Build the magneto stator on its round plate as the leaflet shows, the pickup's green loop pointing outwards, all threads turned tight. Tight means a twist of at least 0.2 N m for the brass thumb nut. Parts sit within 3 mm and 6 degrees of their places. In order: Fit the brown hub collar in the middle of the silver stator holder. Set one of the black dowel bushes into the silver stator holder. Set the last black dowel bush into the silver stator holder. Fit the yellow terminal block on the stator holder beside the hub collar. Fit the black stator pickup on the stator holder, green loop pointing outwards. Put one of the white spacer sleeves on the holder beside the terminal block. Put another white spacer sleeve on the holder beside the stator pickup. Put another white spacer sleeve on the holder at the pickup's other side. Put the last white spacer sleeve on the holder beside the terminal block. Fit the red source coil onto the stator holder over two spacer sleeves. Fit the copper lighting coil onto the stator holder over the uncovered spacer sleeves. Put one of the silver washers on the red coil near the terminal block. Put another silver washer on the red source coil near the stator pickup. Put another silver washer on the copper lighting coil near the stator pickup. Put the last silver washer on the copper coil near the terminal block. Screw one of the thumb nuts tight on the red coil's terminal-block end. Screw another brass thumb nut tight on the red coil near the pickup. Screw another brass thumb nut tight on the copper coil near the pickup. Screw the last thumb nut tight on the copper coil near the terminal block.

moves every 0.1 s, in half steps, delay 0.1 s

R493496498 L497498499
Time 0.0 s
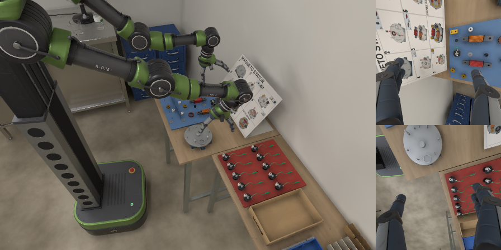C550 R539712424500600500599500514126t500425646i512574647m488574647e477626407 L545708519547588507413548488126t500575645i512426647m488426647e448645506

B499501498
B497505492
B494511485
B490517476
B487522469
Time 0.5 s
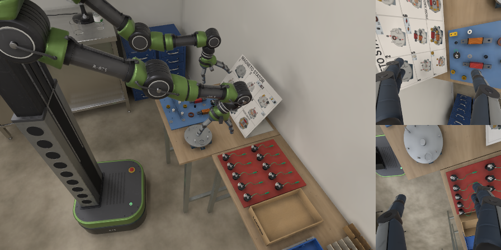C550 R537712421499600500599501511126t500425646i512574647m488574647e475626407 L546708516547588505413548491126t500575645i512426647m488426647e448645506

B484527461
B481532454
B479537447
B477541441
B475545435
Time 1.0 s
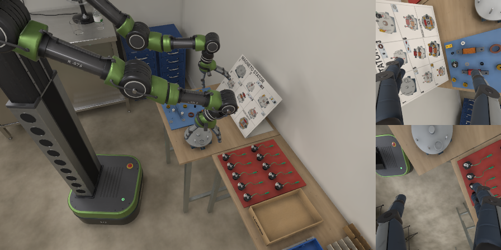C550 R521712410500600500600500495126t500425646i512574647m488574647e459626406 L544708503548588498412548505126t500575645i512426647m488426647e446645508

B473549430
B472553426
B471556422
B470558418
B469559416
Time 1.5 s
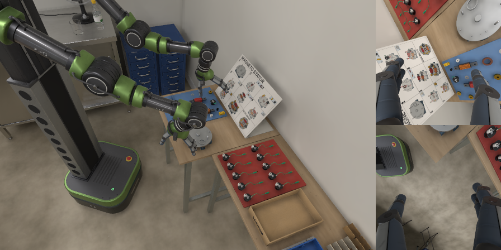C550 R491712398500600500595500469126t500425646i512574647m488574647e432626409 L539708481545588485417548528126t500575645i512426647m488426647e446645512

B468560414
B468561413
B468562412
B468562413
B468561415
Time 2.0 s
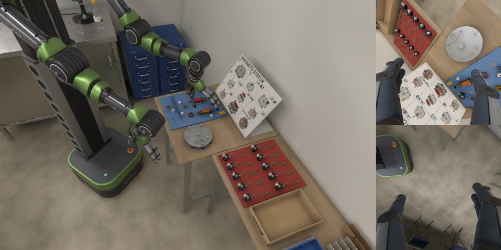C550 R458712394500600500582500443126t500425646i512574647m488574647e401625423 L527708460539588473428548550126t500575645i512426647m488426647e446645516

B469559417
B470557419
B471554422
B472551427
B474548432
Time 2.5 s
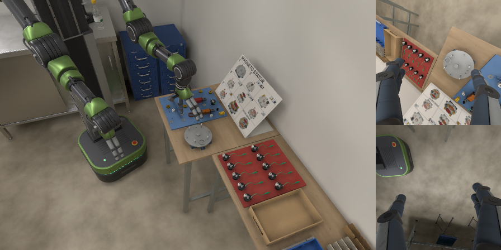C550 R420712401500600500560500420126t500425646i512574647m488574647e377625444 L506708442529588462447548570126t500575645i512426647m488426647e447645520

B476544437
L499498503 B478540442
B480535449
B482531456
B485525463
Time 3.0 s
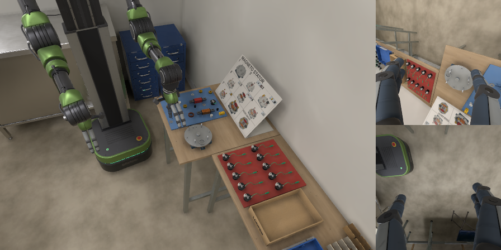C550 R399712411500600500543500410126t500425646i512574647m488574647e364625464 L492708434521588457462548579126t500575645i512426647m488426647e449645523

B488520471
B491514479
B494509487
B499503494
B506495499
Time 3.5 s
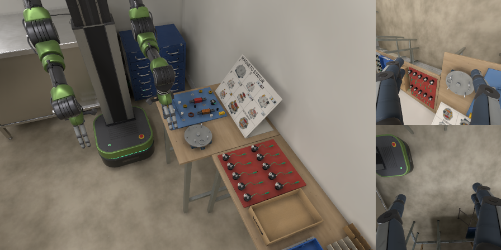C550 R389712418500600500534500406126t500425646i512574647m488574647e360625474 L484708432516588455470548583126t500575645i512426647m488426647e450645524

B517484500
B528474500
B537466500
B541463500
B540464500
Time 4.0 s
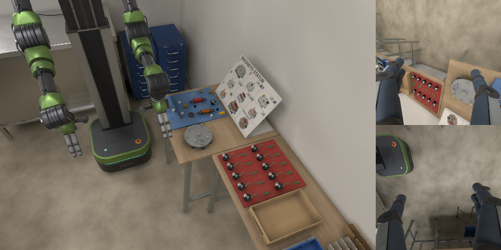C550 R382712403500600500534500406126t500425646i512574647m488574647e354625461 L477708416516588455470548583126t500575645i512426647m488426647e445645511

B533470500
B523478500
B511490500
B506498500
B510502500
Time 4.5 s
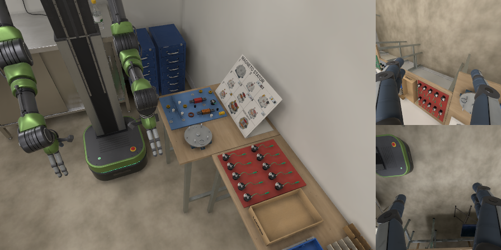C550 R375713385500600501534501406126t500425646i512574647m488574647e346627444 L469708399516588455470548583126t500575645i512426647m488426647e437646493

B521502500
B531503500
B539503500
B543502500
B544502500
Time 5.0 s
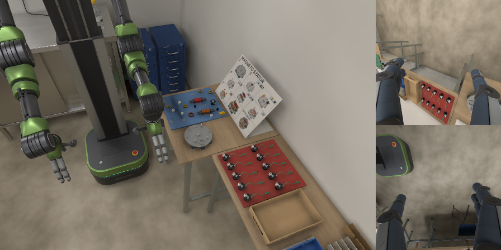C550 R381712374500600500534500406126t500425646i512574647m488574647e352624432 L476708388516588455470548583126t500575645i512426647m488426647e442644481

B542502500
B537503500
B529503501
B520502501
B511501500
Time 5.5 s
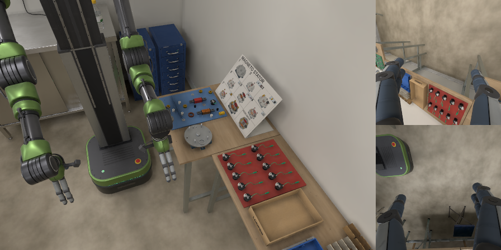C550 R389712356500600500534500406126t500425646i512574647m488574647e359626414 L484708371516588455470548583126t500575645i512426647m488426647e450646464

B507500502
B510500507
B520499515
B530500522
B538500528
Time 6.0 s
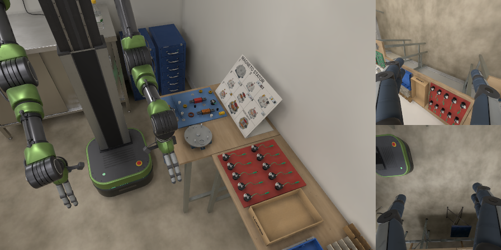C550 R396711351500600500537500407126t500425646i512574647m488574647e364626408 L490707368518588455468548582126t500575645i512426647m488426647e454645459

B543501531
B545501532
B542501530
B536500527
B529500522
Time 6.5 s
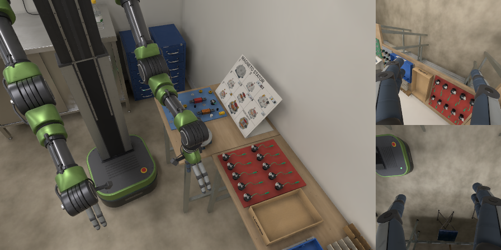C550 R424713332499600501546501411126t500425646i512574647m488574647e385625387 L516709359522588458459547578126t500575645i512426647m488426647e468645448

B520500516
B509500508
hold
hold
hold
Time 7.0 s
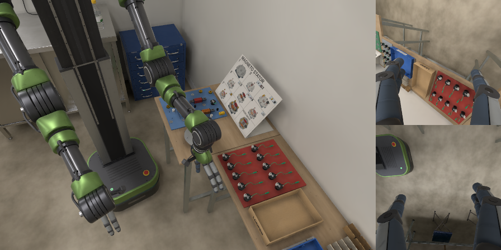C550 R433712329500600500550501413126t500425646i512574647m488574647e394626380 L524708359524588459456548576126t500575645i512426647m488426647e474646445

hold
hold
hold
hold
hold
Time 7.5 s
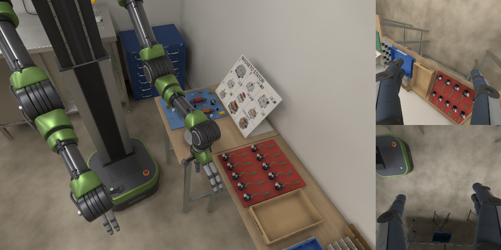C550 R433712329500600500550501413126t500425646i512574647m488574647e394625380 L523708359524588459456548576126t500575645i512426647m488426647e474645445

hold
hold
hold
hold
hold
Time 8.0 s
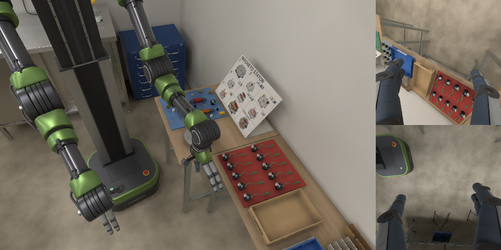C550 R433712329500600500550500413126t500425646i512574647m488574647e394626380 L523708360524588459456548576126t500575645i512426647m488426647e474645445

R496504506e502498495 L499506503e502502495
R496520506e502514495 L499520503e502518495
R496536506e502532495 L497538503e502536495
R496546506e502542495 L497546503e502544495
R498540505e502538495 L499542503e502540495
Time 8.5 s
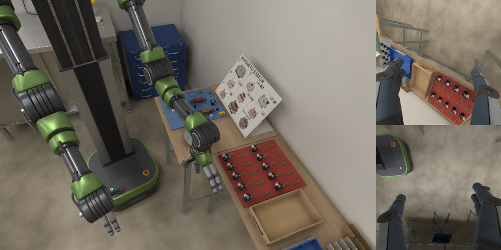C550 R433716329500600500550500413126t500425646i512574647m488574647e394628380 L523712360524588459456548576126t500575645i512426647m488426647e474648445

R498524505e502522495 L498526501e504524494
R496510506
hold
hold
hold
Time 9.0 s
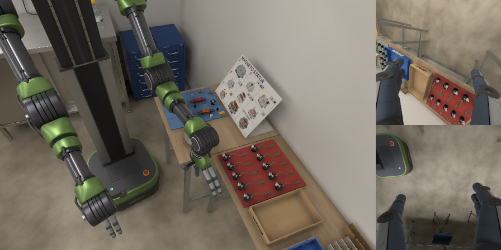C550 R433721329500600500550500413126t500425646i512574647m488574647e394635380 L523716359524588459456548576126t500575645i512426647m488426647e474654445

hold
hold
hold
L499498503
hold
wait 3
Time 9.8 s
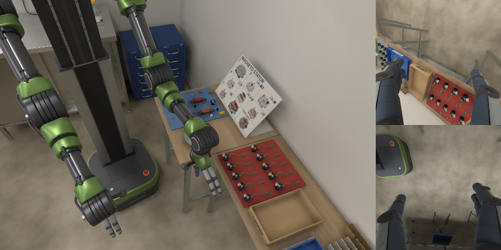C550 R433721329500600500550500413126t500425646i512574647m488574647e394635380 L523717360524588459456548576126t500575645i512426647m488426647e474654445

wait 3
L498502518t500492500i500508500m500508500
L497506539503502501500t500488500i500512500m500512500
L493516572503504501500t500488500i500512500m500512500
L491520603503506501500t500489500i500511500m500511500
L490528630502508499500t500489500i500511500m500511500
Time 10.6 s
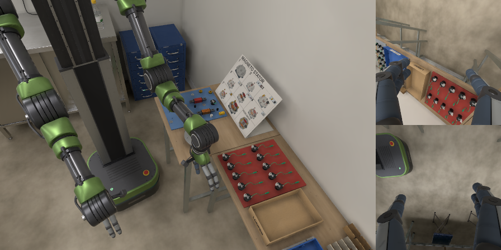C550 R433721329500600500550500413126t500425646i512574647m488574647e394635380 L523718366523588459457547577108t500563646i512438647m488438647e473657448

L490530648501508497500t500489500i500511500m500511500
L487532657501508497500t500489500i500511500m500511500
L487532657503508497500t500489499i500511498m500511498
L487532659505508496500t500489494i500511494m500511494
L487534657509508497500t500489490i500512489m500512489
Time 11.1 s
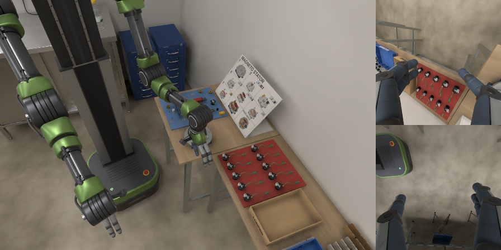C550 R433721329500600500550500413126t500425646i512574647m488574647e394634380 L521724396522588459462547580075t500547645i512455646m488455646e464672471

L487534657513508500500t500487485i500513486m500513486
L486536655515510501500t500494496i500501500m500501500
L489536656518508502500t500491498i500505499m500505499
L487536657520508502500t500497496i500502496m500502496
L486536655522508501500t500494496i500506495m500506495
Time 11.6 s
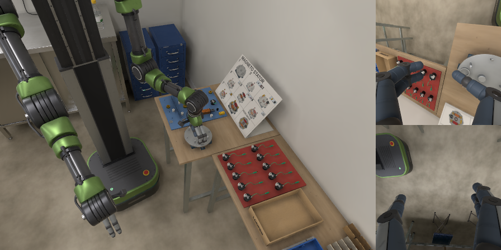C550 R433721329500600500550500413126t500425646i512574647m488574647e394634380 L519732427519592465467539586049t500532635i512466638m488466638e453678490

L486536655522508503500t500489494i500509496m500509496
L488538654525508506500t500503500i500498500m500498500
L488538654527508510500t500504499i500499498m500499498
L489540652529508511500
L489540652531508515500i500499498m500499498
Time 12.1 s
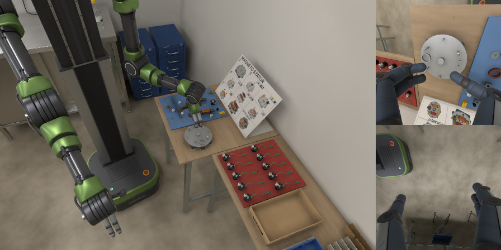C550 R433721330500600500550500413126t500425646i512574647m488574647e394634380 L517740459514597479471524593043t500530631i512470632m488470632e442679500

L489540650529508517500
L491540645527508518500
L490538630522508516500
L492536611518506511500
L493534583513504506500
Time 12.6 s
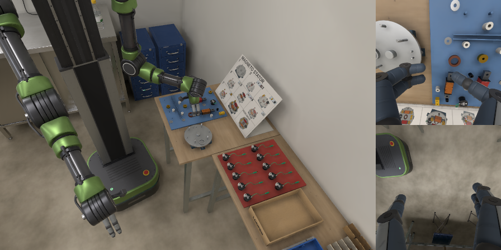C550 R433721330500600500550500413126t500425646i512574647m488574647e394634380 L515748488502600496475504597045t500532630i512470631m488470631e438679502

L494534557
L497526533504502501500
L499520515
hold
L501506502
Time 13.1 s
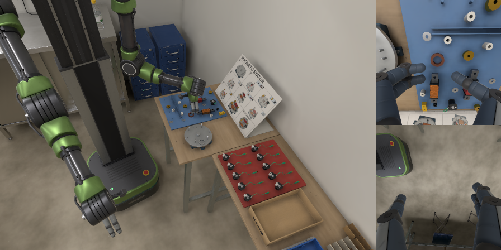C550 R433721330500600500550500413126t500425646i512574647m488574647e394634380 L514754497500600501477499597045t500532630i512470631m488470631e437679501

L498502501
hold
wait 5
L496498501
hold
hold
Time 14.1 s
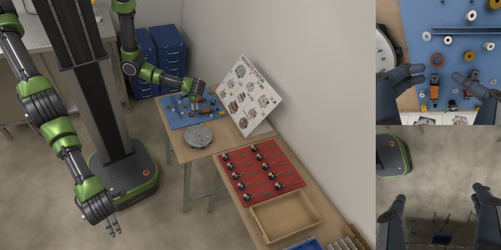C550 R433721330500600500550500413126t500425646i512574647m488574647e394634380 L514754497500600501477499597045t500532630i512470631m488470631e437679501

L499498503
hold
L498500501
L497508499500508500500
L495518498500518500500
L494530496500538500500
L492536496500556500500
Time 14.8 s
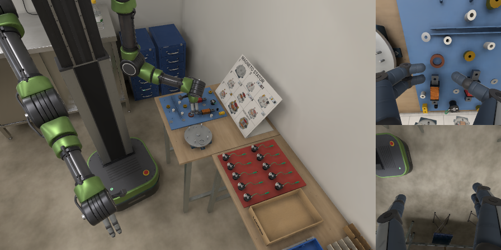C550 R433721330500600500550500413126t500425646i512574647m488574647e394634380 L514755497500600501480499598045t500532630i512470631m488470631e437679501

L492536496500562500500
L492534496500558500500
L495526498499540498500
L496518499
L498512501
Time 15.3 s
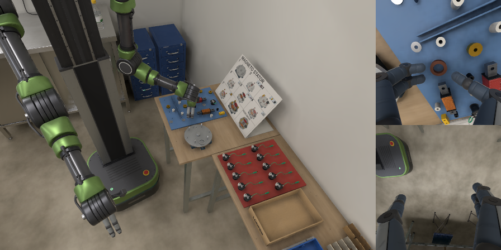C550 R433721330500600500550500413126t500425646i512574647m488574647e394634380 L513762496500600501517499599045t500532630i512470631m488470631e432678503

hold
hold
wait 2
L499500503
L499504503502500499500
L499508503
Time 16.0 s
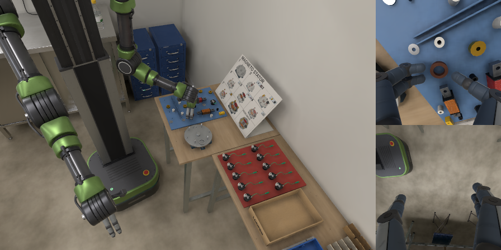C550 R433721330500600500550500413126t500425646i512574647m488574647e394634380 L513764496500600501520499598045t500532630i512470631m488470631e432678503

L498512501
L498512501
L498512501
L498510501
L498512501
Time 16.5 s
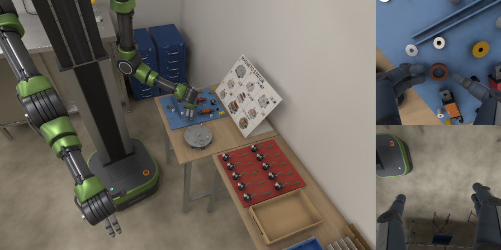C550 R433721330500600500550500413126t500425646i512574647m488574647e394634380 L513766496500600502520498598045t500532630i512470631m488470631e433678503

L498512501
L499512503
L498498501
hold
hold
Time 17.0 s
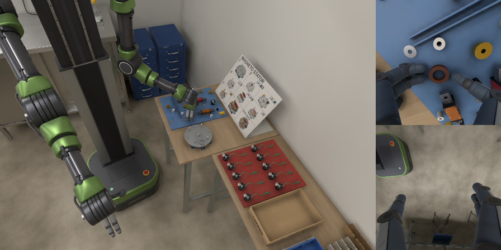C550 R432721330500600500550500413126t500425646i512574647m488574647e394634380 L513768496501600502520498598045t500532629i512470630m488470630e434678503

hold
hold
hold
L501494502t500495500i500505500m500505500
L501488502
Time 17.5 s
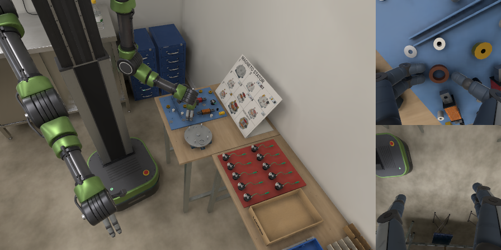C550 R433721330500600500550500413126t500425646i512574647m488574647e394634380 L513768496500600502520498598045t500532630i512470631m488470631e433678503

Lt500495500i500505500m500505500
L498492501t500495500i500505500m500505500
Lt500495500i500505500m500505500
Lt500495500i500505500m500505500
Lt500495500i500505500m500505500
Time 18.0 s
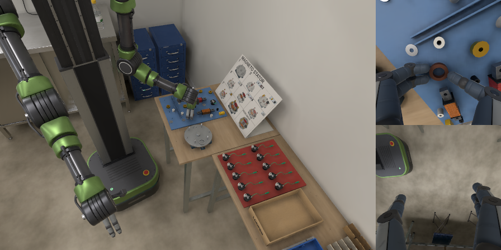C550 R433721330500600500550500413126t500425646i512574647m488574647e394634380 L513766496500600502520498598029t500524630i512477630m488477630e433678503

Lt500495500i500505500m500505500
Lt500495500i500505500m500505500
Lt500495500i500505500m500500499
Lt500498499i500501499m500501499
Lt500496497i500503498m500503498
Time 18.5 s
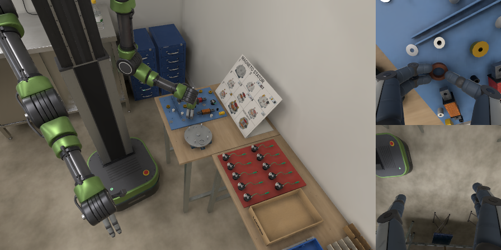C550 R432721330500600500550500413126t500425646i512574647m488574647e394634380 L513766496501600502520498598022t500520631i512481632m488480631e433678503

Lt500494496i500504497m500505498
Lt500495497m500504499
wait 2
L499484496500504500500
L502470487500510500500
L507452459500524500500
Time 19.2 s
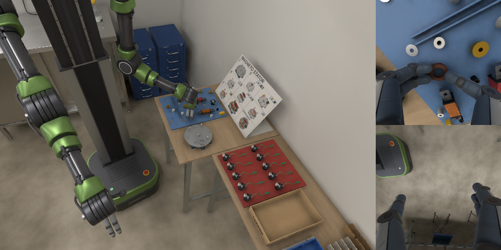C550 R433721330500600500550500413126t500425646i512574647m488574647e394634380 L513766496500600502521498598022t500520630i512481631m488480631e433678503

L514444430500538500500
L521446395500550500500
L524452373500558500500
L525458360498562501500
L526462362498562501500
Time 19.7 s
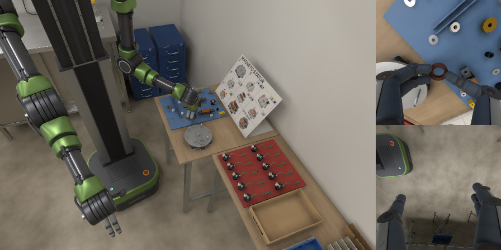C550 R432721330500600500550500413126t500425646i512574647m488574647e394634380 L516756481501600502545498589022t500520630i512481631m488480631e434678504

L524474373498556501500
L520486393498548501500
L514506423498536501500
L508518451498524501500
L503522473498514501500
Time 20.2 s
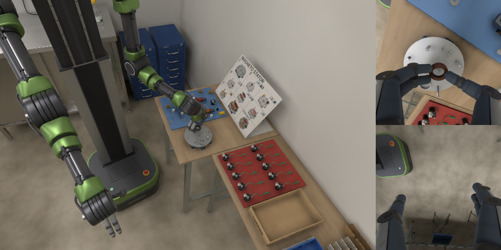C550 R433721329500600500550500413126t500425646i512574647m488574647e394634380 L521751458501600502573498569022t500520630i512481631m488480631e443679500

L500518489
L499512498
hold
hold
hold
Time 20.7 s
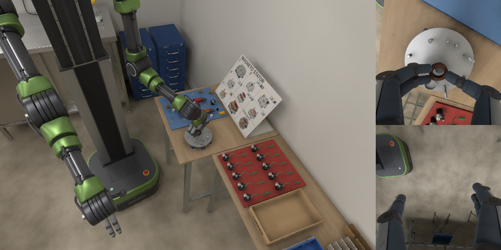C550 R433721330500600500550500413126t500425646i512574647m488574647e394634380 L521755454501600501578499562022t500520630i512481631m488480631e444679498

hold
L500500500
L503502501
L503504503
L501508504
L499510503
L499512503
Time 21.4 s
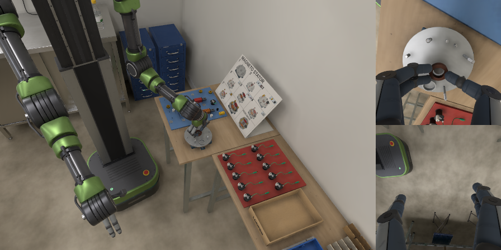C550 R433721329500600500550500413126t500425646i512574647m488574647e394634380 L522757454501600501578499562022t500520630i512481631m488480631e445679498

L498512501499500498500
L498512501
L498514501
L498514501
L498510501
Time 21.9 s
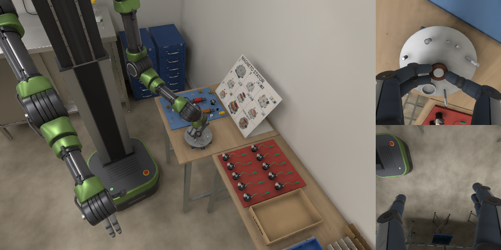C550 R433721329500600500550500413126t500425646i512574647m488574647e394634380 L522759454501600501578498562022t500520630i512481631m488480631e445679498

L499506503
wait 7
Lt500497499i500502499m500503499
L499498503t500499500i500501500m500501500
Lt500502500i500498500m500498500
L499496503t500503500i500497500m500497500
L498486501t500505500i500495500m500495500
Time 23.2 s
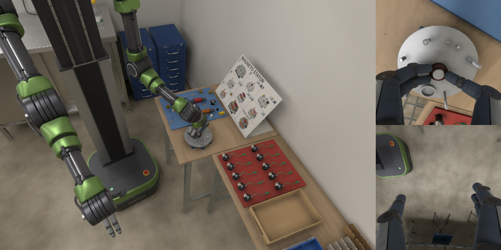C550 R433721329500600500550500413126t500425646i512574647m488574647e394634380 L522760454501600501578498562022t500520630i512481631m488480631e445679497

L498472501t500505500i500495500
L498454501
L498442501
L498446501
L498456501
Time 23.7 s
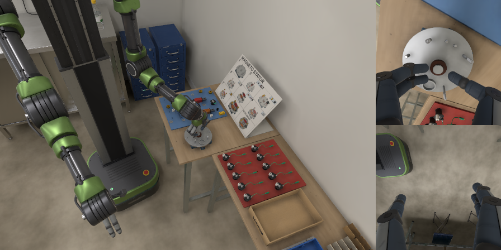C550 R433721329500600500550500413126t500425646i512574647m488574647e394634380 L522755454501600501578498562033t500526630i512475631m488475631e444679499

hold
hold
hold
hold
hold
Lt500506506i500494505m500494505
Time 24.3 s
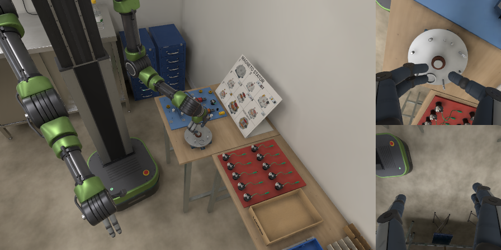C550 R433721329500600500550500413126t500425646i512574647m488574647e394634380 L522749454501600501578498562034t500526630i512475631m488475631e443679499

Lt500522515i500479514m500479514
Lt500539516i500462516m500462516
Lt500539510i500458510m500458510
Lt500526503
Lm500486499
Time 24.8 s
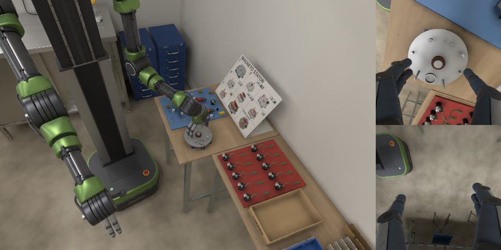C550 R433721330500600500550500413126t500425646i512574647m488574647e394634380 L522749454501600501578498562102t500560647i512440648m488441648e443679499

Lt500507499i500496499m500495499
hold
L499496503t500498499i500504500m500504500
L499488504t500488500i500512500m500512500
L498480513i500512500m500512500
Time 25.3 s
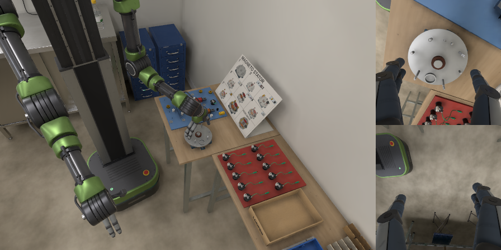C550 R433721329500600500550500413126t500425646i512574647m488574647e394634380 L522749454501600501578498562126t500572646i512429647m488429647e443679499

L498476530t500489500i500511500m500511500
L497480552499500503500t500489500i500511500m500511500
L497488577t500489500i500512500m500511500
L496500599497500503500t500489500i500512500m500511500
L497508613497500503500t500489500i500511500m500511500
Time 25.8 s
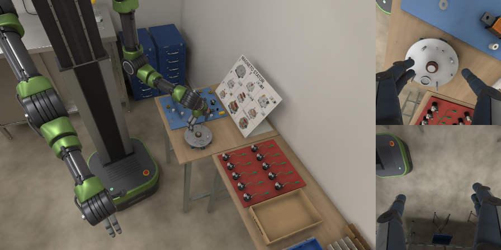C550 R433721329500600500550500413126t500425646i512574647m488574647e394634380 L522746463500600500578500562089t500554646i512448647m488447647e439679502

L496512622497500503500t500489500i500512500m500511500
L495514625497500503500t500489500i500512500m500511500
L495516627499500503500t500489500i500512500m500512500
L495516625499500503500t500489500i500512500m500512500
L497516624499500503500t500488500i500512500m500512500
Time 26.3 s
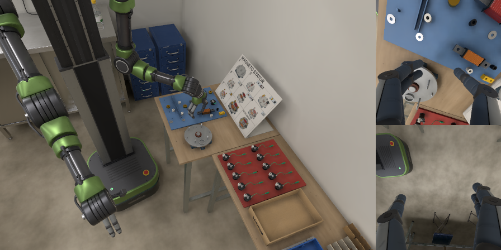C550 R433721330500600500550500413126t500425646i512574647m488574647e394634380 L521749487497600498578504562057t500538646i512464647m488463647e429678505

L496516616499500503500t500487500i500512500m500512500
L496520605499500503500t500487500i500512500m500513500
L497524588499500503500i500507500m500509500
L497528571t500495498i500504499m500504499
L497530547t500496500i500504500m500504500
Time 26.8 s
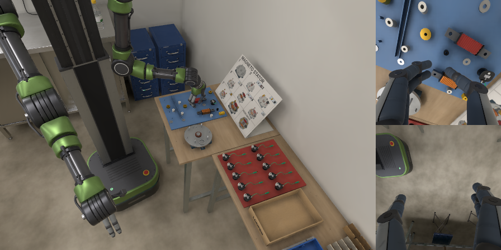C550 R433721330500600500550500413126t500425646i512574647m488574647e394634380 L521752507495600496578506562026t500522646i512479647m488478647e425677500

L497530528t500497499i500502499m500502499
L496526514t500494499i500504499m500505499
L498518507t500499500i500501500m500501500
L499512503500500500500t500497499i500503499m500503499
Lt500502501i500500501m500501501
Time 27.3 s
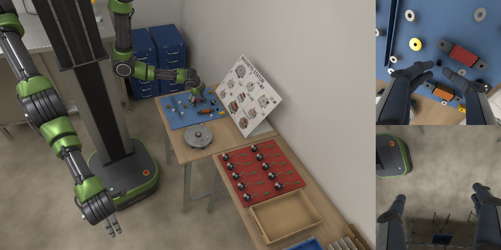C550 R433721330500600500550500413126t500425646i512574647m488574647e394634380 L521758513495600496578507562016t500516645i512483646m488483646e427677499

Lt500498500i500501500m500501500
Lt500495498i500503499m500503499
Lt500501500i500500501m500500501
Li500499501m500499501
hold
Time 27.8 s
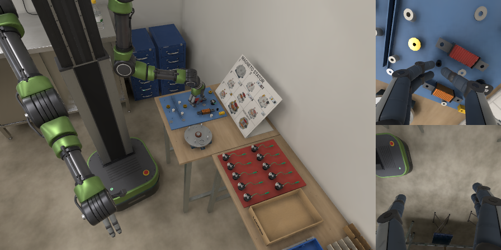C550 R433721330500600500550500413126t500425646i512574647m488574647e394634380 L521759513495600496578507562013t500515644i512485646m488484646e427677499

Lt500502501
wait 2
L499508503
L499516503
L499520503
L499520503
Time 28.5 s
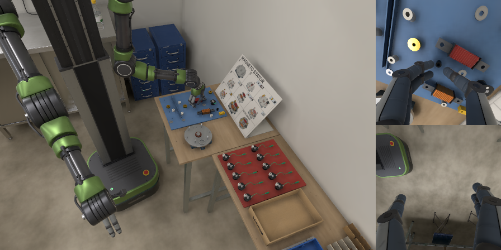C550 R433721330500600500550500413126t500425646i512574647m488574647e394634380 L521760513494600496578507562017t500518645i512483647m488483647e428678499

hold
hold
hold
hold
L498502501t500496500i500505500m500505500
Lt500495500i500506500m500506500
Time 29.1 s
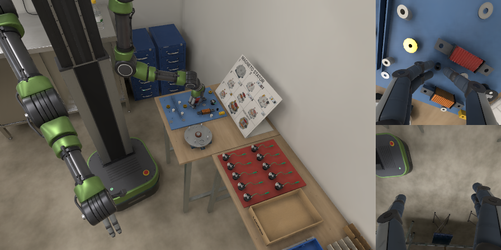C550 R433721330500600500550500413126t500425646i512574647m488574647e394634380 L521763513495600496578507562017t500518645i512483647m488483647e429678499

Lt500495500
Lt500495500i500506500m500506500
L499500503t500495500i500506500m500506500
Lt500500499i500501500m500506500
Lt500498499i500504498m500502499
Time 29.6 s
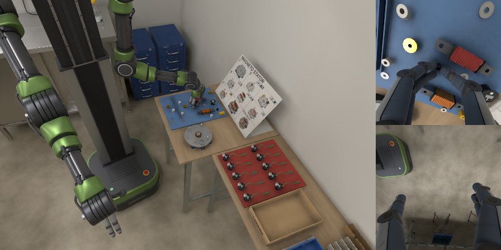C550 R433721330500600500550500413126t500425646i512574647m488574647e394634380 L521763513495600496578507562005t500512646i512489648m488491647e429678499

Lt500495498i500506497m500503498
L498500501t500492497i500507496m500503497
Li500507497
Li500508497
Lt500495498
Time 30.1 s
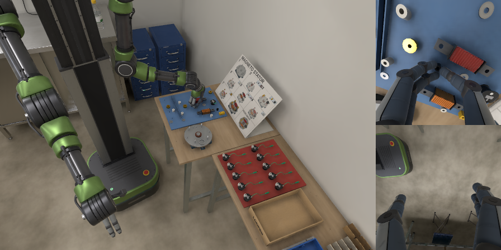C550 R433721330500600500550500413126t500425646i512574647m488574647e394634380 L521763513495600496578507562001t500510645i512489647m488496645e429678499

hold
hold
L498484501500496500500
L501470496500490500500
L507462478500478500500
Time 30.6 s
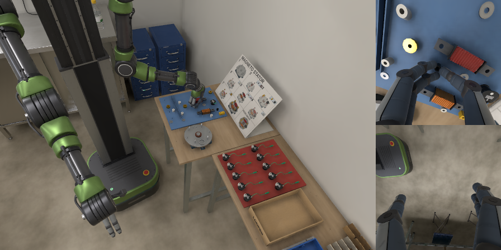C550 R433721330500600500550500413126t500425646i512574647m488574647e394634380 L521763513494600496578507562001t500510645i512488647m488497644e429678499

L516464454500468500500
L529470418500452500500
L539472387500436500500
L548474365500424500500
L551474353500418500500
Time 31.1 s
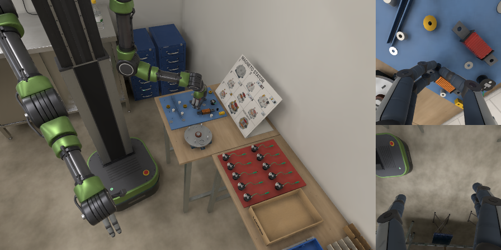C550 R432721330500600500550500413126t500425646i512574647m488574647e394634380 L525756502496600495561507579001t500510645i512488647m488497644e433678501

L552474351500418500500
L549474354500420500500
L543478367498426501500
L536484386498436501500
L527496412499452503500
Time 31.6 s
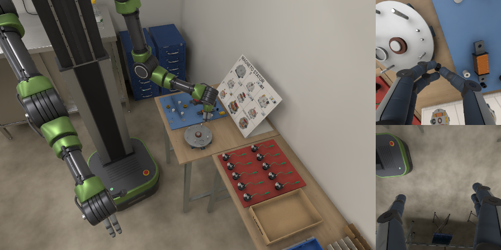C550 R433721329500600500550500413126t500425646i512574647m488574647e394634380 L535752473500600494510506599001t500510645i512488647m488497644e456678494

L519506438499466503500
L509512465498480501500
L503512484t500496499i500510496
L501508496
L498504501
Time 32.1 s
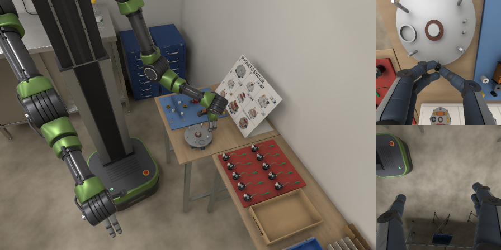C550 R433721329500600500550500413126t500425646i512574647m488574647e394634380 L539753461501600493486507599001t500510645i512488647m488497644e467675487

L498502501500500500500
hold
hold
hold
hold
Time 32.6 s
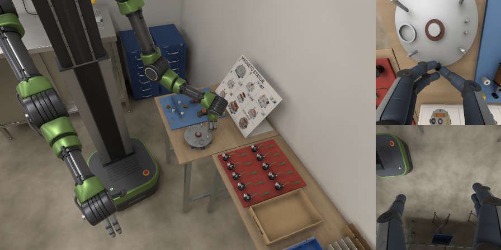C550 R433721329500600500550500413126t500425646i512574647m488574647e394634380 L539754460501600493485507599001t500511645i512489647m488497644e467674487

hold
hold
L498496501
hold
L498496501
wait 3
L495500498
L495504498
L495508498
L497510499
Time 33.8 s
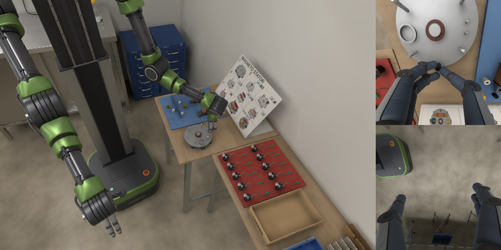C550 R433721330500600500550500413126t500425646i512574647m488574647e394634380 L539754460501600493485507599001t500511645i512489647m488497644e467674486

L497512499
L498512501
L498512501
L498510501
L498506501
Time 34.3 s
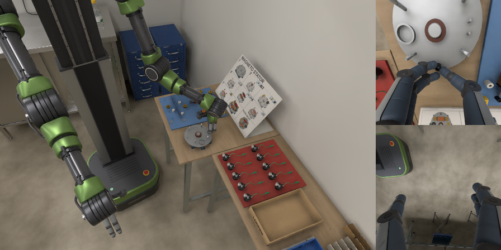C550 R433721329500600500550500413126t500425646i512574647m488574647e394634380 L539757460501600493485507599001t500511645i512489647m488497644e468674486

hold
hold
hold
Lt500496498i500506497
L498496501t500499499i500502499
Lt500501500i500499500m500499500
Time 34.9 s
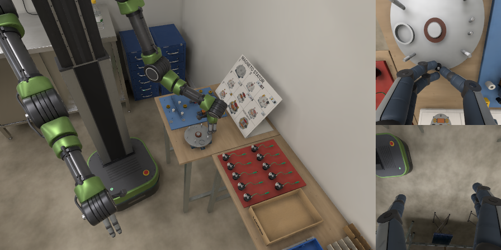C550 R433721330500600500550500413126t500425646i512574647m488574647e394634380 L539758460501600493485507599001t500511645i512489647m488497644e468674486

L498494501t500502500i500498500m500497500
L497484503500496500500t500503500i500497500m500496500
L498476507500488500500t500504500i500496500m500495500
L504474524500476500500t500505500i500496499m500492501
L512480547500464500500t500503500i500497500m500492502
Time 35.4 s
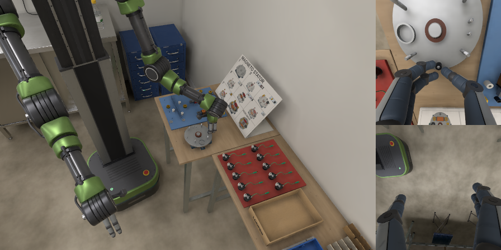C550 R433721329500600500550500413126t500425646i512574647m488574647e394634380 L539756460501600493483507598008t500514645i512486647m488493644e468674486

L522488581500446500500m500493502
L531494608500428500500
L536500629500412500500m500497501
L540502641500406500500
L540504645500404500500
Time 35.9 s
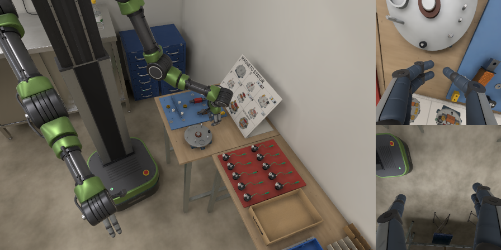C550 R433721329500600500550500413126t500425646i512574647m488574647e394634380 L544754475503600494447507585016t500517645i512483647m488485646e472674490

L540502641502406499500
L534504628502414499500
L529508608502426499500
L520514582500444500500
L513518557500460500500
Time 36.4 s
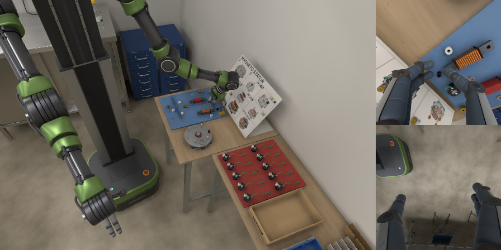C550 R433721330500600500550500413126t500425646i512574647m488574647e394634380 L552755500506600497409507542017t500517645i512483647m488484647e483670499

L507518532
L503514514
L499508504
L498504501
hold
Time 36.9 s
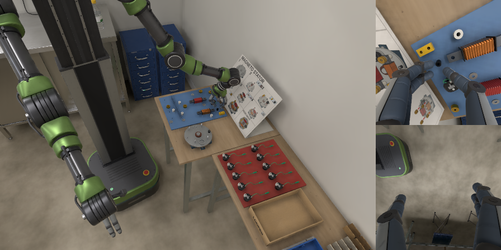C550 R433721330500600500550500413126t500425646i512574647m488574647e394634380 L554759510507600498402507521017t500517645i512483647m488484647e489667503

hold
hold
L496506501500498500500
L497514503
L497518503
L499518503
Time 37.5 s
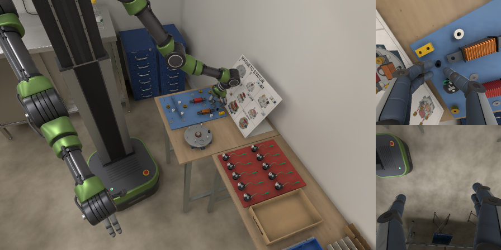C550 R433721330500600500550500413126t500425646i512574647m488574647e394634380 L554760510507600498402507520017t500517645i512483647m488484647e489666503

hold
hold
hold
hold
L496500499t500496500i500505500m500504500
L498502501t500495500i500506500m500505500
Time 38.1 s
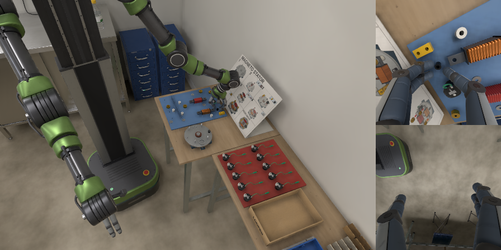C550 R433721330500600500550500413126t500425646i512574647m488574647e394634380 L554763510507600498402507520017t500517645i512483647m488484647e491665503

L498502501
L498500501t500495500i500506499m500505500
Lt500495500i500506499m500505500
Lt500501500i500501499m500505500
Lt500501500m500505500
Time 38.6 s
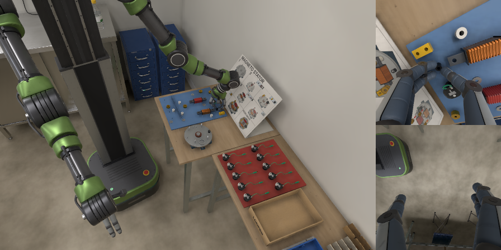C550 R433721330500600500550500413126t500425646i512574647m488574647e394634380 L554763510507600498402507520007t500513646i512488647m488489647e492665503

Lt500497499i500504499m500501500
Lt500493498i500506498m500502498
Lt500491497i500507498m500502498
Li500507497
Li500508497
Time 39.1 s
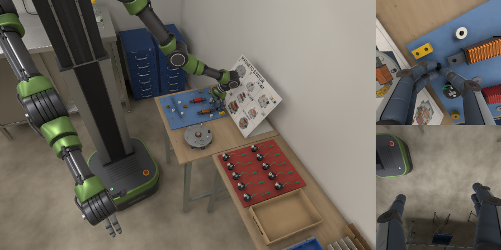C550 R433721330500600500550500413126t500425646i512574647m488574647e394634380 L554763510507600498402507520002t500511645i512489647m488494646e492665503

Lt500495498i500509497
hold
hold
L498480501500506500500
L495464498500512500500
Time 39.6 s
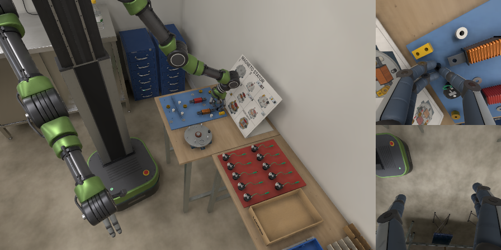C550 R433721330500600500550500413126t500425646i512574647m488574647e394634380 L554763510507600498402507520001t500510645i512488648m488495645e492665503

L484450484500526500500
L469450464500540500500
L447454434500558500500
L427460407500574500500
L411466385500586500500
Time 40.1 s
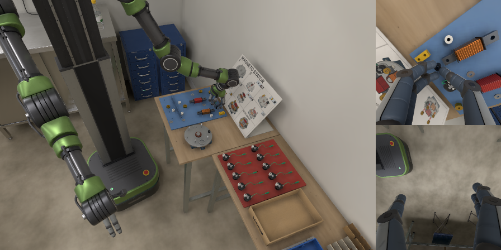C550 R433721330500600500550500413126t500425646i512574647m488574647e394634380 L551755505506600497408507539001t500510645i512488648m488495645e482670500

L404468375500594500500
L400470370500596500500
L398470370500598500500
L398470370500598500500t500496499i500510496
L400470370500598500500
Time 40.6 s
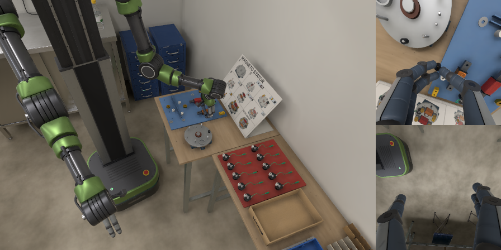C550 R433721329500600500550500413126t500425646i512574647m488574647e394634380 L535750483504600495443507582001t500510645i512488648m488495645e458677495

L403472373498594501500
L407480380498590501500
L420502399498580501500
L436526420498568501500
L459544449498552501500
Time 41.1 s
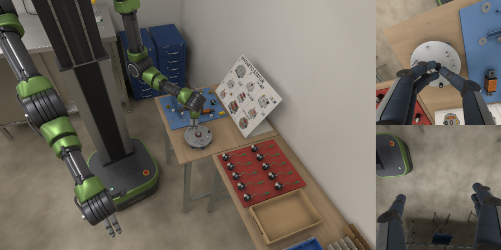C550 R433721330500600500550500413126t500425646i512574647m488574647e394634380 L515745457500600494506506600001t500510646i512488647m488495645e446679497

L477548472498536501500
L490540489498522501500
L497526497
L498514501
hold
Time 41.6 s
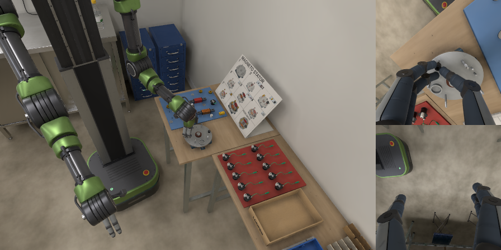C550 R433721329500600500550500413126t500425646i512574647m488574647e394634380 L508753448497600494536507593001t500510646i512488647m488495645e445679497

L498502501
hold
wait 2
L499500503
L497502503
L495504504
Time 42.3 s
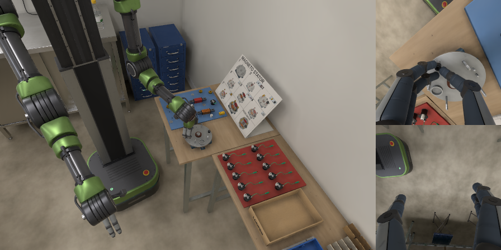C550 R433721329500600500550500413126t500425646i512574647m488574647e394634380 L508754448498600494537507593001t500510646i512488647m488495645e445679497

L495508504
L496510501
L498514501
L500514500
L498514501
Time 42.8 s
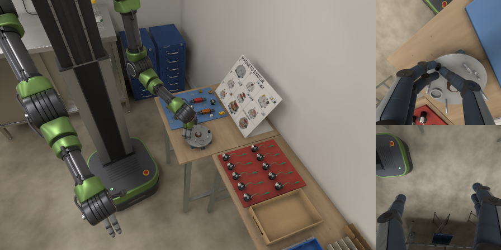C550 R433721329500600500550500413126t500425646i512574647m488574647e394634380 L508756448497600494537507593001t500510646i512488647m488495645e445679497

L499510503
hold
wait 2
L498500501
Lt500497499i500507497
L498498501t500499500i500503499
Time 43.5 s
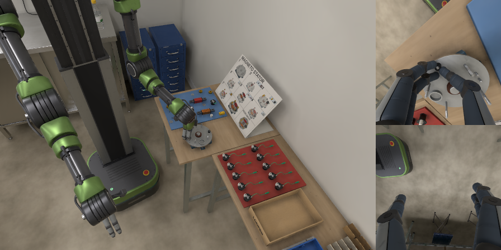C550 R433721329500600500550500413126t500425646i512574647m488574647e394634380 L508758449498600494537507593001t500510646i512488647m488495645e445679497

Lt500501500i500499500m500499500
Lt500502500i500498500m500497500
L499496503t500504500i500497500m500496500
L499482503500496500500t500505500i500496500m500495501
L501466502500494500500t500511500i500491499m500487501
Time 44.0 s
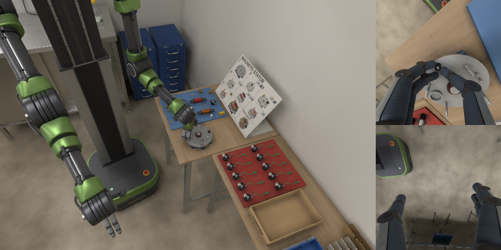C550 R433721329500600500550500413126t500425646i512574647m488574647e394634380 L508758448497600494537507593005t500512646i512486648m488494645e445679497

L507450508500488500500t500508500i500493499m500488501
L518444521500484500500i500496499m500490501
L542454547500476500500
L567468572500472500500
L592484593502466499500m500498500
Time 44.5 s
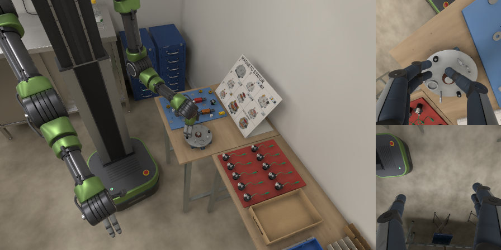C550 R433721329500600500550500413126t500425646i512574647m488574647e394634380 L511749451498600493529507596025t500522646i512479647m488481646e445679498

L605494607502462499500
L612498614502460499500
L615500617502460499500
L615500619502460499500
L615500619502458499500
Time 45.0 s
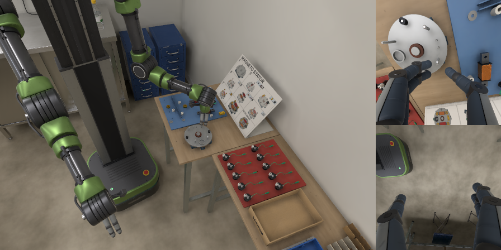C550 R433721330500600500550500413126t500425646i512574647m488574647e394634380 L529748469499600493506507600026t500522646i512479647m488479646e454678495

L613502617502458499500
L609506612501460497500
L593522597502466499500
L573536576502470499500
L545546550502478499500
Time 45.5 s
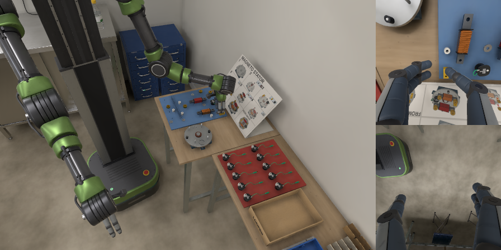C550 R433721330500600500550500413126t500425646i512574647m488574647e394634380 L554749494501600493476507597026t500522646i512479647m488479646e474673495

L523546528501484497500
L506536513
L501522504
L498510501
L498504501
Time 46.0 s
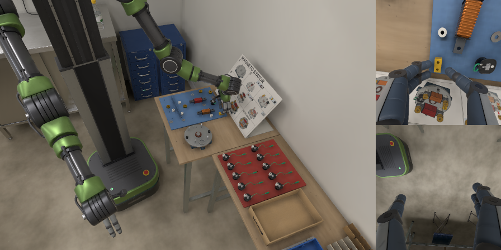C550 R433721330500600500550500413126t500425646i512574647m488574647e394634380 L560758500502600494465506594026t500522646i512479647m488479646e485668496

L498502501
hold
hold
hold
L497506499
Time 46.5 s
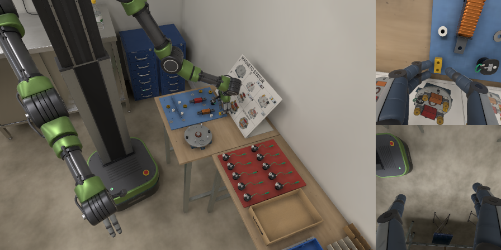C550 R433721330500600500550500413126t500425646i512574647m488574647e394634380 L561759500502600494465506594026t500522646i512479647m488479646e486668496

L497514497
L497520497
L497518499
L498512501
hold
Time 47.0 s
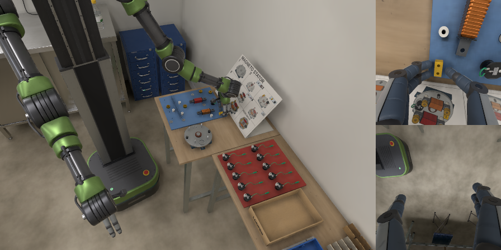C550 R433721330500600500550500413126t500425646i512574647m488574647e394634380 L560762500502600494466506594026t500522646i512479647m488479646e487667495

hold
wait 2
L496500501t500494500i500505500m500504500
L498502501
Li500505500m500504500
Lt500494499i500505500m500504500
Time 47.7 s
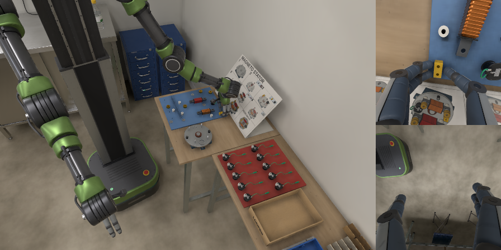C550 R433721330500600500550500413126t500425646i512574647m488574647e394634380 L560763500502600494465506594022t500520646i512481647m488480646e488667495

Lt500494500i500505500m500504500
Li500505500m500504500
Lt500497499i500502499m500501500
Lt500492496i500506497m500505498
Lt500487493i500510495m500509496
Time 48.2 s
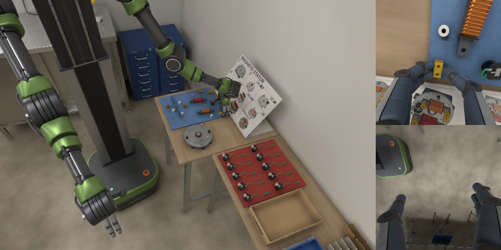C550 R433721330500600500550500413126t500425646i512574647m488574647e394634380 L561763500502600494465506594013t500514647i512485647m488484647e489667495

Lt500486493i500511495m500510495
L496488499i500512496m500511496
L494474500
L482462489t500488495
L464458475
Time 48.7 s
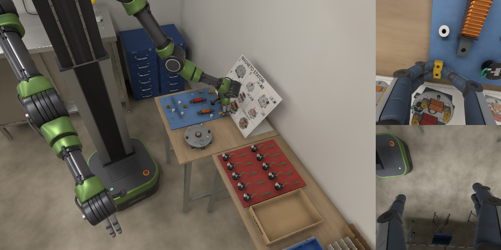C550 R433721330500600500550500413126t500425646i512574647m488574647e394634380 L560762500502600494465506594011t500513645i512485646m488484646e488667495

L437456452
L409456432500502500500
L386456415
L372454405
L367454402499502498500
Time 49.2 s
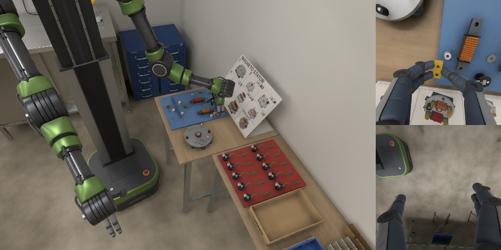C550 R433721330500600500550500413126t500425646i512574647m488574647e394634380 L548754490503600494466506594011t500513645i512485647m488484646e471674494

L370456406496502495500
L379470415496502495500
L397492428
L424516446
L452538466500500506500
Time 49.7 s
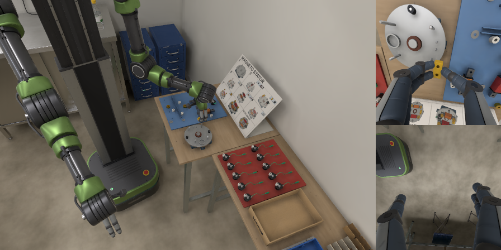C550 R433721330500600500550500413126t500425646i512574647m488574647e394634380 L523747472505600494467508594011t500513645i512485647m488484646e449678497

L474542481503500508500
L491534493
L497520497
L498510501
hold
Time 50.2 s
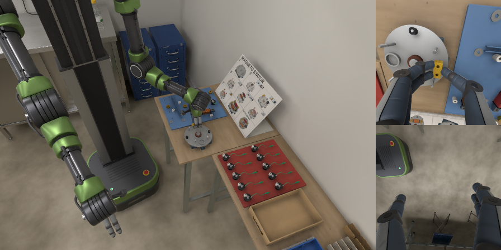C550 R433721329500600500550500413126t500425646i512574647m488574647e394634380 L518753467502600495467506594011t500513645i512485647m488484646e449678496

hold
hold
hold
L498500501498498501500
L499502503498494501500
L498504505
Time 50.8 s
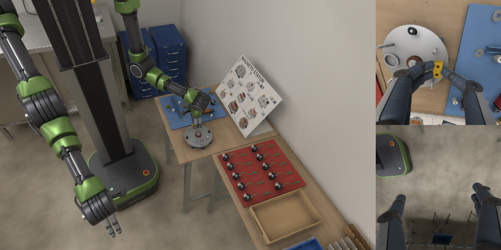C550 R433721330500600500550500413126t500425646i512574647m488574647e394634380 L517754467502600495467506594011t500513645i512485647m488484646e449678496

L498508505
L499510503500498500500
L498512501
L498512501
L498514501
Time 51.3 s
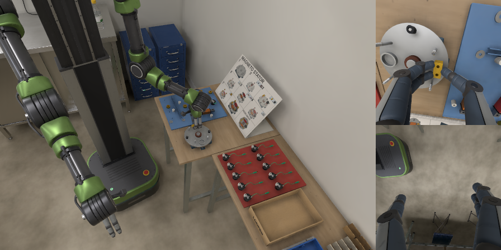C550 R433721330500600500550500413126t500425646i512574647m488574647e394634380 L517756468502600494464506593011t500513645i512485647m488484646e449678496

L498510501
hold
hold
Li500513495
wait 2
Lt500494498i500507498m500506498
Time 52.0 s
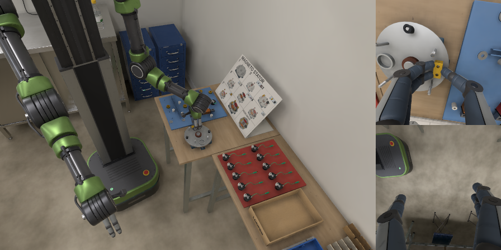C550 R433721330500600500550500413126t500425646i512574647m488574647e394634380 L517758468502600494464506593011t500513645i512485647m488484646e450678496

Lt500499500i500500501m500501500
L498496501t500501500i500498500m500498500
L498494501499498498500t500502500i500497500m500497500
L497480503495492493500t500503499i500496499m500496499
L498464505492482488500t500510500i500492500m500492500
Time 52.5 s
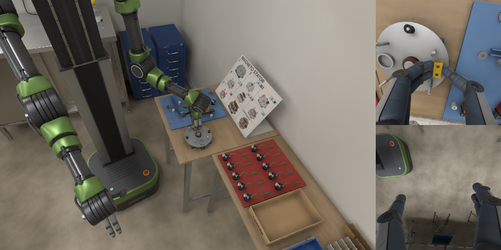C550 R433721330500600500550500413126t500425646i512574647m488574647e394634380 L517757467502600494464506593015t500515645i512483647m488482646e450678496

L501450515487466481500t500514500i500488500m500488500
L508446529486450477500i500490500m500491501
L523454553486432479500
L540468577488418483500t500503500
L550484595488408489500
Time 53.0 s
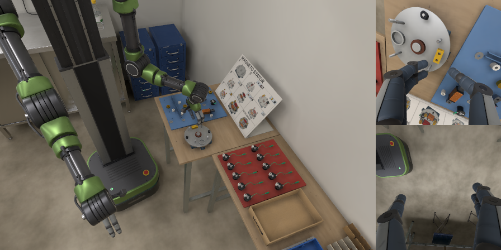C550 R432721330500600500550500413126t500425646i512574647m488574647e394634380 L520748473518598489440520577040t500529645i512471647m488471647e443679500

L557494603489402493500
L558500607488400496500
L559502609489398498500
L557502609487398500500
L556502607487400505500
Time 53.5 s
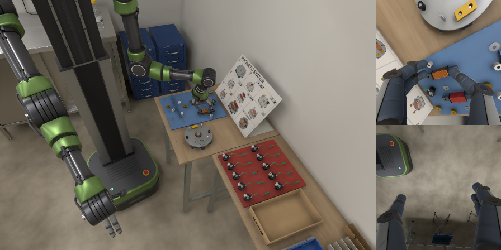C550 R433721329500600500550500413126t500425646i512574647m488574647e394634380 L532748493527596496406527520041t500530645i512471647m488471647e447679499

L558502607486400507500
L558504605487404511500
L552508596488410519500
L547514585488422525500
L538522565487438534500
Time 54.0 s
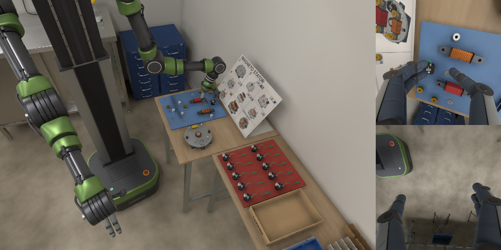C550 R433721330500600500550500413126t500425646i512574647m488574647e394634380 L544749514519598504413519454041t500530645i512471647m488471647e462677503

L528526550487456536500
L516522528490474527500
L505516515
L499510504
L496504499
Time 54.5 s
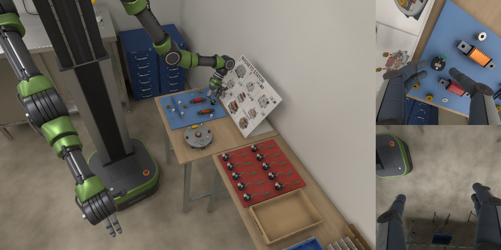C550 R433721330500600500550500413126t500425646i512574647m488574647e394634380 L548754522500600499426499433041t500530645i512471647m488471647e482669511

hold
hold
L498500501
hold
hold
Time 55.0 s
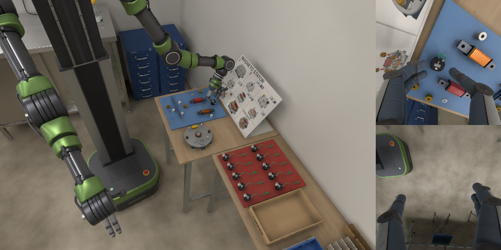C550 R433721330500600500550500413126t500425646i512574647m488574647e394634380 L548755522500600499426499433041t500530645i512471647m488471647e483669512

hold
hold
L498508501502498499500
L500520500502496499500
L500528500
L500526500
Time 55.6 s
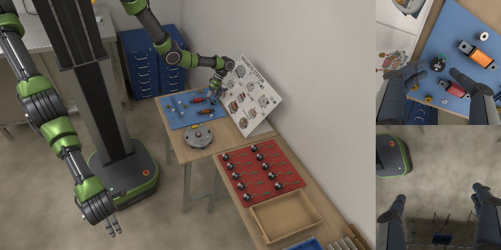C550 R433721330500600500550500413126t500425646i512574647m488574647e394634380 L548756522500600500427500432041t500530645i512471647m488471647e484668512

L498518501500498500500
hold
hold
hold
hold
L498500501t500496500i500505500m500505500
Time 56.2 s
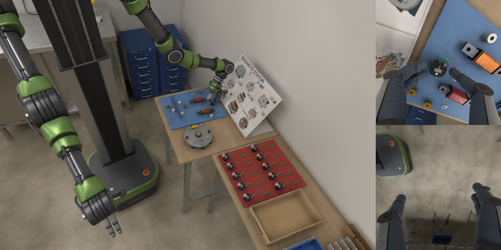C550 R433721330500600500550500413126t500425646i512574647m488574647e394634380 L548760522500600500428500431041t500530645i512471647m488471647e486667512

L498502501
Lt500496500i500505500m500505500
Lt500496500i500505500m500505500
Lt500496500i500505500m500505500
Lt500499500i500505500m500502500
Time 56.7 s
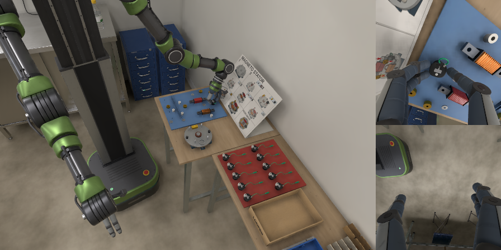C550 R433721330500600500550500413126t500425646i512574647m488574647e394634380 L549760522500600500428500431031t500525645i512477647m488476647e486667513

Lt500501500i500502500m500500499
Lt500495498i500504498m500505498
Lt500488496i500508497m500510497
Lt500486496i500509497m500511497
L497490499t500489497i500507498m500508498
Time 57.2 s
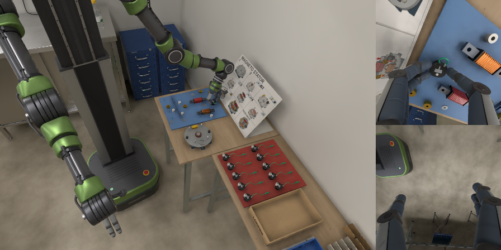C550 R433721330500600500550500413126t500425646i512574647m488574647e394634380 L548760522500600500428500431028t500524645i512479646m488478646e486667513

L495476493
L490462472501502497500
L482454441502506493500i500506498m500507498
L469456405501508491500i500506499
L461464376501508491500
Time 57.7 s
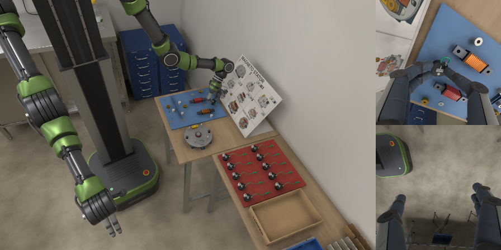C550 R433721330500600500550500413126t500425646i512574647m488574647e394634380 L547755516502600501426502432020t500519644i512482645m488482645e481670510

L457472358500508494500t500491497m500507498
L454478351499510498500t500490497i500507498m500508498
L456482350497510503500t500489496i500508497
L456484348496510506500t500488496i500509497m500509497
L458484347496510508500
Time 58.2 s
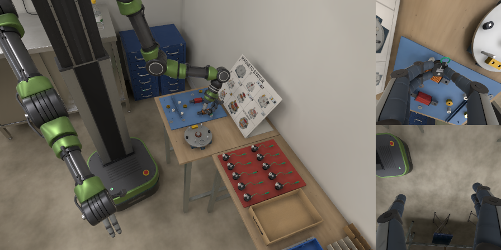C550 R433721329500600500550500413126t500425646i512574647m488574647e394634380 L539750488504600501422504437019t500519644i512483646m488482646e466676500

L458484347498510507500
L456484350500510506500
L457484352499508503500
L461488363498508501500
L464496379498508501500
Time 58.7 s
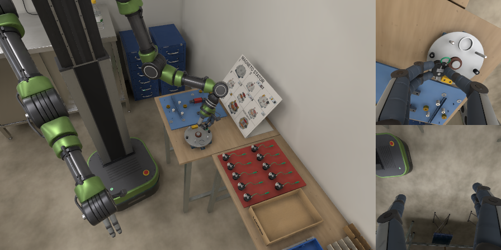C550 R433721330500600500550500413126t500425646i512574647m488574647e394634380 L532747460500600501419501442019t500519644i512484645m488483645e464676494

L472510406
L480522437498504501500
L488528464
L495524485t500491497i500504499m500505499
L498514494
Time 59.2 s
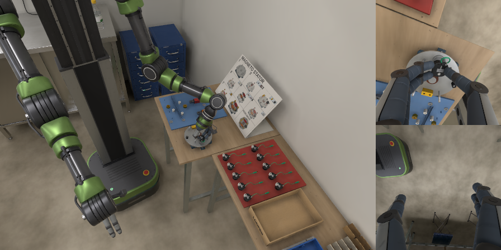C550 R433721329500600500550500413126t500425646i512574647m488574647e394634380 L526750441500600501416500445019t500519644i512484645m488483645e465675489

L498506501
L498502501
hold
hold
hold
L495498504500512500500
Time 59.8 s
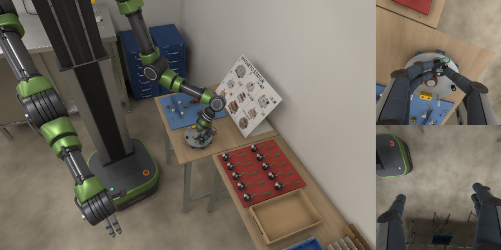C550 R433721329500600500550500413126t500425646i512574647m488574647e394634380 L526752441500600500416500445020t500519644i512483646m488482646e466675488

L494498506500522500500
L494500506
L496500506500512500500
hold
L497502503500502500500
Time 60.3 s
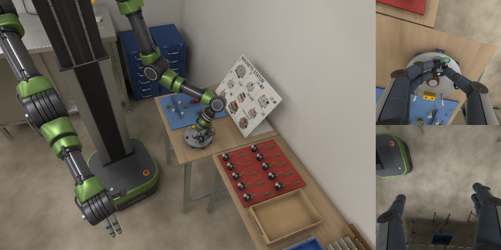C550 R433721329500600500550500413126t500425646i512574647m488574647e394634380 L526752441500600500411500454020t500519644i512483646m488482646e466675488

L496506501
L496510501t500490497i500506498m500507498
L496510501t500489496i500508498m500509498
Lt500488495i500509497m500510497
Lt500488495
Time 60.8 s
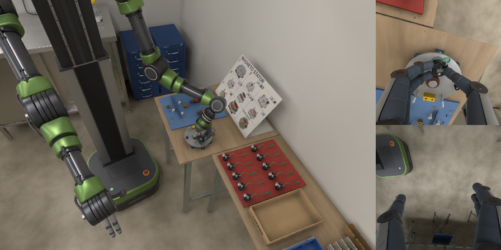C550 R433721329500600500550500413126t500425646i512574647m488574647e394634380 L526753442500600500411500454015t500517644i512484645m488484645e467675488

Lt500495499i500505499m500504499
hold
hold
L497500503t500494498i500505498m500505498
L497504503t500493497i500506498m500506498
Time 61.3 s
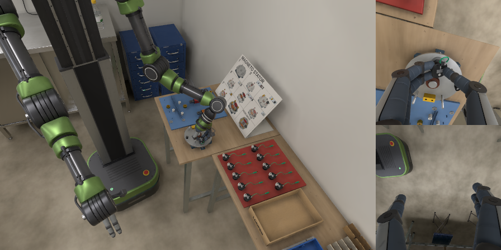C550 R433721329500600500550500413126t500425646i512574647m488574647e394634380 L526754441500600500411500454015t500517644i512484646m488485646e467675488

L497506503t500491496i500507497m500507497
L496508501t500490496i500508497
L497508503
hold
L497506503
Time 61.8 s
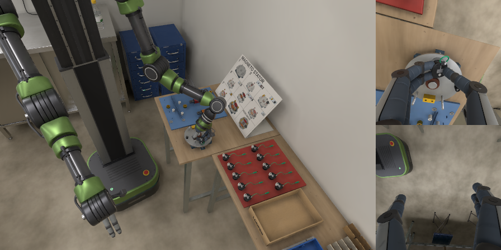C550 R433721329500600500550500413126t500425646i512574647m488574647e394634380 L526754441500600500411500454015t500517644i512485645m488485645e467675487

L499498503
hold
hold
hold
hold
hold
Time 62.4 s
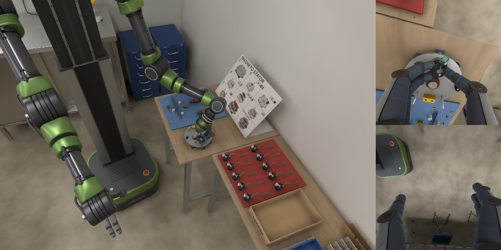C550 R433721329500600500550500413126t500425646i512574647m488574647e394634380 L526754441500600500411500454015t500517644i512485645m488485645e467675487

L497496503
L497492503
hold
Lt500495498i500504498m500504499
hold
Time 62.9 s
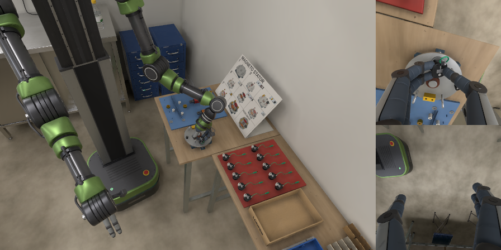C550 R433721329500600500550500413126t500425646i512574647m488574647e394634380 L526753442500600500411500454015t500517644i512484645m488485645e467675488

L498496501
Li500504499
hold
hold
L498480501499502498500
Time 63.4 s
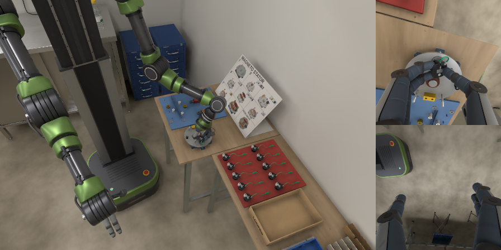C550 R433721329500600500550500413126t500425646i512574647m488574647e394634380 L526753442500600500411500454015t500517644i512484645m488485645e467675488

L495466504499506496500
L489456518495512491500
L480458541493518486500
L464470574492526477500
L451484604495532472500
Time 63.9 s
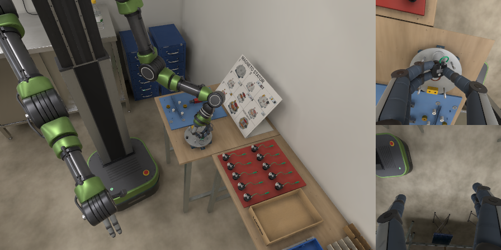C550 R433721329500600500550500413126t500425646i512574647m488574647e394634380 L525748444504600498409502459015t500517644i512484645m488485645e462676490

L440498627498538471500t500494498i500505498
L437506641503542473500t500493497i500506498m500506498
L437510649509544478500t500491497i500507498m500507498
L438512651513546483500t500490496i500508497
L443516653518546490500m500508497
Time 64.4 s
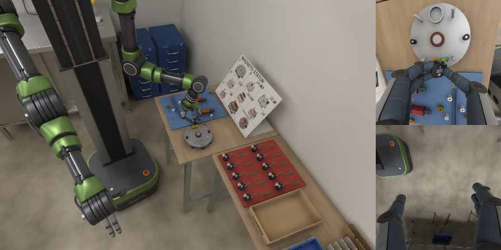C550 R432721330500600500550500413126t500425646i512574647m488574647e394634380 L514747471522597493403521486015t500517644i512484646m488485645e438679501

L448518654521544495500
L455520656523544500500
L462520657523544507500
L469522659522546516500
L475524659519546523500
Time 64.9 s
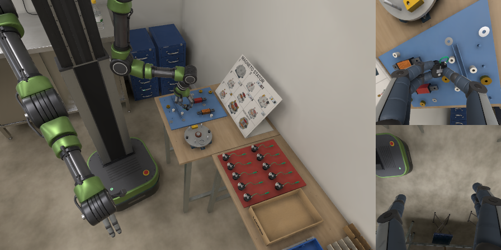C550 R432721330500600500550500413126t500425646i512574647m488574647e394634380 L505750502523597498405522520015t500517643i512484645m488485645e424677500

L480526655512544530500
L484526648507540532500
L485526628504534528500
L490526605501530521500
L491526573500522513500
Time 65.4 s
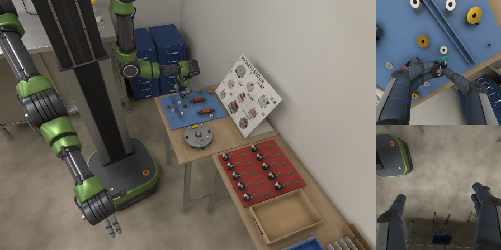C550 R433721330500600500550500413126t500425646i512574647m488574647e394634380 L500756531504600500412504547015t500517643i512484645m488485645e433678497

L495524546
L496516525
Lt500493497i500506498m500506498
L499502504502502499500t500495499i500504499m500504499
hold
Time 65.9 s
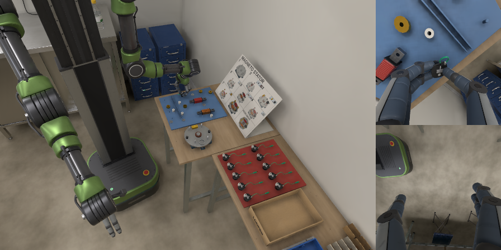C550 R433721330500600500550500413126t500425646i512574647m488574647e394634380 L499759538500600499416500554015t500517643i512484645m488485645e438679498

hold
Lt500495498
hold
hold
L498500501
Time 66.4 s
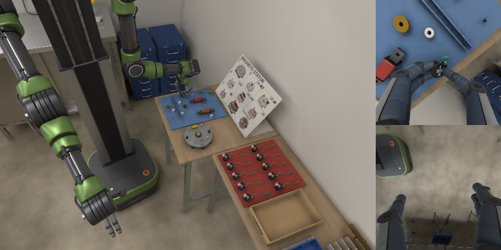C550 R433721330500600500550500413126t500425646i512574647m488574647e394634380 L500760538500600500416500554015t500517644i512484646m488485646e438679498

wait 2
L499502503
L499506503
L498508501500498500500
L498498501500500500500t500494498i500505498m500505498
L498498501t500493498i500507498m500506498
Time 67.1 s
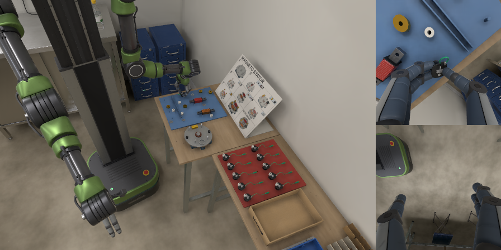C550 R432721330500600500550500413126t500425646i512574647m488574647e394634380 L500760539500600500416500554015t500517643i512484646m488484646e438679498

hold
hold
hold
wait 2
L498500501500498500500t500496498i500503498m500503498
Lt500506500i500494500m500493500
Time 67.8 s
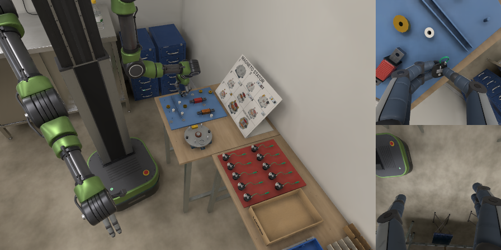C550 R433721330500600500550500413126t500425646i512574647m488574647e394634380 L500760538500600500416500554015t500517644i512484646m488485646e438679498

Lt500516502i500484501m500483501
Lt500519502i500481501m500481501
Lt500516501i500485501m500485501
Lt500508500
Lt500503500
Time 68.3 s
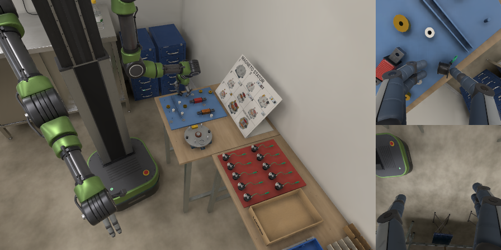C550 R433721330500600500550500413126t500425646i512574647m488574647e394634380 L500760538500600500416500554048t500534645i512468646m488468646e438679498

hold
hold
L498484501t500495500i500505500m500505500
L498468501
L498450501500492500500t500495500i500505500
L498444501500484500500t500498500i500501500m500501500
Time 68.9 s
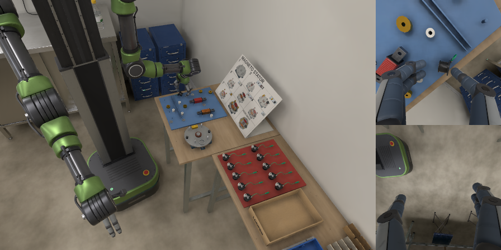C550 R433721330500600500550500413126t500425646i512574647m488574647e394634380 L500757538500600500416500554047t500533645i512469647m488469646e438679498

L497454499500480500500t500493499i500505499m500505499
L497472497500482500500t500498500i500502500m500502500
L497498497500482500500t500493499i500506499m500506499
L497516497500482500500t500502500i500499500m500499500
L497522499
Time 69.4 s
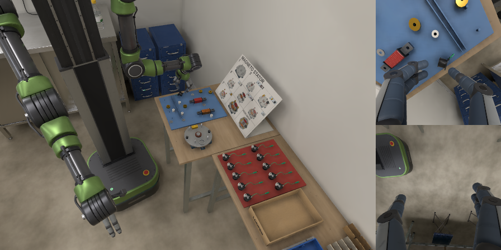C550 R433721330500600500550500413126t500425646i512574647m488574647e394634380 L500751538500600500410500543037t500527645i512473646m488473646e437679498

L498518501m500498501
L498512501
hold
hold
hold
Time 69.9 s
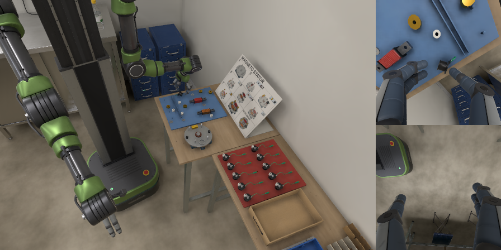C550 R433721330500600500550500413126t500425646i512574647m488574647e394634380 L499754538500600500408500539042t500530645i512471646m488471647e438679498

L498500501
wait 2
L496496506500510500500m500501499
L493492509499522498500t500497500i500502500m500504499
L491490510497548499500t500498501m500504500
L490490508497572499500t500499500i500501500m500501500
L492492507499590498500t500495499i500504500m500503500
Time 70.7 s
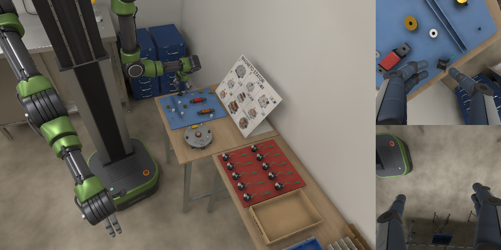C550 R433721330500600500550500413126t500425646i512574647m488574647e394634380 L499754538500600500412500548038t500528645i512472646m488474646e437678497

L493494505499598496500t500499500i500500501m500501500
L494494506499600496500t500496500i500502500m500503500
L494494506497600499500t500500501m500501500
L494494506497600499500i500501500m500499500
L494494506497600499500
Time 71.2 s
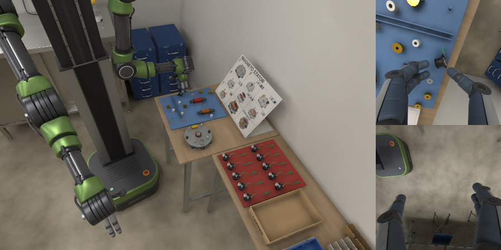C550 R433721330500600500550500413126t500425646i512574647m488574647e394634380 L498752539501600497460503592033t500525645i512474646m488476646e426677493

L494496506499600498500
L494496506499598498500
L493496505497600499500
L494496506497598499500
L494498508499594498500
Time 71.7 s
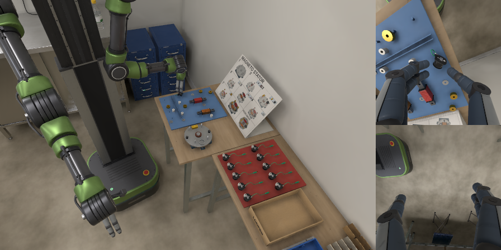C550 R432721330500600500550500413126t500425646i512574647m488574647e394634380 L497752540498600495528505596034t500526646i512475647m488475646e419675487

L495502510500582500500
L496506508502558499500
L498508505500532500500
L497508503
hold
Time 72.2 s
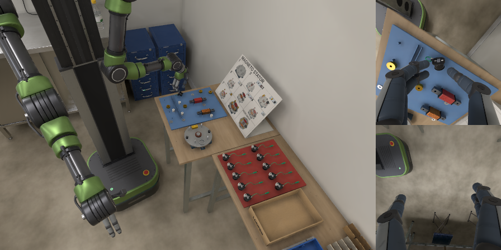C550 R432721330500600500550500413126t500425646i512574647m488574647e394634380 L496752541496600496570506571034t500526646i512475647m488475646e418674482

hold
hold
hold
Li500494501
hold
Li500494501
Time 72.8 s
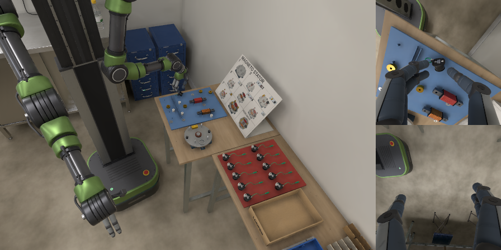C550 R432721330500600500550500413126t500425646i512574647m488574647e394634380 L496753541496600496573506569034t500526646i512474647m488475646e419674482

Li500494501
Li500494501
Li500494501
Li500494500
Li500494500
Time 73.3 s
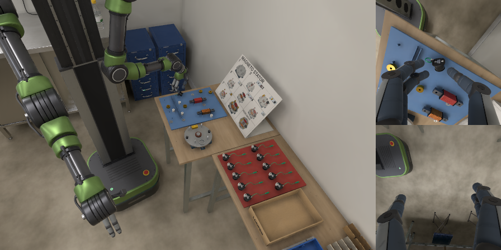C550 R432721330500600500550500413126t500425646i512574647m488574647e394634380 L496753541496600496572506569039t500526646i512464649m488475646e419674482

Li500494500
Li500494500
Li500494500
Li500494500
Li500494500
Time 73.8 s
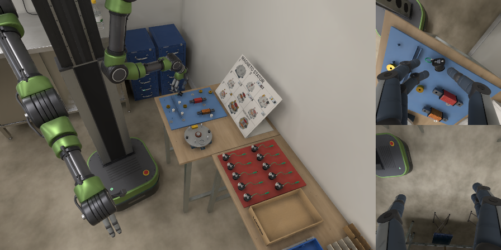C550 R432721330500600500550500413126t500425646i512574647m488574647e394634380 L496753541496600496572506569044t500526646i512456649m488475646e419674482

Li500494500
L501504502503504503500i500493500
L500510500508512512500i500493499
L502516499510516518500i500494499
L500520500i500495499
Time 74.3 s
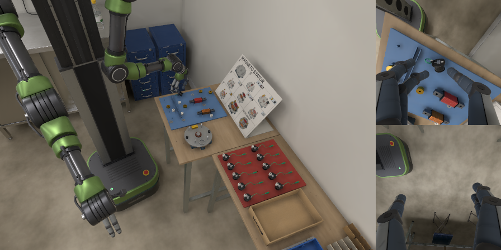C550 R432721330500600500550500413126t500425646i512574647m488574647e394634380 L496754541492600498574507566048t500526646i512446648m488475646e419674483

L498518501i500495499
Li500495499
hold
L498502501
hold
hold
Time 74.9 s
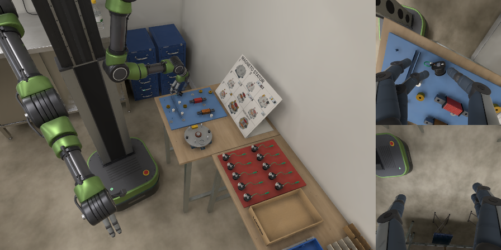C550 R432721330500600500550500413126t500425646i512574647m488574647e394634380 L496757541488599501577509564051t500526646i512440647m488475646e420675485

hold
L501504502
L501508502502502499500
L499510503
L499512503
L499512503500500500500
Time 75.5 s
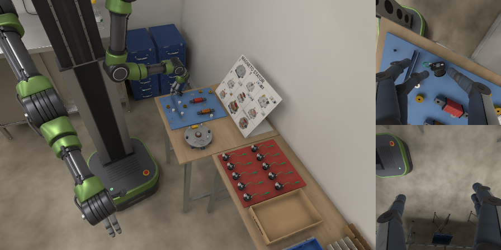C550 R433721330500600500550500413126t500425646i512574647m488574647e394634380 L496758541488599502577508563052t500526646i512440647m488475646e420675486

L499512503
L498512501
L498512501
L498514501
L499512503
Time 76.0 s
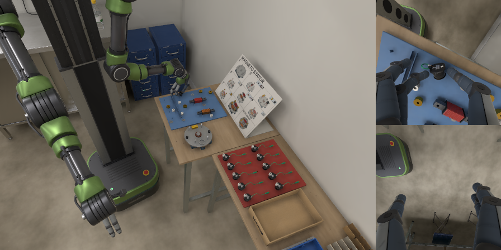C550 R433721330500600500550500413126t500425646i512574647m488574647e394634380 L496761541488599502577508563052t500526646i512440647m488475646e421675486

L499510503
hold
L498502501
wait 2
Lt500497501m500503501
Lt500496501m500504500
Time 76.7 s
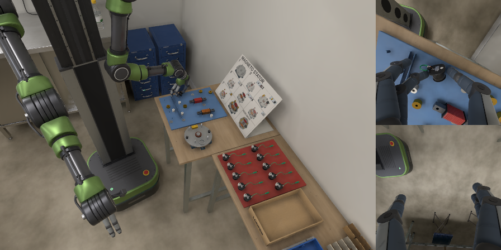C550 R433721330500600500550500413126t500425646i512574647m488574647e394634380 L496762541488599502577508563052t500526646i512440647m488475646e421675486

Lm500505500
Lt500495500m500506499
Lt500494499m500505499
Lt500494499m500505499
Lt500493499m500506499
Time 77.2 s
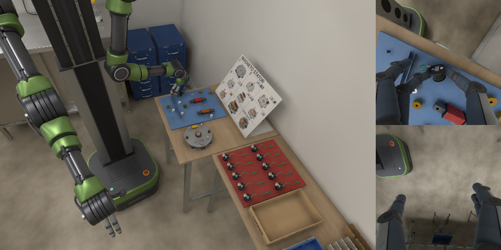C550 R433721330500600500550500413126t500425646i512574647m488574647e394634380 L496762541488599502577508563043t500520646i512440647m488480646e421675486

Lt500493498m500506498
hold
hold
L499492503m500507498
L498486501501500502500
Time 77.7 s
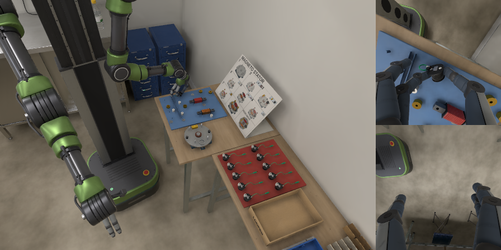C550 R433721330500600500550500413126t500425646i512574647m488574647e394634380 L496762541488599502577508563040t500517646i512440647m488479647e421675486

L500478500506498511500
L503476497512496523500
L507478495519496531500
L510484492521494537500
L511490490524494538500
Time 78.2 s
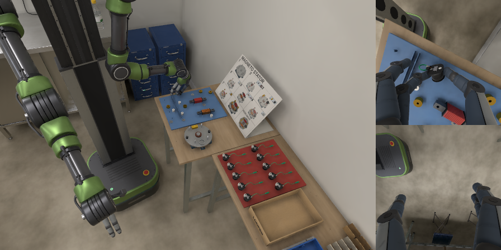C550 R432721330500600500550500413126t500425646i512574647m488574647e394634380 L497759541478597507575512565040t500517646i512440647m488479647e422676490

L512494487522494539500
L512498487522494539500
L512502487519494538500
L512504485519496538500
L512506485519500538500
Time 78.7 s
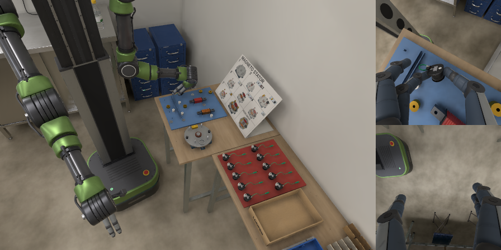C550 R433721330500600500550500413126t500425646i512574647m488574647e394634380 L498758539455587519569520570040t500517646i512440647m488479647e433678498

L512508485520502540500
L512510485520502540500
L512510485520502540500
L511510488519502538500
L507508491519502538500
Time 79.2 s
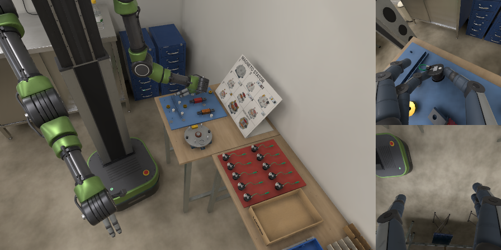C550 R433721330500600500550500413126t500425646i512574647m488574647e394634380 L500759536434568530562528573040t500517646i512440647m488479647e451678500

L506504494519502536500
L503500497513502525500
L499498498507500514500
hold
hold
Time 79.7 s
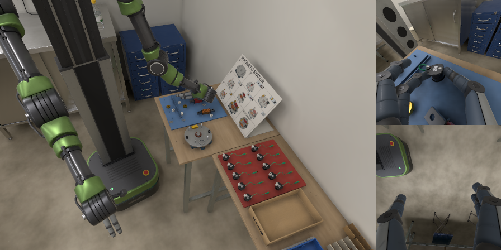C550 R433721330500600500550500413126t500425646i512574647m488574647e394634380 L502760534420546539556533576040t500517646i512440647m488479647e468675500

hold
hold
L498502501
L498506501
L498508501
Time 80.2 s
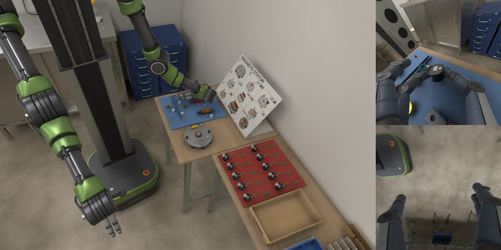C550 R433721330500600500550500413126t500425646i512574647m488574647e394634380 L502760534420545539555533577040t500517646i512440647m488479647e469675500

L498510501
L498508501
L500506500
L502502499
L501502497
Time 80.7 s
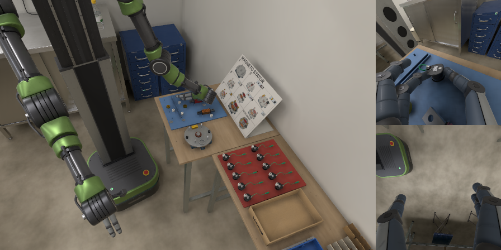C550 R433721330500600500550500413126t500425646i512574647m488574647e394634380 L502762534420545539555533577040t500517646i512440647m488479647e471674500

L501500497
hold
hold
hold
Lt500504500m500496500
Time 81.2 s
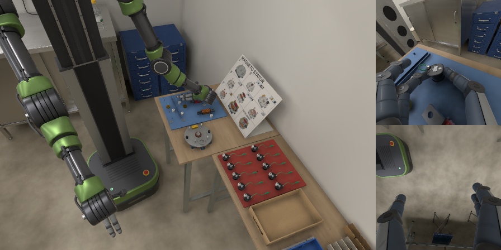C550 R433721330500600500550500413126t500425646i512574647m488574647e394634380 L503762534420545539555533577040t500517646i512440647m488479647e473674500

Lt500503499m500497500
Lm500497499
Lt500503499m500497500
Lt500505500m500496500
Lt500506501m500495501
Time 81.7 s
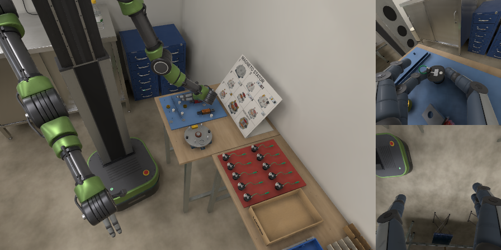C550 R433721330500600500550500413126t500425646i512574647m488574647e394634380 L503762534420545539555533577046t500521645i512440647m488476646e473674500

Lt500506501m500495501
Lt500506501m500495500
Lt500505500
Lt500505500m500497500
Lt500505500m500498500
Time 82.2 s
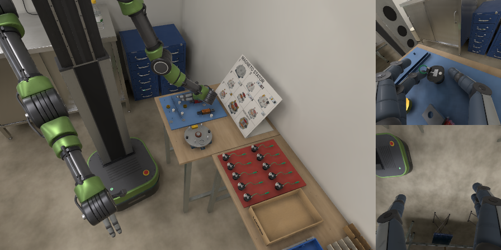C550 R433721330500600500550500413126t500425646i512574647m488574647e394634380 L502762534420545539555533577056t500528646i512440647m488469647e473674500

Lt500505500
Lt500506500
Lt500507500
L501500502t500508501
L504498499t500509501
L511496496
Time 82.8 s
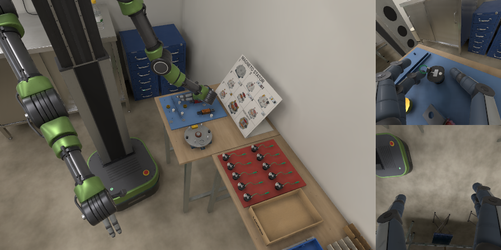C550 R433721330500600500550500413126t500425646i512574647m488574647e394634380 L502762534420545539555533577060t500531645i512440647m488468647e473674500

L520496491
L530492488t500507501
L533488486497502499500t500504501
L531480487495500493500t500499500
L522468490490500482500t500495500
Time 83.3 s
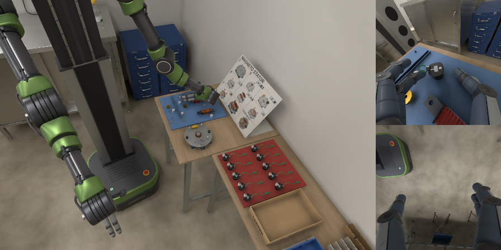C550 R433721330500600500550500413126t500425646i512574647m488574647e394634380 L506761532420545539555533577068t500539646i512440647m488468647e477672499

L509460495482496466500t500495499
L492456503477488451500
L480458509472480438500t500498500
L474464516471470428500
L468472517472460421500t500499500
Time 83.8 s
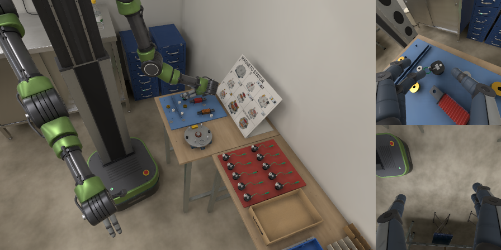C550 R433721330500600500550500413126t500425646i512574647m488574647e394634380 L509755531431567528559528576063t500534646i512440647m488468647e457678500

L465480516475448416500t500499500
L465486514482436411500m500499500
L465492510488426411500
L471494508495432425500
L482496504498454452500
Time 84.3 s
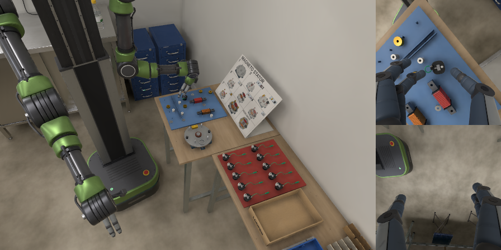C550 R433721330500600500550500413126t500425646i512574647m488574647e394634380 L504752533471596500544513589062t500533646i512440647m488468647e428677496

L492498503
hold
hold
hold
hold
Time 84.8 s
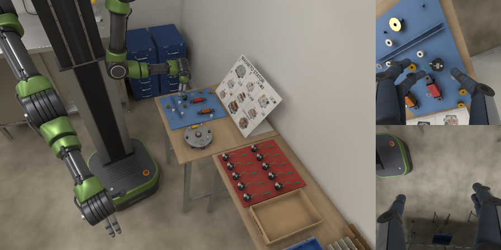C550 R432721330500600500550500413126t500425646i512574647m488574647e394634380 L502752533499600494522506597062t500533646i512440647m488467647e419675492

hold
L500500500500488500500t500497500i500508500m500504500
L503500497499472498500i500511500
L503500497501448497500i500511500
L504498499501426496500i500511500
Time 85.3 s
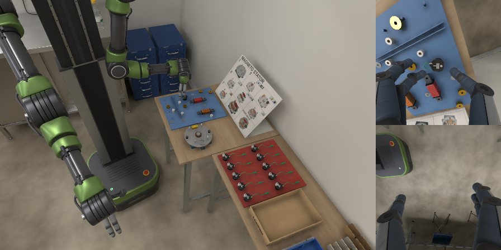C550 R432721330500600500550500413126t500425646i512574647m488574647e394634380 L502752533500600494517506598056t500531646i512445647m488469647e420676492

L500498500500412494500i500511500
L498496501499404492500i500511500
L498496501499400490500i500512500
L498496501499398490500i500512500
L498496501498398488500t500498499i500500499m500501499
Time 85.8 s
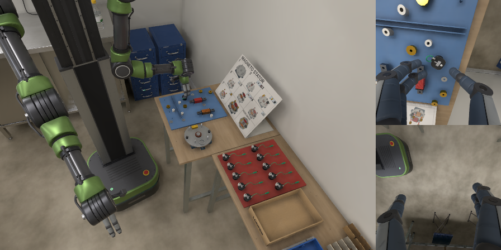C550 R433721330500600500550500413126t500425646i512574647m488574647e394634380 L503752532508600496461507592047t500530646i512461647m488471647e425677494

L498496501495398487500t500495498i500500499m500504499
L496496501494398487500t500501500i500505500m500500499
L496496501493398486500m500499500
L498496501492398488500t500503501
L498498501490398489500
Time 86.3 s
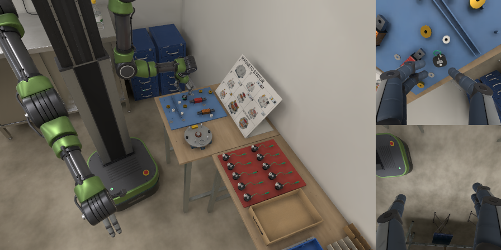C550 R433721330500600500550500413126t500425646i512574647m488574647e394634380 L503751532518598502411515543041t500529645i512468647m488472646e429678495

L498498501488398489500i500501500
L498498501488398489500
L498498501487398492500
L500498500485398493500
L498498501483398495500
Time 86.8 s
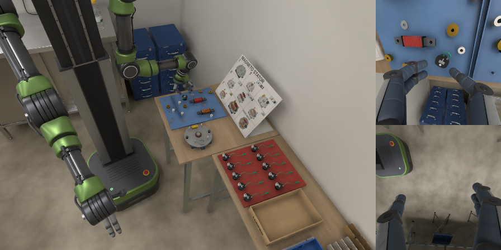C550 R433721330500600500550500413126t500425646i512574647m488574647e394634380 L503751532521597509406523474042t500530646i512471647m488471646e431678494

L501500502483398495500
L499500503483400495500
L499500503484400497500
L498500501482400498500
L500500500481398500500
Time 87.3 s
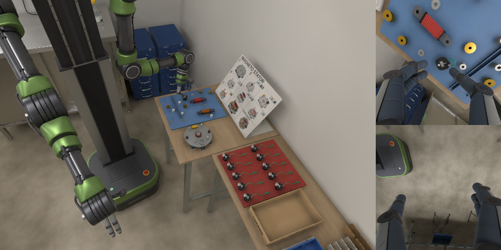C550 R433721330500600500550500413126t500425646i512574647m488574647e394634380 L503751532517598512448519417042t500530646i512471647m488471646e433678493

L500502500481398500500
L498502501482398502500
L498504501482398502500
L498504501482398504500
L499502503484398503500
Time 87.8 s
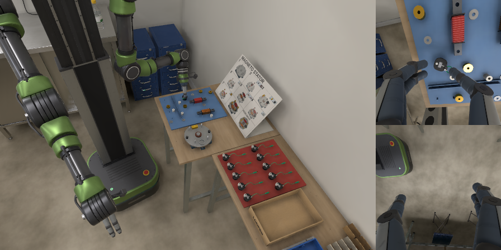C550 R433721330500600500550500413126t500425646i512574647m488574647e394634380 L503752532508599509515507401042t500530646i512471647m488471646e432678491

L501502502486400503500
L501502502488400502500
L500502500490402501500
L500502500492410503500
L499504498494424502500
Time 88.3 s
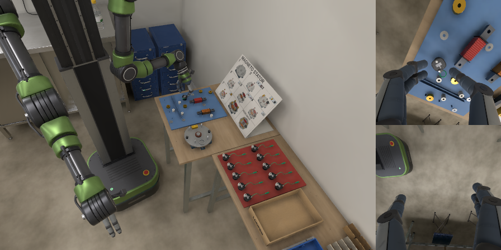C550 R433721330500600500550500413126t500425646i512574647m488574647e394634380 L504752532502600502575500434042t500530646i512471647m488471646e428677486

L500506500496448501500
L498510501
L499508503
L498506501
hold
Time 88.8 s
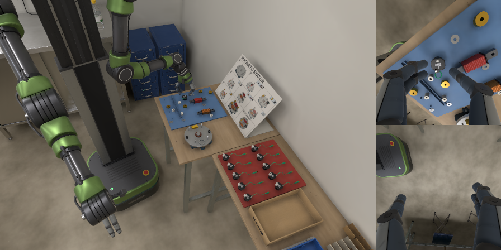C550 R432721330500600500550500413126t500425646i512574647m488574647e394634380 L504754532500600499594500465042t500530646i512471647m488471646e425676484

hold
hold
L498512501
L500524500502502499500
L500532500
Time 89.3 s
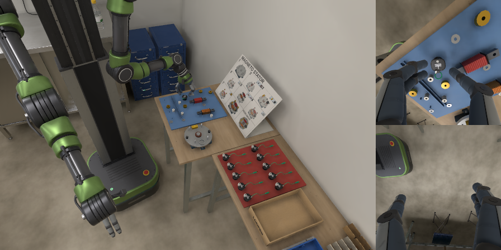C550 R432721330500600500550500413126t500425646i512574647m488574647e394634380 L504755532500600499594500465042t500530646i512471647m488471646e424676484

L500532500
L498522501
hold
hold
hold
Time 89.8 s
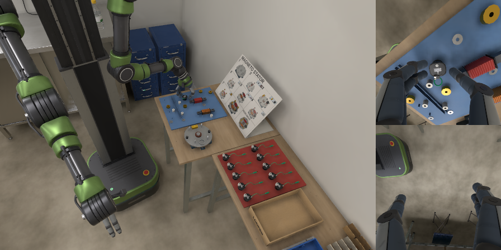C550 R433721330500600500550500413126t500425646i512574647m488574647e394634380 L504760532500600500593500464042t500530646i512471647m488471646e425676485

hold
L499502503t500495500i500505500m500504500
hold
L499502503t500495500i500505500m500504500
Lt500495500i500505500m500504500
Lt500495500i500505500m500504500
L498500501t500499500i500501500m500504501
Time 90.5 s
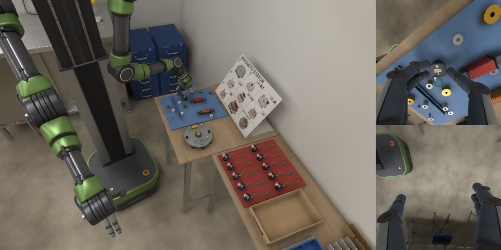C550 R433721330500600500550500413126t500425646i512574647m488574647e394634380 L504760532500600500593500464033t500525646i512476647m488475646e426676485

Lt500499499i500501499m500499500
Lt500493498i500505498m500503499
Lt500487496i500510497m500507497
Lt500484494i500513496m500512496
hold
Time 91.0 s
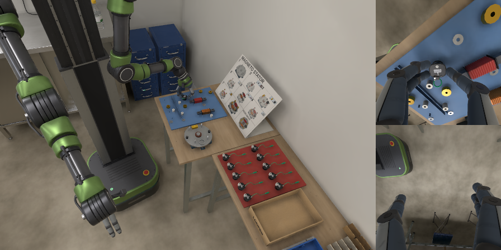C550 R432721330500600500550500413126t500425646i512574647m488574647e394634380 L504761532500600500593500464028t500522645i512477646m488477646e426676485

Lt500486495
hold
hold
L498484501500514500500
L499470496500532500500
L497464480500558500500
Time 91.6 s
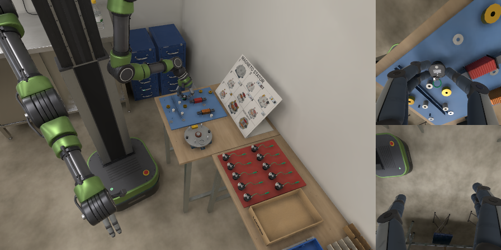C550 R433721330500600500550500413126t500425646i512574647m488574647e394634380 L504760532500600500593500463027t500521644i512477646m488477646e426676485

L498468463500580500500
L494476447501596502500
L495482443500602500500
L494486441498604501500
L494488441498604501500
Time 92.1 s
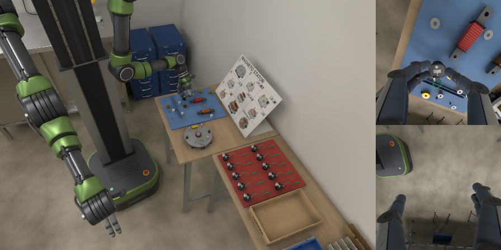C550 R433721330500600500550500413126t500425646i512574647m488574647e394634380 L503755524500600501561501421027t500521644i512477646m488477646e426676487

L494488439500604500500
L494488439503604497500
L494488439506604492500
L494486439507602489500
L494486439510602486500
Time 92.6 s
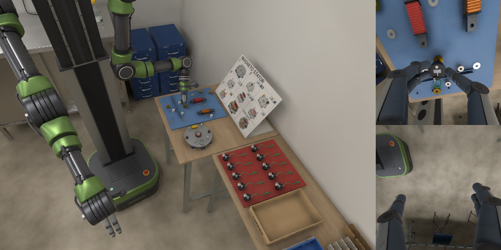C550 R433721330500600500550500413126t500425646i512574647m488574647e394634380 L502752512503600503493503400027t500521644i512477646m488477646e426677492

L496484440511602483500
L498486439511602482500
L501486441511602482500
L502486440511602483500
L505486441512602485500
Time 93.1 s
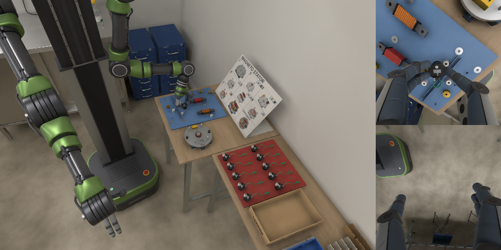C550 R433721330500600500550500413126t500425646i512574647m488574647e394634380 L502750499517599504430514430027t500521644i512477646m488477646e421676496

L509488442512602487500
L511488441513602489500
L514488442514602491500
L516488442514602491500
L518490443514602493500
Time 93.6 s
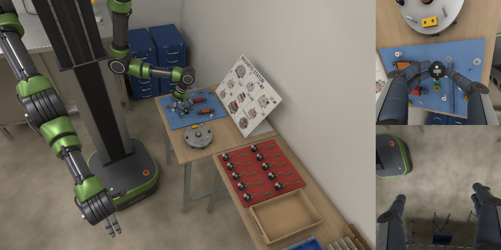C550 R432721330500600500550500413126t500425646i512574647m488574647e394634380 L504747487526596497404526494027t500521644i512478646m488477646e422676503

L518492443517602494500
L520492442518602496500t500488496m500513496
L523492443518602496500
L525492445519602500500
L527494444522602501500
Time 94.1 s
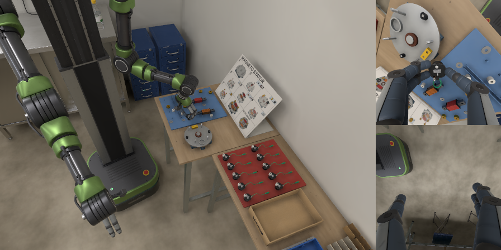C550 R433721330500600500550500413126t500425646i512574647m488574647e394634380 L508746476525596490421527556027t500521645i512478646m488477646e429678506

L528496446522602503500
L528496446523602507500
L530496445524600509500
L530496445524600513500
L530498445524600513500
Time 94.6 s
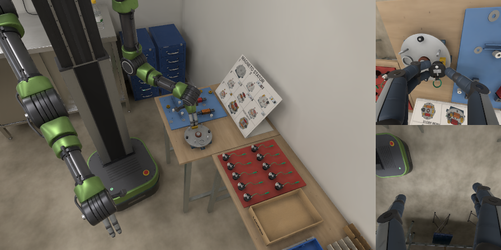C550 R433721330500600500550500413126t500425646i512574647m488574647e394634380 L514745465515598489478514597027t500521645i512478646m488477646e439679502

L528496448521602512500
L528496448516602509500
L528496448511602509500
L528498448508604506500
L528500446505604502500
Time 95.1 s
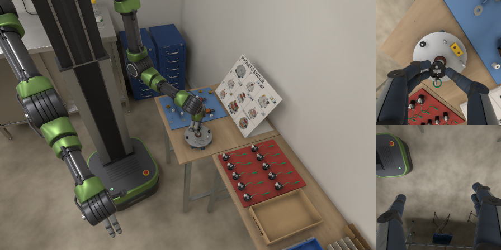C550 R433721329500600500550500413126t500425646i512574647m488574647e394634380 L520745453502600498552500585027t500521645i512478646m488477646e446679497

L527510448502604499500
L524520454500602500500
L518532466500590500500
L512536479499574498500
L505532490497546499500
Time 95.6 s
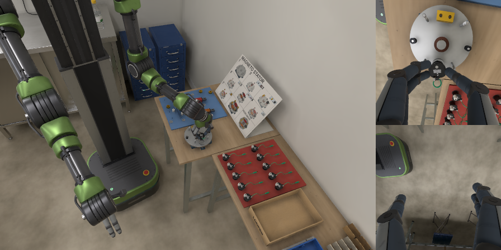C550 R433721329500600500550500413126t500425646i512574647m488574647e394634380 L525747443499600501593500536027t500521645i512478646m488477646e447679496

L501524496497524499500
L500512500
L498506501
hold
hold
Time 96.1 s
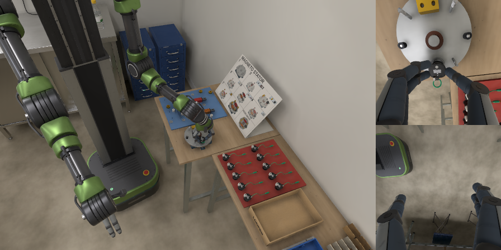C550 R433721330500600500550500413126t500425646i512574647m488574647e394634380 L527752441500600501599500510027t500521645i512478646m488477646e446679496

hold
L498500505500494500500
L498500505498490501500
L498500505
hold
L499500503
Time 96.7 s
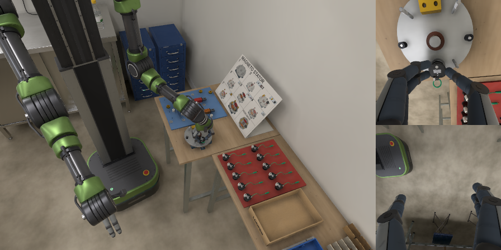C550 R433721329500600500550500413126t500425646i512574647m488574647e394634380 L527753442500600500599500514027t500521645i512478646m488477646e446679496

L499502503
L498504501
L498504501
hold
hold
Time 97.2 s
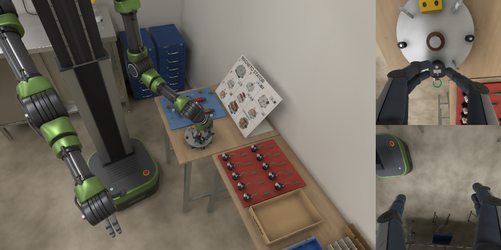C550 R433721329500600500550500413126t500425646i512574647m488574647e394634380 L527754442500600500599500515027t500521645i512478646m488477646e447679496

hold
L499500503
L499502503
L499504503
L498506501
L498506501
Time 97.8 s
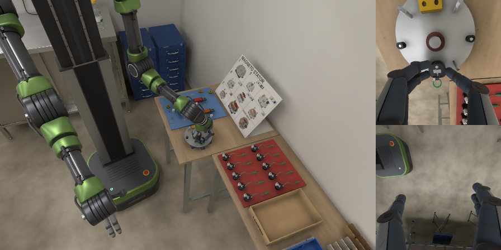C550 R433721329500600500550500413126t500425646i512574647m488574647e394634380 L527754442500600500599500515027t500521645i512478646m488477646e447679496

Lt500489497m500514495
hold
hold
Lt500490498i500509498m500510497
L499498503t500496499i500503499m500503499
Lt500500499i500499500m500499500
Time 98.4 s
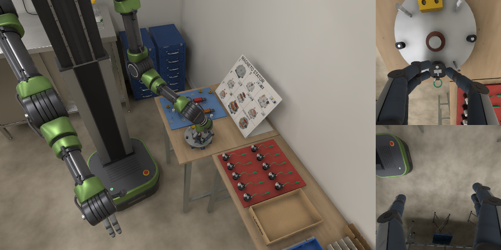C550 R433721329500600500550500413126t500425646i512574647m488574647e394634380 L527755442500600500599500515027t500522645i512479646m488478645e447679496

L499496503t500502499i500497500m500497500
L499490503t500503499i500496500m500496500
L498482501
L498476501t500502500m500497500
L498478501
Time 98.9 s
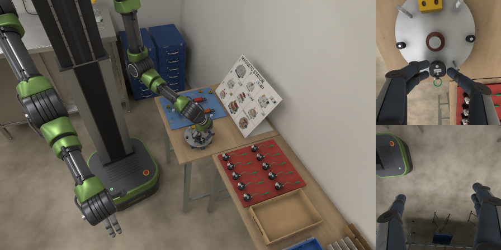C550 R433721329500600500550500413126t500425646i512574647m488574647e394634380 L527754442500600500599500515034t500526645i512475646m488474646e447679496

L498484501t500502501i500499500m500500501
Lm500500501
hold
Lt500501500
hold
hold
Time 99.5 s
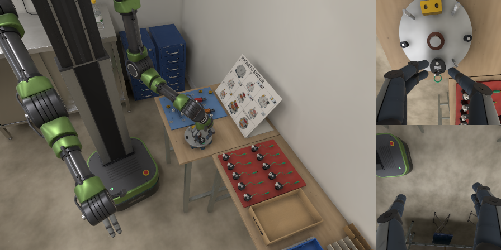C550 R433721329500600500550500413126t500425646i512574647m488574647e394634380 L527751442500600500599500515038t500528645i512473646m488473647e446679497

L499484503500494500500t500495500i500504500m500505500
L496472508500488500500
L491470524500476500500i500504500m500505500
L480478547500462500500t500495500i500504500m500505500
L468492579501442502500t500495500i500504500m500505500
L458502606501426502500i500504500
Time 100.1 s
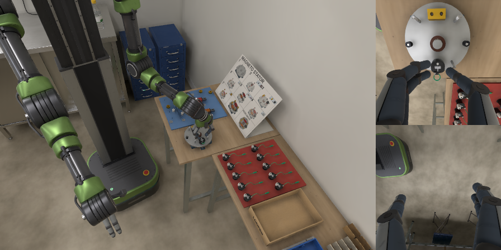C550 R433721329500600500550500413126t500425646i512574647m488574647e394634380 L526748443500600499597500522029t500524645i512477646m488478647e445679498

L452508625499412503500i500501500
L449510634499404503500t500494498i500505499m500505498
L448512637499400503500t500500501i500502500m500501500
L447512639499400503500t500501500m500499500
L447512639501400502500m500498501
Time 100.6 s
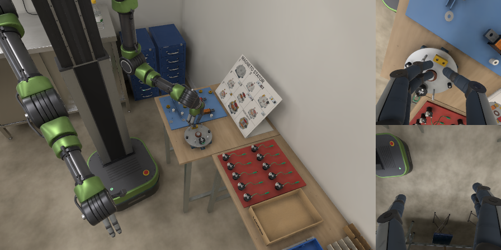C550 R433721330500600500550500413126t500425646i512574647m488574647e394634380 L518749465499600498571503570017t500517645i512482646m488484646e435678505

L445514640501400502500t500501500
L446512637499398503500
L444514638498398501500
L446512637498400501500
L447514633500404500500
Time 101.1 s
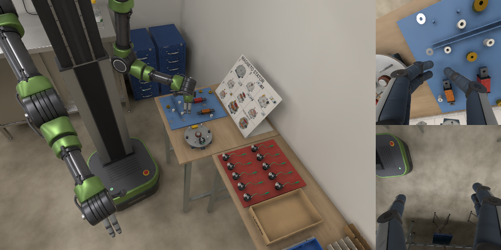C550 R433721330500600500550500413126t500425646i512574647m488574647e394634380 L508751493500600495509505599020t500519645i512482646m488482647e425677505

L451514621500412500500
L458518606500424500500
L469522581500442500500
L479524556500460500500
L488522532500478500500
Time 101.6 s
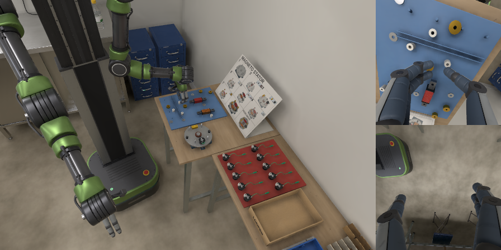C550 R432721330500600500550500413126t500425646i512574647m488574647e394634380 L498755519503600495446506584020t500519645i512482646m488482647e422676497

L494518515
hold
L499506503
hold
hold
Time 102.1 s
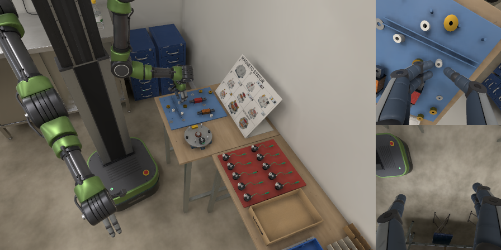C550 R433721330500600500550500413126t500425646i512574647m488574647e394634380 L496758523504600495438506578020t500519645i512482646m488482647e424677496

hold
L499508503
L499518503
L499522503
L499522503
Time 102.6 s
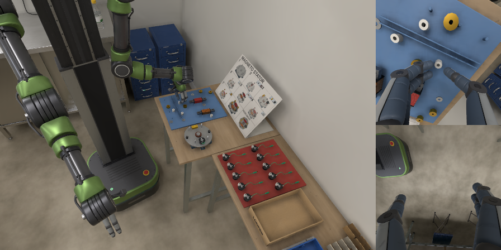C550 R433721330500600500550500413126t500425646i512574647m488574647e394634380 L496760523504600495438506578020t500519645i512482646m488482647e424677496

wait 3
L498500501
hold
hold
L498502501t500495500i500504500m500505500
hold
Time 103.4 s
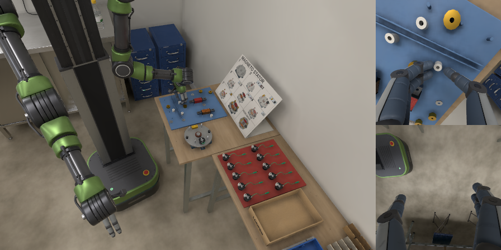C550 R433721330500600500550500413126t500425646i512574647m488574647e394634380 L496763523504600495438506578020t500519645i512482646m488482647e425677496

L498502501i500504500m500505500
Lt500495500i500504500m500505500
Lt500498500i500499500m500505500
Lt500501500i500499500m500505500
Lt500501500m500505500
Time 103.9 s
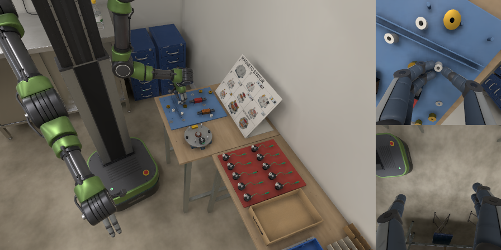C550 R433721330500600500550500413126t500425646i512574647m488574647e394634380 L496763523504600495438506578009t500514646i512485647m488490647e425677496

Lm500505500
Lt500497499i500502499m500501499
Lt500493498i500505499m500503498
Lt500495500i500505500m500502500
Lt500499500i500501500m500501500
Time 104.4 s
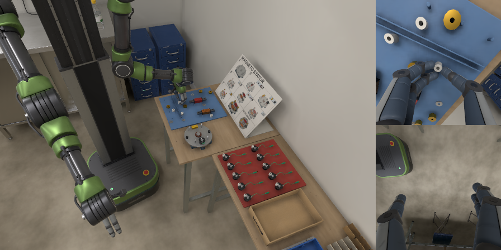C550 R433721330500600500550500413126t500425646i512574647m488574647e394634380 L496763523504600495438506578006t500513645i512485646m488494646e425677496

Lt500497498i500504498m500503499
Lt500495497i500505497m500504498
Lt500494498i500507498m500505499
Lm500503499
Lt500496499i500507498
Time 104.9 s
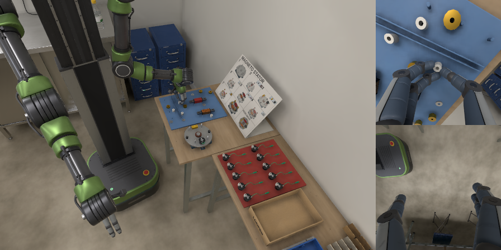C550 R433721330500600500550500413126t500425646i512574647m488574647e394634380 L496763523504600495438506578002t500511645i512485647m488499645e425677496

hold
L499498503i500508497m500501500
L498486501502502499500
L501472497502504499500
L511464482500510500500
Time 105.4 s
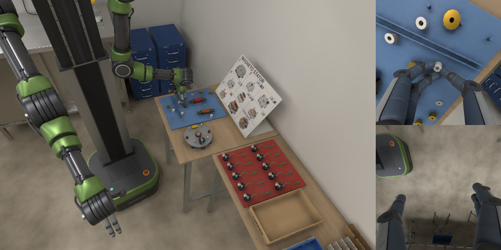C550 R433721330500600500550500413126t500425646i512574647m488574647e394634380 L496762523504600495439506579001t500511645i512485647m488500645e425677496

L523462462500518500500
L540464433500526500500
L554464407500534500500
L569464387500540500500
L573464375498544501500
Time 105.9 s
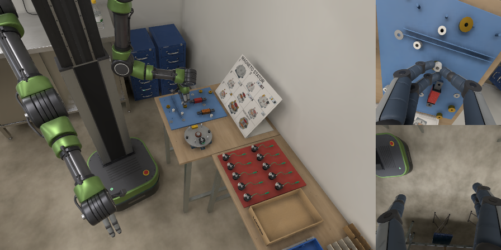C550 R432721330500600500550500413126t500425646i512574647m488574647e394634380 L503755512503600496451505587001t500511645i512485647m488500645e425677499

L575466370498548501500
L575466370498548501500
L574464373498546501500
L572466378498544501500
L563470389498538501500
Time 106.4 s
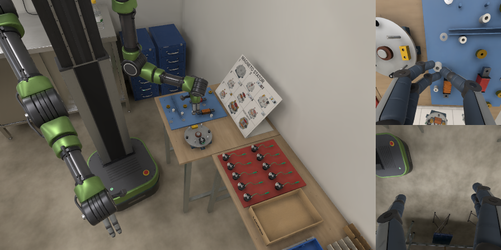C550 R433721330500600500550500413126t500425646i512574647m488574647e394634380 L518748486501600495481505598001t500511645i512485647m488500645e439679501

L554480405497534499500
L541492429497526499500
L529504450497518499500
L515510471
L506512487
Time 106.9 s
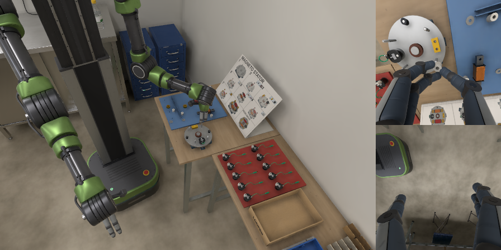C550 R433721329500600500550500413126t500425646i512574647m488574647e394634380 L528746469500600495502505600001t500511645i512485647m488500645e451678495

L501508497
hold
L498502501
L498500501
hold
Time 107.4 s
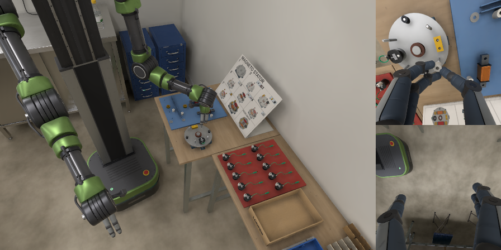C550 R433721330500600500550500413126t500425646i512574647m488574647e394634380 L529748468500600494502506600001t500511645i512485647m488500645e453678494

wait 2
L497502503
L497508503
L497512503
L498514501
L498514501
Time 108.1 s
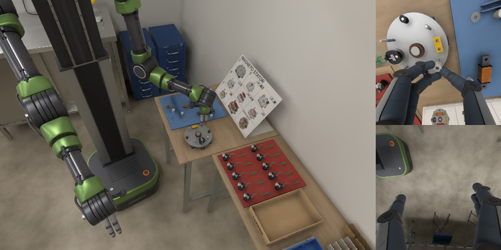C550 R433721330500600500550500413126t500425646i512574647m488574647e394634380 L529749468500600494502506600001t500511645i512485647m488500645e453678495

L498514501
L498514501
L498514501
L498514501
L498514501
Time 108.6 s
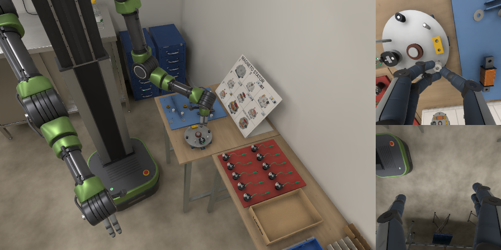C550 R433721330500600500550500413126t500425646i512574647m488574647e394634380 L529752468500600494502506600001t500511645i512485647m488500645e453678494

L498514501
L496514501
L497514503
L499512503
L499514503
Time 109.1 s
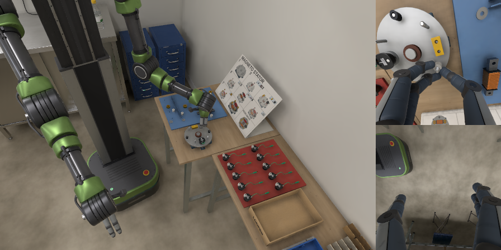C550 R433721330500600500550500413126t500425646i512574647m488574647e394634380 L529755468500600494502506600001t500511645i512485647m488500645e454678494

L498512501
L498510501
L498504501
hold
hold
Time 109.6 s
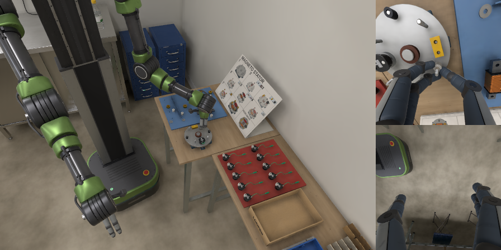C550 R433721330500600500550500413126t500425646i512574647m488574647e394634380 L529758468500600494502506600001t500511645i512485647m488500645e454678494

Lt500497499i500506498
L498496501t500499500i500502499
Lt500501500i500499500m500499500
Lt500502500i500498500m500497500
Lt500503500i500497500m500496500
L498494501500502500500t500504500i500496500m500495500
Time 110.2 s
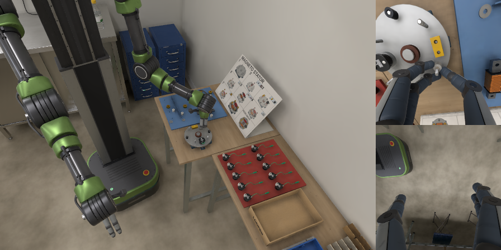C550 R433721330500600500550500413126t500425646i512574647m488574647e394634380 L529757468500600494502506600004t500513645i512484647m488499645e454678494

L498482501500506500500t500506500i500495500m500486501
L499466503500510500500i500498500m500487502
L500450506500516500500i500501500m500489502
L505442513500522500500m500494501
L517452532500528500500i500502500
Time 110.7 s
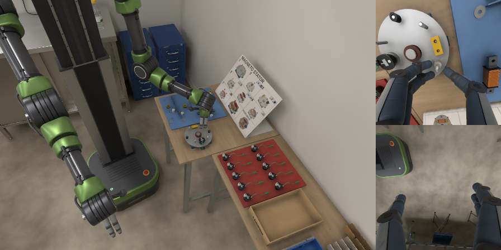C550 R433721329500600500550500413126t500425646i512574647m488574647e394634380 L529753468500600494507506600019t500519645i512480647m488485646e453678494

L534472554500532500500m500498500
L552502582500540500500
L565524600500548500500
L566536604500548500500
L558540594502544499500
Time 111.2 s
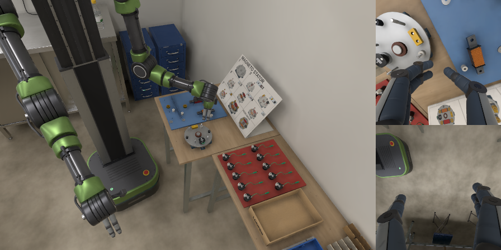C550 R433721330500600500550500413126t500425646i512574647m488574647e394634380 L536749479497600494530507595020t500519645i512482647m488482647e452678496

L544540572501534497500
L530536549501526497500
L514528527
L505520513
L499512504
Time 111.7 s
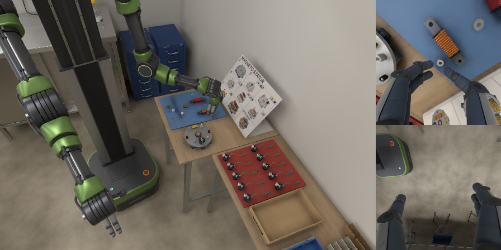C550 R433721330500600500550500413126t500425646i512574647m488574647e394634380 L545756493496600495551506586020t500519645i512482647m488482647e456678497

hold
hold
hold
hold
L500506500
L500514500
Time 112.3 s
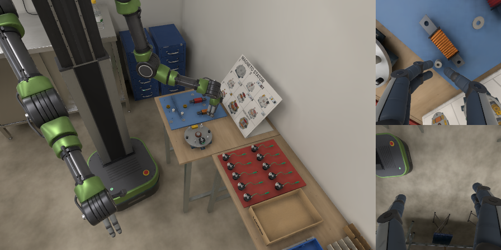C550 R433721330500600500550500413126t500425646i512574647m488574647e394634380 L545759494497600495553506585020t500519645i512482647m488482647e456678497

L500520500
L497520499
L498514501
hold
L498500501
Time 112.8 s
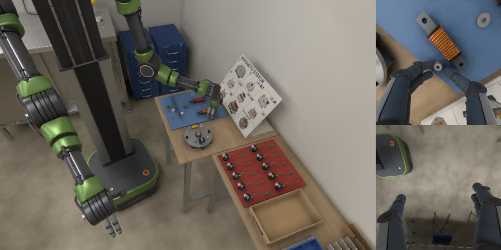C550 R433721330500600500550500413126t500425646i512574647m488574647e394634380 L546762494497600495553506585020t500519645i512482647m488482647e458677497

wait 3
L498500501t500496500i500504500m500504500
L498502501t500495500i500505500m500505500
Li500505500m500505500
Lt500495500i500505500m500505500
Lt500495500i500506500m500505500
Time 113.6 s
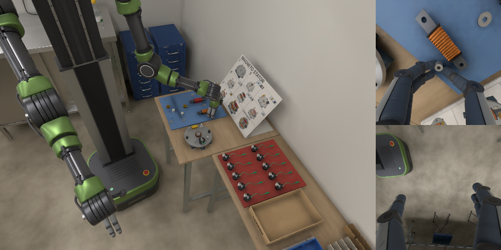C550 R433721330500600500550500413126t500425646i512574647m488574647e394634380 L546763494497600495553506585012t500515645i512486647m488486647e458677497

Lt500501500i500501500m500505500
Lt500501500i500500499m500505500
Lm500505500
Lt500498499i500503499m500501500
Lt500494498i500506499m500502499
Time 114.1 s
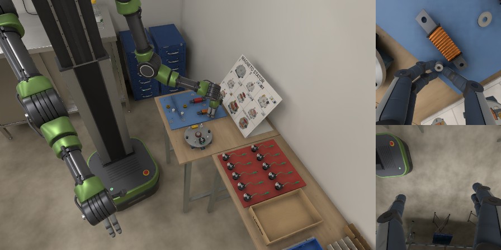C550 R433721330500600500550500413126t500425646i512574647m488574647e394634380 L546763494497600495553506585009t500515646i512486647m488492647e458677497

Lt500495498i500505499m500500499
Lt500496499
hold
Li500505498
hold
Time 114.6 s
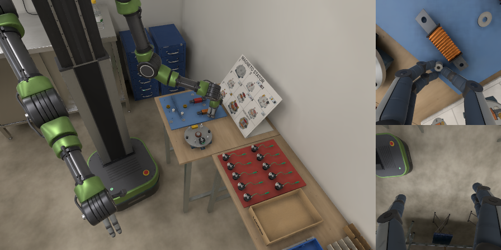C550 R433721330500600500550500413126t500425646i512574647m488574647e394634380 L546763494497600495553506585006t500513645i512487647m488494646e458677497

hold
L498486501499498498500
L497472497499494498500
L494462483500486500500
L489458462500478500500m500501500
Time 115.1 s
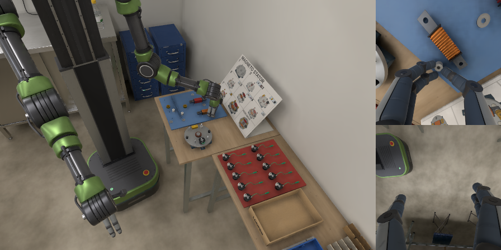C550 R433721330500600500550500413126t500425646i512574647m488574647e394634380 L546761493497600495551506586006t500513645i512487647m488494646e457678497

L484458429500468500500i500505498
L478456402500458500500t500496498
L474454378498450501500
L470454366498446501500t500495498i500506498m500501499
L470454364498444501500i500507498
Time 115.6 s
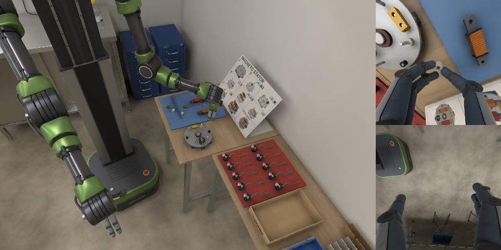C550 R433721330500600500550500413126t500425646i512574647m488574647e394634380 L542752477499600494527506596005t500513645i512486647m488494646e458677494

L469456369500446500500i500508497m500502499
L472462383499452503500t500495498
L475472398499458503500
L481486422499468503500
L487500445498478501500
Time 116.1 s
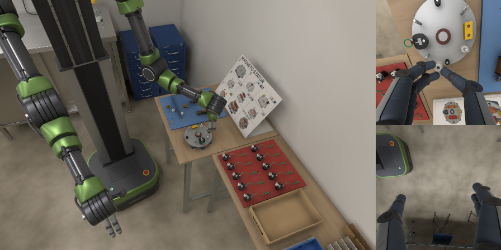C550 R433721329500600500550500413126t500425646i512574647m488574647e394634380 L537745454501600494496506600004t500512645i512487647m488496645e465675486

L491508469498488501500
L495510485498494501500
L496508495
hold
L498502501500500500500
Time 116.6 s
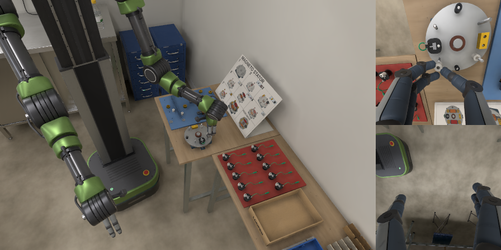C550 R433721329500600500550500413126t500425646i512574647m488574647e394634380 L536747447501600494486506599004t500512645i512487647m488496645e468673482

hold
hold
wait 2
L499502503
L499506503
L499510503
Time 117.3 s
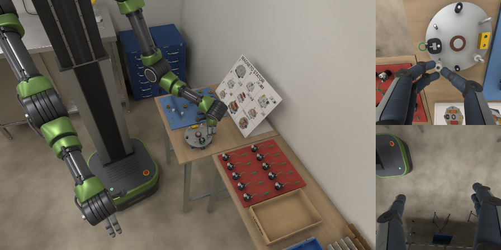C550 R433721329500600500550500413126t500425646i512574647m488574647e394634380 L536747446501600494486506599004t500512645i512487647m488496645e468673482

L498512501
L498512501
L498512501
L498512501
L498512501
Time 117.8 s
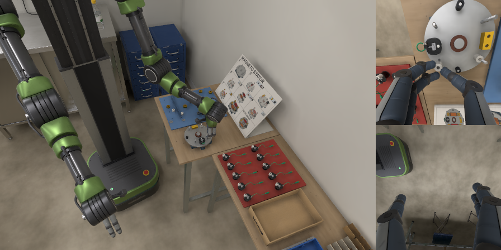C550 R433721329500600500550500413126t500425646i512574647m488574647e394634380 L536750447501600494486506599004t500512645i512487647m488496645e469673481

L498512501
L496514501
L496514501
L498512501
L498512501
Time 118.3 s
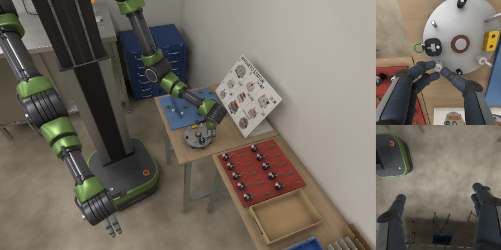C550 R433721329500600500550500413126t500425646i512574647m488574647e394634380 L536753447501600494486506599004t500512645i512487647m488496645e470673481

L498512501
L498512501
L496512501
L496512501
L498512501
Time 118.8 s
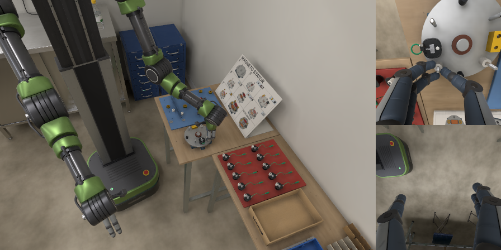C550 R433721329500600500550500413126t500425646i512574647m488574647e394634380 L536756447501600494486506599004t500512645i512487647m488496645e470672480

hold
hold
hold
Lt500496499i500509497
hold
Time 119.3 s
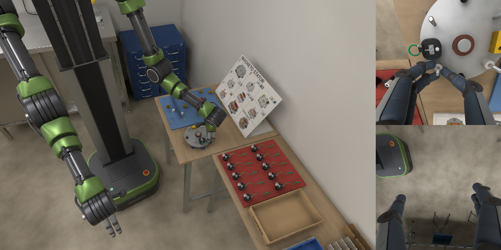C550 R433721329500600500550500413126t500425646i512574647m488574647e394634380 L536757446501600494486506599004t500512645i512487647m488496645e471672480

hold
Lt500498499i500504498
L497496503t500499500i500499500
Lt500501500i500498500m500498500
Lt500503500i500497500m500497500
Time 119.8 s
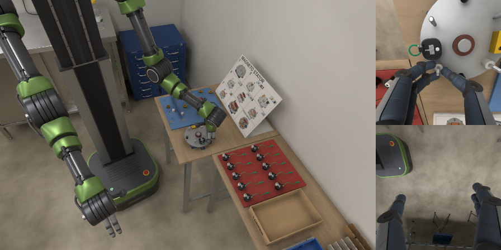C550 R433721329500600500550500413126t500425646i512574647m488574647e394634380 L536757446501600494486506599005t500513645i512486647m488496645e471672480

L498496501t500504499i500497499m500495500
L498494501t500505500i500496500m500490501
L498480501500498500500t500503500i500498500m500490501
L496466501500496500500m500491502
L491452510500492500500
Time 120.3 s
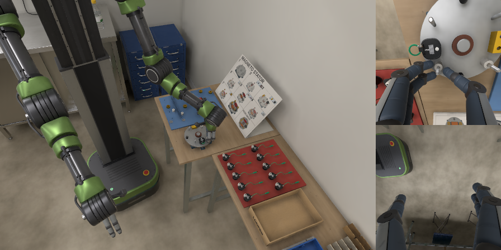C550 R433721329500600500550500413126t500425646i512574647m488574647e394634380 L536756447501600494486506599016t500518645i512482647m488488645e471672480

L483446523499488498500m500497501
L463458553499482498500t500501501
L443474581497476497500m500499500
L424492609496470495500m500499500
L413502628495466493500
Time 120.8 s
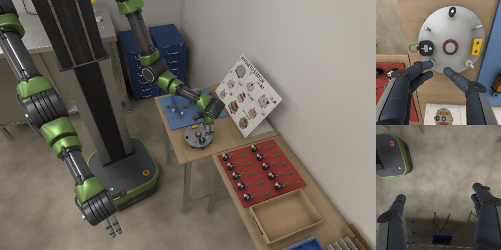C550 R433721329500600500550500413126t500425646i512574647m488574647e394634380 L532748453502600493477507597020t500519646i512482647m488483647e463676487

L406508637498466494500
L404512639500466500500
L406514637501466504500
L410516631504466505500
L420520617504468505500
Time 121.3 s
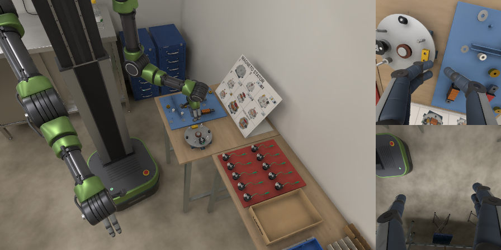C550 R432721330500600500550500413126t500425646i512574647m488574647e394634380 L514750480506600492455510589020t500519646i512482647m488482647e440679501

L430526598504472505500
L450534570502480506500
L467538545501486504500
L483534525
L493522511
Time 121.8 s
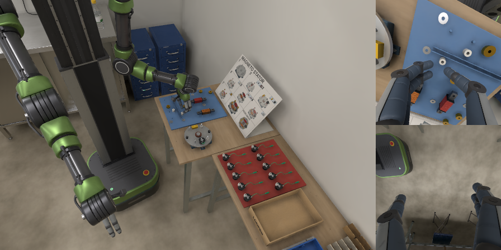C550 R432721330500600500550500413126t500425646i512574647m488574647e394634380 L501755498504600495439507579020t500519646i512482647m488482647e428677503

L498512505
L498506501
hold
hold
hold
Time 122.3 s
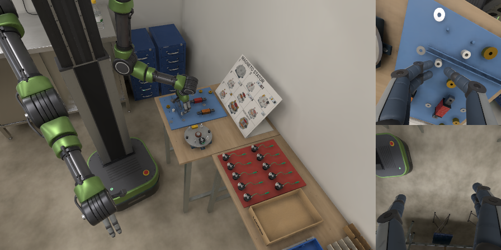C550 R433721330500600500550500413126t500425646i512574647m488574647e394634380 L501759499504600495438506578020t500519646i512482647m488482647e428677502

L498508501
L500516500
L500520500
L500520500
hold
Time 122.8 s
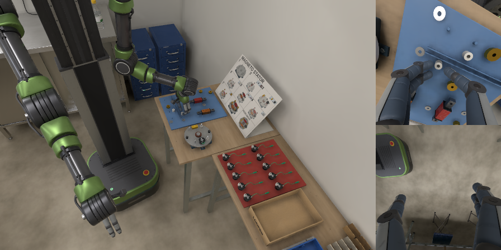C550 R433721330500600500550500413126t500425646i512574647m488574647e394634380 L501761499504600495438506578020t500519646i512482647m488482647e428678502

hold
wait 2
L498502501t500495500i500505500m500504500
Lt500494500m500505500
L498502501t500494500i500506500m500505500
Lt500494500i500506500m500505500
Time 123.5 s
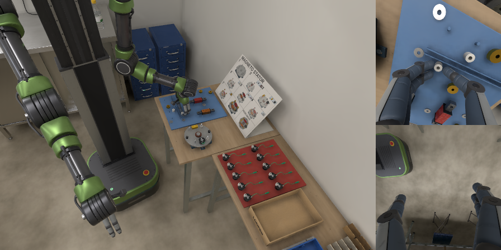C550 R433721330500600500550500413126t500425646i512574647m488574647e394634380 L501763499504600495438506578017t500517646i512484647m488483647e429678502

Lt500499500i500501500m500505500
L499500503m500505500
Lt500500499m500505500
Li500501499m500505500
Lt500497499i500503499m500501500
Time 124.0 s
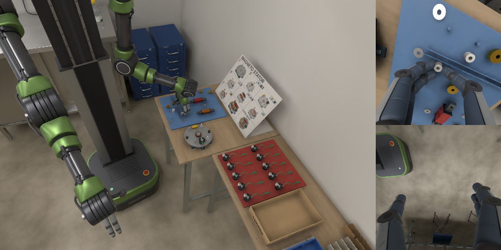C550 R432721330500600500550500413126t500425646i512574647m488574647e394634380 L501763499504600495438506578009t500514646i512486648m488491647e429678502

L498500501t500493498i500506498m500502499
Lt500492497m500502498
Li500507498
hold
Li500508497
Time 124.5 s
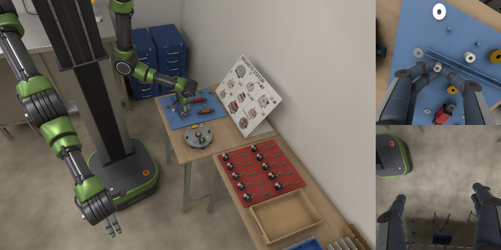C550 R433721330500600500550500413126t500425646i512574647m488574647e394634380 L501763499504600495438506578004t500511645i512486647m488495645e429678502

Li500509497
Lm500501500
Lt500495499
hold
L498496501499498498500
L499482498501488496500
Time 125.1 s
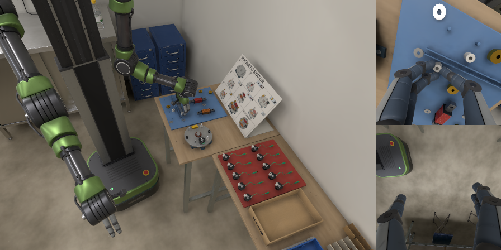C550 R433721330500600500550500413126t500425646i512574647m488574647e394634380 L501763499504600495438506578003t500511645i512486647m488496645e429678502

L501464491499474490500
L503448473494450483500
L507440453487428475500
L511444435483410476500
L515452423481402483500
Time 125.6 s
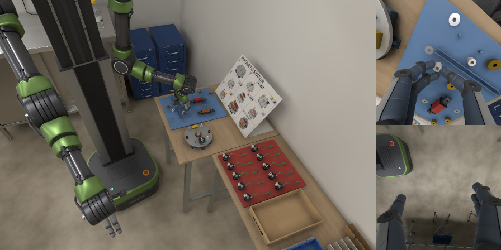C550 R433721330500600500550500413126t500425646i512574647m488574647e394634380 L502756496513599495423514562003t500511646i512486647m488496645e425677503

L519462415480398492500
L522470410481396500500
L524474409482396508500
L525476409484396516500
L524478409489398523500
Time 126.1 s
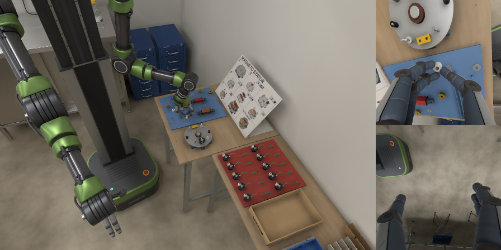C550 R432721330500600500550500413126t500425646i512574647m488574647e394634380 L506748479524597497403524496003t500511646i512486647m488496645e427677504

L524480409493398528500
L524480409496398525500
L525480407496396520500
L525478407498394511500
L523478407498394505500
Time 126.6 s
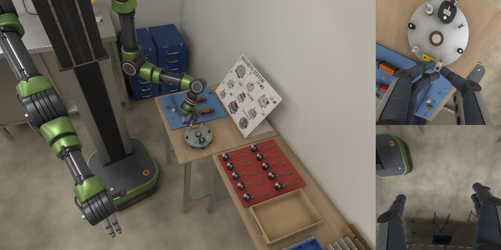C550 R433721330500600500550500413126t500425646i512574647m488574647e394634380 L511745461508600505427509432003t500511646i512486647m488496645e439679501

L521484408496394501500
L520496412496398499500
L516512431497416499500
L511526454497436499500
L506528475497462499500
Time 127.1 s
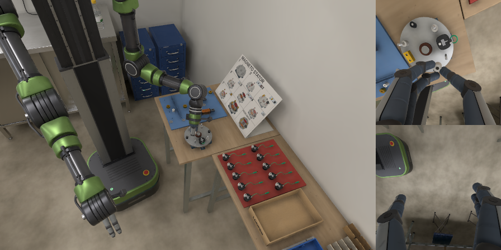C550 R433721330500600500550500413126t500425646i512574647m488574647e394634380 L515743443500600507489507401003t500511646i512486647m488496645e442679500

L503522490497480499500
L501512497
L501506502
hold
hold
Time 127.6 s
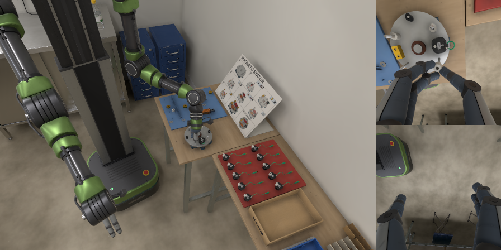C550 R433721330500600500550500413126t500425646i512574647m488574647e394634380 L516747440499600506506506400003t500511646i512486647m488496645e442679500

L498500501i500510496
hold
hold
L498500501
L498504501501500497500
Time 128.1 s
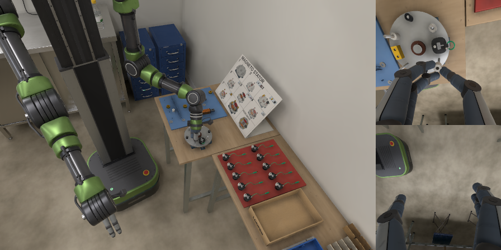C550 R433721329500600500550500413126t500425646i512574647m488574647e394634380 L516747439499600506506506400003t500511646i512486647m488496645e442679500

L498510501
L498512501
L498512501
L498512501
L498512501
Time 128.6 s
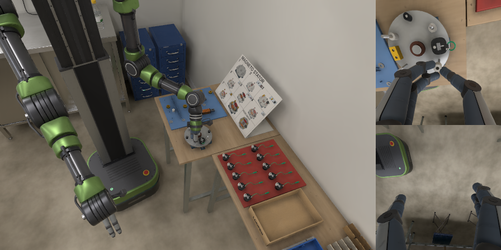C550 R433721329500600500550500413126t500425646i512574647m488574647e394634380 L516749439500600507506507400003t500511646i512486647m488496645e442679500

L498514501
L498512501
L498512501
L499512503
L499514503
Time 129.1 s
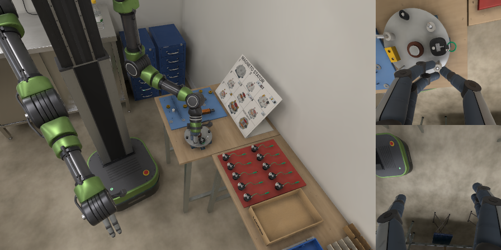C550 R433721330500600500550500413126t500425646i512574647m488574647e394634380 L516752439500600507506507400003t500511646i512486647m488496645e443679500

L499514503
L498512501
L498512501
L498512501
L498514501
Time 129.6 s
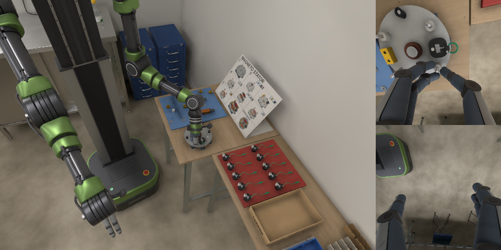C550 R433721329500600500550500413126t500425646i512574647m488574647e394634380 L516755439500600507506507400003t500511646i512486647m488496645e443679499

L498514501
L499510503
hold
hold
L498500501
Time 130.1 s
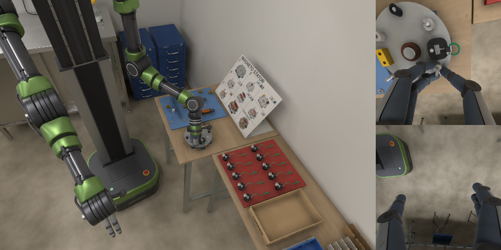C550 R433721329500600500550500413126t500425646i512574647m488574647e394634380 L516757439500600507506507400003t500511646i512486647m488496645e444679499

hold
hold
L498498501t500496499i500507498
Lt500499499i500502499
L498496501t500501500i500499500m500499500
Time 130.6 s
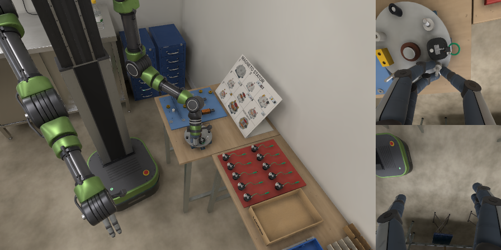C550 R433721330500600500550500413126t500425646i512574647m488574647e394634380 L516758439500600507506507400003t500511646i512486647m488496645e444679499

Lt500502500i500498500m500497500
Lt500503500i500497500m500496500
L499494503t500504500i500496500m500495500
L499482503t500505499i500495499m500490501
L499468503t500504500i500499500m500490502
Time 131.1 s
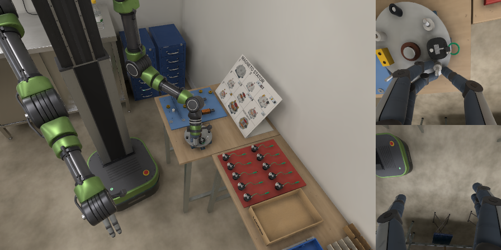C550 R433721329500600500550500413126t500425646i512574647m488574647e394634380 L516757439500600507506507400010t500515646i512483647m488493645e444679499

L498460501i500501500
L498460501t500501500i500502500
L498472501m500498500
hold
Lm500499500
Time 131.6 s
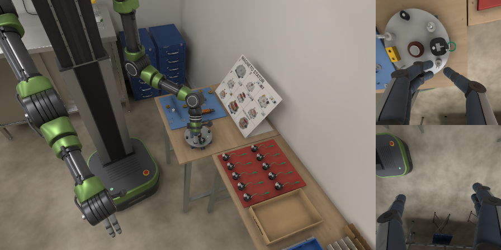C550 R433721330500600500550500413126t500425646i512574647m488574647e394634380 L516751439501600506506506400019t500518646i512482647m488484647e443679500

hold
hold
L501486510500498500500t500498499i500502499m500501499
L506476523500494500500t500495498i500505498m500504499
L517478554500486500500t500498500i500502500m500501500
L525490584500476500500t500497499i500503499m500503499
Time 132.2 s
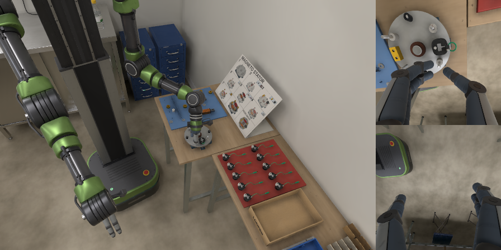C550 R433721329500600500550500413126t500425646i512574647m488574647e394634380 L516749440500600507507507400016t500517645i512484646m488484646e442679500

L517506615500468500500t500496499i500503499m500503499
L500516633500464500500t500502501i500499501m500499501
L467520643500460500500i500498501
L438520644502458499500
L414518642502458499500
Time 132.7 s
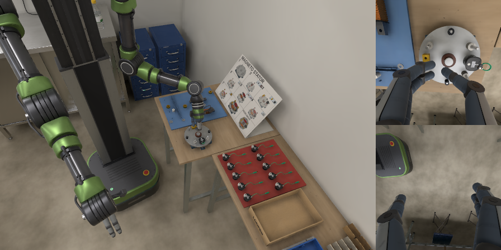C550 R433721330500600500550500413126t500425646i512574647m488574647e394634380 L518749462499600506527506404013t500516645i512485646m488485646e433678503

L399516637502456499500
L393514630503458501500
L393514624503458501500
L401514611503462501500
L415516595502466499500
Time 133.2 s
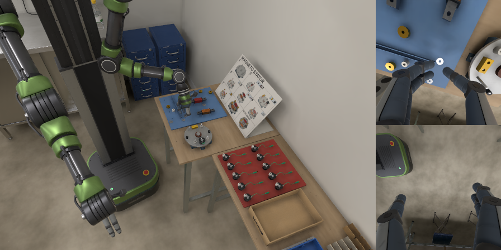C550 R432721330500600500550500413126t500425646i512574647m488574647e394634380 L500753489496600505554506416016t500517645i512484646m488484647e409673499

L434522572502474499500
L454524550502482499500
L473524531
L486518515
L494512508
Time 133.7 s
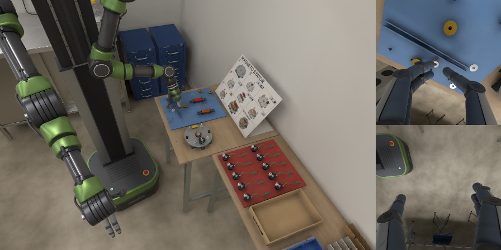C550 R432721329500600500550500413126t500425646i512574647m488574647e394634380 L487757503496600505568506427016t500517645i512484646m488484647e403668484

L499506504
hold
hold
hold
L498502501
L498506501
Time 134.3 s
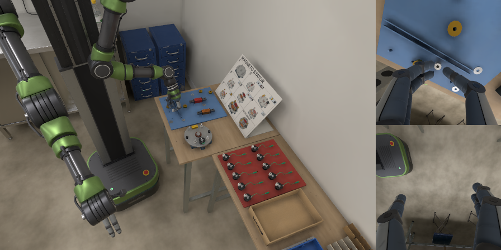C550 R432721330500600500550500413126t500425646i512574647m488574647e394634380 L487759504496600505568507427016t500517645i512484646m488484647e403669483

L501510502501500502500
L501512502
L501514502
L499514503
L499514503
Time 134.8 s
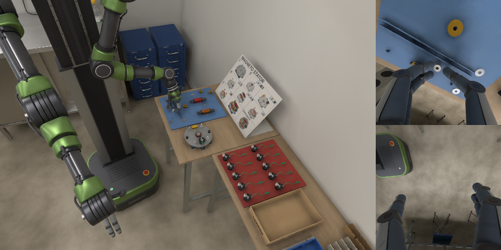C550 R432721330500600500550500413126t500425646i512574647m488574647e394634380 L487761504495600506568508427016t500517645i512484646m488484647e404669484

L499512503
hold
L501504502
hold
hold
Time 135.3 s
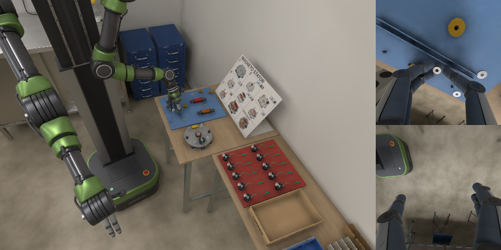C550 R432721330500600500550500413126t500425646i512574647m488574647e394634380 L487763504495600506568508427016t500517645i512484646m488484647e405670484

hold
L498502501t500495500i500505500m500505500
hold
L499502503t500495500m500506500
Lt500495500i500505500m500506500
Lt500499500i500505500m500501500
Lt500499499i500501499m500502499
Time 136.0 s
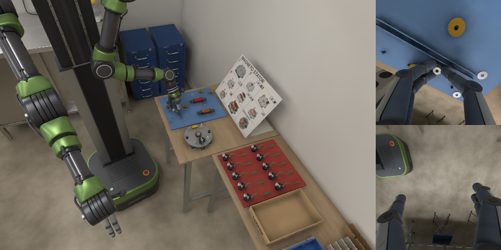C550 R432721330500600500550500413126t500425646i512574647m488574647e394634380 L487763504495600506568508427007t500513646i512488647m488489647e405670485

Lt500495498i500502499m500504498
Lt500492496i500504497m500507497
Lt500493497i500504498m500506498
L498500501
L498492501
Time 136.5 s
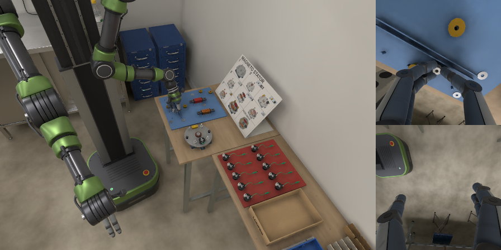C550 R432721330500600500550500413126t500425646i512574647m488574647e394634380 L487763504495600506568508427005t500511645i512489646m488490647e405670484

L498478501
L508468493
L524464479500498500500
L546466456498496501500
L572468433500494500500
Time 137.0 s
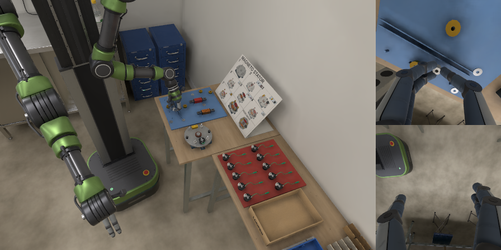C550 R432721330500600500550500413126t500425646i512574647m488574647e394634380 L488759503495600506569508428005t500511645i512489646m488490647e404669486

L590468412498494501500
L599466396499494498500
L593462385497494499500
L578458378497492499500
L551456379497492499500t500494498i500506498m500507497
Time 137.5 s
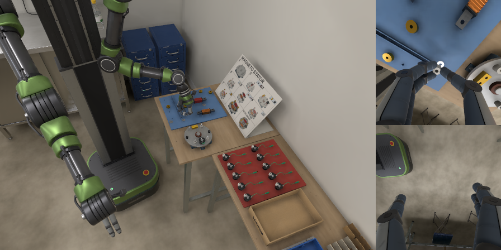C550 R432721330500600500550500413126t500425646i512574647m488574647e394634380 L505753486494600506571508430005t500511645i512489646m488490647e412674503

L522458386t500493498
L501470406497496499500
L493486431497496499500
L491500456t500493497
L494508477
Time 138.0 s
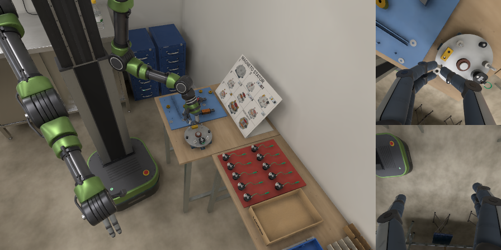C550 R433721329500600500550500413126t500425646i512574647m488574647e394634380 L511746465495600505574507433004t500511645i512490646m488490647e423676509

L497510491
hold
hold
hold
L499500503
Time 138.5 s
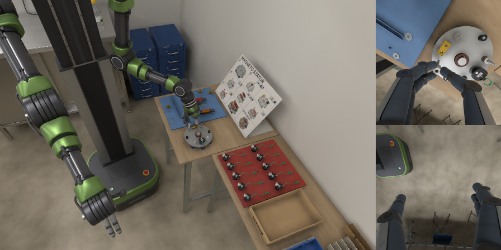C550 R433721330500600500550500413126t500425646i512574647m488574647e394634380 L510748461495600504574507434004t500511645i512490646m488490647e424676509

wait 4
L499502503
L499508503
L499512503
L501512502
L500512500
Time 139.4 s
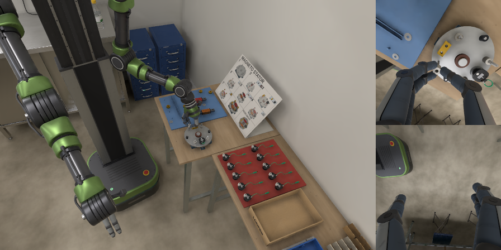C550 R433721330500600500550500413126t500425646i512574647m488574647e394634380 L510749461495600504574507434004t500511645i512490646m488490647e424676509

L498512501
L498512501
L499512503
L499512503
L499514503
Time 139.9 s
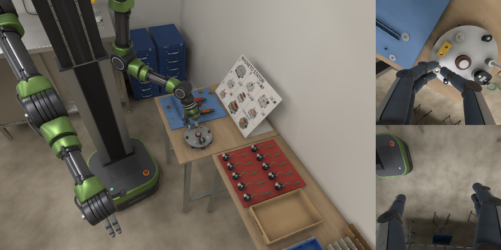C550 R433721330500600500550500413126t500425646i512574647m488574647e394634380 L510751461495600504574507434004t500511645i512490646m488490647e425677509

L499514503
L499516503t500493497m500508497
L499498503
Li500506497
hold
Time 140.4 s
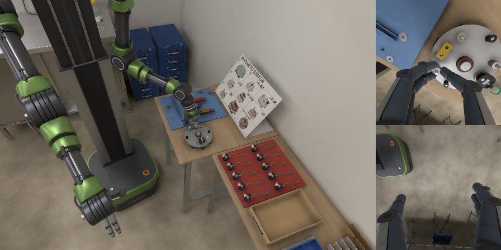C550 R432721330500600500550500413126t500425646i512574647m488574647e394634380 L510754461495600504574507434004t500511645i512490646m488490646e425677509

hold
hold
hold
L498500501
L498504501
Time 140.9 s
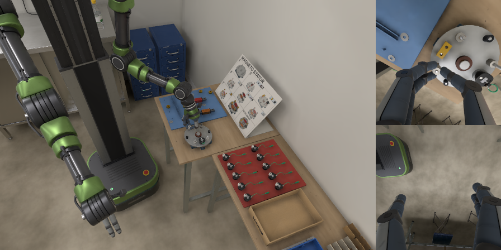C550 R432721330500600500550500413126t500425646i512574647m488574647e394634380 L510752461495600504574507434004t500511645i512490646m488490647e425677509

L496508499
L496510501
L498512501
L498512501
L498512501
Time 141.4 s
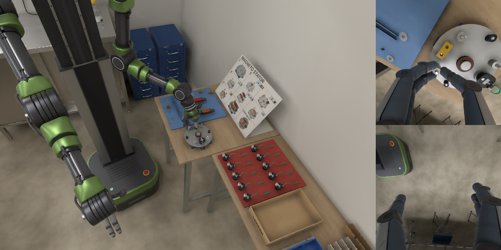C550 R433721330500600500550500413126t500425646i512574647m488574647e394634380 L510754461495600504574507434004t500511645i512490646m488490646e425677509

L498512501
L498512501
L499512503
L499512503
hold
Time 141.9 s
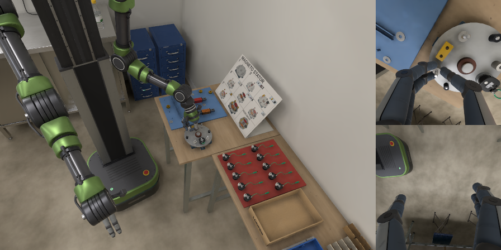C550 R433721330500600500550500413126t500425646i512574647m488574647e394634380 L510756461495600504574507434004t500511645i512490646m488490646e426677509

hold
hold
hold
L498498501t500495499i500504499m500505498
L498496501t500499500i500501500m500501500
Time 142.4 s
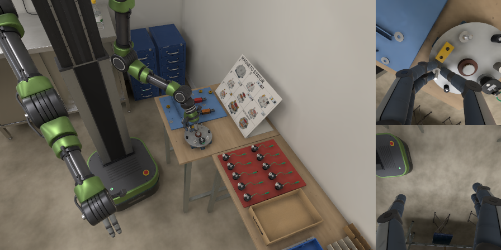C550 R433721330500600500550500413126t500425646i512574647m488574647e394634380 L510758461495600504574507434004t500511645i512490646m488490646e426677508

Lt500501500i500499500m500499500
Lt500502500i500498500m500497500
Lt500503499i500496499m500496499
L499496503500502500500t500505500i500494500m500493500
L501484502500512500500t500514500i500485500m500485500
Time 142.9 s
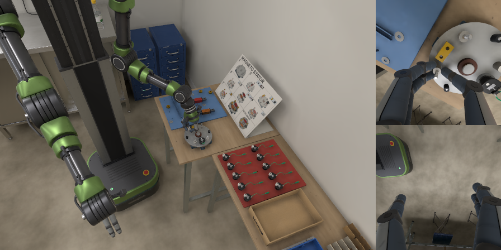C550 R433721330500600500550500413126t500425646i512574647m488574647e394634380 L510758461495600504574507434010t500514645i512487646m488487646e426677508

L502474506499528498500
L506474523499552498500
L508480542499574498500i500496500m500496500
L513486555499590498500
L515490561497600499500t500501500
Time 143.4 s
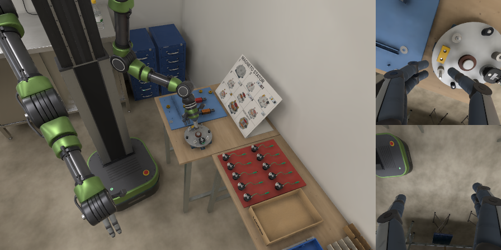C550 R432721330500600500550500413126t500425646i512574647m488574647e394634380 L511754465497600506552507415037t500527645i512473646m488473647e425677507

L516494564497604499500
L516496564497606499500
L514498565497606499500
L515498567500604500500
L523498566501604496500
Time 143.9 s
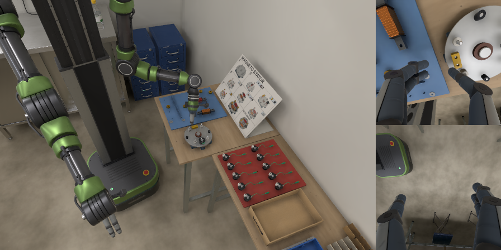C550 R433721330500600500550500413126t500425646i512574647m488574647e394634380 L514753478502600505483505402038t500528645i512473646m488473647e431678501

L532500567503602490500
L545502567506602485500
L553502566509602482500
L555502566511602483500
L548502566514602485500
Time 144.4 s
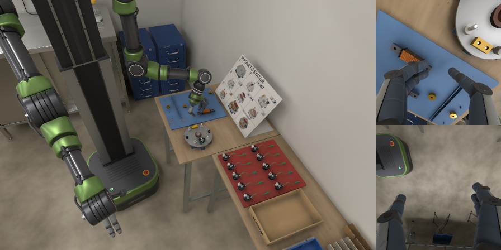C550 R433721330500600500550500413126t500425646i512574647m488574647e394634380 L523753491514599503424512437038t500528645i512473646m488473647e443679500

L539502565516602490500
L531500565517602494500
L520498565519602500500
L508496565518602504500
L494494563518602511500
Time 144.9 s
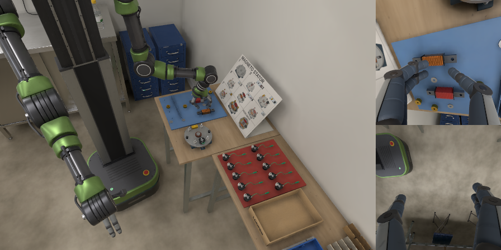C550 R433721330500600500550500413126t500425646i512574647m488574647e394634380 L530754503521598501402521496038t500528645i512473646m488473647e451678500

L486492562516600516500
L475492562514600521500
L467492562511600526500
L469494562510600524500
L474498560507600521500
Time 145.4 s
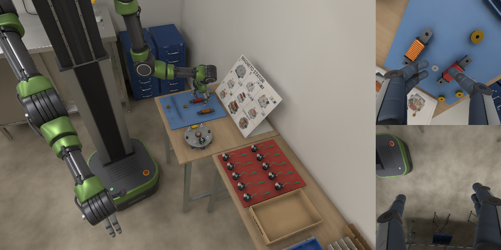C550 R433721330500600500550500413126t500425646i512574647m488574647e394634380 L527753517508600499427507567038t500528645i512473646m488473647e451678500

L485506554505588513500
L490514546503574509500
L497516528503548503500
L499516515
hold
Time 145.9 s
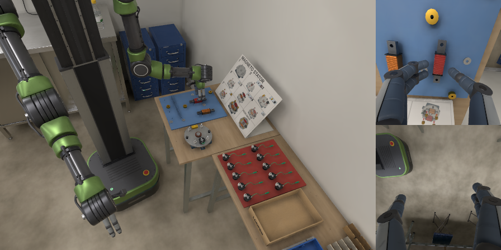C550 R433721330500600500550500413126t500425646i512574647m488574647e394634380 L525754526500600499469500595038t500528645i512473646m488473647e447679500

L496506501
hold
hold
L498500501
hold
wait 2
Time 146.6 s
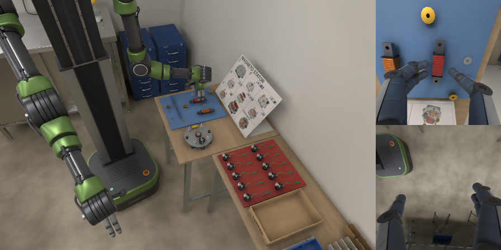C550 R433721330500600500550500413126t500425646i512574647m488574647e394634380 L525756526500600500472500596038t500528645i512473646m488473647e446679500

L498508501
L497518499
L497524499
L497524499498500501500
L498516501
hold
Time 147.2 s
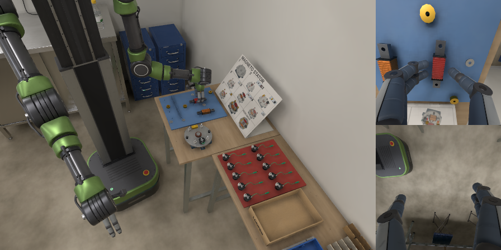C550 R433721330500600500550500413126t500425646i512574647m488574647e394634380 L525760526500600500472500596038t500528645i512473646m488473647e447679500

hold
L498500501
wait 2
L500500500t500495500i500504500m500505500
L498502501
Lm500505500
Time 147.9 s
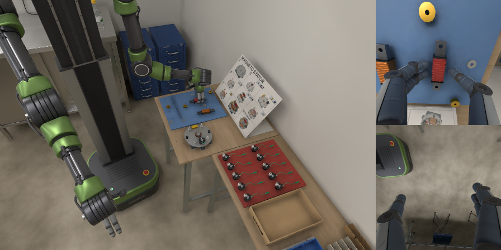C550 R433721330500600500550500413126t500425646i512574647m488574647e394634380 L525761526500600500472500596037t500527645i512474646m488474647e448679500

Lt500495500i500504500m500505500
Lt500495500i500504500m500505500
Lm500505500
Lt500495500i500504500m500505500
Lt500501500i500504501m500501500
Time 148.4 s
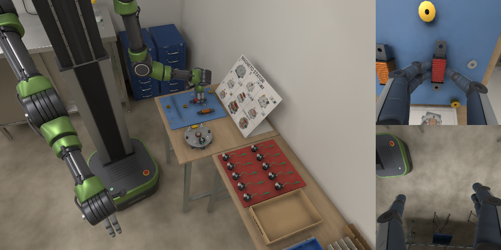C550 R433721330500600500550500413126t500425646i512574647m488574647e394634380 L525761526500600500472500596023t500520645i512480646m488481647e448679500

Lt500501500
Lt500497499i500501500m500503499
Lt500491497i500503498m500506498
Lt500487496i500505497m500509497
L500490500500504500500i500506497m500509497
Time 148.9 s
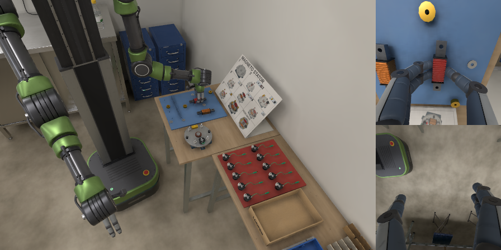C550 R433721330500600500550500413126t500425646i512574647m488574647e394634380 L525761526500600500472500596021t500520646i512482647m488482647e448679500

L500476500500508500500i500507498
L501464485500518500500m500510497
L501460461499530498500
L504460427499550498500
L507462392499568498500
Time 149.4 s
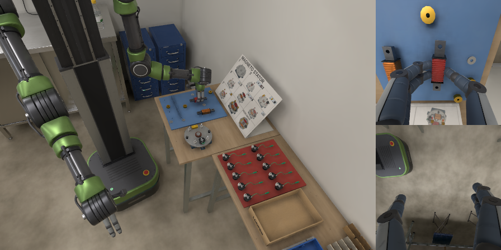C550 R433721330500600500550500413126t500425646i512574647m488574647e394634380 L525757524499600500480500598019t500518645i512481646m488482647e446679500

L510462365500584500500
L511462350500594500500
L511464344500598500500
L512464339497600499500
L512464339497598499500
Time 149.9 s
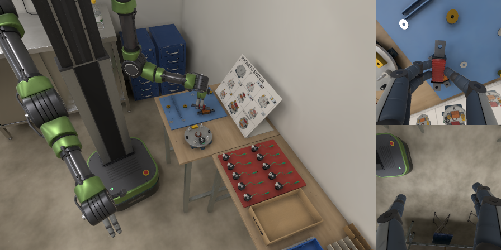C550 R433721330500600500550500413126t500425646i512574647m488574647e394634380 L527750498499600501535500594019t500518645i512481646m488482647e438679501

L513464341497598499500
L512468352497592499500
L511476367497582499500
L507488394497566499500
L505506424498548501500
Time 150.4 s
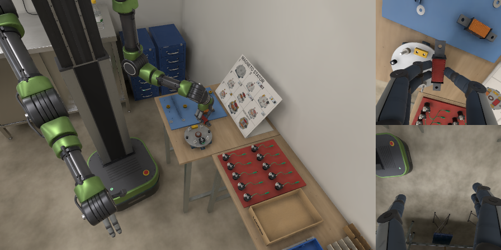C550 R433721330500600500550500413126t500425646i512574647m488574647e394634380 L530744468500600501585500553019t500518645i512481646m488482647e440679501

L503516453498530501500
L502516476
L501512491
hold
L498502501
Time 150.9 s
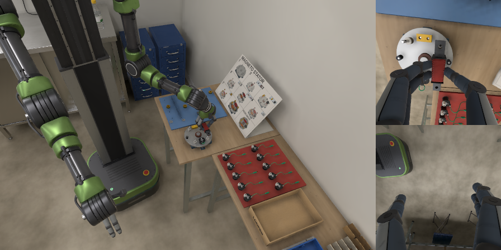C550 R433721329500600500550500413126t500425646i512574647m488574647e394634380 L531746457500600500594500533019t500518645i512481646m488482647e443679499

hold
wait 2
L496500501500502500500i500508497
L496500501500506500500
L496504501
L498506501
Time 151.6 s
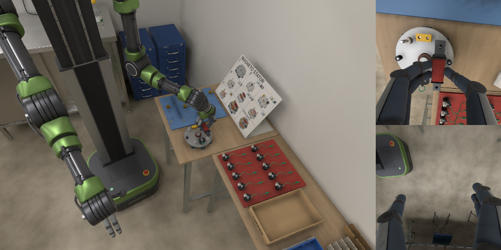C550 R433721329500600500550500413126t500425646i512574647m488574647e394634380 L531747457500600500595500532019t500518645i512481646m488482647e443679500

L499510503
L499510503
L499510503
L498510501
L498510501
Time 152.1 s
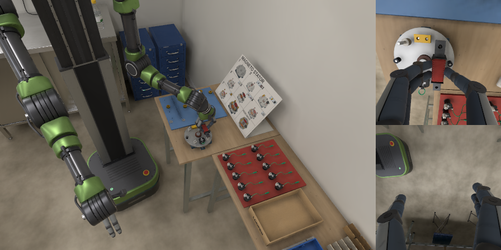C550 R433721329500600500550500413126t500425646i512574647m488574647e394634380 L531749457500600500595500530019t500518645i512482646m488482647e443679500

L498512501
L498512501
L498512501
L498510501
L498510501
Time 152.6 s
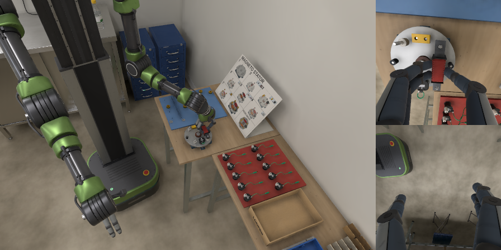C550 R433721329500600500550500413126t500425646i512574647m488574647e394634380 L531752457500600500595500530019t500518645i512482646m488482647e444679499

L498508501
hold
hold
hold
Lt500493498i500506498m500507498
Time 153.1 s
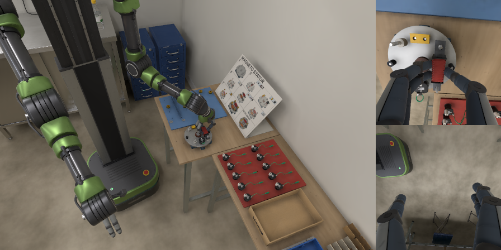C550 R433721330500600500550500413126t500425646i512574647m488574647e394634380 L531754457500600500595500530019t500518645i512482646m488482647e444679499

Lt500498499i500502499m500503499
Lt500501500i500499500m500499500
L499494503t500502500i500498500m500498500
L499482503502492499500t500503500i500496500m500496500
L499468504502480499500t500504500i500495500m500496500
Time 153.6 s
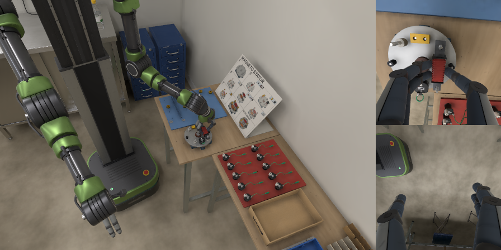C550 R433721330500600500550500413126t500425646i512574647m488574647e394634380 L531754457500600500595500530023t500520645i512480646m488480647e444679499

L500460517499464498500t500507500i500493500m500493500
L502462535500448500500i500495500
L505474568500428500500
L509488594500412500500
L512500612500400500500t500501500
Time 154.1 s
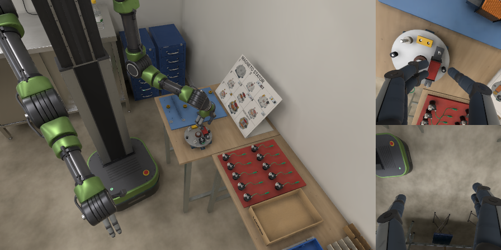C550 R433721329500600500550500413126t500425646i512574647m488574647e394634380 L531748463500600500581500559037t500527645i512473646m488473647e444679499

L512506621500396500500
L511510623502394499500
L511512623503394501500
L512516619503396501500
L510520609503402501500
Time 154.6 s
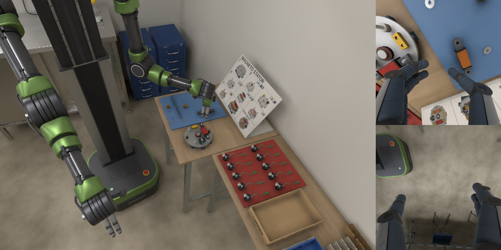C550 R433721330500600500550500413126t500425646i512574647m488574647e394634380 L534749487500600499521501598038t500528645i512473646m488473647e448679498

L507528587502420499500
L502532561502442499500
L501528534500466500500
L499520515
L499510504
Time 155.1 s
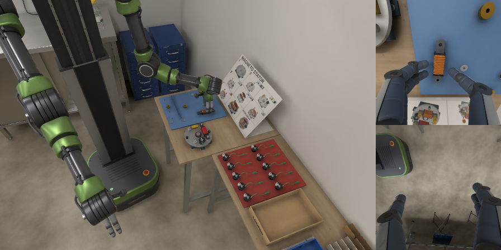C550 R433721330500600500550500413126t500425646i512574647m488574647e394634380 L536755501500600500475500597038t500528645i512473646m488473647e457678498

hold
L496502501
hold
hold
L498498501
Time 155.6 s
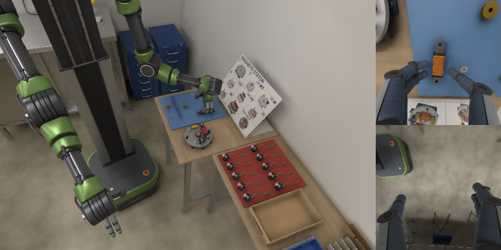C550 R433721330500600500550500413126t500425646i512574647m488574647e394634380 L536756502500600500474500597038t500528645i512473646m488473647e458677498

L498500501
L497508499
L496518499500498500500
L496524499
L498524501
hold
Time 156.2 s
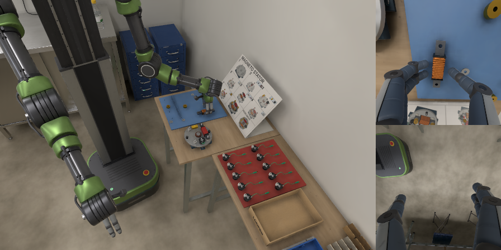C550 R433721330500600500550500413126t500425646i512574647m488574647e394634380 L536759502500600500473500596038t500528645i512473646m488473647e459677497

hold
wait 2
L498500501t500496500i500504500m500505499
L498502501t500495500m500506499
Lt500495500i500505500
Lt500495500i500504500m500505500
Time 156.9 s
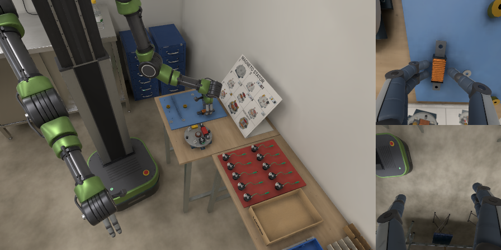C550 R433721330500600500550500413126t500425646i512574647m488574647e394634380 L536761502500600500473500596033t500525645i512475646m488476647e459677497

Lt500495500i500504500m500504500
Lt500495500i500504500m500504500
Lt500495500i500504500m500505500
Lt500501500i500504500m500499500
Lt500498500i500501500m500501500
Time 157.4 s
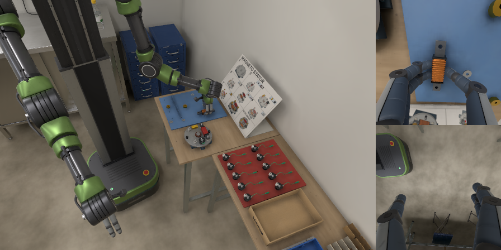C550 R433721330500600500550500413126t500425646i512574647m488574647e394634380 L536761502500600500473500596022t500520646i512480646m488481647e460677497

Lt500494498i500503499m500504499
Lt500489496i500505498m500507498
Lt500488495i500507497m500509497
L497490499502504499500
L494472496502512499500i500508497m500509497
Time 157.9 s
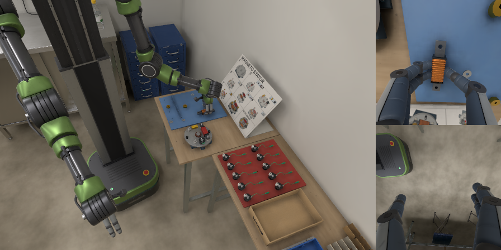C550 R433721330500600500550500413126t500425646i512574647m488574647e394634380 L536761502500600500473500596019t500518645i512481646m488481647e460677497

L488450479500530500500t500490497
L475432452500556500500
L461428418500578500500
L449434389500596500500
L441446372500604500500
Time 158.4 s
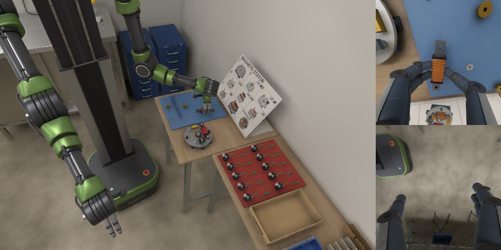C550 R433721330500600500550500413126t500425646i512574647m488574647e394634380 L533753495500600500498500600019t500518645i512481646m488481647e451678498

L436454365500606500500
L436458364498606501500
L438460363498606501500
L441470372498600501500
L447488385498590501500
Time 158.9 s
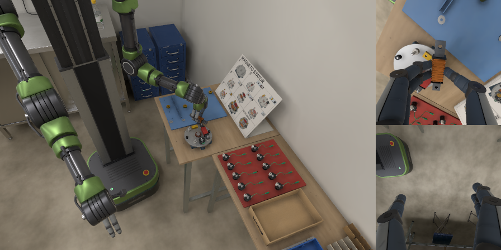C550 R433721329500600500550500413126t500425646i512574647m488574647e394634380 L521743468500600501565499576019t500518645i512481646m488481647e438679503

L458508411498574501500
L471528442498554501500
L483534470498536501500
L494530487
L496518495
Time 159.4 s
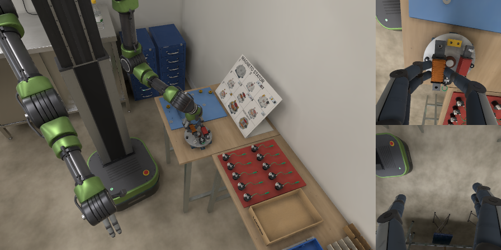C550 R433721329500600500550500413126t500425646i512574647m488574647e394634380 L514745451500600501593499536019t500518645i512481646m488481647e436678506

L498510501
hold
hold
hold
hold
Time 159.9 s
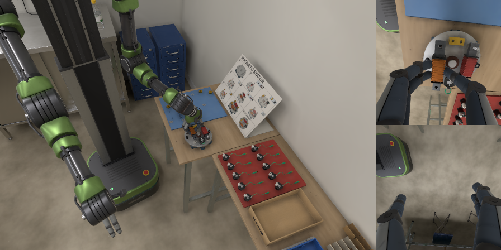C550 R433721330500600500550500413126t500425646i512574647m488574647e394634380 L513747451500600500595500532019t500518645i512481646m488481647e436678506

hold
L500500500
L501504502498502501500
L501506502
L499510503
L498510501
L498510501
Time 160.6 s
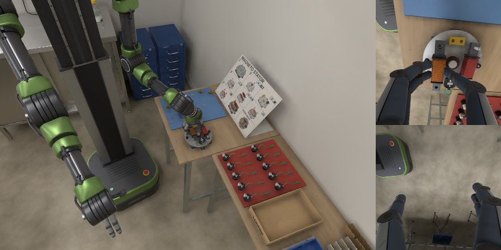C550 R433721329500600500550500413126t500425646i512574647m488574647e394634380 L513749451500600500595501532019t500518645i512481646m488481647e436678506

L498510501
L498510501
L499510503
L499510503
L499510503
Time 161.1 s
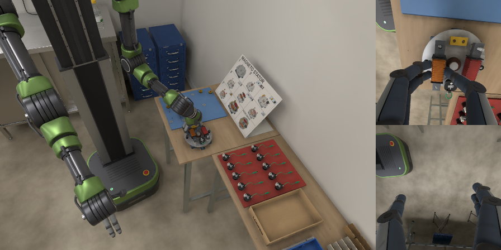C550 R433721329500600500550500413126t500425646i512574647m488574647e394634380 L514751451500600500595500532019t500518645i512481646m488481647e437678506

L498512501
L498512501
hold
L498504501
hold
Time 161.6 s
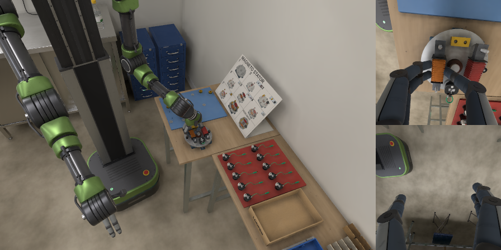C550 R433721330500600500550500413126t500425646i512574647m488574647e394634380 L514754451500600500595500532019t500518645i512481646m488481647e437678505

hold
hold
hold
hold
hold
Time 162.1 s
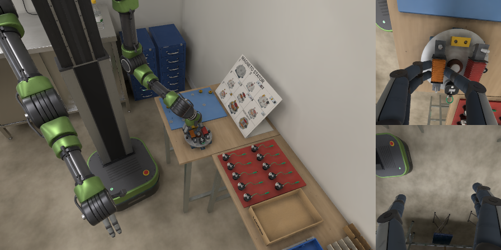C550 R433721330500600500550500413126t500425646i512574647m488574647e394634380 L514754451500600500595500532019t500518645i512481646m488482647e437678505

Lt500494498i500506499m500506498
L499496503t500499500i500501500m500502500
Lt500501500i500499500m500499500
L499494503t500502500i500497500m500497500
L498486501t500503500i500496500m500496500
L498474501t500506500i500495500m500495500
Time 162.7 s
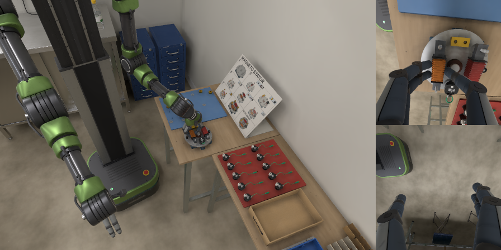C550 R433721329500600500550500413126t500425646i512574647m488574647e394634380 L514754451500600500595500532023t500520646i512479646m488480647e437678505

L498468501t500507500m500495500
L498468501t500505500i500497500
L498476501
hold
hold
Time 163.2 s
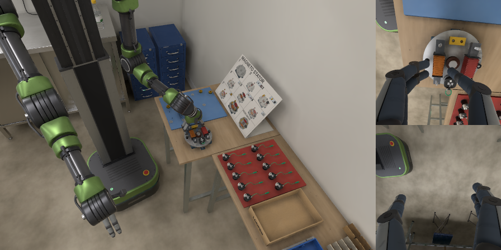C550 R433721330500600500550500413126t500425646i512574647m488574647e394634380 L513748451500600500595500532035t500527646i512475647m488474647e436678506

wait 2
Lt500503501i500497501m500497501
Lt500514503i500486503m500486503
Lt500530504i500474503m500474503
Lt500539500i500460500m500460500
Lt500536497i500463497m500464497
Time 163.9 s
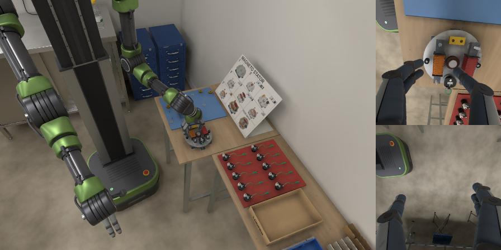C550 R433721330500600500550500413126t500425646i512574647m488574647e394634380 L513748451500600500595500532071t500546650i512458650m488457650e436678506

Lm500475496
hold
hold
hold
L503498514t500492500i500508500m500508500
L505498528t500488500i500512500m500512500
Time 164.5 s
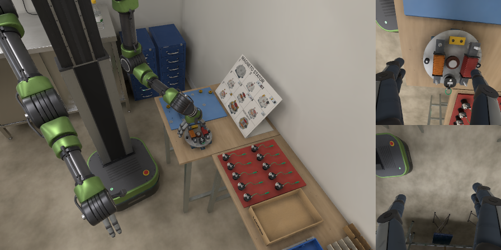C550 R433721330500600500550500413126t500425646i512574647m488574647e394634380 L513748451500600500595500532126t500575646i512426647m488426647e436678506

L514502552501498497500i500512500m500511500
L519508574t500490499i500511499m500510499
L528514598501496497500t500490499i500511499m500510499
L532520616501496497500t500489500i500511500m500511500
L535524625501494497500t500489500i500512500m500512500
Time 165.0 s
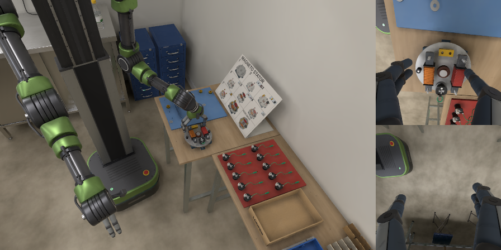C550 R433721329500600500550500413126t500425646i512574647m488574647e394634380 L517749461500600500595500533099t500559646i512444646m488443647e432678508

L535526630t500488498i500513495m500512497
L536526629501494497500t500489495i500512492m500500501
L537526631t500488489i500513485m500494500
L535526632503496497500t500487485i500512488m500492501
L537526631502496495500t500488488i500511492
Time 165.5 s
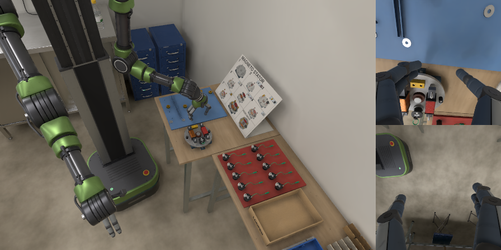C550 R432721330500600500550500413126t500425646i512574647m488574647e394634380 L524755486501600500593499536068t500542641i512463639m488450647e427677505

L534524624502494495500t500489493i500510497
L532524616t500490498i500506499
L527524601t500495500i500505500
L523524585501496497500t500495500i500505500
L518524564t500499500i500501500m500502501
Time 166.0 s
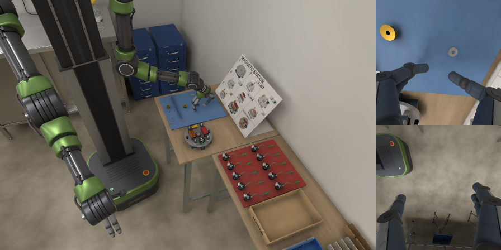C550 R433721330500600500550500413126t500425646i512574647m488574647e394634380 L531760511503600501592497539046t500525630i512476631m488447646e431678499

L511524543t500497498i500502499m500506500
L504522524502500499500t500497500i500502500m500508500
L500516511i500502500m500511494
L498516507m500514494
Lm500516491
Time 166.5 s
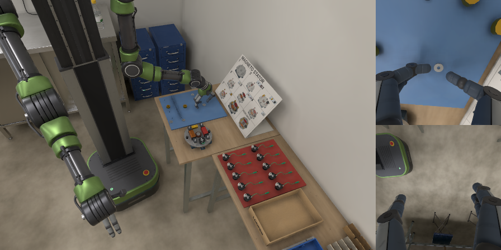C550 R432721330500600500550500413126t500425646i512574647m488574647e394634380 L534764519503600500592497540042t500522629i512479630m488447646e436678499

Lm500520488
Lm500516491
Lm500512494
Lm500510498
Lm500506499
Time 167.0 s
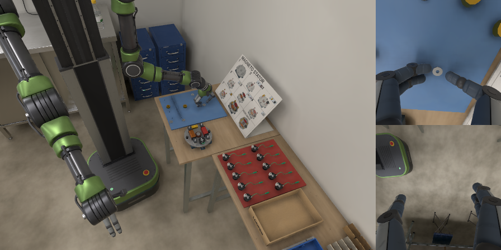C550 R433721330500600500550500413126t500425646i512574647m488574647e394634380 L534766520503600501592496540028t500521629i512480631m488471631e437679499

Lm500505500
Lm500504500
Lm500503500
L497500499
L499500496
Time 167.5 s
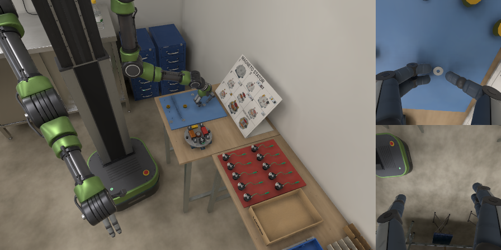C550 R433721330500600500550500413126t500425646i512574647m488574647e394634380 L534766519504600502592496540024t500521629i512480630m488480631e437679499

L498502494
L497506497
L497508499
L498510501
L498508501
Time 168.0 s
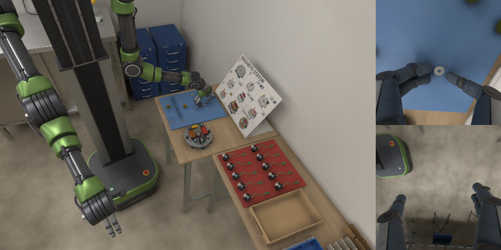C550 R433721330500600500550500413126t500425646i512574647m488574647e394634380 L534767519504600502592496540024t500521629i512480631m488480630e437679499

L498506501
hold
hold
hold
Lt500495500i500505500m500505500
hold
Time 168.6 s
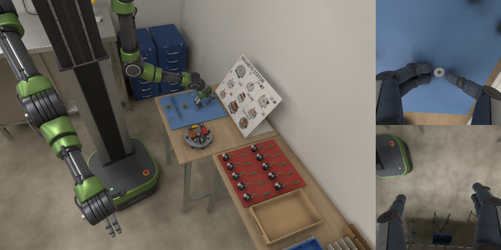C550 R433721330500600500550500413126t500425646i512574647m488574647e394634380 L534768519504600502592496540023t500521629i512480630m488480630e437679499

Li500505500m500505500
Lt500495500i500505500m500505500
Lt500495500i500505500m500505500
Lt500495500i500505500m500505500
Lt500495500i500505500m500505500
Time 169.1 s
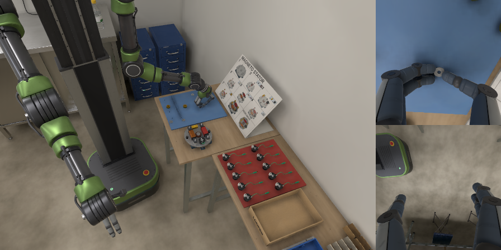C550 R433721330500600500550500413126t500425646i512574647m488574647e394634380 L534768519504600502592496540009t500514629i512488631m488488631e437679499

Lt500495500i500501500m500505500
Lt500499500m500501500
Lt500498498i500503498m500502498
Lt500496497i500505497m500503497
Lt500495496i500506497m500504497
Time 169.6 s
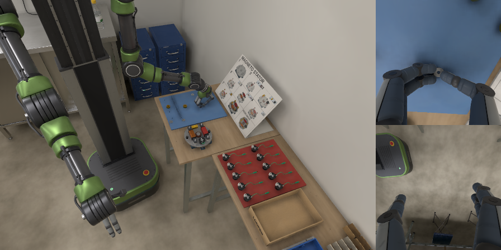C550 R432721330500600500550500413126t500425646i512574647m488574647e394634380 L534768518504600502592496540006t500512629i512488631m488490631e437679499

hold
hold
L498486501
L499472496500504500500
L497460480500508500500
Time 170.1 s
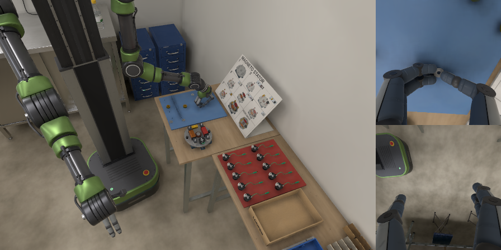C550 R433721330500600500550500413126t500425646i512574647m488574647e394634380 L534767518503600502592496540006t500512629i512489631m488490631e437679499

L493458456500514500500
L488458422500520500500
L482458392500528500500
L480456369500532500500
L479454359500534500500
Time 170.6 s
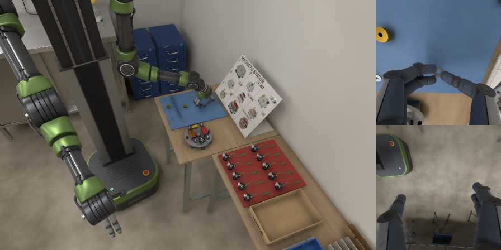C550 R433721330500600500550500413126t500425646i512574647m488574647e394634380 L532759505504600502596496528006t500512629i512489631m488490631e431678499

L480454357497534499500
L479458361497534499500
L479464374498530501500
L483474391498526501500
L488488415498520501500
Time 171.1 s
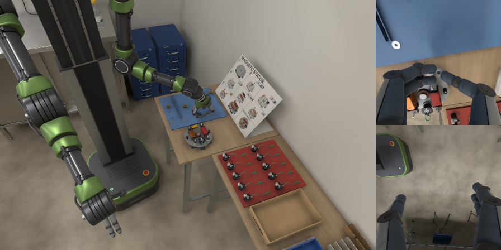C550 R433721330500600500550500413126t500425646i512574647m488574647e394634380 L528751478504600501600496505006t500512629i512489631m488490631e428677504

L492500439498514501500
L495508466
L497512484
hold
L498506501
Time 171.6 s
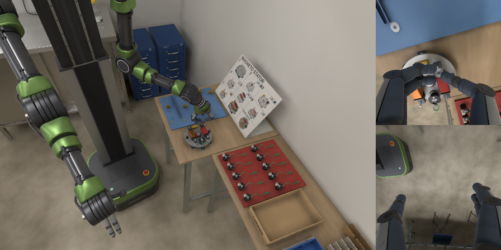C550 R433721330500600500550500413126t500425646i512574647m488574647e394634380 L527751468504600501600496498006t500512629i512489631m488490631e431678505

hold
hold
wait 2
L499502503
L499506503
L499508503
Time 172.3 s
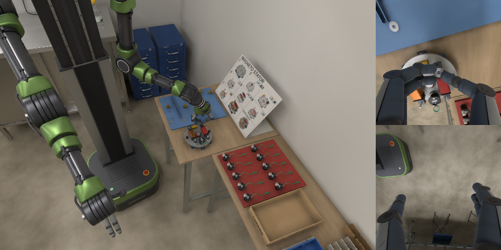C550 R433721330500600500550500413126t500425646i512574647m488574647e394634380 L527752468504600500600496498006t500512629i512489631m488490631e431678505

L499510503
L499510503
L498510501
L498512501
L498510501
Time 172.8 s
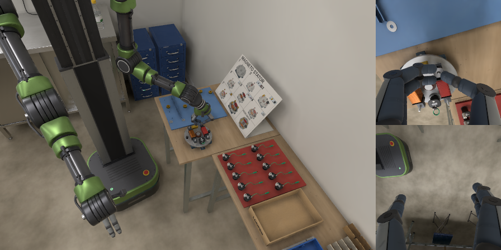C550 R433721329500600500550500413126t500425646i512574647m488574647e394634380 L527754468504600500600496498006t500512629i512489631m488490630e432678505

L499508503
hold
hold
hold
L498498501t500496498i500504498m500503498
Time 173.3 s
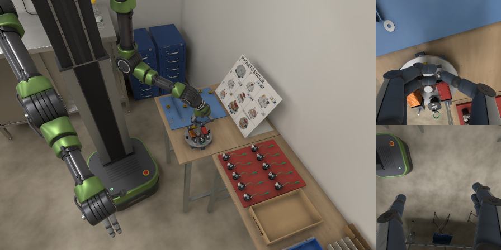C550 R433721330500600500550500413126t500425646i512574647m488574647e394634380 L527756468504600500600496498006t500512629i512489631m488490630e432678505

L498496501t500499499i500501499m500501499
Lt500501500i500499500m500499500
Lt500502500i500498500m500497500
Lt500504500i500496500m500496500
L499496503t500508500i500492500m500491500
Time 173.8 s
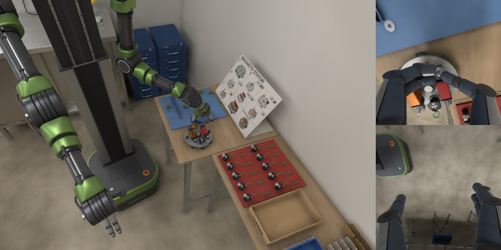C550 R433721330500600500550500413126t500425646i512574647m488574647e394634380 L527755468504600500600496498008t500514629i512488631m488489630e432678505

L499486503499498498500
L498478507499496498500
L496478525499490498500
L493486547500486500500
L488498580500476500500t500500501
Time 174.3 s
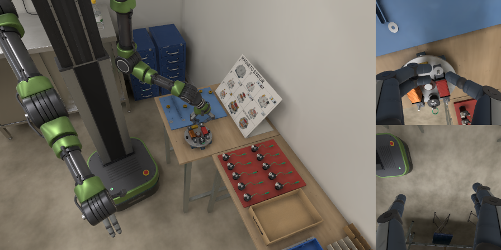C550 R433721330500600500550500413126t500425646i512574647m488574647e394634380 L527753470505600500600495501023t500521629i512480631m488480630e431678506

L483508610500468500500
L480514632500462500500
L478518645500458500500
L478518650500456500500
L477520652500456500500
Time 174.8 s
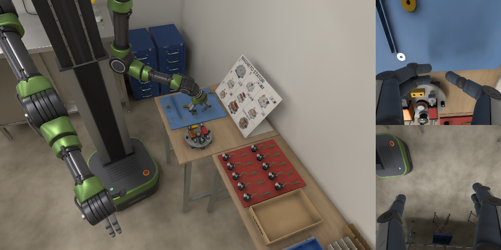C550 R433721330500600500550500413126t500425646i512574647m488574647e394634380 L524754490504600500598496521023t500521630i512480631m488480630e423677504

L477520654502456499500
L477520654502456499500
L477520652502456499500
L478520645502458499500
L480520630503462501500
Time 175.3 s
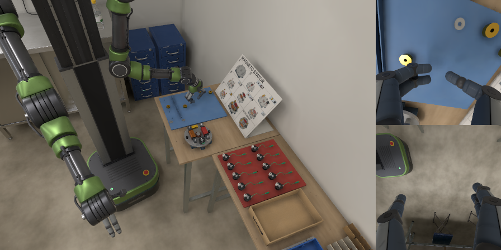C550 R432721330500600500550500413126t500425646i512574647m488574647e394634380 L520759523504600501585496552023t500521630i512480631m488480630e422676496

L483522610503468501500
L488524582503476501500
L493526558502482499500
L495522534
L497516516
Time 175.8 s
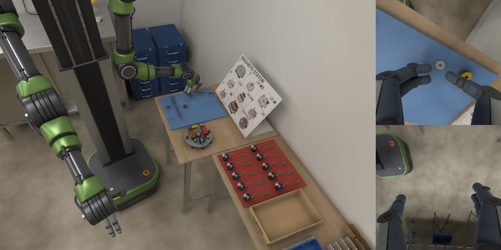C550 R433721330500600500550500413126t500425646i512574647m488574647e394634380 L517764541503600502574496567023t500521630i512480631m488480630e429678493

L496510506
hold
L498502501
hold
hold
hold
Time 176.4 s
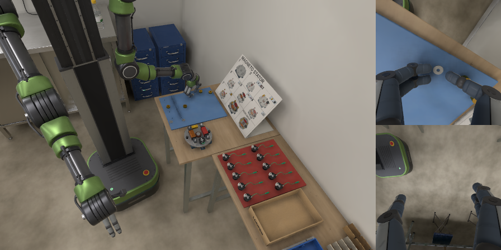C550 R433721330500600500550500413126t500425646i512574647m488574647e394634380 L517766542503600503573496568023t500521630i512480631m488480630e431678494

L498504501
L496508501499500503500
L496510501
L496510501
hold
hold
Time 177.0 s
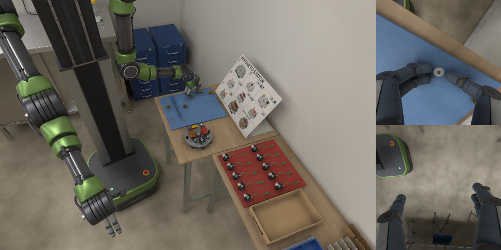C550 R433721330500600500550500413126t500425646i512574647m488574647e394634380 L517768542502600502573497568023t500521630i512480631m488480630e431678494

L498502501
hold
Lt500501500
hold
Lt500495500i500505500m500505500
hold
Li500505500
Lt500495500i500505500m500505500
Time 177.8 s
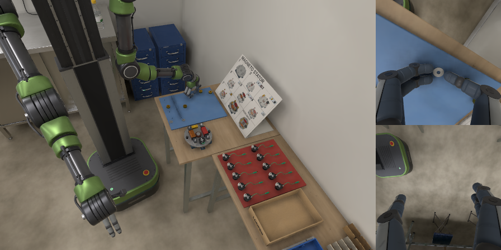C550 R433721330500600500550500413126t500425646i512574647m488574647e394634380 L517768542502600502573497568016t500517629i512484631m488484630e432678494

Lt500495500i500505500m500505500
Lt500495500i500505500m500505500
Lt500495500i500505500m500505500
Lt500495500i500501499m500505500
Lt500500499m500505500
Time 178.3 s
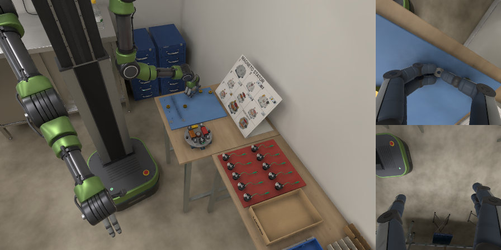C550 R433721330500600500550500413126t500425646i512574647m488574647e394634380 L517768542503600502573497568007t500513630i512488632m488490630e432678494

Lm500505500
Lt500498498i500504498m500500499
Lt500495498i500505498m500500498
Lt500492497i500506498m500502498
hold
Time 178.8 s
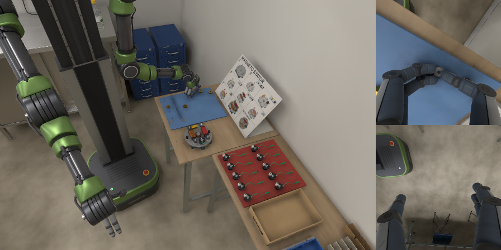C550 R433721330500600500550500413126t500425646i512574647m488574647e394634380 L517768542502600502573497568006t500513629i512488631m488492630e432678494

Li500507497
Li500507497m500502499
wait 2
L497486499500498500500
L498472494
L505462471t500495497m500499500
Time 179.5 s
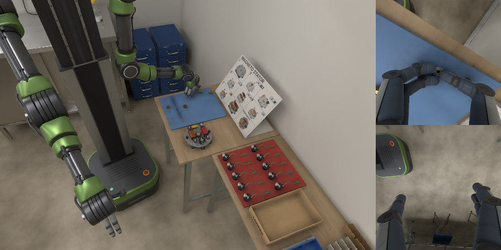C550 R433721330500600500550500413126t500425646i512574647m488574647e394634380 L517767542502600502573497569003t500512629i512487632m488495629e431678494

L510462444500496500500t500497499m500500501
L516468406500494500500t500498500m500501500
L518474399t500498499i500502499m500502499
L512484426t500497499i500502500m500503499
Li500502500
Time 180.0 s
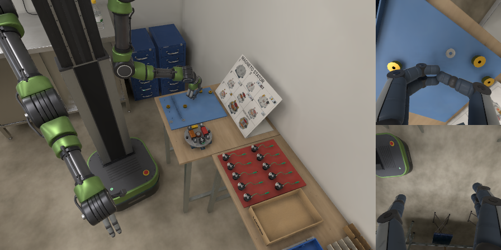C550 R432721330500600500550500413126t500425646i512574647m488574647e394634380 L519761530502600503571497570000t500506627i512494629m488495629e426677496

Li500502500
Lt500500501i500500501m500500501
Lt500501502
L498500505i500499501m500499501
L496500518500498500500t500505501i500495501m500495501
L492504539500496500500t500511501i500489501m500488501
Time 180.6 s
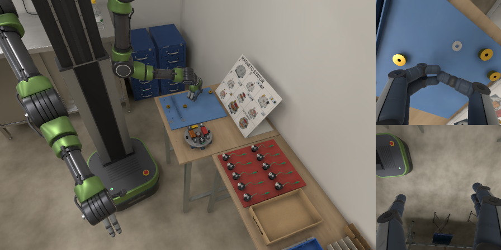C550 R433721330500600500550500413126t500425646i512574647m488574647e394634380 L520760525502600503571497571000t500506629i512495630m488496630e426677497

L489510561500494500500t500514501i500486501m500485501
L487516572499492498500i500489500m500488500
L488522563499492498500
L491524548
L495520527502496499500
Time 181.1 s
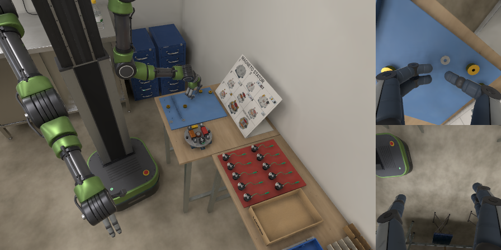C550 R433721330500600500550500413126t500425646i512574647m488574647e394634380 L518762536502600502568497574022t500520630i512481631m488481631e428677495

L496516514
hold
L497506503
hold
hold
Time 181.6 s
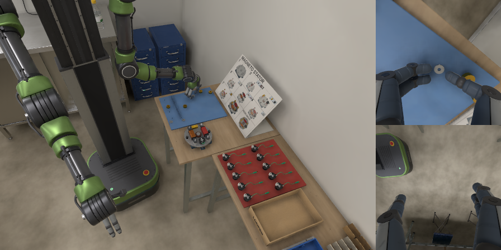C550 R433721330500600500550500413126t500425646i512574647m488574647e394634380 L518766539503600503566496575024t500521630i512480630m488480631e430678495

hold
L497502503
L497506503
L498510505
L497510503
hold
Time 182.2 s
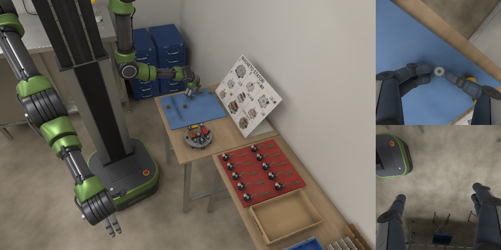C550 R433721330500600500550500413126t500425646i512574647m488574647e394634380 L517767539502600503566496575024t500521630i512480630m488480631e431678495

hold
hold
Lt500496500i500504500m500504500
Lt500495500i500505500m500505500
Lt500495500m500505500
Lt500495500i500505500m500505500
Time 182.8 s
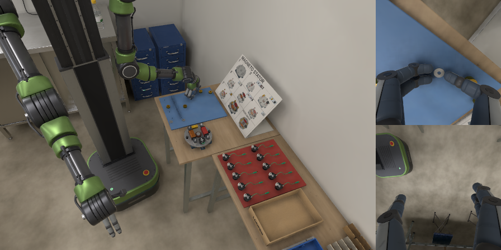C550 R433721330500600500550500413126t500425646i512574647m488574647e394634380 L517768540503600503566496575017t500517630i512483630m488483631e431678495

Lt500495500i500505500m500505500
Lt500495500i500505500m500505500
Lt500495500i500505500m500505500
Lt500495500i500505500m500505500
Lt500499499i500501499m500501499
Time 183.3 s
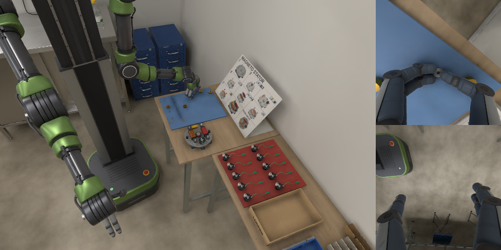C550 R433721330500600500550500413126t500425646i512574647m488574647e394634380 L517767540503600503566496575006t500512630i512489631m488489631e431678495

Lt500497497i500502498m500503498
Lt500494496i500504497m500504497
Lt500493496m500505497
hold
Lt500494496
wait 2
L500486500
L501470496
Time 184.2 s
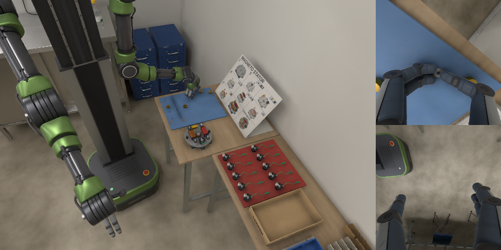C550 R433721330500600500550500413126t500425646i512574647m488574647e394634380 L517768540503600503566496575006t500512629i512489631m488489631e431678495

L503462473
L509464446
L515468408500498500500
L522470380500496500500
L525472358
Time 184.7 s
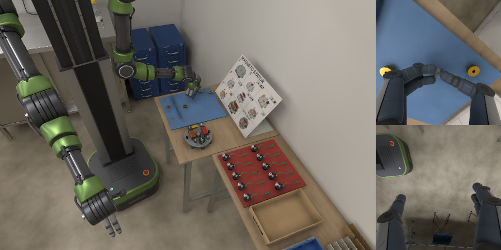C550 R433721330500600500550500413126t500425646i512574647m488574647e394634380 L519762532502600503566496575006t500512629i512489631m488489631e427677495

L528474348499496498500
L528474344497496499500
L528474342497496499500
L528474342498496501500
L527474340498496501500
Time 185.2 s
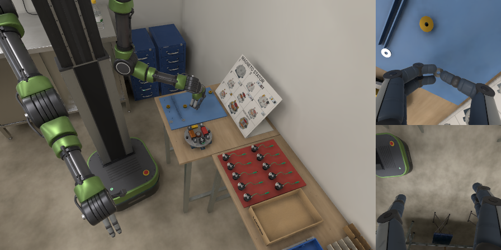C550 R433721330500600500550500413126t500425646i512574647m488574647e394634380 L524756503503600504564495577006t500512629i512489631m488489631e429678502

L529472340498496501500
L529472340498496501500
L528472342498496501500
L526474349498496501500
L523480365498496501500
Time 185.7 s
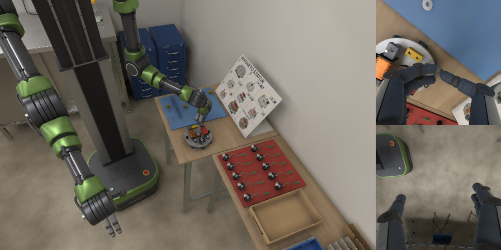C550 R433721330500600500550500413126t500425646i512574647m488574647e394634380 L530751471503600504562495579006t500512629i512489631m488489631e445679499

L519486383498496501500
L513496411
L510506437
L505512465
L501512485
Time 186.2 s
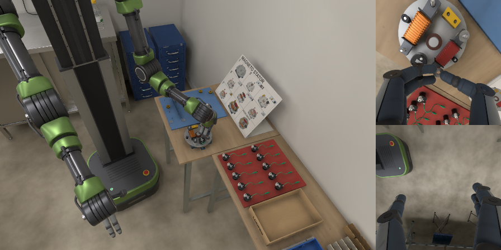C550 R433721329500600500550500413126t500425646i512574647m488574647e394634380 L534749448503600504560495580006t500512629i512489631m488489631e457677487

L499508496498500501500
L498506501
hold
hold
hold
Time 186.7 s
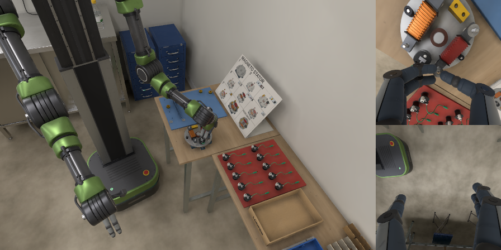C550 R433721330500600500550500413126t500425646i512574647m488574647e394634380 L534752446502600503560496580006t500512629i512489631m488489631e459676486

hold
L499500503
L499502504
L499506504
L499510503
L498512501
L498512501
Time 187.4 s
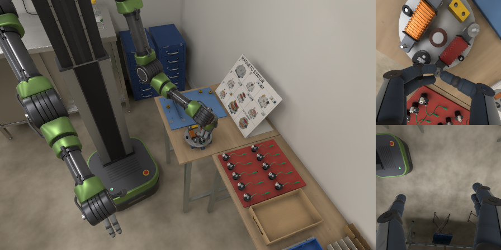C550 R433721329500600500550500413126t500425646i512574647m488574647e394634380 L535753446502600503560496580006t500512629i512489631m488489631e459676486

L498512501
L498512501
hold
hold
hold
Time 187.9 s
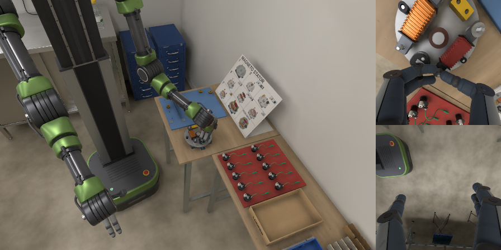C550 R433721329500600500550500413126t500425646i512574647m488574647e394634380 L534755446502600503560496580006t500512629i512489631m488489631e460676485

hold
Lt500497499i500502499m500503499
Lt500499500i500501500m500501500
L499496503t500502500i500498500m500498500
Lt500503500i500497500m500497500
Lt500505500i500495500m500495500
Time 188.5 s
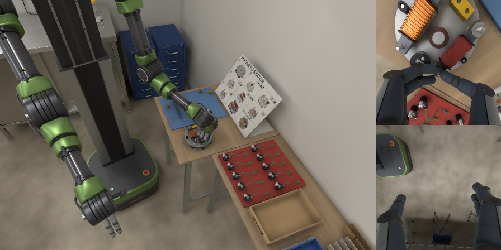C550 R433721329500600500550500413126t500425646i512574647m488574647e394634380 L535755446502600503560496580007t500512630i512488631m488488631e460676485

L498494501t500508500i500492500m500492500
L498484501500496500500
L496470501500492500500
L491456505500486500500
L481450513500480500500
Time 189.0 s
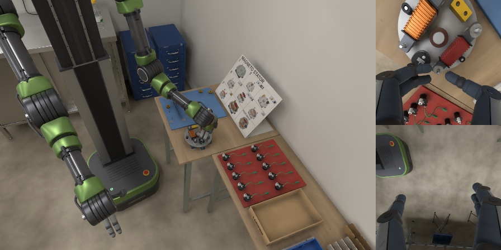C550 R433721329500600500550500413126t500425646i512574647m488574647e394634380 L535753446502600503558496582023t500521630i512480631m488480631e459676485

L460458526500474500500
L437476545500466500500
L412496562500458500500
L393510575500450500500
L381518584501446502500
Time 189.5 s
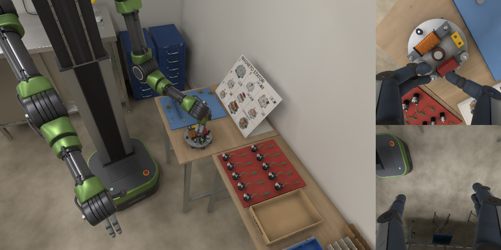C550 R433721329500600500550500413126t500425646i512574647m488574647e394634380 L524747453502600503539496592024t500521630i512480631m488480631e453678491

L376522588501444502500
L374524588501444502500
L376524588501444502500
L379526584500444500500
L388532579500448500500
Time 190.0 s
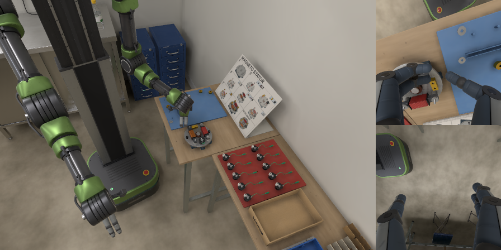C550 R433721330500600500550500413126t500425646i512574647m488574647e394634380 L500752471500600504501496600024t500521630i512480631m488480631e437678505

L405542567501454502500
L429552550501460502500
L454554533501470502500
L476550517500478500500
L488538508
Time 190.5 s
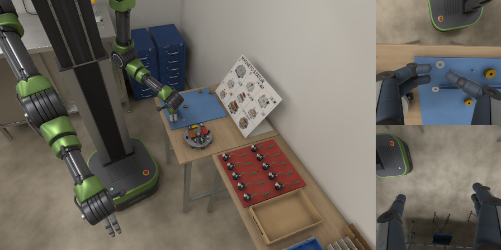C550 R432721330500600500550500413126t500425646i512574647m488574647e394634380 L484761482499600504472496596024t500521630i512480631m488480631e426676513

L495524504
L499512503
L499506503
hold
hold
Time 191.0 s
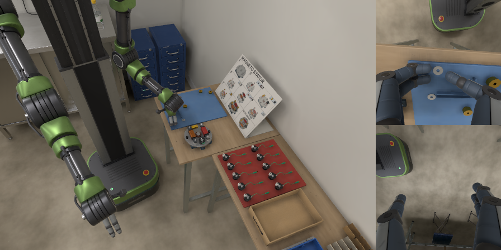C550 R433721330500600500550500413126t500425646i512574647m488574647e394634380 L483765483499600504469496595024t500521630i512480631m488480631e426676513

L500500500
hold
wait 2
L500502500
L502508499
L502510499
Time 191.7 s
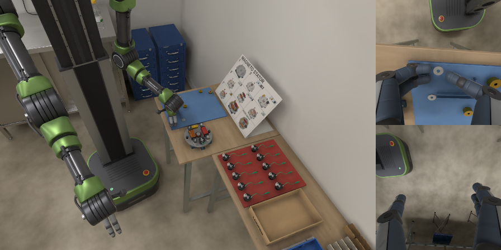C550 R433721330500600500550500413126t500425646i512574647m488574647e394634380 L483766482499600504469496595024t500521630i512480631m488480631e426676512

L500512500
hold
hold
hold
Lt500495500i500504500m500505500
Li500505500
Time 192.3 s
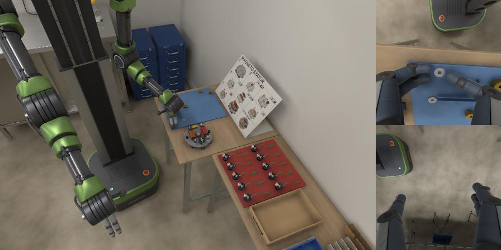C550 R433721330500600500550500413126t500425646i512574647m488574647e394634380 L483768482499600504469496595024t500521630i512480631m488480631e427677512

Lt500495500i500505500m500506500
Lt500495500i500505500m500506500
Lt500495500i500505500m500506500
Lt500495500i500505500m500506500
Lt500495500i500505500m500506500
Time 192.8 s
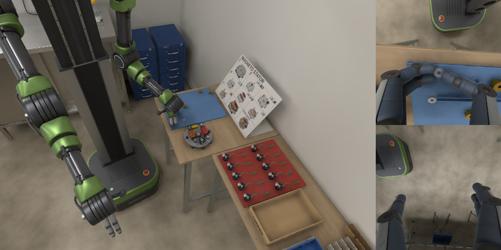C550 R432721330500600500550500413126t500425646i512574647m488574647e394634380 L483768482499600504469496595009t500514630i512487631m488488631e427677512

Lt500495500i500501500m500506500
Lt500499499i500501499m500502499
Lt500497497i500503497m500502497
Lt500495496i500506497m500503497
Lt500494496i500506497m500504497
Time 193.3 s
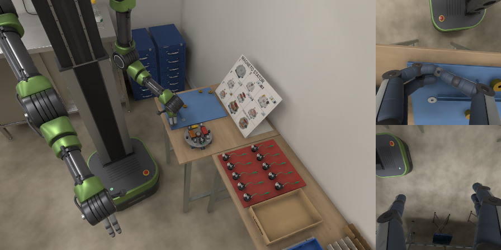C550 R432721330500600500550500413126t500425646i512574647m488574647e394634380 L483768482499600504469496595006t500512630i512487631m488491631e427677512

Lm500503498
Lt500495498i500505498
hold
hold
L501486502500504500500m500502499
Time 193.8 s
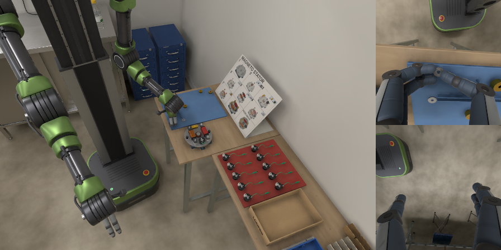C550 R432721330500600500550500413126t500425646i512574647m488574647e394634380 L483768482499600504469496595006t500512630i512487631m488491631e427677512

L503472497500510500500
L515460482500522500500
L531458462500536500500
L553456433500554500500
L572456409500570500500
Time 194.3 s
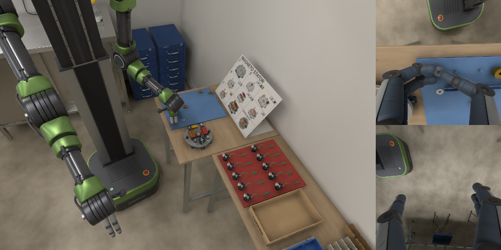C550 R432721330500600500550500413126t500425646i512574647m488574647e394634380 L486762479499600504482496598006t500512630i512487631m488491631e428677512

L586454389500582500500
L593452383500588500500
L592452381500588500500
L589452384499586498500
L580460396499578498500
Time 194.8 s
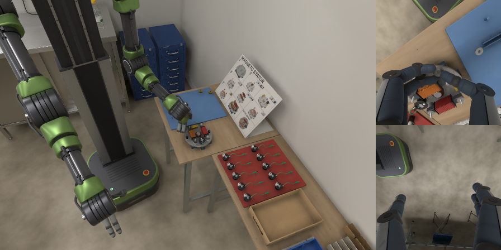C550 R433721329500600500550500413126t500425646i512574647m488574647e394634380 L504753456501600504537496593006t500512630i512487631m488491631e440679503

L570472410499568498500
L553492433500552500500t500495497i500506497
L537508455500536500500
L519516476
L509514489497510499500
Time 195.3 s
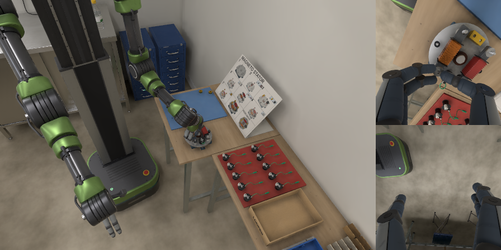C550 R433721329500600500550500413126t500425646i512574647m488574647e394634380 L516750441502600504571496570006t500512630i512487631m488491631e448678493

L501510497
hold
hold
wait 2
L499502503
L499506503
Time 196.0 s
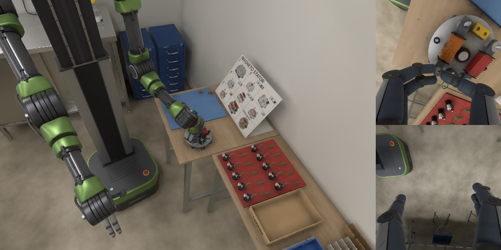C550 R433721329500600500550500413126t500425646i512574647m488574647e394634380 L517752440503600503573496568006t500512630i512487631m488491631e449678492

L499508503
L499510503
L500510500
L498512501
L499514503t500494496
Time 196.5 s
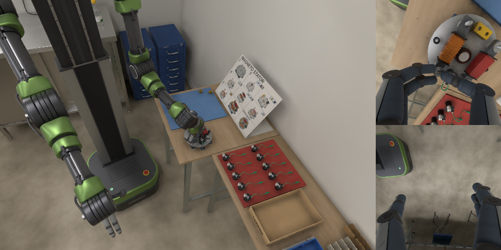C550 R433721330500600500550500413126t500425646i512574647m488574647e394634380 L517753440503600502573496568006t500512630i512488631m488491630e449678492

L497512503t500493496
L497510503i500507496
hold
hold
hold
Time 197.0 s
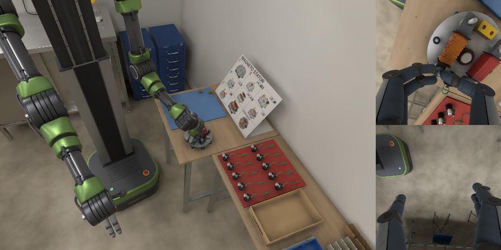C550 R433721329500600500550500413126t500425646i512574647m488574647e394634380 L517756440503600502573496568006t500512630i512487631m488491631e450678491

L497498503t500495497i500505497
Lt500498499i500502499m500501500
Lt500501500i500499500m500499500
Lt500503500i500498500m500498500
L499496503t500504500i500496500m500496500
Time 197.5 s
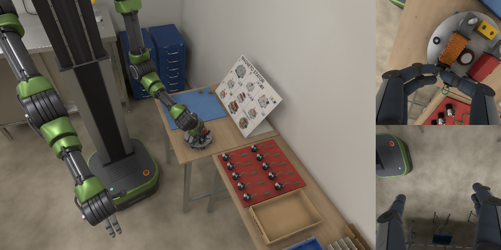C550 R433721329500600500550500413126t500425646i512574647m488574647e394634380 L517756440503600502573496568006t500513630i512487631m488490631e450678491

L498494501t500505500i500495500m500495499
L500484500500498500500t500507500i500493500m500490500
L498472501500496500500i500495500m500492500
L498458505500492500500i500497500
L493450517500488500500
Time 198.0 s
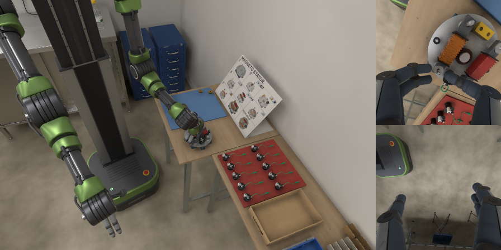C550 R433721329500600500550500413126t500425646i512574647m488574647e394634380 L517753440502600503572496569023t500521630i512480631m488481631e449678492

L485460541500486500500
L475476568500482500500
L465500599500478500500
L457514621500472500500
L452526635502470499500
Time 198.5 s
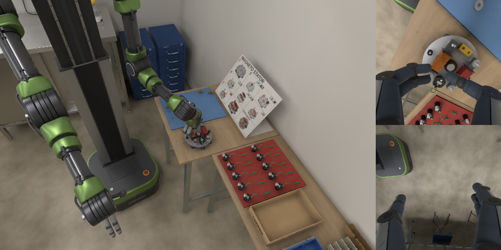C550 R433721329500600500550500413126t500425646i512574647m488574647e394634380 L513748451502600503563497577024t500521630i512480631m488480631e444679498

L451528638502468499500
L452534635502470499500
L455538626500472500500
L461548602500474500500
L470554578500478500500
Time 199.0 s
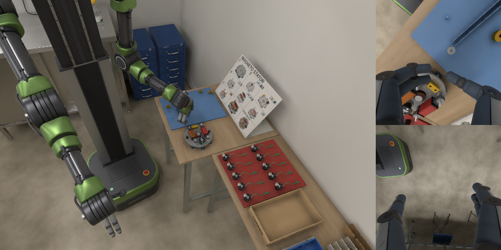C550 R432721330500600500550500413126t500425646i512574647m488574647e394634380 L504754478501600503546497589024t500521630i512480631m488480631e429677510

L481556549502484499500
L490550527502488499500
L496536512
L498524505
L499514503
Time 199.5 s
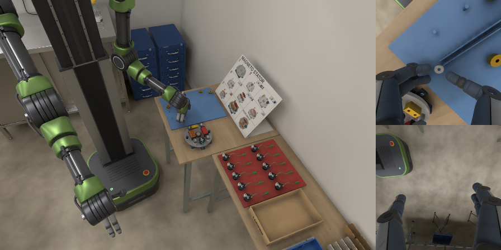C550 R433721330500600500550500413126t500425646i512574647m488574647e394634380 L501764486501600504537496593024t500521630i512480631m488480631e426677510

hold
hold
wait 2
L500502500
L503506501499502498500
L503510501
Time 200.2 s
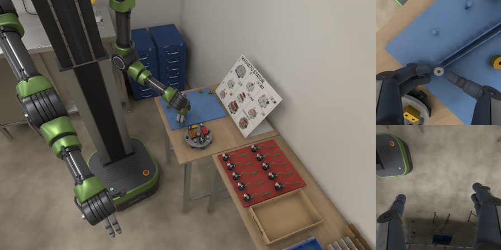C550 R433721330500600500550500413126t500425646i512574647m488574647e394634380 L501766486501600504536496593024t500521630i512480631m488480631e427677510

L501510502
L500508500
hold
hold
hold
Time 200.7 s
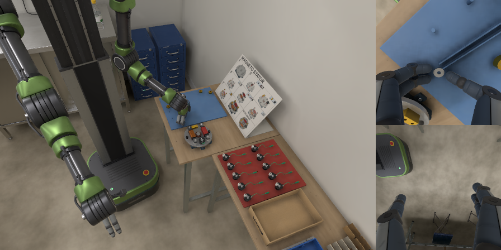C550 R433721330500600500550500413126t500425646i512574647m488574647e394634380 L502768486502600504537496593024t500521630i512480631m488480631e427677509

Lt500495500i500505500m500505500
hold
Lt500495500i500505500m500505500
Lt500495500i500505500m500505500
Lt500495500i500505500m500505500
Lt500495500i500505500m500505500
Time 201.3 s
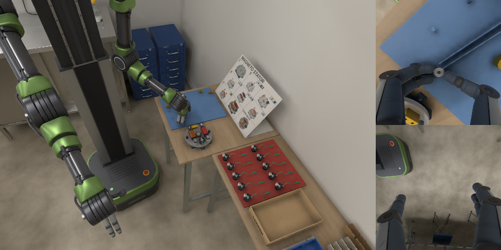C550 R433721330500600500550500413126t500425646i512574647m488574647e394634380 L502768486502600504537496593015t500517630i512485631m488485631e427677509

Lt500495500i500505500m500505500
Lt500495500i500505500m500505500
Lt500495500i500500499m500505500
Lt500498499i500502499m500501499
Lt500496497i500504497m500503497
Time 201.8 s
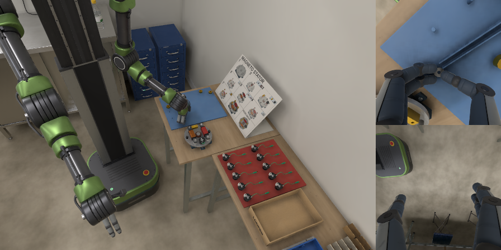C550 R432721330500600500550500413126t500425646i512574647m488574647e394634380 L502767486502600504537496593006t500513631i512489632m488490632e427677509

Lt500494495i500506497m500505496
hold
hold
L499488498500508500500
L501474491500522500500
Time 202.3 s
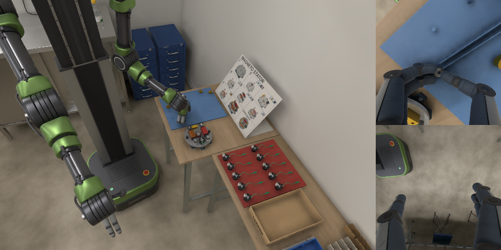C550 R432721330500600500550500413126t500425646i512574647m488574647e394634380 L502768486502600504537496593006t500513629i512489631m488490631e427677509

L506458475500546500500
L512450460500568500500
L514448449500584500500
L518450441500592500500
L519452438500594500500
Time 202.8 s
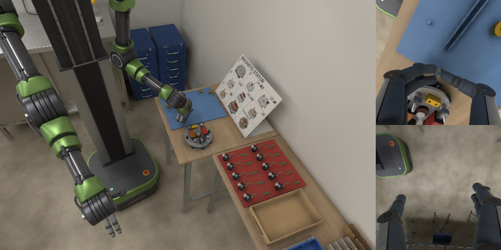C550 R432721330500600500550500413126t500425646i512574647m488574647e394634380 L504759479503600503569496572006t500513629i512489631m488490631e424676513

L518454437499594498500
L518456437499592498500
L519462438499588498500
L516476448500572500500
L513490459497554499500
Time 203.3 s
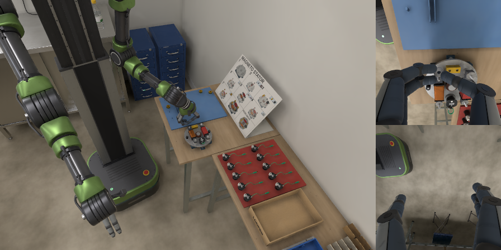C550 R433721330500600500550500413126t500425646i512574647m488574647e394634380 L508751466504600501599496516006t500513629i512489631m488490631e423675516

L507502477498532501500
L502506489
L499506498
L498504501
hold
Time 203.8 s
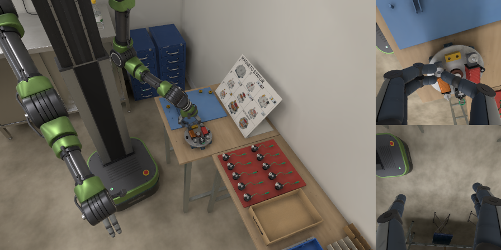C550 R433721330500600500550500413126t500425646i512574647m488574647e394634380 L509751462504600500600496497006t500513629i512489631m488490631e424676515

hold
L500500500
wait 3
L499500503
L499502503
L499506503
L499510503
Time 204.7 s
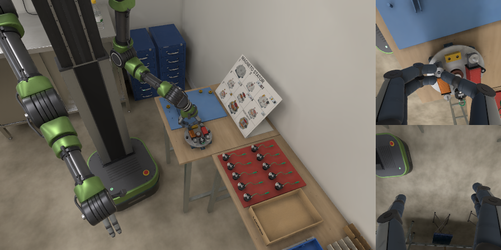C550 R433721330500600500550500413126t500425646i512574647m488574647e394634380 L509752462504600500600496497006t500513629i512489631m488490631e424676515

L499512503
L499512503
L499512503
L499512503
L499512503
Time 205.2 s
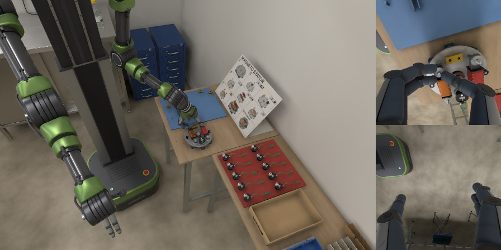C550 R432721329500600500550500413126t500425646i512574647m488574647e394634380 L509754462504600500600496497006t500513629i512489631m488490631e424676514

hold
hold
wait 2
Lt500497499i500503499m500503499
L499498503t500499500i500501500m500501500
Lt500502500i500498500m500498500
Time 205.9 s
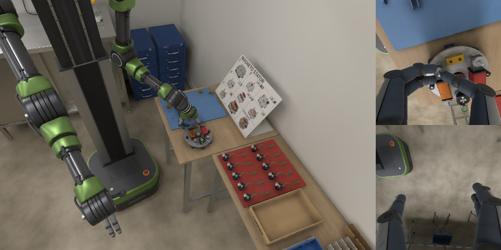C550 R432721329500600500550500413126t500425646i512574647m488574647e394634380 L509756462504600500600496497006t500513629i512489631m488490631e424676514

Lt500503500i500497500m500497500
Lt500505500i500495500m500495500
L500494500t500507500i500492500m500491500
L500484500t500505500i500494500
L498472501
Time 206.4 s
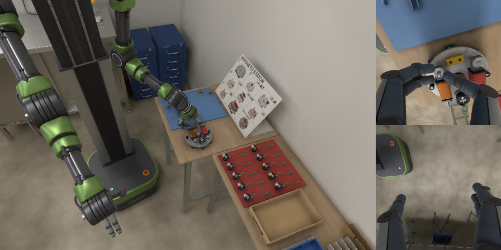C550 R433721330500600500550500413126t500425646i512574647m488574647e394634380 L509756462504600500600496497013t500516630i512486631m488487631e424676514

L498466501m500498500
L498464501
hold
L499486503
hold
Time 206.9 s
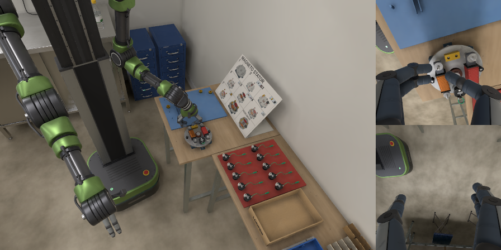C550 R433721330500600500550500413126t500425646i512574647m488574647e394634380 L509750462504600499600496497022t500520630i512481631m488481631e423675515

hold
L498498501
hold
L498496501
L498490501
L499488503
hold
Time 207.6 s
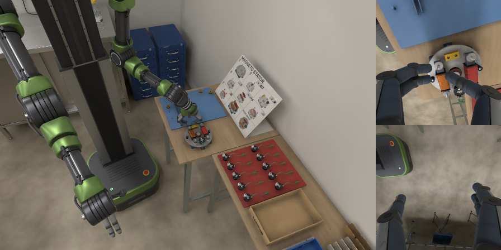C550 R433721330500600500550500413126t500425646i512574647m488574647e394634380 L509749462504600500600496497022t500520630i512481631m488481631e423675515

hold
L498498501
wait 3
Lt500507506i500494505m500494505
Lt500524516i500477515m500477515
Lt500543517i500458517m500458517
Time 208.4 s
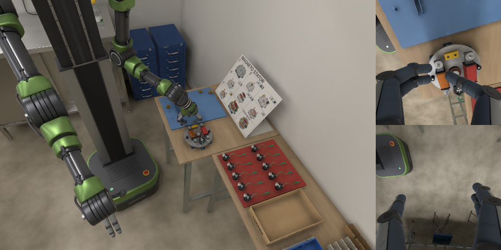C550 R433721330500600500550500413126t500425646i512574647m488574647e394634380 L509748462504600500600496497022t500520630i512481631m488481631e423675515

Lt500544510i500452510m500453510
hold
Lt500515499m500482498
Lt500508498i500494498
hold
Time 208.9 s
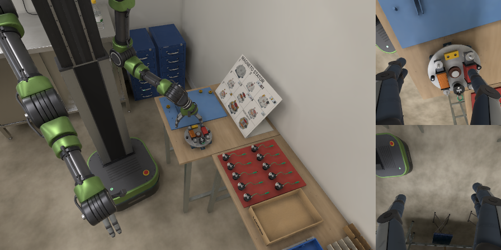C550 R433721330500600500550500413126t500425646i512574647m488574647e394634380 L509748462504600500600496497125t500571647i512428648m488429647e423675515

L499498504t500497499i500503499m500504499
L499500515502494499500t500488500i500512500m500512500
L496502531500482500500t500488500i500512500
L494506555501460502500t500489500i500511500m500511500
L490508575499438503500t500489500i500511500m500511500
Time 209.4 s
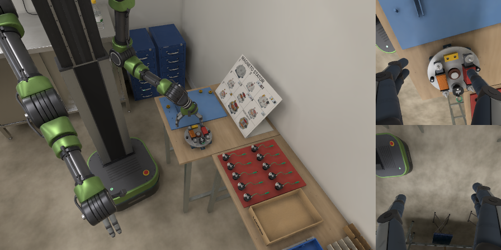C550 R433721330500600500550500413126t500425646i512574647m488574647e394634380 L509748464504600500600496500111t500565646i512436647m488436647e422675516

L491510590499420503500t500489500i500511500m500511500
L489510597499412503500t500489500i500511500m500511500
L490512599499408503500t500489500i500511500m500511500
L489512601499408504500t500489500i500511500m500511500
L489512601499406504500t500489500i500511500m500511500
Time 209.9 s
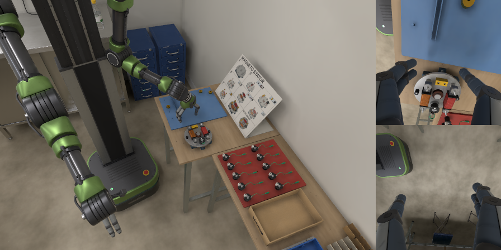C550 R432721330500600500550500413126t500425646i512574647m488574647e394634380 L508750480502600500587499549081t500549646i512452647m488451647e418674514

L489512601499408503500t500489500i500512500m500511500
L488512599499408503500t500488500i500512500m500512500
L488512599496408501500t500488500i500512500m500512500
L489514595496412501500t500488500i500512500m500513500
L490518586496418501500t500497499i500502499m500502499
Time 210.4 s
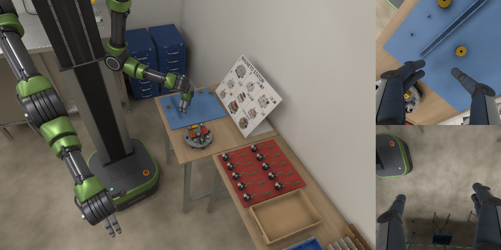C550 R432721330500600500550500413126t500425646i512574647m488574647e394634380 L505753500500600498540502592047t500532646i512468647m488467647e417675506

L492522568499434503500t500494499i500505499m500505499
L494524551501452502500t500498500i500501500m500502500
L497522528500472500500t500495499i500504499m500505499
L496518514t500493498i500506499m500506499
Lt500499500i500501500m500501500
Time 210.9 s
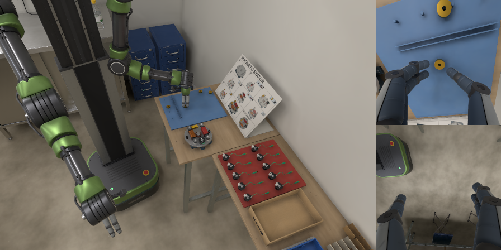C550 R433721330500600500550500413126t500425646i512574647m488574647e394634380 L504757513500600496496504600032t500524645i512475646m488475647e422676500

L499506503t500497500i500502500m500502500
Lt500502501i500500501m500500501
Lt500498500i500501500m500502500
Lt500502501i500500501m500500501
hold
hold
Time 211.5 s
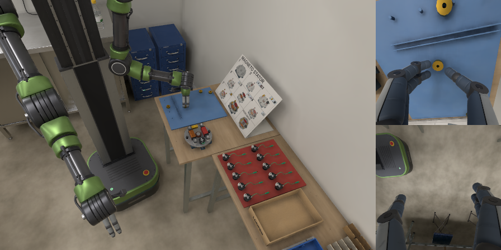C550 R432721330500600500550500413126t500425646i512574647m488574647e394634380 L504759514501600496494504600026t500521645i512478646m488478646e422676500

hold
L496508501
L496516499499500503500
L496520499
L498520501
L498514501
hold
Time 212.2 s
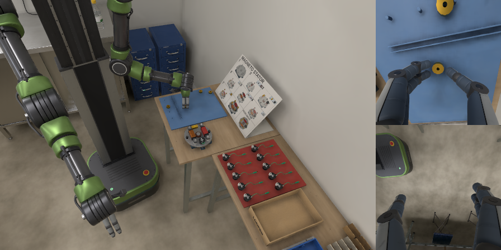C550 R433721330500600500550500413126t500425646i512574647m488574647e394634380 L504761514500600496495504600028t500523646i512478647m488478647e423677500

hold
hold
L499500503t500495500i500505500m500506500
L499502503i500506500
Lt500494500m500506500
L500502500t500494500i500506500m500507500
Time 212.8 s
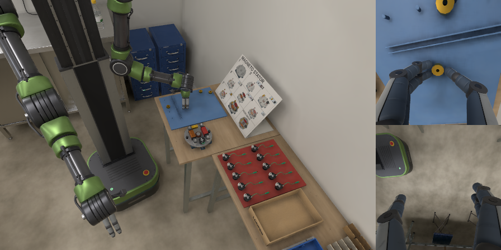C550 R433721330500600500550500413126t500425646i512574647m488574647e394634380 L504763514500600496494504600024t500521646i512479647m488480647e424677500

Lt500499500i500506500m500507500
Lt500497499i500503499m500503499
Lt500493497i500505498m500505497
Lt500488495i500506497m500506496
Lm500507497
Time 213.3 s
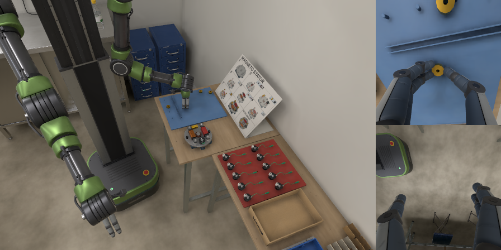C550 R432721330500600500550500413126t500425646i512574647m488574647e394634380 L504763514500600496494504600016t500518646i512484647m488485647e424677500

Li500507497m500509497
L499490503i500508497
L498476501
L503466490
L512462473
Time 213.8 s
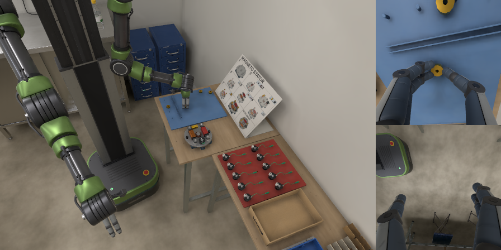C550 R433721330500600500550500413126t500425646i512574647m488574647e394634380 L504762514500600496495504600014t500516645i512485647m488484647e424677500

L528460446
L543458415
L556458392
L563456376
L565456371
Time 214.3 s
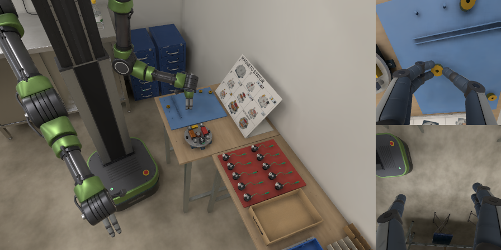C550 R432721330500600500550500413126t500425646i512574647m488574647e394634380 L510754502500600496494504600014t500516645i512485647m488484647e428678503

L564456372
L558462380
L552468393
L542480413
L531494436
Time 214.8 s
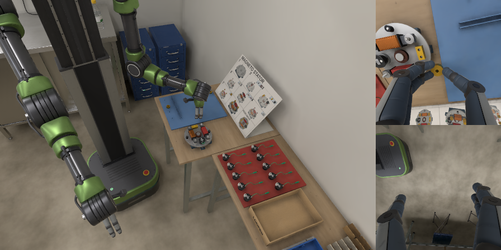C550 R433721329500600500550500413126t500425646i512574647m488574647e394634380 L523746477500600496495504600014t500516645i512485647m488484647e446679498

L520504459
L510510480
L502510493
hold
L498502501
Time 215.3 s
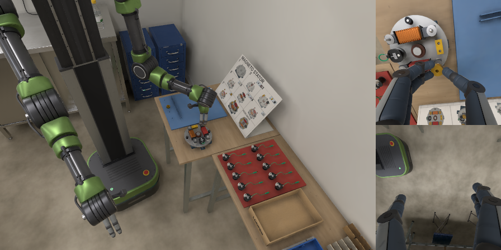C550 R433721329500600500550500413126t500425646i512574647m488574647e394634380 L527747468500600496494504600014t500516645i512485647m488484647e453678494

hold
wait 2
L498500501
L496506501
L496510501499500498500
L496512501
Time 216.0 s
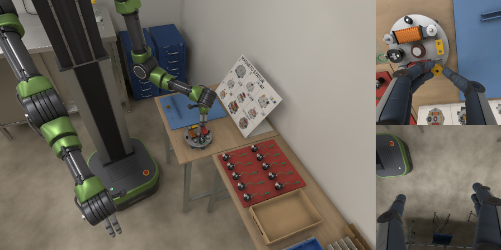C550 R433721329500600500550500413126t500425646i512574647m488574647e394634380 L527747468500600496494504600014t500516645i512485647m488484647e453678494

L499512503
L498512501
L498512501
L498512501
L498512501
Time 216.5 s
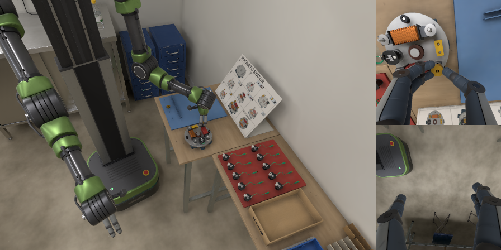C550 R433721330500600500550500413126t500425646i512574647m488574647e394634380 L527750468500600495494505600014t500516645i512485646m488485647e453678494

L498498501
hold
hold
hold
hold
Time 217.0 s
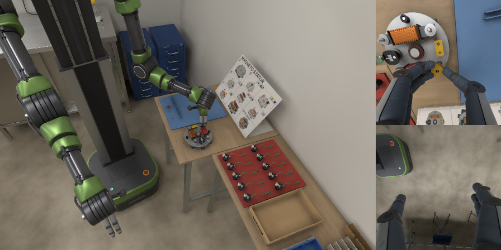C550 R433721330500600500550500413126t500425646i512574647m488574647e394634380 L527750468500600495495505600014t500516645i512485646m488485647e453678494

hold
L500498500500546500500
L500500500500592500500
L502498499502632499500
L501498502502638499500
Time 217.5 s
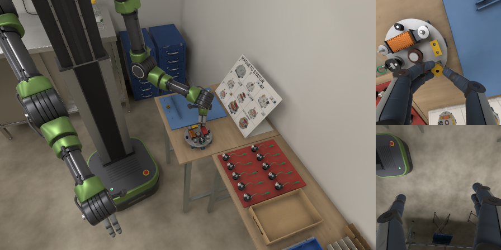C550 R433721330500600500550500413126t500425646i512574647m488574647e394634380 L527750468499600495513505599014t500516645i512485646m488485646e451678495

L501498502501604497500
L501498502501560497500
hold
hold
hold
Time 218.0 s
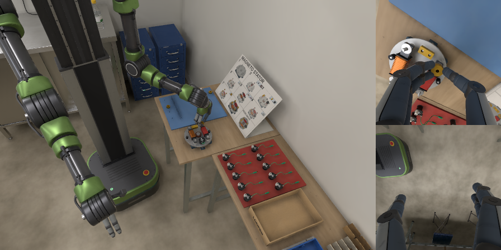C550 R432721329500600500550500413126t500425646i512574647m488574647e394634380 L527750468497600497570504571014t500516645i512485646m488485647e443679500

hold
L487492492498510501500t500495499i500504499m500504499
L477486483495520504500t500501500i500501500m500501500
L478482484491530510500t500501500i500498500m500498500
L483482489488534515500t500499498i500495500m500496500
L487484494486534520500t500497498i500494500m500494500
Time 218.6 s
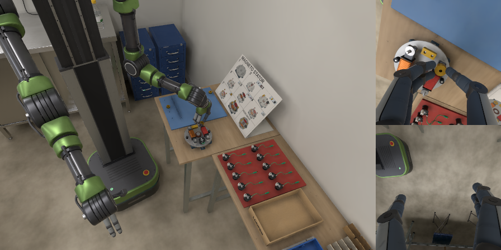C550 R433721330500600500550500413126t500425646i512574647m488574647e394634380 L526749467495600496576507565021t500525647i512486646m488486647e441679501

L486488490486534520500t500499498i500491500m500490500
L479494469491524516500t500509498i500484500m500483500
L472500449t500521498i500477500m500477500
L456504447498506505500t500522498i500480500m500481500
L443506463t500518499
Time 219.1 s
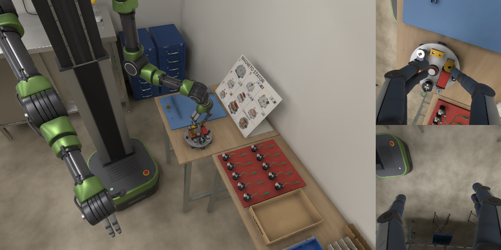C550 R432721330500600500550500413126t500425646i512574647m488574647e394634380 L523746463483598491585519548049t500536645i512470646m488469647e441679500

L439504502t500512499i500494500
L447502537t500505500
L472504560t500498501
L498504573t500492502
L518506553t500487503
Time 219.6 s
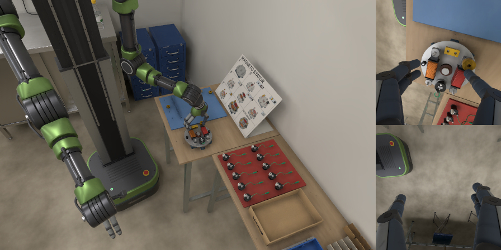C550 R433721328500600501550501413126t500425646i512574647m488574647e394634380 L516746459484598489588519544086t500561643i512457646m488458647e436678504

L542508511t500487502
L544506468t500491501
L523504443t500493501
L485504446t500494501
L452502466
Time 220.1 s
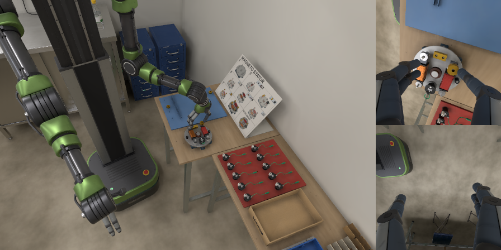C550 R432720330500600500550500413126t500425646i512574647m488574647e394634380 L522747463483598490586520547073t500547645i512457646m488458647e441679501

L438500505t500493500
L444498539
L472498560
L510498560t500501500
L543500532t500503500
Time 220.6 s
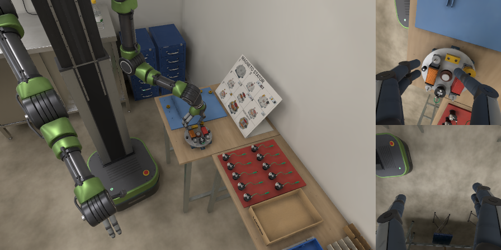C550 R432721329500600500550500413126t500425646i512574647m488574647e394634380 L513747462482598490586520547065t500540646i512457646m488458647e435678504

L557500499t500504500
L546500463t500506500
L525498438t500508500
L485504439t500504500
L451504464
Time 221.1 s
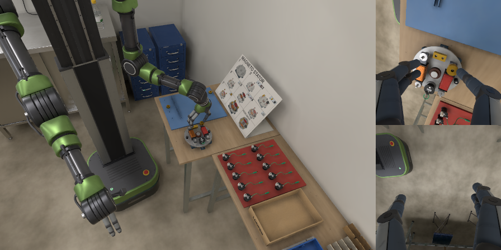C550 R432720330500600500550500413126t500425646i512574647m488574647e394634380 L522747463482598491585520548072t500547645i512457646m488458647e441679501

L440502504t500497500
L444500539t500495500
L470500561t500494500
L496500573t500494500
L535498545
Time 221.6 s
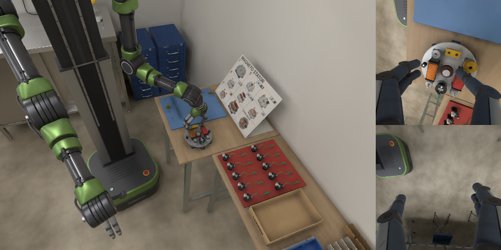C550 R433721328500600501550501413126t500425646i512574647m488574647e394635380 L514748460482598490587521545066t500540645i512457646m488458647e435678504

L557500506t500506501
L550502466t500506501
L527502438t500508501
L485504439t500506500
L451506462t500503500
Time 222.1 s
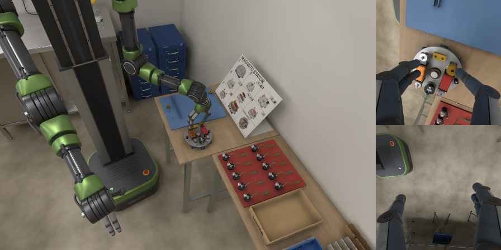C550 R432720330500600500550500413126t500425646i512574647m488574647e394633380 L522747463483598490585520548070t500544646i512457646m488458647e441679501

L438502505
L446498540t500498500
L473498562t500496500
L497500575t500495500
L535498545
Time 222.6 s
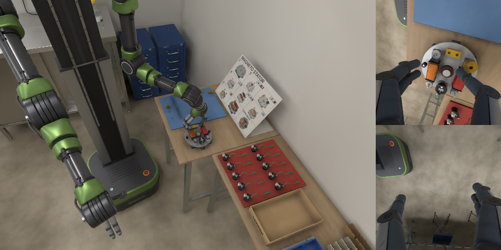C550 R433721328500600501550501413126t500425646i512574647m488574647e393635380 L514748460482598490587521545066t500541645i512457646m488458647e435678504

L558500509t500507500
L555500487
L542500481t500507500
L521502488
hold
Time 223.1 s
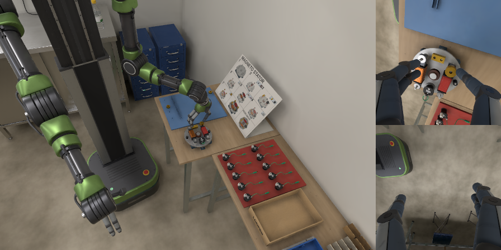C550 R433721330500600500550500413126t500425646i512574647m488574647e394634380 L522748466482598490585521548070t500545645i512457646m488458647e440679501

Lt500499500
Lt500498500
hold
hold
hold
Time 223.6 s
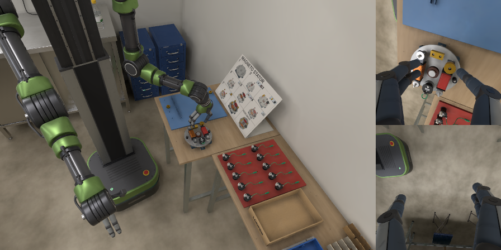C550 R432721330500600500550500413126t500425646i512574647m488574647e394634380 L523748465482598490586521547070t500545645i512457646m488458647e441679501

hold
hold
L490498478
L481498458
L463498454
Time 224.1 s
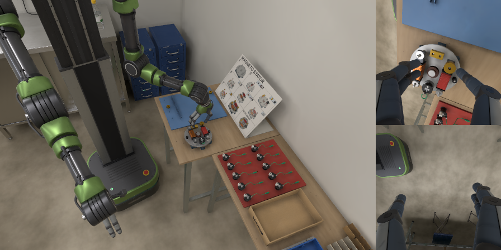C550 R433721329500600500550500413126t500425646i512574647m488574647e394634380 L523748464482598490586521547070t500545645i512457646m488458647e441679501

L445498470t500498500
L441500506
L447500537t500496500
L473502562t500496500
L507502563
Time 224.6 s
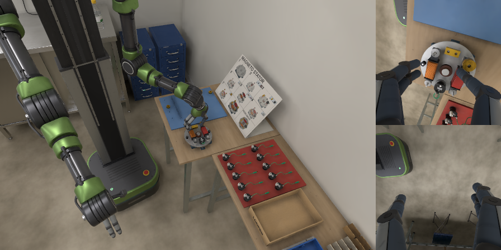C550 R433721329500600500550500413126t500425646i512574647m488574647e394634380 L516747458483598490586520546070t500545645i512457646m488458647e437678503

L540500537
L556500502t500503501
L542500468t500503500
L520500449t500505501
L499504454t500504500
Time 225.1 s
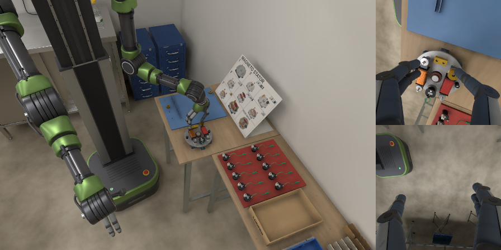C550 R432720330500600500550500413126t500425646i512574647m488574647e394634380 L520747466482598490585520548067t500542645i512457646m488458647e439679502

hold
hold
hold
Lt500500501
Lt500499501
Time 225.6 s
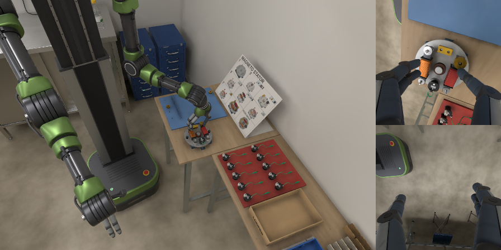C550 R433721329500600500550500413126t500425646i512574647m488574647e394634380 L521747460483598491586520548071t500546645i512457646m488458647e441679501

L494502500
L489502498
L485502494t500498500
L481502494
L480502496t500497500
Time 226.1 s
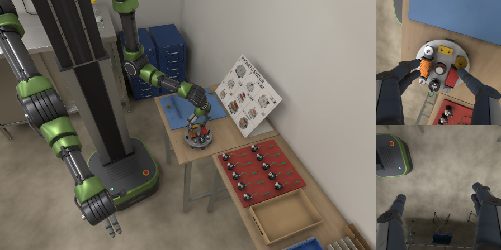C550 R433721329500600500550500413126t500425646i512574647m488574647e394634380 L520747459483598491586520547072t500546646i512457646m488458647e441679501

L478502499t500497500
L479502501
L478502503t500497500
L477502508t500496500
L479502512
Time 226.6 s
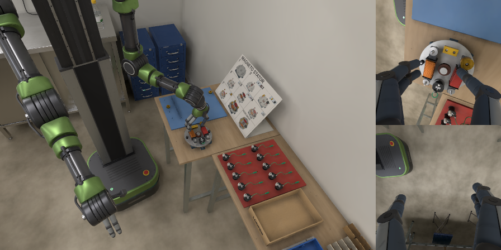C550 R433721329500600500550500413126t500425646i512574647m488574647e394634380 L517747458483598490586520547070t500545646i512457646m488458647e439679502

L479502514
L484502514
L488502513t500502500
L489500512
L492502513t500502500
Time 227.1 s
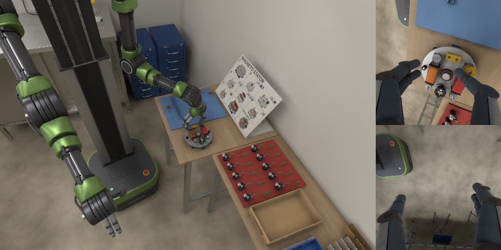C550 R433721330500600500550500413126t500425646i512574647m488574647e394634380 L514748460482598490586520547067t500542646i512457646m488458647e437678504

L494502515t500502500
L498502518
L500500519t500503500
L502500518
L504500518t500504499
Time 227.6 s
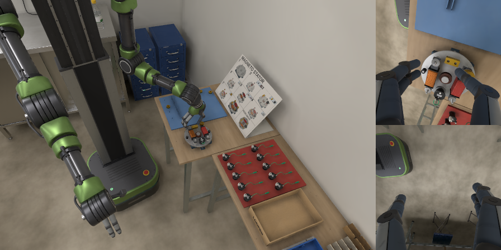C550 R432721329500600500550500413126t500425646i512574647m488574647e394634380 L513748462482598490586520547067t500542646i512457646m488458647e435678505

L507500514t500505499
L509498514
L513498512t500506500
L516498509t500506500
L517498507t500506500
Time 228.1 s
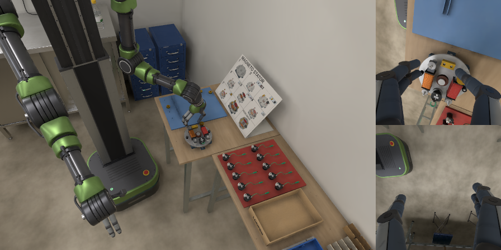C550 R432721330500600500550500413126t500425646i512574647m488574647e394634380 L514748466482598490585521548068t500542645i512457646m488458647e434678504

L518498504t500507500
L520498502
L518498498t500505501
L517498494
L516498492
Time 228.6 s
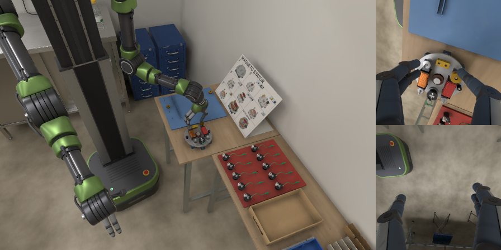C550 R432721330500600500550500413126t500425646i512574647m488574647e394634380 L517748467482598490585521548072t500546645i512457646m488458647e436678503

L516498490t500500501
L513498489t500498500
L511498488
Lt500495499
Lt500495499
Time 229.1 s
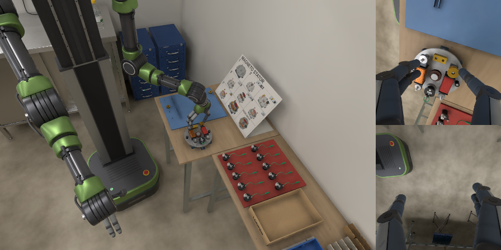C550 R433721330500600500550500413126t500425646i512574647m488574647e394634380 L520748465482598490585521548075t500549646i512457646m488458647e439679502

L499498498t500494500
Lt500494500
Lt500493500
Lt500493500
L498496501t500499500i500509500m500508500
L503494503i500512500m500512500
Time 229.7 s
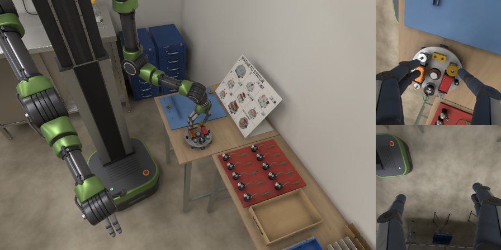C550 R433721330500600500550500413126t500425646i512574647m488574647e394634380 L521748465482598490585521548073t500547645i512457646m488458647e440679501

L504490505t500500501i500512500m500512500
L504484505t500500501i500512500m500512500
L504484505499500498500t500501500i500512500m500512500
L511490507502500495500t500497500i500501500m500501500
L517498511505500490500t500491499i500501499m500501499
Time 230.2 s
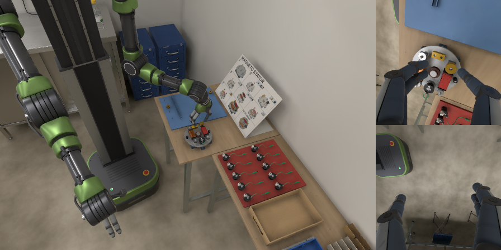C550 R432721329500600500550500413126t500425646i512574647m488574647e394634380 L522746465482598490586520547056t500548646i512475647m488475647e440679501

L524508513508500487500t500494500i500504500m500504500
L524512513509500482500t500488500i500505500m500505500
L520516510511500482500t500488500
L513516508509500484500t500488500i500502500m500502500
L506518504t500488500
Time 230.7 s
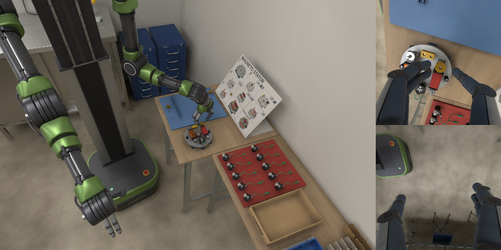C550 R433721330500600500550500413126t500425646i512574647m488574647e394634380 L527748468492600496587509548038t500533646i512478646m488478647e440679501

L501514502t500498500i500503500m500503500
Lt500496499i500505499m500505499
L498502501499500498500t500498500i500499500m500501500
Lt500494499i500501500m500502500
Lt500498500i500498500m500497500
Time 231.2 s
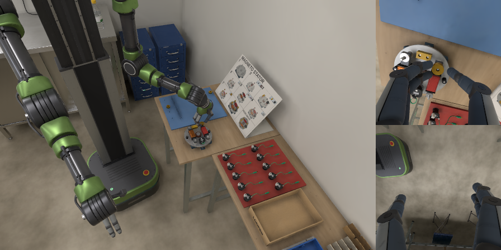C550 R433721330500600500550500413126t500425646i512574647m488574647e394634380 L528751468495600498587505548027t500525645i512481646m488481646e440679501

Lt500498500i500501500m500499500
L499500503t500497500i500503500m500504500
Lt500496500m500504500
L499502503t500496500i500504500m500504500
L499502503500502500500t500496500i500504500m500499500
Lt500496501i500504501m500499500
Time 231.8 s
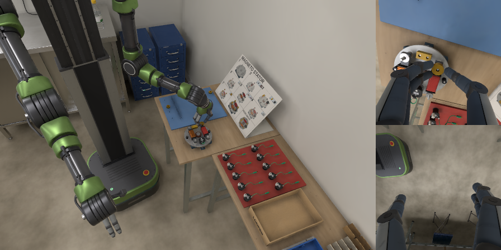C550 R433721330500600500550500413126t500425646i512574647m488574647e394634380 L527751468495600497587505548020t500520645i512483646m488482647e439679502

L501500502500504500500t500501500i500499500m500501499
Lt500494497i500505498m500507498
L498500501500506500500t500488494i500510495m500512496
L498500501499512498500t500484493i500513495m500515495
L499498503499532498500t500484493i500513495m500514495
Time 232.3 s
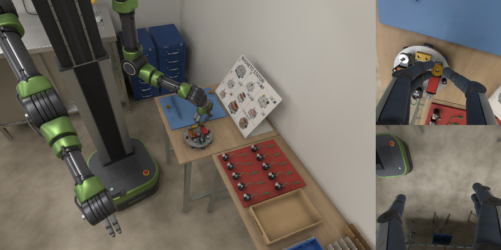C550 R433721330500600500550500413126t500425646i512574647m488574647e394634380 L528751468495600498588505546016t500517644i512484646m488483646e439679502

L498498505500552500500
L498498507500568500500t500485494
L498498507500576500500t500484493i500514495m500514495
L500498506499578498500t500482492i500515494m500516494
L499498504501576497500t500479490i500517493m500518492
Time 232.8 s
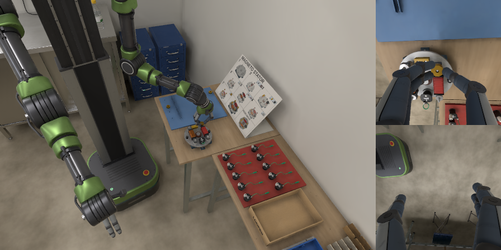C550 R433721329500600500550500413126t500425646i512574647m488574647e394634380 L528751468494600499599506515014t500516644i512486646m488484646e436678503

L500498506501556497500t500478489i500518492m500519492
L500496506
hold
hold
L500498506500502500500
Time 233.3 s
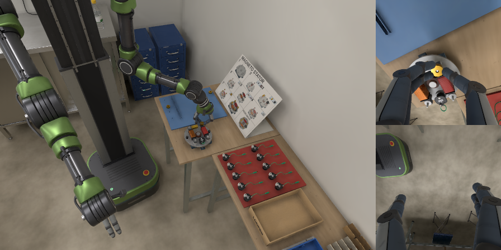C550 R432721329500600500550500413126t500425646i512574647m488574647e394634380 L528751468495600501598505480013t500516644i512486646m488484646e434678503

hold
hold
hold
L499496503t500489496i500509497m500510497
L498494501t500499500i500501500m500501500
L497490499t500501500i500499500m500499500
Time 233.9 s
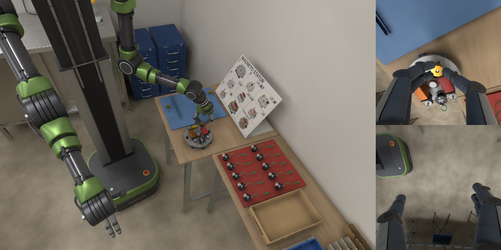C550 R433721329500600500550500413126t500425646i512574647m488574647e394634380 L528751468495600501598505479014t500516644i512486646m488484646e434678503

L498488501500494500500t500502500i500498500m500497500
L498488501500462500500i500498499
L498490501500426500500
L498494501500396500500t500501500i500497500m500499500
L499498503500384500500t500502501i500497501m500499500
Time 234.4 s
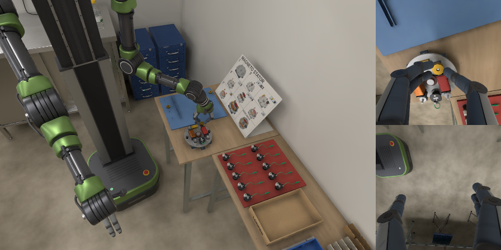C550 R433721330500600500550500413126t500425646i512574647m488574647e394634380 L527749468494600500600506502019t500518644i512483645m488481646e435678503

L501504504499408498500t500503501i500497501m500499500
L501506504m500499500
L501506502m500499500
Lt500501500i500499500
L498500501
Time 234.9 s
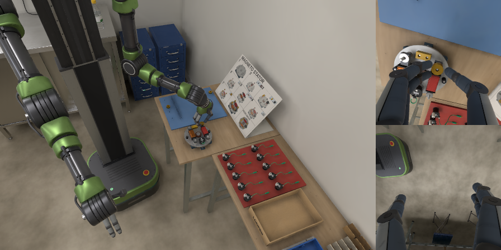C550 R433721330500600500550500413126t500425646i512574647m488574647e394634380 L528750468496600497588505548024t500521645i512480646m488480647e439679502

Lt500501500
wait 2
L498500501t500496500i500504500m500505500
L498502501
Li500504500m500505500
L498500501500502500500t500496500i500505500m500500499
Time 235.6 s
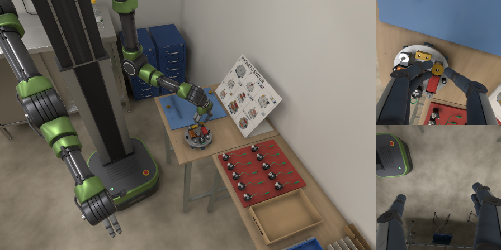C550 R433721329500600500550500413126t500425646i512574647m488574647e394634380 L528751468496600497588505548020t500519645i512482646m488482647e439679502

Lt500501500m500500499
L499500503500504500500t500499500i500501500m500502499
L499500503500506500500t500490496i500507497m500509497
L499500503500512500500t500480491i500514494m500517494
L499500503500530500500t500475487i500520491m500522491
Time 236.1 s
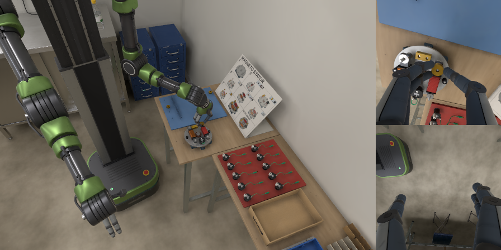C550 R433721330500600500550500413126t500425646i512574647m488574647e394634380 L527751468495600497588505546018t500518645i512484647m488482646e439679502

L498498505500552500500m500519492
L498498505500570500500t500477489
L498498507500578500500m500519492
L499498504502580499500
L499496504501576497500
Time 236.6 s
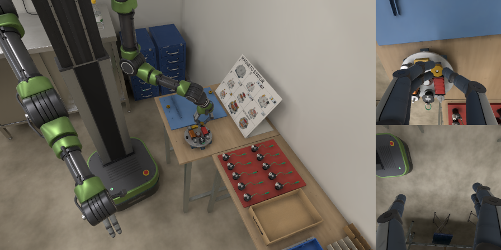C550 R433721329500600500550500413126t500425646i512574647m488574647e394634380 L528751468494600500599506509013t500516644i512486646m488484646e436678503

L501496502499556498500i500514494m500520492
hold
hold
hold
Lt500479490i500516493
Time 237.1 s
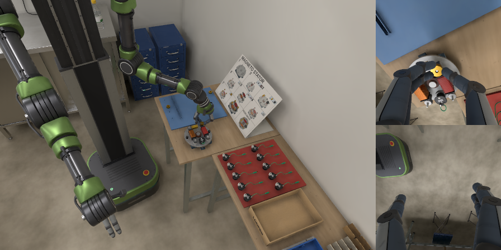C550 R432721329500600500550500413126t500425646i512574647m488574647e394634380 L528751468495600501598505480012t500515644i512487646m488484646e435678503

hold
L497498503t500489496i500509497m500511497
L496496499t500499500i500500501m500501500
L497494497t500501500i500499500m500499500
L497492499t500502500i500497500m500497500
L497490499500480500500t500502499
L496488501500444500500i500498499
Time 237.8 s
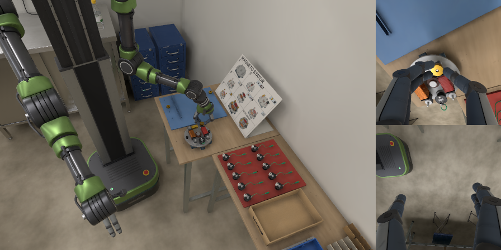C550 R433721330500600500550500413126t500425646i512574647m488574647e394634380 L528750468495600501598505480018t500518644i512484646m488482647e434678503

L496490501500408500500
L499496503500386500500t500501501i500497500m500499500
L501500504501394497500t500502502i500497501m500498500
L503506503501428497500t500503502i500497501
L501506502
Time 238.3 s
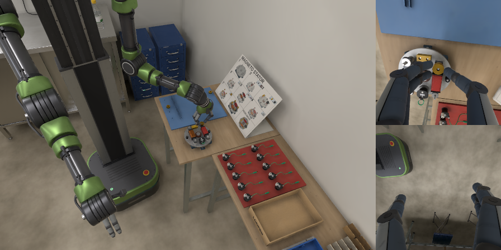C550 R433721329500600500550500413126t500425646i512574647m488574647e394634380 L527750468495600498592506539022t500520645i512481646m488480647e438679502

hold
L498502501500496500500t500501500i500499500
hold
hold
L498498501
Lt500497500i500503500m500504500
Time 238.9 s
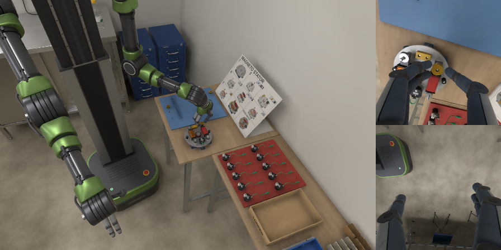C550 R433721330500600500550500413126t500425646i512574647m488574647e394634380 L528751468495600498587505549025t500522645i512479647m488479647e440679501

L498500501t500495500i500505500m500505500
L498502501500502500500t500495500m500505500
Lt500495500i500505500m500501500
Lt500499500i500502500
L499500503500502500500t500491497i500506498m500508497
L499500503500504500500t500482492i500514495m500516494
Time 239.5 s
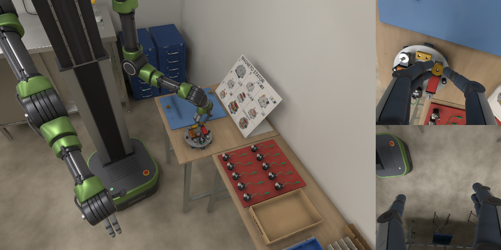C550 R433721330500600500550500413126t500425646i512574647m488574647e394634380 L528751468495600498588505548018t500517646i512483647m488481647e440679501

L498500501500506500500t500475486i500520491m500523490
L498498501500510500500t500476487
L497498503500528500500t500476488i500520491m500519492
L496498506500550500500
L496498506499568498500
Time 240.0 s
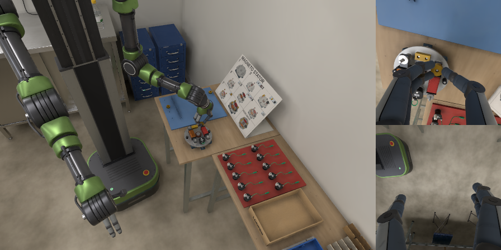C550 R433721330500600500550500413126t500425646i512574647m488574647e394634380 L528751468495600498590505542012t500515644i512485646m488485646e439679502

L498498507499578498500
L498498507499580498500
L498498507500578500500
L500498506499558498500
L498498507499536498500
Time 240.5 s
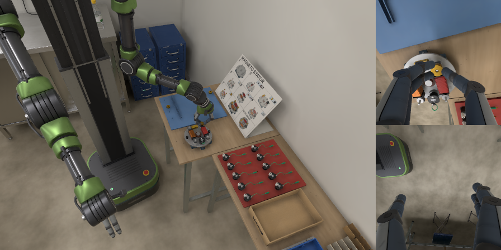C550 R433721329500600500550500413126t500425646i512574647m488574647e394634380 L528751468494600500600506494012t500515644i512485646m488485646e435678503

hold
hold
hold
hold
L498496507t500487494i500511495m500511496
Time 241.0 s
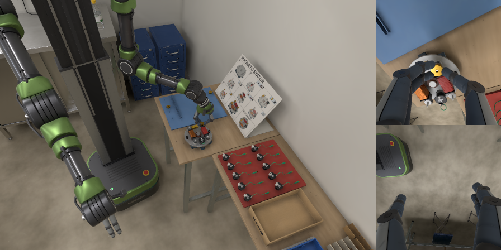C550 R433721329500600500550500413126t500425646i512574647m488574647e394634380 L528751468495600500598505480012t500515644i512485646m488485646e434678503

L498496507503502501500t500499500i500501500m500501500
Lt500501500i500499500m500499500
Lt500502500i500497500m500497500
L498496507t500503500i500497500m500496500
L499494504t500503499i500496500m500498499
L499484503500498500500m500498499
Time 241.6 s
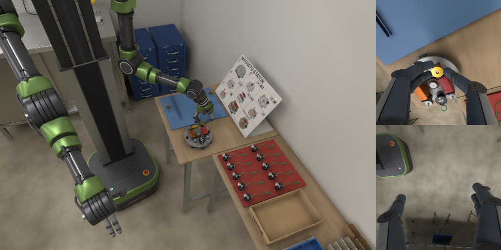C550 R433721330500600500550500413126t500425646i512574647m488574647e394634380 L528751469495600501598506479020t500519645i512482646m488480647e434678503

L499474504500494500500t500501500i500497500
L500474523499486498500t500502501m500499500
L499482551499478498500t500502501i500498500m500499501
L499494589500464500500t500502501
L501504618500454500500
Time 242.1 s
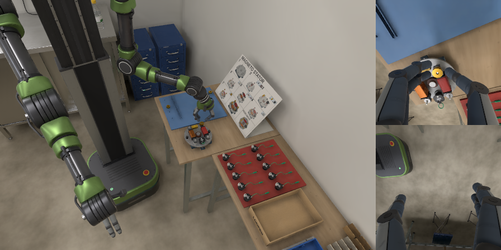C550 R433721329500600500550500413126t500425646i512574647m488574647e394634380 L528747472495600501599505485025t500521645i512479646m488479646e433678503

L502512641500444500500
L503514654502440499500t500501500
L503516660502436499500
L501516663502436499500
L502518664502434499500
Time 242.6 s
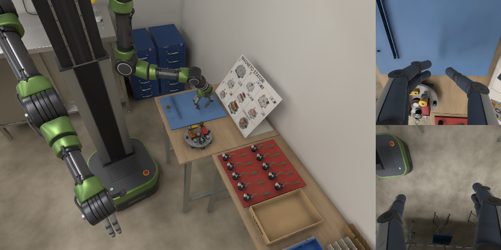C550 R433721330500600500550500413126t500425646i512574647m488574647e394634380 L529749501495600498596505526028t500523645i512478646m488478647e429678501

L502516664502434499500
L502516664502436499500
L502516658502438499500
L502516641504444499500
L502518620504452501500
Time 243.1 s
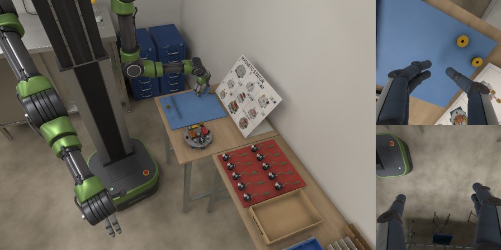C550 R433721330500600500550500413126t500425646i512574647m488574647e394634380 L530753533497600496576505565028t500523645i512478646m488478647e437679498

L500522591503464501500
L499524564503476501500
L500522536502486499500
L500516517
L498510505
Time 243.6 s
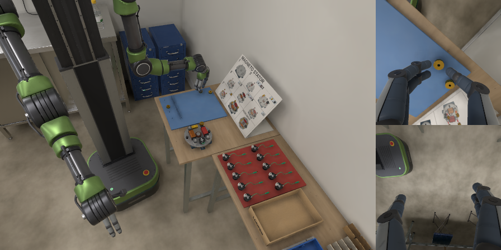C550 R433721330500600500550500413126t500425646i512574647m488574647e394634380 L530758549497600496560505580028t500523645i512478646m488478647e445679501

L496506501
hold
hold
hold
L498506501
L497514499
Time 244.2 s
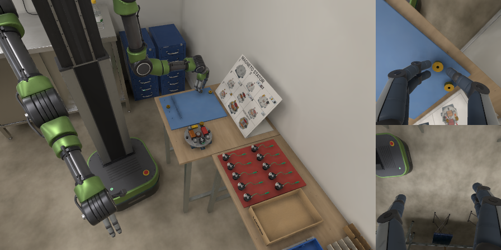C550 R433721330500600500550500413126t500425646i512574647m488574647e394634380 L530759549497600497560504580028t500523645i512478646m488478647e446679501

L497520499
L498518501
L498512501
hold
hold
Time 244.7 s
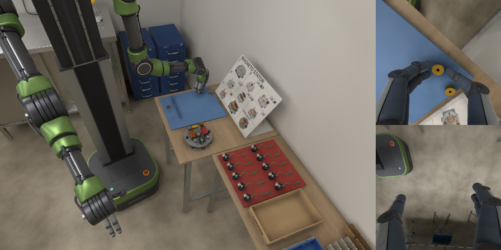C550 R433721330500600500550500413126t500425646i512574647m488574647e394634380 L530762549497600497560504580028t500523645i512478646m488478647e447679502

L498500501
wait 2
L498500501t500495500i500505500m500506500
L498502501
hold
Lt500495500i500505500m500506500
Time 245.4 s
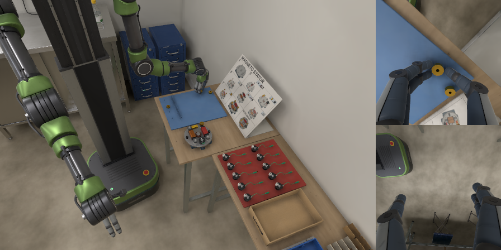C550 R433721330500600500550500413126t500425646i512574647m488574647e394634380 L530763549497600497560504580021t500520645i512481647m488482647e447679502

Lt500501500i500505500m500501500
Lt500501500i500505500
Lt500496498i500502499m500504498
Lt500491497i500502498m500506497
Lt500492498i500500499m500505498
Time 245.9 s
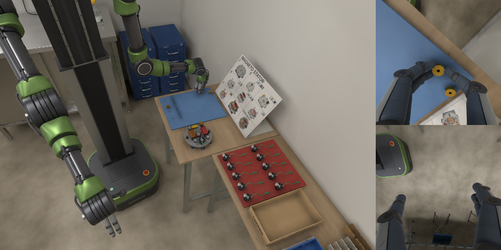C550 R433721330500600500550500413126t500425646i512574647m488574647e394634380 L530763549497600497560504580018t500520646i512486647m488484647e447679502

Lt500493498i500502499
Li500504499m500507498
hold
Lt500494498
hold
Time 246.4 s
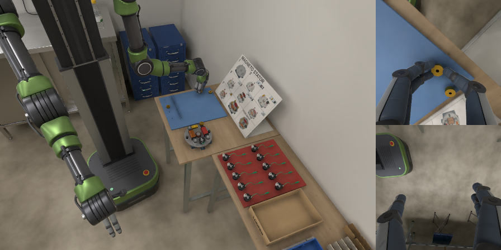C550 R433721330500600500550500413126t500425646i512574647m488574647e394634380 L530763549497600497560504580016t500517645i512485646m488484647e447679502

Lt500493498i500505498
hold
Lm500507498
hold
L498496501t500492497
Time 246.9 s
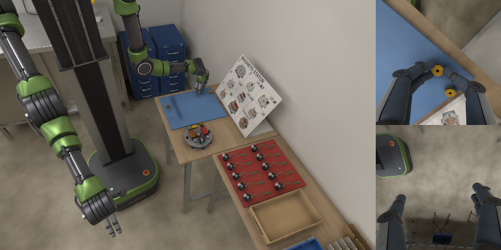C550 R433721330500600500550500413126t500425646i512574647m488574647e394634380 L530763549497600497560504580015t500517645i512485646m488484647e447679502

L498484501500498500500m500508497
L499470496500496500500
L498464475498494501500i500506498
L499464449500490500500
L500470415500486500500t500492497
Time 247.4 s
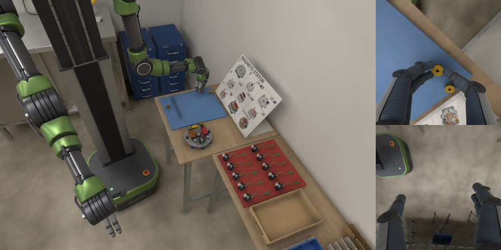C550 R433721330500600500550500413126t500425646i512574647m488574647e394634380 L530760548497600497558504581015t500517645i512485646m488485646e446679501

L503474387500480500500
L504476365500476500500
L504476354498474501500
L505474350497474499500
L506476347497474499500
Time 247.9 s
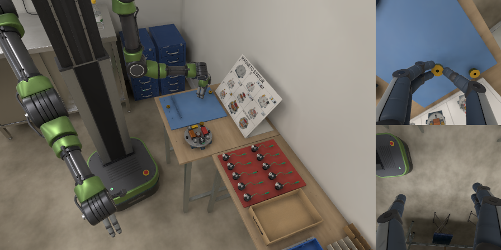C550 R433721330500600500550500413126t500425646i512574647m488574647e394634380 L531755526498600497547504588015t500517645i512485646m488485646e441679500

L506476346498474501500
L506476346498474501500
L506476346498474501500
L505476344498474501500
L505476344498474501500
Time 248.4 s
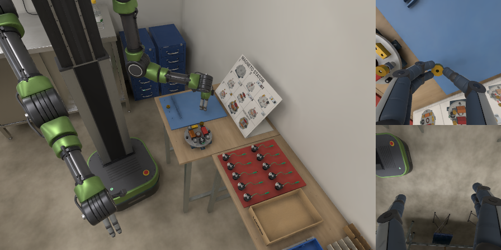C550 R433721330500600500550500413126t500425646i512574647m488574647e394634380 L533750495499600496530504595015t500517645i512485646m488485646e445679499

L506476346498474501500
L504476348498474501500
L504478354498476501500
L503480370499478503500
L504488389499482503500
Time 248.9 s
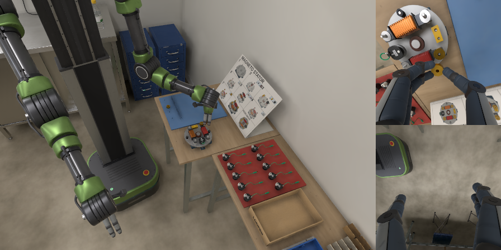C550 R433721330500600500550500413126t500425646i512574647m488574647e394634380 L534746464500600496513504599015t500517645i512485646m488485646e457677492

L503498416498486501500
L501508441498490501500
L499512466
L499512485
L499508496
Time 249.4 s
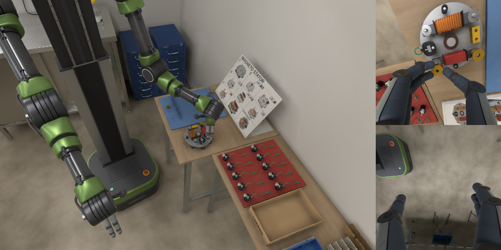C550 R433721329500600500550500413126t500425646i512574647m488574647e394634380 L535746447500600496503504600015t500517645i512485646m488485646e465674483

L498504501
hold
hold
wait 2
L496500501
L496502501
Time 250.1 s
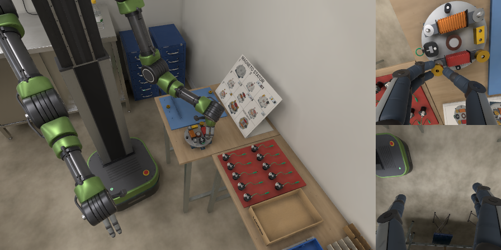C550 R433721329500600500550500413126t500425646i512574647m488574647e394634380 L535747446500600496503504600015t500517645i512485646m488485646e466674482

L496506501
L496510501
L498510501
L498512501
L498510501
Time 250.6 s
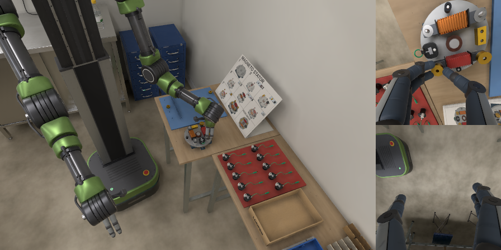C550 R433721329500600500550500413126t500425646i512574647m488574647e394634380 L534749446500600496503504600015t500517645i512485646m488485646e466674482

L499512503
L499512503
L498512501
L498498501
hold
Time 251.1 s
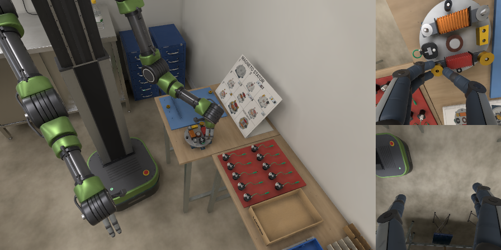C550 R432721330500600500550500413126t500425646i512574647m488574647e394634380 L535750447500600496503504600015t500516644i512485646m488485646e467674482

hold
hold
hold
hold
L498498501500546500500
L498498501500592500500
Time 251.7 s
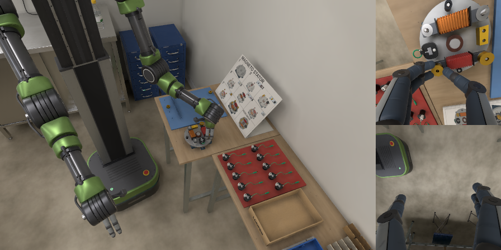C550 R433721329500600500550500413126t500425646i512574647m488574647e394634380 L535750446500600496503504600015t500517644i512485646m488485646e466674482

L500498500499632498500
L500498500499638498500
L499498503501604497500
L499496503501560497500
hold
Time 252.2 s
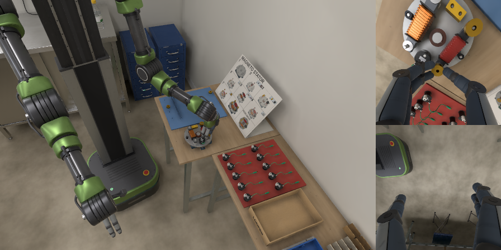C550 R433721330500600500550500413126t500425646i512574647m488574647e394634380 L535750446496600496569505572015t500517645i512485646m488485646e458677488

hold
hold
hold
L487492492499486503500t500496499i500503499m500504499
L479486482495474504500t500501500i500501500m500501500
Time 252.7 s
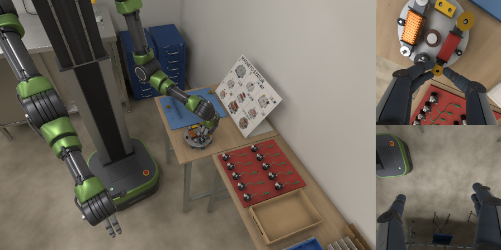C550 R433721329500600500550500413126t500425646i512574647m488574647e394634380 L535750446497600497576504565015t500517645i512485646m488485646e456677489

L481480481491462510500t500501500i500498500m500498500
L487480486485458512500t500499499i500495500m500495500
L492484490482458515500t500497498i500494500m500494500
L493488486479460514500t500500498i500490500m500490500
L500494464485470512500t500510499i500483501m500483501
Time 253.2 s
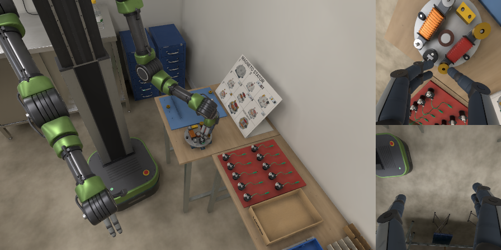C550 R433721330500600500550500413126t500425646i512574647m488574647e394634380 L533748444493599489559513580027t500527646i512483646m488482646e458677488

L505498441t500521499i500477501m500477501
L493502432t500522499
L474504437t500518498i500488500
L452504470t500510499m500495499
L440504504
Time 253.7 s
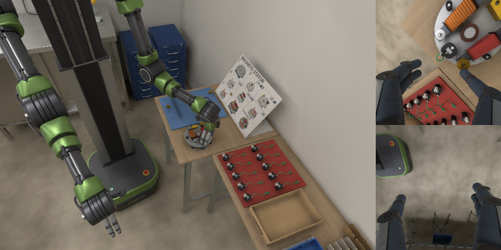C550 R432721330500600500550500413126t500425646i512574647m488574647e394634380 L532746434490598483548520586075t500551644i512459647m488459647e463675483

L446504540t500495501
L460506562t500488502
L499506553t500484503
L536508530t500486502
L554502492
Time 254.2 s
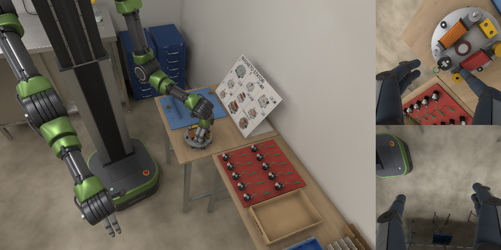C550 R432721330500600500550500413126t500425646i512574647m488574647e394635380 L526747440490598483549520585076t500550645i512457647m488457646e456677489

L548500462t500495501
L517500445t500496501
L481500445t500494501
L448500472t500493501
L432498507t500493500
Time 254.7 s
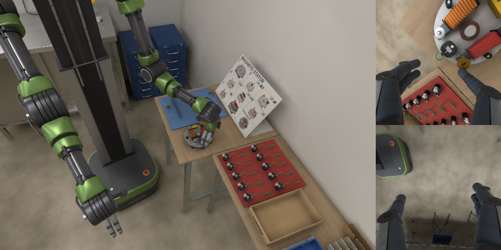C550 R433721329499600500550500413126t500425646i512574647m488574647e394634380 L532747433490598482548521585072t500546646i512457647m488457646e463675483

L444500541t500495500
L476498559t500499500
L518498551t500502500
L548500530t500504500
L557500493t500506500
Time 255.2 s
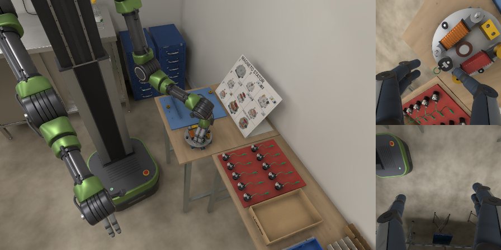C550 R432721330500600500550500413126t500425646i512574647m488574647e394634380 L526747440489598482548521585064t500538646i512457647m488457646e456677489

L552500461499500498500t500507500
L520502442t500503500
L482504443
L450500471t500497500
L434500504t500495500
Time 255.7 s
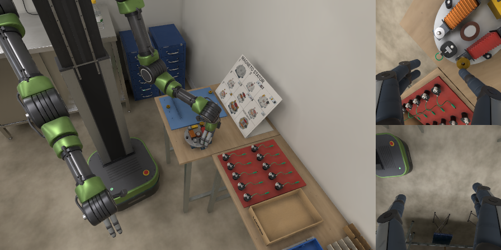C550 R433721329500600500550500413126t500425646i512574647m488574647e394634380 L533747433490598482548520586075t500549645i512457647m488457646e463675483

L442500541t500494500
L465500565t500498500
L513498555
L545500533t500505500
L557502493t500505500
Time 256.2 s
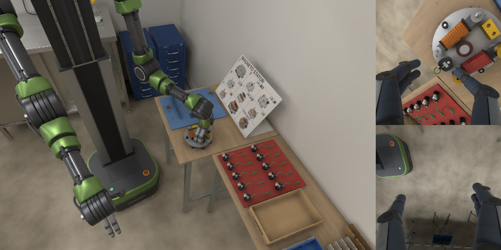C550 R432721330500600500550500413126t500425646i512574647m488574647e394635380 L526747440490598481548521585066t500541645i512457647m488457646e456677489

L550502461
L518502443t500503501
L481504445
L448502472
L434500506t500496500
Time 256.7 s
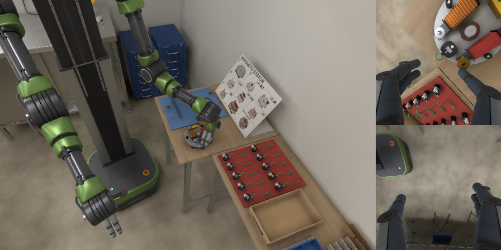C550 R433721329500600500550501413126t500425646i512574647m488574647e394634380 L532747433490598482548520586074t500548645i512457647m488457646e463675483

L442502541t500495500
L464500566t500498500
L511498556t500503500
L545500537t500506500
L551502518t500506500
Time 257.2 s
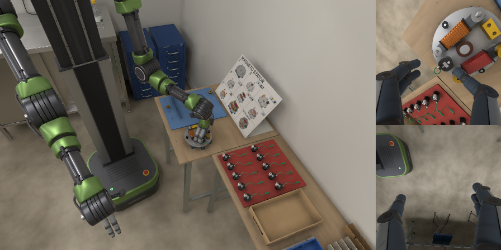C550 R432721329500600500550500413126t500425646i512574647m488574647e394635380 L525747439490598481548521585065t500539646i512457647m488457646e456677489

L542502505t500507500
L522502501
Lt500502500
Lt500499500
hold
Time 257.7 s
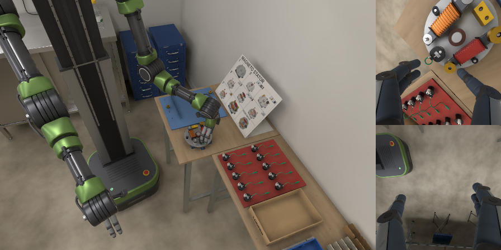C550 R433721329500600500550501413126t500425646i512574647m488574647e394634380 L533748441490598482547521586072t500546645i512457647m488457646e460676487

hold
Lt500499500
L500500500
hold
hold
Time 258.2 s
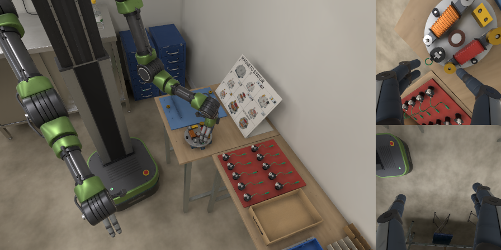C550 R433721330500600500550500413126t500425646i512574647m488574647e394634380 L533748441490598482547521585070t500545645i512457647m488457646e460676487

L505498479
L506498458
L493498443
L469498447
L447500474t500497500
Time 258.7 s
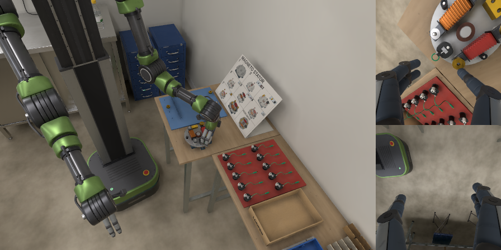C550 R433721330500600500550500413126t500425646i512574647m488574647e394634380 L533747435490598482548521586073t500547645i512457647m488457646e463675484

L436500505t500495500
L445504542
L472500560
L515500554
L547500532t500503501
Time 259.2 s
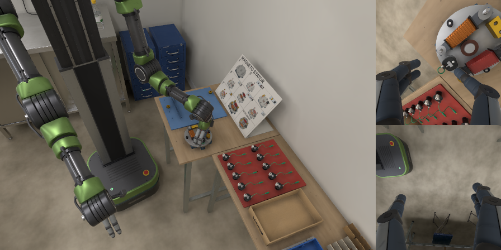C550 R432721329500600500550500413126t500425646i512574647m488574647e394635380 L525747438490598482548521585066t500541645i512457647m488457646e457677488

L553502494t500502500
L543504466t500504500
L524506460t500503500
hold
hold
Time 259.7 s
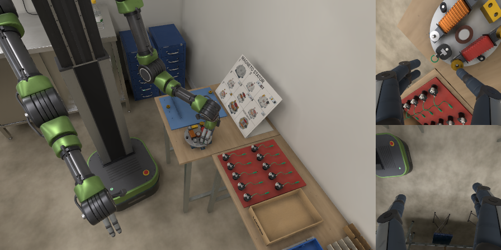C550 R433721330500600500550500413126t500425646i512574647m488574647e394634380 L533747437490598483547520586071t500545645i512457647m488457646e462675484

Lt500500501
Lt500499501
hold
L493504498t500498501
L492504494t500498501
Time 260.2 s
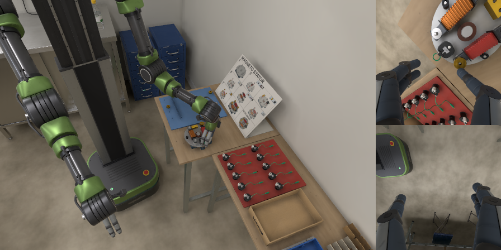C550 R433721330500600500550500413126t500425646i512574647m488574647e394634380 L533747436491598482548520586071t500546645i512457647m488457646e463675484

L490506489
L487506488t500497500
L485506488t500496500
L482504491
L479502495t500497500
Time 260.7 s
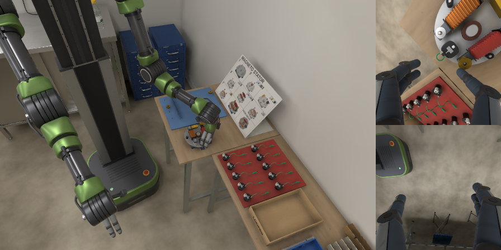C550 R433721329500600500550500413126t500425646i512574647m488574647e394634380 L533748434491598482548520585071t500545646i512457647m488457646e463675483

L477500495
L476500498
L477500502
L480500503t500501500
L480500505
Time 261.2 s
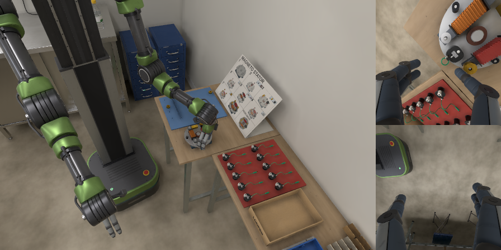C550 R433721329500600500550500413126t500425646i512574647m488574647e394634380 L529748432490598482548521585067t500541646i512457647m488457646e462675484

L481498507t500502500
L482498508t500503500
L485498512
L488498513t500503500
L490498514t500503500
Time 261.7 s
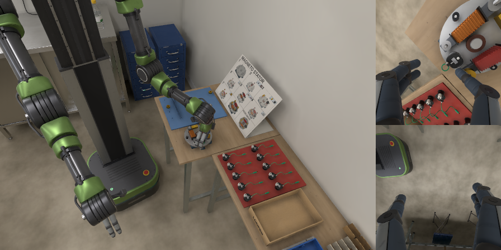C550 R433721329500600500550500413126t500425646i512574647m488574647e394634380 L526748434490598482548521585068t500542646i512457647m488457646e459676485

L491498516t500504500
L493498517
L496498518
L500496517t500505499
L502496518
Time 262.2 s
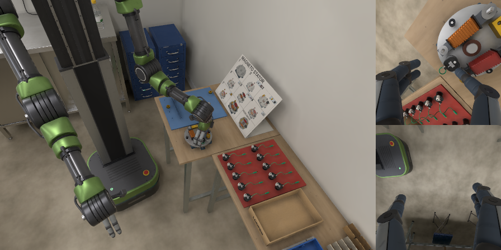C550 R433721329500600500550500413126t500425646i512574647m488574647e394634380 L525748436490598482548521585067t500542646i512457647m488457646e457677487

L504496518t500506499
L508498516t500506500
L509498514t500507500
hold
L504498505
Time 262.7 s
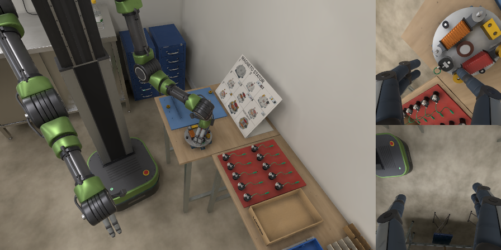C550 R433721330500600500550500413126t500425646i512574647m488574647e394634380 L525748439490598482547521586071t500545645i512457647m488457646e456677489

Lt500503501
hold
Lt500502501
Lt500501500i500502500m500502500
L499498503t500491500i500510500m500510500
L494496506t500489500i500512500m500512500
L492490507t500488500i500512500m500512500
L493484505t500488500i500512500m500512500
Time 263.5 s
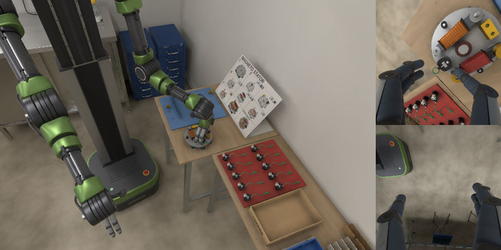C550 R433721329500600500550500413126t500425646i512574647m488574647e394634380 L526747440490598482547521586055t500538646i512466647m488466647e456677489

L505484509502500499500t500488500i500511500m500512500
L519492517505500496500t500489500i500505500m500505500
L534502524511500494500t500494500i500505500m500505500
L544512529514500491500t500498499i500502500m500502500
L543516527518500490500t500495498i500506499m500505499
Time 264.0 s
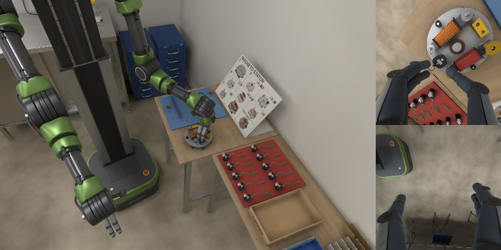C550 R433721330500600500550500413126t500425646i512574647m488574647e394634380 L529746443492599485548517586030t500524646i512477647m488477647e456677489

L534518524519500489500t500499500i500501500m500501500
L522518516516500492500t500496499i500502499m500502499
L510516509t500501501i500499501m500500501
L501512504i500499500
L499506503
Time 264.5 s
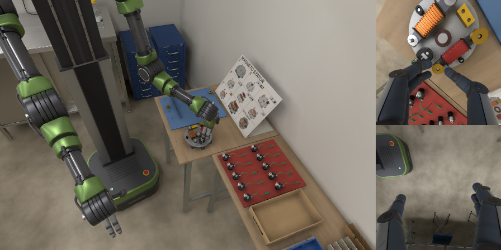C550 R433721329500600500550500413126t500425646i512574647m488574647e394634380 L535750446497600495548506587024t500521645i512480646m488480646e460676486

hold
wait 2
L498500501499500498500t500495500i500504500m500506499
L498502501
L498502501499502498500t500495500i500504500m500506500
Lt500499500i500505500m500505500
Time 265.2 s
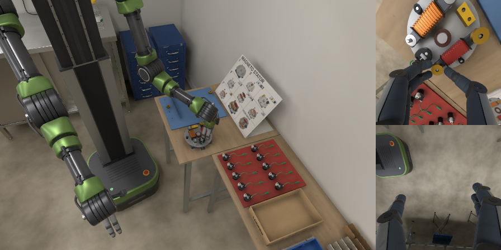C550 R433721329500600500550500413126t500425646i512574647m488574647e394634380 L535751447497600495548505587022t500520646i512480646m488481647e461676486

L498500501500504500500m500499500
Lt500495498i500503499m500504498
L498500501500506500500t500485494i500509497m500511496
L499500503500512500500t500480491i500513494m500515494
L495498504500534500500
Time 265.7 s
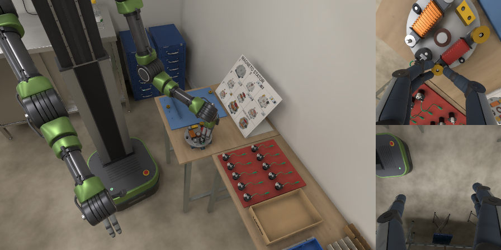C550 R433721329500600500550500413126t500425646i512574647m488574647e394634380 L535751446498600495550505586015t500517645i512484646m488485646e460676486

L493498505500558500500
L494498506500578500500t500483493
L494498506500588500500t500481491i500514494m500516493
L496498506500590500500t500478490i500516494m500518493
L496498506502586499500t500476488i500518492m500520491
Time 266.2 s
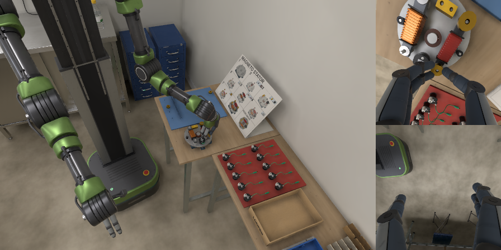C550 R433721329500600500550500413126t500425646i512574647m488574647e394634380 L535751446496600496579506562013t500515644i512485646m488485646e456677490

L496498508501562497500
L496498508501536497500
hold
hold
hold
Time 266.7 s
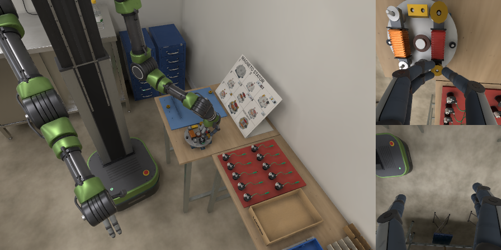C550 R433721329500600500550500413126t500425646i512574647m488574647e394634380 L535751446496600498596505527012t500515644i512485646m488486646e452678493

hold
L497496503t500488495i500509497m500510496
L496494501t500501500i500501500m500501500
L498492501t500501500i500499500m500499500
L498488501501494502500t500502500i500497500m500497500
L497488503499456503500t500502500i500497500m500497500
L497488503498412501500
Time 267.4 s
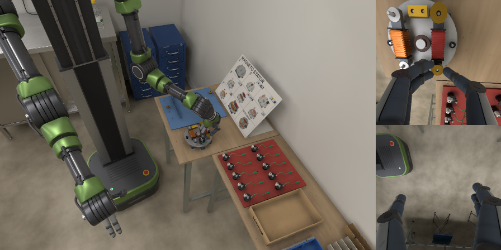C550 R433721329500600500550500413126t500425646i512574647m488574647e394634380 L535751446496600499596505527017t500518645i512483646m488483647e452678493

L496494501500378500500i500499500m500499500
L499498503502370499500t500502500i500499500m500498500
L501502502502402499500t500502500i500498500m500498500
L499506503502444499500t500502500m500498500
hold
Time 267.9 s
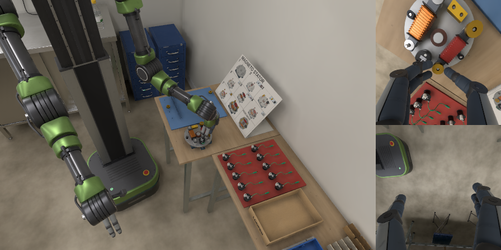C550 R433721329500600500550500413126t500425646i512574647m488574647e394634380 L535750446497600495557506582022t500520645i512481646m488481647e459676487

Lm500499500
Lt500501500
hold
hold
hold
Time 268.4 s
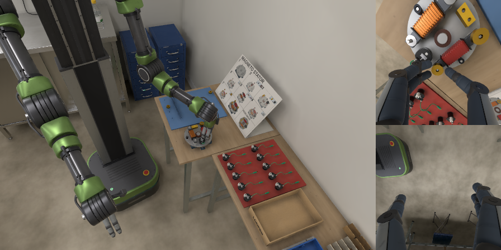C550 R433721330500600500550500413126t500425646i512574647m488574647e394634380 L535751447498600495548505587025t500522645i512479646m488479647e460676486

L500500500t500496500i500504500m500505500
L500502500
L498502501500502500500i500504500m500505500
Lt500496500i500504500m500505500
L498500501500504500500t500502501i500504501m500505500
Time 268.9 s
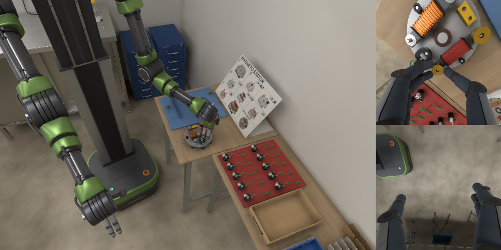C550 R433721329500600500550500413126t500425646i512574647m488574647e394634380 L535751446498600495549505587018t500519645i512483646m488483647e461676486

Li500505500m500500499
L499500503500506500500t500492497i500506498m500507497
L499500503500512500500t500481491i500512494m500514494
L498498505500534500500t500473486i500518491m500520491
L496498506500558500500t500481491i500514493m500515494
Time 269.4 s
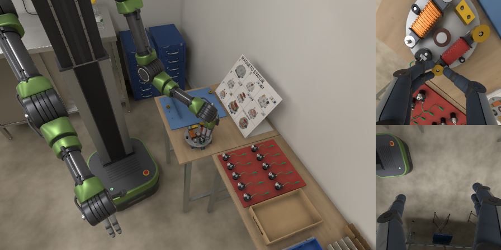C550 R433721329500600500550500413126t500425646i512574647m488574647e394634380 L535751446497600496553505585014t500517644i512485646m488486646e460676486

L494496506500578500500t500482492
L494496506500588500500t500480491i500517493m500517493
L496496508500590500500t500478489i500519492m500519492
L496496508499586498500
L496496508499564498500
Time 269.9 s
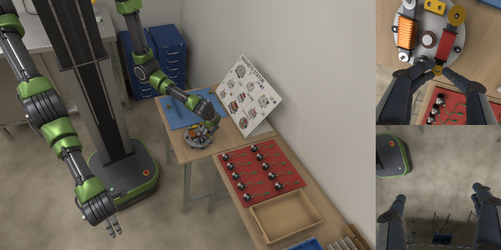C550 R433721329500600500550500413126t500425646i512574647m488574647e394634380 L535751446495600497589506546013t500516644i512485646m488486646e455678491

hold
hold
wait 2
L496496508502502499500
hold
hold
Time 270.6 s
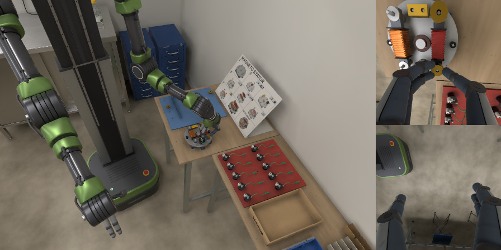C550 R433721329500600500550500413126t500425646i512574647m488574647e394635380 L535751446495600498596505526013t500516644i512485646m488486646e452678493

L498496505t500488495i500510496m500510496
L498494501t500499500i500501500m500501500
L498490501t500502500i500499500m500499500
L498488501500494500500t500503500i500498500m500497500
L497486503500456500500i500498499
L497488503500412500500
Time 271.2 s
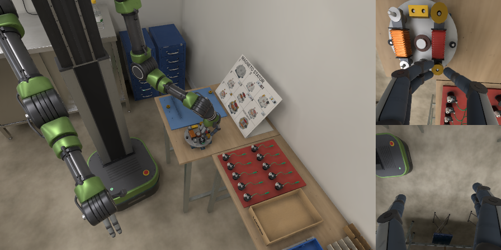C550 R433721330500600500550500413126t500425646i512574647m488574647e394634380 L535750446495600498596505528019t500519644i512483646m488483647e452678493

L499494503500378500500t500499500
L499500503500370500500t500500501i500498501m500497500
L499504503502402499500t500501501i500498501
L499506503t500503501i500498501m500497500
Li500498500
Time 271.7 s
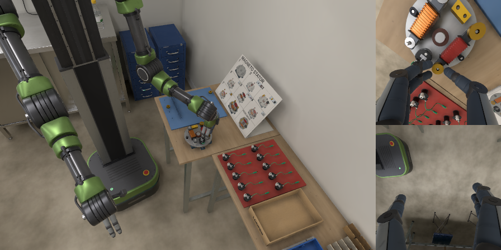C550 R433721329500600500550500413126t500425646i512574647m488574647e394634380 L535750446497600495556506582021t500519645i512481646m488481646e459676487

hold
hold
hold
hold
hold
L498500501t500496500i500504500m500504500
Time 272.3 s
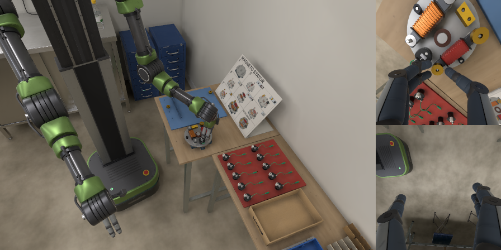C550 R433721330500600500550500413126t500425646i512574647m488574647e394634380 L535751447498600496549505587025t500522645i512479646m488480646e460676486

L498502501498500501500
Lt500496500i500504500m500504500
L498500501498502501500i500504500m500504500
Lt500501500i500504500m500502500
L498500501500504500500i500505500m500499500
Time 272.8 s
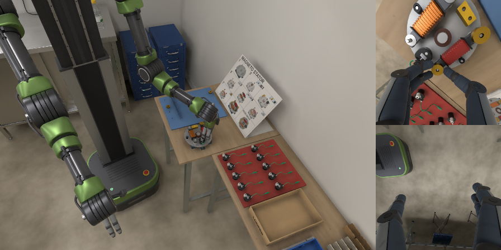C550 R433721329500600500550500413126t500425646i512574647m488574647e394634380 L535751446497600495549506587018t500518645i512483646m488483647e461676486

L498500501500506500500t500491497i500506498m500507498
L499500503500512500500t500481492i500512495m500514495
L497498503500530500500t500479491i500513494m500515494
L496498506500550500500i500513494
L494498506500564500500t500480491i500516493m500515494
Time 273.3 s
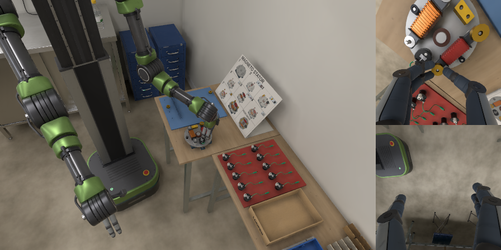C550 R433721329500600500550500413126t500425646i512574647m488574647e394634380 L535751446497600495555506583015t500517644i512485646m488485646e460676487

L494498506502572499500t500478489i500519492m500517493
L494498506501574497500t500477488i500520491m500518492
L496498506499572498500t500477489i500518492
L496498506499552498500
L496498506500530500500
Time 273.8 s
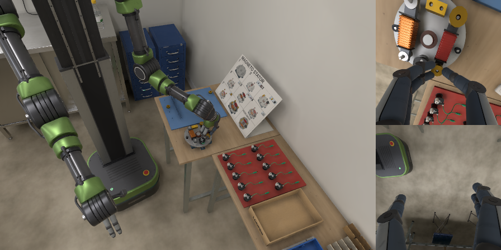C550 R433721329500600500550500413126t500425646i512574647m488574647e394634380 L535751446495600497587505550012t500515643i512486646m488486646e454678491

hold
hold
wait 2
L495496504t500489496i500510497m500509497
L496494501t500501500i500501500m500501500
L497492499t500502500i500499500m500499500
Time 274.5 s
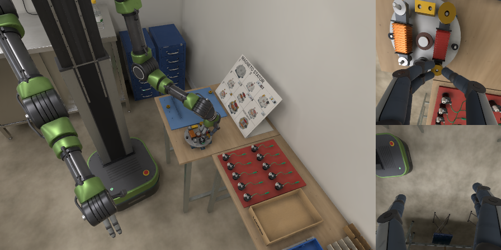C550 R433721329500600500550500413126t500425646i512574647m488574647e394634380 L535751446495600497592505539013t500515644i512485646m488486646e453678492

L498490501500496500500t500502500i500498500m500497500
L496488501500464500500t500502499i500498499
L497488503500428500500t500501500
L496494501500398500500i500498500m500498500
L499498503500390500500t500502501i500498500m500497500
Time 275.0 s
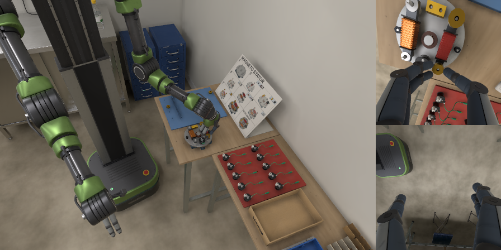C550 R433721330500600500550500413126t500425646i512574647m488574647e394634380 L535749446496600496581506558019t500518644i512482646m488482646e454678491

L499504503503418501500t500502501i500498500
L499506503503452501500t500503501i500498500m500498500
Lt500502501
Lt500502501i500499501
L498500501
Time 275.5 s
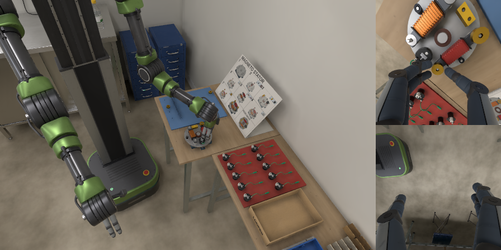C550 R433721329500600500550500413126t500425646i512574647m488574647e394634380 L535750446497600495548505587024t500521645i512480646m488480646e461676486

hold
hold
hold
L498500501499502498500t500495500i500506500m500505500
hold
L497502503t500495500i500506500
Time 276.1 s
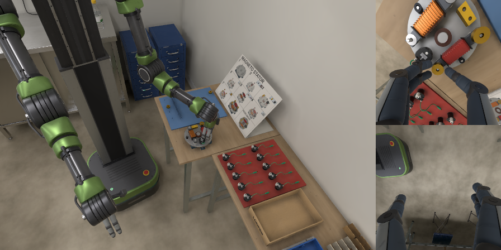C550 R433721329500600500550500413126t500425646i512574647m488574647e394634380 L535751446497600495548505587022t500520645i512481647m488481646e461676486

L498500501500502500500t500499500i500506500m500505500
L498500501500504500500t500495498i500504498m500503499
Lt500486494i500512495m500511496
L499500503500506500500t500476488i500518491m500517492
L499498503500512500500t500474487i500520491m500519492
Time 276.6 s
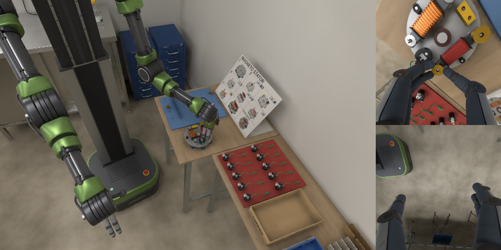C550 R433721329500600500550500413126t500425646i512574647m488574647e394634380 L535751446497600495550505586015t500517645i512485647m488485646e461676486

L497498503500530500500m500518492
L495498504500550500500t500477488i500520491
L494498506500566500500t500477489
L494498506500570500500i500521491m500517493
L493498509500560500500
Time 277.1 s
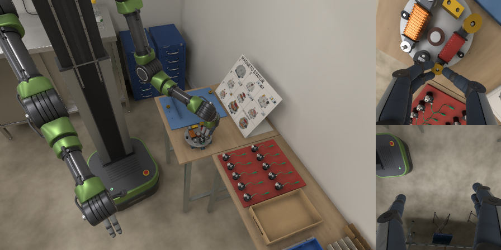C550 R433721329500600500550500413126t500425646i512574647m488574647e394634380 L535751446496600496571506570013t500515644i512483647m488487645e458677488

L491498510500546500500i500524490m500514494
L493498509500534500500
L494498508500528500500
L494500508502526499500
L494500508502524499500
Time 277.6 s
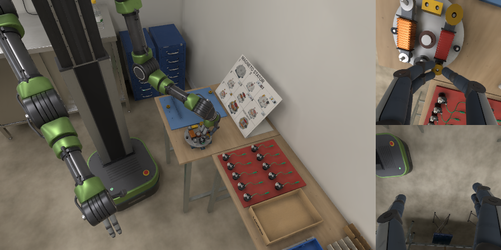C550 R433721329500600500550500413126t500425646i512574647m488574647e394635380 L535751446495600497588506546011t500515644i512485647m488487645e454678491

L494504508502518499500t500480491i500521490m500516493
Lt500483492i500518492
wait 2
L494506508501502502500
hold
L496506506t500486493i500516493m500514494
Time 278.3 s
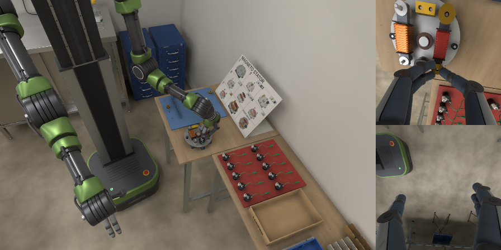C550 R432721329500600500550500413126t500425646i512574647m488574647e394634380 L535750446496600497592504538006t500510642i512487646m488487646e453678492

L497504503t500496498i500507496m500505497
L498502501t500508503i500496500m500496500
L498498501t500512504i500492501m500492501
L498496501501482502500t500514504i500491501m500491501
L497494503499444503500t500514504i500493501
L496494501500410500500t500506501i500498500
L499496503500390500500t500501500m500499500
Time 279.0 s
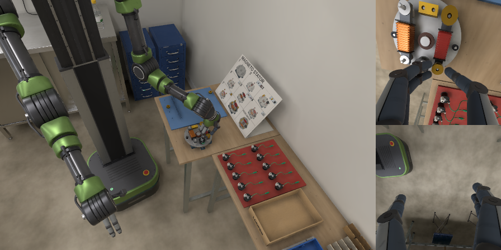C550 R433721330500600500550500413126t500425646i512574647m488574647e394634380 L535750446495600497588506546026t500523646i512479647m488479646e454678491

L497500503502402499500t500497499m500501500
L499504503502436499500
L499506503
L498504501500490500500
hold
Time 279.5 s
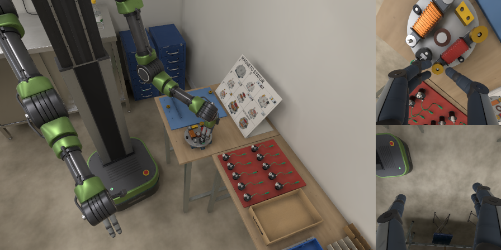C550 R433721329500600500550500413126t500425646i512574647m488574647e394634380 L535750446498600495549505587026t500522645i512479647m488479646e460676486

L498498501
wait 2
L498500501t500495500i500505500m500504500
L498502501500502500500
Li500505500
Li500505500m500504500
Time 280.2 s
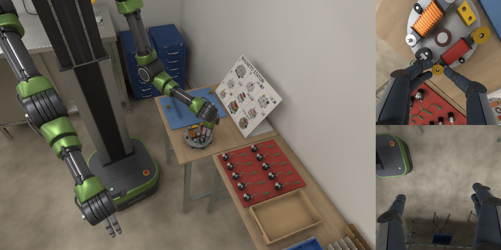C550 R433721329500600500550500413126t500425646i512574647m488574647e394634380 L535751446498600495549505587019t500519645i512482647m488482646e461676486

L498500501500502500500t500501500i500505500m500504500
L498500501500504500500t500499500i500501500m500499500
L499500503500506500500t500490496i500507497m500506498
L497500503500514500500t500480491i500514494m500513495
L496500506500538500500t500474487i500520491m500519492
L494498506500564500500
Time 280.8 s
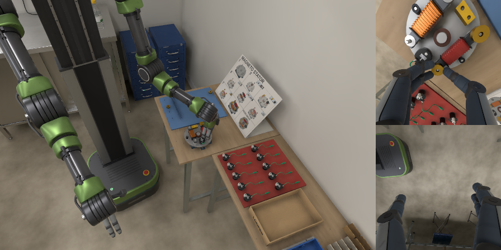C550 R433721329500600500550500413126t500425646i512574647m488574647e394634380 L535751446497600495552505585015t500517645i512485646m488485646e460676486

L494498506500586500500i500520491
L494498506500592500500
L494498508502570499500t500477489i500522490m500516493
hold
hold
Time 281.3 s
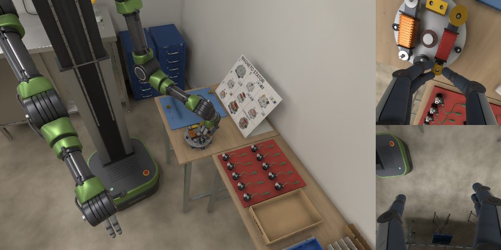C550 R433721329500600500550500413126t500425646i512574647m488574647e394634380 L535751446495600497586506550012t500515644i512485646m488487645e454678491

L494498508500506500500
hold
hold
hold
Lt500489496i500510496m500508497
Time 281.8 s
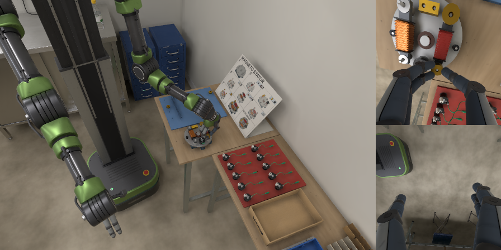C550 R433721329500600500550500413126t500425646i512574647m488574647e394634380 L535751446495600497590505544012t500515644i512485646m488486645e453678492

L494498506t500501500i500501500m500501500
Lt500502500i500498500m500499500
L494500506t500503500i500497500m500498500
Lt500503500i500496500m500496500
L496498506t500505500i500494500m500494500
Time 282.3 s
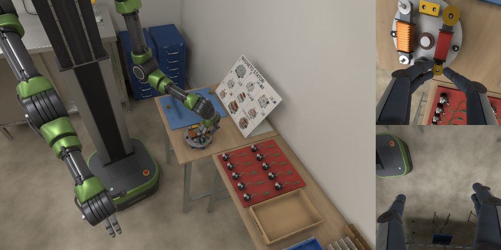C550 R433721329500600500550500413126t500425646i512574647m488574647e394634380 L535750447495600497590505544016t500517644i512483646m488484646e453678492

L496486506500494500500t500506501m500493500
L494472506500486500500t500504501m500494501
L483468519500472500500i500498500m500497501
L466474535500456500500
L443488562500434500500m500501500
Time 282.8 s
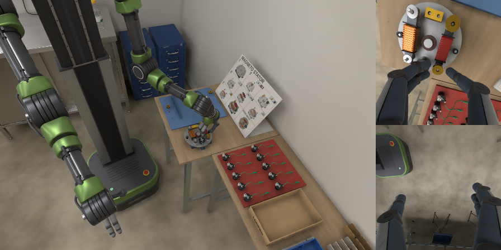C550 R433721330500600500550500413126t500425646i512574647m488574647e394634380 L534748448495600497587506549029t500523645i512478646m488476647e452678492

L425500583502416499500t500501500
L411508597502404499500
L405512603503398501500
L403514606501394502500
L404516607501392502500
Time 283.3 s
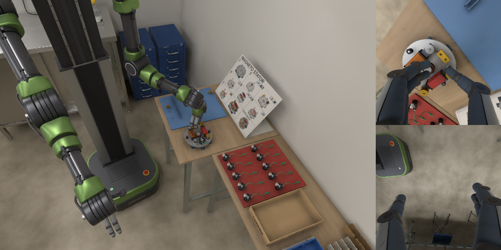C550 R433721330500600500550500413126t500425646i512574647m488574647e394634380 L518748465498600495541505591030t500524645i512477646m488477647e442679500

L403516606501392502500
L403516606503394501500
L401516606503394501500
L401516606503394501500
L401516606503394501500
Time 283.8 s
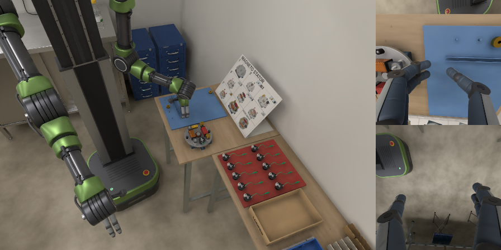C550 R433721330500600500550500413126t500425646i512574647m488574647e394634380 L501751485501600495475506597030t500524645i512477646m488477647e428677507

L405516603501394502500
L411516597501400502500
L420518585501412502500
L436522567503432501500
L455526547502452499500
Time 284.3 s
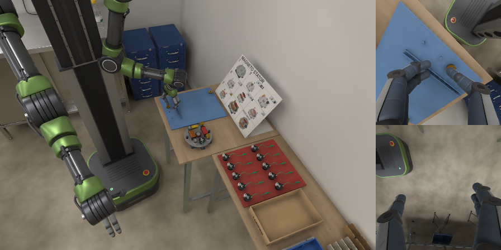C550 R432721330500600500550500413126t500425646i512574647m488574647e394634380 L481755506504600497415505552030t500524645i512477646m488477647e412674501

L474524528502472499500
L488520515
hold
L501506502
hold
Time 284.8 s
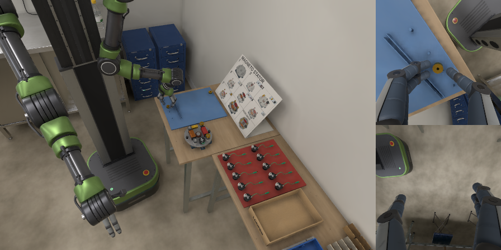C550 R432721330500600500550500413126t500425646i512574647m488574647e394634380 L477759511504600498407505537030t500524645i512477646m488477647e410673496

hold
L498500501
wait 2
L499508503
L499516503
L499520503
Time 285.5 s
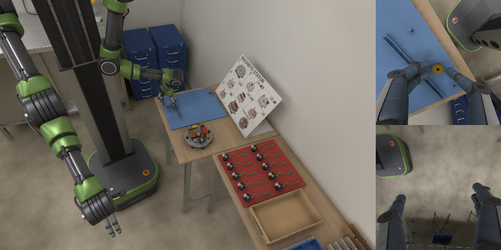C550 R432721330500600500550500413126t500425646i512574647m488574647e394634380 L477759511504600498407505537030t500524645i512477646m488477647e410673496

L499520503
hold
L498508501
hold
hold
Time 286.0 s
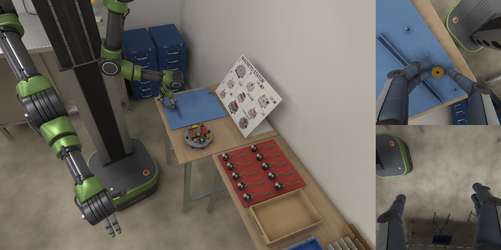C550 R432721330500600500550500413126t500425646i512574647m488574647e394634380 L477763511504600498407504537030t500524645i512477646m488477647e412673496

hold
L499502503t500497500i500504500m500504500
Lt500496500i500505500m500505500
Lm500505500
Lt500496500i500505500m500505500
Lt500496500i500505500m500505500
Lt500496500i500505500m500501500
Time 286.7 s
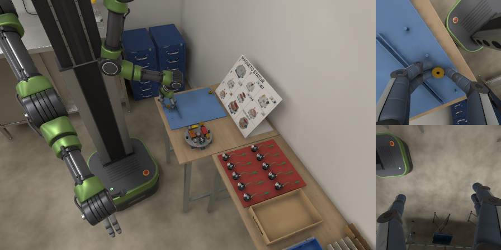C550 R432721330500600500550500413126t500425646i512574647m488574647e394634380 L477763511504600498407505537022t500520645i512482646m488481647e412673496

Lt500501500i500505500
Li500505500m500500499
Li500505500
Li500505500
Li500505500
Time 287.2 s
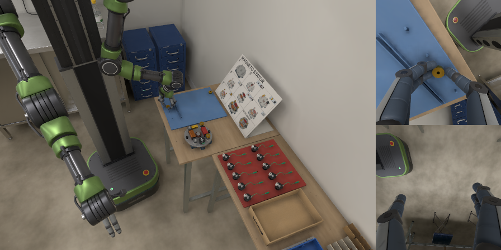C550 R432721330500600500550500413126t500425646i512574647m488574647e394634380 L477763511504600498407505537018t500521645i512489647m488482647e412673496

Li500505500
Lt500498500i500501500
Lt500495498i500503498m500503499
Li500502498
Li500503498
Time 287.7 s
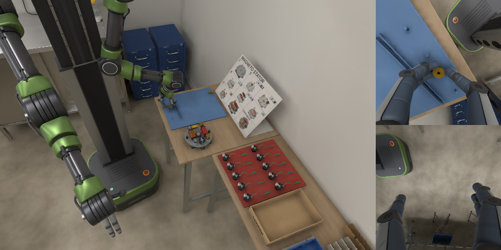C550 R432721330500600500550500413126t500425646i512574647m488574647e394634380 L477763511504600498407505537016t500521645i512492647m488482646e412673496

Lt500496499i500504498m500504499
Lt500495499i500505498m500505499
Lt500494499
hold
hold
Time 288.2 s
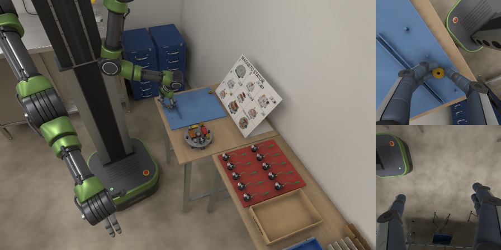C550 R432721330500600500550500413126t500425646i512574647m488574647e394634380 L477763511504600498407504537014t500519645i512492646m488483646e412673496

Lm500505498
hold
hold
L500486500498504501500
L503470497500508500500
L516462480500520500500
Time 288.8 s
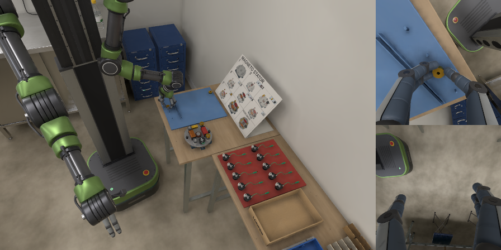C550 R432721330500600500550500413126t500425646i512574647m488574647e394634380 L477763511504600498407504537014t500519645i512492646m488483646e412673496

L534464458499530498500
L558468429498546494500
L577468405499560490500
L590468388499570490500
L597468377497574491500t500493498i500505498m500506498
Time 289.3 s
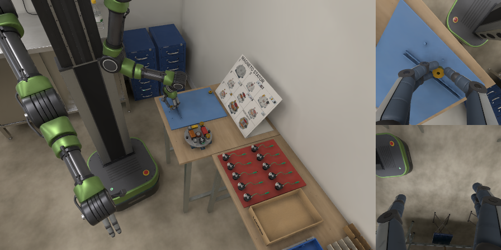C550 R432721330500600500550500413126t500425646i512574647m488574647e394634380 L485756502506600497419506558014t500519645i512492646m488483646e414674503

L596470374497576492500t500492497i500506498m500507498
L592468369498576494500i500507498
L584466365499578498500i500506498
L579464360501576502500t500495498i500504498m500506498
L563462358503576503500
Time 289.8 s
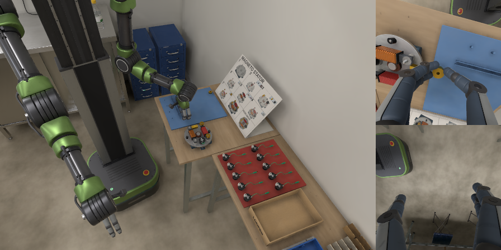C550 R433721330500600500550500413126t500425646i512574647m488574647e394634380 L504750476508599493459510591013t500518645i512493646m488483646e432678506

L550462358503574503500
L534468367506566504500t500495499i500503499
L526480385506556504500
L517500416506542504500i500500501
L511516445503530503500
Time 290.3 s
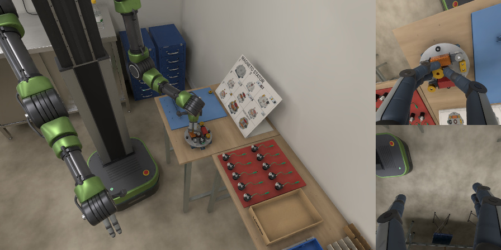C550 R433721329500600500550500413126t500425646i512574647m488574647e394634380 L514744448501600494507506600012t500518645i512495645m488483646e450678493

L505522473501518502500
L500518489i500501499m500507498
L499512498
hold
L498502501
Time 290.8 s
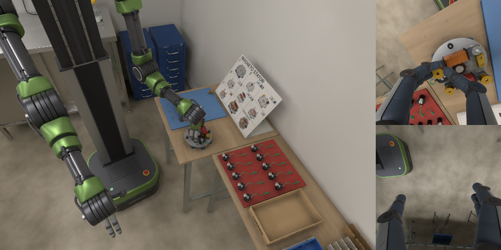C550 R433721329500600500550500413126t500425646i512574647m488574647e394634380 L516747441499600496520504598012t500518645i512495645m488483646e454677488

hold
hold
L498500501
L497500499
L496504499
L497506499
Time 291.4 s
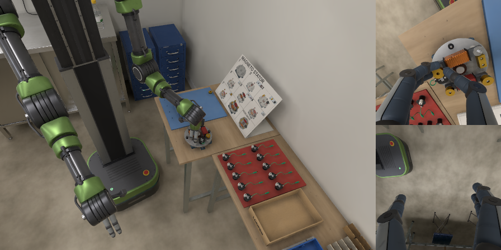C550 R433721329500600500550500413126t500425646i512574647m488574647e394634380 L516748441499600495520505598012t500518645i512495645m488483646e454677488

L498510501
L498510501
L498510501t500495499i500500501m500508498
L498510501
L498510501
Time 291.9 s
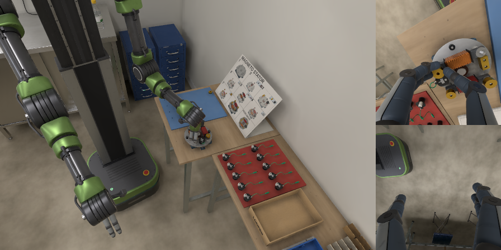C550 R433721329500600500550500413126t500425646i512574647m488574647e394634380 L516750440499600496520505598012t500518645i512495646m488483646e454677488

L498510501
L498498501t500493498i500501500m500509497
Lt500493497i500502499
hold
Lt500492497m500510496
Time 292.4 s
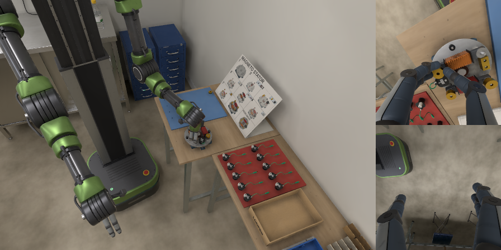C550 R433721330500600500550500413126t500425646i512574647m488574647e394634380 L515750440499600496520504598011t500518645i512495646m488483646e454677488

hold
hold
L499498503500508500500t500493498m500509497
L499498503500546500500t500494498i500499500m500508497
L502498506500590500500
L502498506499626498500
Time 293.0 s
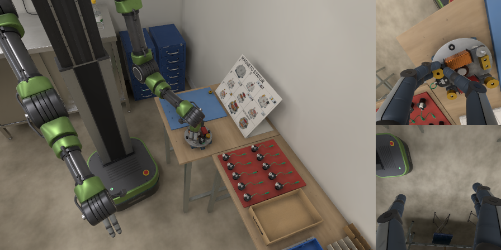C550 R433721329500600500550500413126t500425646i512574647m488574647e394634380 L516750440498600496526505596011t500518645i512496646m488484646e453677488

L505498507499636498500i500501500
L502498506501602497500
L501498504501560497500t500493498m500509497
Lm500508497
Lt500494498i500500501
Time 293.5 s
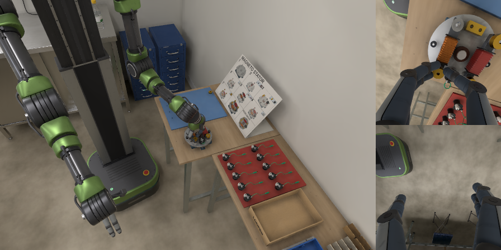C550 R432721330500600500550500413126t500425646i512574647m488574647e394634380 L516750441496600498585504553011t500518645i512495646m488484646e446679496

hold
hold
L492492488497484503500t500497500i500500499m500504499
L486486477496468506500t500499500i500500499m500501500
L487482475491454510500t500501500i500498500m500498500
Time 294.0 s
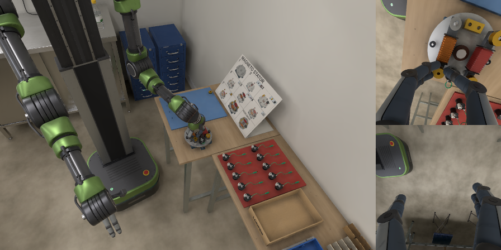C550 R433721330500600500550500413126t500425646i512574647m488574647e394634380 L516750441496600497584505553013t500520646i512496646m488484646e445679497

L493482479488450513500t500500498i500496500m500495500
L496484482483448517500t500498498i500495500m500494500
L496490482483452517500t500500498i500487500m500491500
L498494463488464513500t500509499i500475501m500484501
L499498443t500520499i500469501m500477501
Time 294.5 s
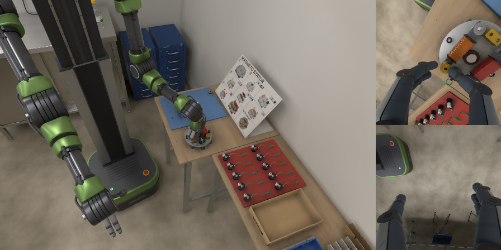C550 R433721330500600500550500413126t500425646i512574647m488574647e394634380 L515747437490598486561518577030t500529646i512488646m488477646e449678493

L485500433t500522498i500474500
L465504442t500519498i500484499m500489500
L447504476t500512499
L439502513
L451504547t500497501
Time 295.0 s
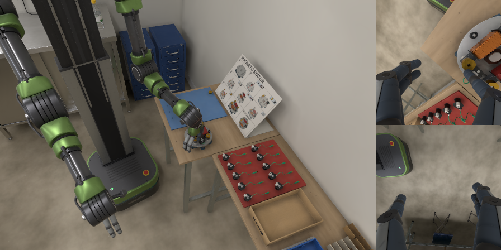C550 R433721329500600500550500413126t500425646i512574647m488574647e394634380 L512746427489598484557519580083t500559643i512459646m488458647e453677488

L468506566t500490502i500499500
L508508552t500486503
L541508528498496505500t500488503
L555502487t500491502
L545500459t500493501
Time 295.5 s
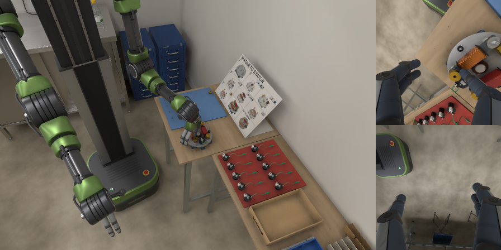C550 R432721330500600500550500413126t500425646i512574647m488574647e394634380 L511747435488598483557520580076t500550645i512457646m488457647e448678494

L507500447t500493500
L472498450t500492500
L444498479t500492500
L434498512t500492500
L451500547t500495500
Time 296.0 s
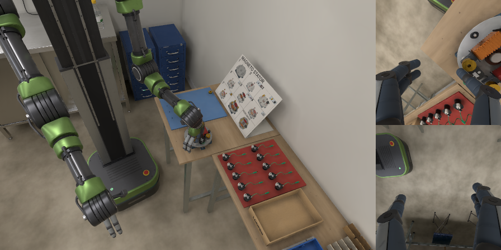C550 R433721329500600500550501413126t500425646i512574647m488574647e394634380 L513747427488598483556521580071t500545646i512457646m488457647e453677488

L481498562
L522498550t500502500
L549500525t500504500
L557500487t500505500
L548500456t500507500
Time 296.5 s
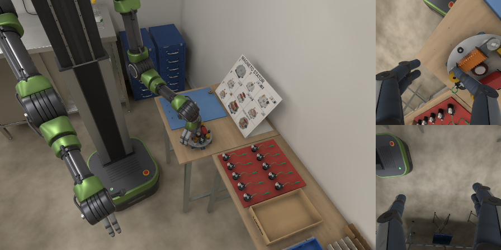C550 R432720330500600500550500413126t500425646i512574647m488574647e394634380 L510747436487598483555521581066t500540645i512457646m488457647e448678494

L513502440t500503500
L477504445
L445502477t500496500
L434500512t500494501
L447502548t500494501
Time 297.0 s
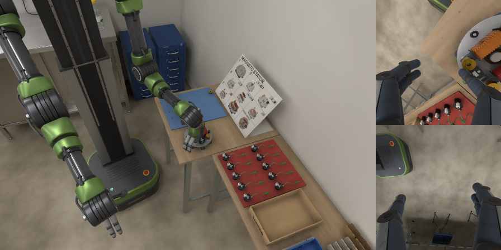C550 R433721329499600500550501413126t500425646i512574647m488574647e394634380 L512747426489598483557521580073t500547645i512457646m488457647e453677488

L474500566t500499500
L518500553t500502500
L550500527t500505500
L557502487
L546500455t500504500
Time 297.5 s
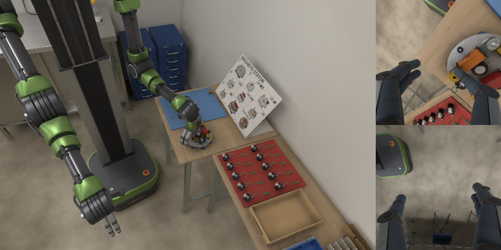C550 R432720330500600500550500413126t500425646i512574647m488574647e394634380 L510747436488598483556521580067t500542645i512457646m488457647e448678494

L511502441
L475502447
L446500479t500495500
L434500512
L447500548t500494500
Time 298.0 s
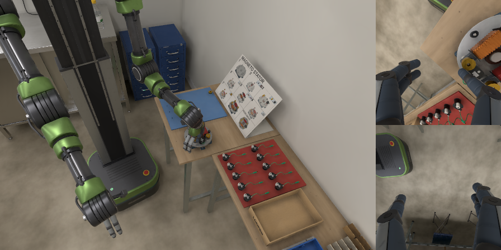C550 R433721329499600500550501413126t500425646i512574647m488574647e394634380 L513747427489598483556520580074t500548645i512457646m488457647e453677488

L476500565
L518500551t500502501
L547502530t500504501
L552500509t500504500
L542500500t500505500
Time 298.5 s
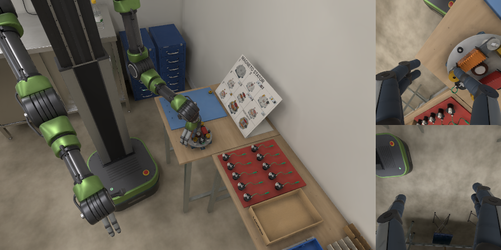C550 R432720330500600500550500413126t500425646i512574647m488574647e394634380 L510747436488598483556521580066t500540646i512457646m488457647e448678494

L523502498t500504500
hold
Lt500501500
Lt500499500
Lt500499500
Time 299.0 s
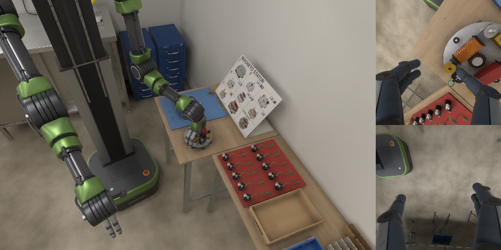C550 R433721329500600500550500413126t500425646i512574647m488574647e394634380 L515748435488598483556521580071t500545646i512457646m488457647e451678492

hold
hold
hold
hold
L503498478
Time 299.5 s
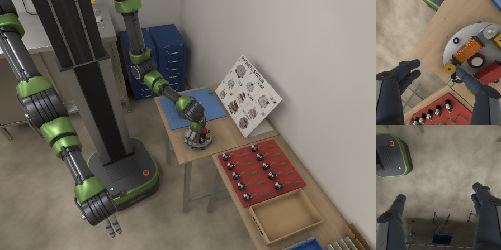C550 R433721329500600500550500413126t500425646i512574647m488574647e394634380 L515748436488598483556521580070t500544646i512457646m488457647e451678492

L501498455
L487498443
L466498450
L446500479t500496500
L437502513t500495500
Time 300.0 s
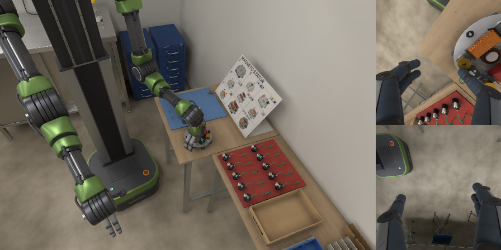C550 R433721330500600500550500413126t500425646i512574647m488574647e394634380 L513747427489598483556520580073t500548645i512457646m488457647e453677488

L451504547t500495500
L479502562t500499500
L520498552
L550500527t500503500
L557500487t500503500
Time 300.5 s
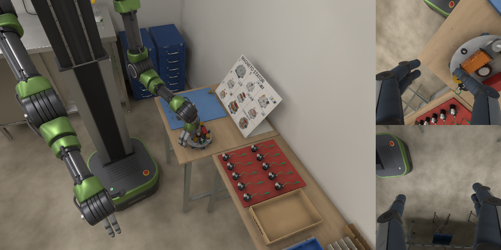C550 R432721330500600500550500413126t500425646i512574647m488574647e394634380 L508747435488598483556521580066t500540645i512457646m488457647e448678494

L546500456t500505500
L509504446t500504501
L476510455
L465508472
Lt500497501
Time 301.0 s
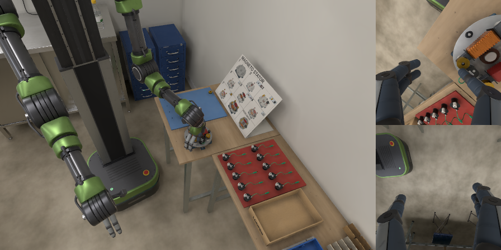C550 R433721329500600500550500413126t500425646i512574647m488574647e394634380 L514747428489598484556520580075t500550645i512457646m488457647e453677488

Lt500495501
Lt500496500
Lt500498500
L495504504
hold
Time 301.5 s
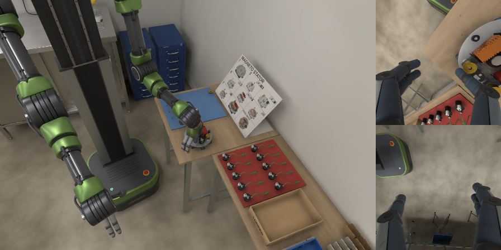C550 R432721329500600500550500413126t500425646i512574647m488574647e394634380 L511748427488598483557520580068t500542646i512457646m488457647e452678488

hold
L491502503t500502500
L487500505
L483500506t500503500
L484498508
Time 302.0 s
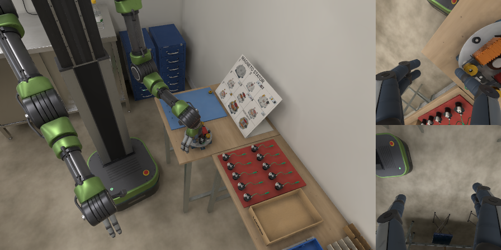C550 R433721329500600500550500413126t500425646i512574647m488574647e394634380 L510748427488598483556521580067t500542646i512457646m488457647e452678489

L484498510t500504500
L486498513
L488498515t500504500
L491498516
L493498515t500504499
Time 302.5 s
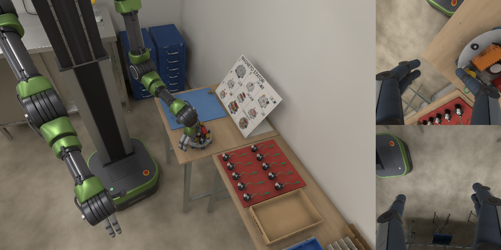C550 R433721329500600500550500413126t500425646i512574647m488574647e394634380 L507748429488598483556521580069t500543646i512457646m488457647e450678491

L495498517
L498498518
L500496519t500505500
L503496520t500506500
L507496519t500507500
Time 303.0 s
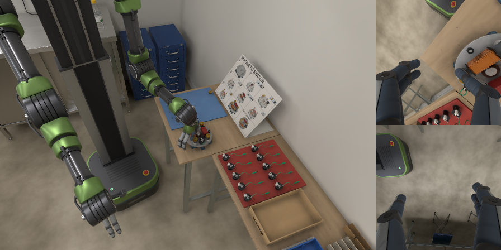C550 R432721329500600500550500413126t500425646i512574647m488574647e394634380 L506748431487598483556521580067t500542645i512457646m488457647e448678493

L510498516
L511498513
L512500511
L513498508
L515498507t500501501
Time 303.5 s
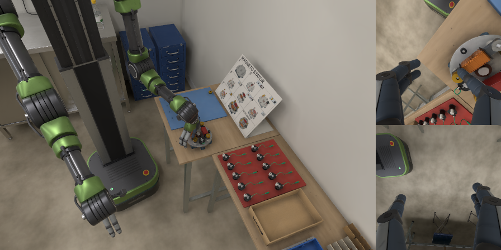C550 R433721330500600500550500413126t500425646i512574647m488574647e394634380 L508748434488598483556521580072t500547645i512457646m488457647e448678494

L517498505
L518500502t500500501
L516500499t500498500
L514500497t500497500
L513498495t500497500
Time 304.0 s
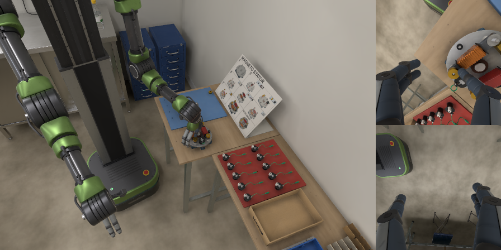C550 R433721330500600500550500413126t500425646i512574647m488574647e394634380 L511748435488598483556521580073t500548646i512457646m488457647e449678493

L514500491t500496500
L513500489
L512502485t500495500
L507502485t500494500
L506502485t500494500
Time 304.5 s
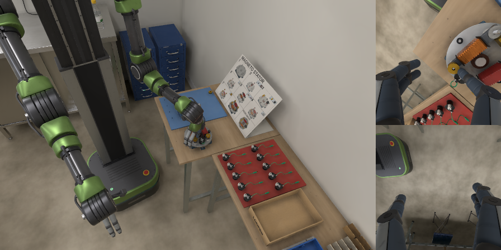C550 R433721330500600500550500413126t500425646i512574647m488574647e394634380 L514748434488598483556520580073t500547646i512457646m488457647e451678491

L502502487t500493500
Lt500492500
hold
Lt500491500
hold
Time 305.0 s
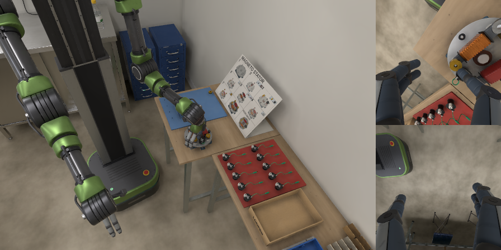C550 R433721330500600500550500413126t500425646i512574647m488574647e394634380 L515748432488598484556520580073t500547645i512457646m488457647e453678489

Lt500490500
hold
Lt500494500i500502500m500502500
L497498499t500498500i500510500m500510500
L503496501t500499500i500512500m500512500
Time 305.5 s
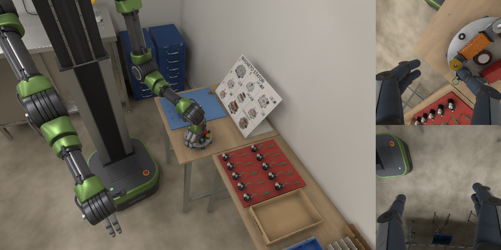C550 R433721330500600500550500413126t500425646i512574647m488574647e394634380 L515748432488598484556520580072t500546645i512457646m488457647e453678489

L505490502t500499500i500512500m500512500
L505484502t500499500i500512500m500512500
L503484509501500497500i500512500m500512500
L501490521505500496500t500495500i500501500m500502499
L503502533508500493500t500499500i500501500m500501500
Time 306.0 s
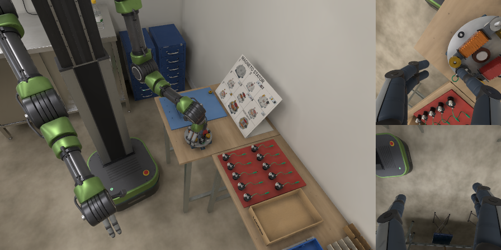C550 R433721329500600500550500413126t500425646i512574647m488574647e394634380 L516746432488598484556520580053t500546645i512476646m488476647e453678489

L503510539514500491500t500491500i500503500m500503500
L503516539515500488500t500488500
L502518531517500488500t500488500
L501518521513500489500t500488500
L500516511t500488500
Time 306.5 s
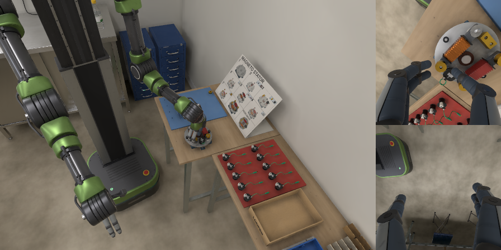C550 R433721330500600500550500413126t500425646i512574647m488574647e394634380 L517748440495600493557509582037t500533645i512479646m488479647e451678491

L498512505t500498499i500503499m500502499
L499506503502500499500t500499500i500501500m500500499
Lt500499500m500501500
Lt500494499i500502499m500503499
L498500501t500490498i500505499m500506499
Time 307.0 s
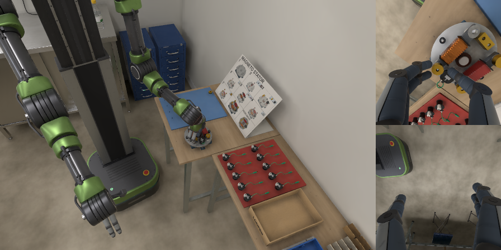C550 R433721329500600500550500413126t500425646i512574647m488574647e394634380 L517750440497600495557505582029t500526645i512480646m488480646e451678491

Lt500497500i500499500m500499500
Lt500498500i500502500m500501500
L498500501t500491497i500508498m500508498
L499502503500502500500t500481492i500516494m500516494
Lt500478490i500519493m500519493
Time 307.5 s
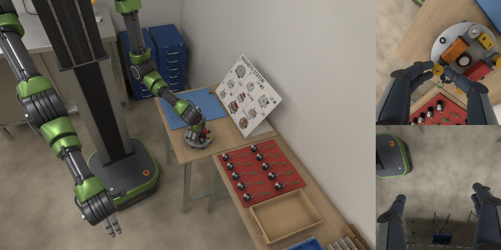C550 R433721329500600500550500413126t500425646i512574647m488574647e394634380 L517751440497600496557505582017t500518644i512484645m488484645e451678491

L499502503500504500500i500517493
hold
L497504503500504500500t500487495i500514495m500512495
L497506503500506500500m500512495
L497506503500514500500t500488495i500514495m500513495
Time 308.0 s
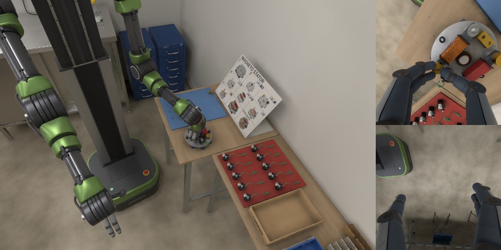C550 R432721329500600500550500413126t500425646i512574647m488574647e394634380 L518750440497600495559505581007t500512641i512487645m488488645e451678491

L496506506500536500500
L494506506500556500500t500486494i500515494m500514494
L494506508500570500500
L495506510502576499500t500485493i500516493m500515493
L495506510503578501500
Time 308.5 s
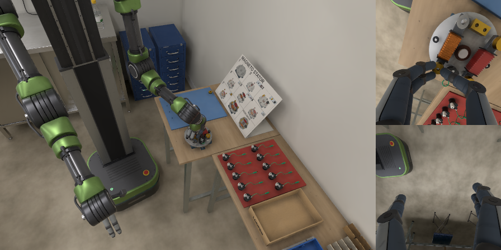C550 R432721329500600500550500413126t500425646i512574647m488574647e394634380 L518750440497600496577505564007t500512641i512487645m488488645e448678494

L497506510502572499500
L497506510502550499500
hold
hold
hold
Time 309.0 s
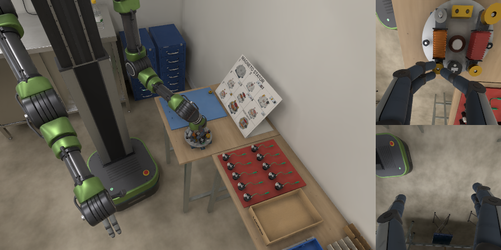C550 R432721329500600500550500413126t500425646i512574647m488574647e394634380 L517750440496600498596505527007t500512641i512487645m488488645e444679498

hold
L498504507t500486494i500515494m500514494
L499504504t500492498i500509497m500508497
L499500503t500503502i500498500m500497500
L499498504501496502500t500510504i500492502m500491502
L498496505501462502500t500512504i500491502m500490502
L498494505501424502500t500513504m500489502
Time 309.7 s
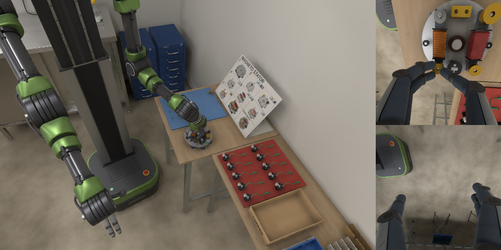C550 R432721330500600500550500413126t500425646i512574647m488574647e394634380 L517750440496600498596505527009t500513642i512485645m488487645e444679498

L499496503500394500500t500509503i500497501m500496501
L499498503500388500500t500502501m500499500
L499502503502416499500t500498500
L499506503502452499500t500497499
hold
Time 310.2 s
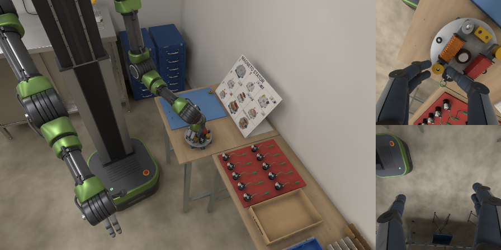C550 R433721329500600500550500413126t500425646i512574647m488574647e394634380 L517750440496600495568506573030t500525646i512478647m488478647e450678492

Lm500501500
L498500501
hold
hold
L498502501t500496500i500506500m500505500
Lt500495500m500506500
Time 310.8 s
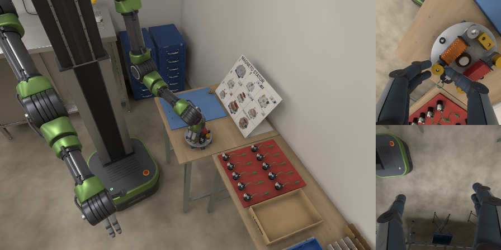C550 R433721329500600500550500413126t500425646i512574647m488574647e394634380 L517751440497600496557505582026t500522646i512479647m488479647e451678491

L499502503498502501500t500495500i500507500
Li500507499m500506500
Lt500501500i500502499m500506500
L498500501500504500500t500490496i500509496m500508497
L498500501500506500500t500480491i500516493m500514493
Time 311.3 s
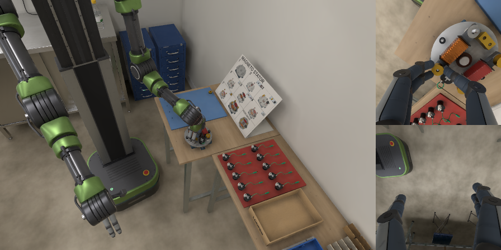C550 R433721329500600500550500413126t500425646i512574647m488574647e394634380 L517751440497600495558506581018t500519646i512484648m488484647e451678491

L499500503500512500500t500473486i500522490m500520490
L497498503500530500500t500474487i500521491m500519491
L496498506500550500500
L496498506500566500500t500476489
L496498506500574500500
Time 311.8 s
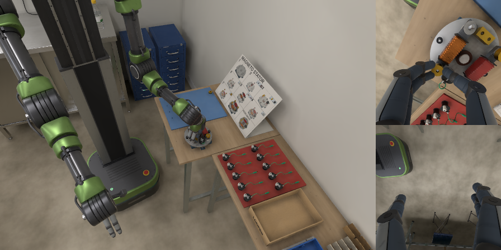C550 R433721329500600500550500413126t500425646i512574647m488574647e394634380 L517751440496600496569506572013t500516644i512486646m488486646e449678493

L496498506502578499500
L496498508501576497500
L496498508501556497500
hold
L496498508
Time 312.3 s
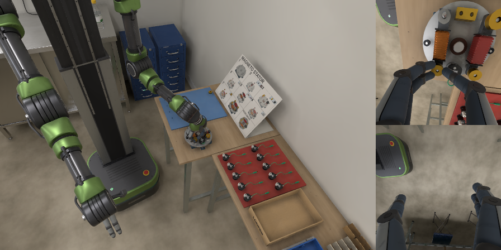C550 R433721329500600500550500413126t500425646i512574647m488574647e394634380 L518751440495600498594506534012t500515644i512486646m488487646e444679498

hold
hold
L497496503t500483493i500515494m500514494
L498494501t500494498i500505498m500505498
L498492501t500501500i500499500m500499500
L498488501500496500500t500502500i500498500m500498500
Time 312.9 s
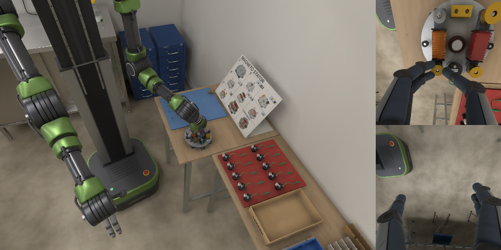C550 R433721329500600500550500413126t500425646i512574647m488574647e394634380 L518751440495600499596505526013t500516644i512485647m488486646e444679498

L499486503500462500500t500503500i500497500m500497500
L499488503498424501500m500497500
L499494503500394500500
L498500501500388500500i500497500m500496500
L498504501502416499500t500501501i500497500
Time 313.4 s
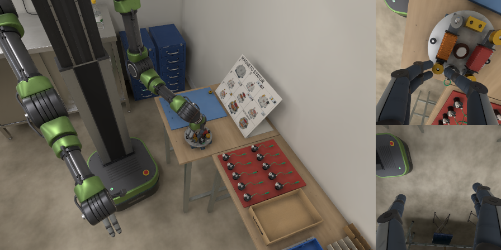C550 R433721330500600500550500413126t500425646i512574647m488574647e394634380 L517749440496600496578506562020t500520645i512482647m488482647e447678495

L499506503502452499500t500502501
hold
hold
Lt500501500
L498500501
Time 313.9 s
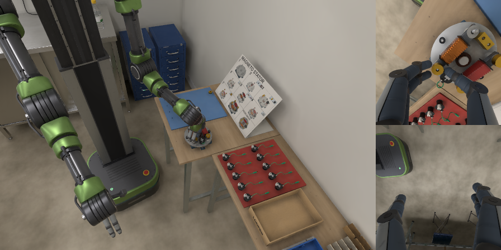C550 R433721329500600500550500413126t500425646i512574647m488574647e394634380 L517750440497600496558505582025t500521645i512479647m488479646e451678491

hold
hold
L498502501t500495500i500505500m500505500
hold
L499502503499502503500t500495500i500505500
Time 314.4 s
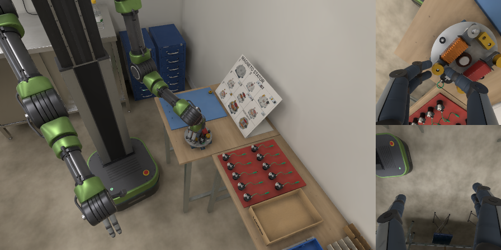C550 R433721329500600500550500413126t500425646i512574647m488574647e394634380 L517751440497600496558505582022t500520645i512481647m488481646e451678491

Lt500501500i500506500m500505500
Lt500501500i500506500m500501500
L498500501500504500500t500494498i500505498m500504499
L498500501500506500500t500483493i500511495m500511495
L499500503500512500500t500474488i500517491m500518492
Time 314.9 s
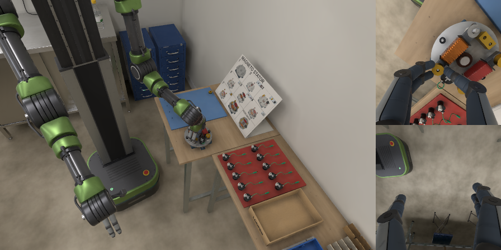C550 R432721329500600500550500413126t500425646i512574647m488574647e394634380 L517751440496600495559506581016t500518645i512485647m488484647e451678491

L497498503500528500500t500480491i500514494m500514494
L495498504499548498500t500480491i500515494
L494498506499564498500t500478489i500518492m500516493
L494498506499572498500t500476488i500520491m500518492
L494498506500574500500
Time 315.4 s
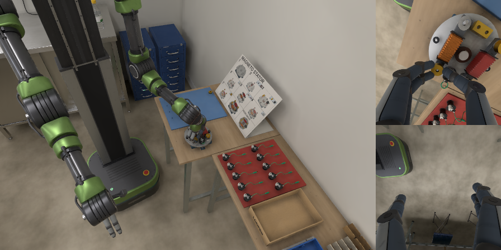C550 R433721329500600500550500413126t500425646i512574647m488574647e394634380 L518751440496600496578506563014t500516644i512484647m488485646e448678493

L494498508502570499500i500522490
L495498510502550499500m500515494
hold
L496498508500512500500i500519492m500516493
hold
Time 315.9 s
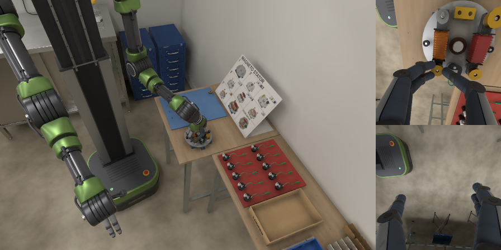C550 R433721329500600500550500413126t500425646i512574647m488574647e394634380 L518751440495600498595505531012t500515644i512486646m488486646e445679498

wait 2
L497496503t500488495i500510496m500509496
L498494501t500501500i500501500m500501500
L498492501t500502500i500499500m500499500
L498490501500496500500t500502500i500498500m500497500
L498488501500464500500t500502500i500497500m500497500
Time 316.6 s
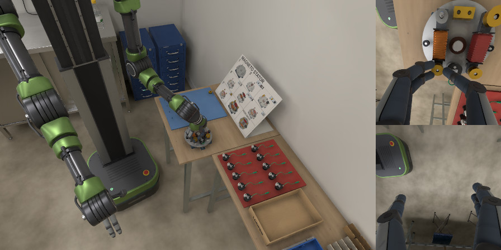C550 R433721329500600500550500413126t500425646i512574647m488574647e394634380 L518751440495600498595506530016t500517644i512484647m488485646e445679498

L499488503500430500500
L499494503500400500500i500498500
L499500503502394499500t500501500i500497500m500497500
L498504501502420499500t500502501
L498506501m500497500
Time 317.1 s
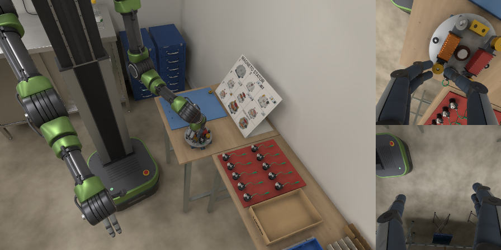C550 R433721330500600500550500413126t500425646i512574647m488574647e394634380 L517750440496600495572506569021t500519644i512481647m488482646e449678493

Lt500502501
hold
L499500503500498500500
hold
hold
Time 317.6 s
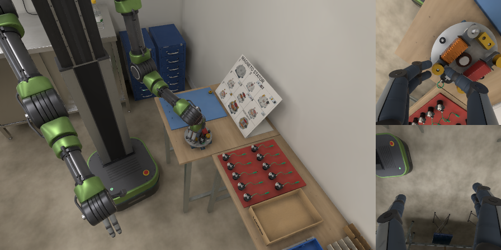C550 R433721329500600500550500413126t500425646i512574647m488574647e394634380 L517751440497600496558505582025t500521645i512479647m488479646e451678491

hold
L498500501t500495500i500505500m500504500
L496502501500502500500
Lt500495500i500505500m500504500
L496500501500504500500t500499500i500505500m500504500
L498500501i500505500m500504500
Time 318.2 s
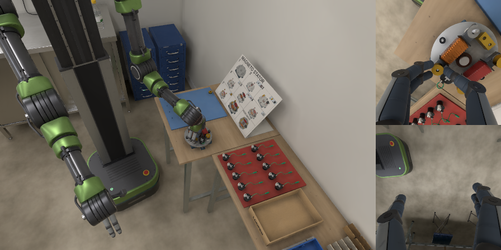C550 R433721329500600500550500413126t500425646i512574647m488574647e394634380 L517751440497600496558505582018t500518646i512483647m488482646e451678491

L498500501500504500500t500494498i500504499m500503499
L499500503500506500500t500483493i500510495m500510496
L499500503500512500500t500475488i500517492m500516493
L497498503500528500500t500474486i500519491m500518492
L495498504500548500500t500475487
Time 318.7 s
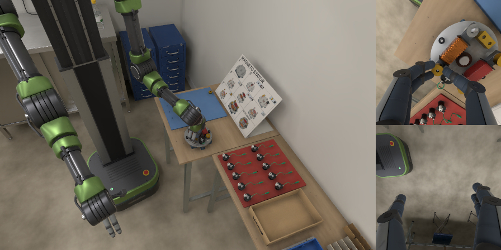C550 R433721329500600500550500413126t500425646i512574647m488574647e394634380 L517751440497600496561505579014t500516645i512485646m488485646e451678491

L496498506500564500500i500520491
L496498506500568500500t500476488
L496498506500558500500
L496498506499544498500
L496496506499534498500
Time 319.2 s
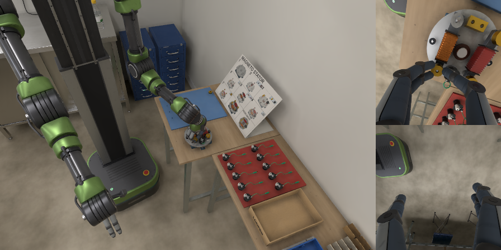C550 R433721329500600500550500413126t500425646i512574647m488574647e394634380 L517751441495600497585506552014t500516644i512486646m488484646e447679495

L499496503499528498500i500514493m500521491
L497496503500526500500
L497498503500526500500
hold
Li500517492
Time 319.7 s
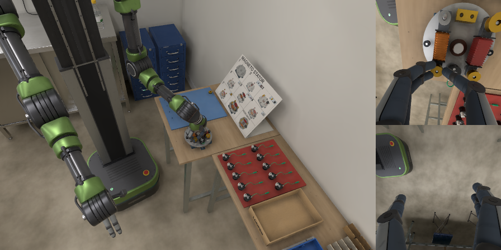C550 R433721329500600500550500413126t500425646i512574647m488574647e394634380 L518751441495600498593506536013t500515644i512487646m488484646e445679498

hold
hold
L496496501t500482492i500514495m500515494
L497494499t500494498i500505499m500505499
L497490497t500501500i500499500m500499500
L497488499500496500500t500502500i500498500m500498500
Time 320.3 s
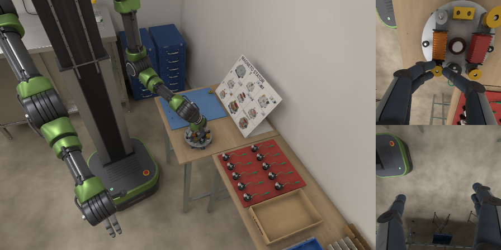C550 R433721329500600500550500413126t500425646i512574647m488574647e394634380 L518751441495600498595505530013t500516644i512486646m488484646e444679498

L497486499500466500500t500503500i500497500m500497500
L498486501500430500500
L498494501500400500500i500498500m500498500
L499500503503392501500t500501500i500497500
L499504503503420501500t500502500i500497500m500498500
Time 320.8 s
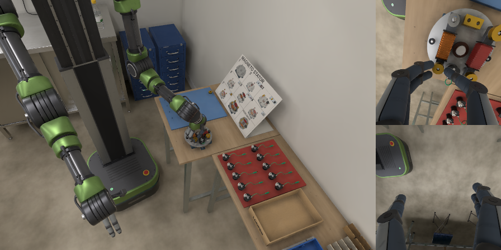C550 R432721330500600500550500413126t500425646i512574647m488574647e394634380 L517749440495600497586506550020t500519645i512483646m488481646e447678495

L499506503i500497500
L497506503500482500500
hold
Lt500501501i500499500
hold
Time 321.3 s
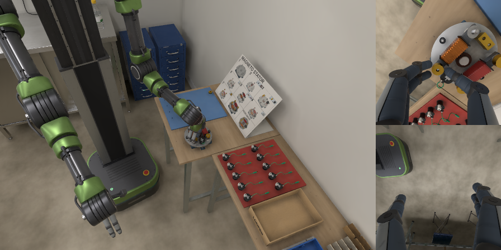C550 R433721329500600500550500413126t500425646i512574647m488574647e394634380 L517751440497600495557506582025t500521645i512480646m488479646e451678491

hold
hold
L500500500500502500500t500495500i500504500m500505500
L500502500
L498502501500504500500t500494500i500504500
L499500503t500494500i500505500m500505500
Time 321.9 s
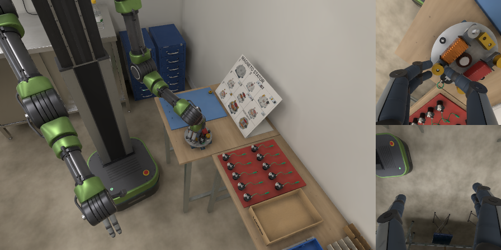C550 R433721329500600500550500413126t500425646i512574647m488574647e394634380 L517751440497600495558506582020t500519646i512481646m488482647e451678491

Lt500499500m500505500
L498500501500504500500t500498499i500501500m500501500
L498500501500506500500t500489495i500507497m500507497
L498500501502512499500t500479490i500514494m500514494
L497498503500528500500t500473486i500520491m500519491
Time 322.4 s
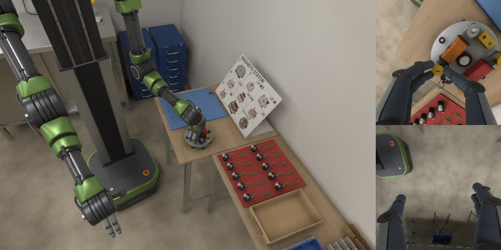C550 R433721329500600500550500413126t500425646i512574647m488574647e394634380 L517751440496600496560506580016t500517646i512484647m488485647e451678491

L495498504500548500500i500519492
L496498506500564500500
L494496506499570498500t500476488
L494498506499574498500
L496498506499570498500
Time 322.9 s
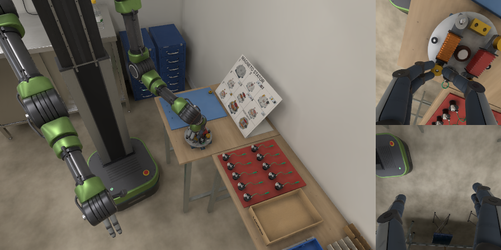C550 R433721329500600500550500413126t500425646i512574647m488574647e394634380 L518751440495600497581506559012t500515644i512485646m488486646e448678494

L496498508502552499500
hold
L494498508502514499500
hold
L499498503500500500500
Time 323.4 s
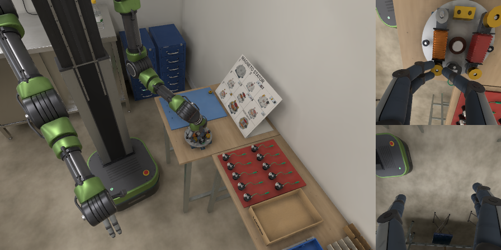C550 R433721329500600500550500413126t500425646i512574647m488574647e394634380 L518751440495600498595505531013t500515644i512484646m488486646e445679498

hold
hold
hold
hold
L497496503t500478490i500518492m500517493
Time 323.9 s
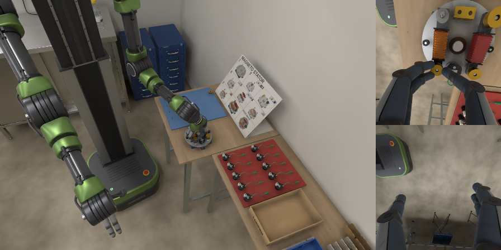C550 R433721329500600500550500413126t500425646i512574647m488574647e394634380 L518751440495600498594505533013t500515644i512484646m488486646e445679497

Lt500490496i500508497m500508497
Lt500501500i500499500m500499500
Lt500502500i500498500m500498500
L497496503t500503500i500498500m500497500
L498494505t500503500i500497500m500496500
L498480505500498500500t500503500i500497500m500496500
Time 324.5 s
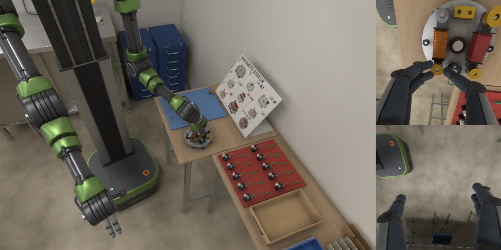C550 R433721329500600500550500413126t500425646i512574647m488574647e394634380 L518751440495600498595505532018t500518645i512482647m488484646e445679497

L500468506500494500500
L505462521500486500500t500501500
L512466547500478500500t500501500m500498500
L523480583500466500500t500502500i500499500
L529494615499458498500
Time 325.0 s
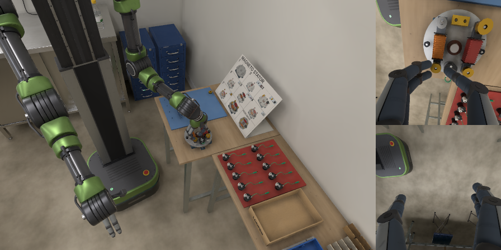C550 R433721329500600500550500413126t500425646i512574647m488574647e394634380 L518746443495600498593505537024t500521645i512479647m488480646e444679499

L537506642500450500500m500499500
L539512656502444499500
L541514661502442499500
L542516663502440499500
L543516665502440499500
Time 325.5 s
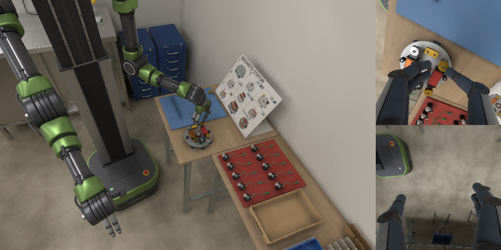C550 R433721330500600500550500413126t500425646i512574647m488574647e394634380 L526747469496600496575506566027t500523645i512478647m488478646e440679501

L543516665502440499500
L543514665504440499500
L543516665504442499500
L545514666504442499500
L544516665502442499500
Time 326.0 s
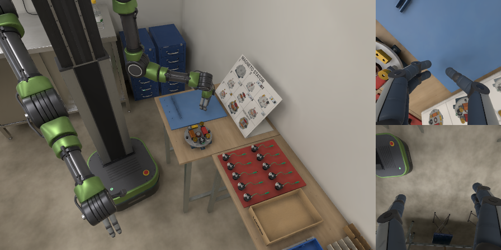C550 R433721330500600500550500413126t500425646i512574647m488574647e394634380 L535750502498600495542505591027t500523645i512478647m488478646e444679500

L544514663502442499500
L543514659502442499500
L537514644502448499500
L531516625502456499500
L522520594502466499500
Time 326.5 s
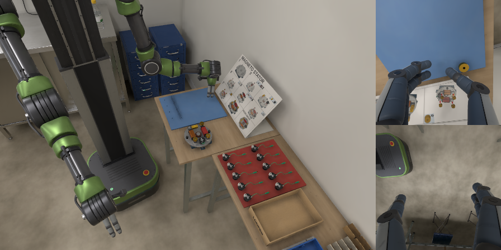C550 R433721330500600500550500413126t500425646i512574647m488574647e394634380 L544753534500600495503505600027t500523645i512478647m488478646e461677503

L515522567502476499500
L509520537
L503516516
L500510506
hold
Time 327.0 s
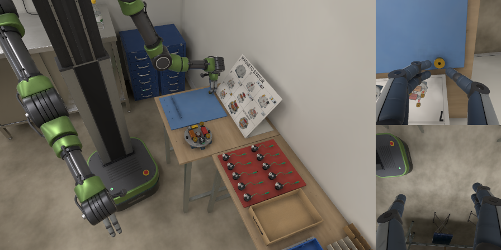C550 R433721330500600500550500413126t500425646i512574647m488574647e394634380 L548758547501600495487505599027t500523645i512478647m488478646e471674509

hold
hold
hold
L492500501501498502500
L485502501
L485508501
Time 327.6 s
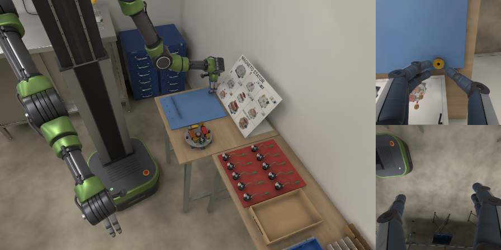C550 R433721330500600500550500413126t500425646i512574647m488574647e394634380 L548759548501600496487505599027t500523645i512478647m488478646e471674509

L489514500
L494518500
L498518501
L498512501
L498506501
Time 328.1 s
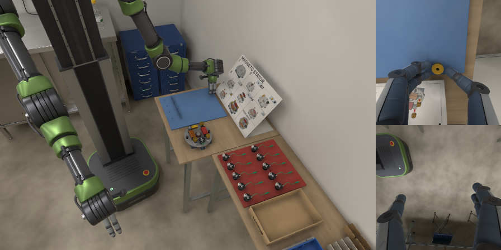C550 R433721330500600500550500413126t500425646i512574647m488574647e394634380 L546762548500600496486504599027t500523645i512478647m488478646e471674509

hold
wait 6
L497500499t500496500i500505500m500504500
L497502499
Li500505500m500504500
Lt500496500i500505500m500504500
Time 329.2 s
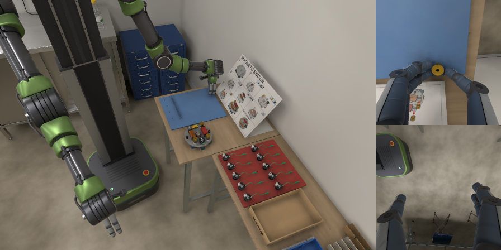C550 R433721330500600500550500413126t500425646i512574647m488574647e394634380 L546763547500600496486504599022t500520645i512481647m488481646e472674509

Li500505500m500504500
Lt500501500i500502500m500505500
Lt500498499i500502499m500501499
Lt500494498i500504498m500503498
Lt500489496i500507497m500505497
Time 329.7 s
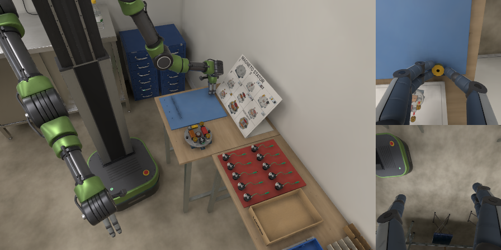C550 R433721330500600500550500413126t500425646i512574647m488574647e394634380 L546763547500600496486504599018t500520645i512484647m488484647e472674509

Lm500506498
hold
Lt500492498m500507498
Lt500493498
hold
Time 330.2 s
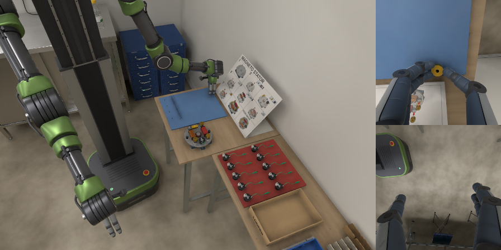C550 R433721330500600500550500413126t500425646i512574647m488574647e394634380 L546763547500600496486504599016t500517644i512485646m488483646e472674509

hold
L496482501
L494468496502502499500
L488462477502504499500
L477464451500506500500
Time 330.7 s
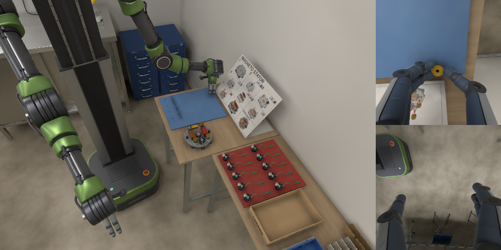C550 R433721330500600500550500413126t500425646i512574647m488574647e394634380 L546762547500600496486504599016t500517645i512485646m488484646e471674509

L463468418500510500500
L449472389500514500500
L440472370500516500500
L437474361498516501500
L436474357498516501500
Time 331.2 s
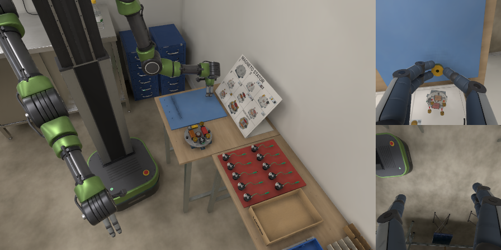C550 R433721330500600500550500413126t500425646i512574647m488574647e394634380 L539755531500600497493503600016t500517645i512485646m488484646e457678502

L437474355498516501500
L437474355498516501500
L437474355498516501500
L435476355498516501500
L435476355498518501500
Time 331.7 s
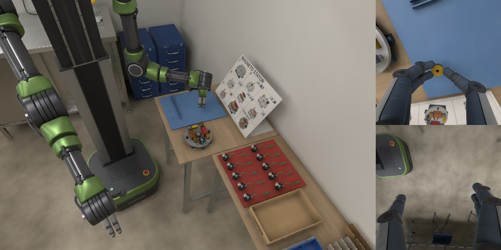C550 R433721330500600500550500413126t500425646i512574647m488574647e394634380 L527750502500600497504503600016t500517645i512485646m488484646e442679500

L436476357498518501500
L439476362498516501500
L445482377498514501500
L454488393498512501500
L465500419
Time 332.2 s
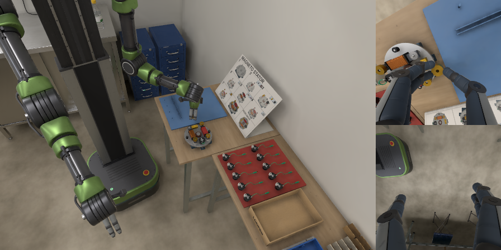C550 R433721330500600500550500413126t500425646i512574647m488574647e394634380 L514745474500600498516503599016t500517645i512485646m488484646e438679502

L476510443496506501500
L484514467
L493512486
L496508495
L498506501
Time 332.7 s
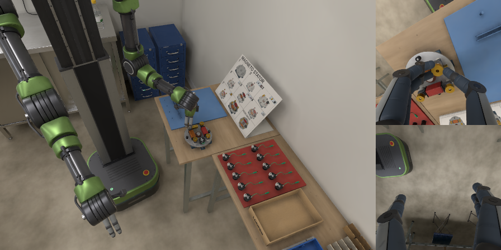C550 R433721329500600500550500413126t500425646i512574647m488574647e394634380 L509747462499600496520504598016t500517645i512485646m488484646e440679502

L498502501
hold
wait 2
L499500503
L499502504
L499508504
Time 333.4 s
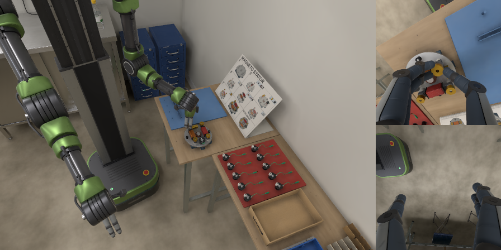C550 R433721330500600500550500413126t500425646i512574647m488574647e394634380 L509748462499600496520504598016t500517645i512485646m488484646e440679502

L499510503
L498514501
L498514501
L498514501
L499512503
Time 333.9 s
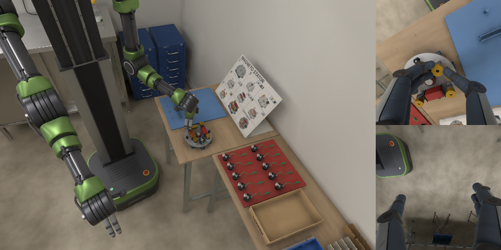C550 R433721330500600500550500413126t500425646i512574647m488574647e394634380 L510750462499600496520504598016t500517645i512485646m488484646e441679501

L498514501
L498498501
hold
hold
hold
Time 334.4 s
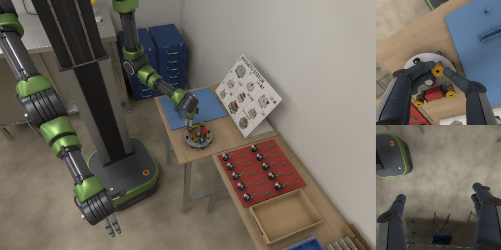C550 R432721330500600500550500413126t500425646i512574647m488574647e394634380 L510750462499600496520504598016t500518645i512485646m488484646e441679501

hold
hold
L500500500500546500500
L500500500500586500500
L500500500500586500500
hold
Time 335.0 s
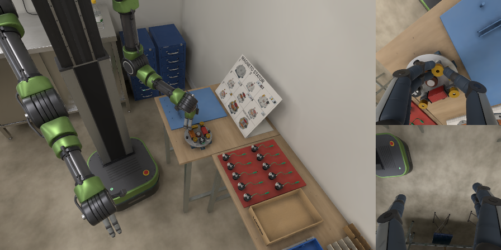C550 R433721330500600500550500413126t500425646i512574647m488574647e394634380 L510751462498600496537504593016t500518645i512485646m488484646e439679503

L500498500499522498500
hold
hold
hold
L489492491496516501500t500496498i500503499m500503499
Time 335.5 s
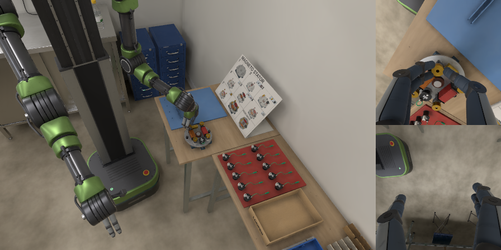C550 R433721330500600500550500413126t500425646i512574647m488574647e394634380 L510750462497600497558504581016t500518645i512485646m488484646e436678505

L480486484495534504500t500500499i500501500m500501500
L480482484491548510500t500501500i500498500m500498500
L484482491486552513500t500499499i500495500m500495500
L486484496485554518500t500497498i500494500m500494500
L485488494485552518500t500499498i500489500m500491500
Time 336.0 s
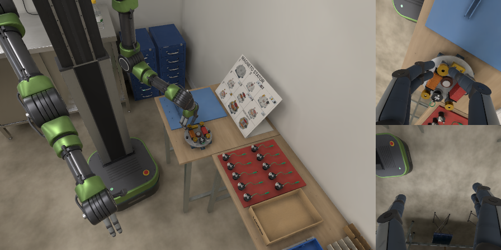C550 R433721330500600500550500413126t500425646i512574647m488574647e394634380 L508749461491599493575512565029t500529647i512484646m488483646e434678508

L481490469489538512500t500507498i500482501m500484501
L473496448t500515499i500477501m500478501
L456498446497508503500t500515499m500481501
L441502465t500511499m500488500
L439502502i500495500
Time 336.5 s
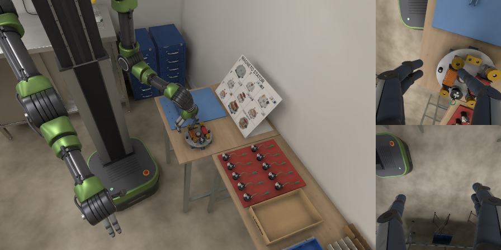C550 R432721330500600500550500413126t500425646i512574647m488574647e394634380 L503747453483598491586520547071t500549645i512460647m488460647e433678508

L447502537
L473504562t500495501
L497504575t500491501
L518506564t500488502
L530508526t500486502
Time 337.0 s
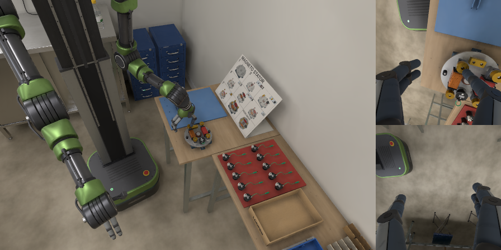C550 R433721328500600501550501413126t500425646i512574647m488574647e394635380 L500746458484598490588519543079t500553644i512458647m488457647e428677513

L534510476t500491501
L521506444
L489506443t500498501
L457508462
L441508501t500498501
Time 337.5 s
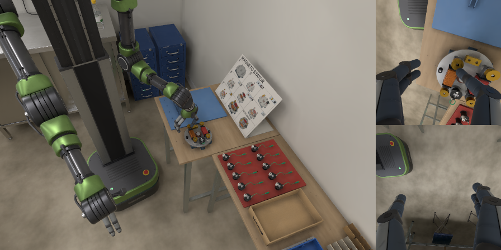C550 R433721330500600500550500413126t500425646i512574647m488574647e394633380 L503746454484598491586519547070t500544645i512458647m488457647e433678508

L444506539
L475502562
L509500563t500502500
L542500534t500503500
L557500499t500504500
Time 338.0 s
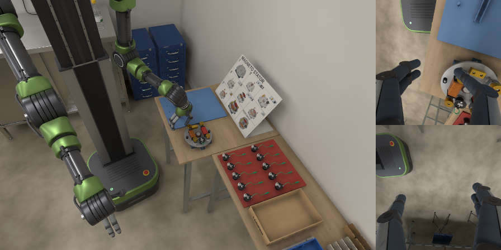C550 R432720330500600500550500413126t500425646i512574647m488574647e394634380 L497747460482598490586520547066t500541646i512457647m488457647e427677513

L546500463t500504500
L523500439
L484502442
L451500464t500497500
L440498504t500495500
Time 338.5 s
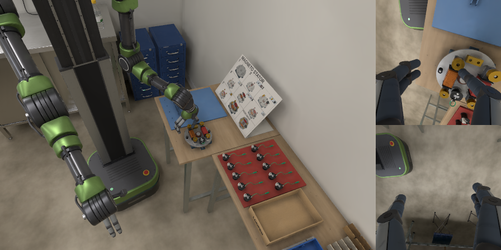C550 R433721329500600500550500413126t500425646i512574647m488574647e394634380 L503748453482598490586520548074t500549646i512457647m488457647e434678508

L445498538t500494500
L471502563t500494500
L505500568
L540500537
L558502501t500505500
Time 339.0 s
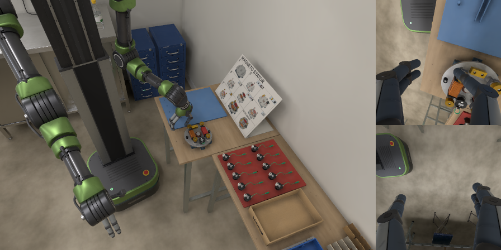C550 R432721329500600500550500413126t500425646i512574647m488574647e394634380 L496747459482598490586521546064t500539645i512457647m488457647e427676513

L544502463
L523500439t500505500
L484502442t500502500
L451502464
L440500504t500497500
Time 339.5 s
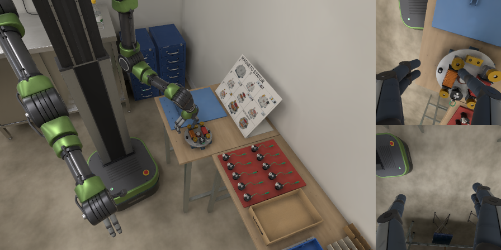C550 R433721329500600500550500413126t500425646i512574647m488574647e394634380 L503748453482598491586520548074t500548645i512457647m488457647e434678508

L444500539t500495501
L471502563
L500502572t500498500
L538500537t500503500
L557500506t500505500
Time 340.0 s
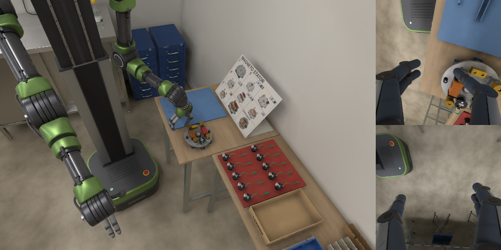C550 R432721329500600500550500413126t500425646i512574647m488574647e394635380 L497748460482598490586521547065t500539646i512457647m488457647e427676513

L552500486t500504500
L540500482t500505500
Lt500503500
hold
hold
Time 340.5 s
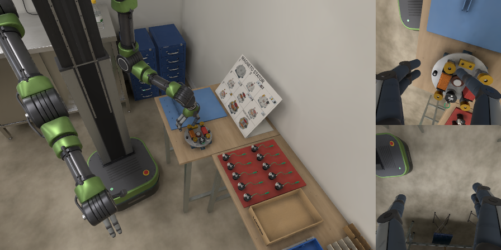C550 R433721329500600500550501413126t500425646i512574647m488574647e394634380 L506748458482598490586521547070t500545646i512457647m488457647e432678508

Lt500499500
hold
hold
hold
hold
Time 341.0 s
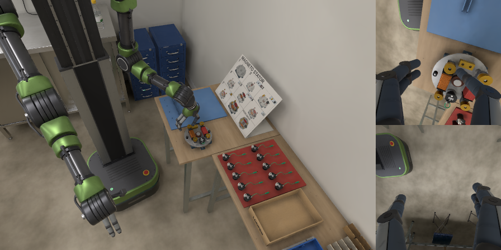C550 R432721330500600500550500413126t500425646i512574647m488574647e394634380 L505748459482598490586521547070t500544645i512457647m488457647e432678508

hold
hold
L498498505
hold
L499500503
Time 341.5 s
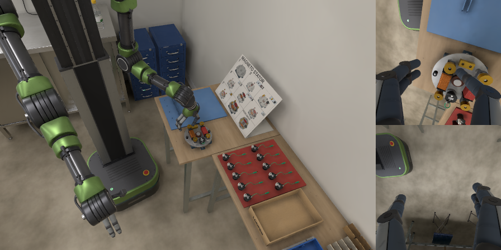C550 R433721330500600500550500413126t500425646i512574647m488574647e394634380 L505748459482598490586521547070t500544646i512457647m488457647e432678508

hold
hold
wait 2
L491498480
L482498460
L463498456
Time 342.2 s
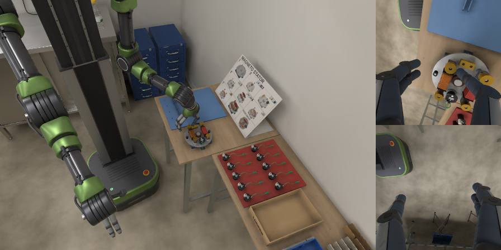C550 R433721330500600500550500413126t500425646i512574647m488574647e394634380 L505748458482598490586520547070t500544645i512457647m488457647e432678508

L447498470
L440500504t500496500
L445502538t500494500
L472504565t500493500
L502502571t500498500
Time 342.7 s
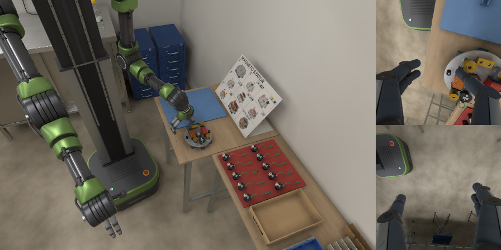C550 R433721329500600501550501413126t500425646i512574647m488574647e394634380 L497748454482598490587520546067t500541645i512457647m488457647e431677511

L539500539t500502501
L556500502t500504501
L546500463t500503500
L522500442500500500500t500503500
L484502442t500502500
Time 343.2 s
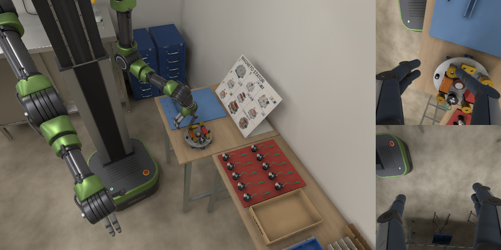C550 R432720330500600500550500413126t500425646i512574647m488574647e394634380 L504747459482598490585520548070t500544646i512457647m488457647e430677510

L452502466
L444504503t500498500
L448504533t500496500
L462506543t500495500
Lt500497500
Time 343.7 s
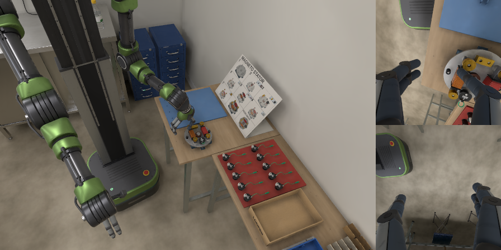C550 R433721329500600500550501413126t500425646i512574647m488574647e394634380 L498748453483598490587520545068t500542645i512457647m488457647e431677511

hold
Lt500502500
Lt500502500
hold
hold
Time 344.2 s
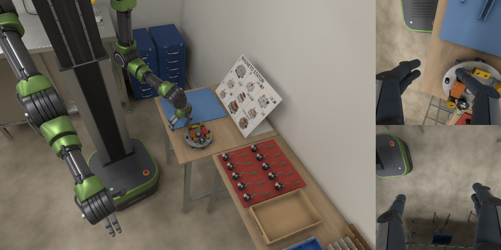C550 R433721330500600500550500413126t500425646i512574647m488574647e394634380 L496748458482598490586521547068t500542645i512457647m488457647e428677513

Lt500502500
L500498506
L504498511t500502500
L505500515t500503500
L508500516
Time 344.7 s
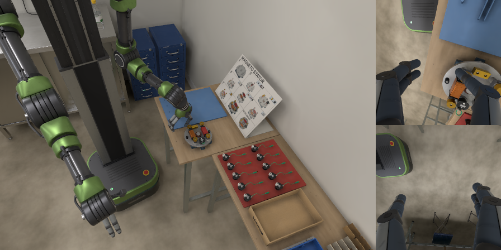C550 R432721330500600500550500413126t500425646i512574647m488574647e394634380 L496748458482598490586521547068t500542645i512457647m488457647e428677513

L510500516t500505500
L511498513t500506500
L515498512t500507500
L516500509t500508500
L517500505
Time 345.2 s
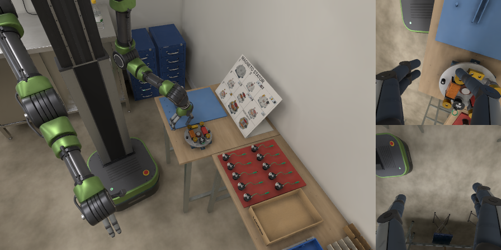C550 R432721330500600500550500413126t500425646i512574647m488574647e394634380 L498748460482598490586521547069t500543645i512457647m488457647e427677513

L515500501
L518498498
L520498495t500506500
L521498493
L520498491
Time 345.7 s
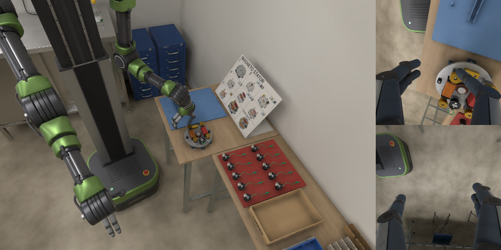C550 R432721330500600500550500413126t500425646i512574647m488574647e394634380 L500748461481598490585521548069t500544645i512457647m488457647e428677511

L519498487
L516498484
L508500487t500499500
L504496488
L502496487t500496501
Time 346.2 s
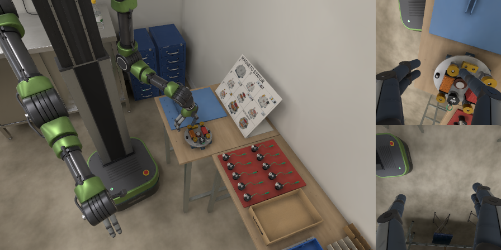C550 R433721329500600500550500413126t500425646i512574647m488574647e394634380 L504748458482598490586521547076t500550645i512457647m488457647e431678509

L500496487t500495501
L497496486t500494500
L495498487t500494500
L493498486t500493500
L490500484t500492500
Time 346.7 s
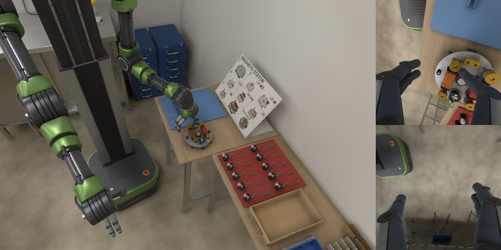C550 R433721330500600500550500413126t500425646i512574647m488574647e394634380 L504748456482598490586520547075t500549646i512457647m488457647e433678508

L487500486t500491500
L484502491t500492500
L481502494
L480502496t500494500
L478502499
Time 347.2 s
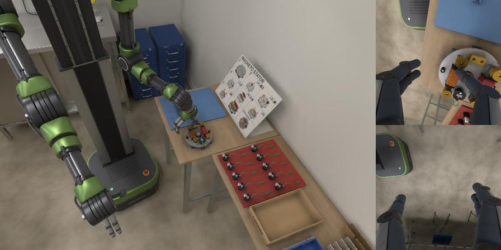C550 R433721329500600500550500413126t500425646i512574647m488574647e394634380 L503747453483598490586520547069t500544646i512457647m488457647e433678508

L482502502
L486502503
Lt500500499
Lt500501500
hold
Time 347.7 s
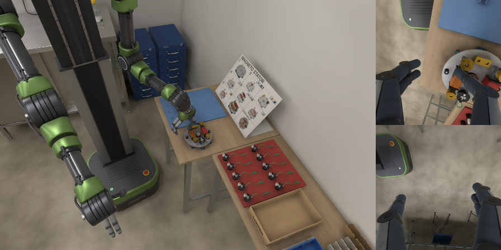C550 R433721329500600500550500413126t500425646i512574647m488574647e394634380 L500748452482598490586520546066t500541645i512457647m488457647e433678509

Lt500502500
Lt500497500i500502500m500502500
L496498501t500489500i500511500m500511500
L494496496t500488500i500512500m500512500
L495490493t500488500i500512500m500512500
L498482494t500489500i500512500m500512500
L511486509501500497500t500495500i500511500m500511500
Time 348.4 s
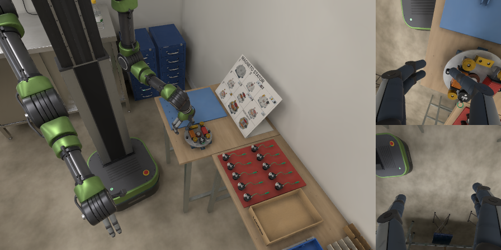C550 R433721330500600500550500413126t500425646i512574647m488574647e394634380 L499747452482598490586521547043t500529645i512469647m488469647e433678509

L524492528502500495500t500495500i500506500m500505500
L539504544505500490500i500505500m500505500
L546512554507500485500t500496499i500502499m500502499
L543518551511500482500t500499500i500502500m500502500
L536520543511500482500m500501500
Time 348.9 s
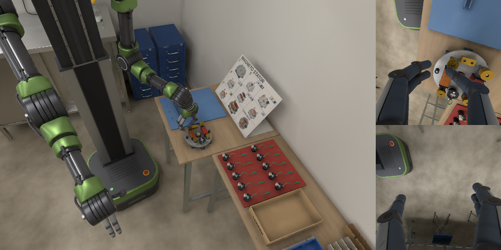C550 R433721330500600500550500413126t500425646i512574647m488574647e394634380 L506747458487599493587515548026t500522645i512478647m488478646e432678509

L522518526509500484500
L512518515m500501500
L502512506
hold
L498502501
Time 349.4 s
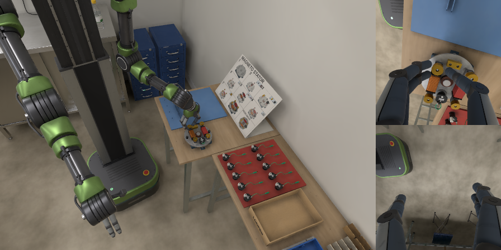C550 R433721330500600500550500413126t500425646i512574647m488574647e394634380 L510750462495600497588505548026t500522645i512479647m488479647e431678509

hold
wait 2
L500500500t500496500i500506500m500505500
L500502500
L498502501500502500500t500496500m500505500
Lt500496500i500501499m500502500
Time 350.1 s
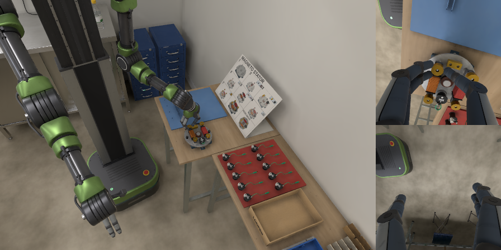C550 R433721330500600500550500413126t500425646i512574647m488574647e394634380 L510751462495600498588505548020t500519645i512483647m488482647e431678509

L499500503t500501500i500502499m500501500
L499500503500504500500t500491497i500509497m500507498
L499500503500506500500t500483493i500515495m500513495
L499498503500512500500t500482492i500516494m500514494
L499498504500534500500i500515494m500514494
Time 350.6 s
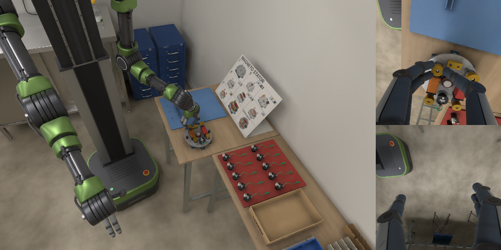C550 R433721330500600500550500413126t500425646i512574647m488574647e394634380 L510751462495600498589505546014t500516645i512485646m488485646e431678509

L498498507500560500500
L498498507500580500500
L498498507499588498500t500482492i500516494m500516494
L500498506499592498500t500479490i500517493m500517493
L500498506499588498500t500477489i500519492m500519492
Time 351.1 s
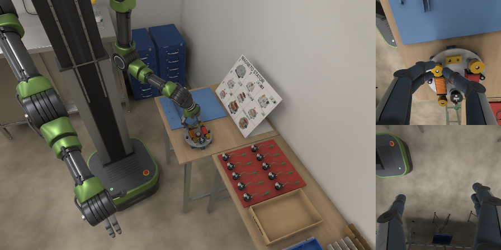C550 R433721329500600500550500413126t500425646i512574647m488574647e394634380 L510751462494600500600506503012t500515644i512486646m488485646e427677511

L502496506499566498500
hold
Li500518492
hold
hold
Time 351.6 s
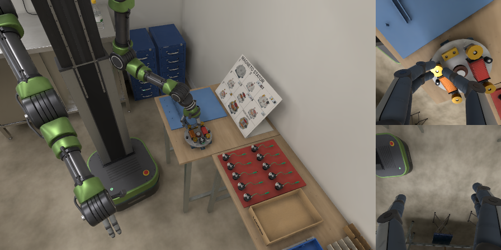C550 R432721329500600500550500413126t500425646i512574647m488574647e394634380 L510751462495600501595505470012t500515644i512487646m488485646e424676511

hold
L499496503t500488495i500509496m500510496
L498494501t500501500i500501500m500501500
L497492499t500502500i500499500m500499500
L498488501500496500500t500502500i500498500m500497500
L499488503500464500500t500502500i500497500m500496500
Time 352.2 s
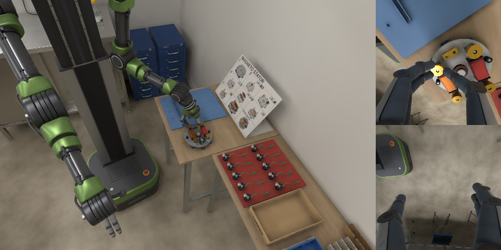C550 R433721330500600500550500413126t500425646i512574647m488574647e394634380 L510751462495600501595505469017t500518645i512485647m488484647e424676511

L499488503500426500500
L499494503500392500500i500496500
L501498502500370500500t500502501i500496500m500498500
L501502502501388497500
L503506501501426497500t500502501
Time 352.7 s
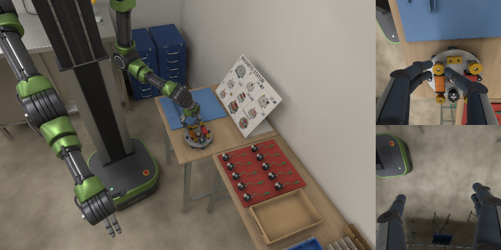C550 R433721330500600500550500413126t500425646i512574647m488574647e394634380 L510750462494600498596506527023t500520645i512481647m488480646e428677511

L501506502
Lt500501500
hold
hold
L498500501t500499500i500501500m500501500
L498502501t500495500i500505500m500505500
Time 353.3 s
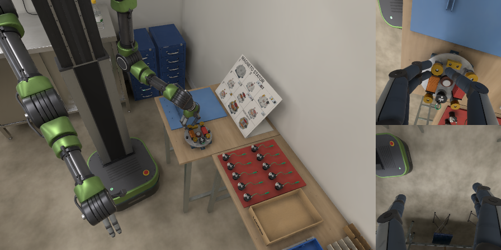C550 R432721330500600500550500413126t500425646i512574647m488574647e394634380 L510751462496600497587505548025t500522645i512479647m488479646e431678509

L498504501
L498502501500502500500t500495500i500505500m500505500
Lt500495500i500505500m500500499
Lt500499500i500501500m500502500
L498500501500504500500t500490496i500508497m500509497
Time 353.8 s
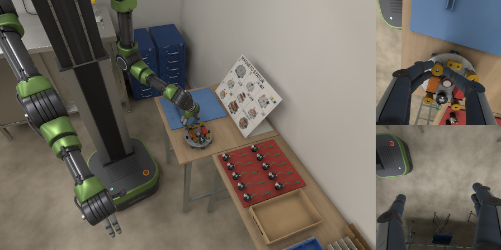C550 R433721330500600500550500413126t500425646i512574647m488574647e394634380 L510751462495600498588505547017t500517646i512484647m488482647e431678509

L498500501500506500500t500481490i500515493m500517494
L498500501500512500500t500475486i500520490m500520491
L497498503500534500500i500519491
L498498505498560501500t500476488i500519492
L498498507500580500500m500518493
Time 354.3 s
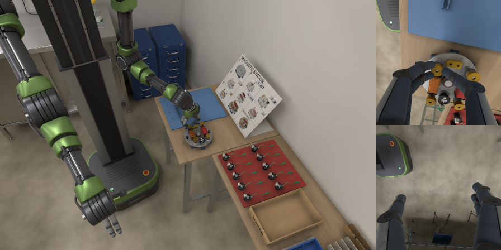C550 R433721330500600500550500413126t500425646i512574647m488574647e394634380 L510751462495600498592505538012t500515644i512485646m488485646e431677509

L498498507500588500500
L498498507499592498500
L500498506499588498500
L500498506499564498500
L500498506501538497500
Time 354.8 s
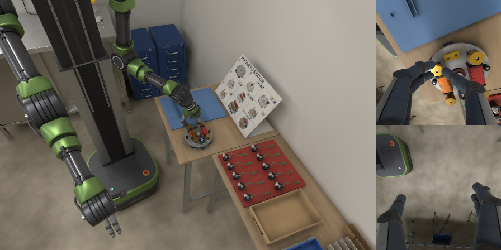C550 R433721329500600500550500413126t500425646i512574647m488574647e394634380 L510751462494600501598506481013t500515644i512485646m488485646e425676511

hold
L499498503500498500500
hold
hold
Li500521491m500519492
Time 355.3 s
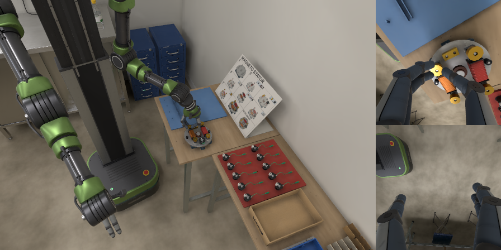C550 R433721329500600500550500413126t500425646i512574647m488574647e394634380 L510751462494600501597506475013t500515644i512485646m488485646e425676511

hold
Lt500481491i500517493m500515494
Lt500493497i500507498m500506498
L499496504t500501500i500499500m500499500
Lt500502500i500498500m500498500
Lt500503500i500497500m500497500
Lt500503500i500496500m500496500
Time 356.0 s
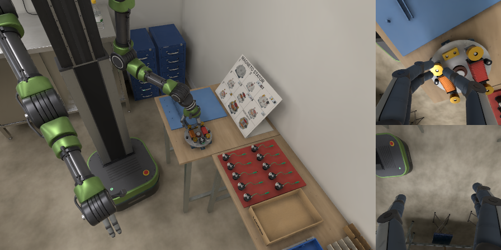C550 R432721329500600500550500413126t500425646i512574647m488574647e394634380 L510751462494600501597506475016t500517644i512483647m488484646e425676511

L501496502t500512501i500489500m500489500
L498486501t500520501i500481500m500478499
L497470499i500483500m500482500
L489444493499500498500m500489500
L480418486498500494500
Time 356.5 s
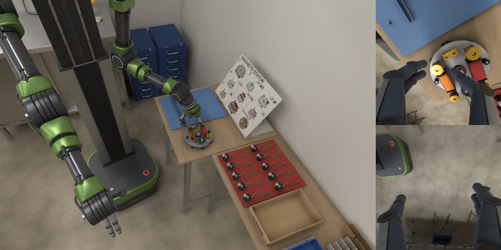C550 R433721330500600500550500413126t500425646i512574647m488574647e394634380 L510749462494600501597506474051t500534646i512467647m488465646e424676511

L471400476500500494500t500502500
L465392472500500494500
L465398472500500494500
L468414475
L474440481499500496500
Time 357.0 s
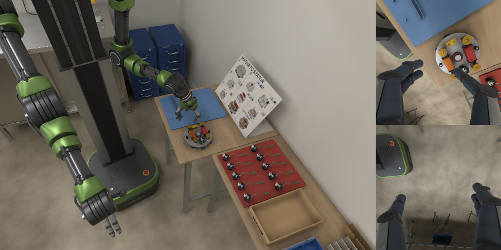C550 R432721330500600500550500413126t500425646i512574647m488574647e394634380 L506733458498600501597502474059t500539645i512463647m488462647e422675516

L482464485
L489486491
L492498496
L496504499
L498506501
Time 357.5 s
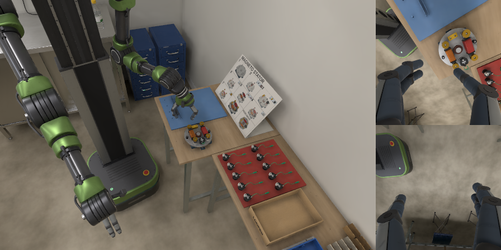C550 R433721330500600500550500413126t500425646i512574647m488574647e394634380 L502723454500600500597500474059t500539645i512463647m488462647e423675519

hold
hold
hold
hold
hold
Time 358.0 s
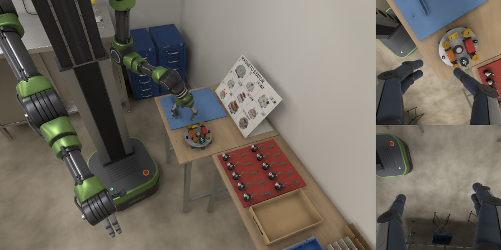C550 R433721330500600500550500413126t500425646i512574647m488574647e394634380 L502724454500600500597500474059t500539645i512463647m488462647e423675519

hold
hold
hold
hold
hold
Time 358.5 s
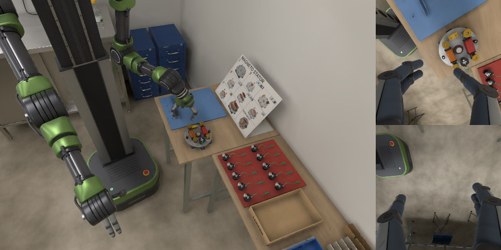C550 R432721330500600500550500413126t500425646i512574647m488574647e394634380 L502724454500600500597500474059t500539645i512463647m488462647e423675519

done
